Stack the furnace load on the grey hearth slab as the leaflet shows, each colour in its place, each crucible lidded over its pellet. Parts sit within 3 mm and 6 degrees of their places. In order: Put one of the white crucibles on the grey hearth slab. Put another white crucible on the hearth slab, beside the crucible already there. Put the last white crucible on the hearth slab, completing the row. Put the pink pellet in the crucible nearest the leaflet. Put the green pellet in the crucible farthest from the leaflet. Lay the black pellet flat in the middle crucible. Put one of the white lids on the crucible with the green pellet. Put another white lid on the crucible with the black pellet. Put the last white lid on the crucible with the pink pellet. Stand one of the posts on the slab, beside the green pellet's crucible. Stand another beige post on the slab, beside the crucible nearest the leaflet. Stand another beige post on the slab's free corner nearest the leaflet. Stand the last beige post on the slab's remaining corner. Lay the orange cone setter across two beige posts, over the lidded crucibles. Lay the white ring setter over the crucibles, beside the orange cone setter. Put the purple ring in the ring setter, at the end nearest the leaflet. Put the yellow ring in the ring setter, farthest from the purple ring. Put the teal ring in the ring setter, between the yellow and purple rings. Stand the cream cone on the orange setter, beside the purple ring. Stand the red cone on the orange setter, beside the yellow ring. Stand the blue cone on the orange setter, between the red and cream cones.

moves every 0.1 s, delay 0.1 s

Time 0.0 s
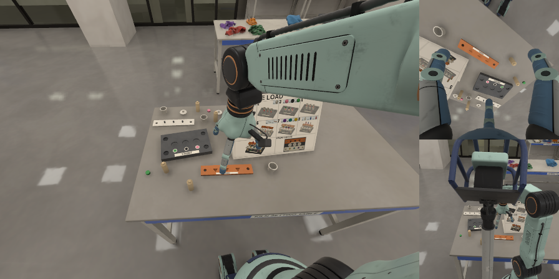C551 R518600324500600499401500490142t500418647i571541647m429541647e552507249

hold
R501501500
R504502501500501500500t500501500i499500500m501500500
R508505503t500512500i490494500m510494500
R513509505500502500500
R517514507t500510499i491495499m509495499
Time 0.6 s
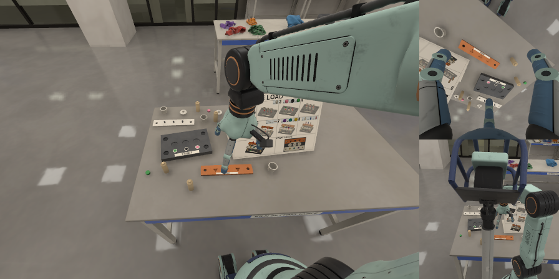C551 R521602325500600499400500491133t500426647i564537647m436537647e552507249

R519516507500501500500t500507499i491495499m509495499
R520517507500501500500t500506500i490494500m510495500
R520516507t500505500i490494500m510494500
R520516508501501499500t500506500i489494500m511494500
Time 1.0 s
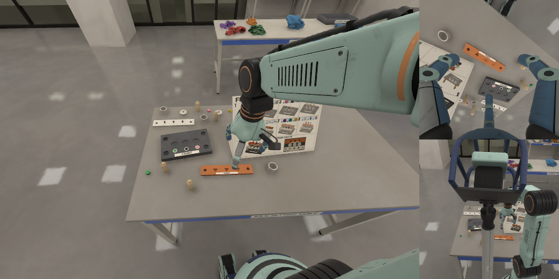C551 R529609328499600499400499493108t500436647i553530647m447531647e551508252

R521517508t500507500i490494500m510494500
R521517508500501500500t500508500i490494500m510494500
R521517508t500509500i490494500m510494500
R520517508t500509500i490494500m510494500
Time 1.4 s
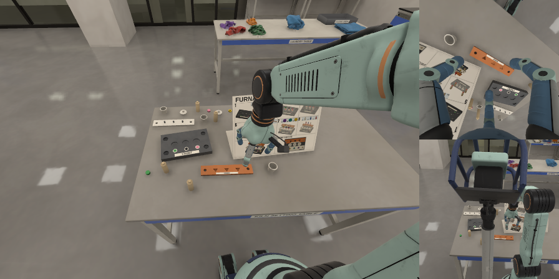C551 R538616331499600499400499494083t500445646i540523647m460523647e551509258

R520516507501501499500t500509500i495497500m505497500
R520516507t500512500i496498500m504497500
R520517508500501499500t500512500i496498500m504498500
R520517508t500503500i494497499m506497499
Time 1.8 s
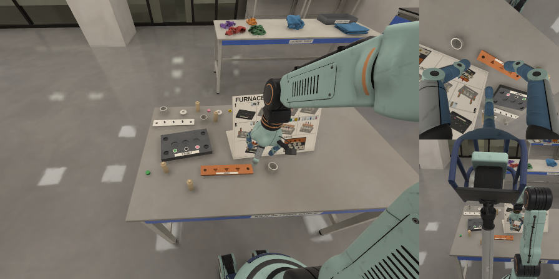C551 R547623335500600499400500495063t500458647i533519647m467519647e551510264

R521517508500501500500t500513497i479488493m521488493
R520517507t500507499i493496498m507496498
R520518507t500518495i484491493m516491493
R520518507501501499500t500496502i511506504m489506504
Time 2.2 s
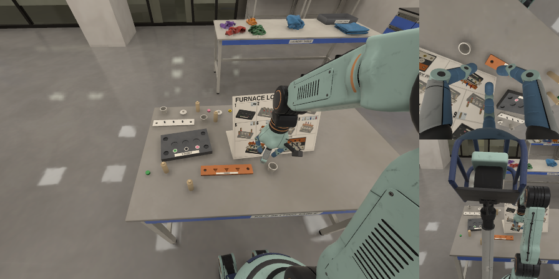C551 R556631338499600499400499496034t500469645i519511643m481511643e553513271

R519518507i512507504m488507504
R518518507500501500500
R519519507500501500500
R518520507500502499500
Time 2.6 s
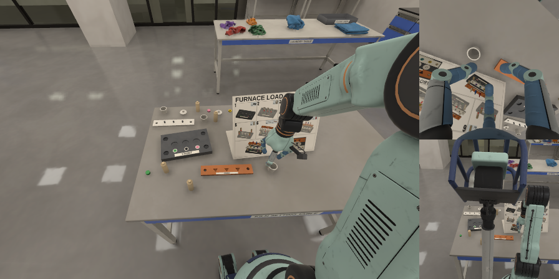C551 R565639341499600499400499498052t500465647i529517646m471517646e556516279

R517521507
R515521506500501500500
R512521505501502500500
R508519503
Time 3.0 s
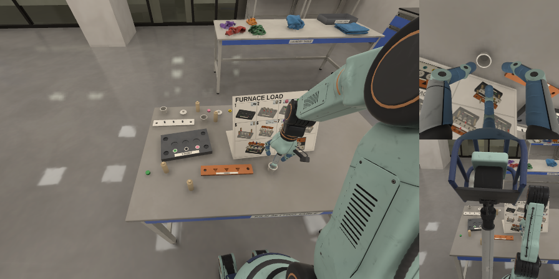C551 R572649343499600499400499500054t500465647i530517646m470517647e559521287

R505516501500501500500
R502511501500501500500
R501507501
R500504500
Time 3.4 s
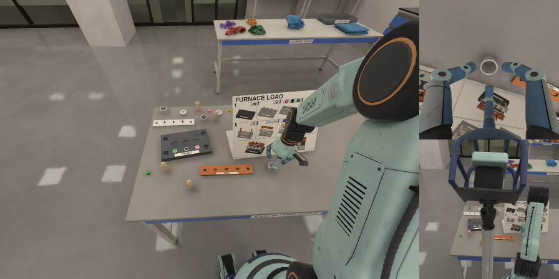C551 R573655344499600499400499502054t500465647i530517646m470517647e560523291

hold
hold
hold
hold
R501505499
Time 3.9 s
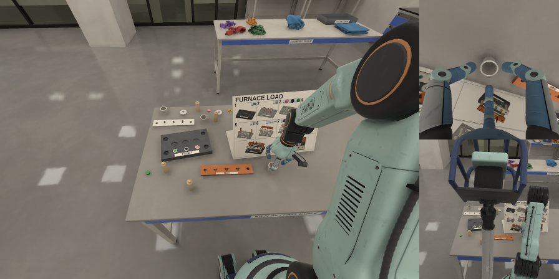C551 R573655344500600499400500502054t500465647i530517646m470517647e560524291

R501512499500500499500
R501517499
R501519500
R500515499
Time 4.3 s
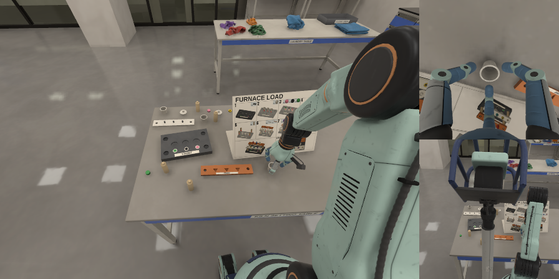C551 R574663344500600499400500502054t500465647i530517647m470517647e561527296

R500509500
hold
R500501500
Rt500506500i496498500m504497500
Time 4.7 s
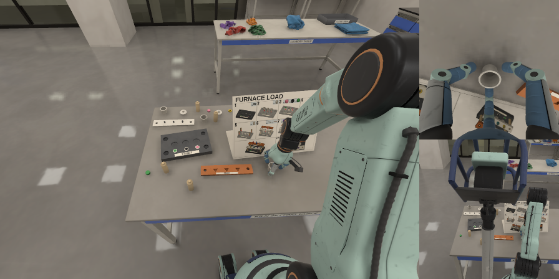C551 R574665344500600499400500502054t500465647i530517647m470517647e561528297

hold
Rt500506500i496497500m504498500
Rt500506500i496497500m504498500
Rt500506500i496498500m504498500
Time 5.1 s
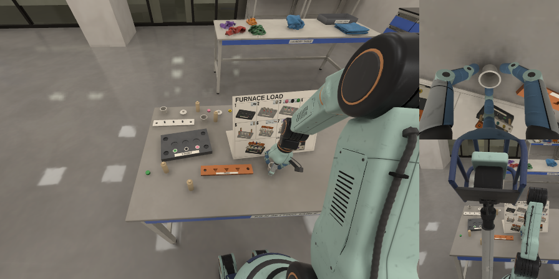C551 R574665344500600499400500502041t500473647i525514647m475515647e561528297

Rt500506500i496498500m504498500
Rt500506500i496498500m504498500
Rt500506500i496498500m504498500
Rt500502499i499499500m501499500
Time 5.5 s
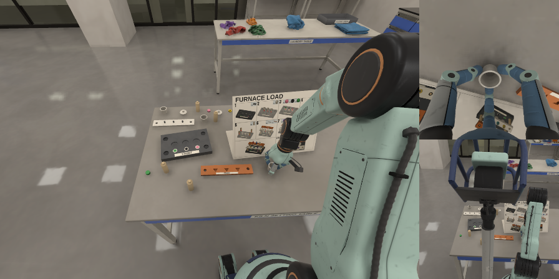C551 R574664344500600499400500502032t500479648i522513647m478513647e561528297

Rt500505498i495497498m505496498
Rt500508496i491494495m510494495
Rt500510495i489493494m512493494
Rt500509496i489494495m511493495
hold
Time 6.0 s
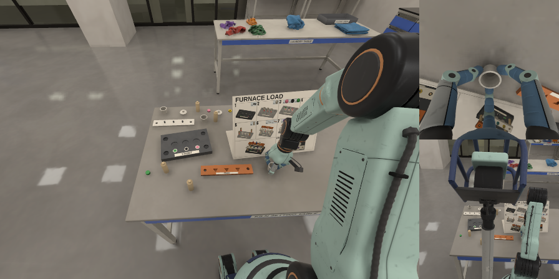C551 R574665344500600499400500502030t500479646i521512646m479513646e561528297

hold
R498492500i490494496
R493483501
R478478502
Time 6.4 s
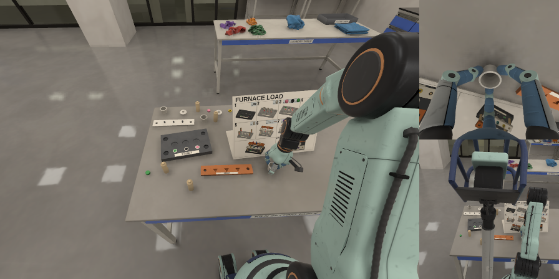C551 R573662344500600499400500502030t500479646i521512646m479513646e560526295

R462478503500499500500
R452483505
R450489506
R450493506
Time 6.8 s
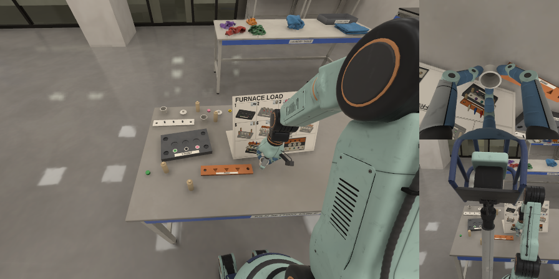C551 R557654346501600500400501501030t500479646i521512646m479513646e552523290

R449495506
R449496508
R450496510
R450496512
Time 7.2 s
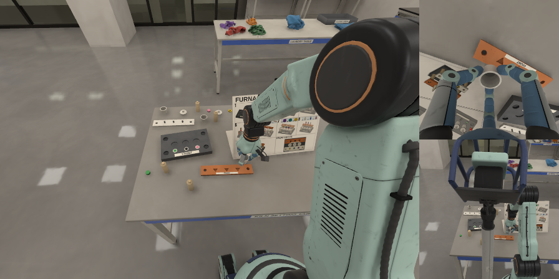C551 R534652349501600499400501501030t500479646i521512646m479513646e543524291

R450496515
R451496517
R453496519
R454496522500499501500
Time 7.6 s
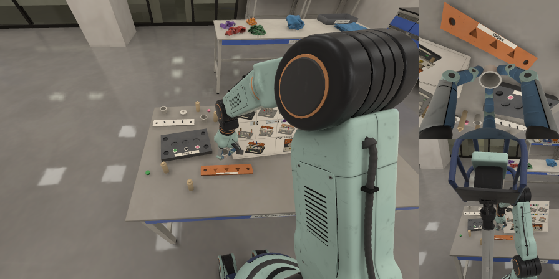C551 R513650355502600499400502501030t500479646i521512646m479513646e534529295

R454496524
R456496525
R456497527
R456499528
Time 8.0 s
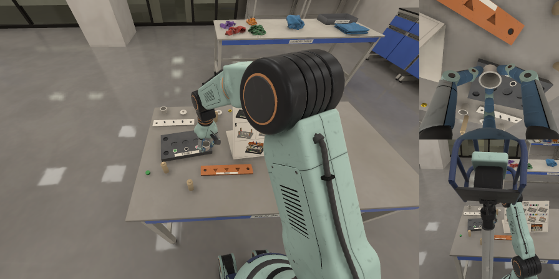C551 R493648366501600499400501500030t500479646i521512646m479513646e524538302

R457503527
R461510525
R466516522
R480518513
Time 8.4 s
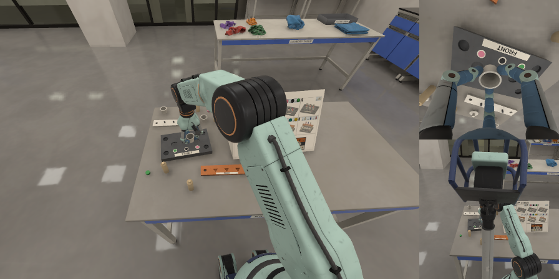C551 R475651377501600499400501500030t500479646i521512646m479513646e514555310

R493516505
R499509501
hold
hold
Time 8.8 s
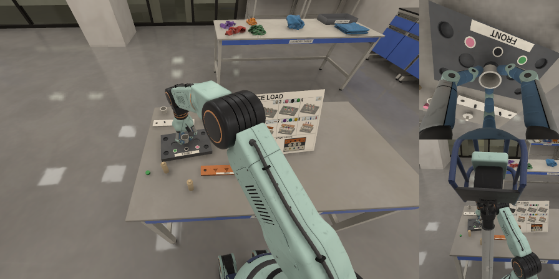C551 R471657380501600499400501500030t500479646i521512646m479513646e512559311

hold
hold
R500501500
R500503499
R499504499
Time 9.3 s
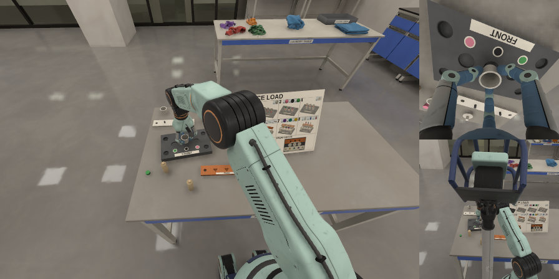C551 R471657379501600499400501500030t500479646i521512646m479513646e512558311

R499505499
R499505500
R499505500
R500504500
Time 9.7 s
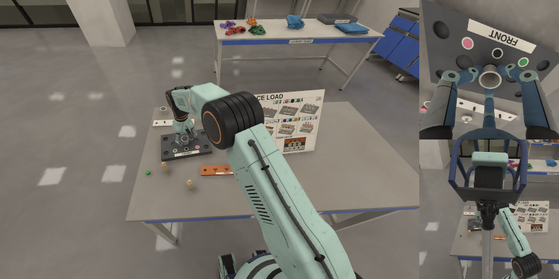C551 R471660379501600499400501500030t500479646i521512646m479513646e512560312

R500504500
hold
R500501500
hold
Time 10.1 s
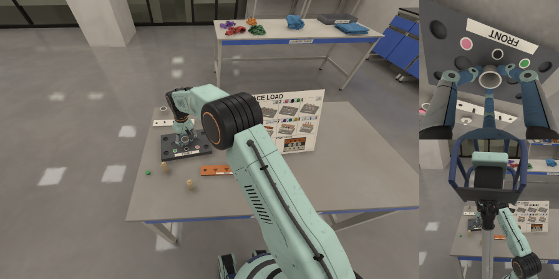C551 R471661379501600499400501500030t500479646i521512646m479513646e512560312

hold
Rt500506498i492495497m508495497
Rt500502499i497498499m503498499
Rt500499500i501501500m499501500
Rt500497500i503502500m497502500
Rt500495500i504503500m496502500
Rt500491500i506503500m494503500
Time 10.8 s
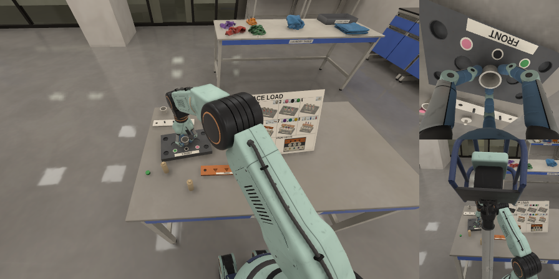C551 R471661379501600499400501500037t500476647i524514646m476514646e512560312

Rt500493500i503501500m497501500
hold
hold
hold
R500492500
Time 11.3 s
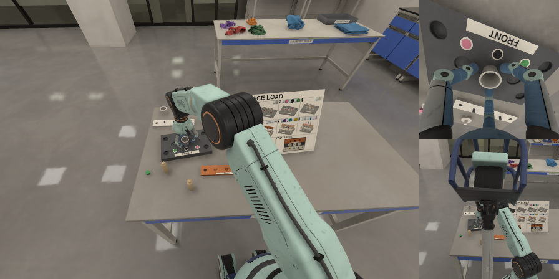C551 R471661379501600499400501500046t500469647i527515646m473516646e512560312

R501482499
R503469494
R507461488
R513463478
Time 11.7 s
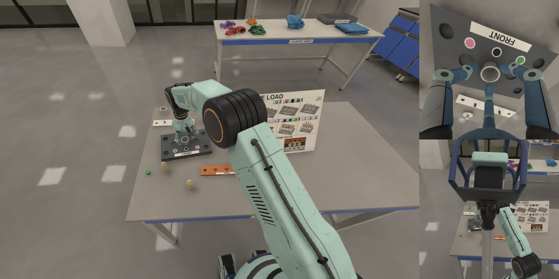C551 R472651378501600500400501500046t500469647i527515646m473516646e514551308

R519470468
R522480462
R524486458500499500500
R525492458
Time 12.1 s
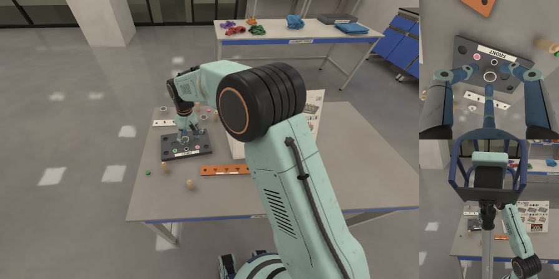C551 R480639364500600500400500500046t500469647i527515646m473516646e522533296

R525495458
R523499460
R521502464
R515506476
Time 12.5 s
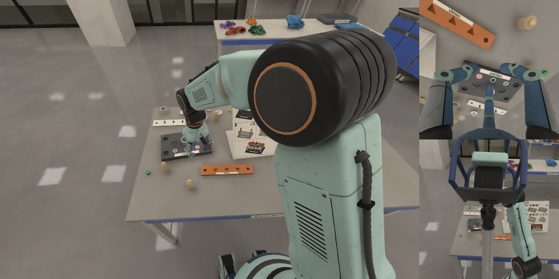C551 R490637346500600501400500499046t500469647i527515646m473516646e530522284

R508508487
R503506495
hold
hold
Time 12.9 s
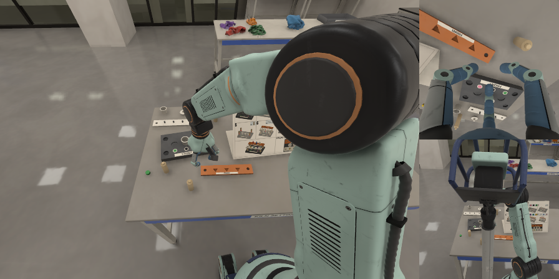C551 R494640341500600500400500499046t500469647i527515646m473516646e531521283

hold
B500501504
B501504510
B502507517
B503510524
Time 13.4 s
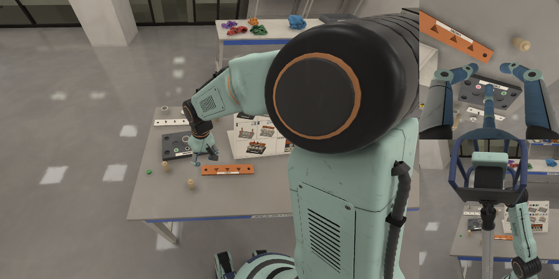C551 R493640341500600500400500499046t500469647i527515646m473516646e530521283

B504512532
B505515538
B505517544
B506519550
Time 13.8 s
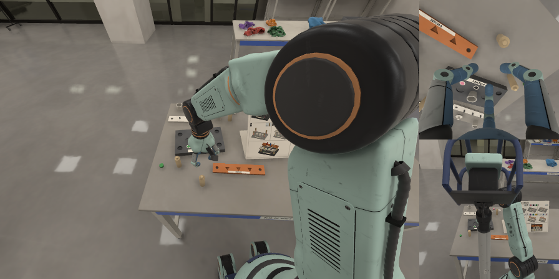C551 R493640341500600500400500499046t500469647i527515646m473516646e529521283

B506522557
B507525562
B507526567
B507527570
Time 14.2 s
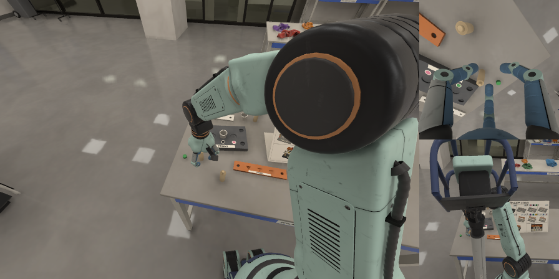C551 R493640341501600500400501499046t500469647i527515646m473516646e528521283

B507529575
B508531578
B508532581
B508533583
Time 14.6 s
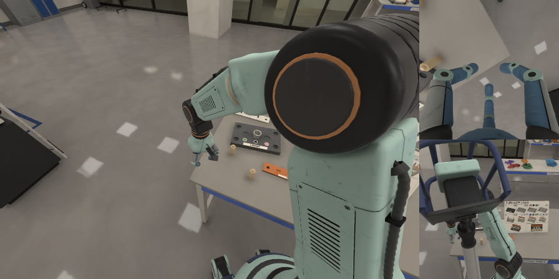C551 R493640341501600500400501499046t500469647i527515646m473516646e528521283

B508533584
B508532583
B509533584
B509533583
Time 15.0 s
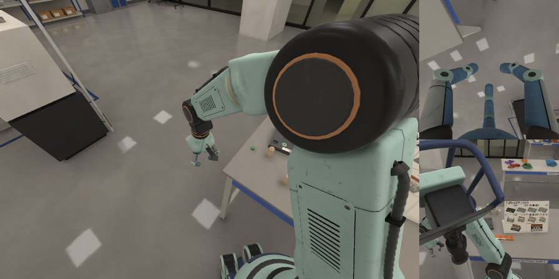C551 R493640341501600500400501499046t500469647i527515646m473516646e528521283

B508532582
B508532581
R500500499 B508530578
B507530576
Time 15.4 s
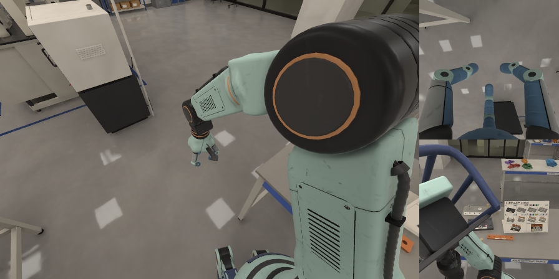C551 R493640341501600500400501499046t500469647i527515646m473516646e528521283

B507528572
B507527568
B507525563
B506522558
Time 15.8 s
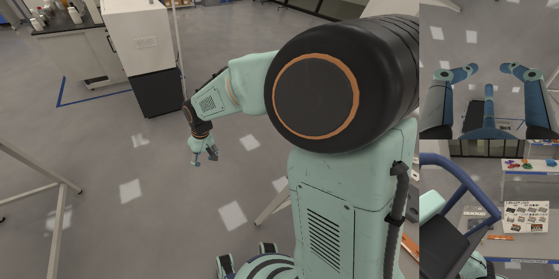C551 R493640341501600500400501499046t500469647i527515646m473516646e528521283

B506520552
B505518547
B505516541
B504513533
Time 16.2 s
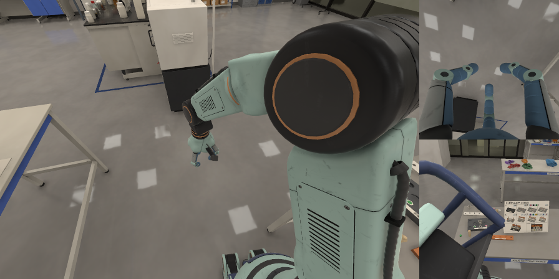C551 R493640341501600500400501499046t500469647i527515646m473516646e529521283

B503510527
B502507519
B502505512
B501502505
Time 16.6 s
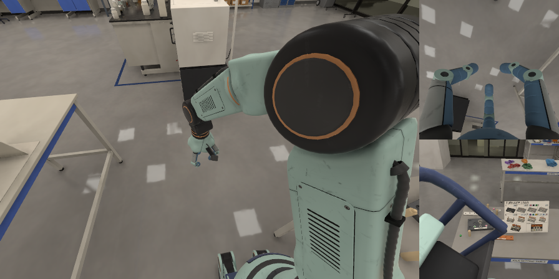C551 R493640341501600500400501499046t500469647i527515646m473516646e530521283

B502500499
B505500494
B510501490
B515502486
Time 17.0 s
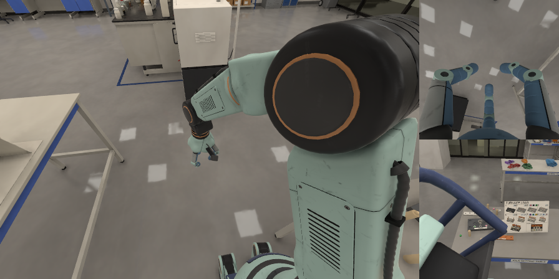C550 R493640341500600500400500499046t500469647i527515646m473516646e530521285

B519502482
B523502477
B527501473
B532501469
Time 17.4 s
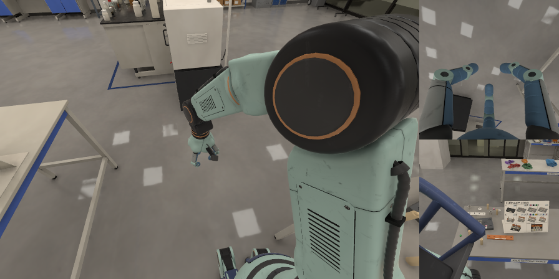C551 R493640341500600500400500499046t500469647i527515646m473516646e531521286

B535502465
B539502461
B542502457
B546502454
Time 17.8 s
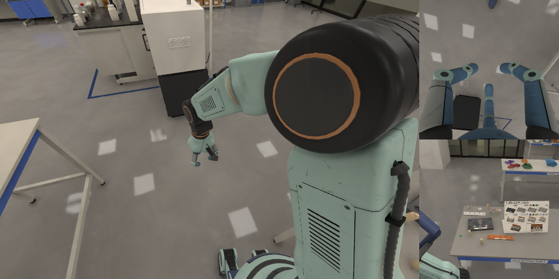C551 R493640341500600500400500499046t500469647i527515646m473516646e531521286

B550502450
B552502448
B556502444
B559502441
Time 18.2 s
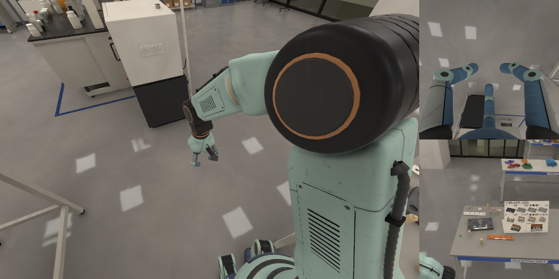C551 R493640341500600500400500499046t500469647i527515646m473516646e531521287

B562502438
B564502436
B566501434
B568501431
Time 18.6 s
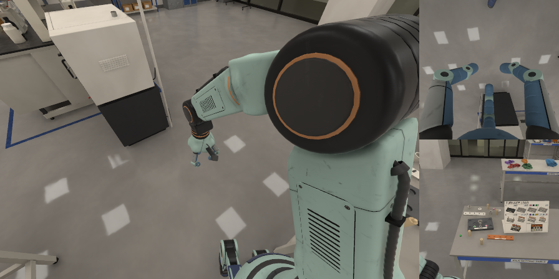C551 R494640341500600500400500499046t500469647i527515646m473516646e531521288

B571501429
B572502428
B572502428
B573501427
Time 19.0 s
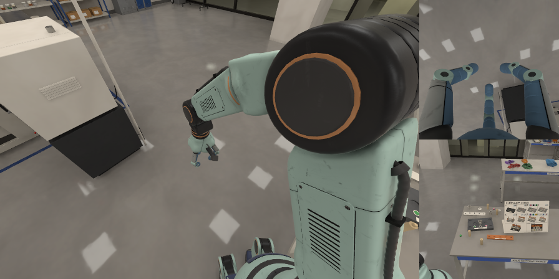C551 R494640340500600500400500499046t500469647i527515646m473516646e532521287

B574501426
B575501425
B576501424
B576501424
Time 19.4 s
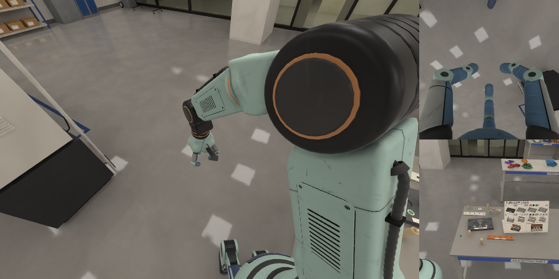C551 R494640341500600500400500499046t500469647i527515646m473516646e532521288

B576501423
B575501424
B574501426
B574502427
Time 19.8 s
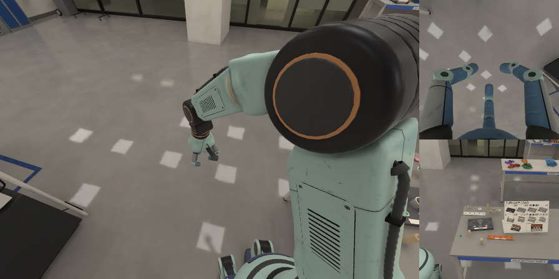C551 R494640341500600500400500499046t500469647i527515646m473516646e532521288

B573502427
B570501430
B570501430
B566502434
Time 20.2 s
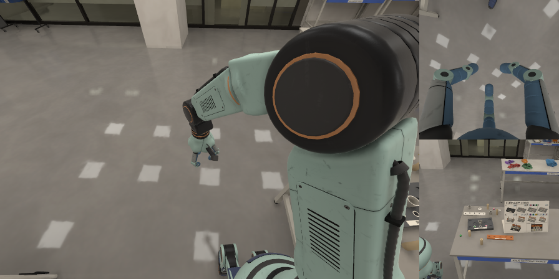C551 R494640341500600500400500499046t500469647i527515646m473516646e532521287

B565502434
B562502437
B560502440
B557502443
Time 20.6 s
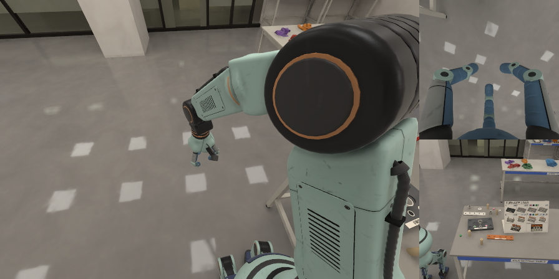C551 R494640341500600500400500499046t500469647i527515646m473516646e531521287

B555502445
B551502449
B547502453
B545502455
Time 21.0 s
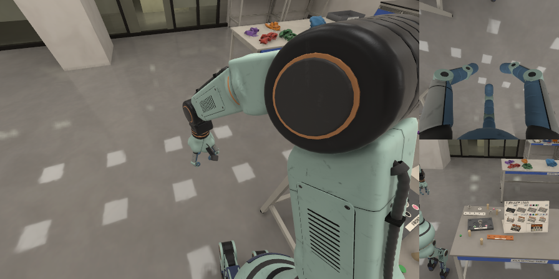C551 R494640341500600500400500499046t500469647i527515646m473516646e531521286

B541502459
B537502463
B533501467
B529501471
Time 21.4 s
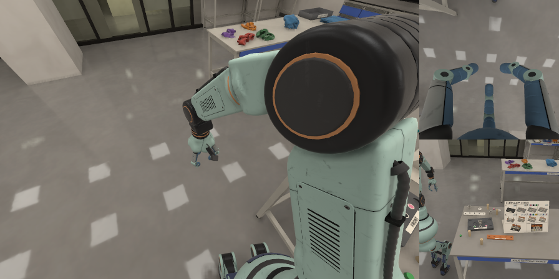C551 R493640341500600500400500499046t500469647i527515646m473516646e531521283

B525502475
B521502479
B516501484
B512501488
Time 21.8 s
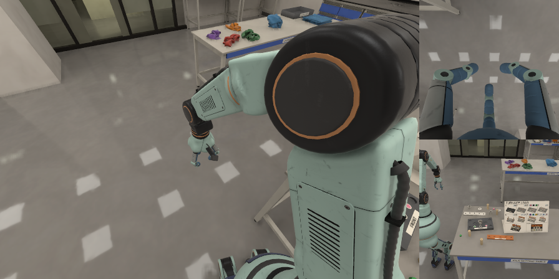C551 R494640341500600500400500499046t500469647i527515646m473516646e531521284

B508501492
hold
hold
hold
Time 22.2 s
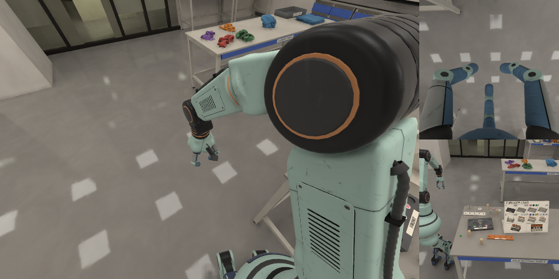C551 R493640341500600500400500499046t500469647i527515646m473516646e531521283

hold
hold
hold
B503502496
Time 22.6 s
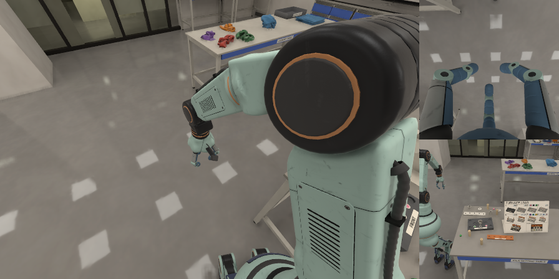C551 R493640341500600500400500499046t500469647i527515646m473516646e531521283

B508506486
B516511474
B524516463
B531520453
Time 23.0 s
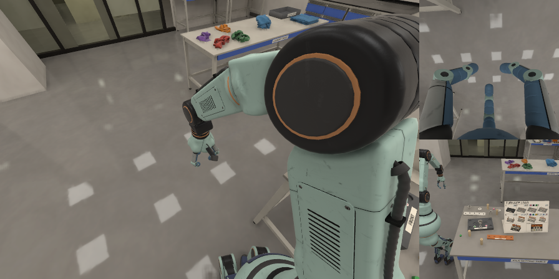C550 R493640341500600500400500499046t500469647i527515646m473516646e530521286

B536523443
B540525437
B545528431
B549530426
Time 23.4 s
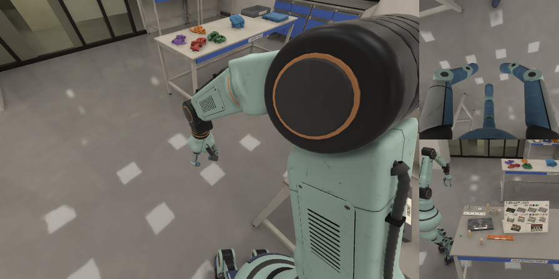C551 R493640341500600500400500499046t500469647i527515646m473516646e530521287

B551531421
B550530422
B549530424
B548529426
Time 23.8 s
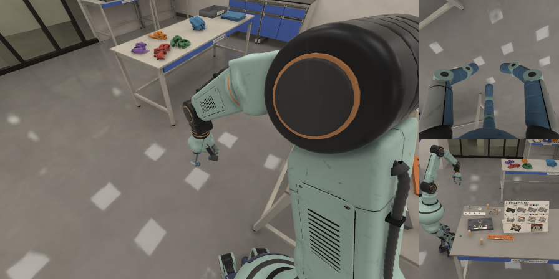C551 R494640341500600500400500499046t500469647i527515646m473516646e530521286

B546528428
B541526436
B536523444
B531520452
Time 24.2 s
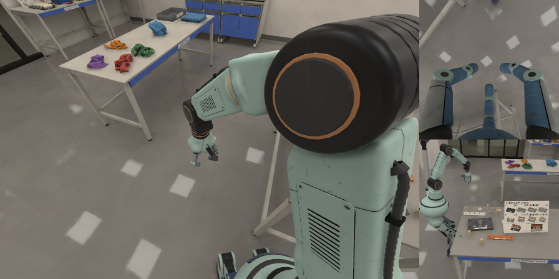C551 R494640340500600500400500499046t500469647i527515646m473516646e531521285

B524515462
B517511473
B510507484
hold
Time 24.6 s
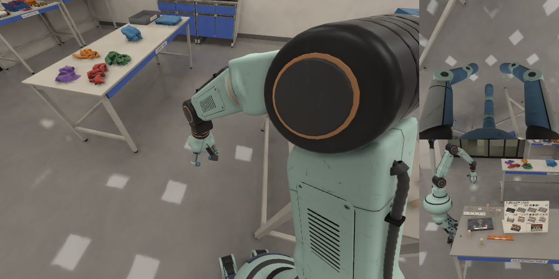C551 R494640340500600500400500499046t500469647i527515646m473516646e531521283

B500500499
B500500499
B502502497
B503503495
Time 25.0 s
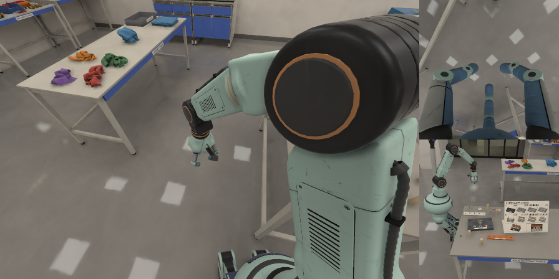C551 R493640341500600500400500499046t500469647i527515646m473516646e530521284

B504503494
B505503493
B505503492
B506504491
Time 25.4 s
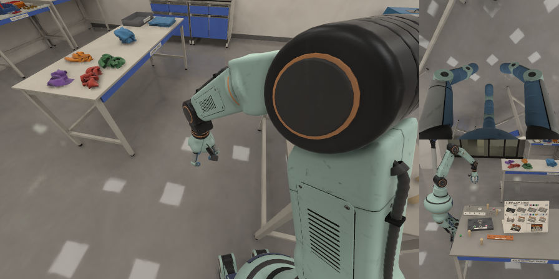C551 R493640341500600500400500499046t500469647i527515646m473516646e531521283

B506505490
B507505489
B507505488
B508505488
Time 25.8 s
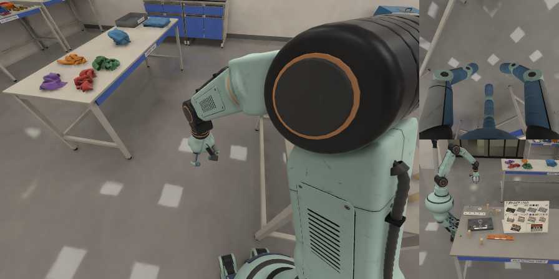C551 R493640341500600500400500499046t500469647i527515646m473516646e531521284

B508505487
B508506487
B508506487
B509506486
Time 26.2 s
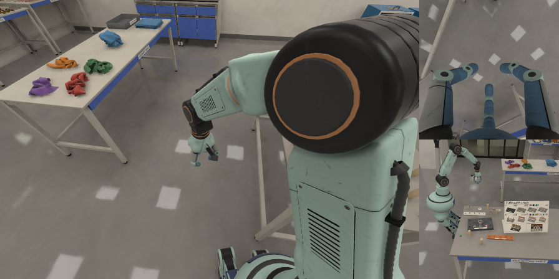C551 R493640341500600500400500499046t500469647i527515646m473516646e530521284

B509506486
B509506486
B509506486
B509506486
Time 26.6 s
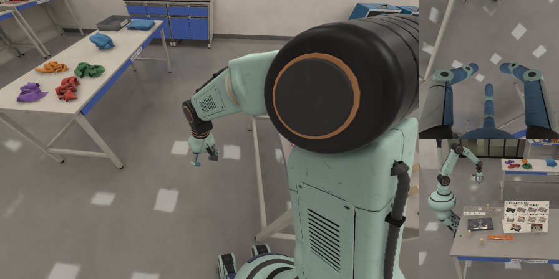C551 R493640341500600500400500499046t500469647i527515646m473516646e531521284

B508506486
B508506487
B508505487
B508505487
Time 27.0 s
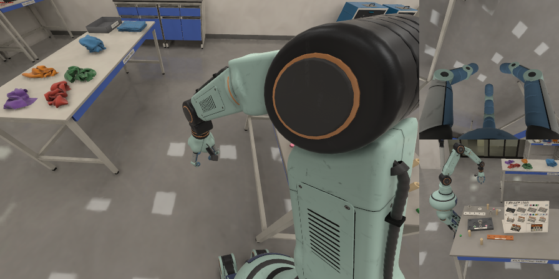C551 R493640341500600500400500499046t500469647i527515646m473516646e531521284

B507505488
B507505489
B506504490
B505504491
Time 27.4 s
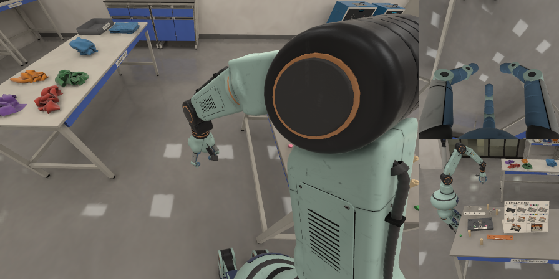C551 R493640341500600500400500499046t500469647i527515646m473516646e531521284

B505504492
B505503493
B504502494
B503502495
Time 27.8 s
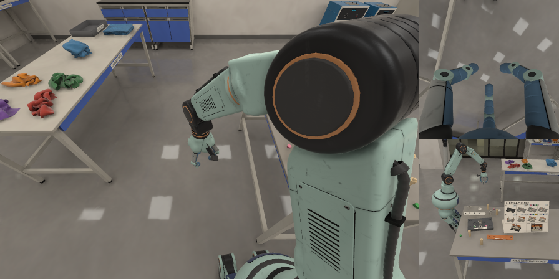C551 R493640341500600500400500499046t500469647i527515646m473516646e531521283

B502502497
B501501498
hold
hold
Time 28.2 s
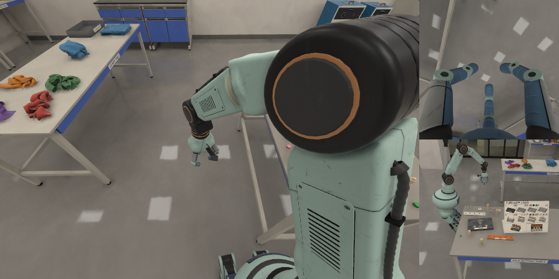C551 R493640341501600500400501499046t500469647i527515646m473516646e531521283

hold
hold
hold
hold
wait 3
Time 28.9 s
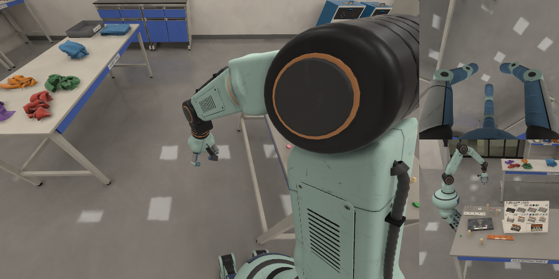C551 R493640341500600500400500499046t500469647i527515646m473516646e531521283

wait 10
R509500502
R520499504t500496500i503502500m497502500
R535500507
R547502510
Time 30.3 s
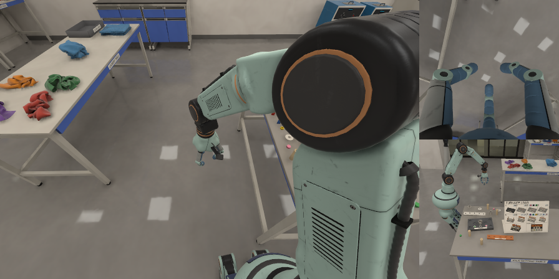C551 R502640342500600500400500499051t500466647i529517646m471517647e534520283

R553503511
R555503511
R554503510
R552503511
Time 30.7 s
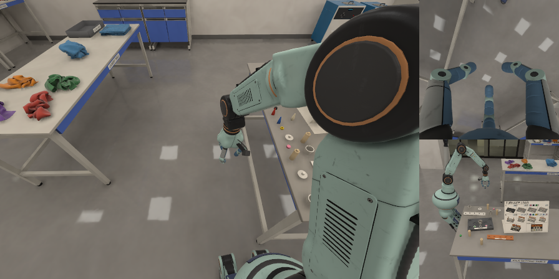C551 R525641347500600500400499499054t500465647i530517646m470517647e543519284

R554503511
R555503511
R553503511
R553503511
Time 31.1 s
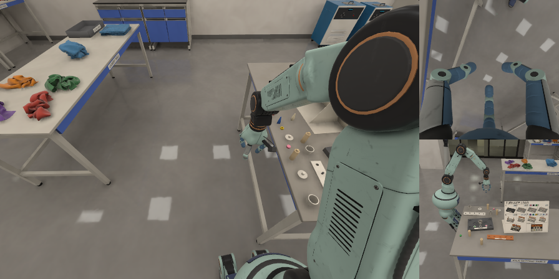C551 R549642352499600500400499499054t500465647i530517646m470517647e550520287

R553502512
R553502511
R554503511
R554503512
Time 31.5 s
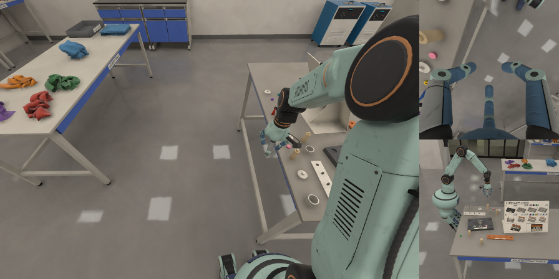C551 R575644357499600500400499499054t500465647i530517646m470517647e559523291

R553503512
R554503511
R555503511
R554504512
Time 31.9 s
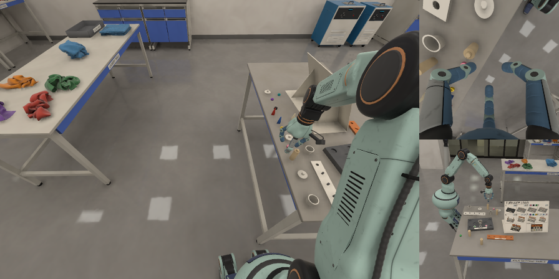C551 R596645361499600500400499499054t500465647i530517646m470517647e570529296

R552506512
R551509511
R548515510
R542520509
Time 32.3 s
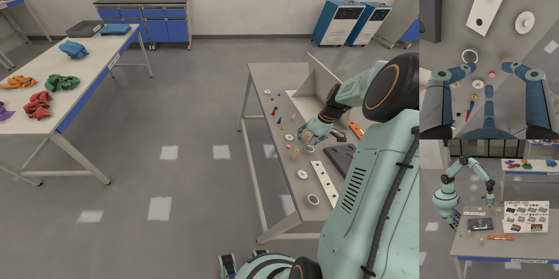C551 R618649366499600500400499499054t500465647i530517646m470517647e581538303

R527521506
R510517502
R501510500
hold
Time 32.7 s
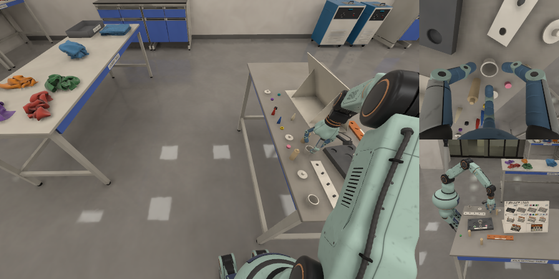C551 R626656367500600500400500499054t500465647i530517646m470517647e586545306

hold
hold
hold
R499505501
R499511502
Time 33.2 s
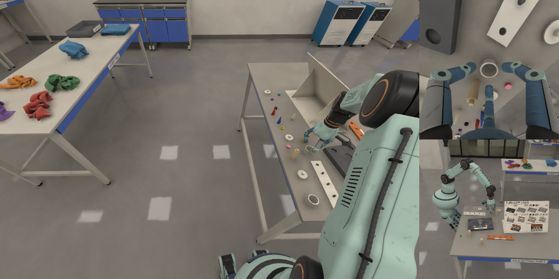C551 R626657368500600500400500499054t500465647i530517646m470517647e586545306

R500517502
R500519501
R500514500500499500500
R500509500
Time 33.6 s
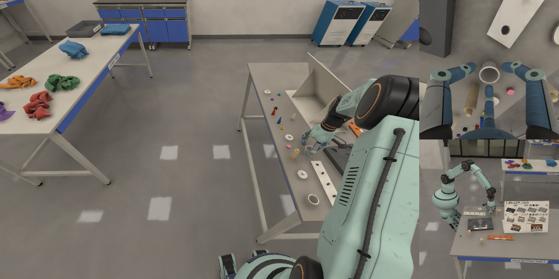C551 R625664368500600500400500499054t500465647i530517646m470517647e587549308

R500504500500500500500
hold
R500500500
Rt500505500i496498500m504497500
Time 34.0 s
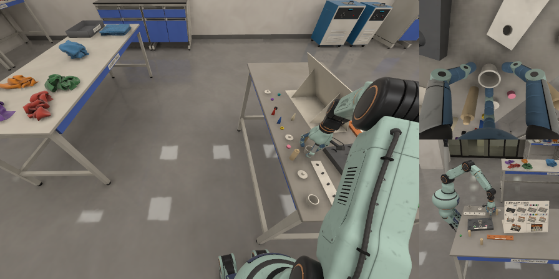C551 R625665368500600500400500499054t500465647i530517646m470517647e587549309

hold
Rt500505500i496498500m504498500
Rt500505500i496498500m504498500
Rt500505500i496498500m504498500
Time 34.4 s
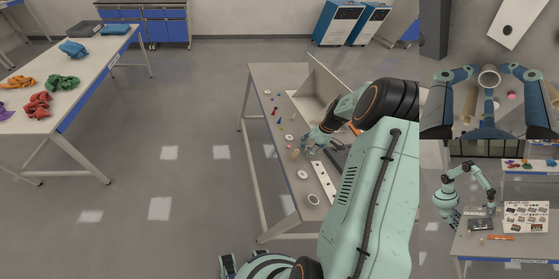C551 R625665368500600500400500499042t500471647i525515646m475515647e587549309

Rt500505500i496498500m504498500
Rt500505500i496498500m504498500
Rt500505500i496498500m504498500
Rt500501500i501500500m504497500
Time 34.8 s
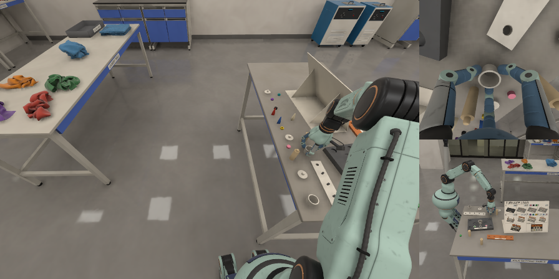C551 R625665368500600500400500499034t500476647i522513647m478513647e587549309

Rt500503499i497498499m503498499
Rt500507497i492495497m507496497
Ri491495496m507496496
hold
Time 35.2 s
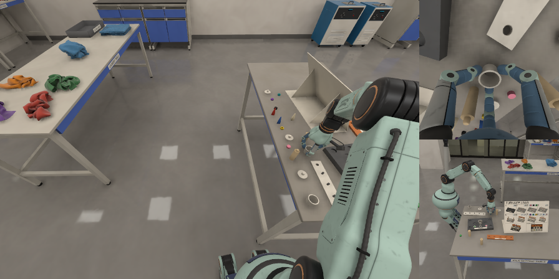C551 R625665368500600500400500499032t500477647i521513646m480512647e587549309

hold
Ri493496497
hold
hold
R502490499500502500500t500507497i492495497m507495497
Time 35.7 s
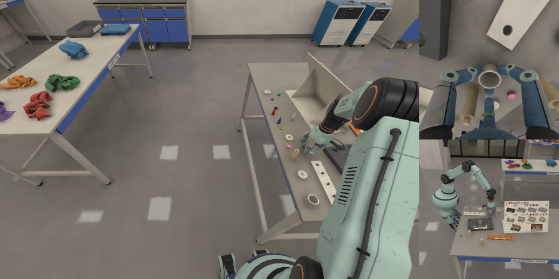C551 R625665368500600500400500499031t500477647i521513646m480512646e587549309

R507480498500504500500
R522475495500506500500m508495497
R537474491500507500500i491495497
R546478489500506500500t500507497
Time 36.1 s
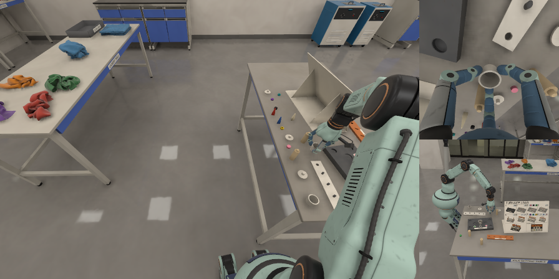C551 R634656366500600500400500507031t500478646i521513646m480512646e591547305

R551484489499505500500i491494496
R552490489499505500500t500508497i490494496m509494496
R553494488500506500500
R549504489500507500500m510493496
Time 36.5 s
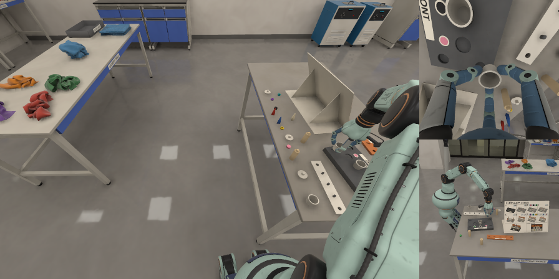C551 R657650361499600499401499515031t500478646i521513646m480512646e602553302

R542513491500508500500i489494495
R527517494500506499500
R511516498500504499500
R501509500
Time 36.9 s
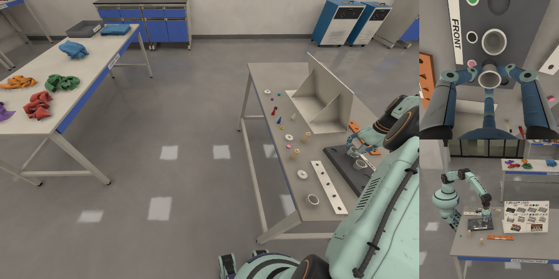C551 R669657358499600499403499524031t500478646i521513646m480512646e610562302

R499504500
hold
hold
hold
hold
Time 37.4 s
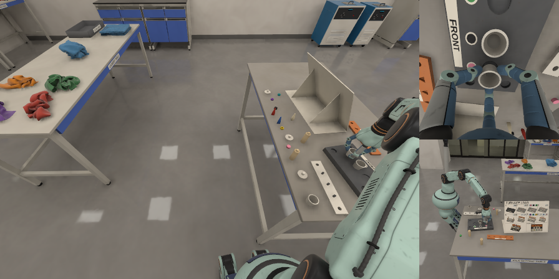C551 R669658358499600499403500524031t500478646i521513646m480512646e610562302

R500501500
R500503499
R500504499
R500504499
R500505500
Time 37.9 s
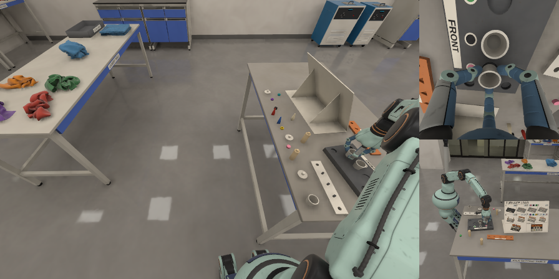C551 R669659358500600499403500524031t500478646i521513646m480512646e610563303

R500505500
R500503500
R500502500
hold
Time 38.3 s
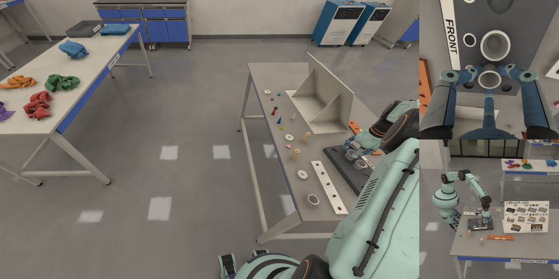C551 R669661358499600499403500524031t500478646i521513646m480512646e610564303

hold
hold
R500500499
hold
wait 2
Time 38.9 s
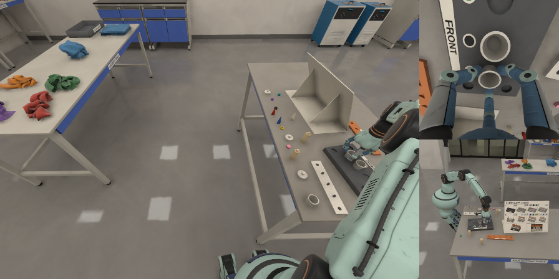C551 R669661357499600499403500524031t500478646i521513646m480512646e610564303

hold
Rt500504498i495497498m505497498
Rt500501500i499500500m501500500
Rt500498500i502501500m498501500
Rt500496500i503502500m496502500
Rt500493500i506503500m494503500
Rt500494500
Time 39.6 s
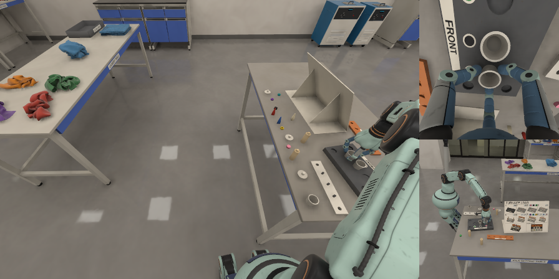C551 R669661357499600499403500524038t500474647i523514646m477513646e610564303

Ri502501500
hold
hold
hold
R499491500
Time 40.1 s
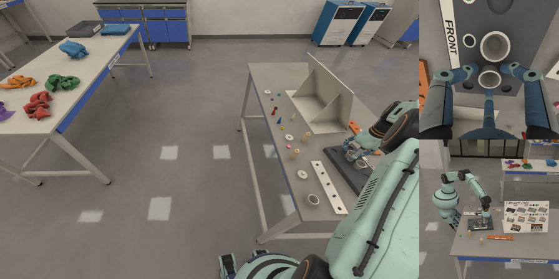C551 R669661357499600499403500524046t500469647i527516646m473516647e610564303

R499482499500501500500t500496500i504502500m497502500
R495477496500506500500
R490477492500512500500
R480480484500515500500
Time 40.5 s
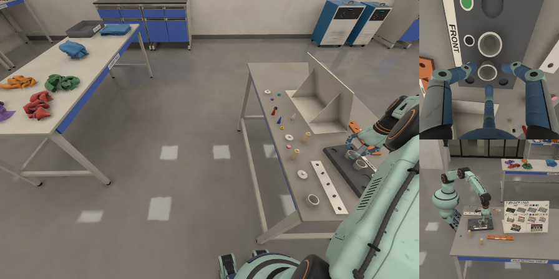C551 R667652356500600500406500533053t500465647i530518646m470517647e607556300

R469484476500516500500
R462489471500514500500
R460493469500512501500
R459496468499511501500
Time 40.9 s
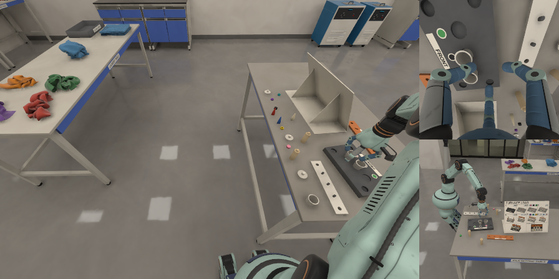C551 R652647344500600500415500552054t500465647i531518646m470518647e597538293

R459498468499510501500
R460499468499511500500
R461500469500512500500
R460501469500512501500
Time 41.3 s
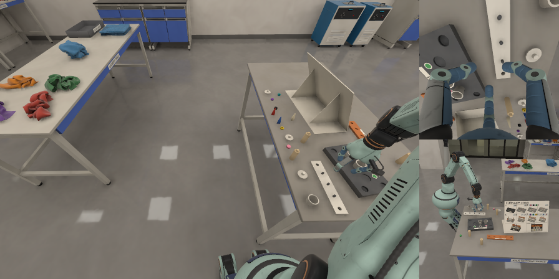C551 R634646330501600500425500566054t500465647i531518646m470518647e585526285

R460501468499510501500
R460502468499510501500
R461504470500511501500
R461508471500513501500
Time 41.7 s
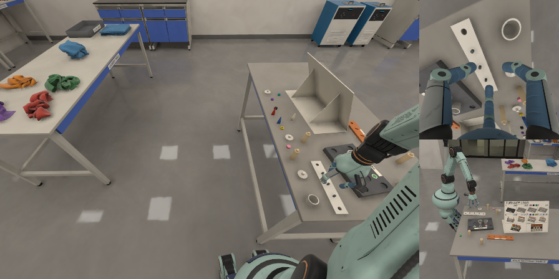C551 R617647317500600501437500578054t500465647i531518646m470518647e575518276

R465511472499514501500
R473514479499515501500
R482516486500514500500
R491516493500510500500
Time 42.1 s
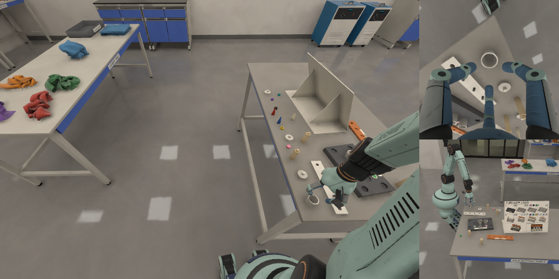C551 R604653307500600500455500589054t500465647i531518646m470518647e571515274

R497513498500505501500
R500507500500502501500
hold
hold
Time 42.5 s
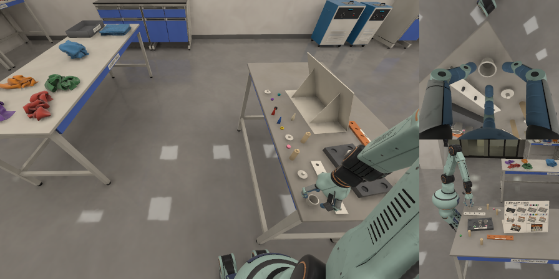C551 R604656307500600500460500592054t500465647i531518646m470518647e572517276

hold
hold
R501505500499500499500
R502510499
R502515499
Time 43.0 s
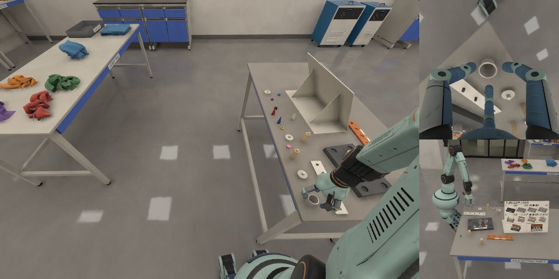C551 R604658306500600499460501591054t500465647i531518646m470518647e573518278

R501517500
R500513500
R500508500
R500504500
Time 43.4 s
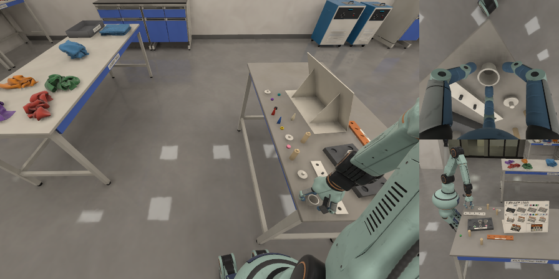C551 R604664306500600499460501592054t500465647i531518646m470518647e577521282

hold
hold
Rt500505500i496498500m505497500
hold
Rt500505500i496498500m505497500
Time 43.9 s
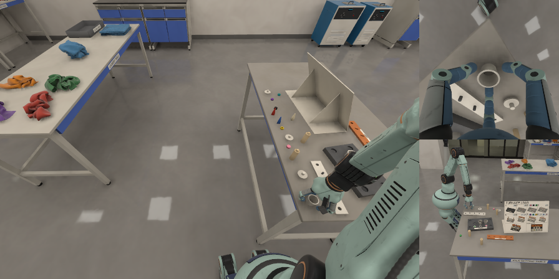C551 R604664306501600499460501592047t500469647i528517646m473516647e577521283

Rt500505500i496497500m505497500
Rt500505500i496497500m505497500
Rt500505500i496498500m505497500
Rt500505500i496498500m505497500
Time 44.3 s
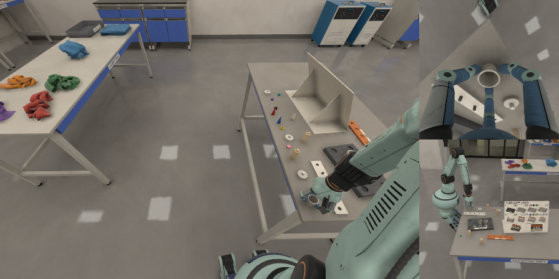C551 R604664306501600499460501592036t500475647i524514646m478513647e577521283

Rt500505500i496498500m505497500
Rt500501500i499499500m502499499
Rt500504498i495497498m506496497
Rt500507497i491495496m510494495
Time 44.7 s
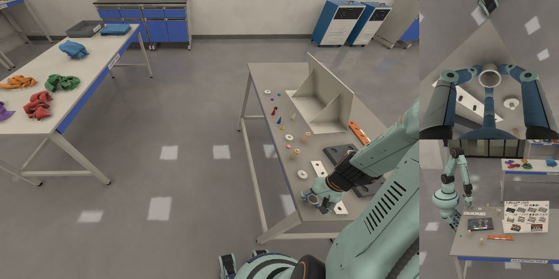C551 R604664306501600499460501592033t500476647i523513647m480512647e577521282

Rt500510496i489494495m512493494
Rt500509496
hold
Rt500505498i493496497m507495497
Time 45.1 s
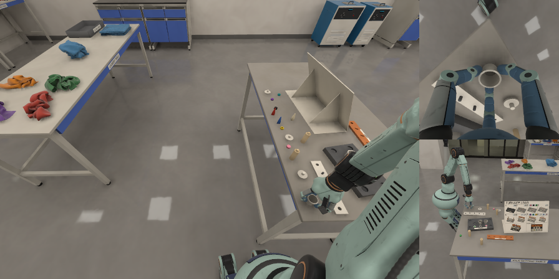C551 R604664306501600499460501592031t500477646i522512646m481512646e577521283

hold
hold
R502492500t500506498
R507484502500501500500
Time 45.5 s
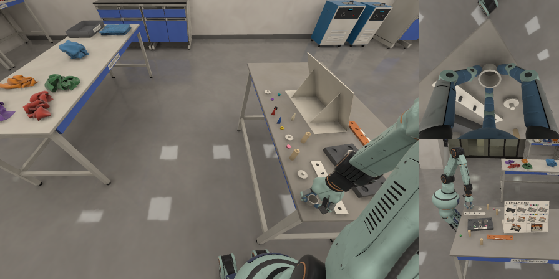C551 R604663306500600499460501592031t500477646i522512646m481511646e576521281

R520479507500502500500
R533478512500503500500
R542482514
R546486516500502500500
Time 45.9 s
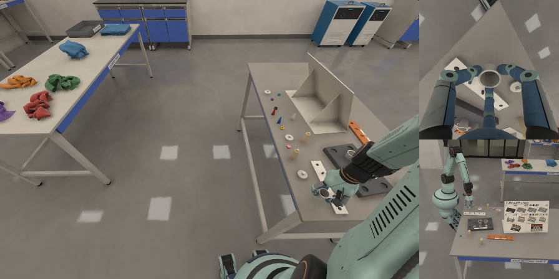C551 R617654311500600500463500593031t500477646i522512646m481511646e578520278

R546490516
R546492516500501500500
R546493516500501500500
R547494517500502499500
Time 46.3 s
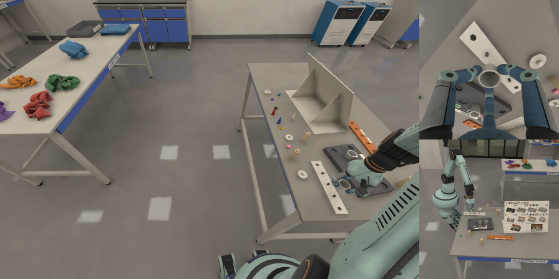C551 R638651318499600499464500593031t500477646i522512646m481511646e588525281

R547496517i492497497m507494497
R547497517500501499500t500508497i491496497m508493496
R548498516500502500500t500506498i492497498m507495497
R547501516t500507497i492495497m509495496
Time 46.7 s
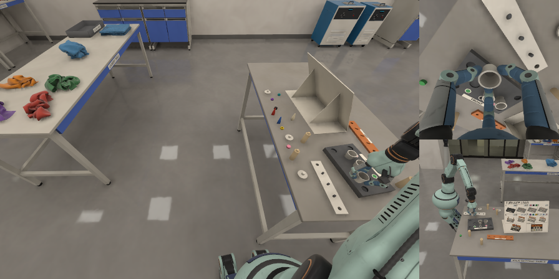C551 R658649325499600499467501594030t500477646i521513646m480510646e600534286

R543508515500502499500t500506498i493496497m508496497
R536515513500503499500t500507497i492495496m509496496
R522517508501502499500t500508497i491494496m510495496
R509515503501501499500
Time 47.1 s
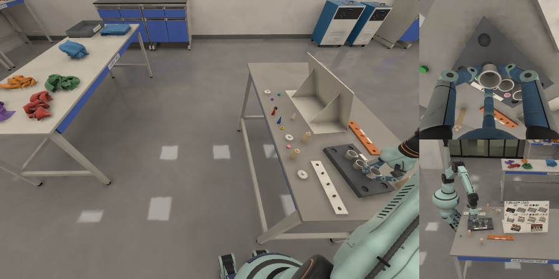C551 R673655330499600499470501595030t500478646i521513646m481510646e610547289

R501508500t500507498i492495497m509495497
Rt500505498i494496498m507496497
hold
Rm507497497
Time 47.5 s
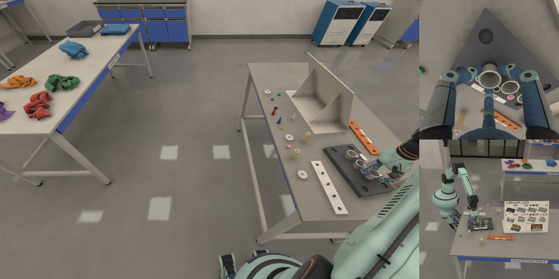C551 R674657330500600499470501595030t500477646i522513646m481510646e611548290

Ri493496497
hold
hold
R500501500
R501503500
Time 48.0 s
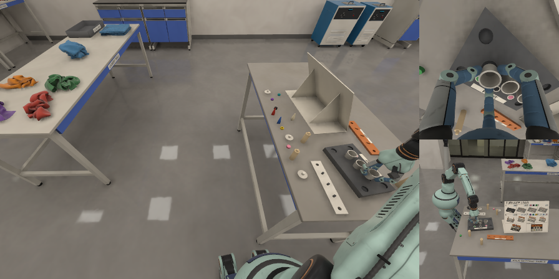C551 R673657330500600499470501595030t500477646i522512646m481511646e611547290

R501505500
R500505500500500501500
R500505500
R500505499
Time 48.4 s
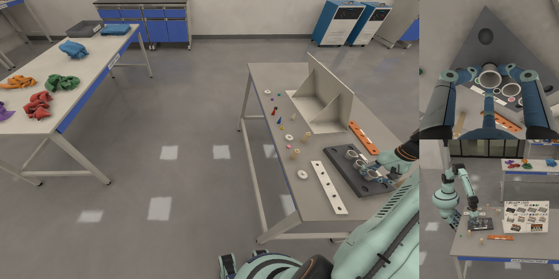C551 R674659330499600499470501595030t500477646i522512646m481511646e612549290

R500504500
R500503500
R500502500
hold
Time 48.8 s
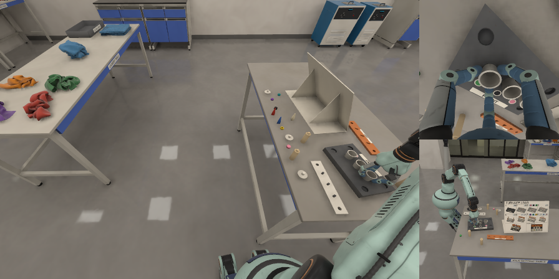C551 R674661330499600499470500595030t500477646i522512646m481511646e612550290

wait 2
Rt500503499i497498499m504498499
Rt500501500i499500500m501500500
Rt500498500i502501500m498501500
Rt500496500i503502500m496502500
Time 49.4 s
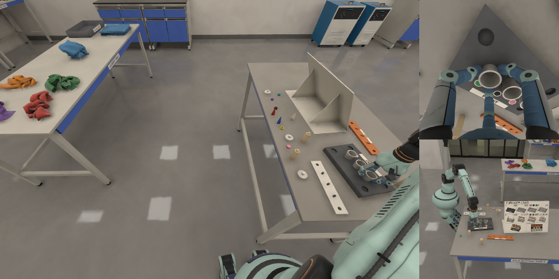C551 R674661330499600499470500595033t500476647i523513647m480512647e612550290

Rt500493500i506503500m493504500
Ri504502500
Ri501501500
hold
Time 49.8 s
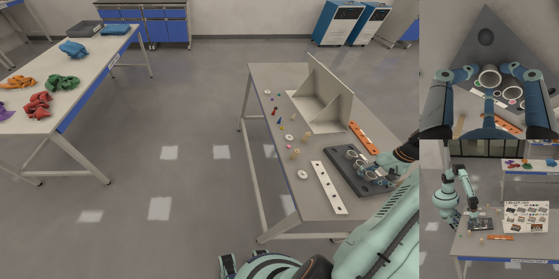C551 R674661330499600499470500595046t500469647i527516646m473515647e612550290

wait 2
R500491500
R498481501t500505500i496497500m505497499
R491470505500498500500
R482465511500496500500t500504500i496497500
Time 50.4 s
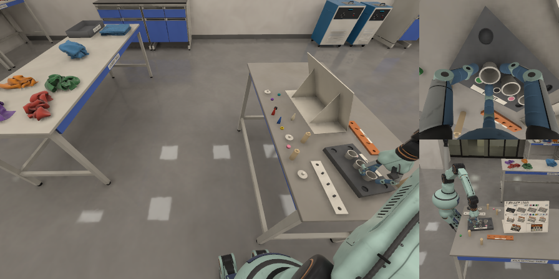C551 R673655330499600499470500595041t500472647i525514647m475514647e609546289

R470472518500495500500t500503499i496498499m504498499
R461484525500496500500t500501500i499500500m500501500
R457494528499497500500t500503499i496498499m504498499
R456499528500497500500t500499500i500500501m499500500
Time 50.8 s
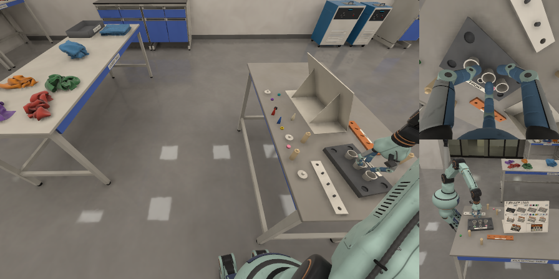C551 R659645339500600499464501593034t500475646i521512646m479513646e599538292

R456503528500497501500t500499501m500500501
R457505527500497501500t500499501
R457507527500497500500
R457507527500497500500
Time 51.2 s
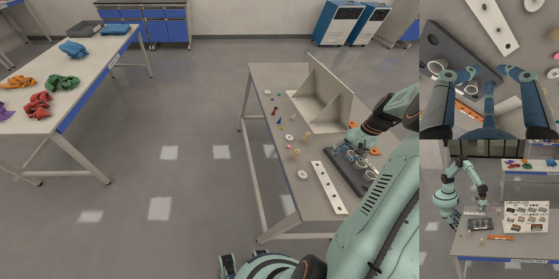C551 R640646351500600499460501592034t500475647i521512647m479513647e589537297

R456508528
R457509528501498501500
R458511527501497501500
R459514526500497500500
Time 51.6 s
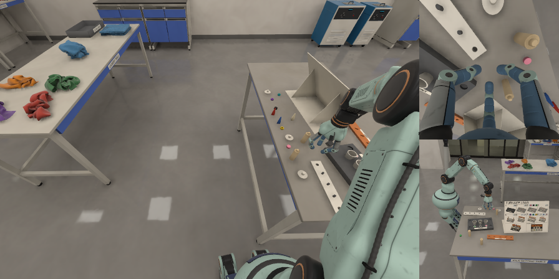C551 R621650363500600499456501590034t500475647i521512647m479513647e581539303

R462519524500496500500
R469522520501496500500
R481521513501497501500
R493517505
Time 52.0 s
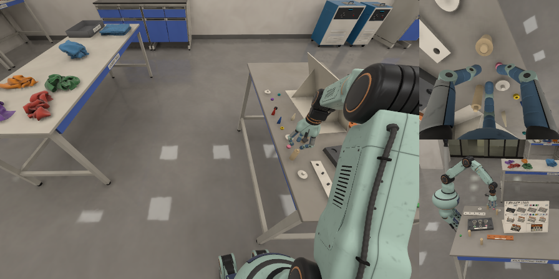C551 R606659373501600499452501587034t500475647i521512647m479513647e577544309

R499510500500499500500
hold
hold
hold
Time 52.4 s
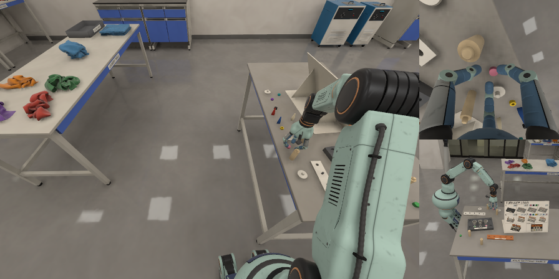C551 R605662373500600499451501587034t500475647i521512647m479513647e577545310

hold
R500501501
R500503501
R500505500501500501500
R500506500
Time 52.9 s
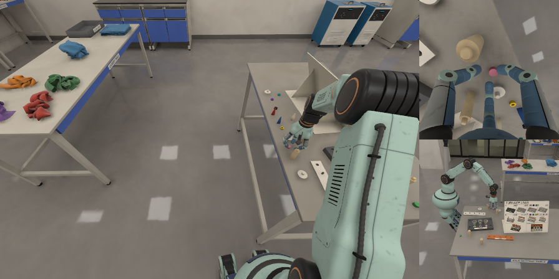C551 R605663374500600499451500587034t500475647i521512647m479513647e577546311

R500506500
R500506501
R500506501
R500505500
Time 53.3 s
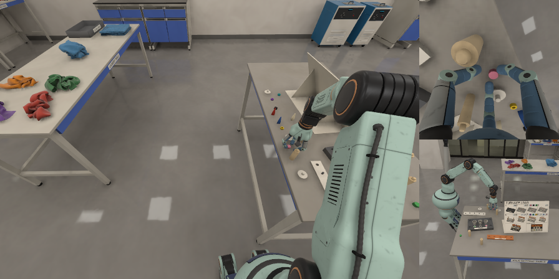C551 R605666374499600500451500587034t500475647i521512647m479513647e577548312

R500504500
R500503500
R500503500
R500503500
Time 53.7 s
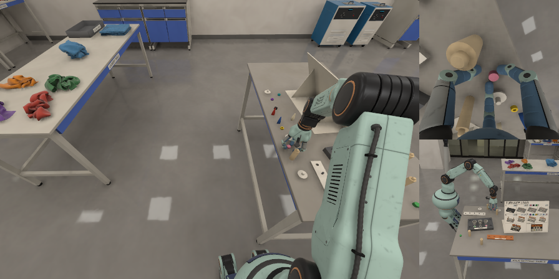C551 R605667374500600500451500587034t500475647i521512647m479513647e578548312

R500500500
Ri501500500
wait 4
R500499499
R500498499500499499500t500506500i495497500m505497500
R500499499
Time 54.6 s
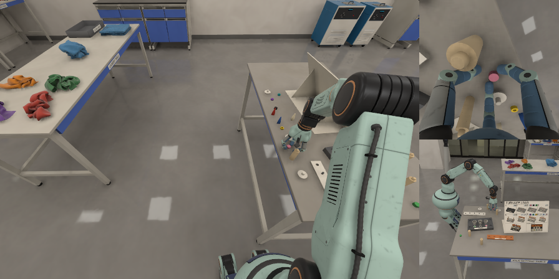C551 R605667374500600500450500587032t500477647i521512647m480512647e577548312

R500501500t500506500i495497500m505497500
hold
R500501500t500504499i495497498m505497498
Rt500503498
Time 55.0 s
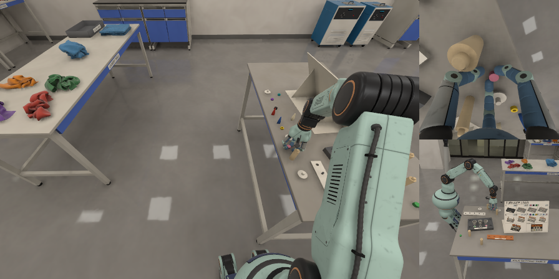C551 R605667374500600500450500586021t500483647i517509647m484509647e577548312

Rt500503499i494497498m505497498
Rm505498498
Rt500501500i495499498
hold
hold
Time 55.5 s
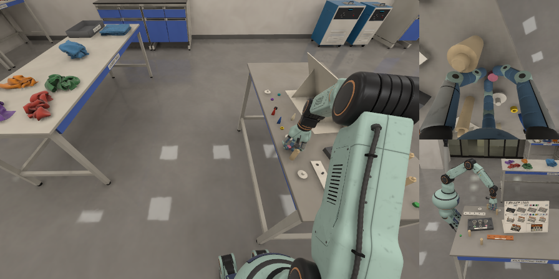C551 R605668373500600500450500586017t500486646i516507646m484507646e577548312

R501490500500499500500
R505479499500498500500
R518471495500495500500
R532468491500493500500
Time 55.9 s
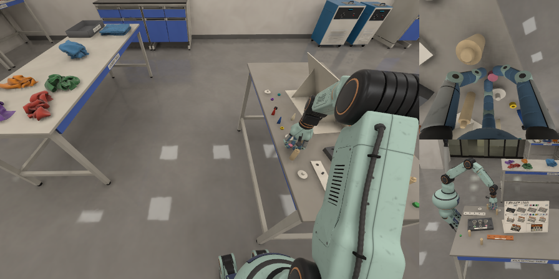C551 R607662373500600500448500585017t500486645i516507646m484507646e578544309

R543471488500494500500
R548478487499495500500
R550484487499496500500
R551488487500496500500
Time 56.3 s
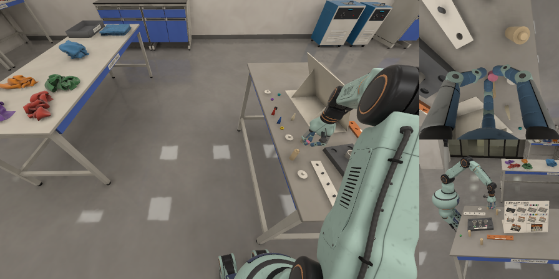C551 R626650368500600500440500580017t500486645i516507646m484507646e586543304

R552490486500496500500
R553492486500496499500
R552495486500496499500
R552498486500496500500
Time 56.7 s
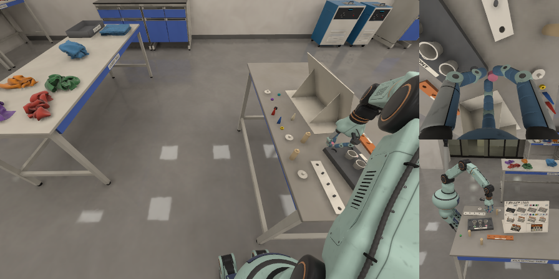C551 R649646362500600500435500576017t500486645i516507646m484507646e598547301

R550505487500495500500
R545512489500494499500
R527516494500495499500
R511516498500496499500
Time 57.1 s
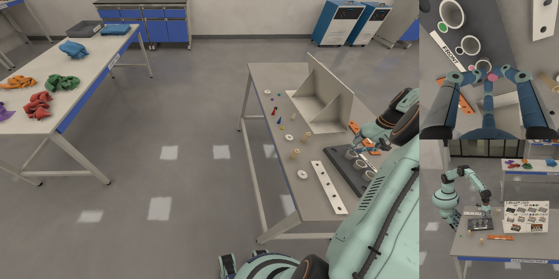C551 R669649356499600500430500571017t500486645i516507646m484507646e609558300

R502509500
hold
hold
hold
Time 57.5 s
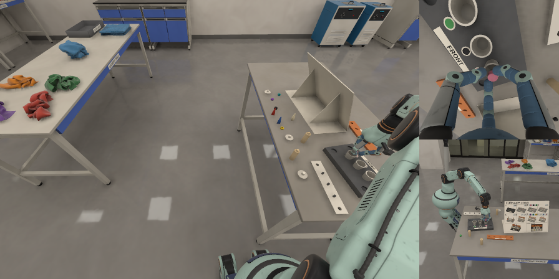C551 R670652356500600500428500569017t500486645i516507646m484507646e609559301

hold
R500501499
R499503499
R499504499
R500504500
R500503500
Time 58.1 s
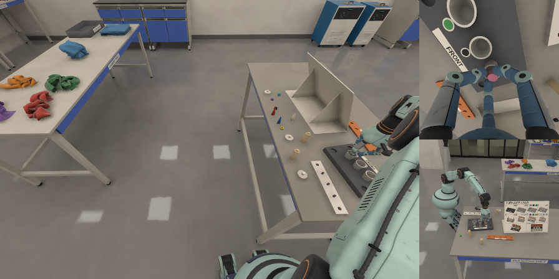C551 R670654356500600500428500569017t500486645i516507646m484507646e609559301

R500502500
R500501500
R500501500
hold
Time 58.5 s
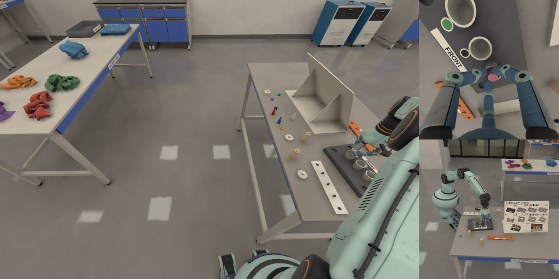C551 R670655356500600500428500569017t500486645i516507646m484507646e609559301

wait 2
Rt500499500i496500499m504500499
Rt500494501i501503500m499502500
Rt500489501i506506500m494505500
Rt500488501i507506500m493506500
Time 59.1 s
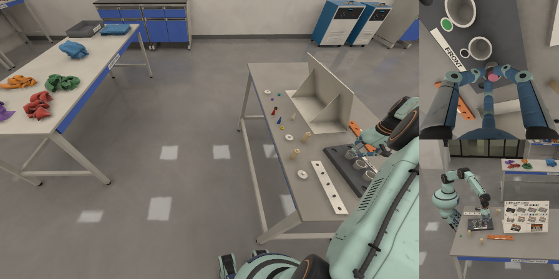C551 R670655356500600500428500569024t500480646i518510646m482509647e609559301

Ri507504500m494505500
Rt500497500i504502500
hold
Rm499500500
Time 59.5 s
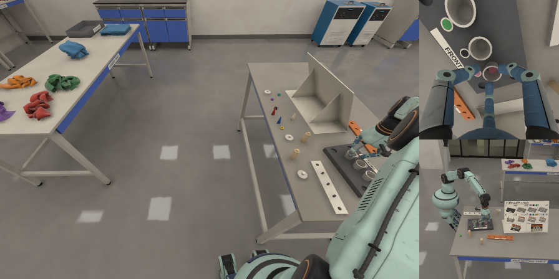C551 R670655356500600500428500569039t500473647i524514646m476514647e609559301

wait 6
R500492498500502500500
R502484494500504500500m501500500
R506481479500506500500t500504499i496498499m505497499
R510483464500507500500t500502500i497499500m502499500
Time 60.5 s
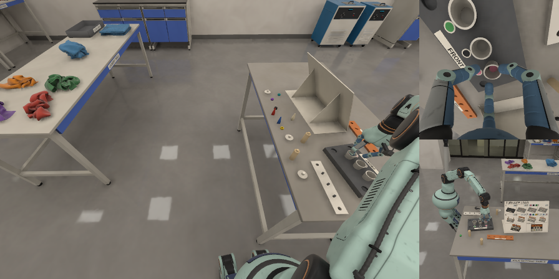C551 R671650354500600500431500572039t500473647i524514646m476514647e609555298

R513491455500507500500t500503499i496498499m504498499
R515499454500506501500t500499500i501501500m499500500
R518503453499506501500t500500501i500500501m499500500
R521504455499507500500
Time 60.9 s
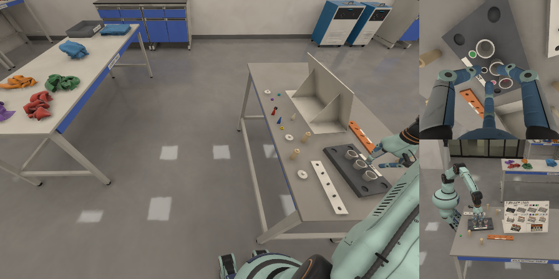C551 R677647335500600501438499579033t500475646i521512646m479512646e611547289

R525505458499507500500
R530505460500507500500
R534505465500507500500
R538505468499507500500
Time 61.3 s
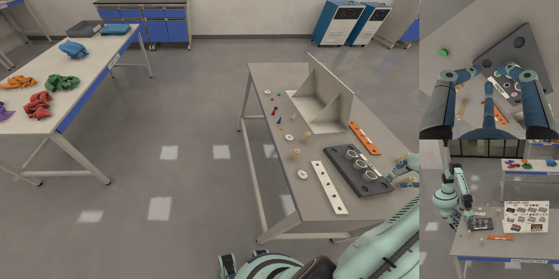C551 R690649315499600500448499586034t500475647i521512647m478512646e619549281

R540507470499506500500
R540511472500506499500
R534518477500507499500
R527524483500507500500
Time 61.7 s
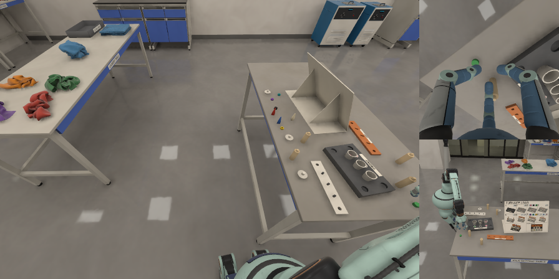C551 R705653304499600500456500590034t500475647i521512647m478512646e629561275

R516523490500505500500
R506517497500503499500
R501508500
hold
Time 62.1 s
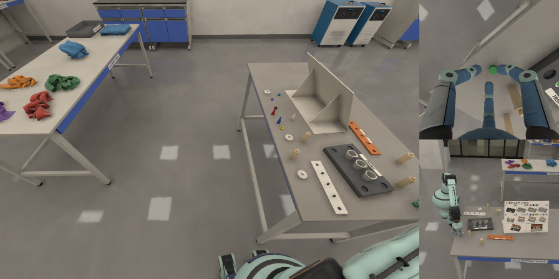C551 R711662300499600500462500592034t500475647i521512647m478512646e633568274

hold
hold
hold
R499506500
R499512500
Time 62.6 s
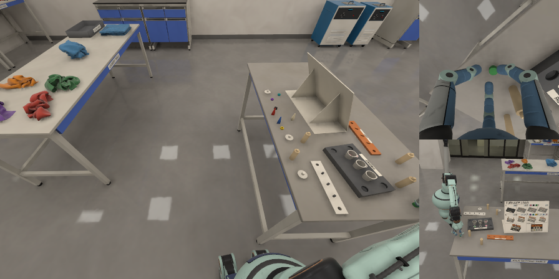C551 R711662300500600500462500592034t500475647i521512647m478512646e633568274

R500513500
R500510500t500506500i495497500m505498501
R500506500m508496501
R500503500t500506500i495497500m504498500
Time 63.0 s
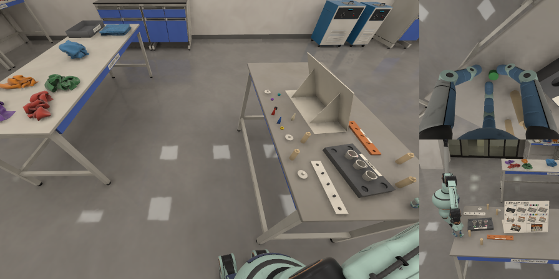C551 R711667300499600500462500592029t500478647i519511647m480511647e634570275

Rt500503499m503498499
Rt500504498i495497497m505497497
hold
Rt500503499i495498498
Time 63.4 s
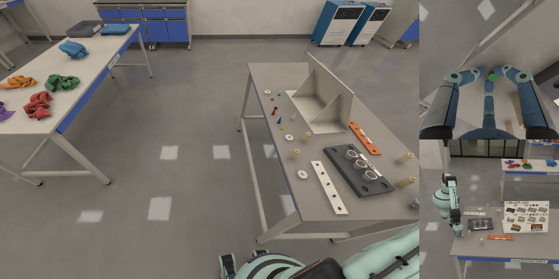C551 R711668300500600500462500592019t500484646i516508646m484508646e634571275

hold
hold
hold
R499493501500501500500
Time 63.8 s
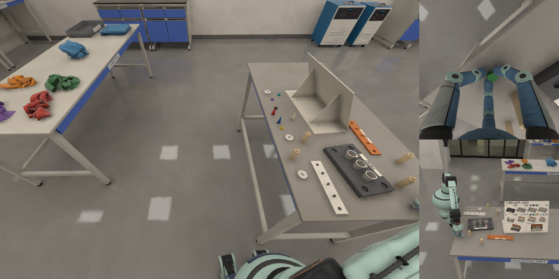C551 R711668300500600500462500592017t500486645i516508646m484508646e634571275

R496484503
R487475510500502500500
R476471517
R469473523500502500500
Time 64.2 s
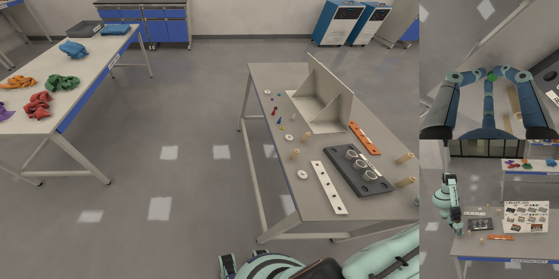C551 R707660303500600500464500593017t500486645i516507646m484508646e629561277

R466478525
R464481527499502501500
R464484527
R463486529500501500500
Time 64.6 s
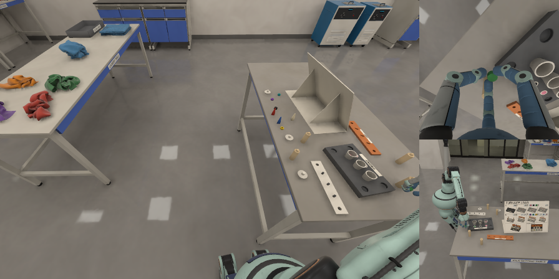C551 R692650314500600499467501594017t500486645i516507646m484508646e618549282

R463490528500502500500
R466500526500502501500
R471509522500502501500
R483514513500502501500
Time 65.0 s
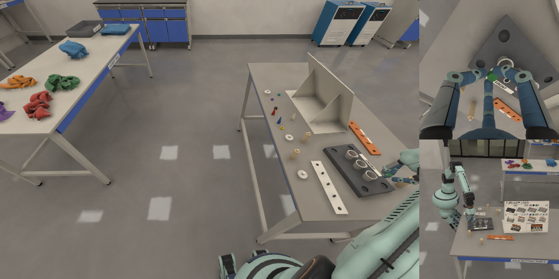C551 R675649327500600499469501595017t500486645i516507646m484508646e610544287

R494513505
R500508501
R501502500501500500500
hold
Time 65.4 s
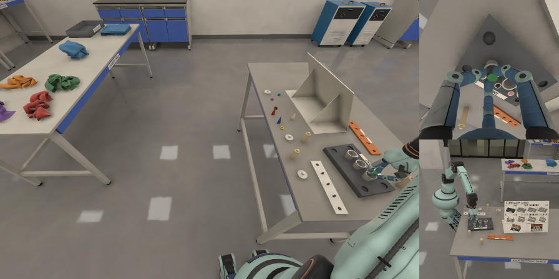C551 R674652328500600499470501595017t500486645i516507646m484508646e610545288

hold
hold
R500502500
R499504499
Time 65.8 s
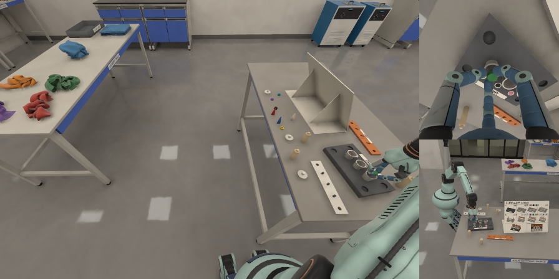C551 R674653328500600500470500596017t500486645i516507646m484508646e610545288

R499504499
R500504500
R500503500
hold
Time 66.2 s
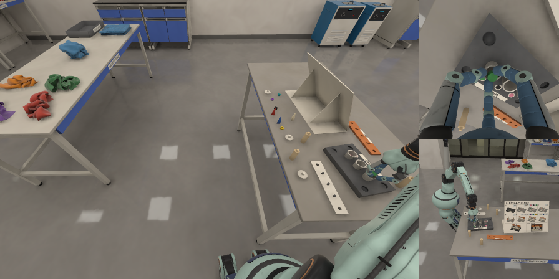C551 R674654328500600500470500595017t500486645i516507646m484508646e610545288

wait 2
Rt500496500i499501499m502501499
Rt500491501i504504500m497504500
Rt500488501i507506500m493506500
Rt500490501i507505500m493505500
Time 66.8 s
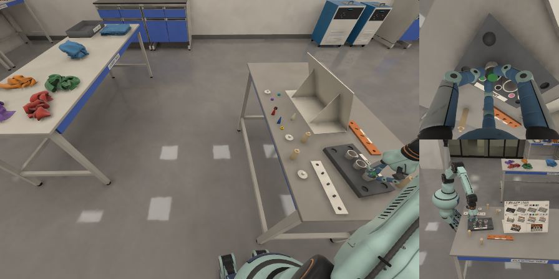C551 R674654328500600500470500595025t500480646i518510646m482510646e610545288

Rm495503501
hold
hold
hold
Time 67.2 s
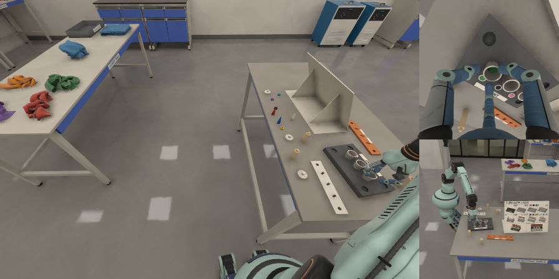C551 R674654328500600500470500595040t500472646i524514646m476514647e610545288

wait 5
R496492500500498500500
R489484500500495500500
R472483499500493500500
R456489499500492500500
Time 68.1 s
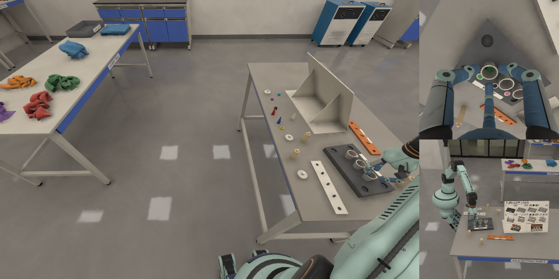C551 R668649328500600500464500593040t500472646i524514646m476514647e605540287

R448497499500493500500
R447503499499494500500
R446507498499495501500
R446509498500496501500
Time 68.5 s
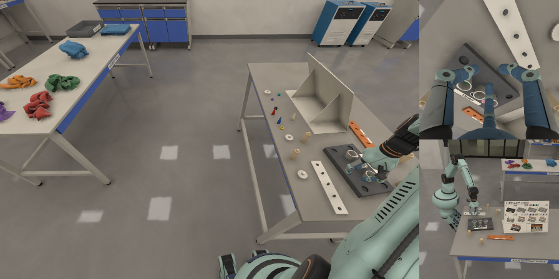C551 R645650327500600499456501590040t500472646i524514646m476514647e592530286

R449509499500495501500
R453508499500495501500
R467505499500495501500
R480503499500495501500
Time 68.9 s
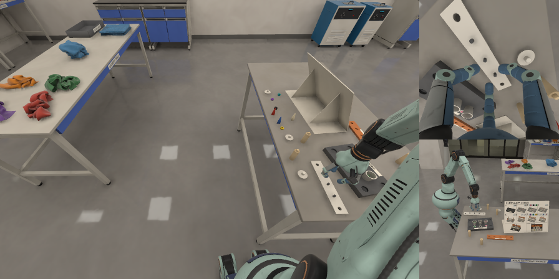C551 R625653327500600500449500586040t500472646i524514646m476514647e583525285

R492501500
hold
hold
hold
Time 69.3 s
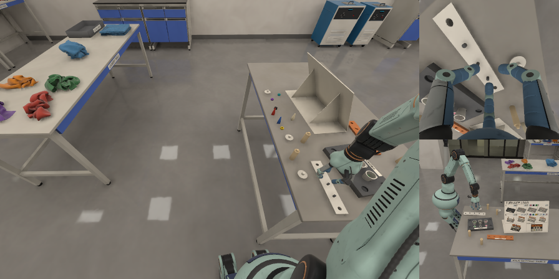C551 R623653327500600500447500585040t500472646i524514646m476514647e582525285

hold
B501501497
B503504491
B505507484
B507510478
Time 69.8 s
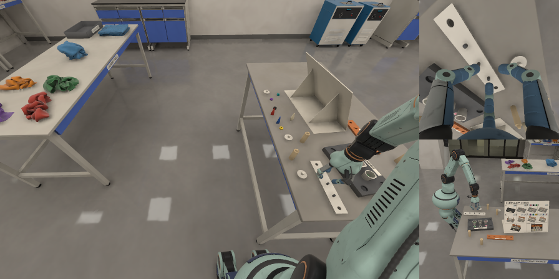C551 R623653327499600500447500585040t500472646i524514646m476514647e581525286

B509513471
B511516465
B513519459
B514521453
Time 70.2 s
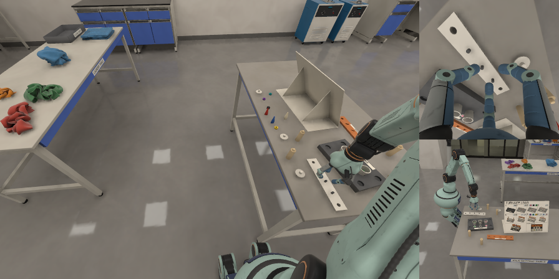C551 R623653327499600500447500585040t500472646i524514646m476514647e581525286

B516523447
B518524443
B520527438
B522529434
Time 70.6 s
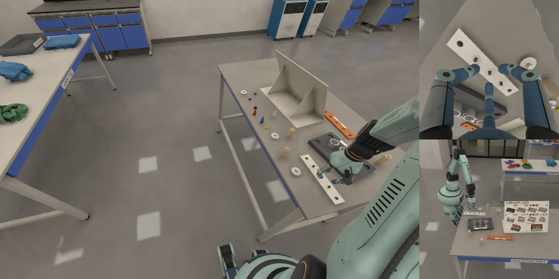C551 R623653327499600500447500585040t500472646i524514646m476514647e581525286

B523531429
B524531427
B525532424
B526534421
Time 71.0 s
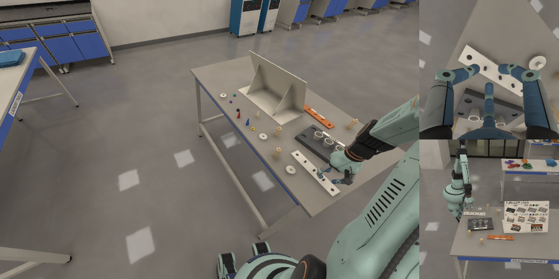C551 R623653327500600500447500585040t500472646i524514646m476514647e581525286

B527536418
B527536417
B527535417
B527535417
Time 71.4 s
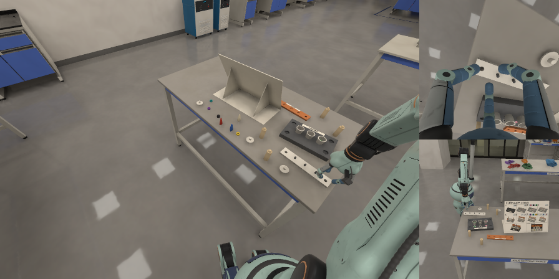C551 R623653327500600500447500585040t500472646i524514646m476514647e581525286

B527536417
B527536417
B527535418
B527534419
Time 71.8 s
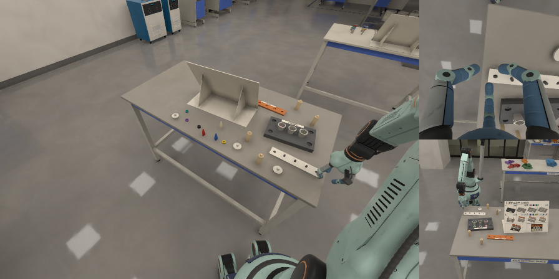C551 R623653327500600500447500585040t500472646i524514646m476514647e581525286

B526534421
B525534423
B524532426
B523530430
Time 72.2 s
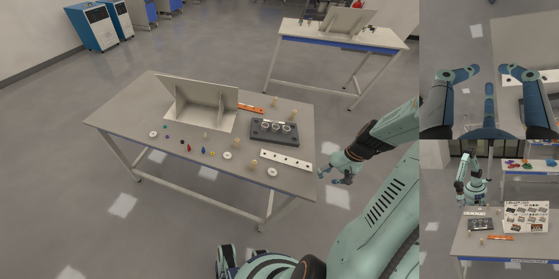C551 R623653327500600500447500585040t500472646i524514646m476514647e581525286

B521528434
B520527437
B519526441
B517524447
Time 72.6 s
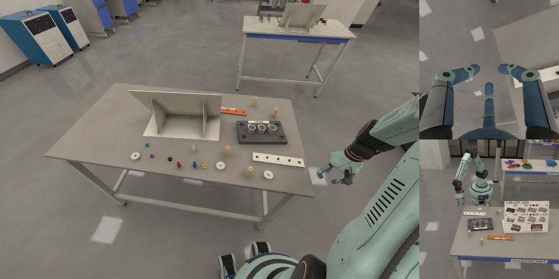C551 R623653327499600500447500585040t500472646i524514646m476514647e581525286

B515521453
B513518458
B510515465
B509513470
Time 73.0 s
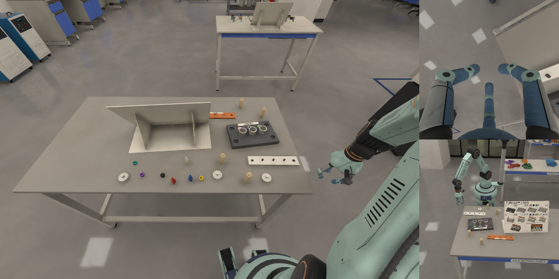C551 R623653327500600500447500585040t500472646i524514646m476514647e582525285

B507510477
B505508483
B503504491
hold
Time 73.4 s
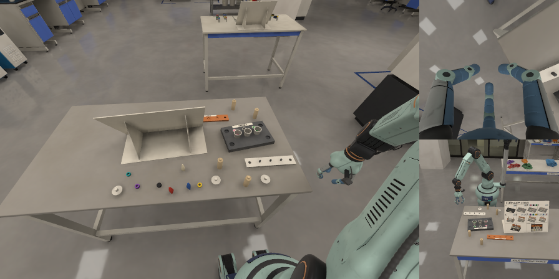C551 R623653327500600500447500585040t500472646i524514646m476514647e582525285

hold
hold
hold
R499498500
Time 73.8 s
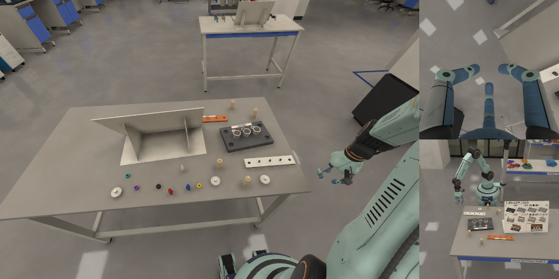C551 R623653327500600500447500585040t500472646i524514646m476514647e582525285

R497492500
R493484499500501500500t500501500m501499499
R478479499500502500500t500503499i496498499m505497498
R462479498500502500500t500503500i498499500m502499500
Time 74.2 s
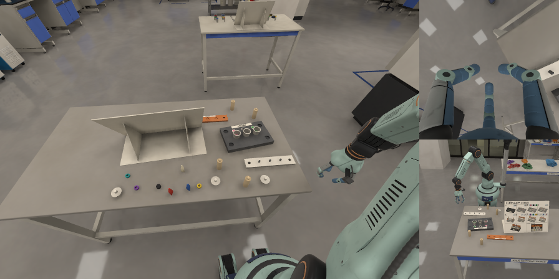C551 R619647327500600500448500586037t500473646i523513646m477513646e577521282

R452485497t500502499i497498499m503498499
R449491497500501500500t500499501i501501501m499501501
R449496498t500502499i497498499m503498499
R447499498500501501500t500499501i501501501m499501501
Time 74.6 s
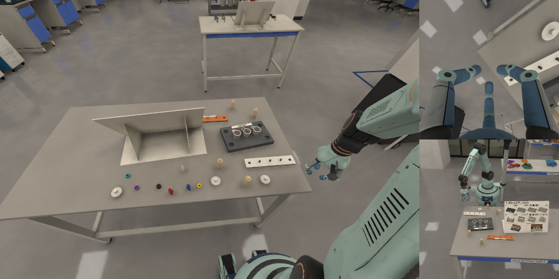C551 R597642326501600500450500586034t500475646i522512646m479512646e565515275

R447501497500501501500t500503499i497498499m503498499
R447502497500502501500t500499501i501501501m499501501
R448502498
R449502498t500499501i501501501m498501501
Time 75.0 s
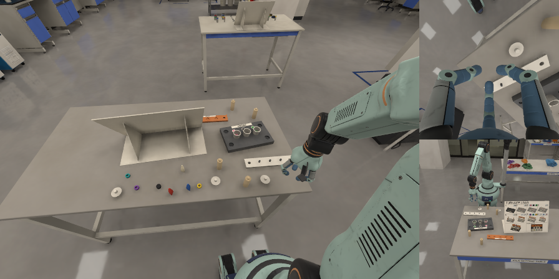C551 R574643325501600500452500588033t500475647i521512646m480512646e557512271

R448502498500501501500
R447502498500502501500
R448502497
R448502498500501502500
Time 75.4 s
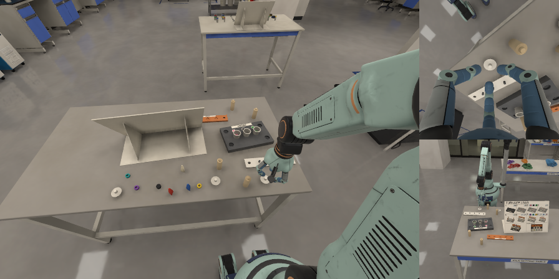C551 R551643324501600500453501588034t500475647i522513647m479512647e551512269

R448502498500501502500
R448502498499501501500
R447501498499501501500
R448501498500501501500
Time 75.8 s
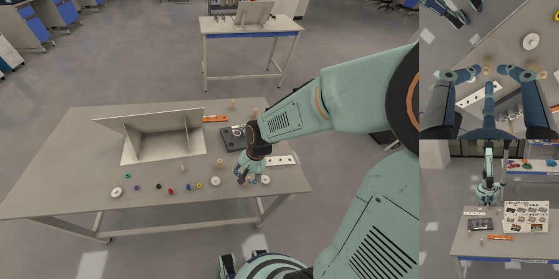C551 R531644323501600500455501589034t500475647i522513647m479512647e545513270

R448502499500502502500
R447502498
R448502499500501501500
R448502499500501501500
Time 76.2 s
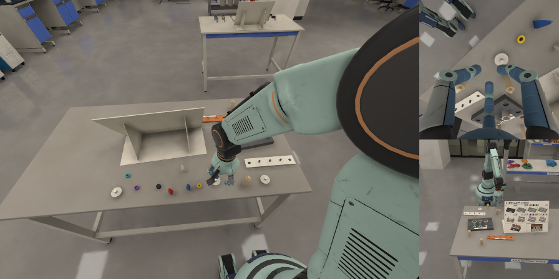C551 R509644322501600500456501590034t500475647i522513647m479512647e537515274

R447502498500501501500
R447501498500501501500
R447501499500502501500
R447502498
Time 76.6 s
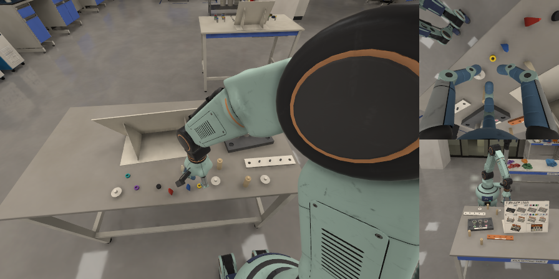C551 R486645321501600500458500591034t500475647i522513647m479512647e526520277

R447504498
R447507498500501501500
R449511499
R451515499500501501500
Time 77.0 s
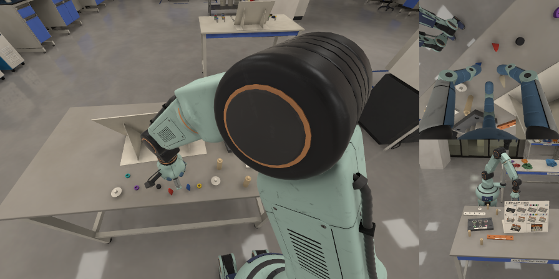C551 R460648320501600500460501592034t500475647i521513647m479512647e513527281

R459523499500502501500
R467530499500502501500
R482527500
R494519500
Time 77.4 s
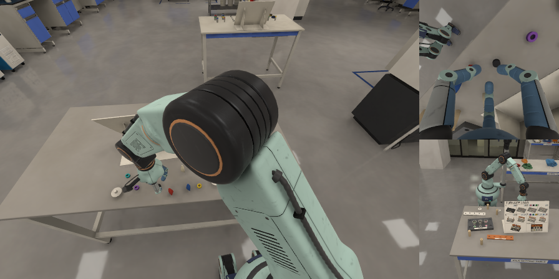C551 R447658319501600499462501593034t500475647i522513647m479512647e501537284

R500509500
hold
hold
hold
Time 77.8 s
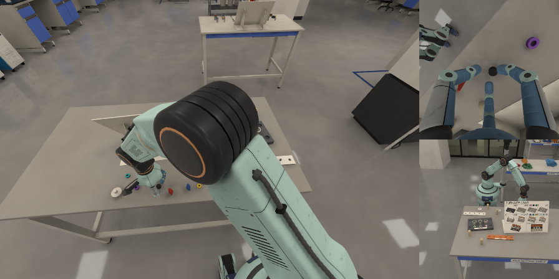C551 R446662319501600500462500593034t500475647i522513647m479512647e500539285

hold
R501506501500501500500
R502512502
R501513502
R500510501t500506500i496497500m505497500
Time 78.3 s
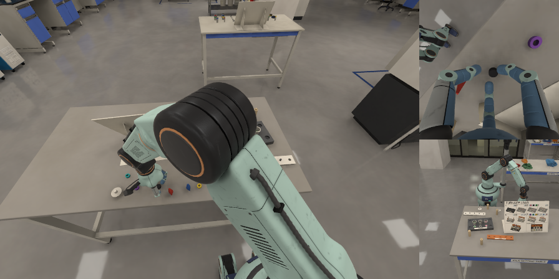C551 R447665320501600500463501593034t500475647i522513647m479512647e499541286

R500506500
R500504500t500506500i495497500m505497500
Rt500505500i495497500m505497500
Rt500503499i497498499m503498499
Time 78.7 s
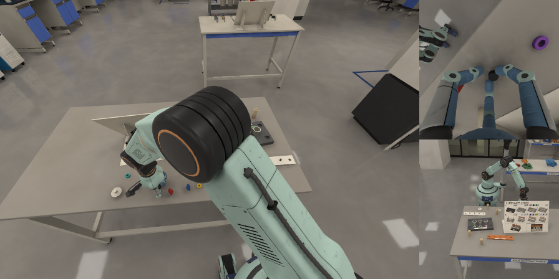C551 R447667320501600500463500593023t500482647i517510647m483510647e498542287

Rt500503498i496498497m504498497
Rt500501500i497499499m503499499
Ri496499500
Rm503500500
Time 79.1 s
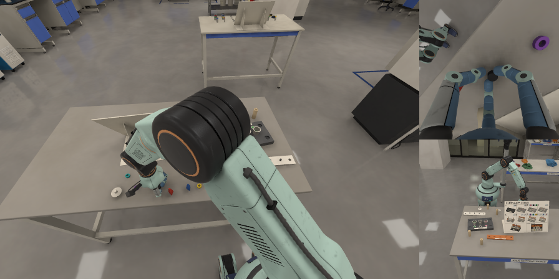C551 R447667320501600500463500593019t500485646i517508647m484508647e498542287

Ri495499500m504500500
Ri495499499m505499499
Ri494499499
R501498500i494499498m506499498
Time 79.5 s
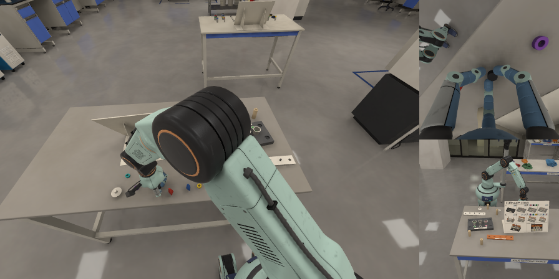C551 R446667320500600500463500593018t500485647i516508648m484508648e498542287

R501490500500499500500
R504478501500497500500i493499497m507499498
R513466505500494500500
R523462510500492500500m507499497
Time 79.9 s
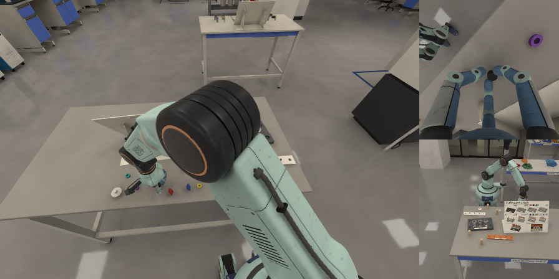C551 R449658321500600500458500591018t500485647i515508648m484508648e503536285

R534467514500491500500i493500497m508499497
R541476517500491500500i492500497
R546484519500493500500m508500497
R547490520500494499500m509500497
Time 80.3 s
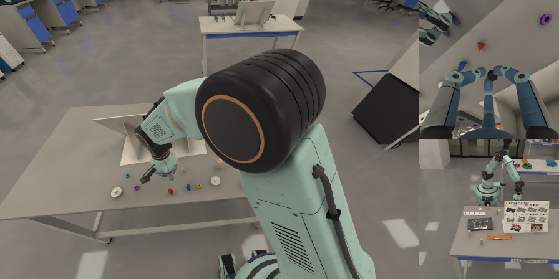C551 R466647328499600500447499585018t500485647i516508647m484508648e517527283

R547495521500494499500i491499496m509499496
R549497522500494499500
R548498523500494499500i490499496m510499496
R546498525500493499500m510499496
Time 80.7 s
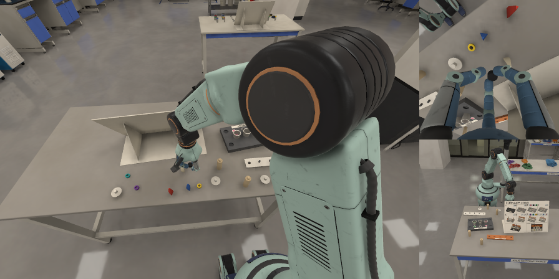C551 R487645338499600500440500580018t500485647i515508647m485508647e527523285

R546499526500493499500
R544499527500494499500i489499496m511499496
R544498530500494499500
R543498530501494499500
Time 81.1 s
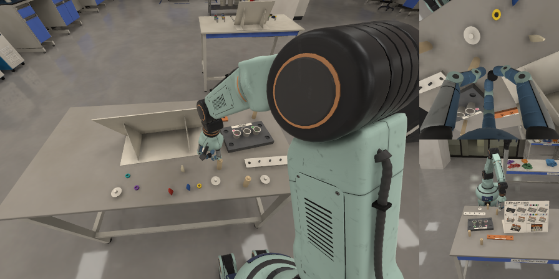C551 R507644350500600499432500573018t500485647i515508647m485508647e535524289

R541499532501493499500m512499495
R541499534500493499500i488499495
R539498535500494500500
R538498536501494500500
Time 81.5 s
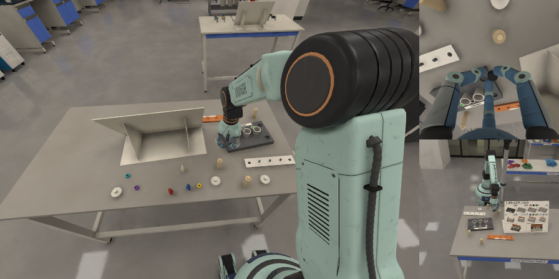C551 R525644364499600499425500566018t500485647i515508647m485508647e541528296

R537499537501494499500i487498495m513499495
R537500537500495499500
R536503537500495499500
R535507536501494500500i486498495
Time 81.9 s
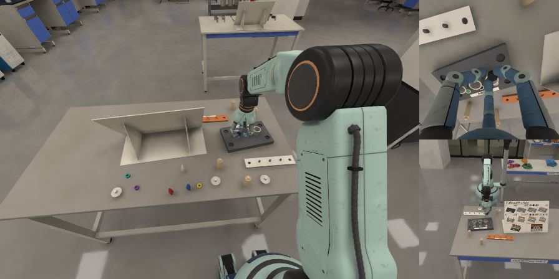C551 R541644380500600499420500559018t500485647i515508647m485508647e547536306

R533513534501493500500i486498494m514498494
R527517528501492499500
R515518516501494499500i485498494
R504515505501496500500
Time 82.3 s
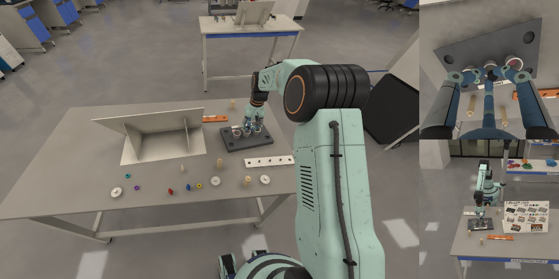C551 R553651392500600499414500551017t500485647i515508647m485508647e552546314

R500508500m515498494
hold
Ri485498493
Ri484498493m515498493
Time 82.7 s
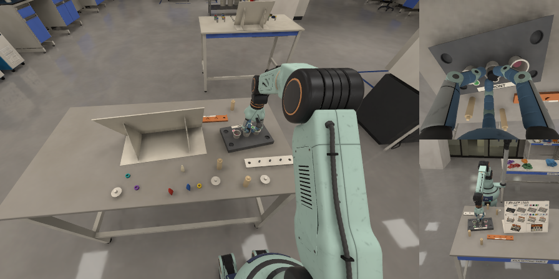C551 R553653392500600500413500549017t500485647i515508647m485508647e552547315

Rm516498493
hold
Ri484498493
Ri483498493
R500500501m517497493
R499501501
R498502502
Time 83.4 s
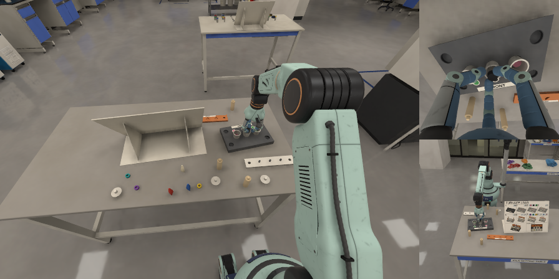C551 R553653392500600500413500549017t500485647i515508647m485508647e552547315

R499503501i482498492m517497492
R500503500
R500503500m518497492
hold
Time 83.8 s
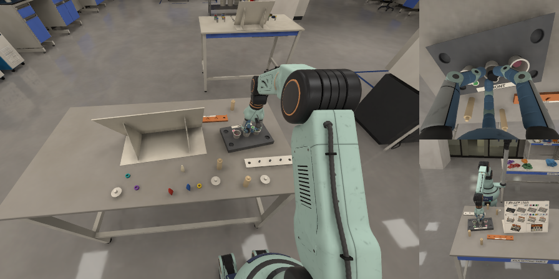C551 R552654392500600500413500549017t500485647i515508647m485508647e552548316

R500501500
Ri481498492
R500500500i481498491
Rm519497491
Rt500492500i488502493m512502493
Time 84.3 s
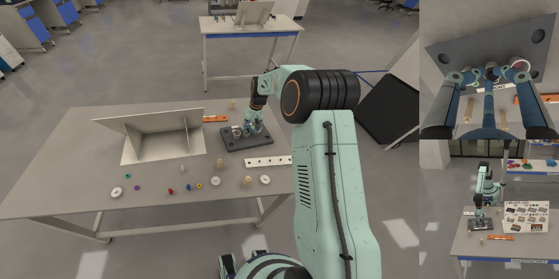C551 R552654392500600500413500549017t500485647i515508647m485508647e552548316

Rt500488500i493505493m507505493
Ri494506494m505505494
Ri496504495m504504495
Ri497502497m503502497
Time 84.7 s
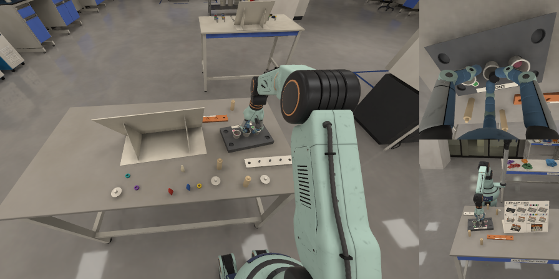C551 R552654392500600500413500549030t500473647i516514643m484513643e552548316

Ri498502499m502502499
Ri498502500m501502500
Ri499502501m500502501
Ri500502501m499502501
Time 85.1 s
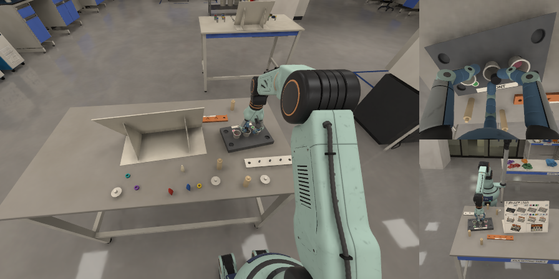C551 R552654392500600500413500549033t500473647i516517643m483516643e552548316

Ri501501502m498501502
Ri502500502m498501502
Ri505496502m496497502
Ri506496502m495497502
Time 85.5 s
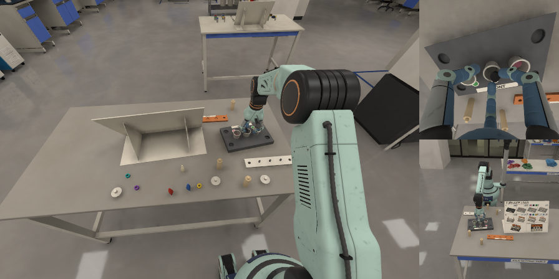C551 R552654392500600500413500549037t500473647i518518645m481517645e552548316

Rm496497501
hold
hold
R500498500
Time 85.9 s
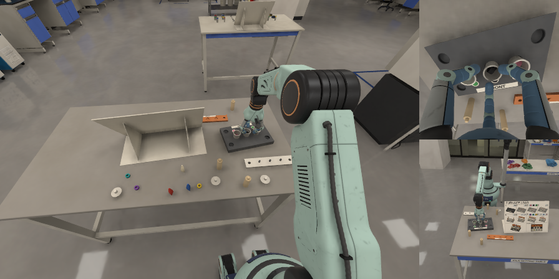C551 R552654392500600500413500549039t500473647i523514647m476514647e552548316

R500495500t500494500i505502500m495503500
R500494500t500483500i515508500m485509500
R501495500t500472500i525514500m476514500
R502496501t500466500i531518500m470517500
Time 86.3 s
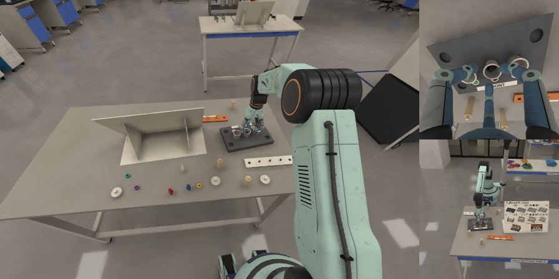C551 R552652393500600500413500549061t500461647i532519647m467519647e552547315

R502496502t500464499i533519499m467519499
R503495502t500475499i524514498m476514499
R505495503i513507498
R506495504t500496499
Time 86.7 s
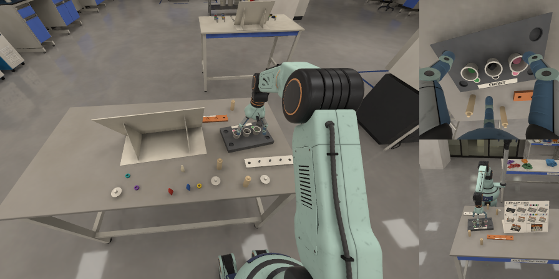C551 R553650393500600500413500549142t500420647i569540647m431540647e552547315

R506496504t500499500
R507497504
R507498505
R507498505
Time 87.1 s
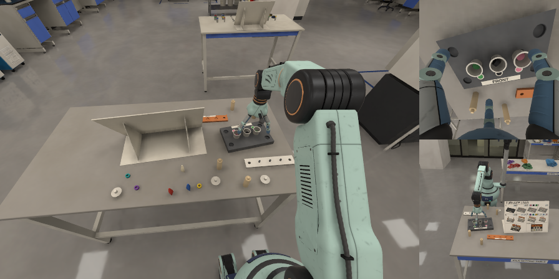C551 R556649395500600500413500549142t500418646i571541646m429541647e554548316

R508498505
R508498506500500499500
R508499506
R508500505
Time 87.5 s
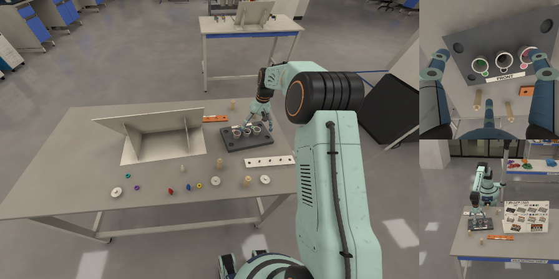C551 R560648398500600500413500549142t500418646i571541646m429541647e555550317

R508500505
R508499506
R507500505
R507501505
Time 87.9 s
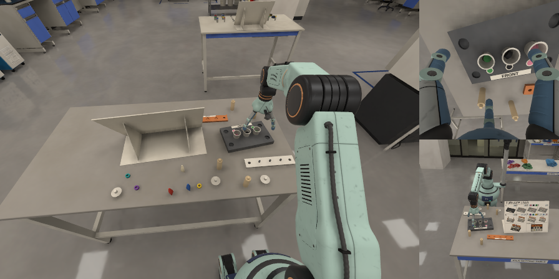C551 R563648400500600500413500549142t500418646i571541646m429541647e557553319

R508502505
R507502505
R506503504
R506503504
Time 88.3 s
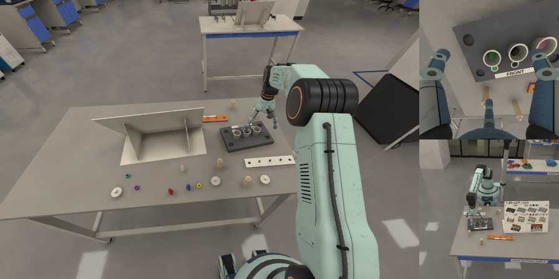C551 R566649402500600500413500549142t500418646i571541646m429541647e558556320

R505504503
R503504503
R503505502
R502505501
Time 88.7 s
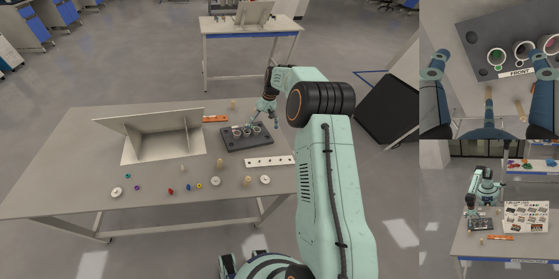C551 R568650403500600500413500549142t500418646i571541646m429541647e559558321

R501505501
R500504501
R500504500
R500503500
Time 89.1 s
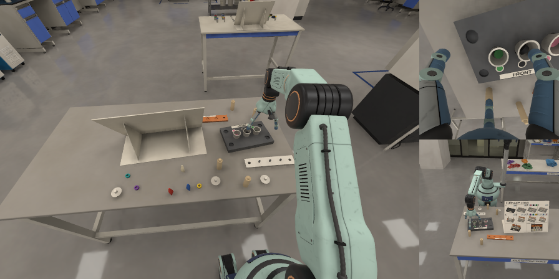C551 R569652404500600500413500549142t500418646i571541646m429541647e559559322

R500503500
hold
R500502500
hold
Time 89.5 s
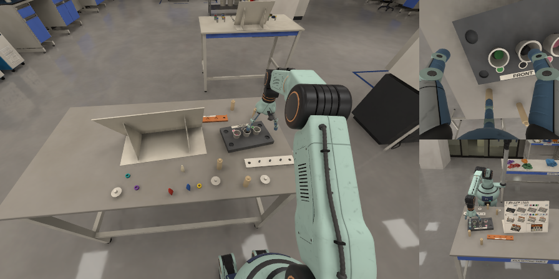C551 R569653404500600500413500549142t500418646i571541646m429541647e559559322

hold
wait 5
R500501500
R500503500
R500505500
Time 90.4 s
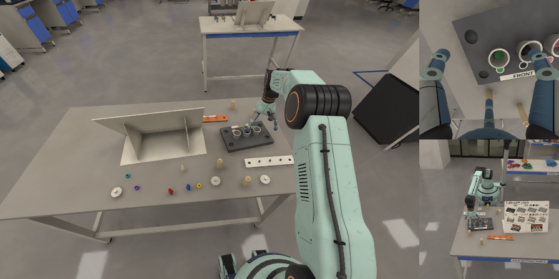C551 R569654404500600500413500549142t500418646i571541646m429541647e560560322

R500505500
R500505500
R501505500
R501504500
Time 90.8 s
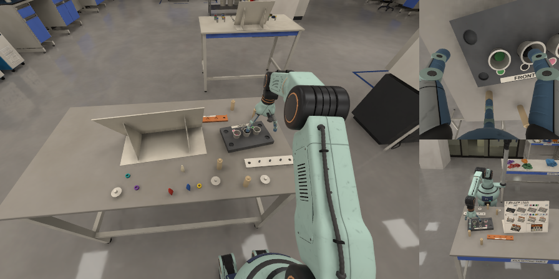C551 R569657404500600500413500549142t500418646i571541646m429541647e560561323

R500502500
R500502500
R500502500
R500502500
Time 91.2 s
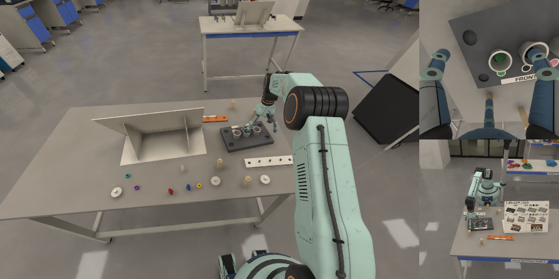C551 R569658404500600500413500549142t500418646i571541646m429541647e560561323

hold
R500502500
hold
R500500500i500500501
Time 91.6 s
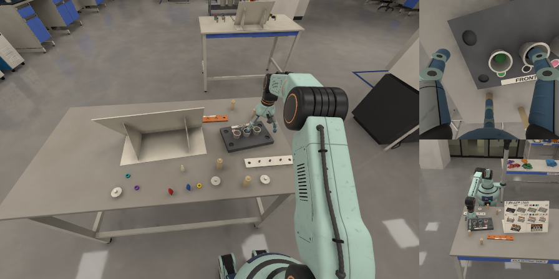C551 R569658404500600499413500549142t500418646i572541646m429541647e560562323

Ri499500501
hold
hold
Ri498500501
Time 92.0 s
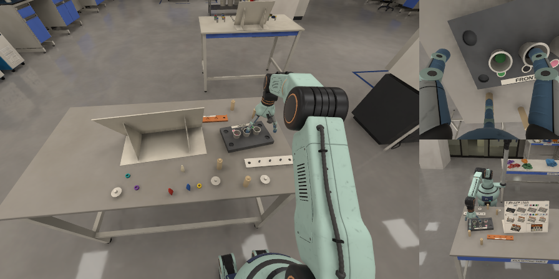C551 R569658403500600499413500549142t500418646i572541646m429541647e560561323

hold
hold
R499501501i498499501
hold
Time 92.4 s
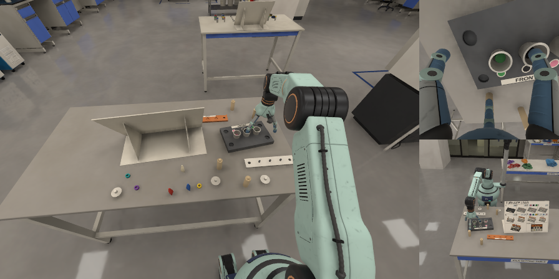C551 R569658404500600499413500549142t500418646i572541647m429541647e560562323

R498501502
R498500502
R498499502i497500500
R498498502
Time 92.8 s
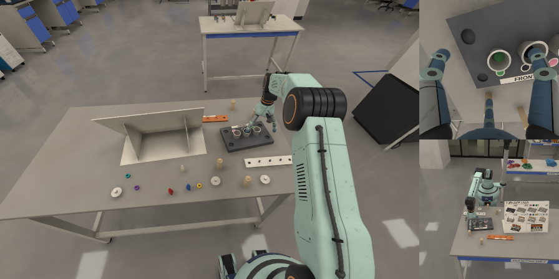C551 R568657404500600499413500549142t500418646i571540647m429541647e559562323

R498500502
R498501501i500501500
R499502501i501501500
Ri501501500
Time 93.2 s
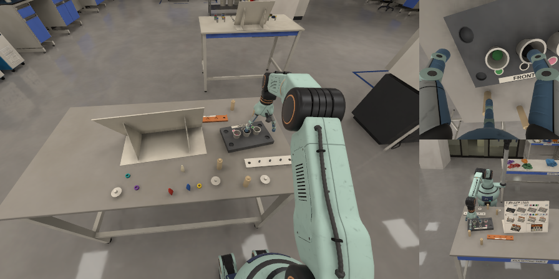C551 R567658405500600499413500549142t500418646i571542646m429541647e559563324

R500502500i501500500
R501502499
R502501498
R502500498i499499501
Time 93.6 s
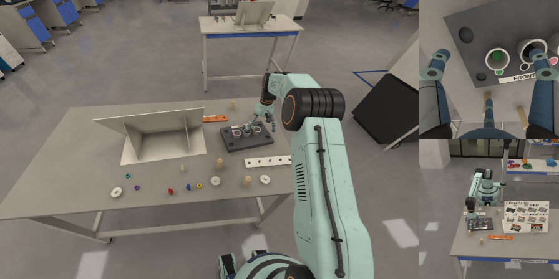C551 R568658404500600499413500549142t500418647i572542646m429541647e559562324

R502500498
R503500498i498498501
R503500498
R503500499i498499500
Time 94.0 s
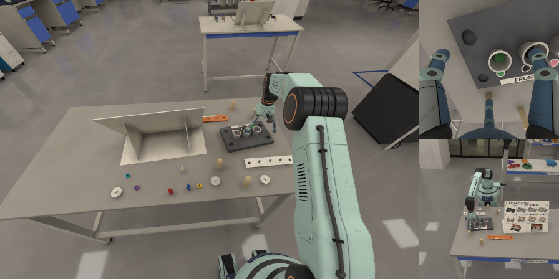C551 R569658403500600499413500549142t500418646i571541647m429541647e560561323

R503501499
R503501498
hold
R501500499i499499501
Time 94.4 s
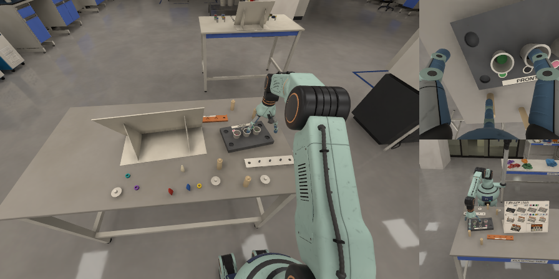C551 R570658403500600499413500549142t500418646i571541646m429541647e560561323

R500498500
R499496502
R496496504
R493497505i501500500
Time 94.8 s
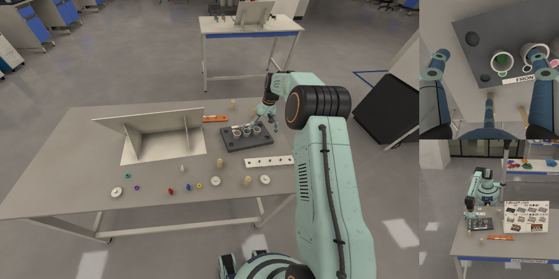C551 R569656404500600500413500549142t500418646i570540647m429541647e560561323

hold
hold
hold
R500501500
R500503500
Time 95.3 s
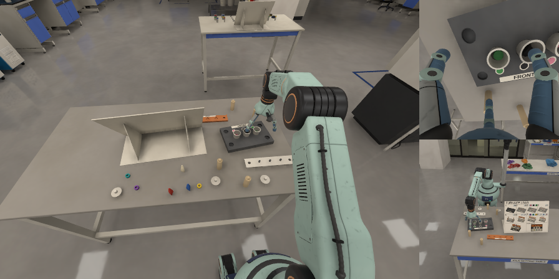C551 R568656404500600500413500549142t500418646i571541647m429541647e559561323

R501505500
R501504499
R502503498
R503501498
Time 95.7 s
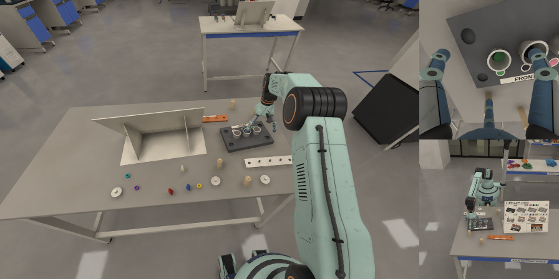C551 R568658404500600500413500549142t500418646i572541647m429541647e560562323

R503502498i499500500
hold
R501503499
R501504499i498498501
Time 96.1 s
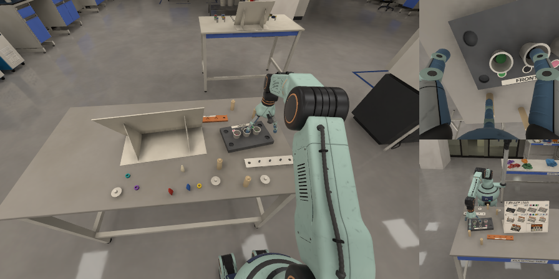C551 R569658403500600499413500549142t500418646i573543645m429541647e560561323

R501504500i497497501
R501500500i496496502
Ri495495503
Ri495496503
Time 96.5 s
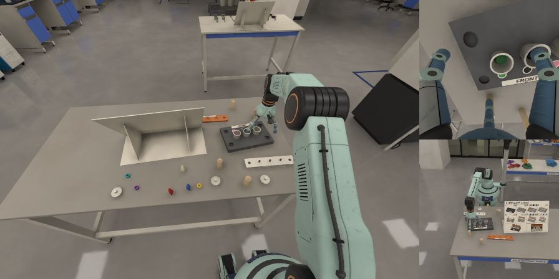C551 R569658403500600499413500549142t500418646i573542645m429541647e560561323

Ri495497503
R500501501
hold
hold
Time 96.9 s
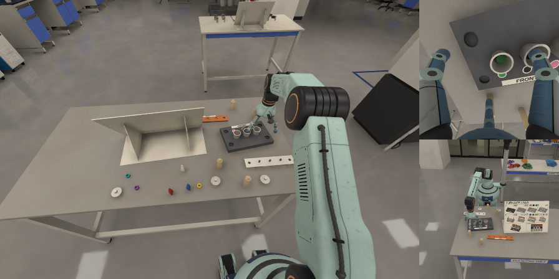C551 R569658403499600499413500549142t500418646i571541647m429541647e560561323

R500501500i496497502
R500499500
R500496500
R499493501
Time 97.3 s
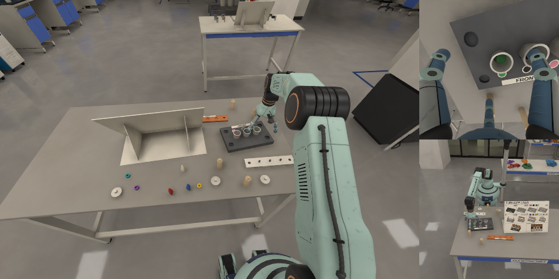C551 R569657403500600499413500549142t500418647i569539648m429541647e560561323

R498492502i500500499
R498494502i502502498
Ri503503498
R500500500i503502499
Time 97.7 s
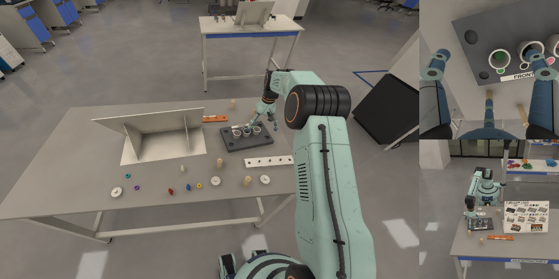C551 R569655404500600500413500549142t500418647i570541647m429541647e560560322

hold
hold
R498496500
R494492500
R485494500
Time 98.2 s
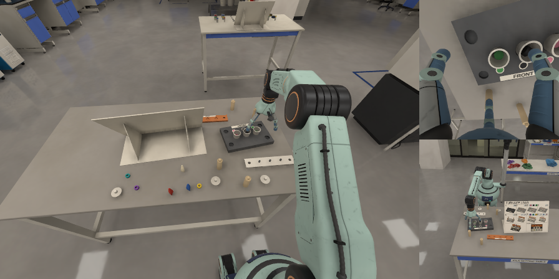C551 R568653404500600500413500549142t500418647i571541646m429541647e559559322

R478499501
R480501501500501500500
R487501501
R494500501
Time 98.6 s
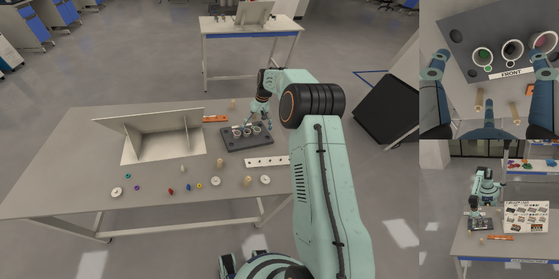C551 R560653404500600500413501550142t500418647i571541646m429541647e555559322

hold
hold
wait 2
R507501499
R515501499
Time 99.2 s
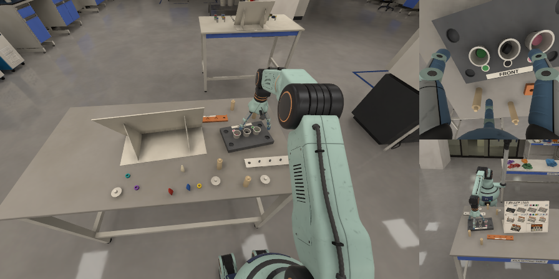C551 R561653404500600500413501550142t500418647i571541646m429541647e556559322

R521502500
R522503500
R515505500
R507507500
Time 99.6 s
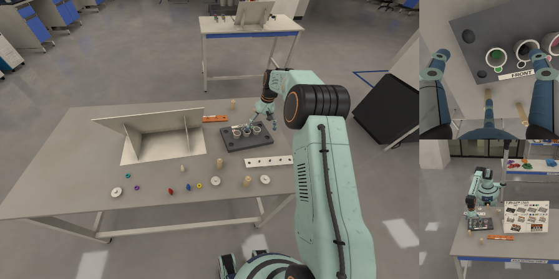C551 R569654404500600500413500550142t500418647i571541646m429541647e559560322

R502506500
hold
hold
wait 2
R500501500
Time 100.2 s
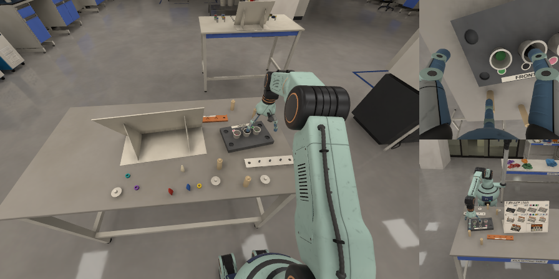C551 R569656404500600500413500550142t500418647i571541646m429541647e560561323

R500502500
R500503501
R500503501
R499502500
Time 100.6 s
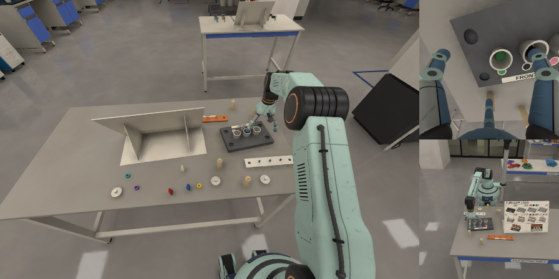C551 R569657404500600500413500550142t500418647i571541646m429541647e560562323

R500501500
R500501500
R500502500
R500502500
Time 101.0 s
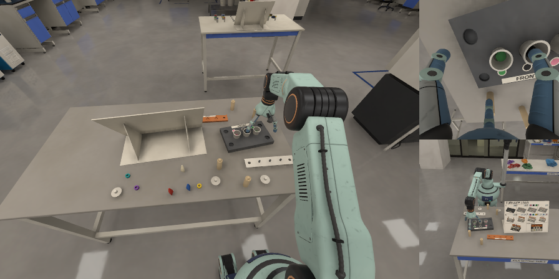C551 R569658404500600500413500550142t500418647i571541646m429541647e560562323

R500502500
hold
hold
R500500500
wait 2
Ri499500500
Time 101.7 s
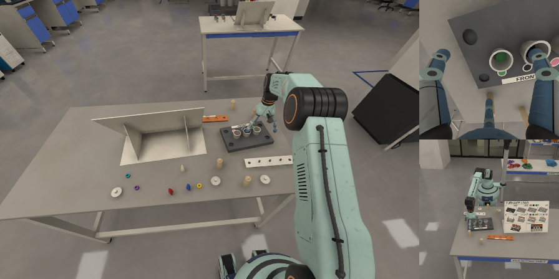C551 R569658404500600500413500550142t500418647i571541646m429541647e560562323

hold
hold
Ri499500501
R499501499
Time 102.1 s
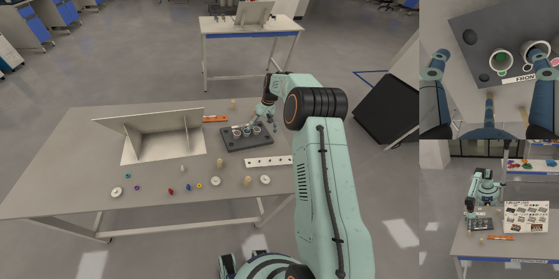C551 R569658404500600500413500550142t500418646i571541646m429541647e560562323

hold
R498501499i499499501
R498501499500500500500
R498501500i499499500
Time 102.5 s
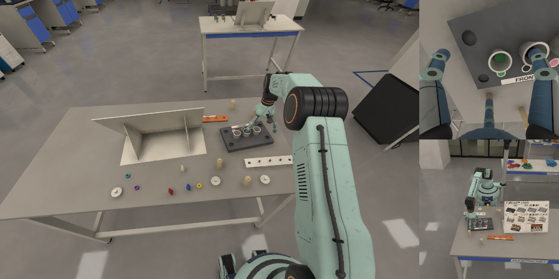C551 R568658403500600499413500550142t500418646i572541647m429541647e560561323

R498501500
hold
hold
hold
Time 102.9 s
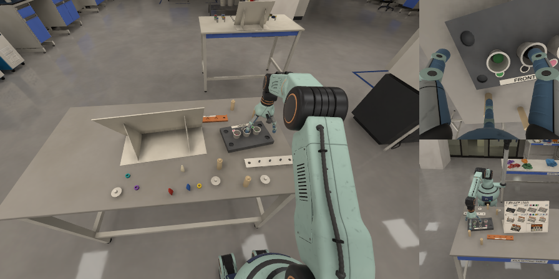C551 R568658403500600499413500550142t500418646i571540646m429541647e559561323

Ri498501500
Ri498501501
hold
hold
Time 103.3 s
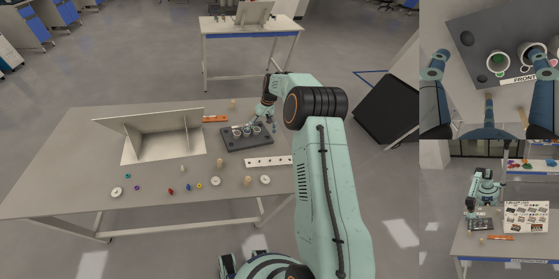C551 R568658403500600499413500550142t500418646i571541647m429541647e559561323

hold
R499500501
R499499501
R498499501
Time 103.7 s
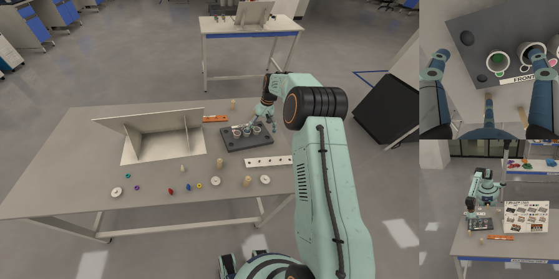C551 R568658404500600499413500550142t500418646i571541647m429541647e559561323

R498499502i499500500
hold
R499501501i500500499
R500502500i501500500
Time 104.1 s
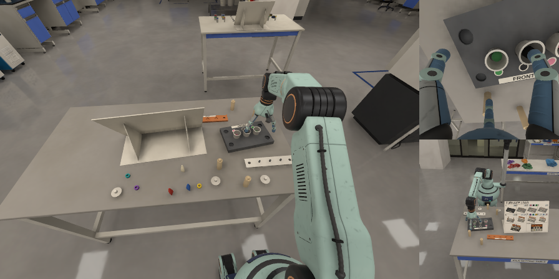C551 R567658404500600499413500550142t500418646i570541647m429541647e559562323

R500502500i501500500
R501501500i501500500
hold
R502500499
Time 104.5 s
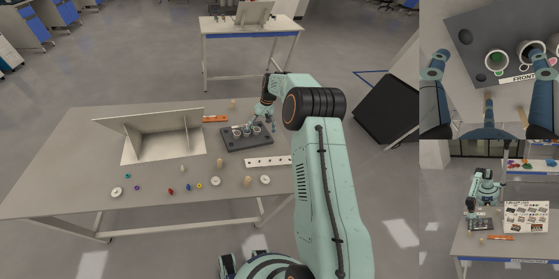C551 R567658404500600499413500550142t500418646i572541646m429541647e559562323

R502500499
R502500499
R503500499
R503500499i499499501
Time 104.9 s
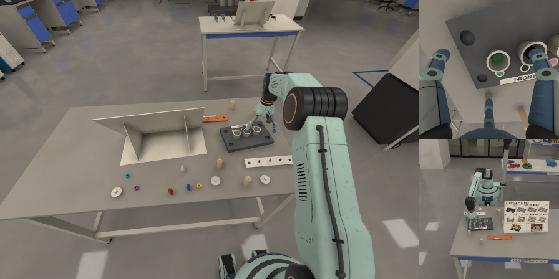C551 R568658403500600499413500550142t500418646i572542646m429541647e560561323

R502500499
R502500499i498498501
R503501499
R502501499
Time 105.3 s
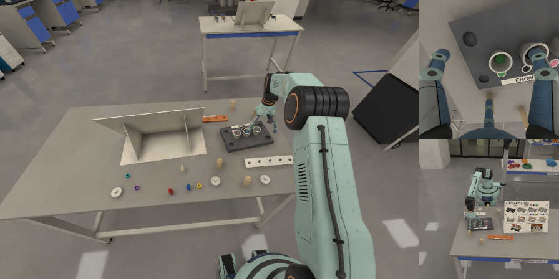C551 R569658403500600499413500550142t500418646i572541647m429541647e560561323

R502501499
hold
R501501500i498500500
R501501500
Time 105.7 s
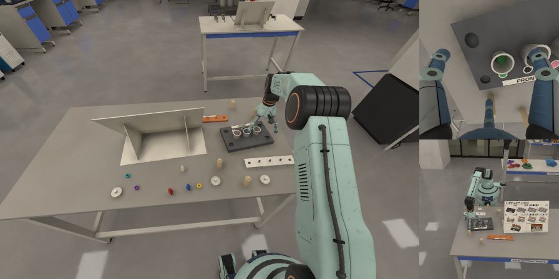C551 R570658403500600499413500550142t500418646i572541646m429541647e560561323

Ri497500501
hold
hold
R499498500
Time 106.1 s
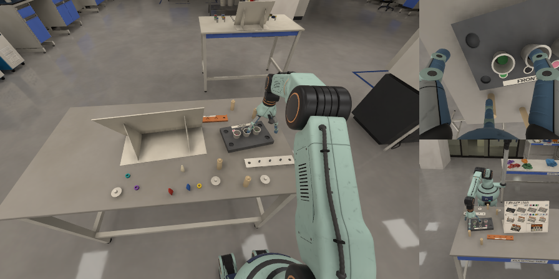C551 R570658403500600499413500550142t500418646i571541646m429541647e561561323

R498496501
R495496503
R493498504i501500500
R495502503
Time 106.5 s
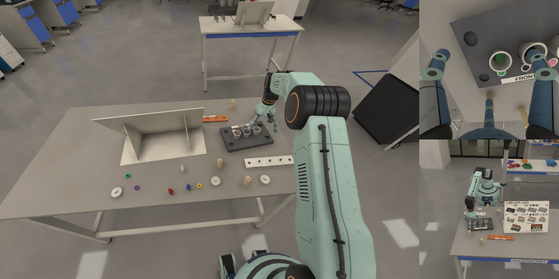C551 R568656404500600500413500550142t500418646i569541647m429541647e559561323

R499505500
hold
hold
hold
hold
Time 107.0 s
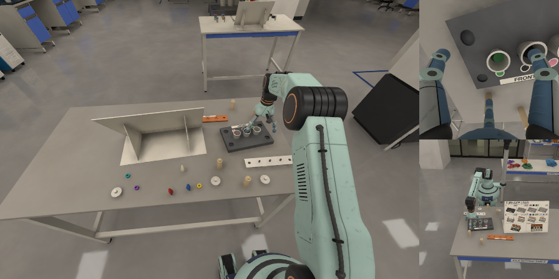C551 R568658404500600500413500550142t500418646i571541647m429541647e559561323

R501501500
R503501499
R503501498
R503501499
R502501499
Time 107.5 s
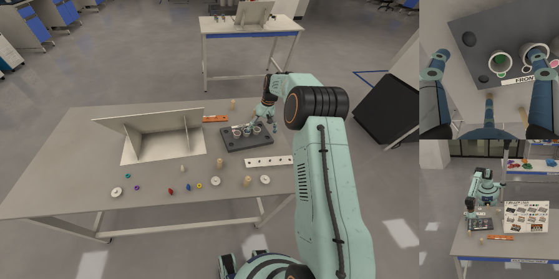C551 R569658403500600500413500550142t500418646i571541647m429541647e560561323

R501502499
R501502500
R501503500
R500503500
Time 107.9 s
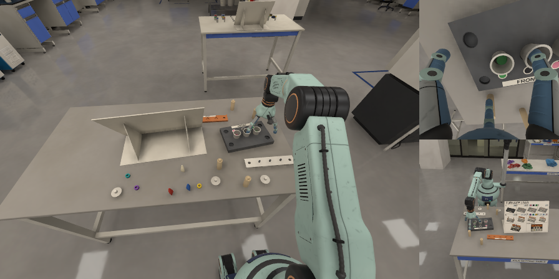C551 R570659403500600500413500550142t500418646i571541647m429541647e560561323

hold
hold
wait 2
R500497500
R499493500
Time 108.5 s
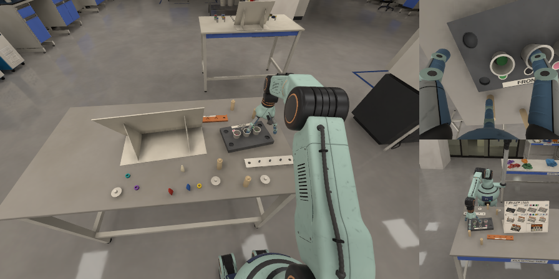C551 R569659403500600500413500550142t500418646i571541647m429541647e560561323

R497488501
R494485502
R485488502
R478493501
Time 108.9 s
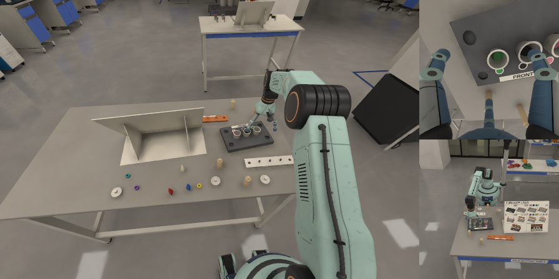C551 R566654404500600500413500550142t500418646i571541647m429541647e558559322

R479497501
R485498501
R492499501
hold
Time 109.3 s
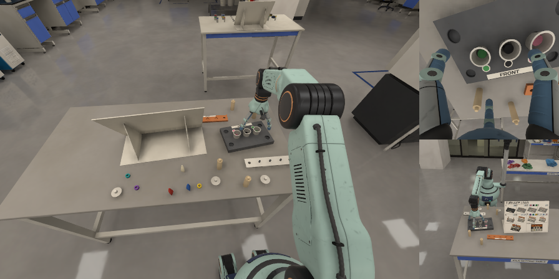C551 R559653404500600500413500550142t500418646i571541647m429541647e555559322

hold
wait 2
R500497499
R500493499t500505500i495497500m505497500
R501491496500501500500t500512500i490494500m510494500
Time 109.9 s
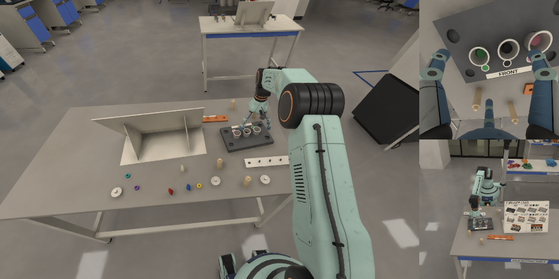C551 R559651404500600500413500550140t500422647i567539647m433539647e555558322

R501491492t500512500i491495499m510494500
R501490487500501500500t500509500i492495499m509494500
R501491484500501500500t500506500i491495500m510494500
R501493481t500505500i490494500m510494500
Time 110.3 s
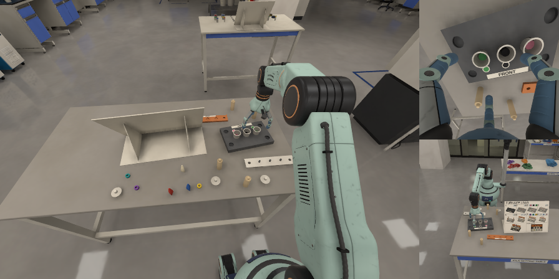C551 R560647399500600500414500551115t500434647i557533647m444532647e555551318

R501495479499501500500t500505500i490494500m510495500
R501497479t500507500i490494500m510495500
R501498479500501500500t500508500i490494500m510494500
R501498480500501500500t500508500i490494500m510494500
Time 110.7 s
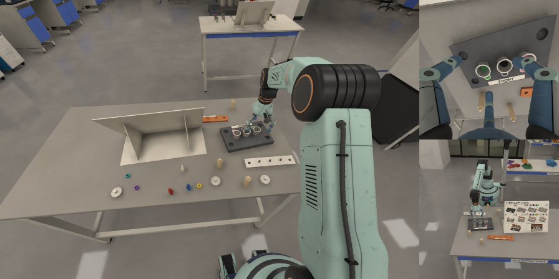C551 R560646390500600500415500553091t500442647i544525647m456525647e555542312

R501498479t500508500i490494500m510494500
R501499479t500508500i490494500m510494500
R501500479499501500500t500508500i489494500m511494500
R501501479t500511500i489494500m511494500
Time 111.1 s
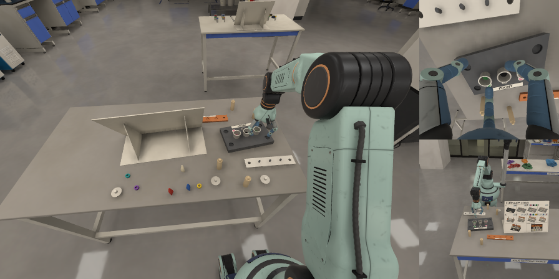C551 R561645381500600500415500553065t500452647i532518647m468518647e555536306

R501501479t500512500i489494500m511493500
R501500480t500512500i489494500m510494500
R501501480500501500500t500513500i495497500m505497500
R501501479t500513500i496497500m504498500
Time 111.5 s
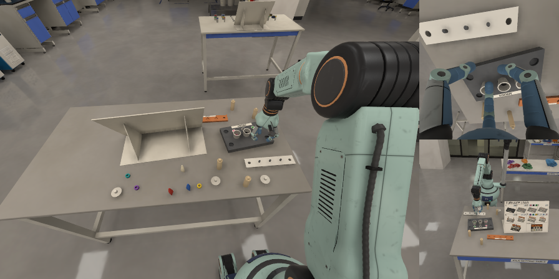C551 R561646370500600500416500554035t500470647i520512647m480511647e555531301

R501501479i499499499m502499499
R501501479t500503499i494496498m506496498
R501501479t500504500i499499500m501499500
R501502479499501500500t500504499i497498499m503498499
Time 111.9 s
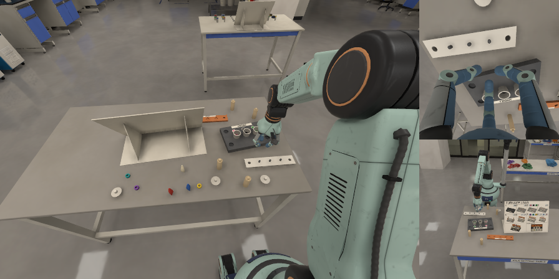C551 R562646362500600500416500554025t500476647i516509646m484509646e555526295

R501502480t500504499i497499499m503499499
R501502480t500501500i501501500m499501500
R501502479
R501503479500501500500
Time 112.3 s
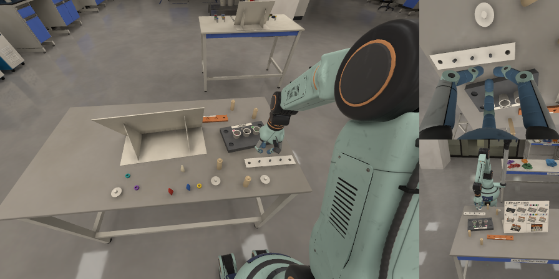C551 R562647352500600499417500555024t500479646i517510646m483510646e555523290

R501503480
R501503480
R501503480
R502504480500501500500
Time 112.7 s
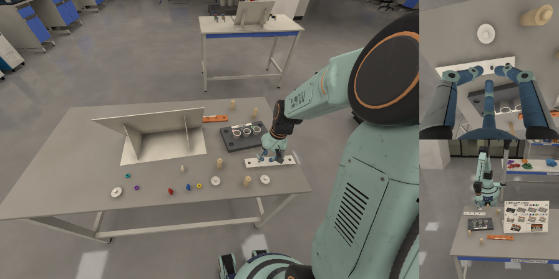C551 R562648344500600500417500556024t500479647i517510646m483510646e555520286

R502505480
R501507480
R501507481499501500500
R501508482
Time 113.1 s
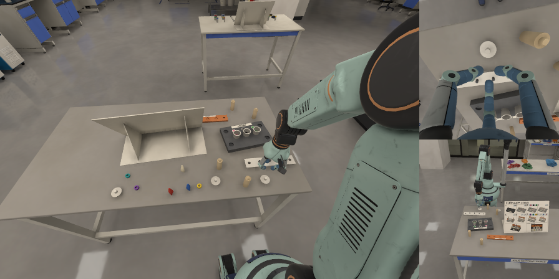C551 R563651336500600499418500557024t500479647i517510646m483510646e555518283

R501510485500501500500
R500511488500501500500
R500511492500501500500
R500510497500501500500
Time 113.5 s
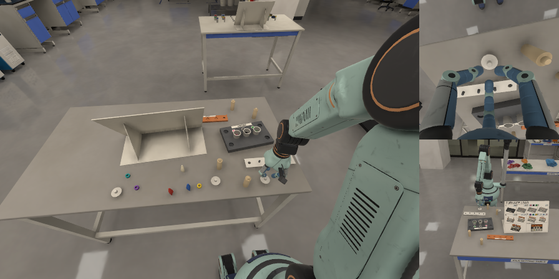C551 R563655330500600500419500558024t500479647i517510646m483510646e556518283

R500508499
R500506500
R500504500
hold
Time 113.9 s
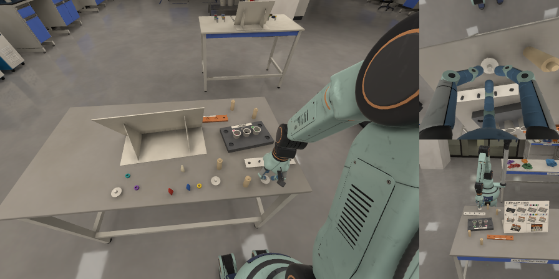C551 R563658330500600499419500559024t500479647i517510646m483510646e556520286

hold
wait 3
R499507500
R499514500500501500500
R500514501
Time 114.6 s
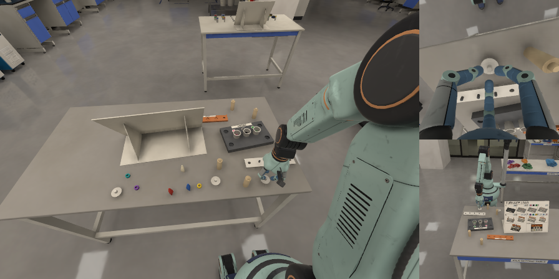C551 R563660330500600499419500559024t500479647i517510646m483510646e556521288

R500510501
R500505500
hold
hold
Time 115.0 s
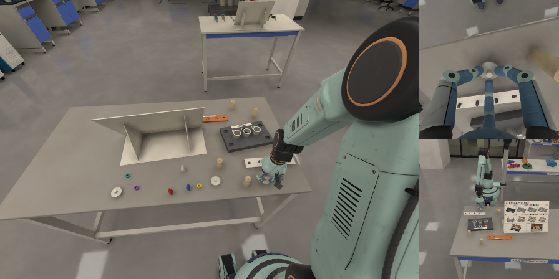C551 R563664330500600499420500560024t500479647i517510646m483510646e556523290

Rt500505500i497498500m503498500
hold
Rt500505500i497498500m504498500
Rt500505500i497498500m504498500
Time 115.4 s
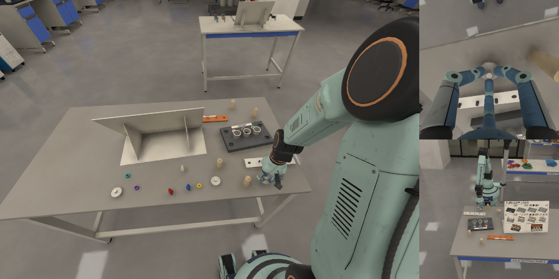C551 R563664330500600500420500560017t500484647i515508646m486508646e556523290

Rt500505500i497498500m504498500
Rt500505500i496498500m504498500
Rt500501500i496498500m504498500
Rt500502499i499500499m501499499
R500501500t500505497i495497497m505497496
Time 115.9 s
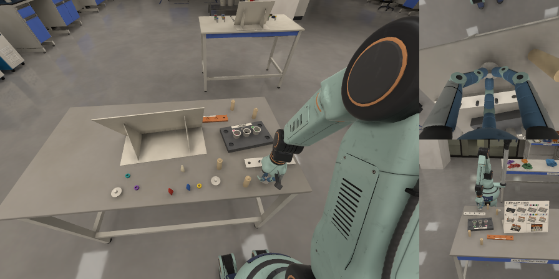C551 R563664330500600500420500560010t500488647i512507647m489507647e556523290

Rt500508496i492496495m508495495
hold
Rt500506497
hold
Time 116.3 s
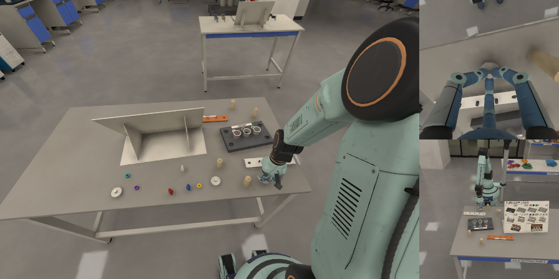C551 R563664330500600499420500560008t500489646i511507646m489507646e556523291

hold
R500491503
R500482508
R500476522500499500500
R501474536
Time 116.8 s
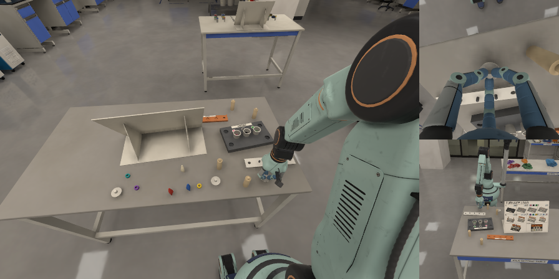C551 R563659333500600500419500559008t500489646i511507646m489507646e556521288

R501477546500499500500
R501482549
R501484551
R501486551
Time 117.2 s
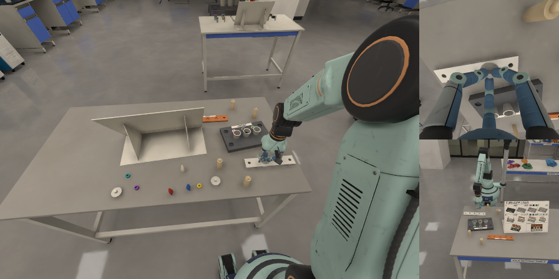C551 R563649353500600499419500558007t500490646i511507645m490506646e556524293

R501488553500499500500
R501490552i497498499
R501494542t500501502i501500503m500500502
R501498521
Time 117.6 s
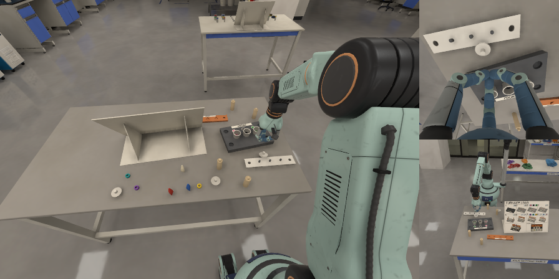C551 R564645375500600498418501558000t500493645i507504644m493504644e556534304

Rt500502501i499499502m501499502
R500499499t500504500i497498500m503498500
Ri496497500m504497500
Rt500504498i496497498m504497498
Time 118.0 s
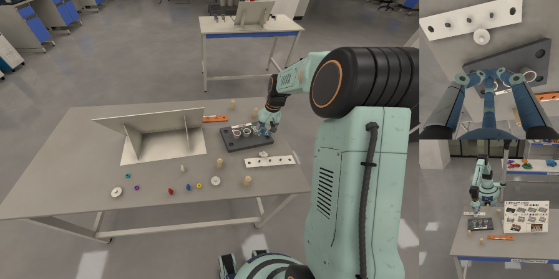C551 R564644378500600499418500558000t500493648i507505647m493505647e557534304

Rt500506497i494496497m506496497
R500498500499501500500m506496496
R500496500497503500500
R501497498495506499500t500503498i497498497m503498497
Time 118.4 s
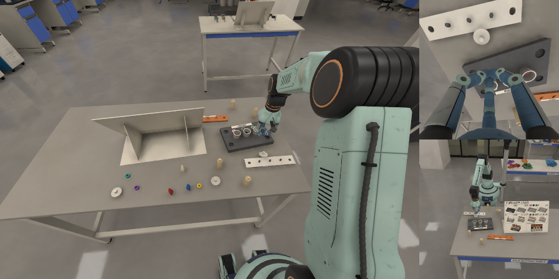C551 R564644378500600498419501558000t500494647i507504647m494504647e557535305

R502499494492509498500t500495499i503502499m496502499
R503507488491511497500t500488499i509505499m490505499
R504516484490512497500t500487500i510506500m490506500
R505522482490512496500
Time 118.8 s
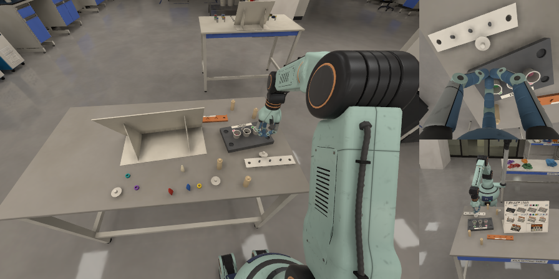C551 R565645374502599486428511569012t500486646i511507646m488507646e557538308

R505523483490511496500
R503522487490510496500
R502519492491510496500i501500500m499500500
R501514497494507497500
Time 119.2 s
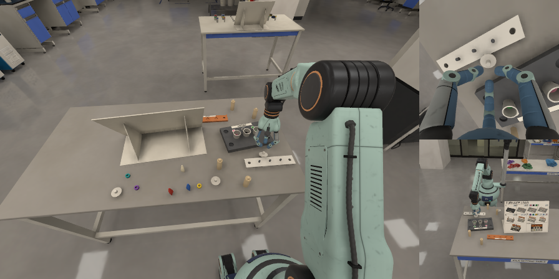C551 R567655367504596471441526577025t500479647i517510647m483510646e557545314

R501510499497504498500
R500506500
hold
hold
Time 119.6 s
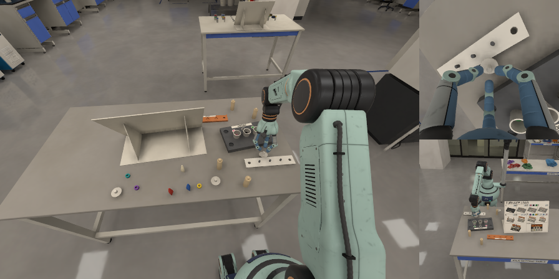C551 R567658366505594467446530579025t500479647i518510646m482510646e557548316

hold
hold
R501507497
R501513494
R501513495
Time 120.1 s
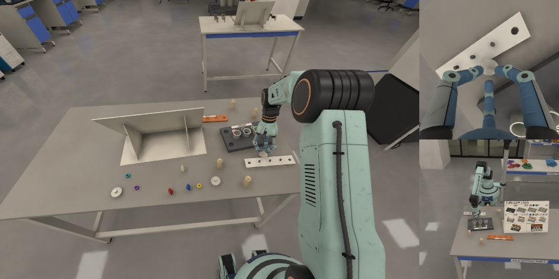C551 R567661365505594467446530579025t500479647i518510646m482510646e557548316

R501509497
R500505498
hold
hold
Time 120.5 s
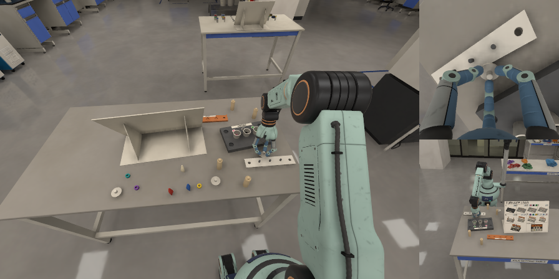C551 R568664364505594467446530579025t500479647i518510646m482510646e557549316

R500500500t500506500i496498500m504498500
hold
Rt500506500i496498500m504498500
Rt500506500i496497500m504497500
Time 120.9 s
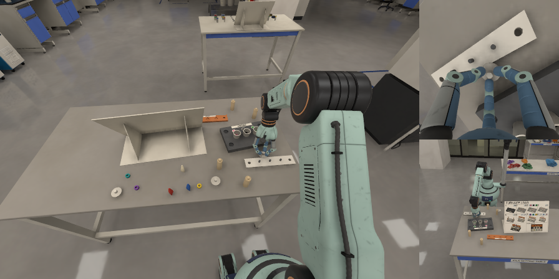C551 R568664364505594467446530579016t500485647i514508647m486508647e557549316

Rt500506500i496497500m504497500
Rt500506500i496497500m504497500
Rt500502499i498499499m501499499
Rt500505497i494497497m505497497
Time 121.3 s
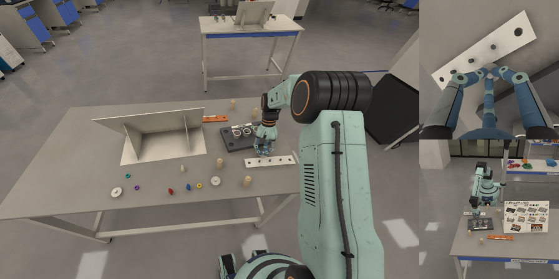C551 R568664364505594467446530579010t500489648i512507647m488507647e557549316

Rt500508495i490494494m510495494
Rt500509495i490494494m510494494
Rt500508496
hold
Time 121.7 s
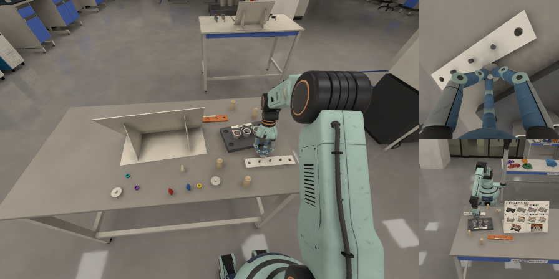C551 R568664364505594467446530579008t500490646i511507646m489507646e557549316

hold
R500492500501500500500
R500484502502500500500
R499474511506499501500
R498469521509498502500
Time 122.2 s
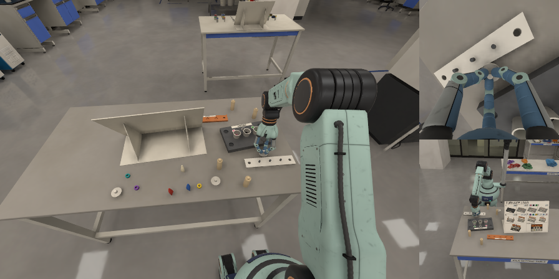C551 R567659365505595470446528579008t500490646i511507646m489506646e557545313

R497471531509499502500
R497477538508499502500
R496482543508499502500
R496487543509499501500
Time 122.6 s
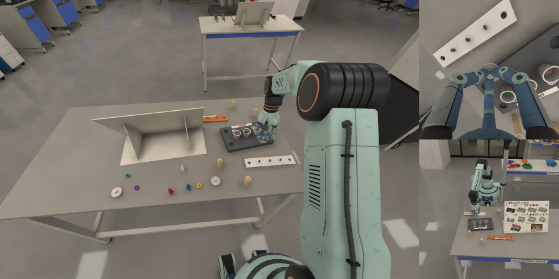C551 R566647380502598483444516581008t500490646i511507646m489506646e557545314

R497497538510498501500
R498507531511498502500
R499512518508499502500
R500513507505500501500
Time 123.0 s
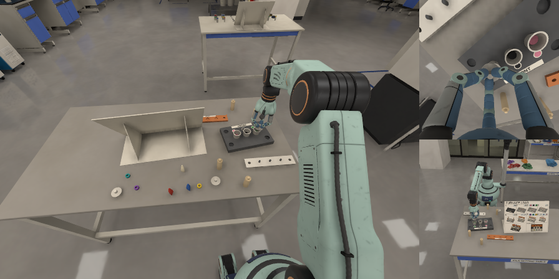C551 R565647395500600496442503581008t500490646i511507646m489506646e557550317

R500508501
hold
hold
hold
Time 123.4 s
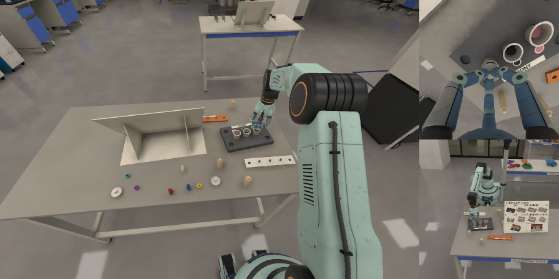C551 R565650396500600499442501581008t500490646i511507646m489506646e557550317

hold
R500501500
R500503500
R499505501
R499505501t500507497m510495495
R500505500
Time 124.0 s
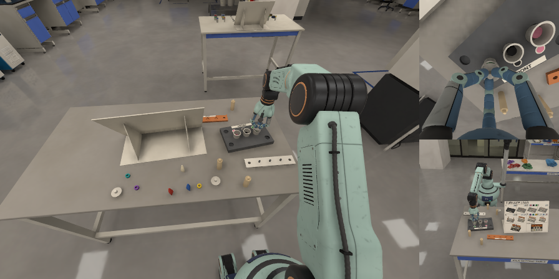C551 R564652396500600499442501581008t500490646i511507646m489506646e557551318

R501504500
R501503501
R501503502
R500500500
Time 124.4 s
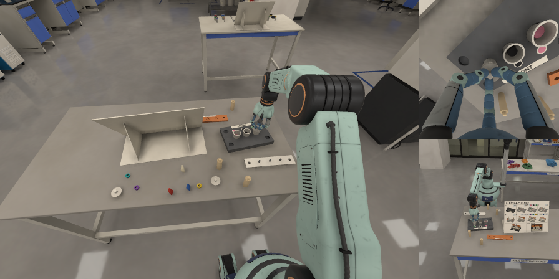C551 R565653397500600499442500581008t500490647i511506646m489506646e558552318

hold
hold
hold
hold
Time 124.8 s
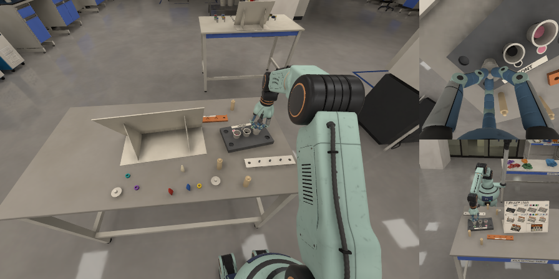C551 R565653397500600499442501581008t500490647i511506646m489506646e557552318

hold
R500498500t500507496i489496495
R500495500
hold
hold
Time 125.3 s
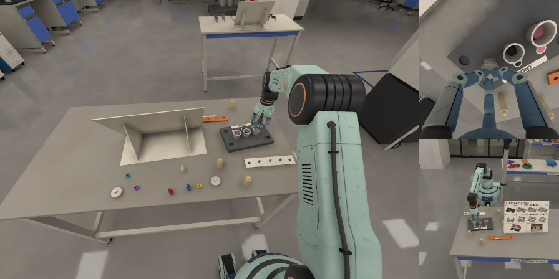C551 R565651397500600499442501581008t500490646i511507646m489507646e557551318

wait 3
R500500500
R500502500
R500504500
R500505500
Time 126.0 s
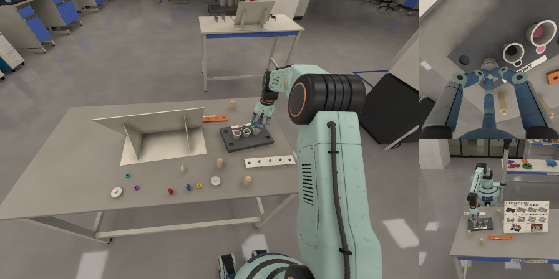C551 R565652397500600499442501581008t500490646i511507646m489507646e557552318

R501504500i490494494
R501503501
hold
R500501500
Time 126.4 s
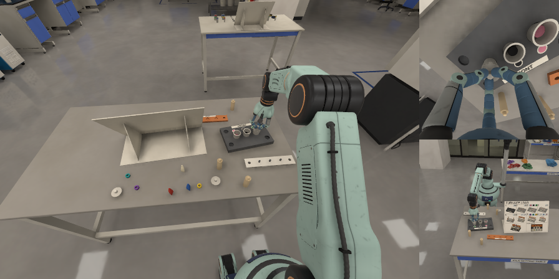C551 R565653397500600499442500581008t500490646i511506646m489506646e558552318

hold
hold
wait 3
R500500500
R500497500
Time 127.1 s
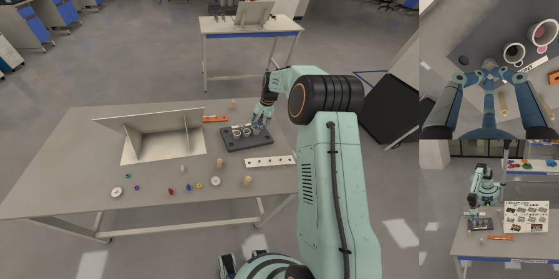C551 R565653397500600499442501581008t500490646i511506646m489506646e558552318

hold
R500498500
hold
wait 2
R500501499
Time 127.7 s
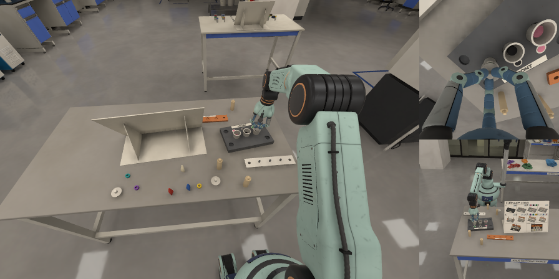C551 R565652397500600499442501581008t500490646i511506646m489506646e558551318

R499502499
R499503499
R499504500
R500503500
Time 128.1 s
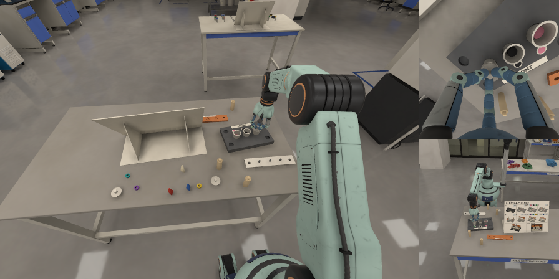C551 R565653396500600499442501581008t500490646i511506646m489506646e557552318

R501502501
R501501502
hold
hold
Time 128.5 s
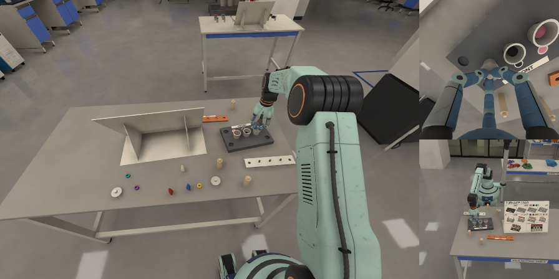C551 R565653397500600499442501581008t500490646i511506646m489506646e558552318

R500501500
Rt500506497i489496494m511495494
R500501500
hold
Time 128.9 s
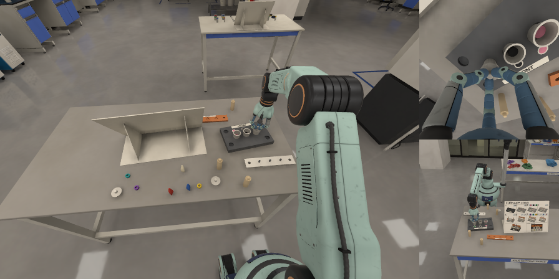C551 R565653397500600499442501581008t500490646i511507646m489507646e558552318

R500501500
hold
hold
R500501500t500503499i495498498m505497498
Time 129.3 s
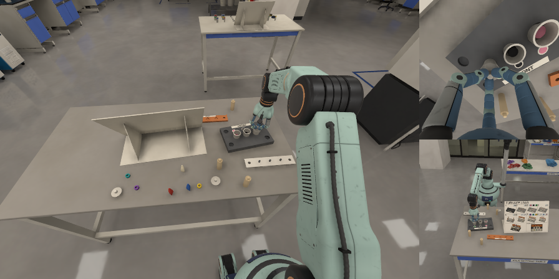C551 R565654397500600499442501581008t500490646i511507646m489507646e558552318

Rt500499500i499500500m500499500
Rt500498500i502501500m498501500
Rt500496500i503502500m497502500
Rt500493500i505503500m496503500
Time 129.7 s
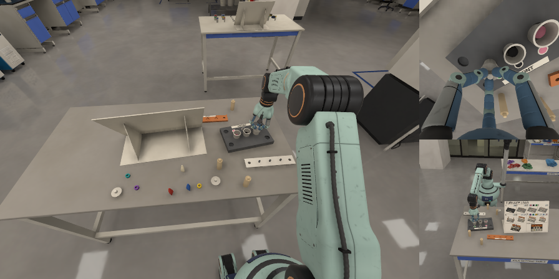C551 R565654397500600499442501581013t500488646i513508646m487508647e558552318

hold
Ri501500500m498501500
hold
hold
hold
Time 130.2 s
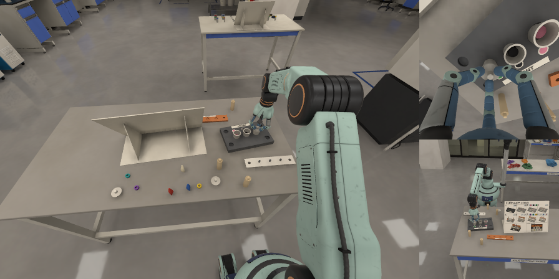C551 R565654397500600499442501581021t500482646i516509646m484510647e557552318

R500490499
R497480497500502500500t500497500i502501500m499501500
R487476484500505500500
R476477470500506500500t500498500
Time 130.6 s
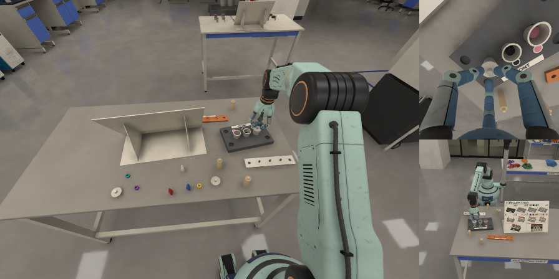C551 R562647394500600499444501583024t500480646i517510646m483510647e556547314

R469483462500506500500m499500500
R466491459500505500500
R465496459499504500500
R466499459499504500500
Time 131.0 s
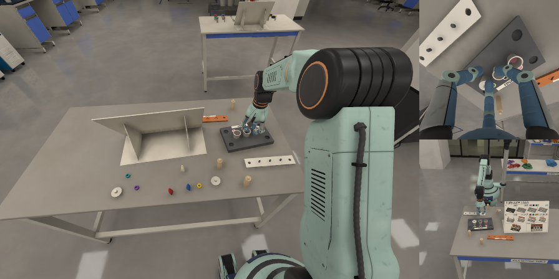C551 R548642377500600500451500587025t500479646i517510646m482510647e550532302

R466500458499504500500
R465501457499504501500
R464501457499504501500
R465502458500504500500
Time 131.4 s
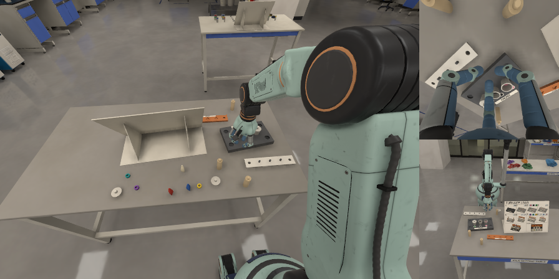C551 R533642358500600500457500590025t500479646i517510646m482510647e544524291

R465504458500504500500
R465506458499504501500
R466509460499505501500
R468514462499505501500
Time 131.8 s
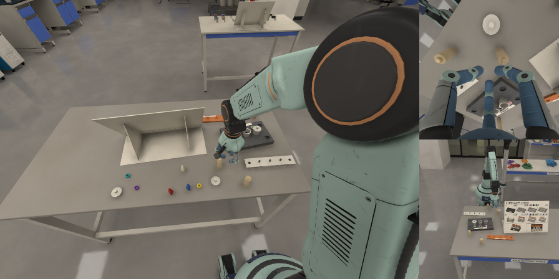C551 R518645340501600500463500593025t500479646i517510646m482510647e540519282

R471523466499506501500
R477529474500507500500
R487527485500505500500
R496520495499502501500
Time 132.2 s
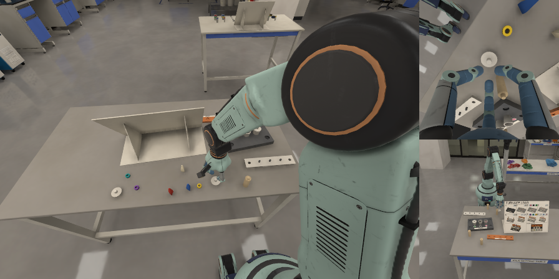C551 R508655329501600500471500596025t500479646i518510646m482510647e534521284

R500511499499501501500
hold
hold
hold
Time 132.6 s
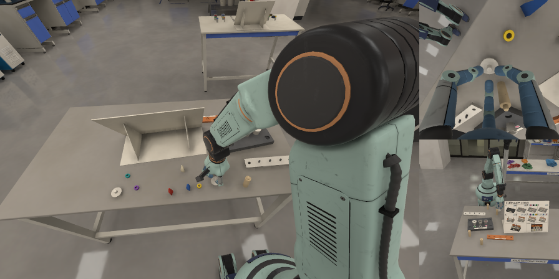C551 R508658328500600499472501596025t500479646i518510646m482510647e533522286

hold
R500507501
R499514501
R499514501
R500511500
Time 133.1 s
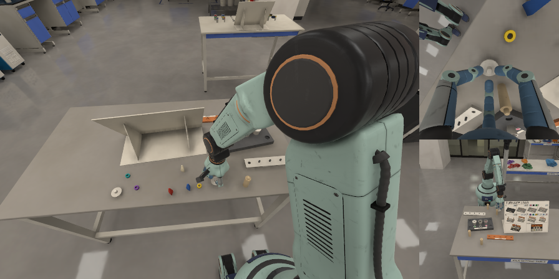C551 R508662329500600499472501596025t500479646i518510646m482510647e531525289

hold
hold
R500500500
Rt500504500i496498500m505497500
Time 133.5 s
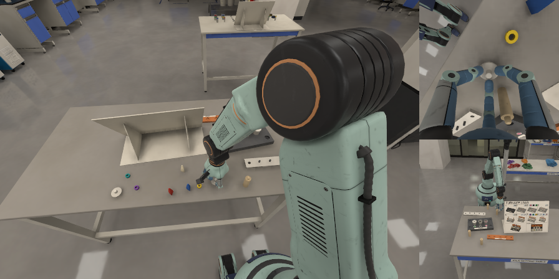C551 R508664329500600499472501596025t500479646i518510646m482510647e531526290

hold
Rt500504500i496498500m505497499
Rt500504500i496498500m505497499
Rt500504500i496498500m505497500
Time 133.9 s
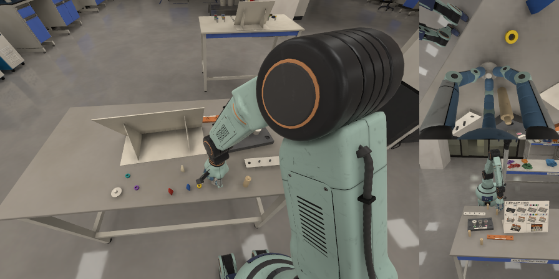C551 R508664329500600499472501596014t500484646i513508646m488507646e531526290

Rt500504500i496498500
Rt500499500i496497500m500501500
Rt500502499i497498498m504498498
Rt500506497i493496496m508495495
Ri494497496
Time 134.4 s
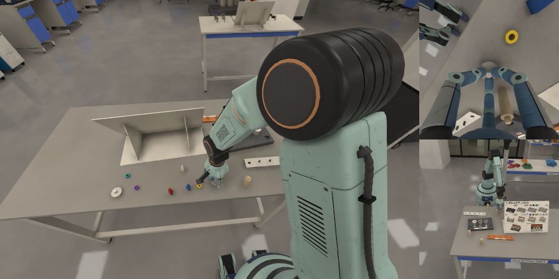C551 R508664329500600499472501596010t500486647i511506647m490506647e531526290

Rm507496496
hold
hold
R501492500
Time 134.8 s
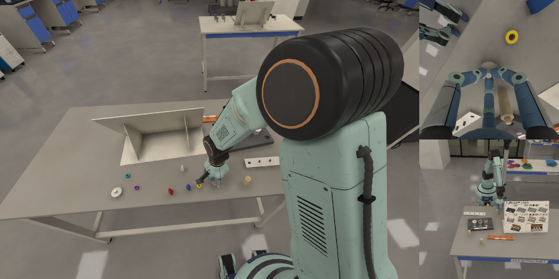C551 R508664329500600499472501596009t500487646i510506646m490506646e531526290

R504483501
R515476505
R528474510500499500500
R535479518500498500500
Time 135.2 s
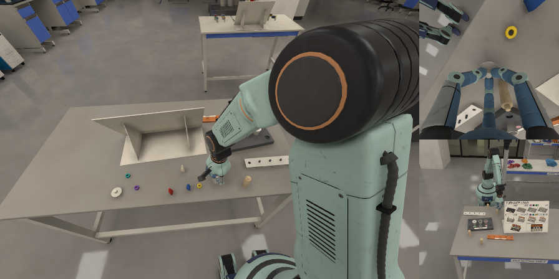C551 R512656330500600500471500596009t500487646i510506646m490506646e537521284

R538486525
R534491533500499499500t500506497i493496496m508495496
R529491538500498499500t500507497i492495496m509494495
R525491541i492495495
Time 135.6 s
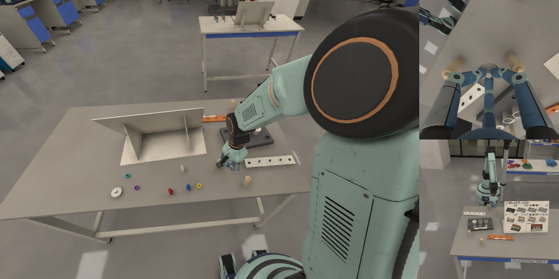C551 R528650342500600499469501595008t500487646i510506646m490505646e543521287

R522491542
R521490545t500506497i493496496m507495496
R520490546501499500500t500505497i495497497m506496496
R519491546
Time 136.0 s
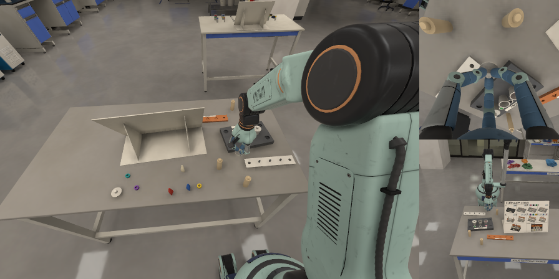C551 R537646361500600499468501595008t500487646i510506646m490505646e546527296

R518492546501499499500t500506498i493496497m507495496
R517495546t500505498i494497497m506495497
R517498545500499500500
R516505541500498500500
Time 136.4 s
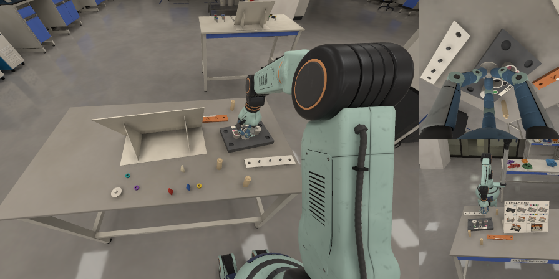C551 R545643381500600499467501594009t500487646i510506646m490505646e549537307

R514512535t500506497i494496496m508495495
R508515521t500507497i493495496m509494495
R503514508501499500500
R500508501t500506497i494496497m508495496
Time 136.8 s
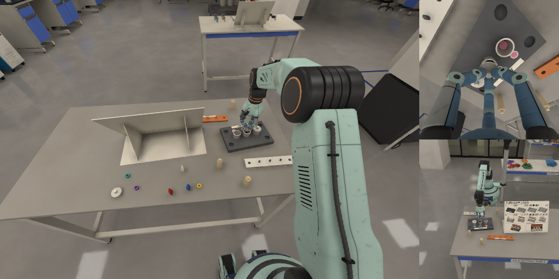C551 R550648393500600499465501594008t500487646i510506646m490505646e551547315

R500503500t500505498i495497498m506496497
hold
Ri495497497
hold
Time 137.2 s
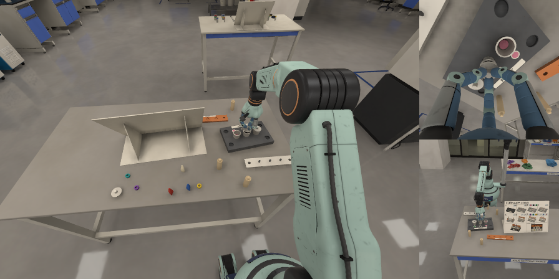C551 R550650394500600499464501593009t500486646i510506646m490505647e551548315

hold
R500501500
R501503500
R501504500
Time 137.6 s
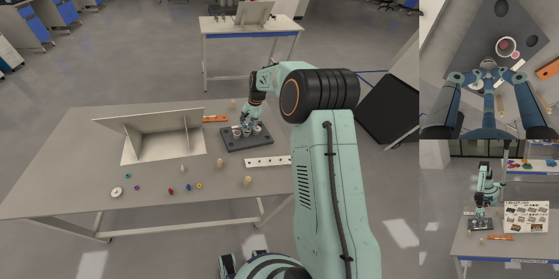C551 R550650394500600500464500593009t500486646i510506646m490505647e551548316

R501505500
R500505500
R500505500
R501503500
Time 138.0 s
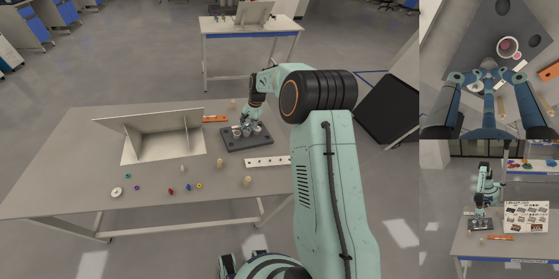C551 R551652394500600499464500593009t500486646i510506646m490505647e551549316

R502502500
hold
R501500500
hold
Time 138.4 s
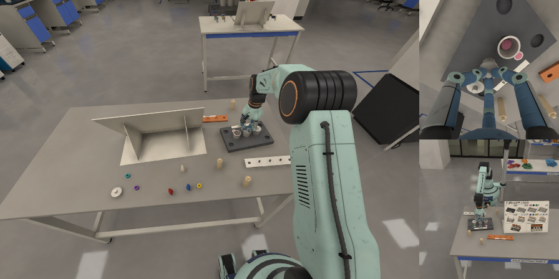C551 R551653394500600499464500593009t500487646i510506646m490505647e551549316

hold
R500500500
R499501500
hold
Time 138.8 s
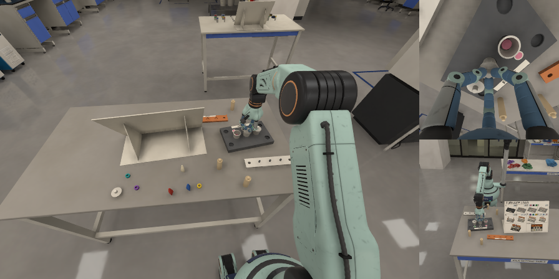C551 R551653394500600500464500593009t500487646i510506646m490505647e551549316

hold
hold
Rt500503499i498498499m503498498
Rt500501500i499500500m501500500
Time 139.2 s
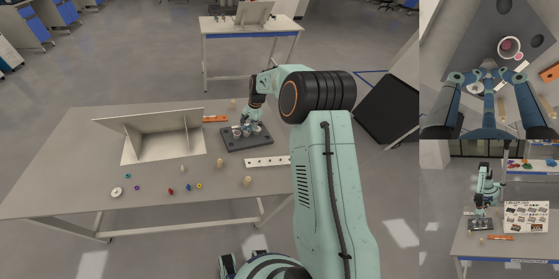C551 R551653394500600500464500593009t500486646i511506646m490505647e551549316

Rt500498500i502501500m498501500
Rt500496500i504502500m496502500
Rt500496500
Rm496502500
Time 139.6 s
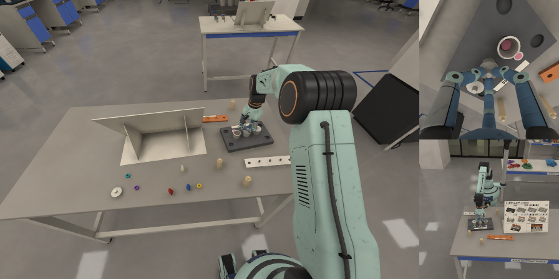C551 R551653394500600500464500593016t500483647i514508646m487507647e551549316

Rm497502500
Ri501501500
Ri501501500
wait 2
R499490500
R496481497500499500500t500498500i502501500m498501500
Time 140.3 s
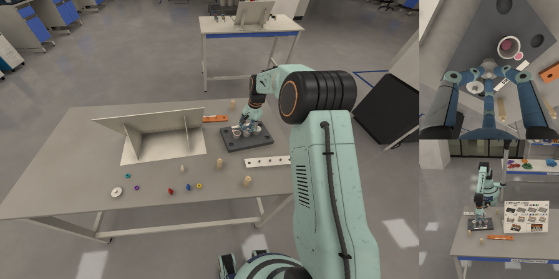C551 R551653394500600499464501593021t500482647i516509646m484509647e551548316

R485477485500497500500
R473480472500496500500
R466485465500496500500
R463492463500497500500
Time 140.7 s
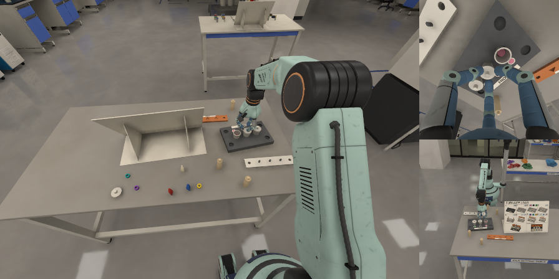C551 R543644386500600500460500592024t500480647i517510646m482510647e547537307

R461498463499497500500
R461500462499498500500
R462502462499498500500
R462502462500497500500
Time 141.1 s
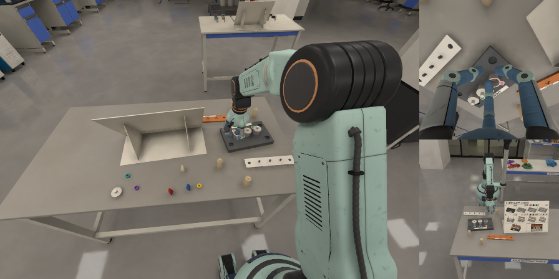C551 R526643369501600500457500590025t500480647i517510646m482510647e540529297

R462503463500497501500
R461503463499497501500
R460503464499497500500
R459503465499497500500
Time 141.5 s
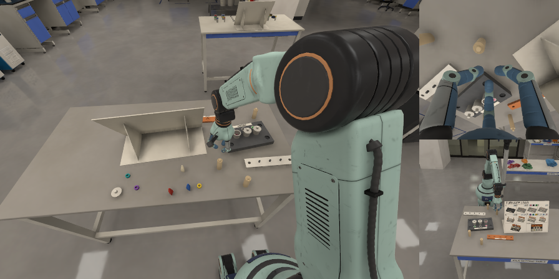C551 R509644353501600500453500588025t500480647i518510646m482510647e534524290

R458502468499497501500
R455502470499497501500
R454502473500497501500
R453503475500496500500
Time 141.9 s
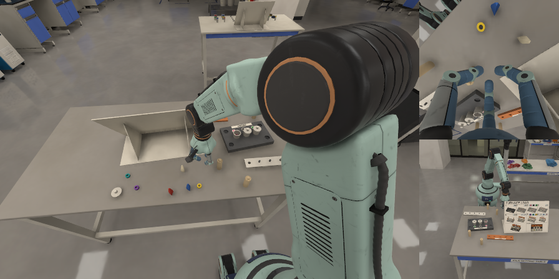C551 R490645340501600500449500586025t500480647i518510646m482510647e527524285

R451503477499496500500
R451503480499497501500
R450502483500497501500
R449502485500497501500
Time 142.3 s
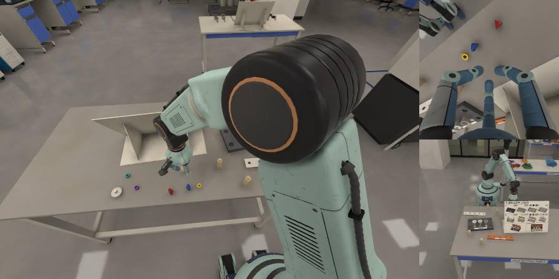C551 R469646330501600500444501583025t500480647i518510646m482510647e516527283

R449502487500497501500
R448502489500497501500
R447502490500497501500
R447503490500497501500
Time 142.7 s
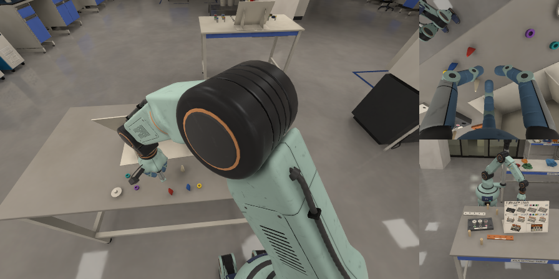C551 R446647324501600500441500580025t500480647i518510646m482510647e503535283

R448503490500497501500
R448504490
R447506489500498500500
R448509490500497500500
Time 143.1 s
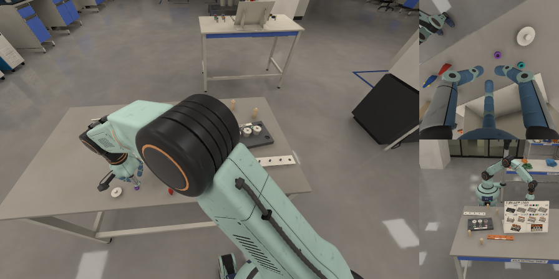C551 R423649320501600500438500578025t500480647i518510646m482510647e489548282

R452515491500496501500
R460520493500496501500
R474520495500497501500
R489517499500498501500
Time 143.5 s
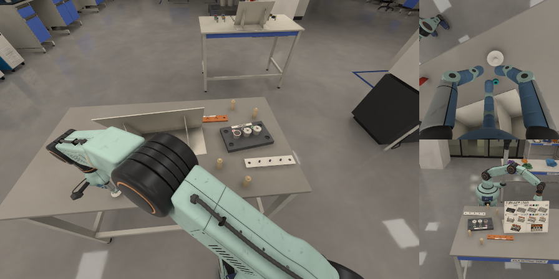C551 R404656316502600500434501575025t500480647i518510646m482510647e477565281

R498510500
hold
hold
hold
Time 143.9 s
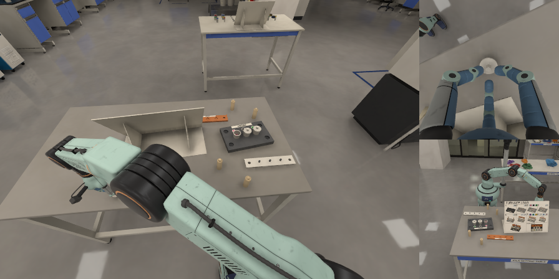C551 R402659316501600500433501574025t500480647i518510646m482510647e477566281

hold
R501507500
R501514500
R501515500
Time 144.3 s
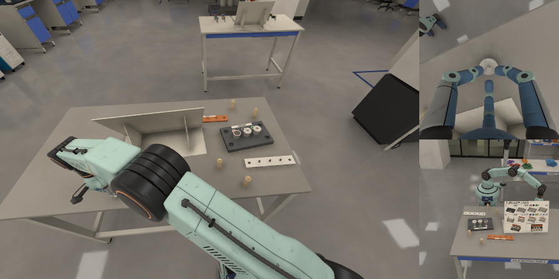C551 R403663316501600500433501574025t500480647i518510646m482510647e476567281

R500510500
R500505500
hold
hold
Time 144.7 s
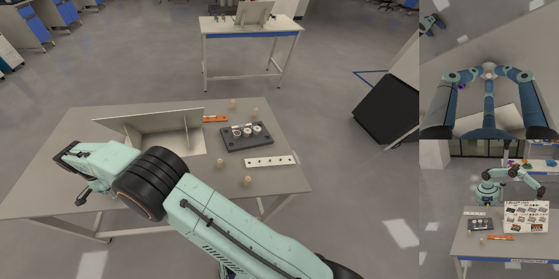C551 R403665316501600500433500574025t500480647i518510646m482510647e476569281

Rt500506500i496498500m505498500
hold
Rt500506500i496498500m505497500
Rt500506500i496497500m505497500
Rt500506500i496497500m505497500
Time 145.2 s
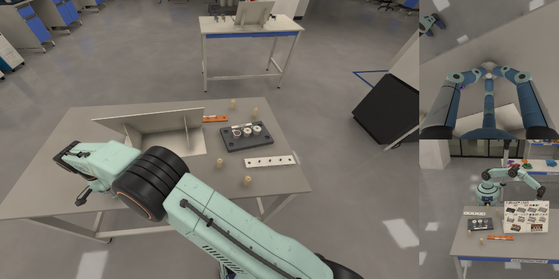C551 R403665316501600500433500574014t500486647i514508647m487508647e476569281

Rt500506500i496497500m505497500
Rt500503498i497498498m504498498
Rt500506496i492496495m508495495
Rt500508495i489494494m510494493
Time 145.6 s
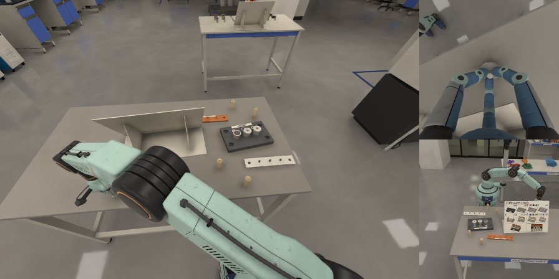C551 R403665316501600500433500574010t500489648i512507647m489507648e476569281

hold
Ri490495494
hold
hold
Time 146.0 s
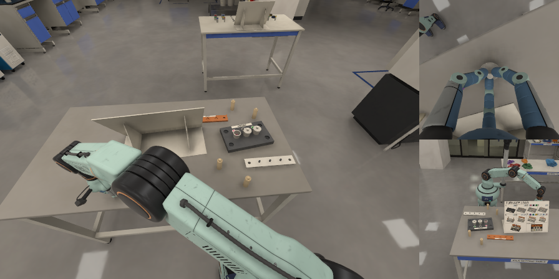C551 R403665316501600500433500574008t500489647i512507646m490506647e476569281

R502490500500499500500
R506480501
R519472506
R534470510
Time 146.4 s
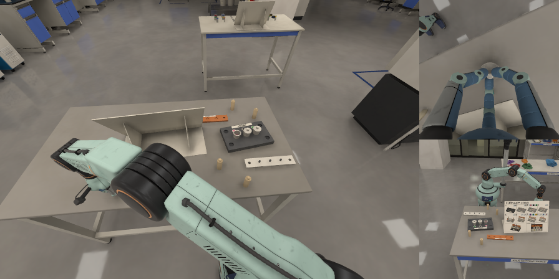C551 R405660316501600500432500573008t500490647i512507646m490506646e480561281

R544474514
R549482515500499500500
R551489515
R552492516
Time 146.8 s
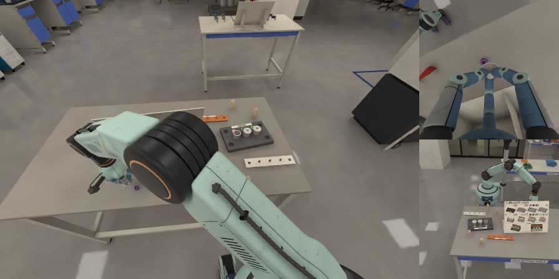C551 R424650322500600500431499573008t500490647i512507646m490506646e494544284

R552495516
R553496516
R553497516500499499500
R552497517
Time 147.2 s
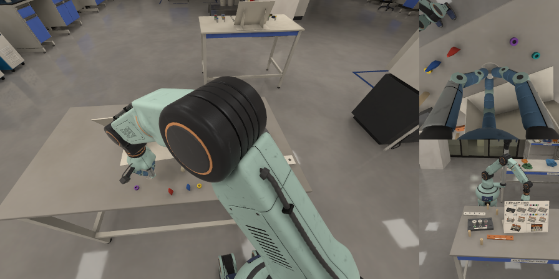C551 R447647329499600500431499573008t500490647i512507646m490506646e507534286

R551496517
R551496516
R552497516i491494495
R551497516500499499500
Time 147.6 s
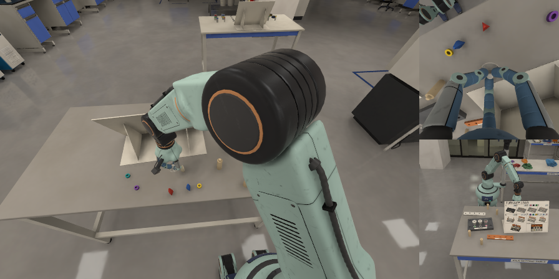C551 R470646337499600500431499572008t500490647i512507646m490506646e519528287

R551496516
R551496516
R550497518
R550497521
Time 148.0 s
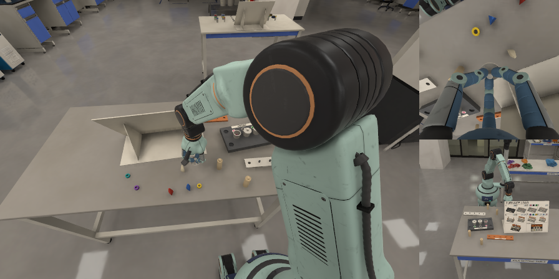C551 R492644344499600500430500571008t500490647i512507646m490506646e530524287

R548496523500499499500
R547496525
R544496530
R541497534
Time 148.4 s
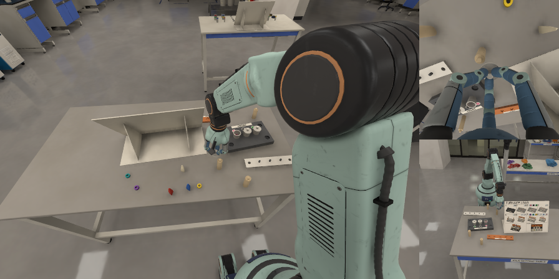C551 R513643354500600500429500571008t500490647i512507646m490506646e538524291

R537497539
R532496543500499499500
R527498547
R523502548
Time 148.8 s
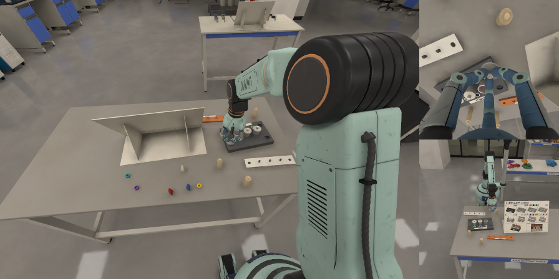C551 R529641372500600499429500570008t500490647i512507646m490506646e543532301

R520510545
R516518538501499500500
R509520523
R503518509
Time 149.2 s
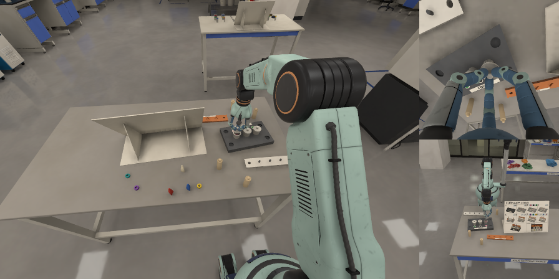C551 R537647389500600499428501570008t500490647i512507646m490506646e545544313

R500510502
hold
hold
Ri491495496m510496495
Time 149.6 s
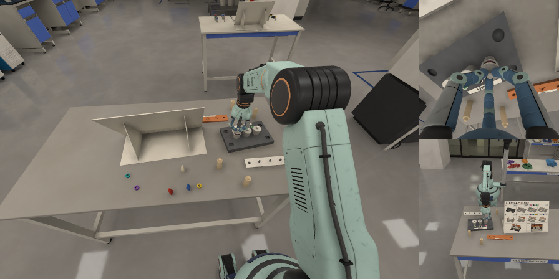C551 R538650391500600500428500570008t500490647i512507646m490506646e545546314

hold
hold
R499501499
R499502498
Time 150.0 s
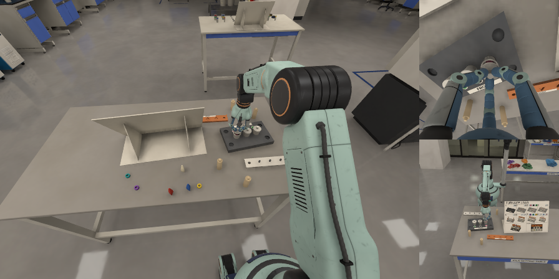C551 R537651391500600500428500570008t500490647i512507647m490507646e545546314

R500503498
R500504498
R500504499
R500504500
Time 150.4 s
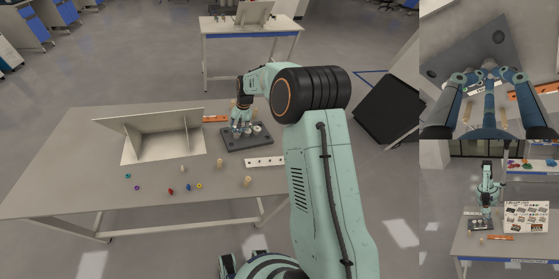C551 R537652390500600500428500570008t500490647i512507647m490507646e545546314

R500504500i490495495m509494495
R500503500
hold
hold
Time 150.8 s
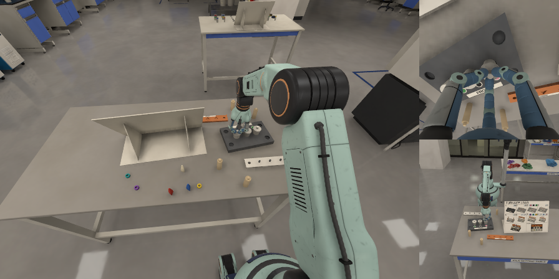C551 R537653390500600500428500570008t500490647i512507647m490506646e545546314

R500500500
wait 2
Rt500504498i495498497m505497497
Rt500501500i499500500m501500500
Rt500498500i502501500m498501500
Rt500496500i504502500m497502500
Rt500492499i505503499m495503499
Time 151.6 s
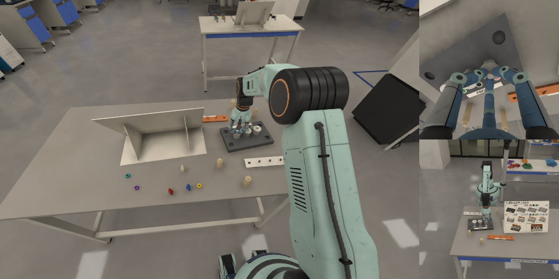C551 R537653390500600500428500570012t500488647i513508647m488507647e545546314

Rt500494500i503502500
Ri501500500m497501500
hold
hold
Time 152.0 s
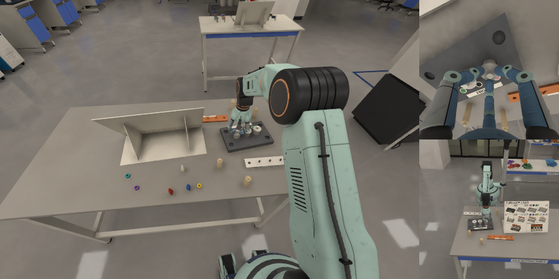C551 R537653390500600500428500570022t500481647i517509646m484510646e545546314

hold
R500491500
R500481497t500494500i505503500m495503500
R501474482t500493500m494503500
R502473465499499500500i505503500
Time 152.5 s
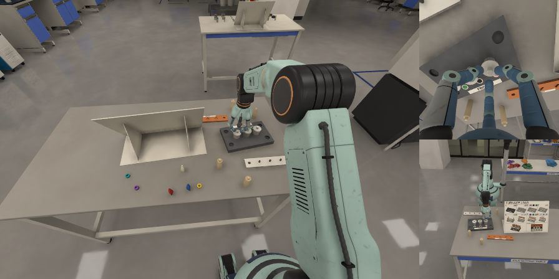C551 R537647387500600500428500570030t500477647i520511646m480511646e545541310

R502478454
R503485449
R503491447
R503493446499499500500
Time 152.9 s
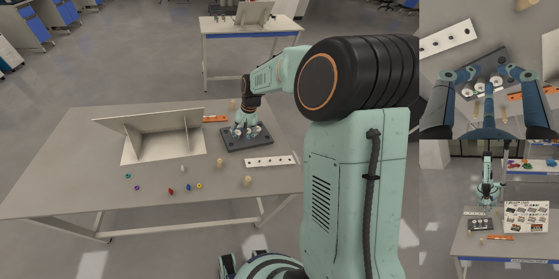C551 R538639366500600500428500569035t500475647i522513646m478513646e546525294

R503495447
R503497447
R503499445
R503502447499499500500
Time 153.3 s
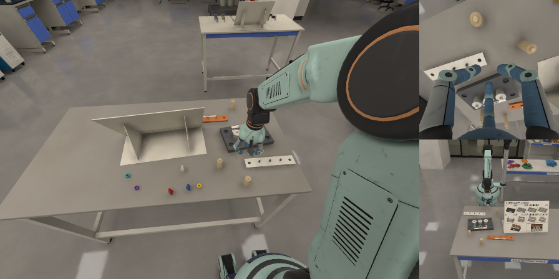C551 R540637343500600500427500568035t500475647i522513646m478513646e548515277

R502509451
R502515459
R501518474499499500500
R501516490
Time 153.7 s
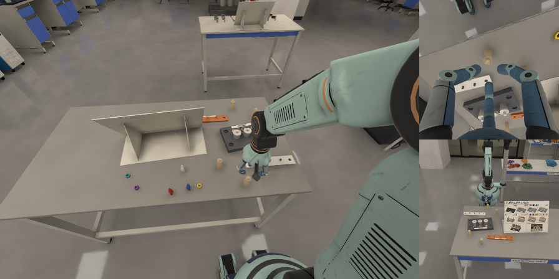C551 R540642325500600500426500567035t500475647i522513646m478513646e549512270

R500510498
R500503500
hold
hold
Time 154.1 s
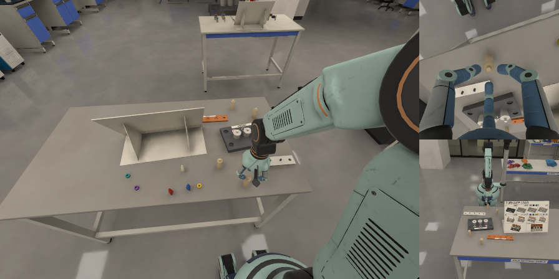C551 R541645325500600499426500567035t500475647i522513646m478513646e549513271

hold
R500509501
R500518500500500499500
R500525500
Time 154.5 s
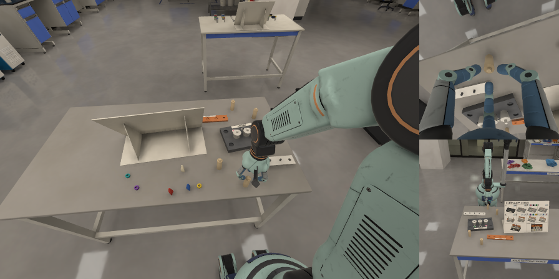C551 R541649325500600499426501567035t500475647i522513646m478513646e548514275

R500527500
R501522500
R501514500
R500507500
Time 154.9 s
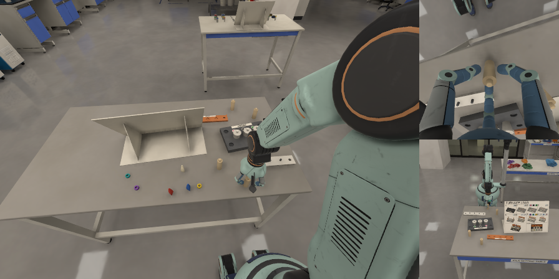C551 R541658324501600499426501567035t500475647i522513646m478513646e547518283

hold
hold
Rt500505500i496498500m504498500
hold
Rt500505500i496498500m504498500
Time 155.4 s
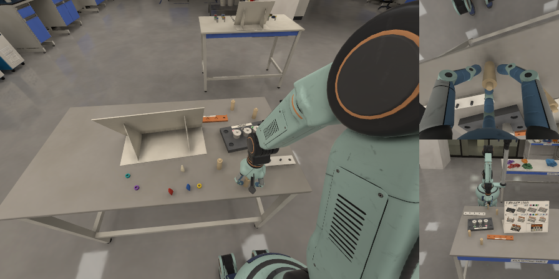C551 R541659324501600499426501567031t500477647i521512646m479512647e547519283

Rt500505500i496498500m504498500
Rt500505500i496498500m504498500
Rt500505500i496498500m504498500
Rt500500499i500499500m502499500
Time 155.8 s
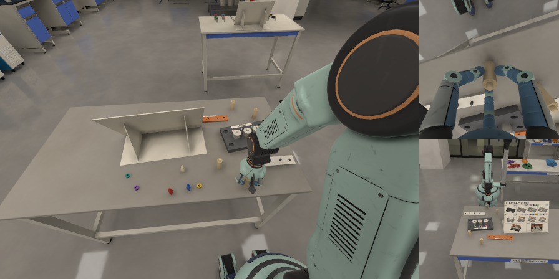C551 R541659324501600499426501567022t500482647i517510647m483510647e547519283

Rt500504498i496497498m504497498
Rt500507496i491495495m508495495
Rt500510496i488494494m511494494
hold
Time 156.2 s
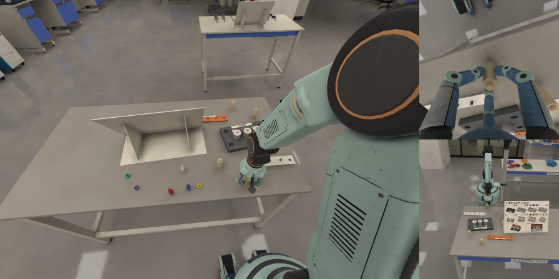C551 R541659324501600499426501567019t500483646i516509646m485509646e547519283

hold
R501492502m510494495
R504483506
R511479518500499500500
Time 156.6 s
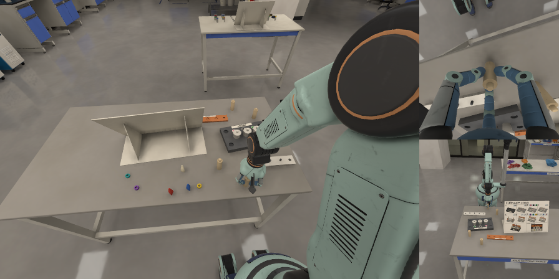C551 R541657325501600499426501567019t500484646i516509646m485509646e547517281

R518478531
R522482538500499500500
R524487541
R525490542
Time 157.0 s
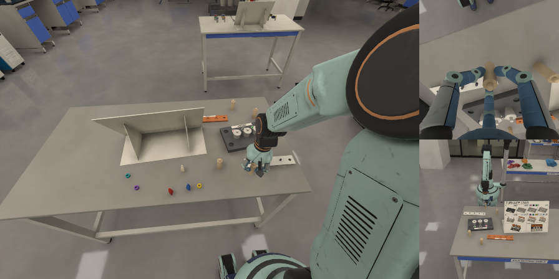C551 R549648339500600499425500566019t500484646i516509646m485509646e551518283

R525492543
R524494543500499500500
R524494543
R525495543
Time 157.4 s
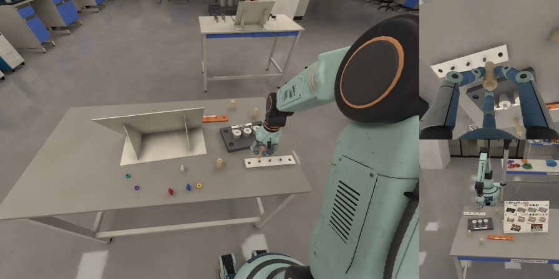C551 R560645358500600499424501565019t500484646i516509646m485509646e555525294

R525497543501500499500
R525499543501499499500
R525502543
R523508540501499500500
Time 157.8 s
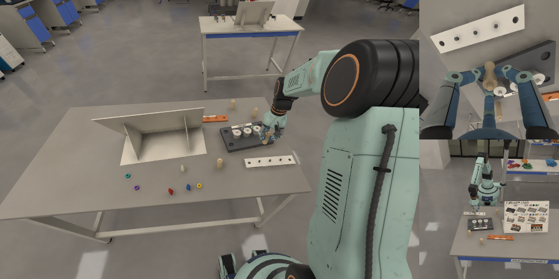C551 R571644377500600499424501565019t500484646i516509646m485509646e560535305

R520514534
R511516520
R504514508
R501508501
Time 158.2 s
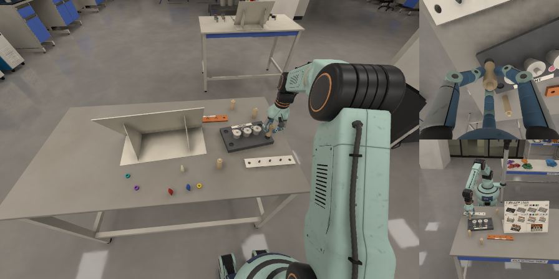C551 R578650388500600499423501564019t500484646i516509646m485509646e563545313

R500503499
hold
hold
hold
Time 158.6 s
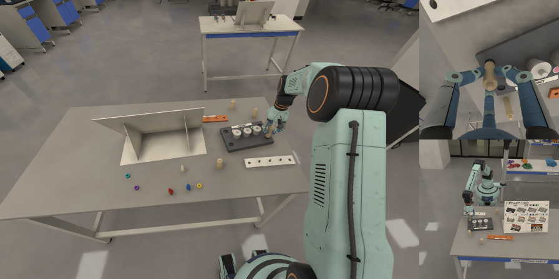C551 R578652388500600500423500564019t500484646i516509646m485509646e563545313

R500501500
R500503499
R499504499
R499505499
R500506499
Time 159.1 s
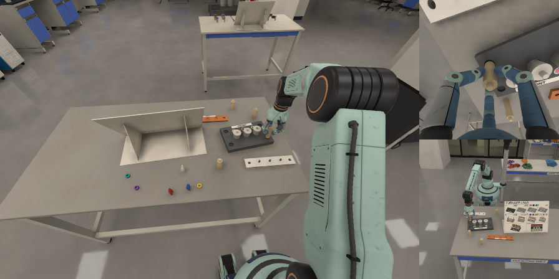C551 R578653388500600500423500564019t500484646i516509646m485509646e563546314

R500505500
R500505500
R500504500
R500503500
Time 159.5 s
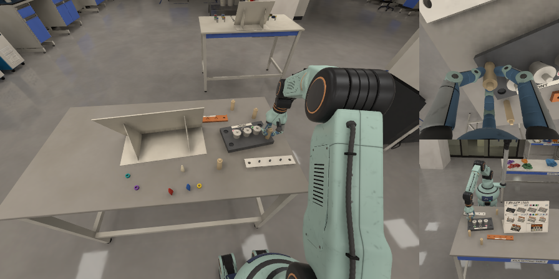C551 R578655388500600500423500564019t500484646i516509646m485509646e563547314

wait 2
Rt500506498i492495496m508495497
Rt500502499i497498499m503498499
Rt500499500i501501500m499500500
Rt500497500i503502500m497502500
Rt500496500i504502500m497502500
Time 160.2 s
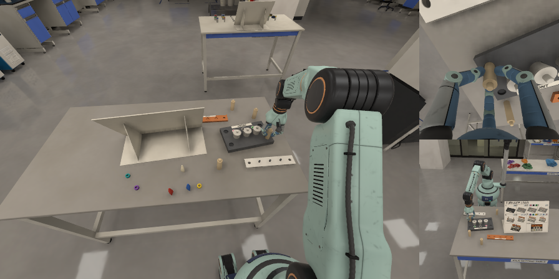C551 R578656388500600500423500564024t500482647i518511646m483510647e563547314

hold
Rt500497500i501500500
Rt500498500
Rm499500500
Rt500499500
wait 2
R500491500
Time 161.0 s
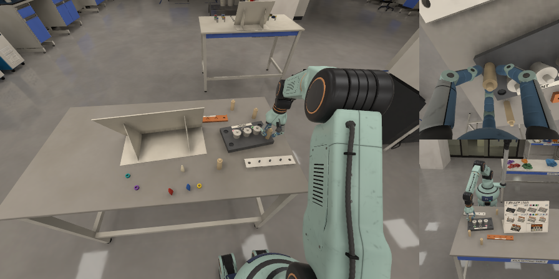C551 R578656388500600500423500564030t500477647i520511647m480511647e563547314

R500479499
R498465498
R494456496t500497500i502501500m498501500
R482459488499499500500
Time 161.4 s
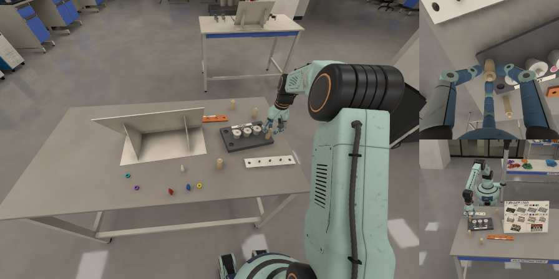C551 R577645388500600500423500564030t500477647i520511647m480511647e562540310

R469469479t500498500m498501500
R460482474i501501500
R457490472
R456496471
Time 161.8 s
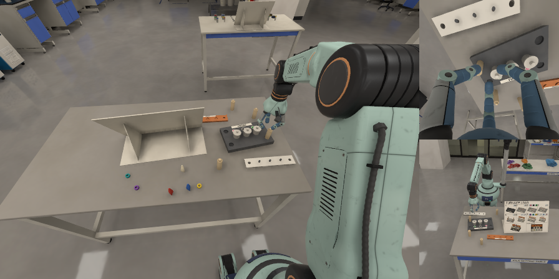C551 R563633379501600500423501563035t500475647i522512647m478512647e555529299

R456500471
R455502471
R455503471
R456504471
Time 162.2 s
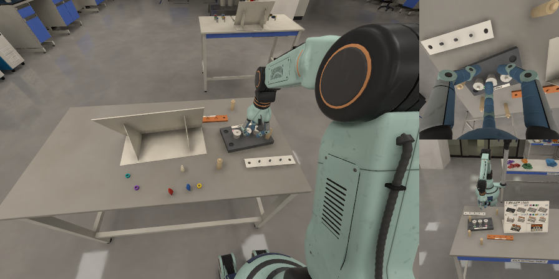C551 R544633366501600500423501563035t500475647i522513647m478512647e548523291

R457506471
R456508471
R458510473
R461515475
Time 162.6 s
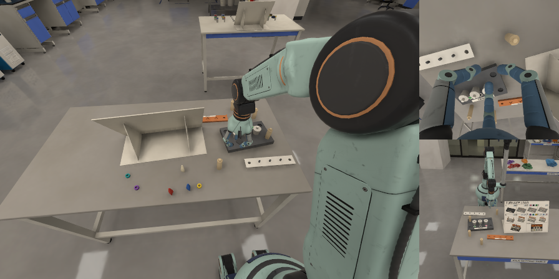C551 R525636353501600499423501563035t500475647i522513647m478512647e541520285

R467520479
R480521487
R493517495
R498510499
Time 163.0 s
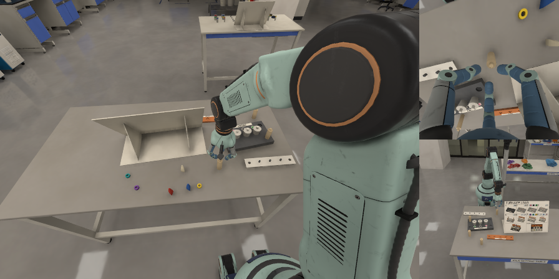C551 R513644346501600499423501563035t500475647i522513647m478512647e537522287

hold
hold
hold
R501500500
hold
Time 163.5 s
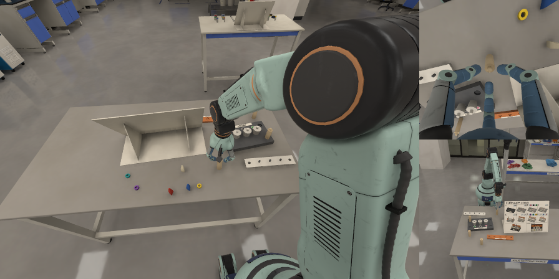C551 R513645346500600499423501563035t500475647i522513647m478512647e537522287

hold
hold
R499509500
R499518501501500500500
R499525501
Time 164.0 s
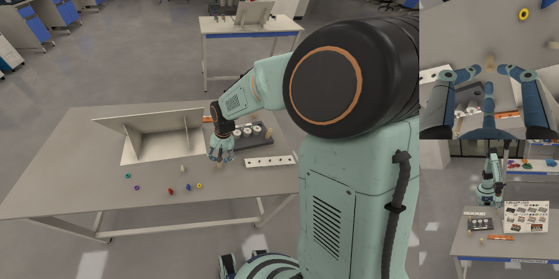C551 R513648346500600499423501563035t500475647i522513647m478512647e536524289

R500527501
R500523500
R500514500
R500506500
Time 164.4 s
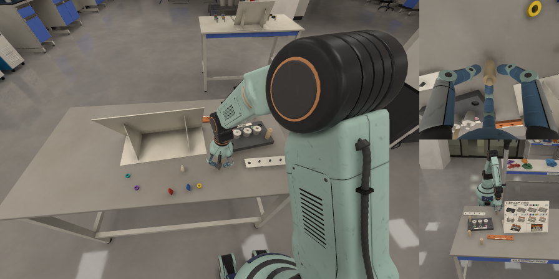C551 R513658346501600500423501563035t500475647i522513647m478512647e534528294

hold
hold
Rt500505500i496497500m505497500
hold
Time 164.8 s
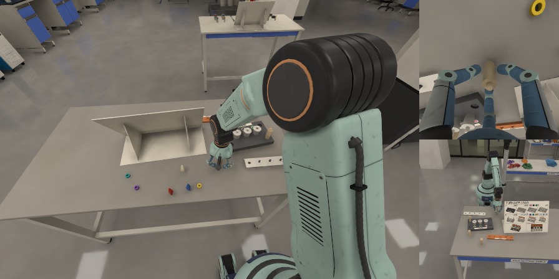C551 R513659346500600500423500563033t500476647i521512647m479512647e534528294

Rt500505500i496498500m505497500
Rt500505500i495498500m505497500
Rt500505500i496498500m505497500
Rt500505500i495497500m503499500
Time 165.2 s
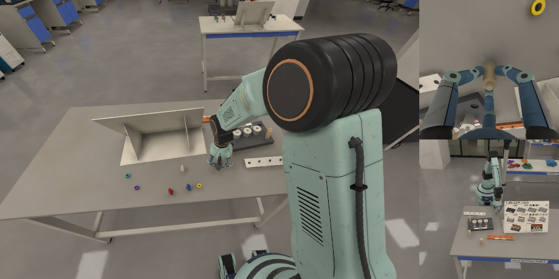C551 R513659346500600500423500563021t500482647i517510647m484509648e534528294

Rt500502499i497498498m504498498
Rt500505497i492496496m508495495
Rt500509495i488493493m512493493
hold
hold
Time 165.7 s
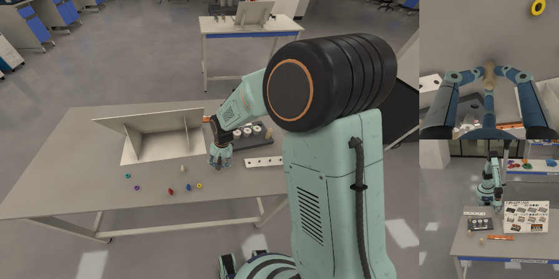C551 R513659346500600500423500563019t500483646i516509646m485508646e534528294

hold
R500492501
R502484504500499500500
R508478513500497500500
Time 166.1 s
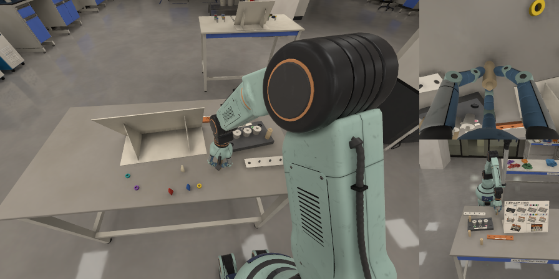C551 R513657346500600500423500563019t500483646i516509646m485508646e535527293

R513474525500495500500
R517477533500495500500
R520483538500496500500
R522490539500497500500
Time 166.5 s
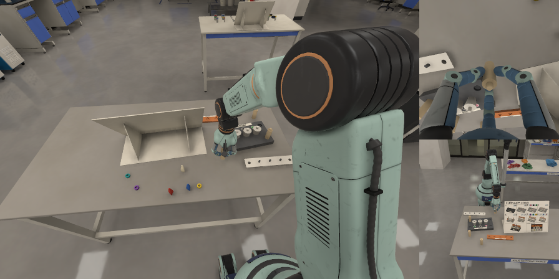C551 R519647358500600500419500558019t500483646i516509646m485508646e539527295

R522494540500496500500
R519504536500495500500
R515512529501495500500
R509515517501496500500
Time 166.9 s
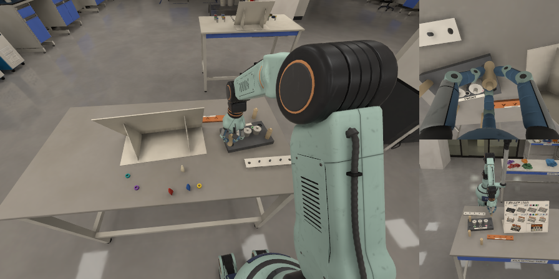C551 R528647374500600499415500553019t500483646i516509646m485508646e541535304

R503513506
R500508501
hold
hold
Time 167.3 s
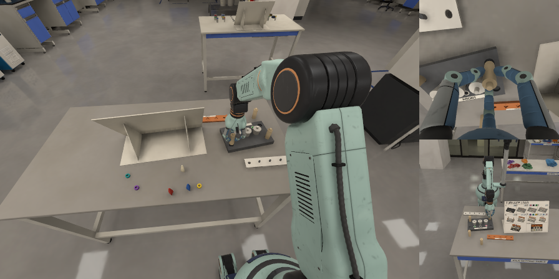C551 R529652377500600500414500550019t500483646i516509646m485508646e542537306

hold
hold
R500501499
R500503499
R500504500
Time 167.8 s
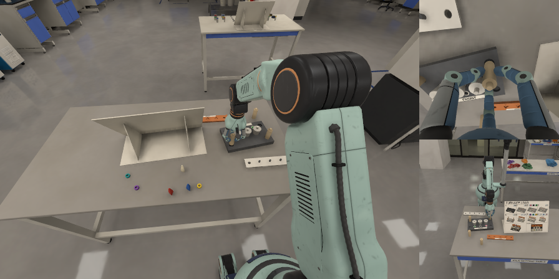C551 R529652376500600500414500551019t500483646i516509646m485508646e541537306

R500505500
R500505500
R500505500
R500505500
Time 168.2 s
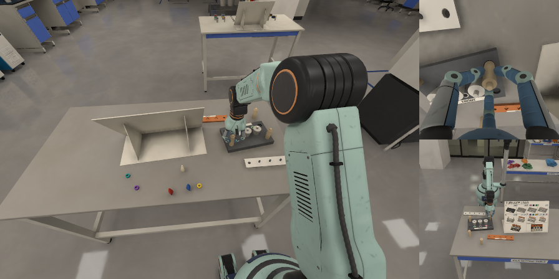C551 R529654377500600500414500551019t500483646i516509646m485508646e541538307

R500504499
R500502499
R500501500
hold
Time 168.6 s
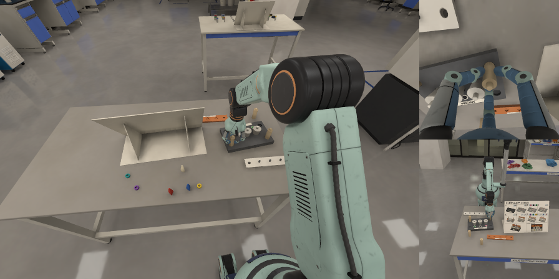C551 R529656376500600500414500551019t500483646i516509646m485508646e541539308

hold
hold
Rt500504498i495496497m506497497
Rt500501500i499500500m501500500
Rt500498500i502501500m498501500
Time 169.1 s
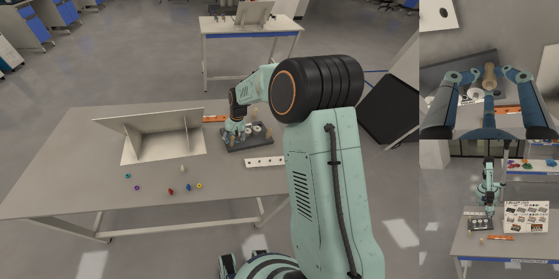C551 R529656376500600500414500551020t500482647i517509647m485509647e541539308

Rt500496500i503502500m496502500
Rt500496500i503502500
hold
Ri501500500m498501500
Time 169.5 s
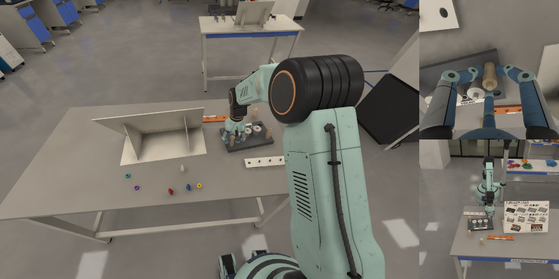C551 R529656376500600500414500551029t500478647i520512647m481511647e541539308

Rt500499500
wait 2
R500491500
R500479500
R500466500
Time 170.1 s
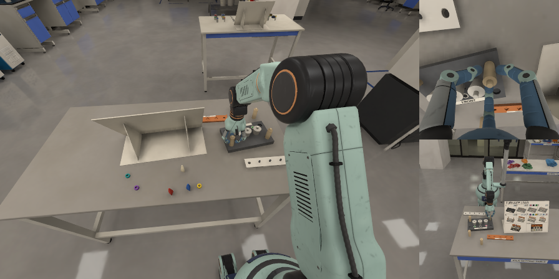C551 R529651376500600500414500551030t500477647i520511647m480511647e542537306

R500460500
R499466500
R499478500
R500490500
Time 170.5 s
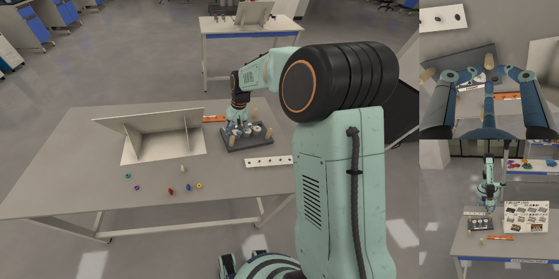C551 R529637377500600500414500550030t500477647i520511647m480511647e542531301

hold
hold
hold
B504501499
B516502498
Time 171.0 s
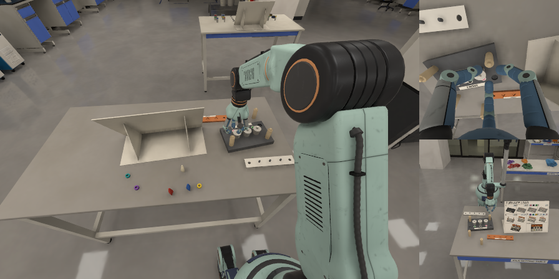C551 R529637377500600500414500551030t500477647i520511647m480511647e542531301

B532503495
R499502505 B545505493
R499502505499500499500 B551506492
B548506493
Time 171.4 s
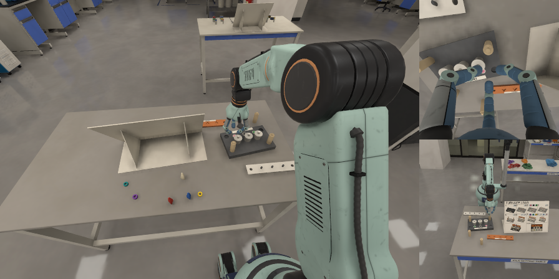C551 R529637377500600500414500551030t500477647i520511647m480511647e542531303

B540505494
B525503497
hold
hold
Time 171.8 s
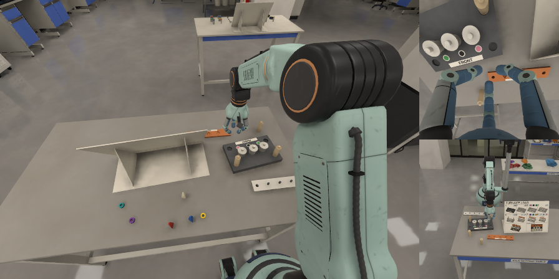C551 R529637376500600499414501550030t500477647i520511647m480511647e543531299

R501498497
hold
hold
R500501501
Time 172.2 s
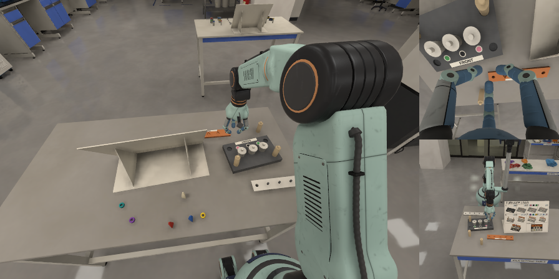C551 R529636377500600500414500551030t500477647i520511647m480511647e542531301

hold
hold
hold
R501499506501498500500
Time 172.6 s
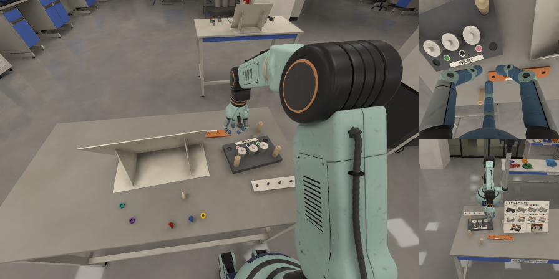C551 R529637377500600500414500551030t500477647i520511647m480511647e542531301

R503498514502495500500t500497500i502502500m498502500
R506498530502494500500
R509498545503494500500i502501500m498501500
R510499552503495500500
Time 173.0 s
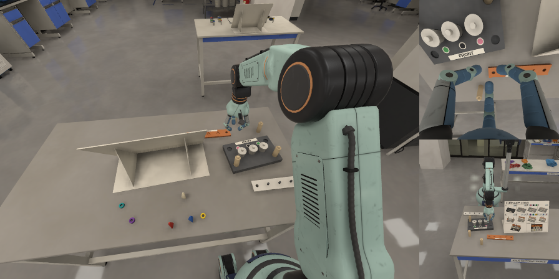C551 R531636386500600502410499544034t500475647i521513647m479513647e543538308

R510500551502496500500
R510502552503495500500
R510505552504494500500
R509512545504493500500
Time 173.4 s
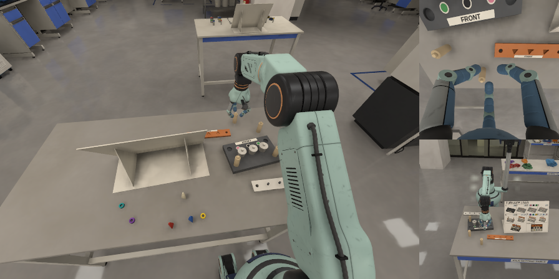C551 R535636409500600505407498537035t500474647i522513647m478513647e544559322

R507519538504492500500
R504520524504493500500
R502518510503496500500
R500510503
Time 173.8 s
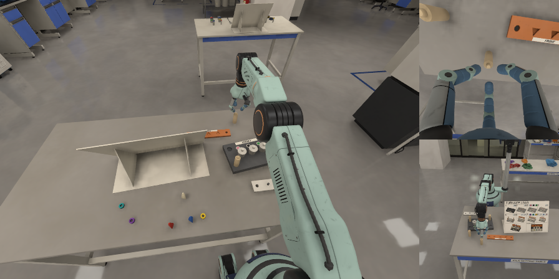C551 R538644422499600510404496527035t500474647i522513647m478513647e545578328

hold
hold
hold
hold
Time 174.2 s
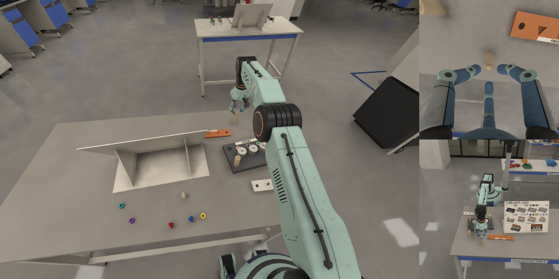C551 R538646422499599511404496527035t500474647i522513647m478513647e545578329

R500509501501499500500
R501519501
R501527501
R500530501
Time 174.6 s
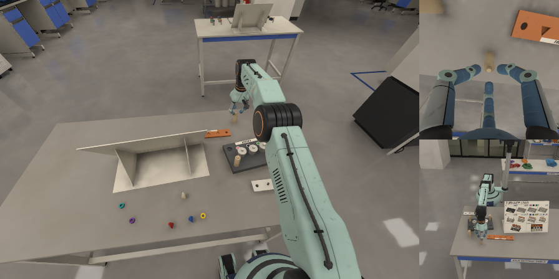C551 R538651423499599511404496526035t500474647i522513647m478513647e545579329

R500524500
R500514500
R500506500
hold
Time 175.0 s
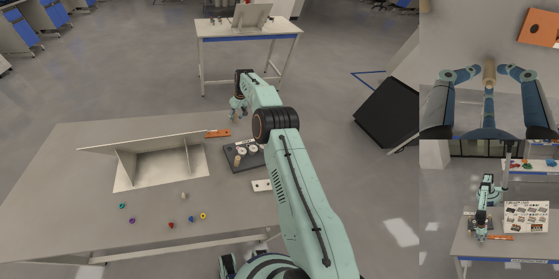C551 R538660423499599511404496526035t500474647i522513647m478513647e545582330

R500500500
Rt500505500i495497500m505498500
hold
Rt500505500i495497500m505497500
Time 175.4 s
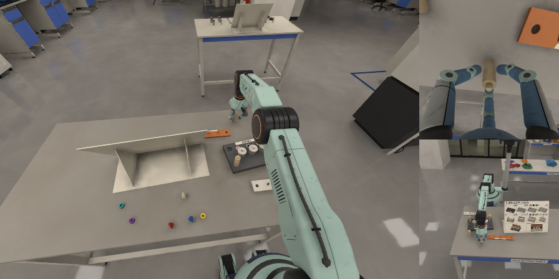C551 R538660423499599511404496526028t500478647i519511647m481511647e545582330

Rt500505500i495497500m505497500
Rt500505500i495497500m505497500
Rt500501500i499500500m505497500
Rt500503499i496498498m503498498
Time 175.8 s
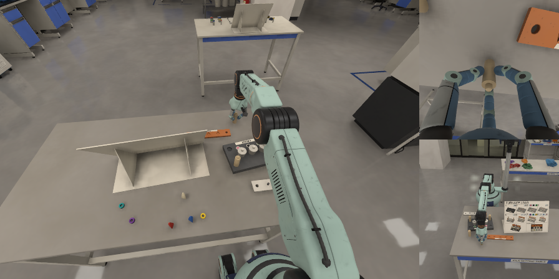C551 R538660423499599511404496526021t500481647i517509648m485509648e545582330

Rt500507497i491495495m507496496
Rt500508496i490494495m508495495
Rt500507497
hold
hold
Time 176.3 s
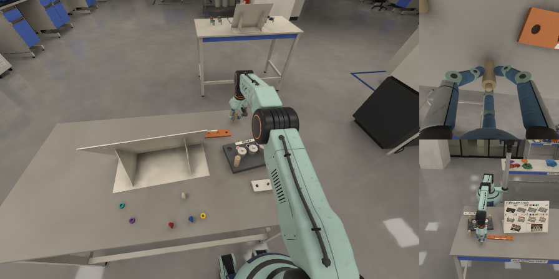C551 R538660422499599511404496526020t500482647i516509647m485509647e545582330

R499491498500498499500m507496496
R498482493500496499500
R495476480500494500500
R493475465500493500500t500507497m508495496
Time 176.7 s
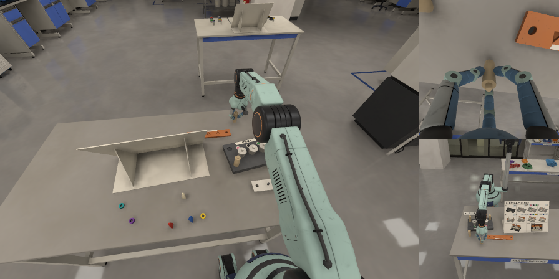C551 R537654418499599511402497521020t500482647i516509647m485509646e545570326

R491479455500494500500t500508496i489493494m510495495
R489484450499495500500t500509496i488492494m511494495
R488489449499495500500
R489491448499495500500m510494495
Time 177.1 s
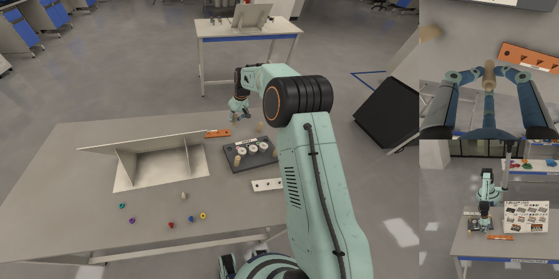C551 R533647401498599512401496513019t500482647i515509647m486509646e543544313

R489494447499495500500
R488498449498495500500
R489505453498493500500
R491513459499492500500
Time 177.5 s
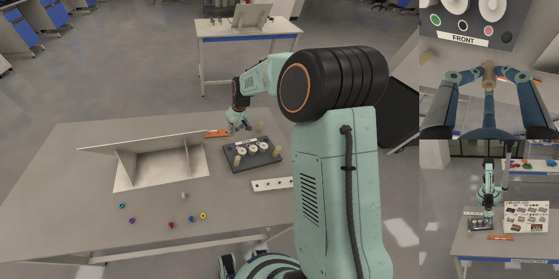C551 R528645379497599512400496506019t500482647i515509647m486509646e542531300

R495517474499494500500
R498516489499496500500
R499510498
R500504500499499500500
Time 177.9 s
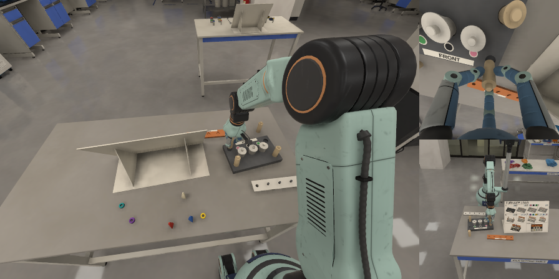C551 R526651370496599511400496497019t500482647i515509647m486509646e542530299

R500500500
hold
hold
R500500500
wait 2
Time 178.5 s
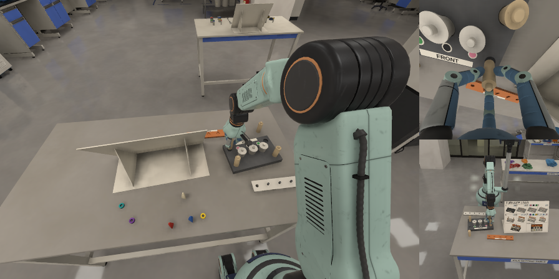C551 R526651370496599510400496497019t500482647i515509647m486509646e542530299

R500501500
R499503499499500500500
R499504499
R500504500499500500500
R500505500
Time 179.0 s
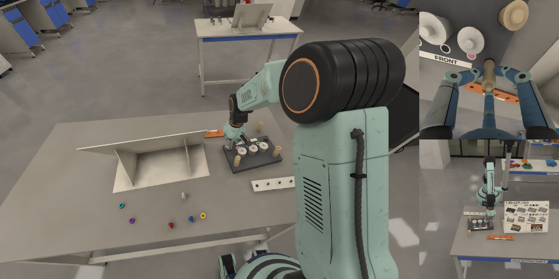C551 R526653369496600509400496497019t500482647i515509647m486509646e541531300

R500505500
R500505500
R500504500
hold
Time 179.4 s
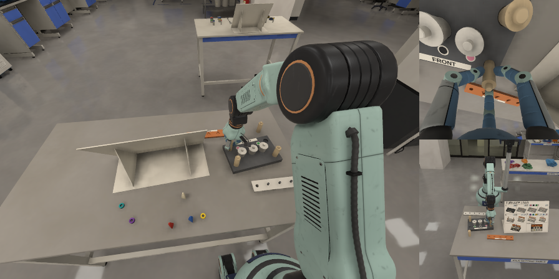C551 R526655369496600509400496497019t500482647i515509647m486509646e541532301

R500501500
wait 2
Rt500507497i491493495m508495496
Rt500503499i497497499m503498499
Rt500499500i501500500m499500500
Rt500497500i503502500m498502500
Rt500496500i504502500m496502500
hold
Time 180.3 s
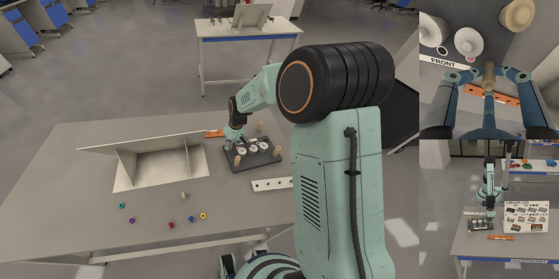C551 R526655369496600509400496497024t500480647i518510647m484510647e541532301

hold
hold
hold
hold
R500492500
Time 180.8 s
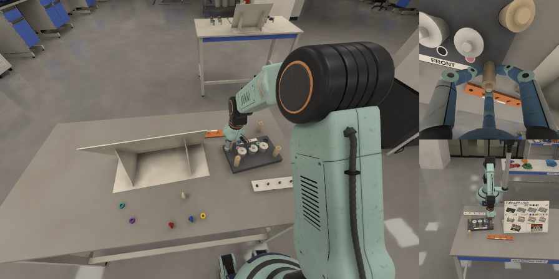C551 R526656369496600509400496497029t500477647i520511647m481511647e541532301

R500481500
R501468500500502500500
R503458502499504500500t500497500i502502500m497502500
R512458509498508500500
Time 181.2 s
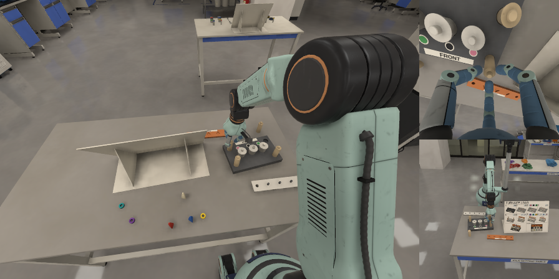C551 R527640370496600508400496501032t500476647i521512647m479512647e543527295

R523466518497511499500
R532476526497511499500
R536487529498509500500
R538493531498508500500
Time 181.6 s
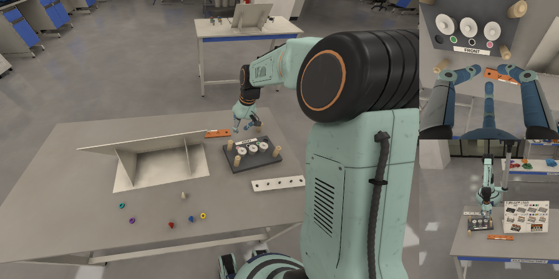C551 R539631380498600505401497515035t500474647i522513647m478513647e547528298

R538497531498507500500
R538501531499507499500
R539504532499507499500
R538509531499508499500
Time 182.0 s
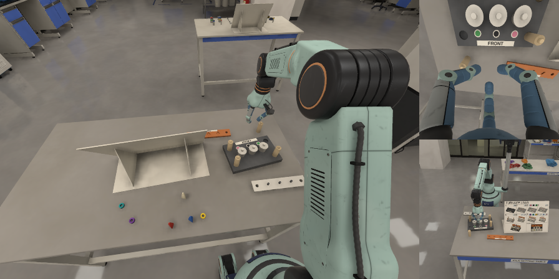C551 R556631393499600503403498526035t500474647i522513647m478513647e554539309

R536515529499510499500
R528524524499511499500
R520530517499510499500
R511526509499507499500
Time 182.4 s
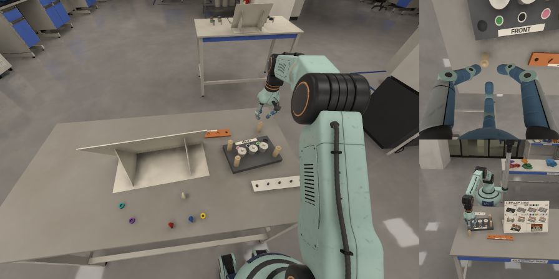C551 R569641403500600500408500540035t500474647i522513647m478513647e559554319

R504518504500504499500
R500509501
hold
hold
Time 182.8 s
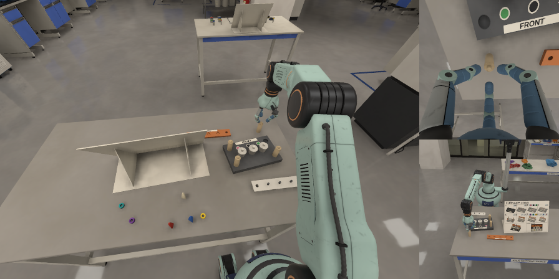C551 R570646404501600500410501544035t500474647i522513647m478513647e560557321

hold
hold
R500509499500500501500
R501518499
R501526500
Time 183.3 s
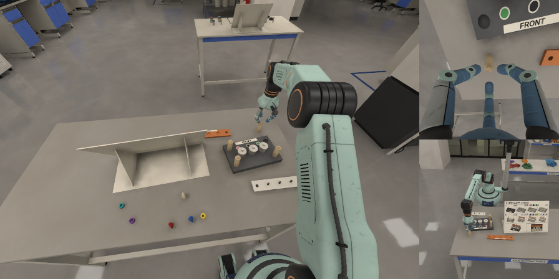C551 R570649404500600500410500543035t500474647i522513647m478513647e560558322

R500528500
R499522500
R500513500500501500500
R500506500
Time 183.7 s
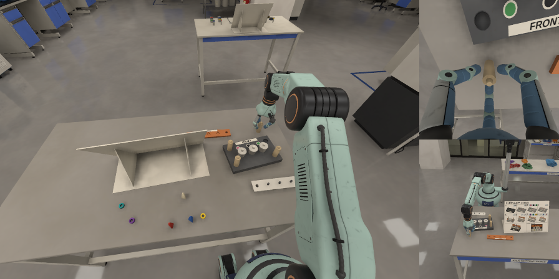C551 R570659404500600499410500544035t500474647i522513647m478513647e560563323

R500502500500500500500
hold
Rt500506500i494496500m505497500
hold
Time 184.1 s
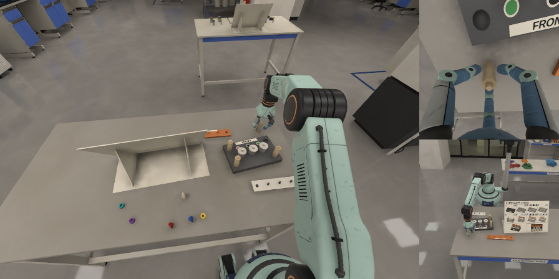C551 R570660404500600499410500544033t500476647i521512647m479512647e560563324

Rt500506500i494496499m505497500
Rt500506500i494496499m505497500
Rt500506500i494497500m505497500
Rt500502499i498499499m502499499
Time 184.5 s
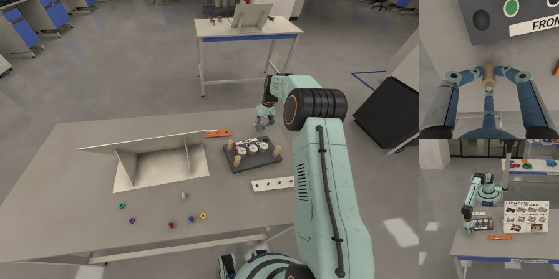C551 R570660404500600499410500544021t500482648i516509648m484510648e560563324

Rt500504497i494496496m506497497
Rt500508495i490494493m510494494
Rt500510495i488493493m512493493
Rt500506497i492495496m508495496
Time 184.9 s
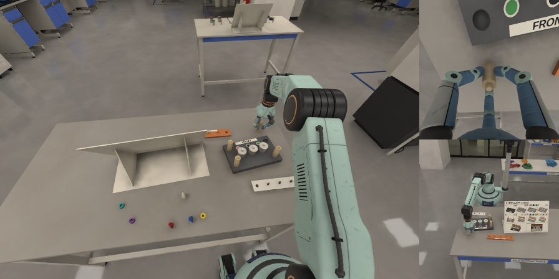C551 R570660404500600499410500544019t500483646i515509646m485509646e560563324

Rt500506498
Rm507496497
hold
R500498500
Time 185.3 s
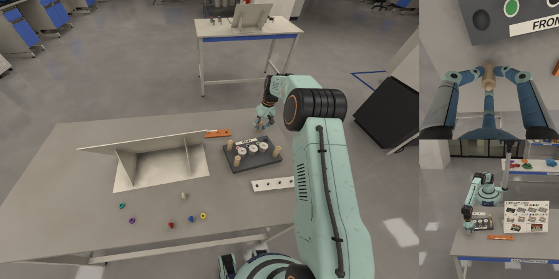C551 R570660404500600499410500544020t500482647i515509646m484509647e560563324

R500493500
R501485498
R502476489500501500500
R504470480500502500500
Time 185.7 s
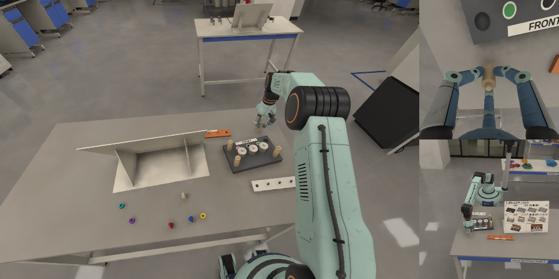C551 R570654402500600500410500545020t500482647i515509646m484509647e560558321

R506475469500502500500t500508496i490494495m509495495
R507485461t500509496i489493495m511494495
R507499463499501500500i489493494m511494494
R506508468499502500500
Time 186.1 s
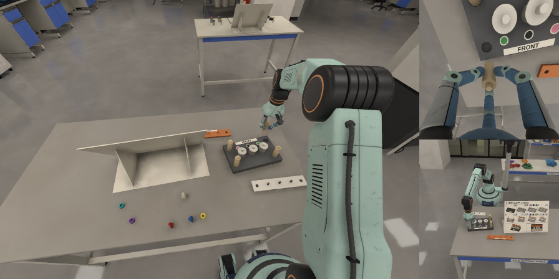C551 R573647388500600500412500547019t500483646i515509647m485509646e561542311

R504513481
R501511494
R500507500
hold
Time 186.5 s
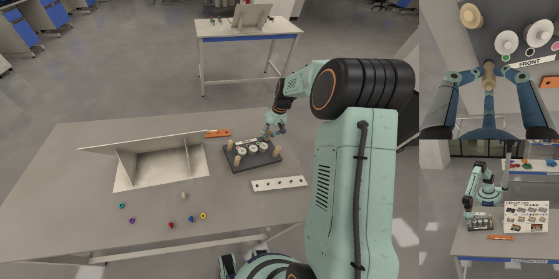C551 R574652382500600499412500548019t500483647i515509646m485509646e561541310

hold
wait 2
R500501500
R500503499
R501505499
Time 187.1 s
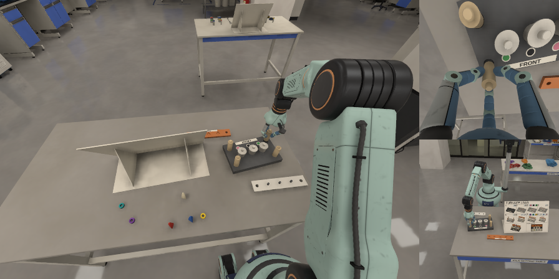C551 R574652383500600499412500548019t500483647i515509646m485509646e561541310

R501505500
R500505500
R500505500
R500504500
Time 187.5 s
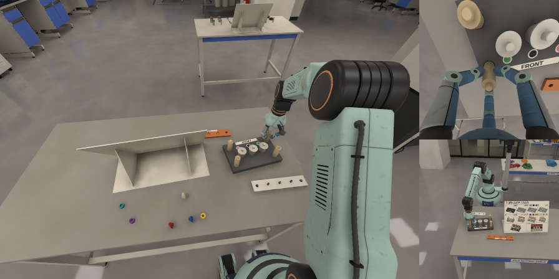C551 R574654382500600499412500548019t500483647i515509646m485509646e562542311

R500504500
hold
hold
hold
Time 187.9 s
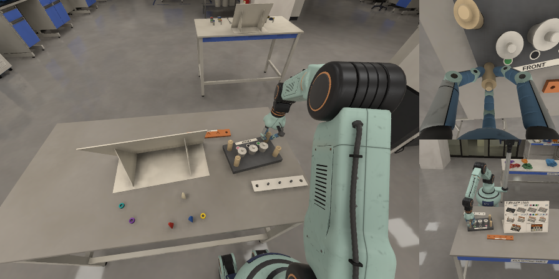C551 R574656382500600499412500548019t500483647i515509646m485509646e562543311

R500500500t500505498i494496497m505497498
Rt500500501i499500500m501500500
Rt500498500i502501500m498501500
Rt500496500i503502500m497502500
Rt500496499i503502499m497502499
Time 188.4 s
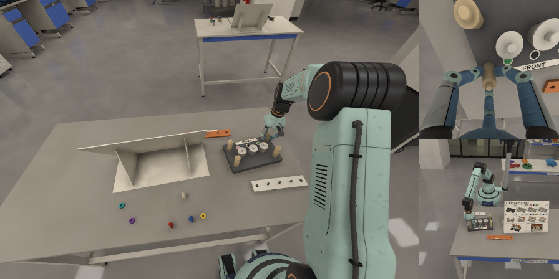C551 R574656382500600499412500548024t500480647i517510647m483510647e562543311

Ri502501500m498501500
Ri502501500
hold
Rm499500500
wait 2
R500491500
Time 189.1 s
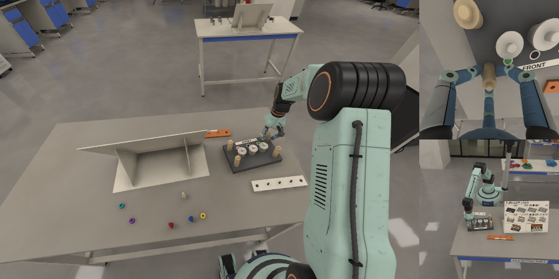C551 R574656382500600499412500548030t500477646i520511647m480511646e562543311

R500480500500501500500
R499470500500504500500
R496466500500507500500t500494500i505503500m495503500
R487473503500511500500t500482500i516509500m484509500
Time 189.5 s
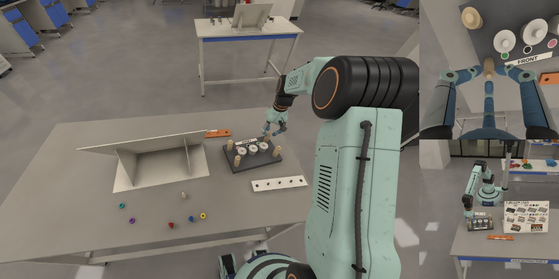C551 R574644382500600500415500553032t500476646i521512647m479512646e561538307

R477484506499515500500t500478500i519511500m481511500
R464493509499517500500
R455500511500517500500
R450505512500515500500
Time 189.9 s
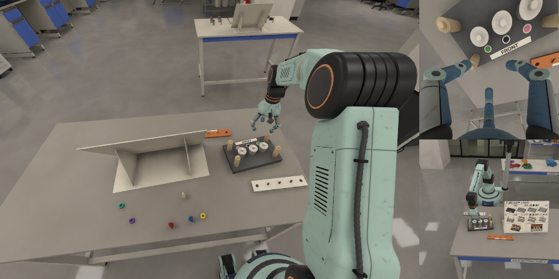C551 R559640386500600499430501571074t500454646i539522647m461522646e554538308

R448508513500513500500
R450509513500512500500
R449511513500513501500
R449512513500512501500
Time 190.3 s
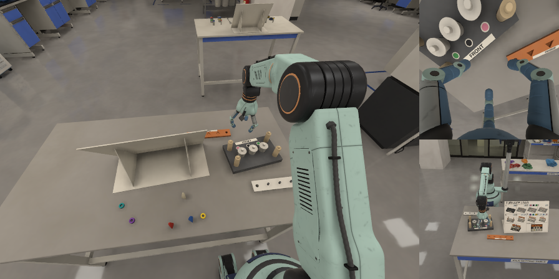C551 R537644392501600498445502584076t500454646i540523647m460523646e545544313

R449512513500511500500
R451513512501512500500
R450515512501513500500
R453518512501514501500
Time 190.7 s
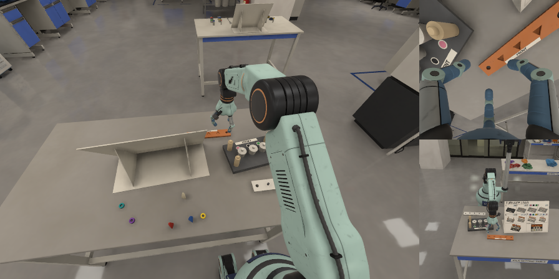C551 R515650397501600498462502592076t500454646i540523647m460523646e534555318

R457521511500516501500
R468522509500516500500
R480521506501515500500
R490517503501511501500
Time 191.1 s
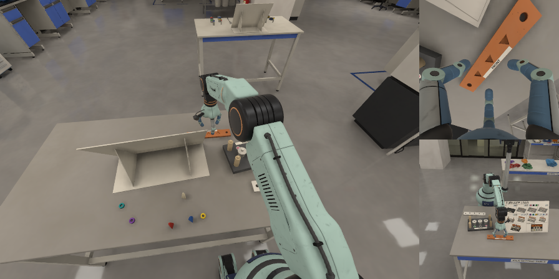C551 R501659400501600498485502599076t500454646i540523647m460523646e526569322

R497512501500506501500
R499507500
hold
R500500500
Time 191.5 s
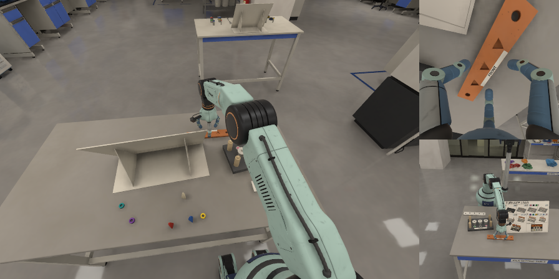C551 R500663401500600498490502599076t500454646i540523647m460523646e526572323

hold
hold
R500508500
R500516499
R500517499
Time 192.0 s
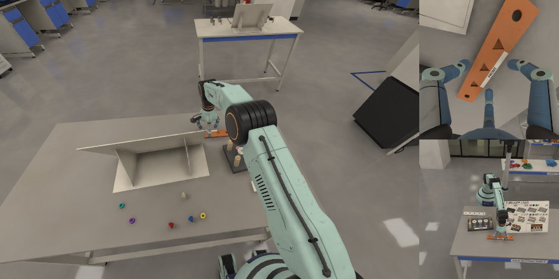C551 R500666400500600498490502599076t500454646i540523647m460523646e525573323

R500512500
hold
R501505500500499499500
Rt500505500i496498500m504498500
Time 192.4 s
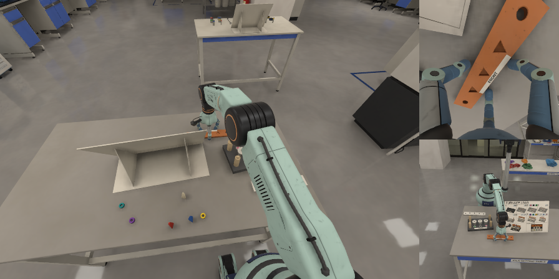C551 R500668401500600499489501599076t500454646i540522646m460522646e525574324

hold
Rt500505500m505499500
R500504499t500499500m505499501
Rt500499500
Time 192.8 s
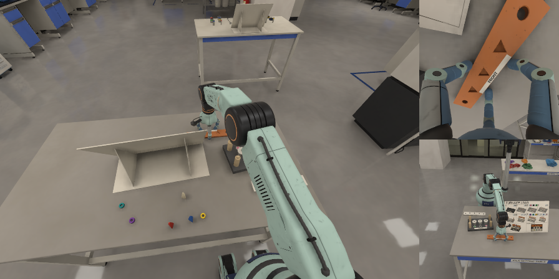C551 R500668401500600499489501599071t500457647i539522646m462521646e525574324

Rt500501500i499500500m501500500
Rt500507499i493497499m507496499
Rt500513498i486493498m514492497
Rt500515496i482490496m518490495
Ri486491497
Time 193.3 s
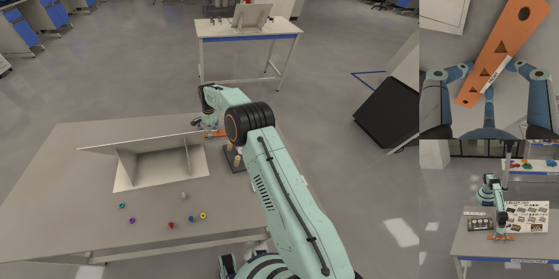C551 R500668401501600499489501599059t500460646i531520645m471520645e525574324

Rt500517496i488489497m511489497
Ri492489498m507488498
Ri492488498m506488498
hold
Ri493487497m505487497
Rt500515497i496489498m502488498
Rt500514497i498490498m500489498
Rt500513497i500491499m499490499
Ri501491499m498490499
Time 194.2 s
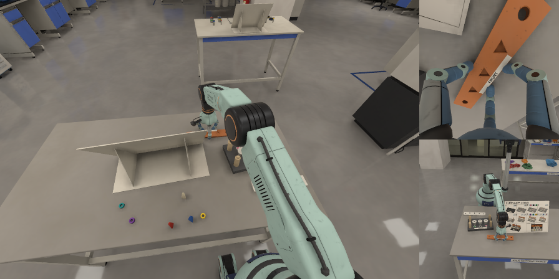C551 R500668401501600499489501599056t500460647i529519645m473518646e525574324

Rt500512498i502491500m498491500
hold
Ri502492500
R500502499t500512498
R500499499m498492500
R500495499
R500490499
R502482499
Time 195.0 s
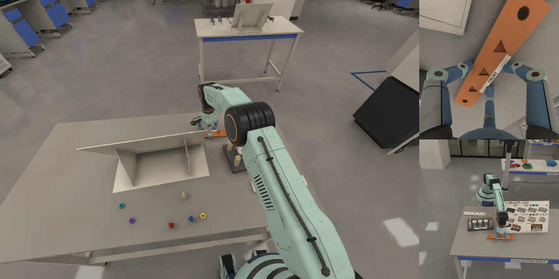C551 R500666400501600498489502599057t500459647i530518646m472518646e525573323

R505473498500499500500
R512469496500498500500
R521468492500498500500
R529472489499498500500
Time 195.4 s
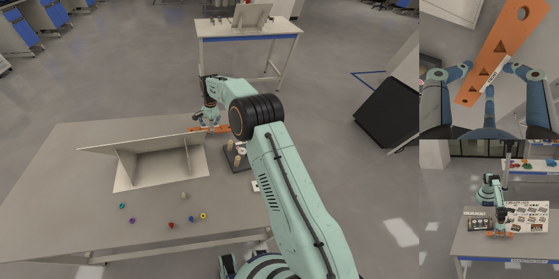C551 R505654399501600499487501599057t500459647i530518646m472518646e529562320

R534477488499498500500
R536483487500498500500
R538486486500498500500
R538488484499498500500
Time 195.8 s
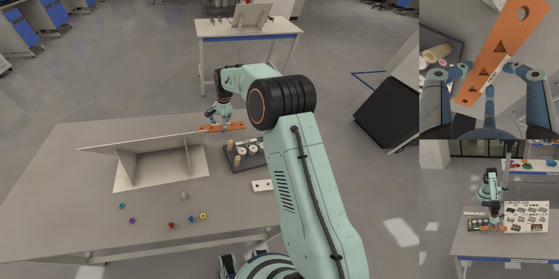C551 R520646393500600499484501599057t500459647i530518646m472518646e537549315

R537489481499498500500
R535489478499498499500t500512497i501493499m498493499
R532488475500498499500
R530488472500498500500
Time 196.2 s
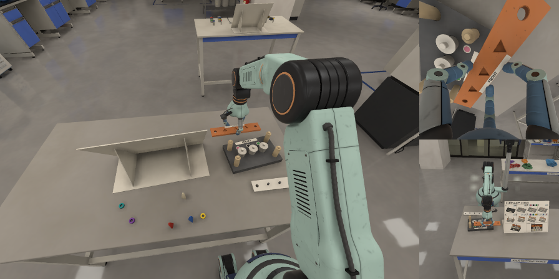C551 R536641384500600499480501598057t500459647i530518646m472518646e544537307

R528488469499498500500
R526489468499498499500
R524490466499498499500
R522493465499498500500
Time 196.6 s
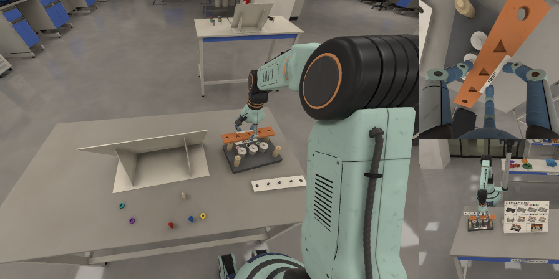C551 R547637370501600499477501597057t500459647i530518646m472518646e549527296

R522497466499498500500
R518504472499497500500
R513513480
R507516489499498499500
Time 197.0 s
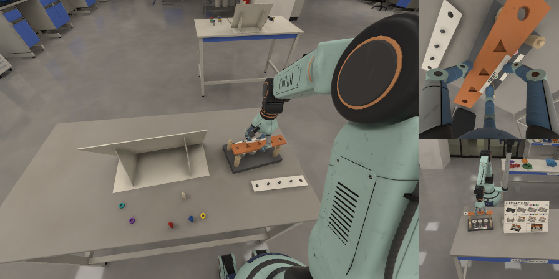C551 R555639358500600499474501597057t500459647i530518646m472518646e552522289

R502513496
R500507499
hold
R500500500
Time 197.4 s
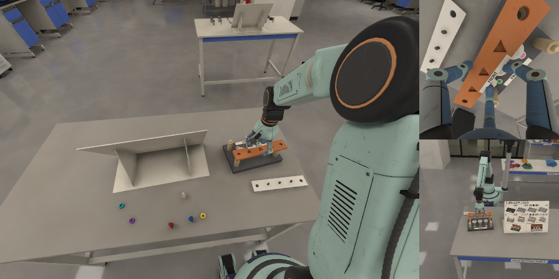C551 R556643357501600498473502596057t500459647i530518646m472518646e553523290

hold
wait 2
R500500500
R500502500
R500504500
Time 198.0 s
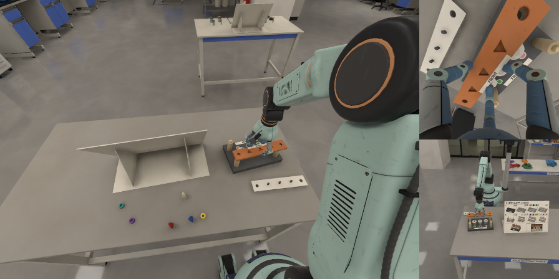C551 R556643357501600498473502596057t500459647i530518646m472518646e552523291

R500505500
R500505500
R500504500
R500504500
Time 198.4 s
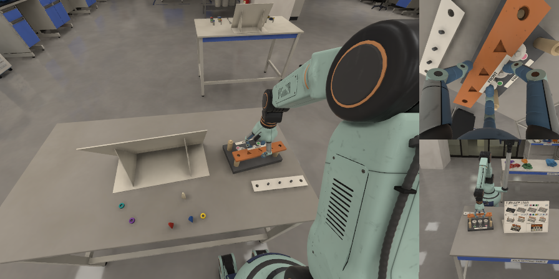C551 R556646357501600498473502596057t500459647i530518646m472518646e553524292

R500503500
R500502500
hold
hold
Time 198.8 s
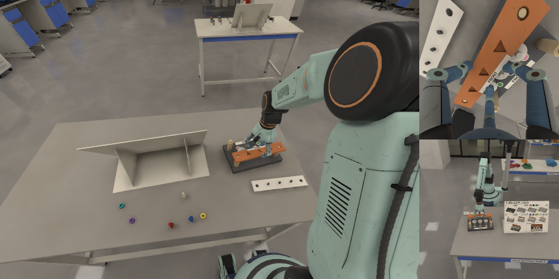C551 R556647357501600498473502596058t500458647i530519646m472518646e553524293

R500500500t500509498i500496499m499497499
Rt500503500i500498500m499498500
Rt500499500i501500500m499500500
Rt500497500i503501500m497501500
Rt500495499i505502500m495502500
Rt500495500i508504501m489505501
Rt500499500i506503501m491503501
Rt500502500m495502501
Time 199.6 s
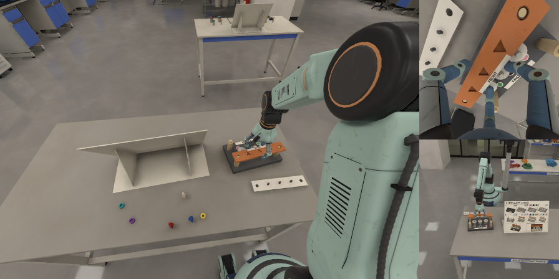C551 R556647357501600498473502596071t500453647i536522646m465522646e553524293

Ri502500500
hold
Rt500501500
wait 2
R500492500
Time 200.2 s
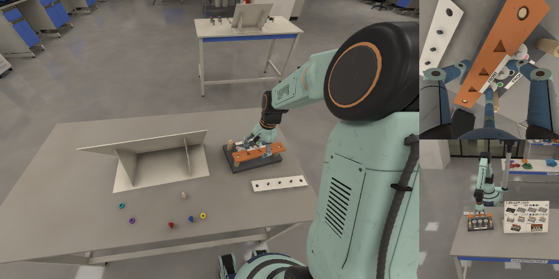C551 R556647357501600498473502596073t500455647i539522647m462523647e553524293

R500484499499500500500t500494500i505503500m495503500
R504481493498502500500t500482500i515509500m484509500
R508482487497504499500t500472500i525514500m475514500
R511489481497504499500t500478500i521512500m479512500
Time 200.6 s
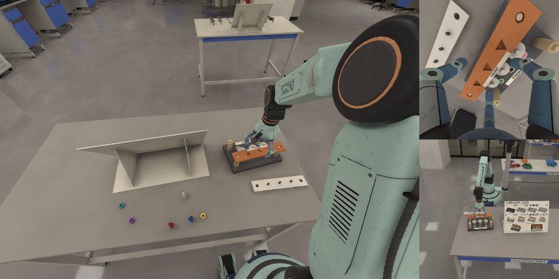C551 R558639353502600495476505597118t500432647i558533647m443534648e553521288

R514496476498503500500t500487499m488507499
R515501475498502500500m496502499
R515504474498502500500
R514506475498502500500
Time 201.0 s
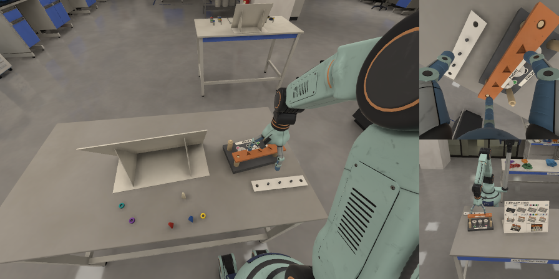C551 R563639343501600493479507598134t500425647i565537647m436537647e555518282

R514507475498502499500
R515508475t500501500
R515509475499501500500
R514510476498502500500
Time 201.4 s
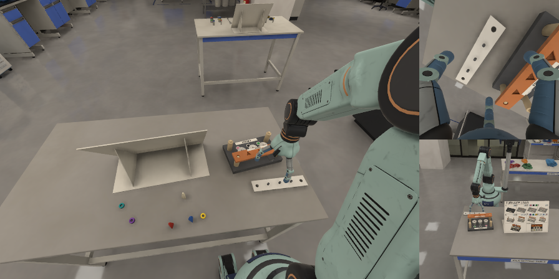C551 R570642332501600491481509598134t500425646i565537647m435537647e557516278

R514510477498502499500
R513512477498502499500
R512514478498502499500
R511517481498502499500
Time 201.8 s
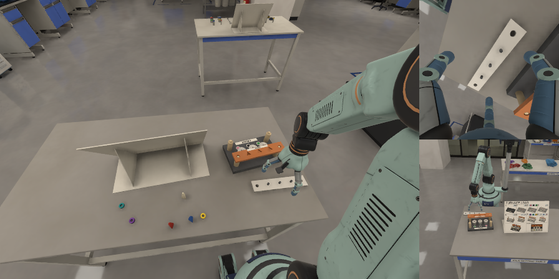C551 R576648322502599489485511598134t500425646i565537647m435537647e559516278

R509519485498503499500
R506518490498503500500
R503515495498502500500
R501511498
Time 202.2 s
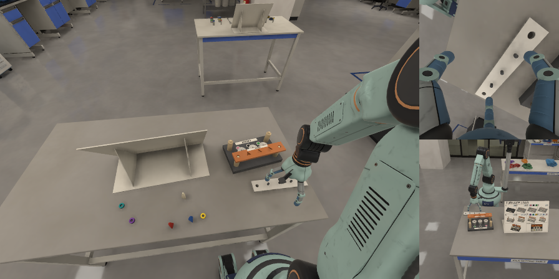C551 R578655317501599486488514598134t500425646i565537647m435537647e561518283

R500507500
R500503500
hold
hold
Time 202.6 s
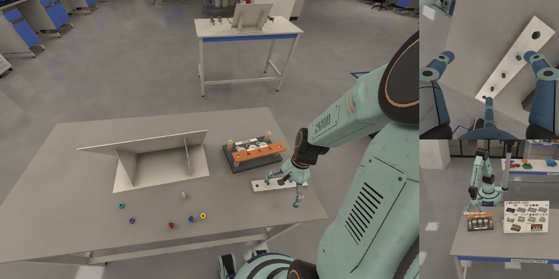C551 R579657317501599485489515598134t500425646i565537647m435537647e562519284

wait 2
R500506500
R500512500
R500513501
R500511500t500505501i497498500m504498500
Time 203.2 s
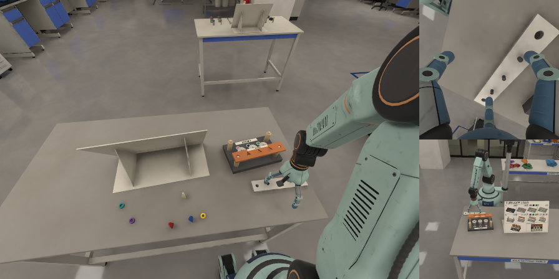C551 R578661317501599485489515598134t500425646i565537647m435537647e563521288

R500507500
R500503500t500504500i497498500m504498500
R500502500i501501500m499500500
Rt500501499
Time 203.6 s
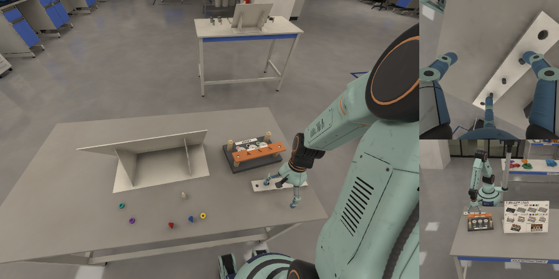C551 R579663317502599486489515598128t500431647i564536647m437536646e563522289

Rt500502500
Rt500500501i496498501m505498501
Rt500503501i490495502m511494502
Rt500508502i484491503m516491503
Rt500510501i483491502m517490502
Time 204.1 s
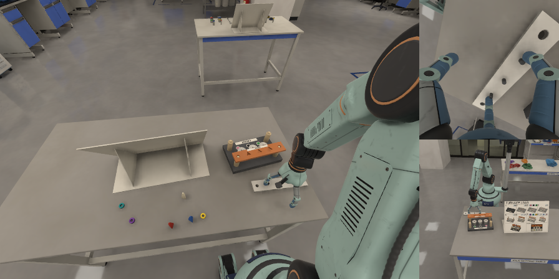C551 R579663317501599486489514598123t500435648i563535647m438534647e563522289

Rm517492502
Ri484493502m517493502
R500500499
hold
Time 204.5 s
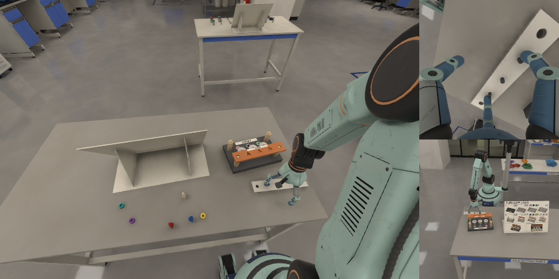C551 R579663317501599486489514598115t500442648i562532647m439531647e563522289

hold
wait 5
R500497499
R500493499
R500488500
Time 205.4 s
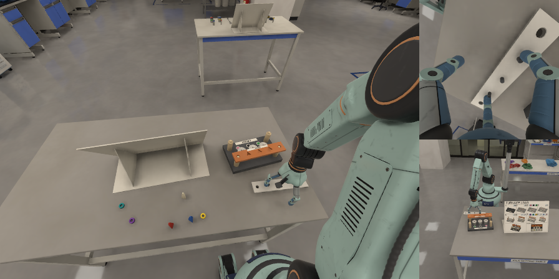C551 R579662317502599485489515598114t500442648i563530647m439529647e563522288

R499484501
R498473505501499500500
R495462509500497500500
R491459517500497500500
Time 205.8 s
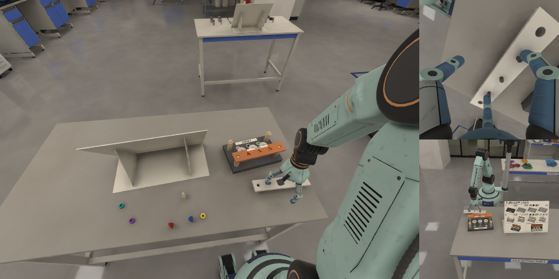C551 R578653318502599486487514598114t500442648i563530647m439529648e560517280

R487461526500497500500
R483467533500497500500
R481472537500498500500
R479477540500498500500
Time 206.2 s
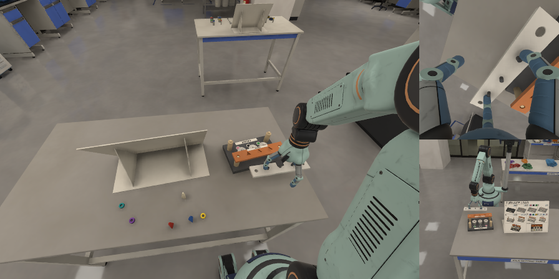C551 R572638330503599485483515597114t500442648i563530647m439529648e556515277

R479482542500498500500
R479486543501498501500
R478488544501498501500
R477493544501498501500
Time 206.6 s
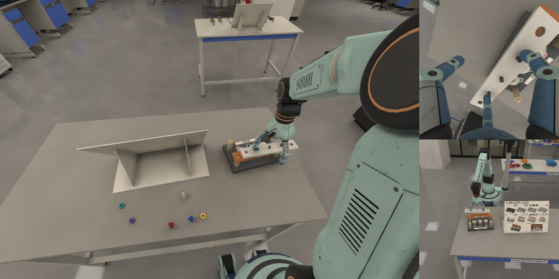C551 R562631349503599485480515597114t500442648i563530647m439529648e554520287

R477499543501497500500
R481511538501497500500
R485522529501497500500
R492522516501497501500
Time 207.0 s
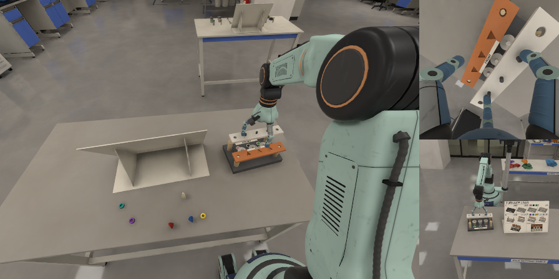C551 R553633366504599485476516596114t500442648i563530647m439529648e551530299

R498516506
R501508500
hold
hold
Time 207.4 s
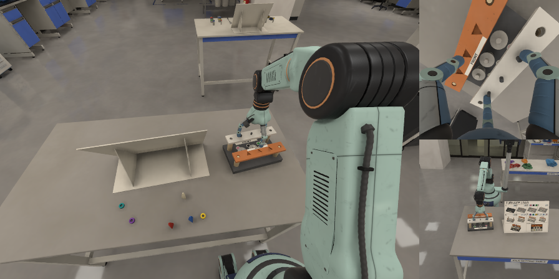C551 R552640369504599485474515595114t500442648i563530647m439529648e550532302

hold
hold
hold
R500499500501500500500
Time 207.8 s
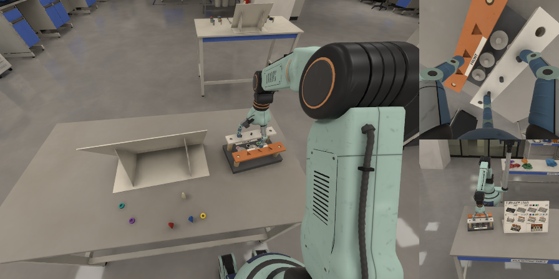C551 R552640369504599486474515595114t500442648i563530647m439529648e550532302

R500500501503500500500
R500502501504499501500
R501503501503499501500
R501504501
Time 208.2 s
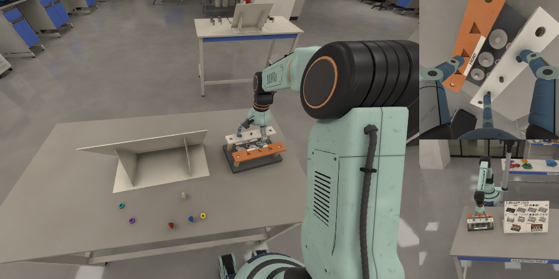C551 R552641369503599489473511596114t500442648i563530647m439529648e551531301

R500504501501500500500
R499504500
R500503499
R500502500
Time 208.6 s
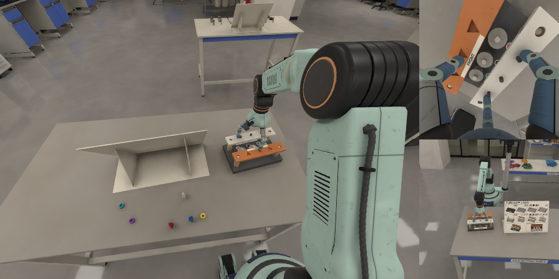C551 R552643369503599490473511596114t500442648i563530647m439529648e551532302

hold
R500499500
hold
hold
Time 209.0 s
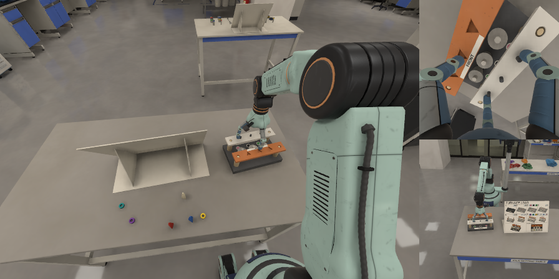C551 R552643369503599490473511596114t500442648i563530647m439529648e551532302

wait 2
Rt500498500i486496502m513496501
Rt500493500i493500502m506500501
Rt500487499i500504500m498505500
Rt500487498i502505499m496506499
Ri502505499m496507499
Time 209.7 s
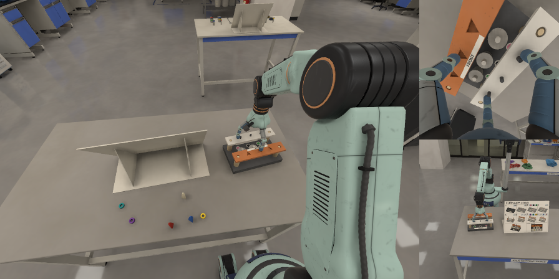C551 R552643370503599490473510596126t500430647i564533647m437533647e551532302

Rt500496499i500505499m498505499
Ri500503500m500503500
hold
hold
hold
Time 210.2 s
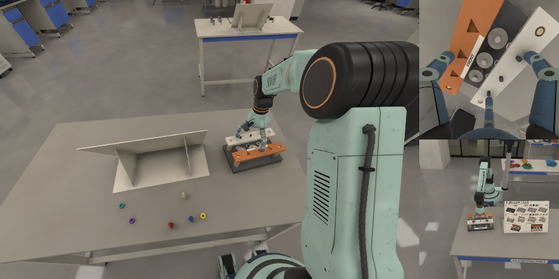C551 R552643370503599490473510596133t500426646i565538647m436537647e551532302

R500491499
R498482497500498500500t500507500i495497500m504497500
R491475489501496501500t500513500i490494500m510494500
R483473479501494501500i490494500
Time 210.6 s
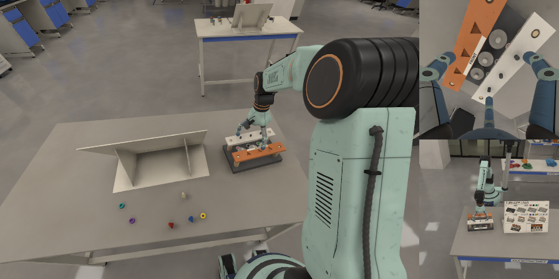C551 R550637367503600491470510595121t500433647i560535647m440535647e550528298

R477480470501494501500t500507500i490494500m509495500
R473491465500494501500t500504500i490494500m510494500
R471498463500495501500t500503500i490494500m510494500
R471502464500496500500t500505500i490494500m510494500
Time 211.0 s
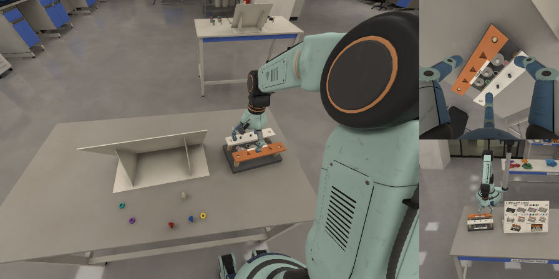C551 R539631353503600493462508592097t500441647i547527647m452527647e547519285

R472504464500497500500t500507500i490494500m510494500
R472506464500497501500t500509500i490494500m510494500
R471507463500496501500t500509500i490494500m510494500
R471508464499496501500t500509500i489494500m511494500
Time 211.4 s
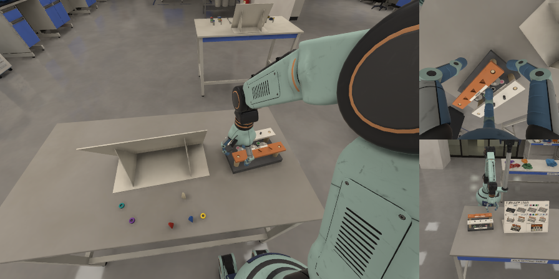C551 R527633338503600494457507590072t500451647i535520647m464521647e544515276

R470508465499496501500t500512500i489494500m511494500
R469508467500496501500t500512500i489494500m511494500
R467508468500496502500t500512500i491494500m510494500
R465508468500496502500t500512500i495497500m505497500
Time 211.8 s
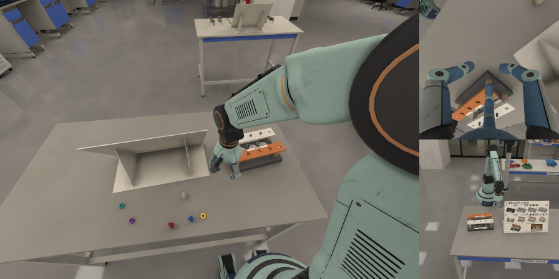C551 R513637323503600494452506587042t500465647i523513647m477513647e541513270

R464507471500495501500t500512500i497498500m504498500
R463507474500495501500t500502499i495498498m505497498
R462508475500496501500t500504498i491495496m509495496
R461508477500496501500t500502500i498499499m502499499
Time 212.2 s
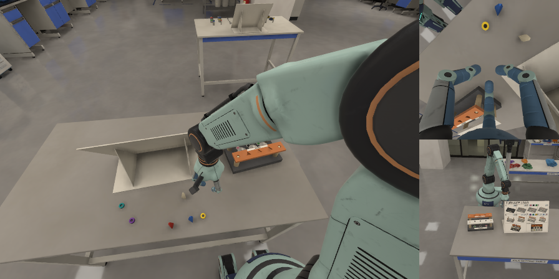C551 R497640311503600496446505584027t500474646i516510645m484510645e536513269

R458508479500496502500t500507499i496497498m504497498
R457508481500496502500t500509498i493496497m508495497
R457507484500495501500t500501501i504502502m496502502
R456507486500495501500
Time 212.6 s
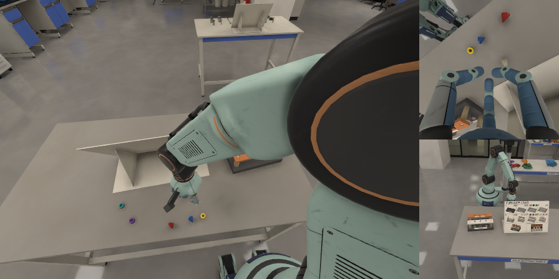C551 R478644302502600497440504580014t500482645i512507643m489506644e526516270

R455507488500496501500
R454508488501496501500i503502501
R454508489501496501500
R455508489500497502500
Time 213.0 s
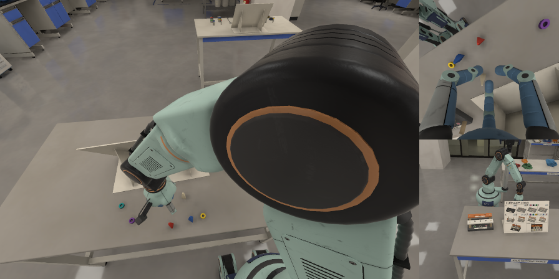C551 R459647296502600498435503576027t500478647i519511646m482510647e514522271

R456508489500497502500
R456510489500497501500
R457513489501496501500
R457516489501495501500
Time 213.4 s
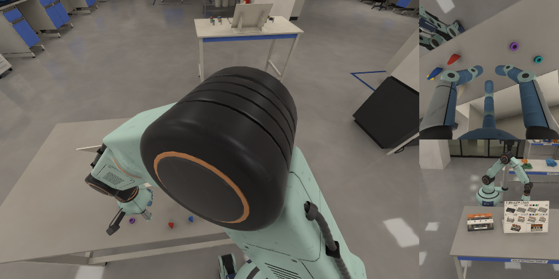C551 R440652291502600498431502573027t500478647i519511646m481511647e501530271

R463519491501495501500
R471522493501495501500
R483520496500496501500
R494515499500497501500
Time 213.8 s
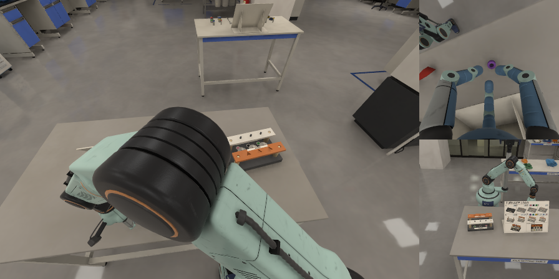C551 R427661288502600499426502568027t500478647i519511646m481511647e490539270

R500507501
R501502500
hold
hold
hold
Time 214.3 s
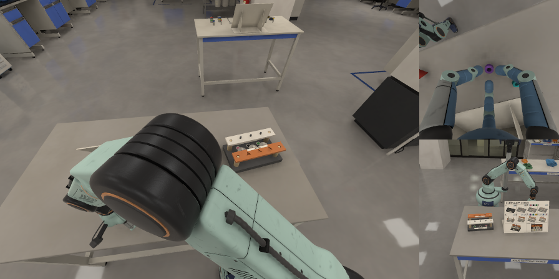C551 R427662288501600500426501567027t500478647i519511646m481511647e489540271

R500507500
R500513500
R500514501
R500510501501501501500
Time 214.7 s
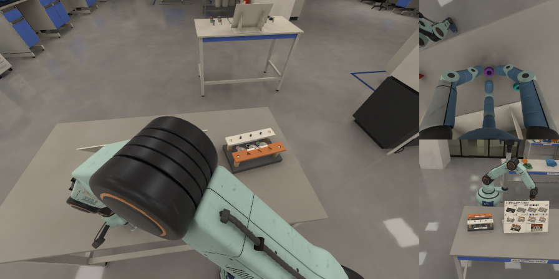C551 R427667288501600499426501567027t500478647i519511646m481511647e487542271

R500505500
R501502499500500500500
Rt500505500i496498500m504498500
hold
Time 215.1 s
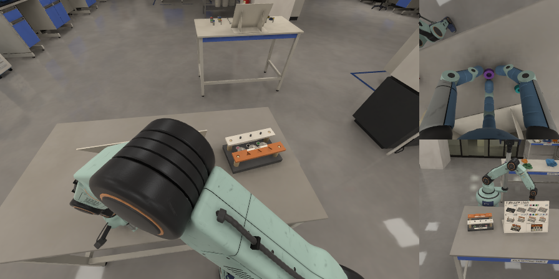C551 R427668288500600500426500567026t500480647i518511646m482511647e487543271

R500502500t500505500i496498500m504497500
Rt500505500i496497500m505497500
Rt500505500i496497500
Rt500501500i499500500m501500500
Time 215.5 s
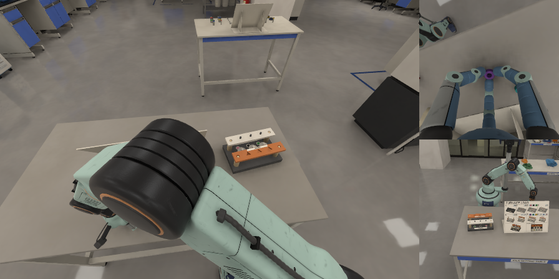C551 R427667288500600500426500567017t500485647i514508647m485508647e487543271

Rt500503498i495497497m505497497
Rt500506496i491495495m509495495
hold
hold
hold
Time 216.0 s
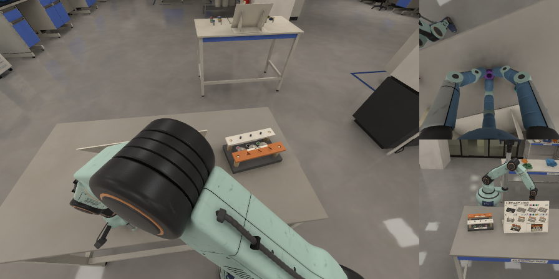C551 R427668288500600500426500567015t500485646i513508646m486508646e487543271

R503493500
R508484500
R523477502
R538476504
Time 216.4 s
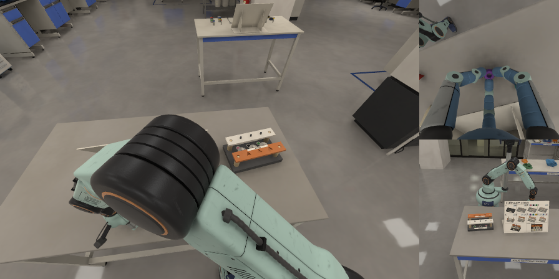C551 R430663288500600500426500567015t500485646i513508646m486508646e492537271

R547479505
R550484504
R550488504
R551489505
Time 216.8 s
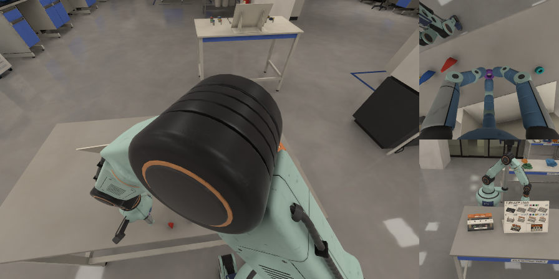C551 R450655290499600500426500567015t500485646i513508646m486508646e507525270

R552490505500501499500
R552491505
R552492506
R552492508
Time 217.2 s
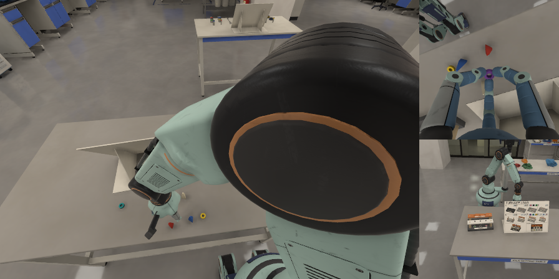C551 R472650293499600500426500568015t500485646i513508646m486508646e523517269

R550491511
R549490515
R546490521
R544490526
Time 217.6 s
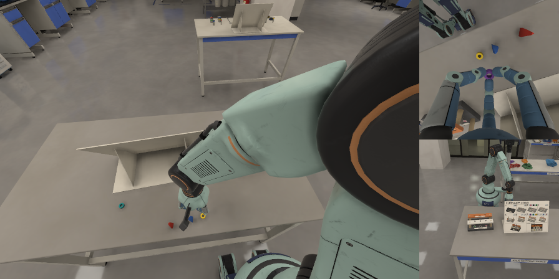C551 R494646298499600500426500568015t500485646i513508646m486508646e536512265

R541490531500501499500
R538489535
R534489540
R529490542
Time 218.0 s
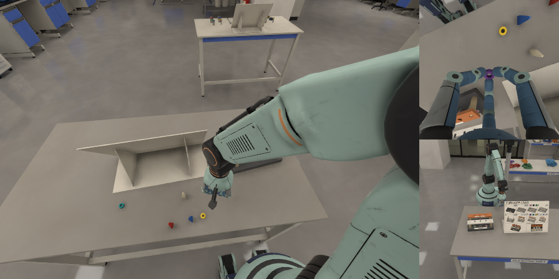C551 R511642312499600499427500568015t500485646i513508646m486508646e543511266

R525490545
R522490548
R520490550
R519491550
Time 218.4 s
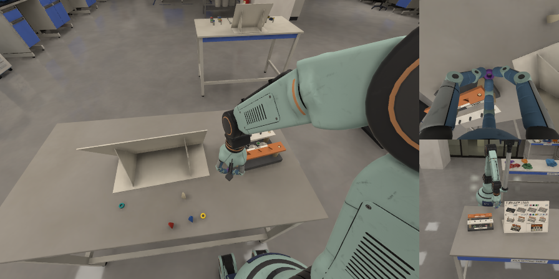C551 R522637331499600499427500568015t500485646i513508646m486508646e544514273

R518491549
R519492549
R519495549
R518498548
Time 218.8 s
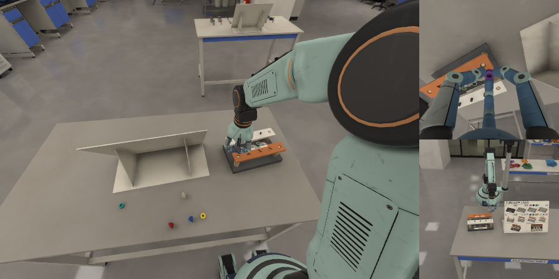C551 R531634356499600499427500568015t500485646i513508646m486508646e545520285

R517504545
R515511540501501500500
R509515525
R503514509
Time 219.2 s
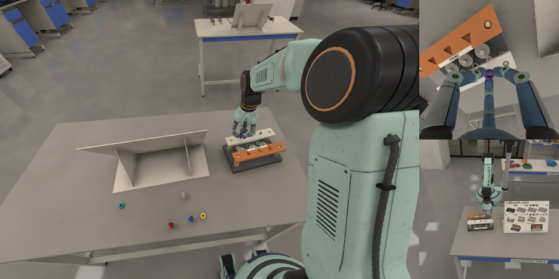C551 R537637371499600499428500569015t500485646i513508646m486508646e546528297

R500509501
hold
R500500500
hold
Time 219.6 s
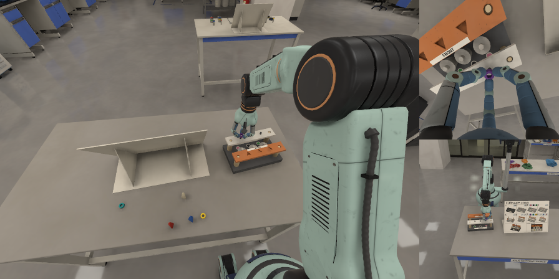C551 R538640372499600500428500569015t500485646i513508646m486508646e546529299

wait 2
R499502501
R499504501
R499506501
R500506500
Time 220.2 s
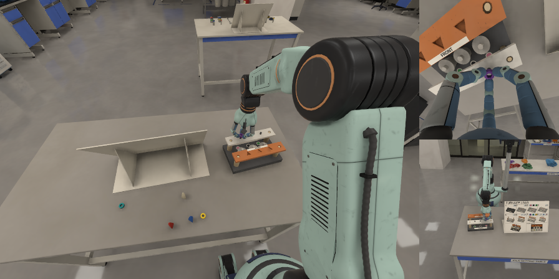C551 R537641372499600500428500569015t500485646i513508646m486508646e546530299

R500506500
R500505500
R500505500
R500504500
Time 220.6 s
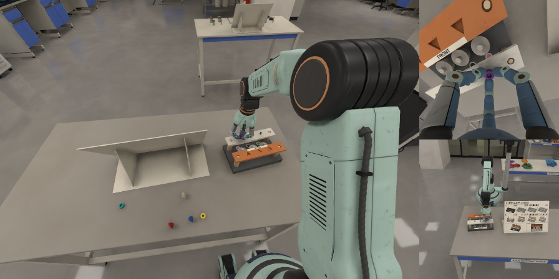C551 R537644372499600500428500569015t500485646i513508646m486508646e546531300

hold
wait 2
Rt500503499i496497498m504498498
Rt500499500i499500500m501500500
Rt500498500i502501500m498501500
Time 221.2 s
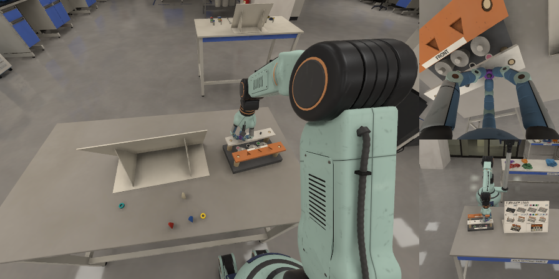C551 R537644372499600500428500569016t500485646i514508646m486508646e546531301

Rt500497500i503502500m497502500
hold
hold
Rt500499500i501501500
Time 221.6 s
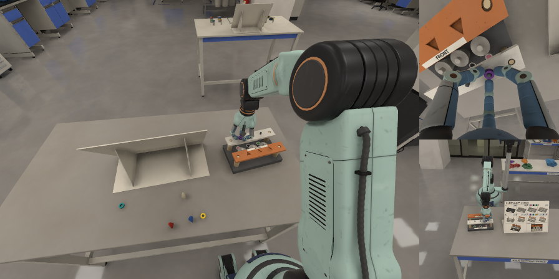C551 R537644372499600500428500569023t500481646i517510646m483510646e546531301

Rt500499500
Rt500499500
Rt500499500i501500500
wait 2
R500491500500499500500
R500483497500498500500t500498500i501501500m498501500
R496479482500493499500
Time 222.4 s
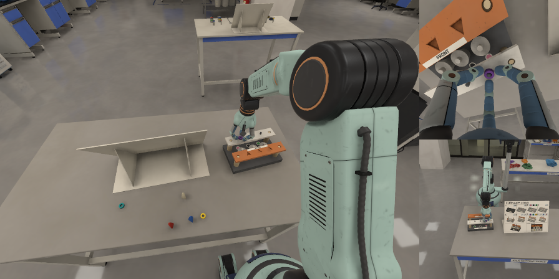C551 R537641372499600500427500568025t500480646i518510646m483510646e546529298

R493482467499488499500
R490491457499488500500
R489501451500490500500
R489507451500492500500
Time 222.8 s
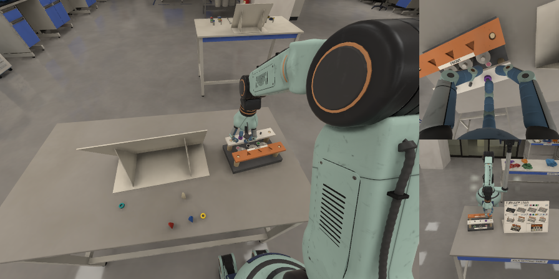C551 R534636358500600500417500556028t500478646i519511647m481511646e545520286

R487509451499492500500
R485510452499491500500
R483511453499491500500
R480511455499491500500
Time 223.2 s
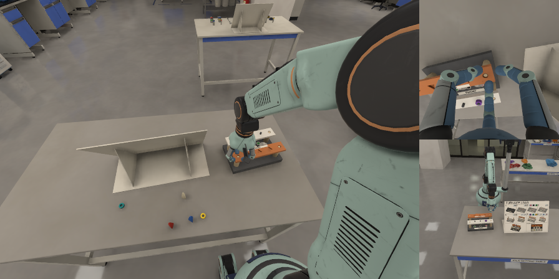C551 R528640336500600500411500545028t500478646i519511647m481511646e544514275

R477511457499490500500
R474511458499491500500
R471510460499491501500
R469510461499491501500
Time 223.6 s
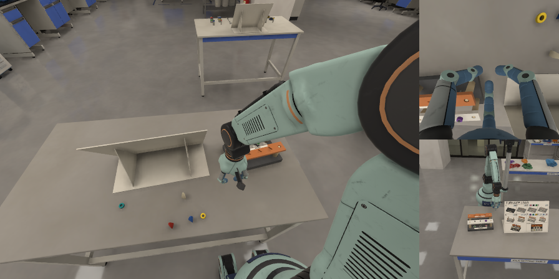C551 R517645317501600500405501532028t500478646i519511647m481511646e542512269

R467511463499492501500
R466514465499492500500
R467517466499491500500
R470523470499490501500
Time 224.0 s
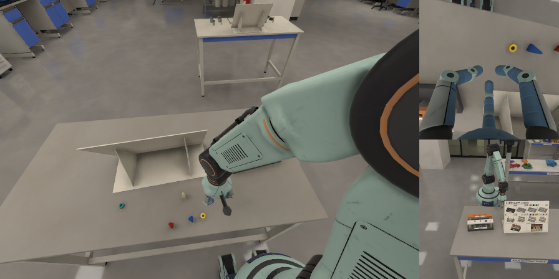C551 R503650301502600500402502519028t500478646i519511647m481511646e535513268

R477527476499490501500
R486524486500492501500
R494518495500495501500
R499510499
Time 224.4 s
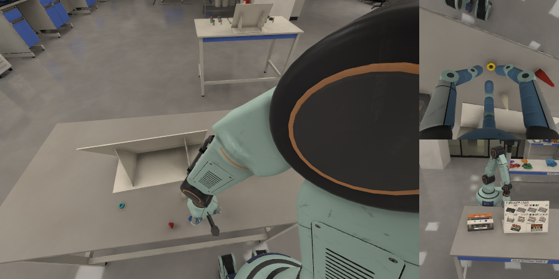C551 R495660292501600500400501507028t500478646i519511647m481511646e525518273

hold
hold
hold
hold
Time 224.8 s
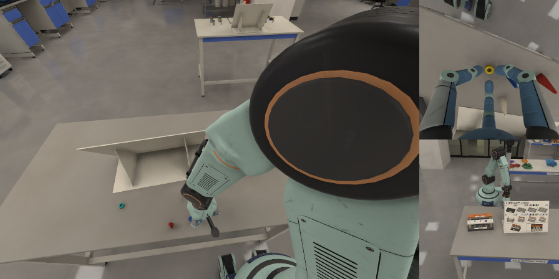C551 R495662292501600499400501506028t500478646i519511647m481511646e525518274

R499506501
R499513501
R499513501
R499510500
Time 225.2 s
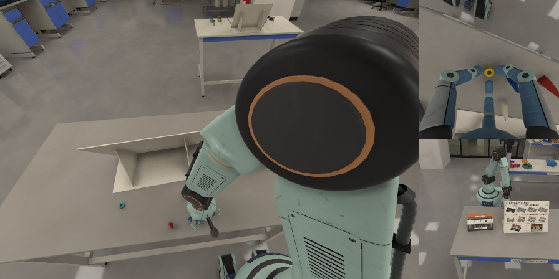C551 R495666292501600499400501506028t500478646i519511647m481511646e521521276

R500505500500500501500
hold
hold
Rt500504500i496498500m504498500
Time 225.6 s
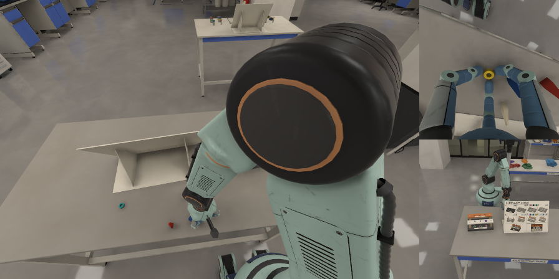C551 R494667292500600499400500506028t500478646i519511646m481511646e521522277

hold
Rt500504500i496498500m504498500
Rt500504500i496498500m504498500
Rt500504500i496498500m504498500
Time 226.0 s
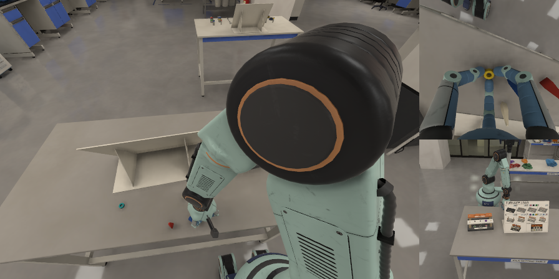C551 R494667292500600499400500506019t500483646i515509647m485509646e521522277

Rt500504500i496497500m504498500
Rt500502499i497498498m503498498
Rt500505497i493496496m507496496
Rt500506497i492495495m508495495
R500501500
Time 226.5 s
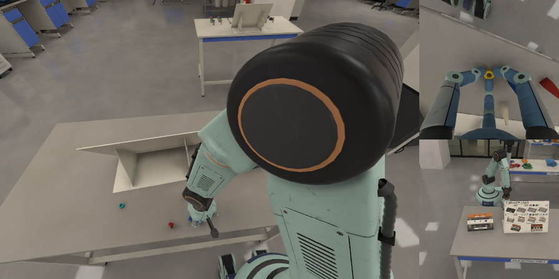C551 R495667292500600499400500506015t500484646i513508646m486508646e521522277

Rm507496496
hold
hold
R500491500
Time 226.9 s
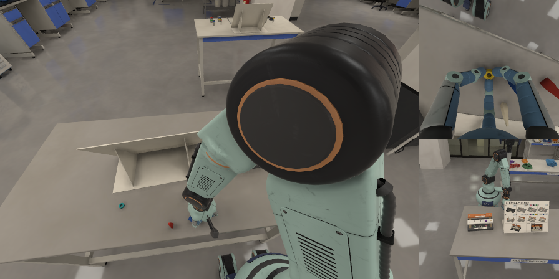C551 R495667292500600499400500506015t500484646i513508646m486508646e521522277

R502479502
R508467510
R515460518
R522462527
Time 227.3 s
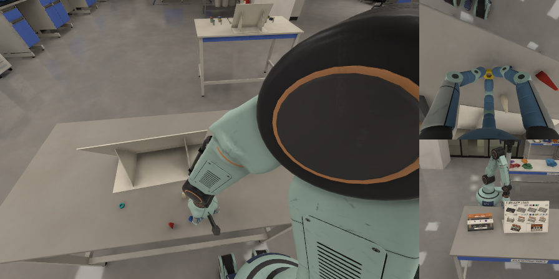C551 R497656296500600499400500506015t500484646i513508646m486507646e532515270

R527469534
R530476539
R532482541
R532488542
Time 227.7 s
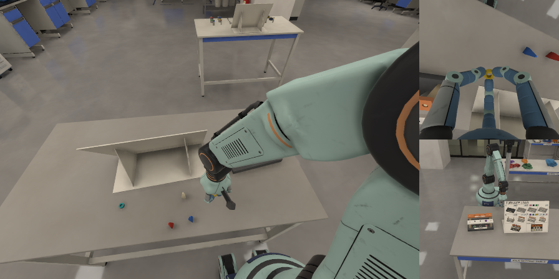C551 R508643310499600499400499506015t500484646i513508646m486507646e542512267

R534490544
R533492543
R534492543501501498500
R534492543
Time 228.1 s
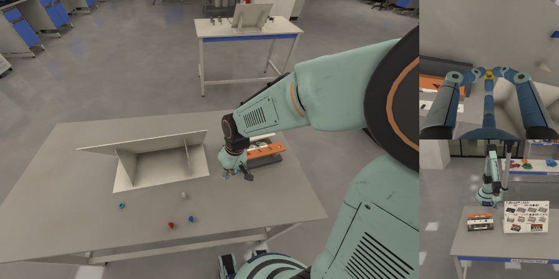C551 R523639329499600499400499506015t500484646i513508646m486507646e545514272

R534492545
R534492545
R534492544
R533493543
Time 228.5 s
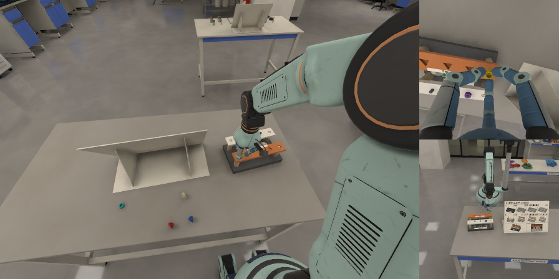C551 R538635348500600499400500507015t500484646i513508646m486507646e548518282

R533494543
R534495544
R534498544
R533505542
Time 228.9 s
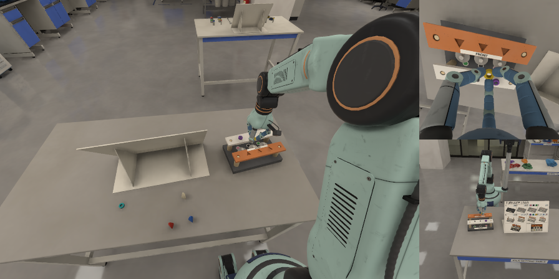C551 R553633367500600499400500507015t500484646i513508646m486507646e552525294

R528511535
R517515523t500506497i494496497m507497498
R506516510
R501511502
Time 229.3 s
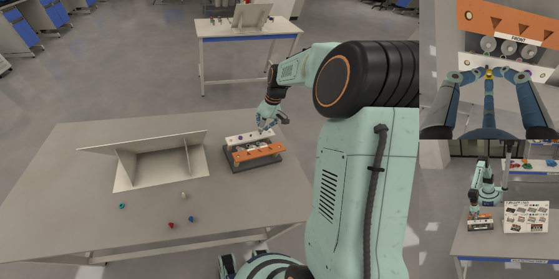C551 R562638379500600499400500507015t500484646i513508646m486508646e556533303

hold
hold
hold
Ri493496497m507496496
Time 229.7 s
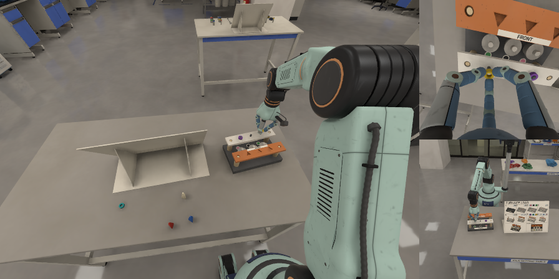C551 R562640380500600499400500507015t500485646i513508646m486508647e556533303

hold
hold
R500501500
R500503500
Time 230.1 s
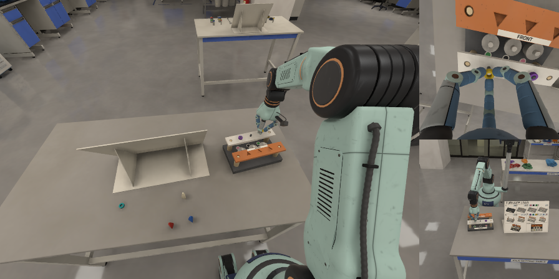C551 R562640380500600500400500507015t500485646i513508646m487508646e556533303

R501504500
R501505500501501501500
R500505500
R500505500500500500500
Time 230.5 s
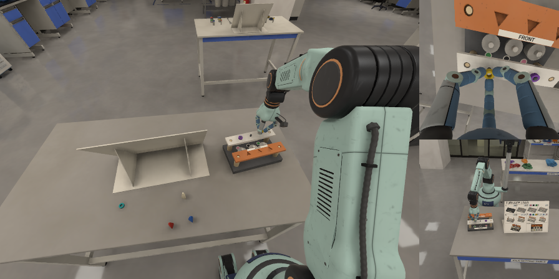C551 R563642380500600500400500508015t500485646i513508646m487508646e556534304

R500504500
R500505500
R500504500
R500503500
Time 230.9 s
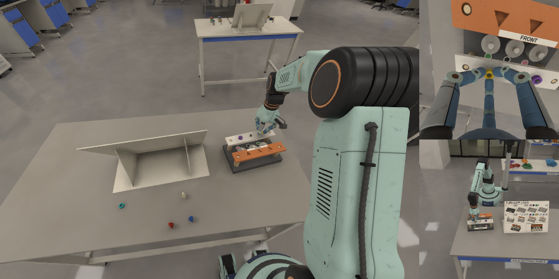C551 R563644379500600500400500507015t500485646i513508646m487508646e556535305

hold
R500501500
hold
hold
hold
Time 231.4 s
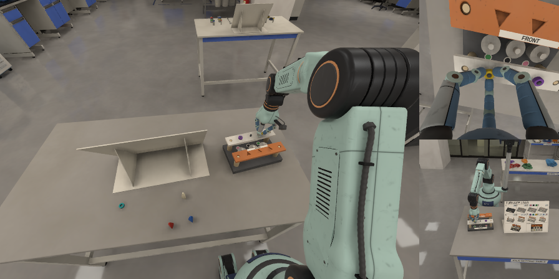C551 R563644380500600500400500507015t500485646i513508646m487508646e556535305

Rt500503499i496498498m503498498
Rt500499500i499500500m501500500
Rt500498500i502501500m498501500
Rt500497500i503502500m497502500
hold
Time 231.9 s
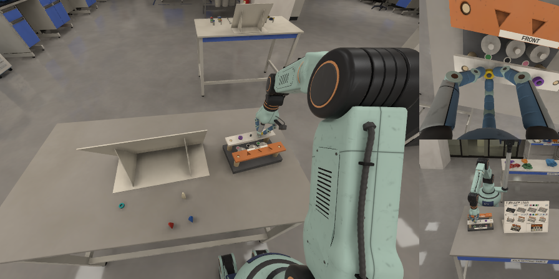C551 R563644380500600500400500507019t500483646i515509647m485509647e556535305

Ri502501500
Rt500499500
Rt500499500i501500500m499500500
Rt500499500
Rt500499500
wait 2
R499490499
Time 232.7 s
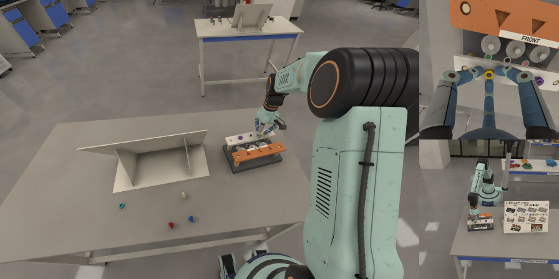C551 R563644380500600500400500507024t500480646i517510647m482510647e556535305

R497481496t500498500i502501500m499501500
R488479482
R478482467501500501500m499501500
R472488459
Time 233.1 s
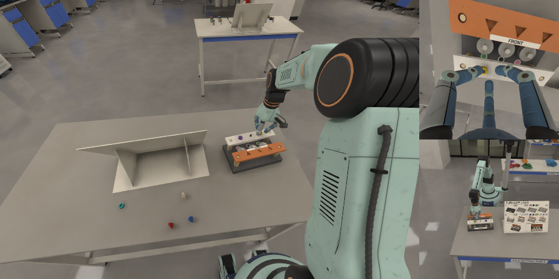C551 R557636372499600501400499507028t500478646i519511647m481511647e554527296

R471496456
R470501455500500500500
R470503456
R470505455500500501500
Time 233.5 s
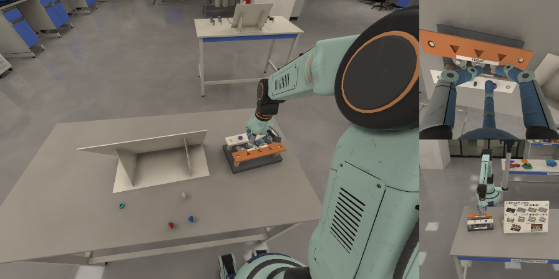C551 R545635353500600503400499507028t500478646i519511647m481511647e549518282

R470506455
R470506455
R470505456500500501500
R469506456
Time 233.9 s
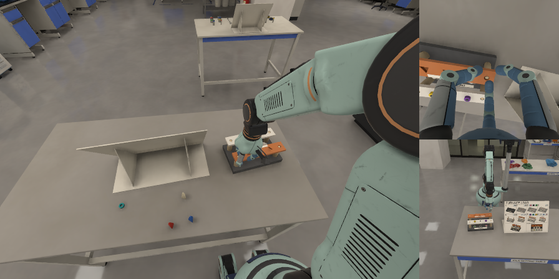C551 R531638333499600503400499507028t500478646i519511647m481511647e547513271

R468506457
R465506460500500501500
R463506462
R460506466500500501500
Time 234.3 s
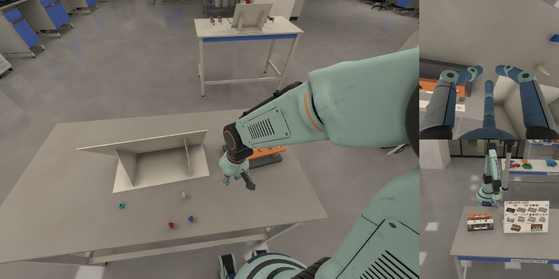C551 R516640316499600504400498507028t500478646i519511647m481511647e545510263

R456505470
R453506475500500501500
R451506479
R449506484500500502500
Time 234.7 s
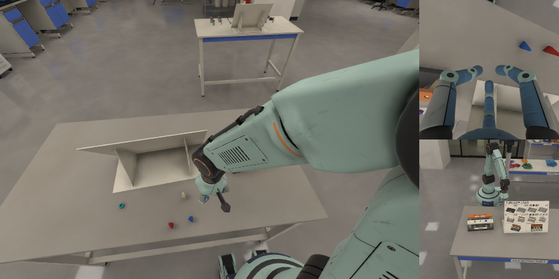C551 R494643303499600506400498507028t500478646i519511647m481511647e538511264

R446505487
R446505492
R445505495500500501500
R446505498
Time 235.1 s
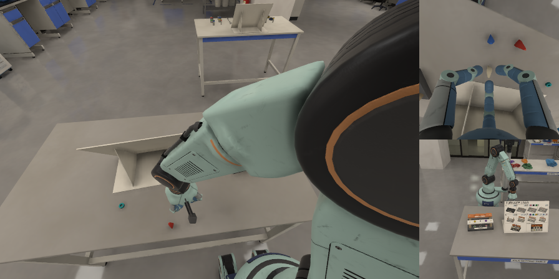C551 R471645299498600506400498508028t500478646i519511647m481511647e525516268

R445505498
R444505498501500502500
R445506499
R446506499
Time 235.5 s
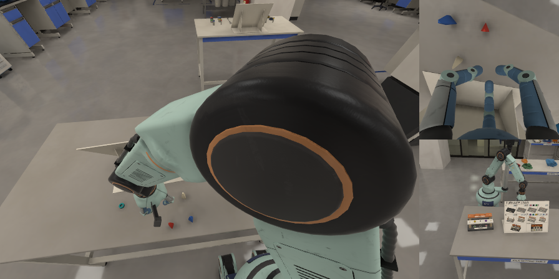C551 R450648298497600507400497508028t500478646i519511647m481511647e510524270

R447507498
R446509498501500501500
R447512498
R451517498
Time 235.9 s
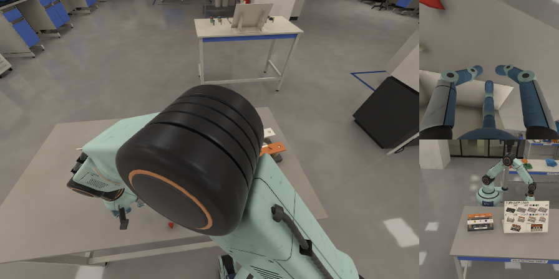C551 R426652297498600508400497508028t500478646i519511647m481511647e494535271

R459522499501500502500
R475521500
R490517500
R498510500
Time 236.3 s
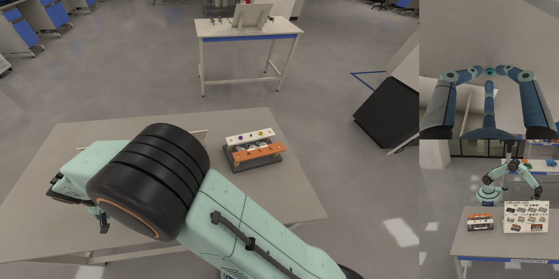C551 R415660297496600509400496508028t500478646i519511647m481511647e485545271

hold
hold
hold
hold
R500507501501500500500
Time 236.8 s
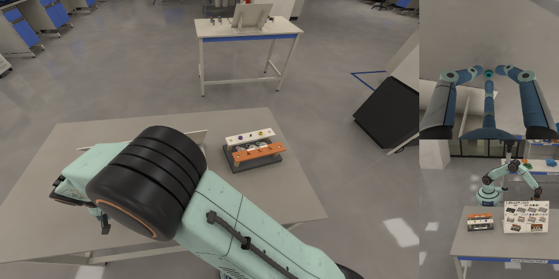C551 R415661297496600509400495508028t500478646i519511647m481511647e485545271

R500513502
R500512501
R500509500
R501505498
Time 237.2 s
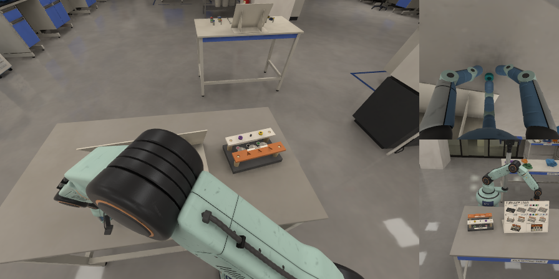C551 R415666297496599510400495508028t500478646i519511647m481511647e483548272

R503502494
R505500491
R505500489
R505500489
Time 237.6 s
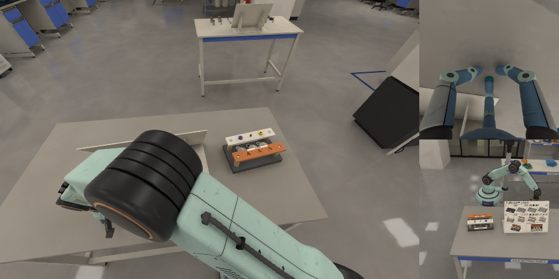C551 R416667294496599510400495508028t500478646i519511647m481511647e483546270

R505500490
hold
hold
hold
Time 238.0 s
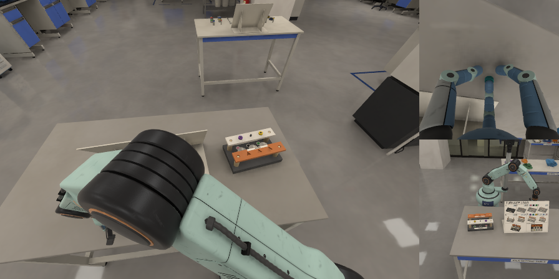C551 R418667291496599510400495508028t500478646i519511647m481511647e484545269

hold
R500493499
R499486501499500499500
R495484510495499498500
R491488518492498496500
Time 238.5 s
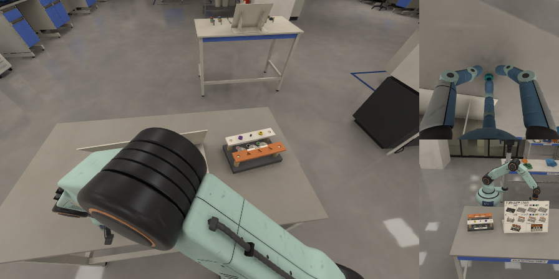C551 R417663292497600508400496508028t500478646i519511647m481511647e485544270

R493498515493498497500
R497507507497499498500
R500506502
R500502500500500500500
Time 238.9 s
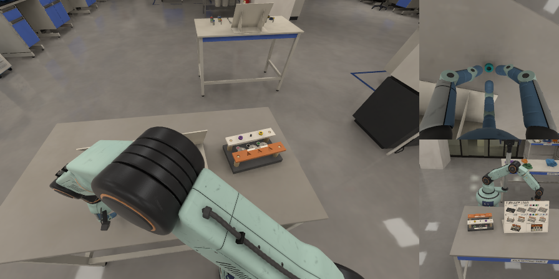C551 R415663297501600500400501506028t500478646i519511647m481511647e483549273

hold
hold
hold
R500507500
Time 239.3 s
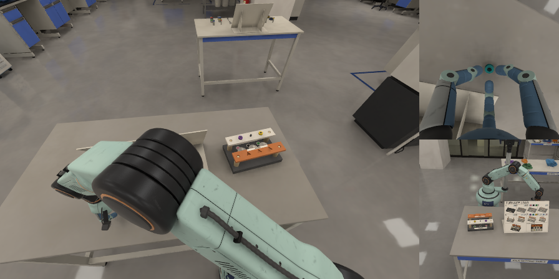C551 R415663297501600500400501506028t500478646i519511647m481511647e483549273

R500513500
R499514500
R499511500
R500505500
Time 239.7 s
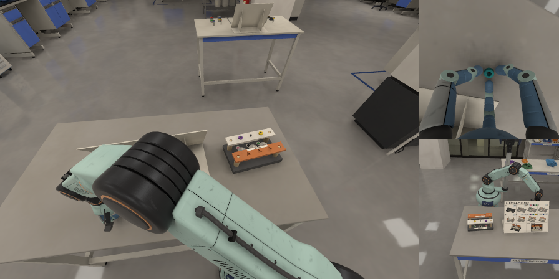C551 R415668297501600500400501506028t500478646i519511646m481511646e481552274

hold
hold
Rt500504500i496498500m504497500
hold
Rt500504500i496498500m504497500
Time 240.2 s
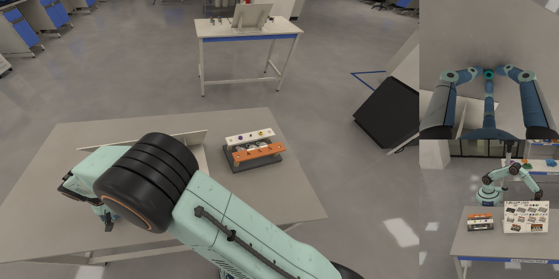C551 R415668297500600500400500506025t500480646i518511647m483510647e481552274

Rt500504500i496497500m504498500
Rt500504500i496498500m504498500
Rt500504500i496497500m504498500
Rt500501499i497498498m503498498
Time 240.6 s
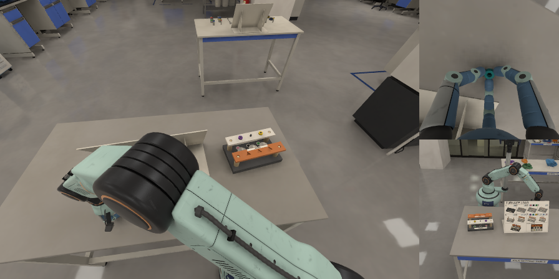C551 R415668297500600500400500506017t500484647i515509647m486508647e481552274

Rt500504497i493496496m507496496
Rt500506497i492495495m509495495
Rm508496496
Ri493496497
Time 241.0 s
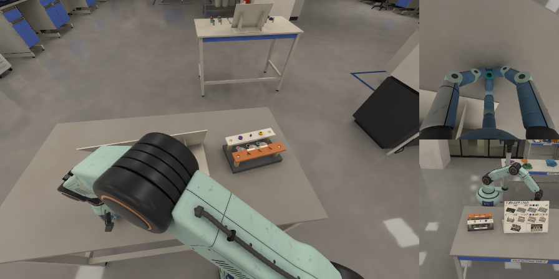C551 R415668297500600500400500506015t500484646i514508646m487508646e481552274

hold
hold
R503493500
R509484500499501500500
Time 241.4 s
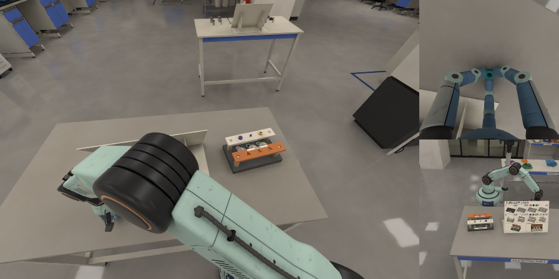C551 R416667297501600500400501506015t500485646i514508646m487508646e482551274

R524477501499502500500
R540476501500503500500
R548479501500503500500
R551484502500502500500
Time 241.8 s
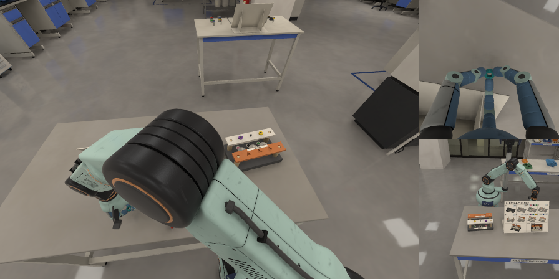C551 R430657297500600500400500509015t500485646i514508646m487508646e494537274

R552489502500502499500
R553491502
R553491502500502499500
R553492502i492496496m507495496
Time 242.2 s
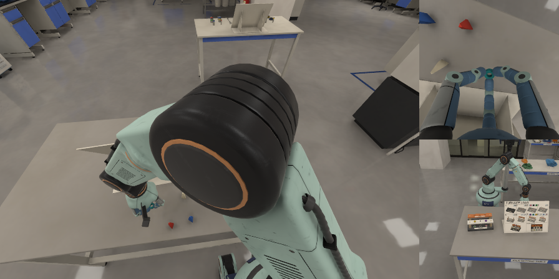C551 R453652298500600500401499512015t500485646i514508646m487508646e509525273

R554492502499502499500
R554492502499502499500
R552492505500502499500
R552492508500502499500
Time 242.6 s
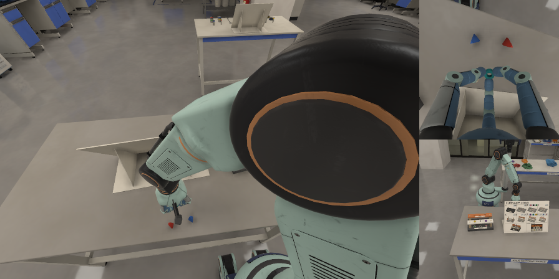C551 R476649299499600500401499515015t500484646i514508646m487507646e524517270

R551491512500503499500
R551490516500503499500
R547491521500502499500
R545491526500502499500
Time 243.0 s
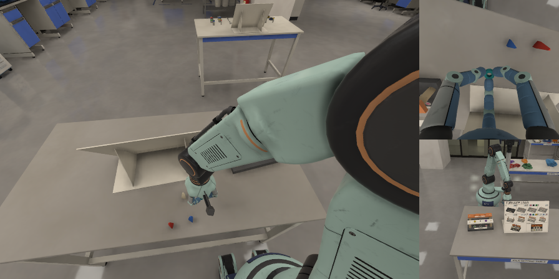C551 R498644306499600499402499519015t500484646i514508646m487507646e537513267

R542491531500502499500
R540490536500503498500
R536490539501503498500
R532491542501502499500
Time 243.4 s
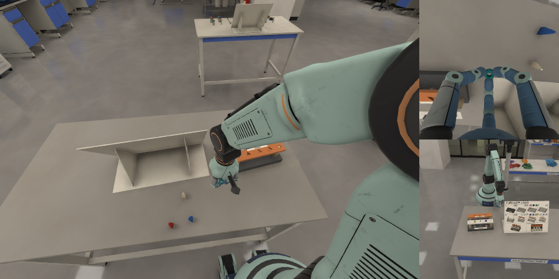C551 R516640321499600499403500522015t500484646i514508646m487507646e543512268

R530491545500502499500
R529491547500502499500
R528491548501502499500
R527491547501502499500
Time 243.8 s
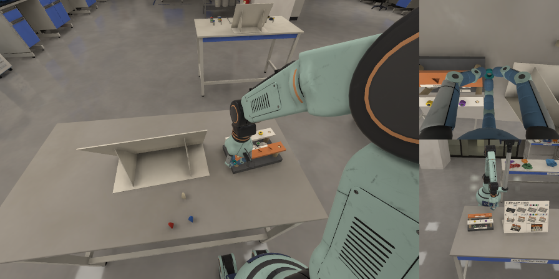C551 R529636340499600499403500525015t500484646i514508646m487507646e545515276

R527492547501502499500
R527493547501502499500
R526495546500502500500t500506497i493495497m507496497
R527497546500502500500
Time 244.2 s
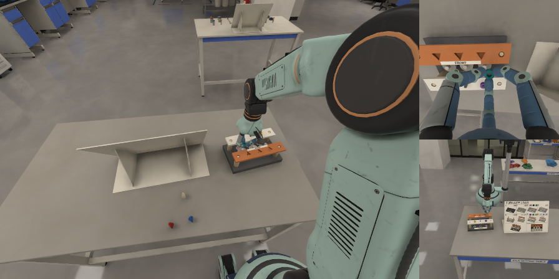C551 R541633360499600499404500528015t500484646i514508646m487507646e548521288

R526504544501502499500
R522511538501503499500
R513515524
R506516510501502500500
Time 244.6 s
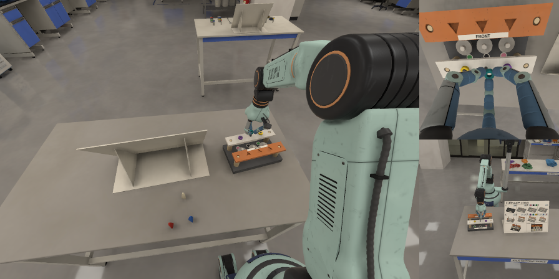C551 R550637376500600499405500531015t500485646i514508646m487507646e551530300

R501510502
hold
hold
hold
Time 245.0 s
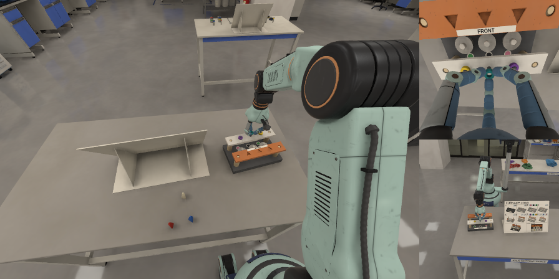C551 R550640376500600499405500533015t500485646i514508646m487507646e551531301

hold
R500501499
R500503499
R500505499
R500506500
R500505500
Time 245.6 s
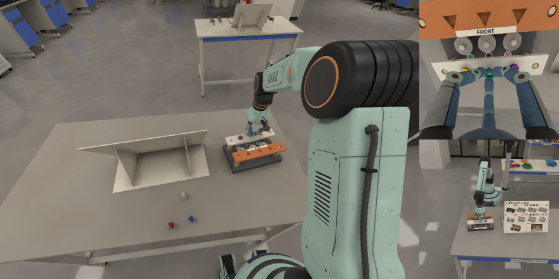C551 R550641376500600500405500533015t500485646i514508646m487507646e551532302

R500505500
R500505500
R500505500
hold
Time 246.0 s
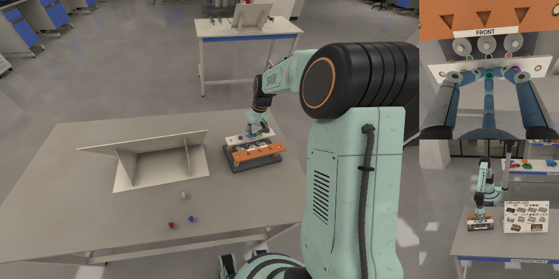C551 R550644376500600499405500533015t500485646i514508646m487507646e551533303

hold
R500500500
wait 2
Rt500503499i496498498m504498498
Rt500501500i499500500m501500500
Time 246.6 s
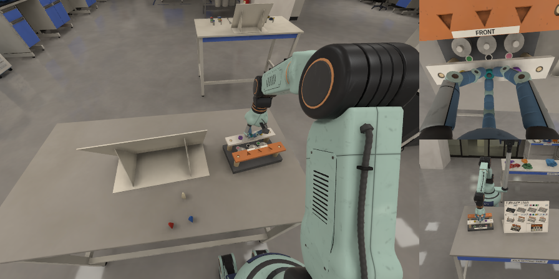C551 R550644376500600499405500533015t500484646i514508646m487507646e551533303

Rt500498500i502501500m498501500
Rt500497500i503502500m497502500
hold
Rm498501500
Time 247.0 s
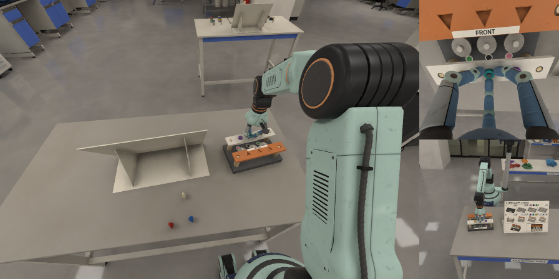C551 R550644376500600499405500533021t500481646i516510647m484509647e551533303

Rt500499500m498501500
Rt500499500i501500500
Rt500499500
Rt500499500
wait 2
R500491499500499500500
R498482496500497500500t500498500i502501500m498501500
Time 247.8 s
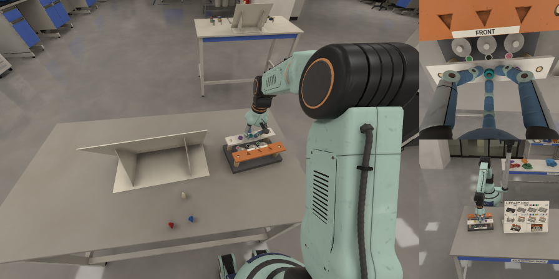C551 R550644376500600499405500532025t500480646i518510647m482510647e551532302

R490478483501494500500
R481480468501491501500
R475487457501491501500
R473495455500493501500
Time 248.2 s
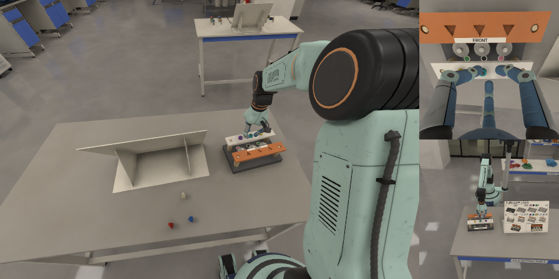C551 R544635367499600501403499523029t500478646i519511647m480511647e549522290

R473500456500494501500
R473503456500495501500
R474504455500495500500
R474504455500495500500
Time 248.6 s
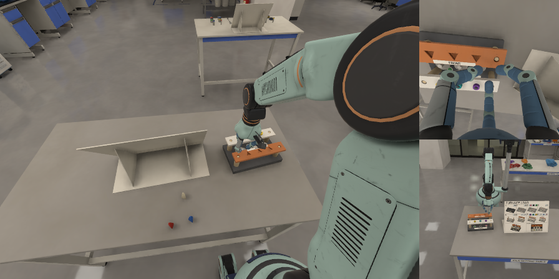C551 R532635347498600502401498514029t500478646i520511647m480511647e546515277

R472504456500494501500
R471504456500494501500
R470504457500494501500
R468505459500494501500
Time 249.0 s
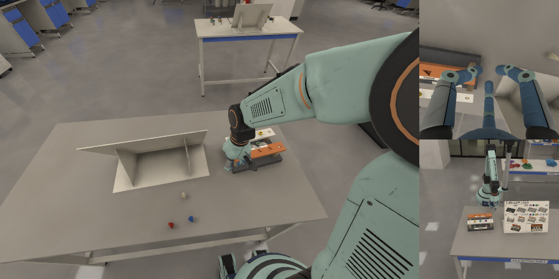C551 R520637328498600503400498506029t500478646i520511647m480511647e545511267

R465505462500494501500
R461504466500493502500
R455504473500492502500
R451504482500491501500
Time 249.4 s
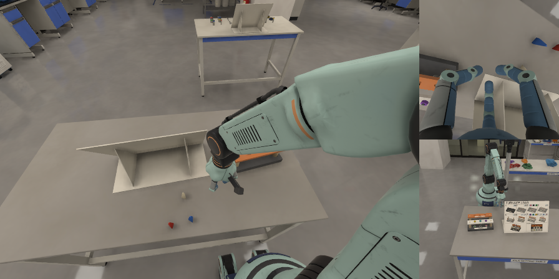C551 R504639312497600504400497495029t500478646i520511647m480511647e542511263

R449505494500491501500
R449508503501493501500
R454516506501493502500
R462523506501492502500
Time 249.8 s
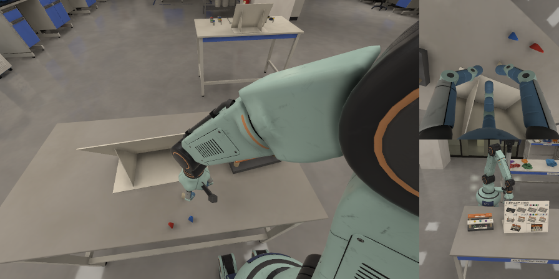C551 R481643309496600505402497482029t500478646i520511647m480511647e530515269

R478523504500494501500
R491518502
R498510501
R500503501501500501500
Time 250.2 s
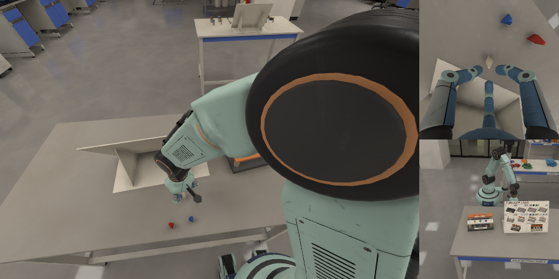C551 R475650310495600505403496477029t500478646i520511647m480511647e523519274

hold
R500500500
hold
hold
R500509501500498500500
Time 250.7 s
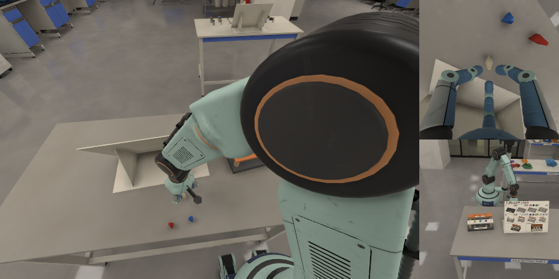C551 R475651310494600506403496476029t500478646i520511647m480511647e523519274

R499519501500497500500
R499526501
R500528501500499500500
R500522500
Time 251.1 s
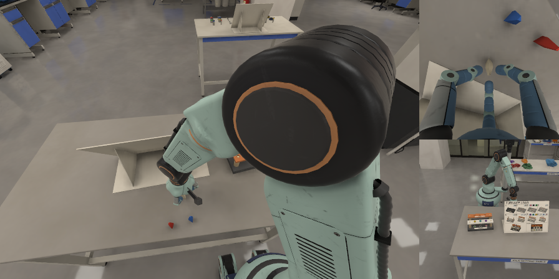C551 R475659311494600505404496474029t500478646i520511647m480511647e517524280

R500513500
R500506500
hold
hold
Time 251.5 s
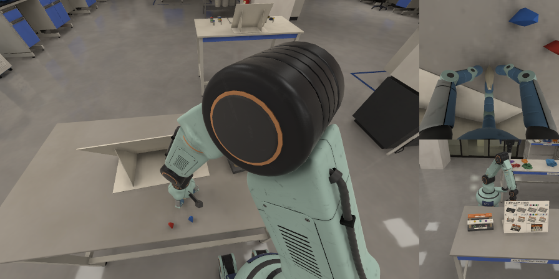C551 R475665311494600505404496473029t500478646i520511647m480511647e515526282

Rt500505500i495498500m505498500
hold
Rt500505500i495498500m505498500
Rt500505500i495497500m505497500
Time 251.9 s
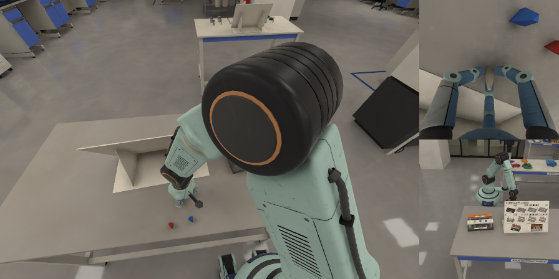C551 R475665311494600506404496473020t500483646i515509647m485509647e515526281

Rt500505500i496497500m504497500
Rt500505500i495497500m505497500
Rt500505500i495497500m505497500
Rt500505500i495497500m505497500
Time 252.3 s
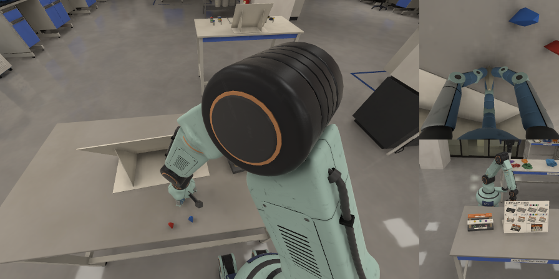C551 R475665311494600506404496473009t500488647i511507647m490506647e515526281

Rt500501499i497498498m502499498
Rt500504497i493496495m506496496
Rt500507496i490494494m509495494
hold
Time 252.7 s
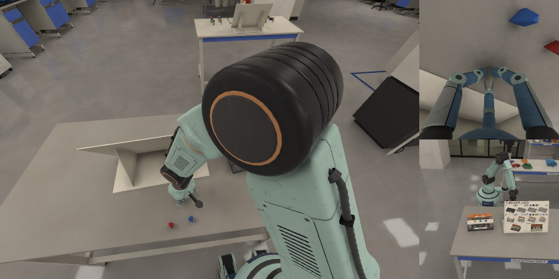C551 R475665311494600505404496473007t500489647i510506647m490505647e515526281

Ri492495495
Rt500505498i494496497m506497497
hold
R500499500
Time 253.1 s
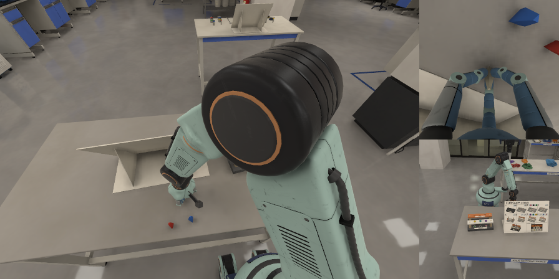C551 R475665311494600506404496473007t500489647i510506647m490505646e515526281

R502492500500498500500
R506483501500496500500
R518474504500494500500
R531471507500492500500
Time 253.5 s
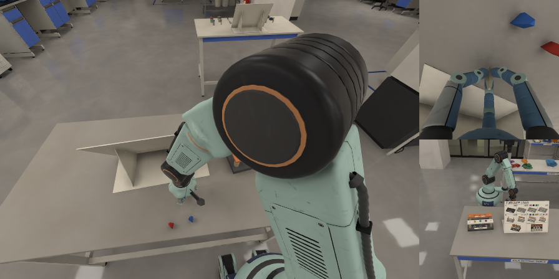C551 R478658311494600505405496468007t500489647i510506647m491505646e521522278

R541474509500492500500
R545479510499493499500t500506497i492495495
R546483512499493499500i492494495m507496496
R546485514500493499500t500507497i491494495m508496496
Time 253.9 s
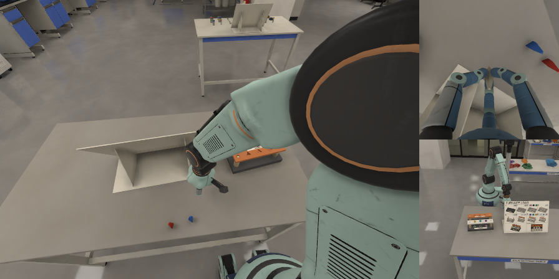C551 R497648316493600504410495457006t500489647i510506647m490505646e535515273

R545485517500493499500
R545485520500493499500
R542485524500493499500
R541485528500492499500
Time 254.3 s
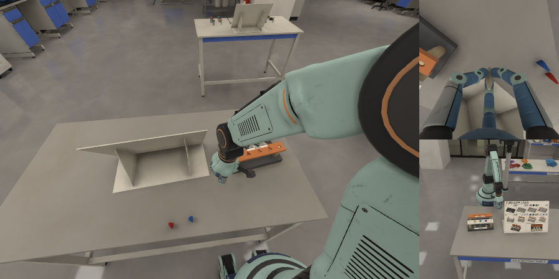C551 R516641324492600503415495448006t500489647i510506647m491506647e544512269

R538485532501492499500
R536485534501493499500
R535486536500493499500
R533490537500493499500
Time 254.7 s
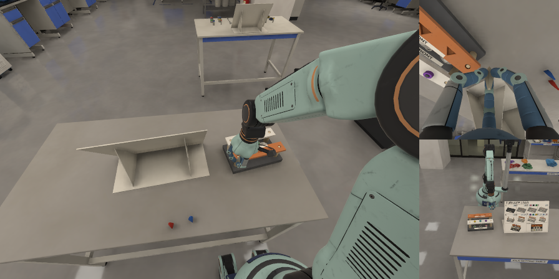C551 R532635339491600502421495438006t500489647i510506647m491506647e548513273

R530500535500492499500
R526510530500491499500
R516515519501493499500
R506515507501496500500
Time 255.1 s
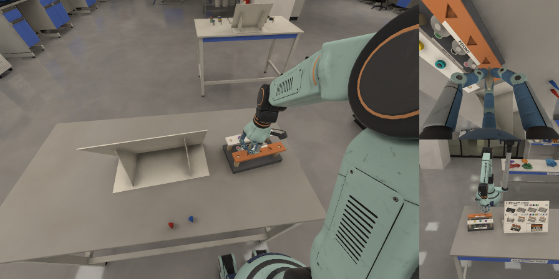C551 R543638351492600501429495430006t500489647i510506647m491506647e550518283

R501509500
R500503500
hold
hold
hold
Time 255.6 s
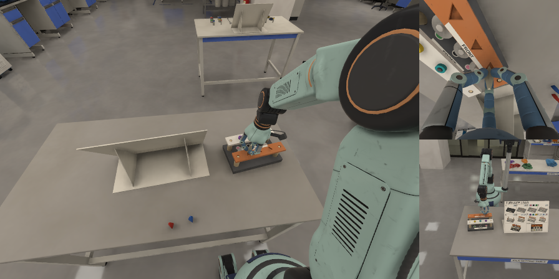C551 R544640351491600501430495429006t500489647i510506647m491506647e550519284

hold
R500501499500500498500
R501503498500501497500
R500504498
R500505499
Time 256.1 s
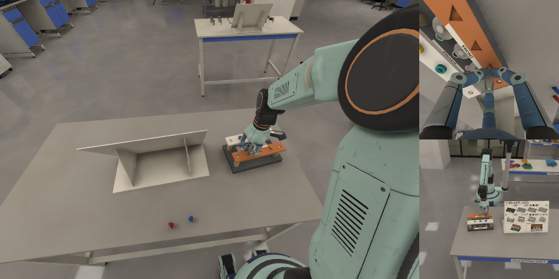C551 R544641351494600501430497429006t500489647i510506647m491506647e550519285

R500505500
R500505500
R500504500
R500503500
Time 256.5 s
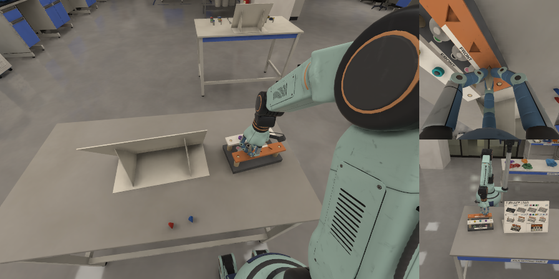C551 R544643351494600501430497429006t500489647i510506647m491506647e550520286

hold
hold
hold
Rt500504498i496497498m504498498
Rt500501500i499500500m501500500
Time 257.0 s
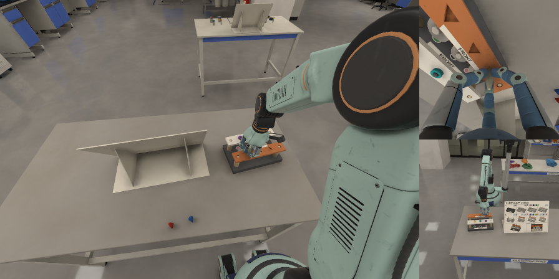C551 R544643351494600501430497429006t500489647i510506647m491506647e550520286

Rt500498500i502501500m498501500
Rt500496500i504502500m496502500
Rt500493499i506503499m494503499
Rm495503500
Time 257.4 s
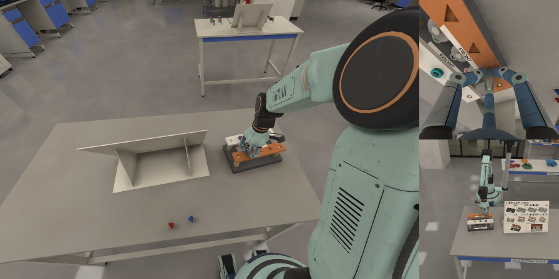C551 R544643351494600501430497429013t500486647i513508647m488507647e550520286

Ri503501500
hold
hold
hold
R500491500
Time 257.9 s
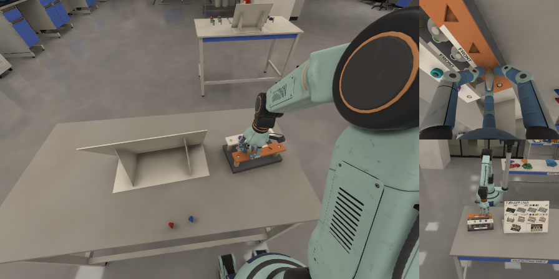C551 R544643351494600501430497429022t500481646i517509647m484510647e550520286

R500481499
R499469498500503500500
R497463494500506499500t500496501i503502500m497502500
R488471483499510499500
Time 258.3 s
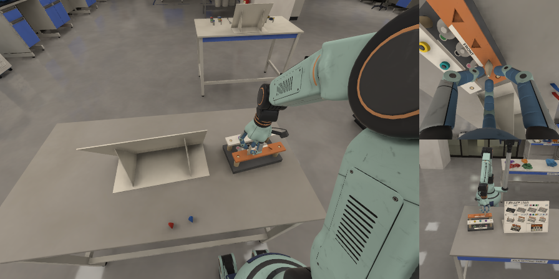C551 R543631350495600502426497432023t500480646i517509647m483510647e550516278

R479482471499514499500t500497500
R473493462499514500500
R471501460499511500500m499500500
R470506459498510500500
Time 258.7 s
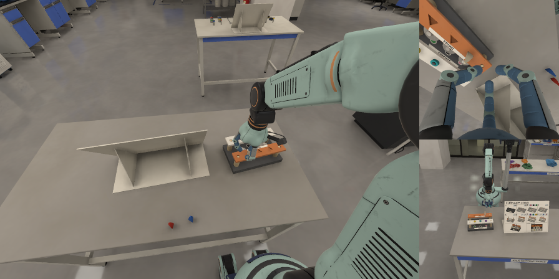C551 R533627335496600502415498448029t500477646i519511647m481511647e549511265

R469509459498510500500
R468509460499511500500
R466509461499511500500
R465509465499511500500
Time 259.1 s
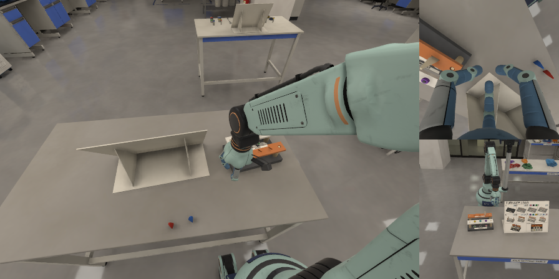C551 R518630317498600502407499462029t500477646i519511647m480511647e548509258

R463510466499512500500
R461509468498512501500
R458509469498512501500
R457509472499512500500
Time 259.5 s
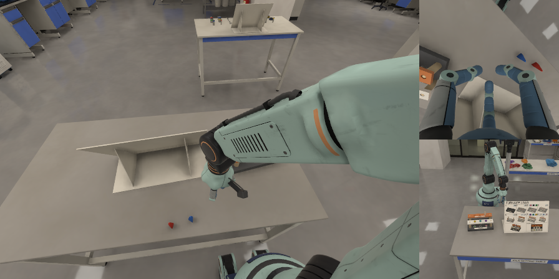C551 R502634303499600501402499479029t500477646i519511647m480511647e545509258

R456509474499511500500
R455510476499510501500
R454511477499510501500
R454513478499510501500
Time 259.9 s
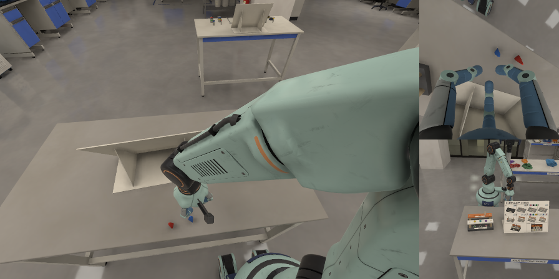C551 R482638292500600501400500496029t500477646i519511647m480511647e535511262

R457517479499510500500
R463522482499512500500
R471525487499513501500
R484522493499510501500
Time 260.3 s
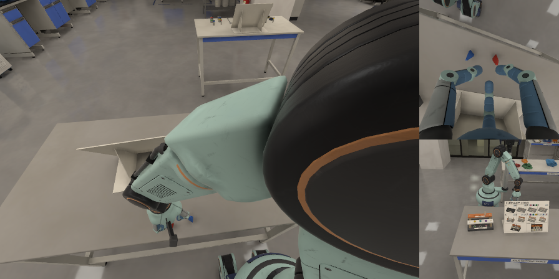C551 R467647284501600500401501513029t500477646i519511647m480511647e520517265

R494516498499506501500
R499508500500502501500
hold
hold
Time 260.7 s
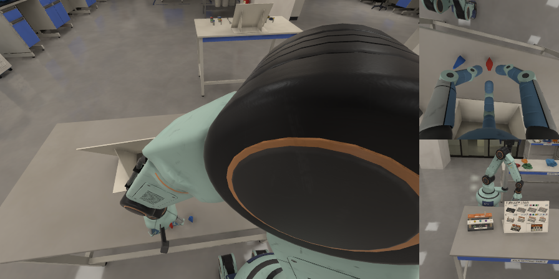C551 R465652284501600500402501519029t500477646i519511647m480511647e516519266

hold
hold
R499508500
R499517500
R499525500499499500500
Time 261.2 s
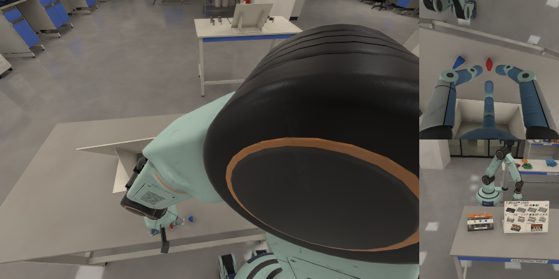C551 R465654284500600500402500518029t500477646i519511647m480511647e513521268

R500527500
R500521501500500500500
R500513500
hold
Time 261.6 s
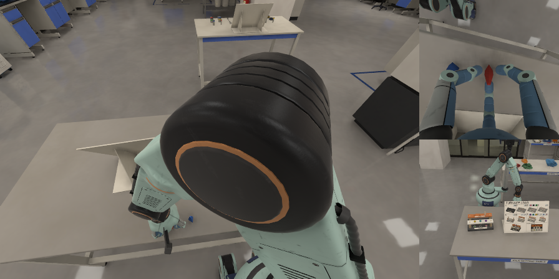C551 R465664284501600499402501518029t500477646i519511647m480511647e507525271

R501502500
hold
Rt500504500i495497500m505498500
hold
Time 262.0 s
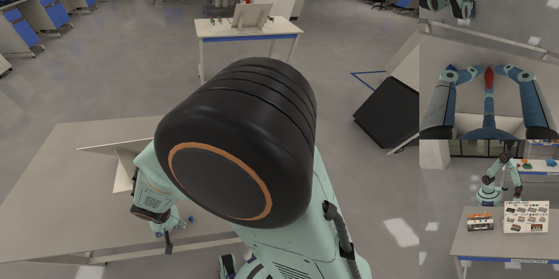C551 R465665284501600499402501518029t500478646i519511647m481511647e507526271

Rt500504500i495497500m505497500
Rt500504501i495497500m505497500
Rt500504501i495497500m505497500
Rt500505500i495497500m505497500
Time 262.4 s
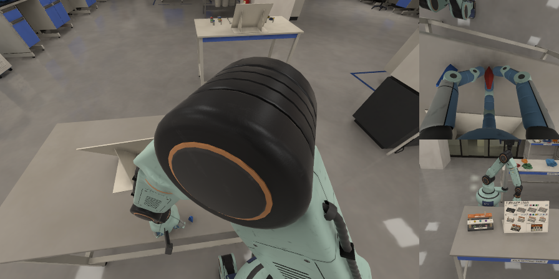C551 R465665284501600499402501518016t500483647i513507647m487508647e507526271

Rt500506499i494497499m505497499
Rt500506499i494497499m505497499
Rt500502499i497498498m503498498
Rt500504497i493496495m507496496
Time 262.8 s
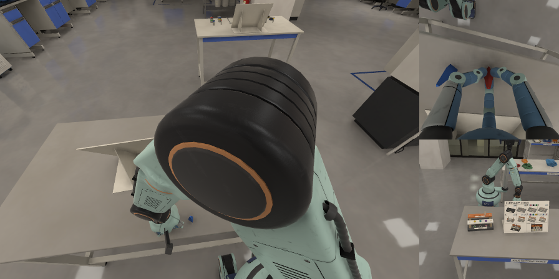C551 R465665284501600499402501518007t500488647i509505648m490506647e507525271

Rt500507496i490494494m509494494
Ri491495495m509495495
hold
hold
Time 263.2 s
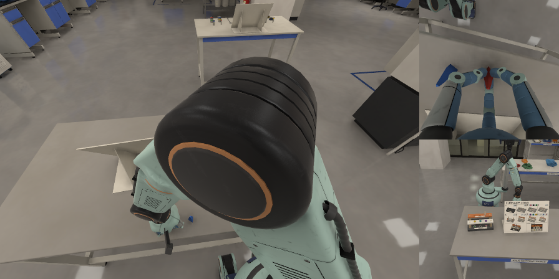C551 R465665284501600499402501518006t500488646i509505647m491505646e507526271

R500490500500502500500t500506497
R502479502500505500500
R511468506500510500500
R519461512500513500500
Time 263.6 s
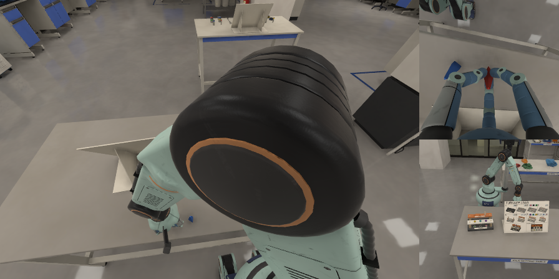C551 R467656285500600500403500526006t500488646i509505647m491505646e514521269

R528462519500514500500
R534469525500514499500
R539476528500513499500
R541482529500511499500
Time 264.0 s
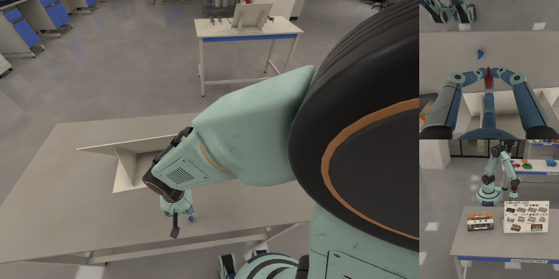C551 R481642295500600500411500545006t500488646i509505647m491505646e531513265

R543487530500510499500
R543491531500509499500
R543492532500510499500
R543492531501510499500
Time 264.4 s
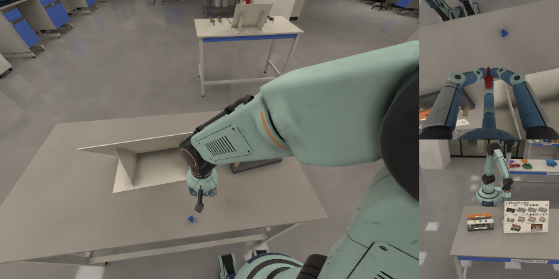C551 R499637308500600499418500558006t500488646i509505647m491505646e541511264

R544492532501511499500
R543493531500511499500
R543492532500511499500
R544492533501511499500
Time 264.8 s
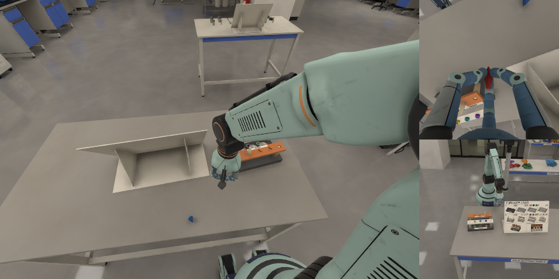C551 R518634322499600499429500570006t500488646i509505647m491505646e546511264

R544492532501510498500
R544493532500510498500
R544493532500511499500
R543493532501510499500
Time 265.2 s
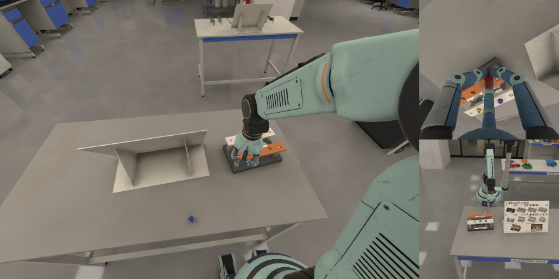C551 R540630337499600499443501582006t500488646i509505647m491505646e549512268

R543494532501509499500
R543497532500509499500
R543501532500511499500
R542507531501512499500
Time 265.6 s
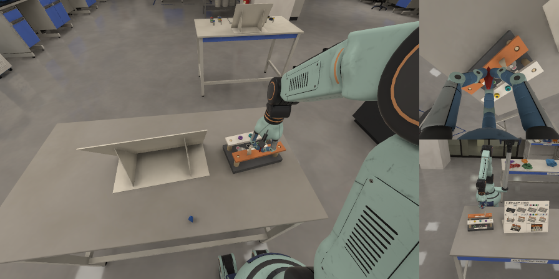C551 R556629349499600499453501589006t500488646i509505647m491505646e553515277

R537517527501514499500
R527525520500515499500
R515524512500511499500
R505518505501506499500
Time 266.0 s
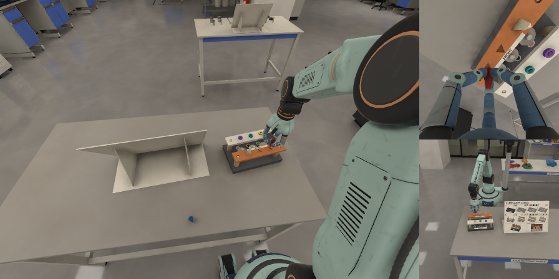C551 R568637358499600498472501596006t500488646i509505647m491505646e557522289

R501509501
hold
hold
hold
hold
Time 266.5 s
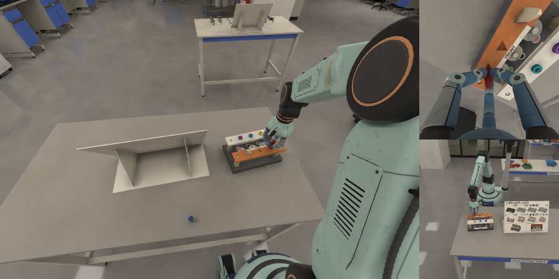C551 R569640358500600500473500596006t500488646i509505647m491505646e557522290

R500501499500501500500
R500503499500502500500
R500505499500502499500
R500505499501502499500
R500505499
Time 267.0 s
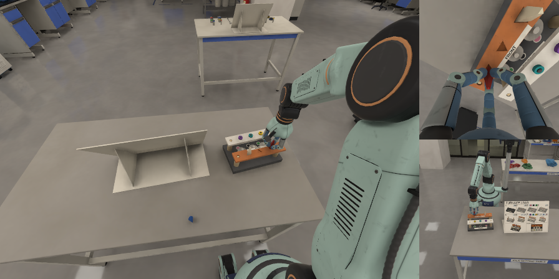C551 R569641358501600500476500597006t500488646i509505647m491505646e557523290

R500505500
R500505500
R500504500
R500500500
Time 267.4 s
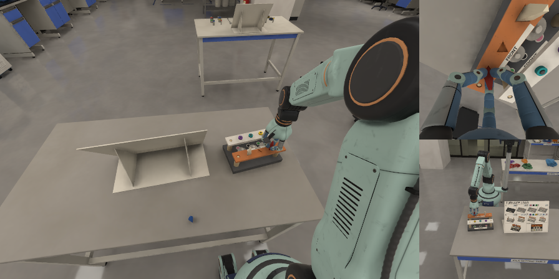C551 R569643358501600501477500597006t500488646i509505647m491506646e557523291

hold
hold
hold
hold
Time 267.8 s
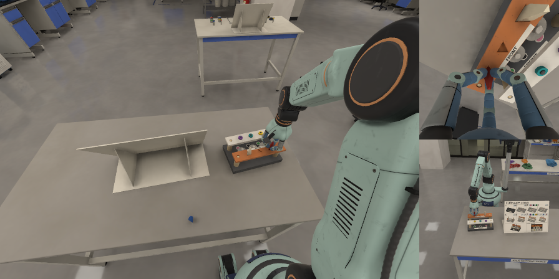C551 R569643358501600500477500597006t500488646i509505647m491506646e557523291

hold
R500497499
R500494499
hold
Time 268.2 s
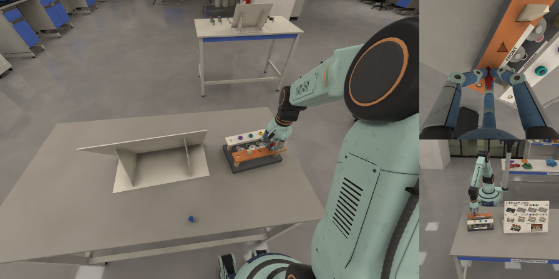C551 R569642357501600500477500597006t500488646i509505647m491506646e557522290

hold
hold
hold
hold
R500501501500500501500
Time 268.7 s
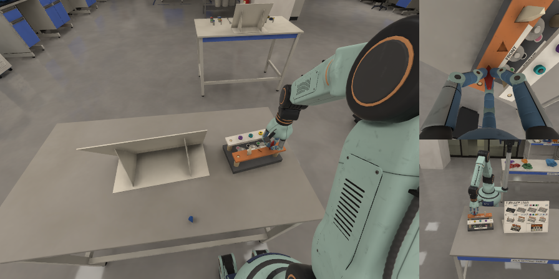C551 R569641357501600500477500597006t500488646i509505647m491506646e557522290

R501502501502501502500
R501504501503501502500
R500505500
R500505500
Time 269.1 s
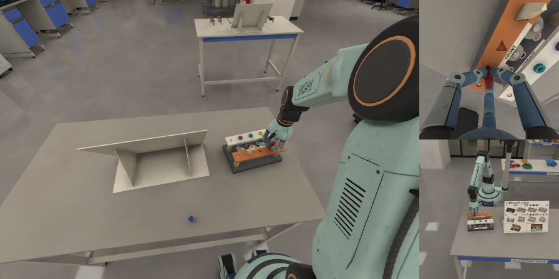C551 R569643358499600503478497597006t500488646i509505647m491506646e558522290

R500504500
R500503500
hold
hold
Rt500503499i495498498m504498498
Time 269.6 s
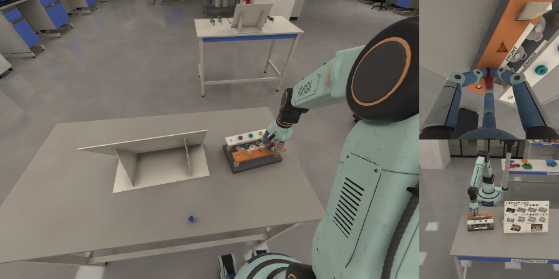C551 R569644358499600503478497597007t500487646i510505647m490506647e558523291

Rt500499500i499500500m501500500
Rt500498500i502501500m498501500
Rt500496500i504502500m496502500
Rt500494500i507504500m494503500
Ri506504500
Rt500498500i503502500
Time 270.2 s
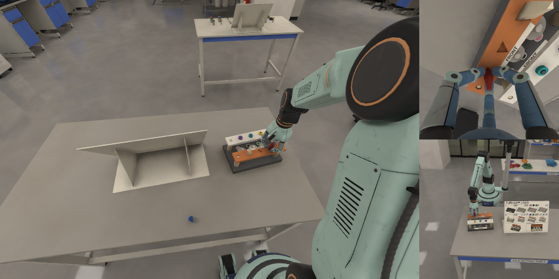C551 R569644358499600503477497597020t500481646i515508647m485508647e558523291

hold
Rt500501500
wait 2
R500490500
R500480500500499500500
R499471499500497500500
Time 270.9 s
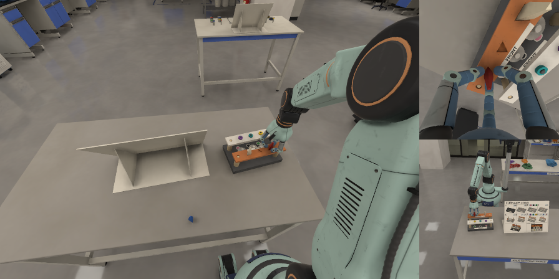C551 R569641358499600503477497597021t500482646i516509647m484509647e558521288

R497466497500494500500t500496501i503502500m496502500
R491472492499489500500
R483482486499484499500t500497500
R473492478499483499500m499501500
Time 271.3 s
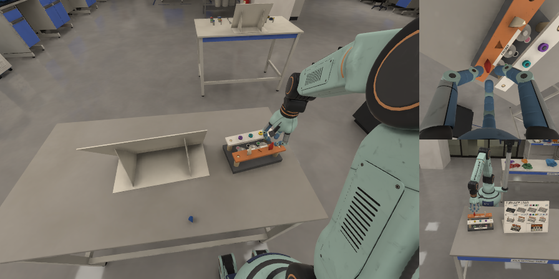C551 R566629355499600503465497594027t500478647i518510647m481511647e555516280

R465497472499483499500
R462501468500485500500
R459504466500487500500
R459506466499487500500
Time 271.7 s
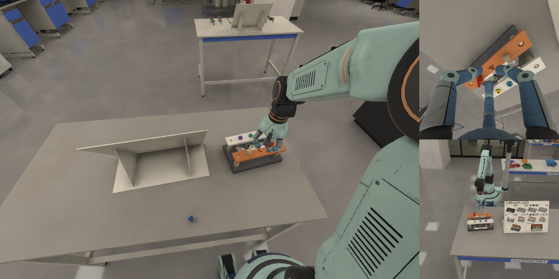C551 R551628343500600503444497583028t500478647i519511647m481511647e551512269

R459507467499487500500
R460508467499486500500
R460509467499485500500
R459509467499484501500
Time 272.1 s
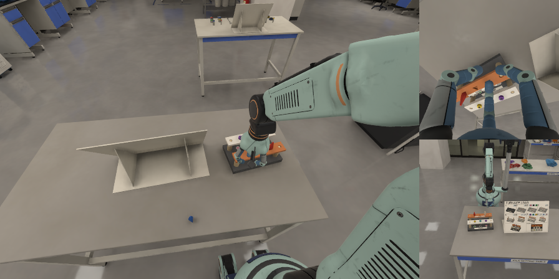C551 R533631329501600502428499569029t500478647i519511647m481511647e548510262

R459508467499484501500
R459508467499484501500
R460509468499485500500
R459509468499486500500
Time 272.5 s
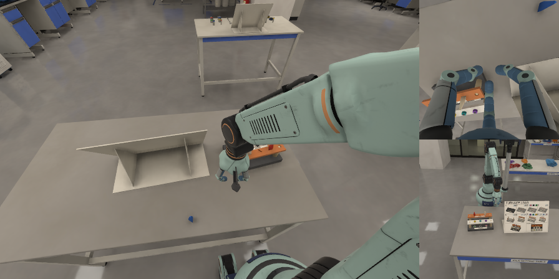C551 R515634314500600502413500550029t500478647i519511647m481511647e546509259

R459510467499488501500
R460511468499488501500
R461513468498487501500
R462516470498485501500
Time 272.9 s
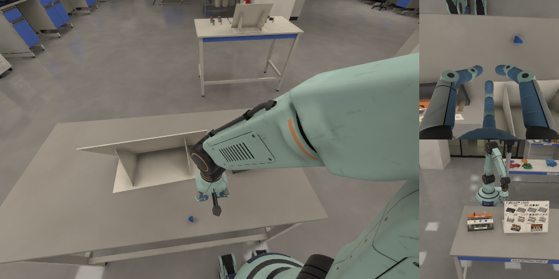C551 R498639300501600501405501532029t500478647i519511647m481511647e540510261

R466518474499484501500
R474519480499484501500
R484519488499485501500
R492516495499489501500
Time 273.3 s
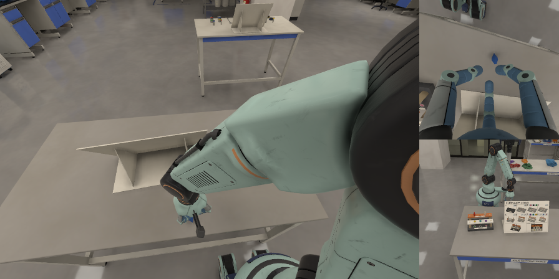C551 R485646289501600500400501509029t500478647i519511647m481511647e530513265

R497512498499494500500
R499507499
R500502500
hold
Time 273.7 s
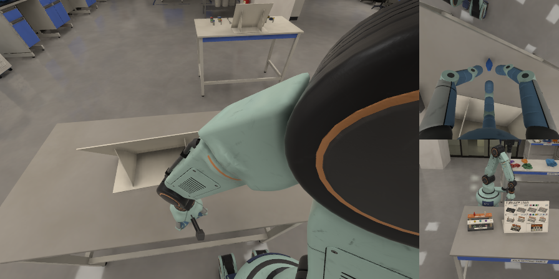C551 R484651288501600499400501500029t500478647i519511647m481511647e527515266

hold
hold
R499509501
R499518502
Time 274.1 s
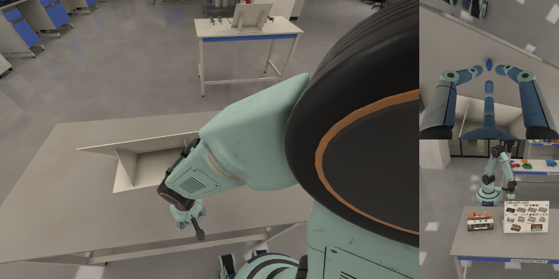C551 R484651288501600499400501501029t500478647i519511647m481511647e526515267

R499526502
R499528501
R500522500501500501500
R500514500
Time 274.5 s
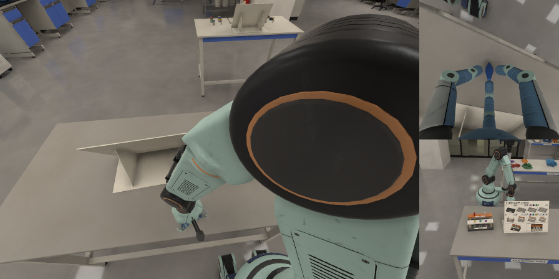C551 R483662289501600499400501501029t500478647i519511647m481511647e518521273

R501506499
hold
hold
Rt500505500i495497500m505497500
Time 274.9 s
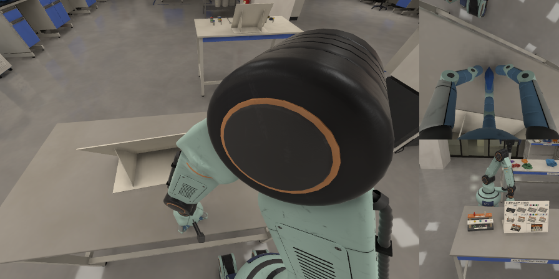C551 R484665289500600500400500501029t500478647i519511647m481511647e517522274

hold
Rt500505500i495497500m505497500
Rt500505500i494497500m505497500
Rt500505500i494497500m505497500
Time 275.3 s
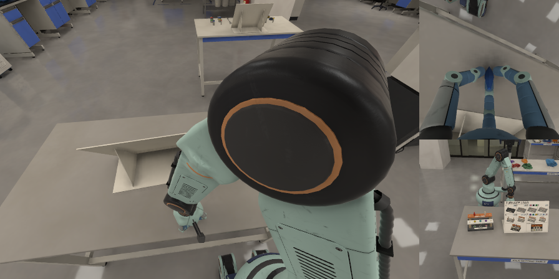C551 R484665289500600500400500501016t500484647i513508647m486508647e517522274

Rt500505500i494497499m505497499
Rt500505500i494497499m505497499
Rt500501500i498499499m502499499
Rt500503498i494496497m506497497
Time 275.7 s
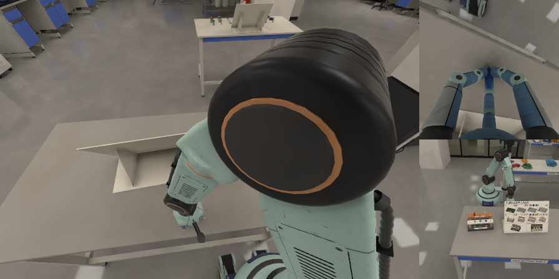C551 R484664289500600500400500501008t500488647i510506648m489506647e517522274

Rt500506496i490494494m509494494
Rm509495495
hold
Ri491495495
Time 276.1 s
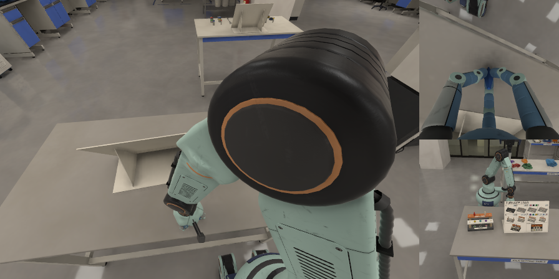C551 R484665289500600500400500501006t500488646i509505647m490505646e517522274

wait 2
R500495501500502500500
R502488502500505500500
R508481507500510500500
R516476513500515500500
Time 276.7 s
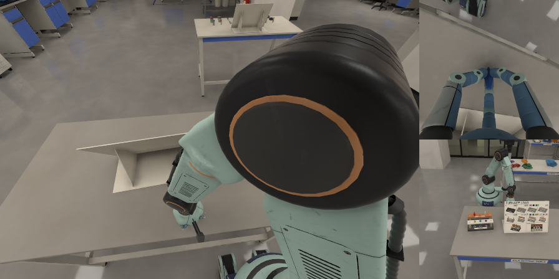C551 R484661290500600500400500506006t500488646i509505647m490506646e521519272

R524475521499516500500
R530475527499515500500
R533476531500514499500
R535478532501512499500
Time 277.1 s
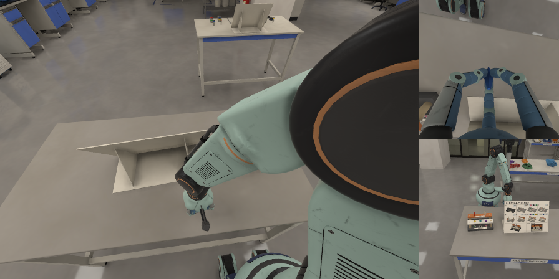C551 R495650299499600499404499529006t500488646i509505647m490506646e535513268

R536480532501512499500
R536481532500512499500
R536482533500512499500
R536482534500514499500
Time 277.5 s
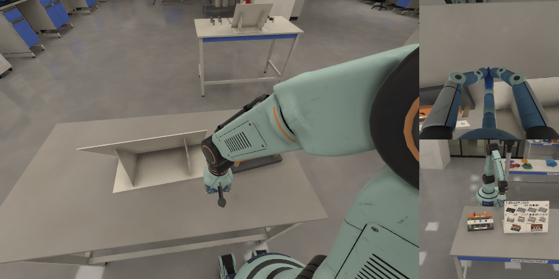C551 R511641314499600499411500546006t500488646i509505647m490506646e543511266

R535482533501514499500
R536482532501514499500
R537482533500514499500
R537483534500514499500
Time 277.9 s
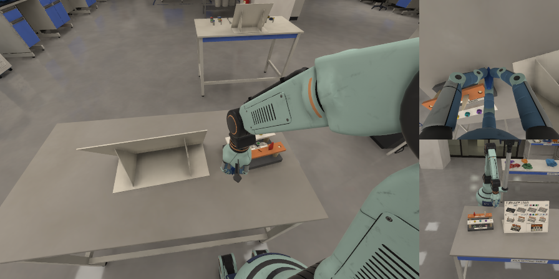C551 R527633328499600500423499564006t500488646i509505647m490506646e547511266

R536485534500514499500
R537487534500515499500
R536492533500515499500
R534498531501516499500
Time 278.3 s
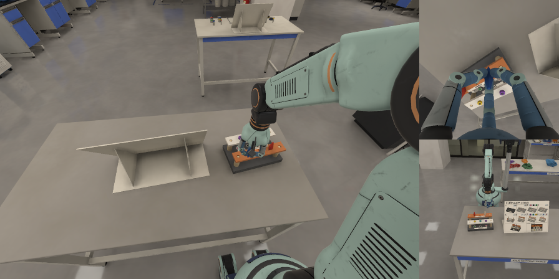C551 R543627342499600499439500579006t500488646i509505647m490506646e550513273

R528507526501517499500
R522515521500517499500
R515522515500517499500
R510527510501515499500
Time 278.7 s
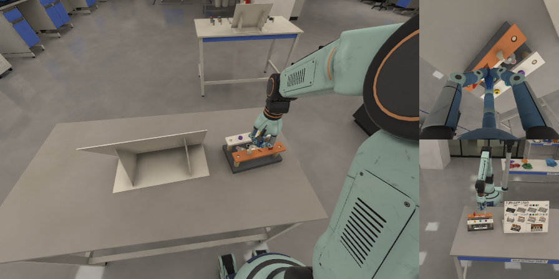C551 R554631353499600499461501592006t500488646i509505647m490506646e552518283

R504523505501510499500
R501517501501506500500
R500508500
hold
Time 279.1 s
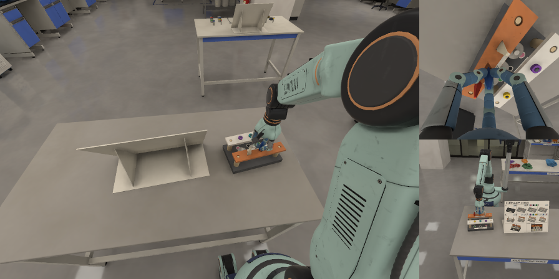C551 R556640355500600500474500596006t500488646i509505647m490506646e553520287

hold
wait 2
R500501499
R499503498500501500500
R499504498
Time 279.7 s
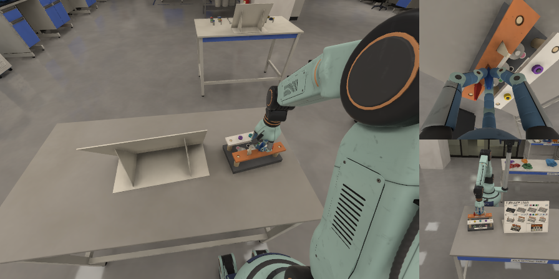C551 R556641354500600500474500597006t500488646i509505647m490506646e553520287

R500504499
R500504500t500506497m507496496
R500505500
R500505500
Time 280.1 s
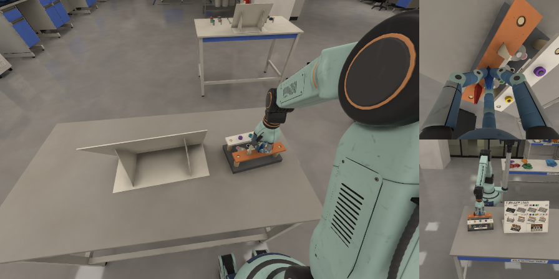C551 R556642354500600500475500597006t500488646i509505647m490506646e553521288

R500503500
R500502500
hold
hold
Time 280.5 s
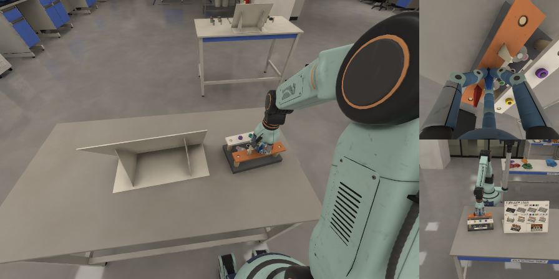C551 R556643354500600500475500597006t500488646i509505647m490506646e553521289

Rt500505498i493496496m506497497
Rt500502499i498499499m502499499
Rt500499500i501501500m499501500
Rt500497500i503502500m497502500
Rt500495500i504502500m496502500
Rt500493500i507504500m495503500
Rt500496500i505503500m497502500
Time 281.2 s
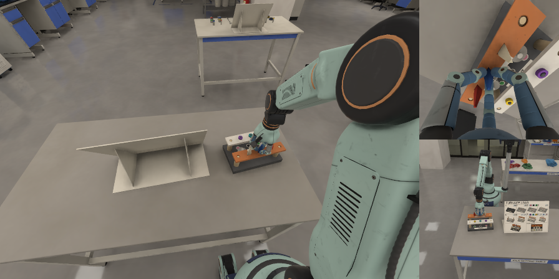C551 R556644354500600500475500597015t500484646i512507647m486508647e553521289

Rt500499500
hold
hold
R500492500
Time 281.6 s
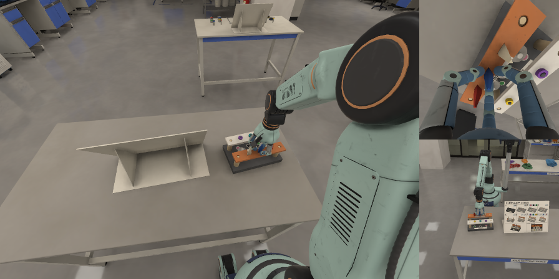C551 R556644354500600500475500597021t500482646i516509647m484509647e553521289

R500483500
R500471499
R500461497t500494500i505503499m495503500
R500460490t500485500i512507499m487507500
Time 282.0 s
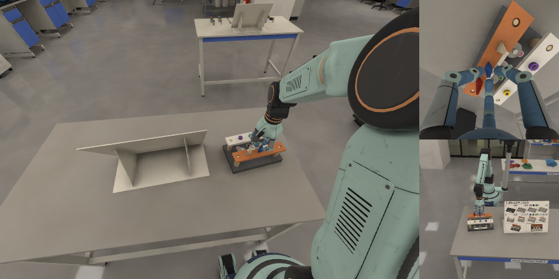C551 R556632353500600500475500597023t500480646i517510647m483510646e553517282

R499463483m488507500
R499472473i508504500
R499481465
R499488464
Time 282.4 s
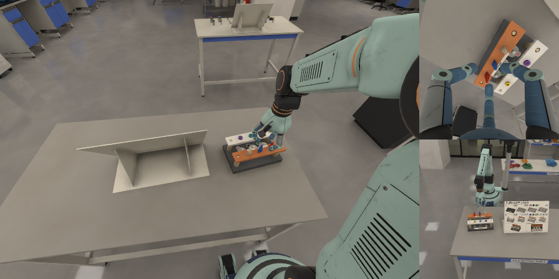C551 R556619343500600501475499597049t500467646i528516646m472516647e552511266

R499494467499501499500
R499498477
R499500487
R500501494
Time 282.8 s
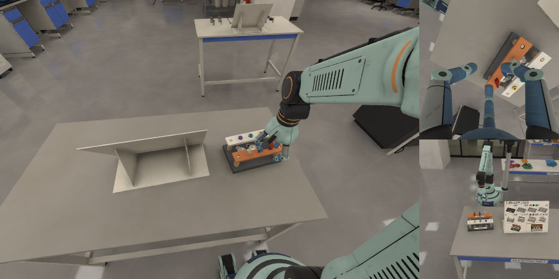C551 R555617332500600500475500597050t500467646i529516646m471517647e552508257

hold
hold
hold
hold
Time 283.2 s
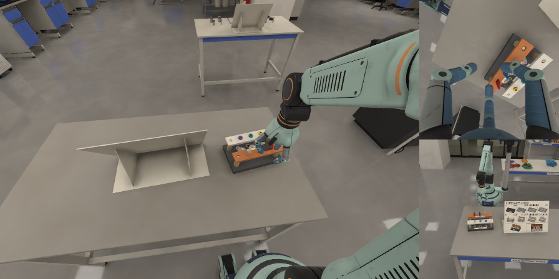C551 R555617332500600500475500597050t500467646i529516646m471517647e552508256

hold
hold
hold
hold
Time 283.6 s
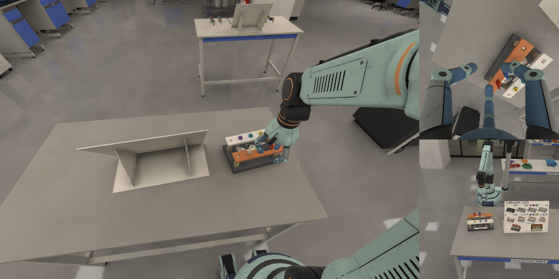C551 R555617332500600500475500597050t500467646i529516646m471517647e552508257

done
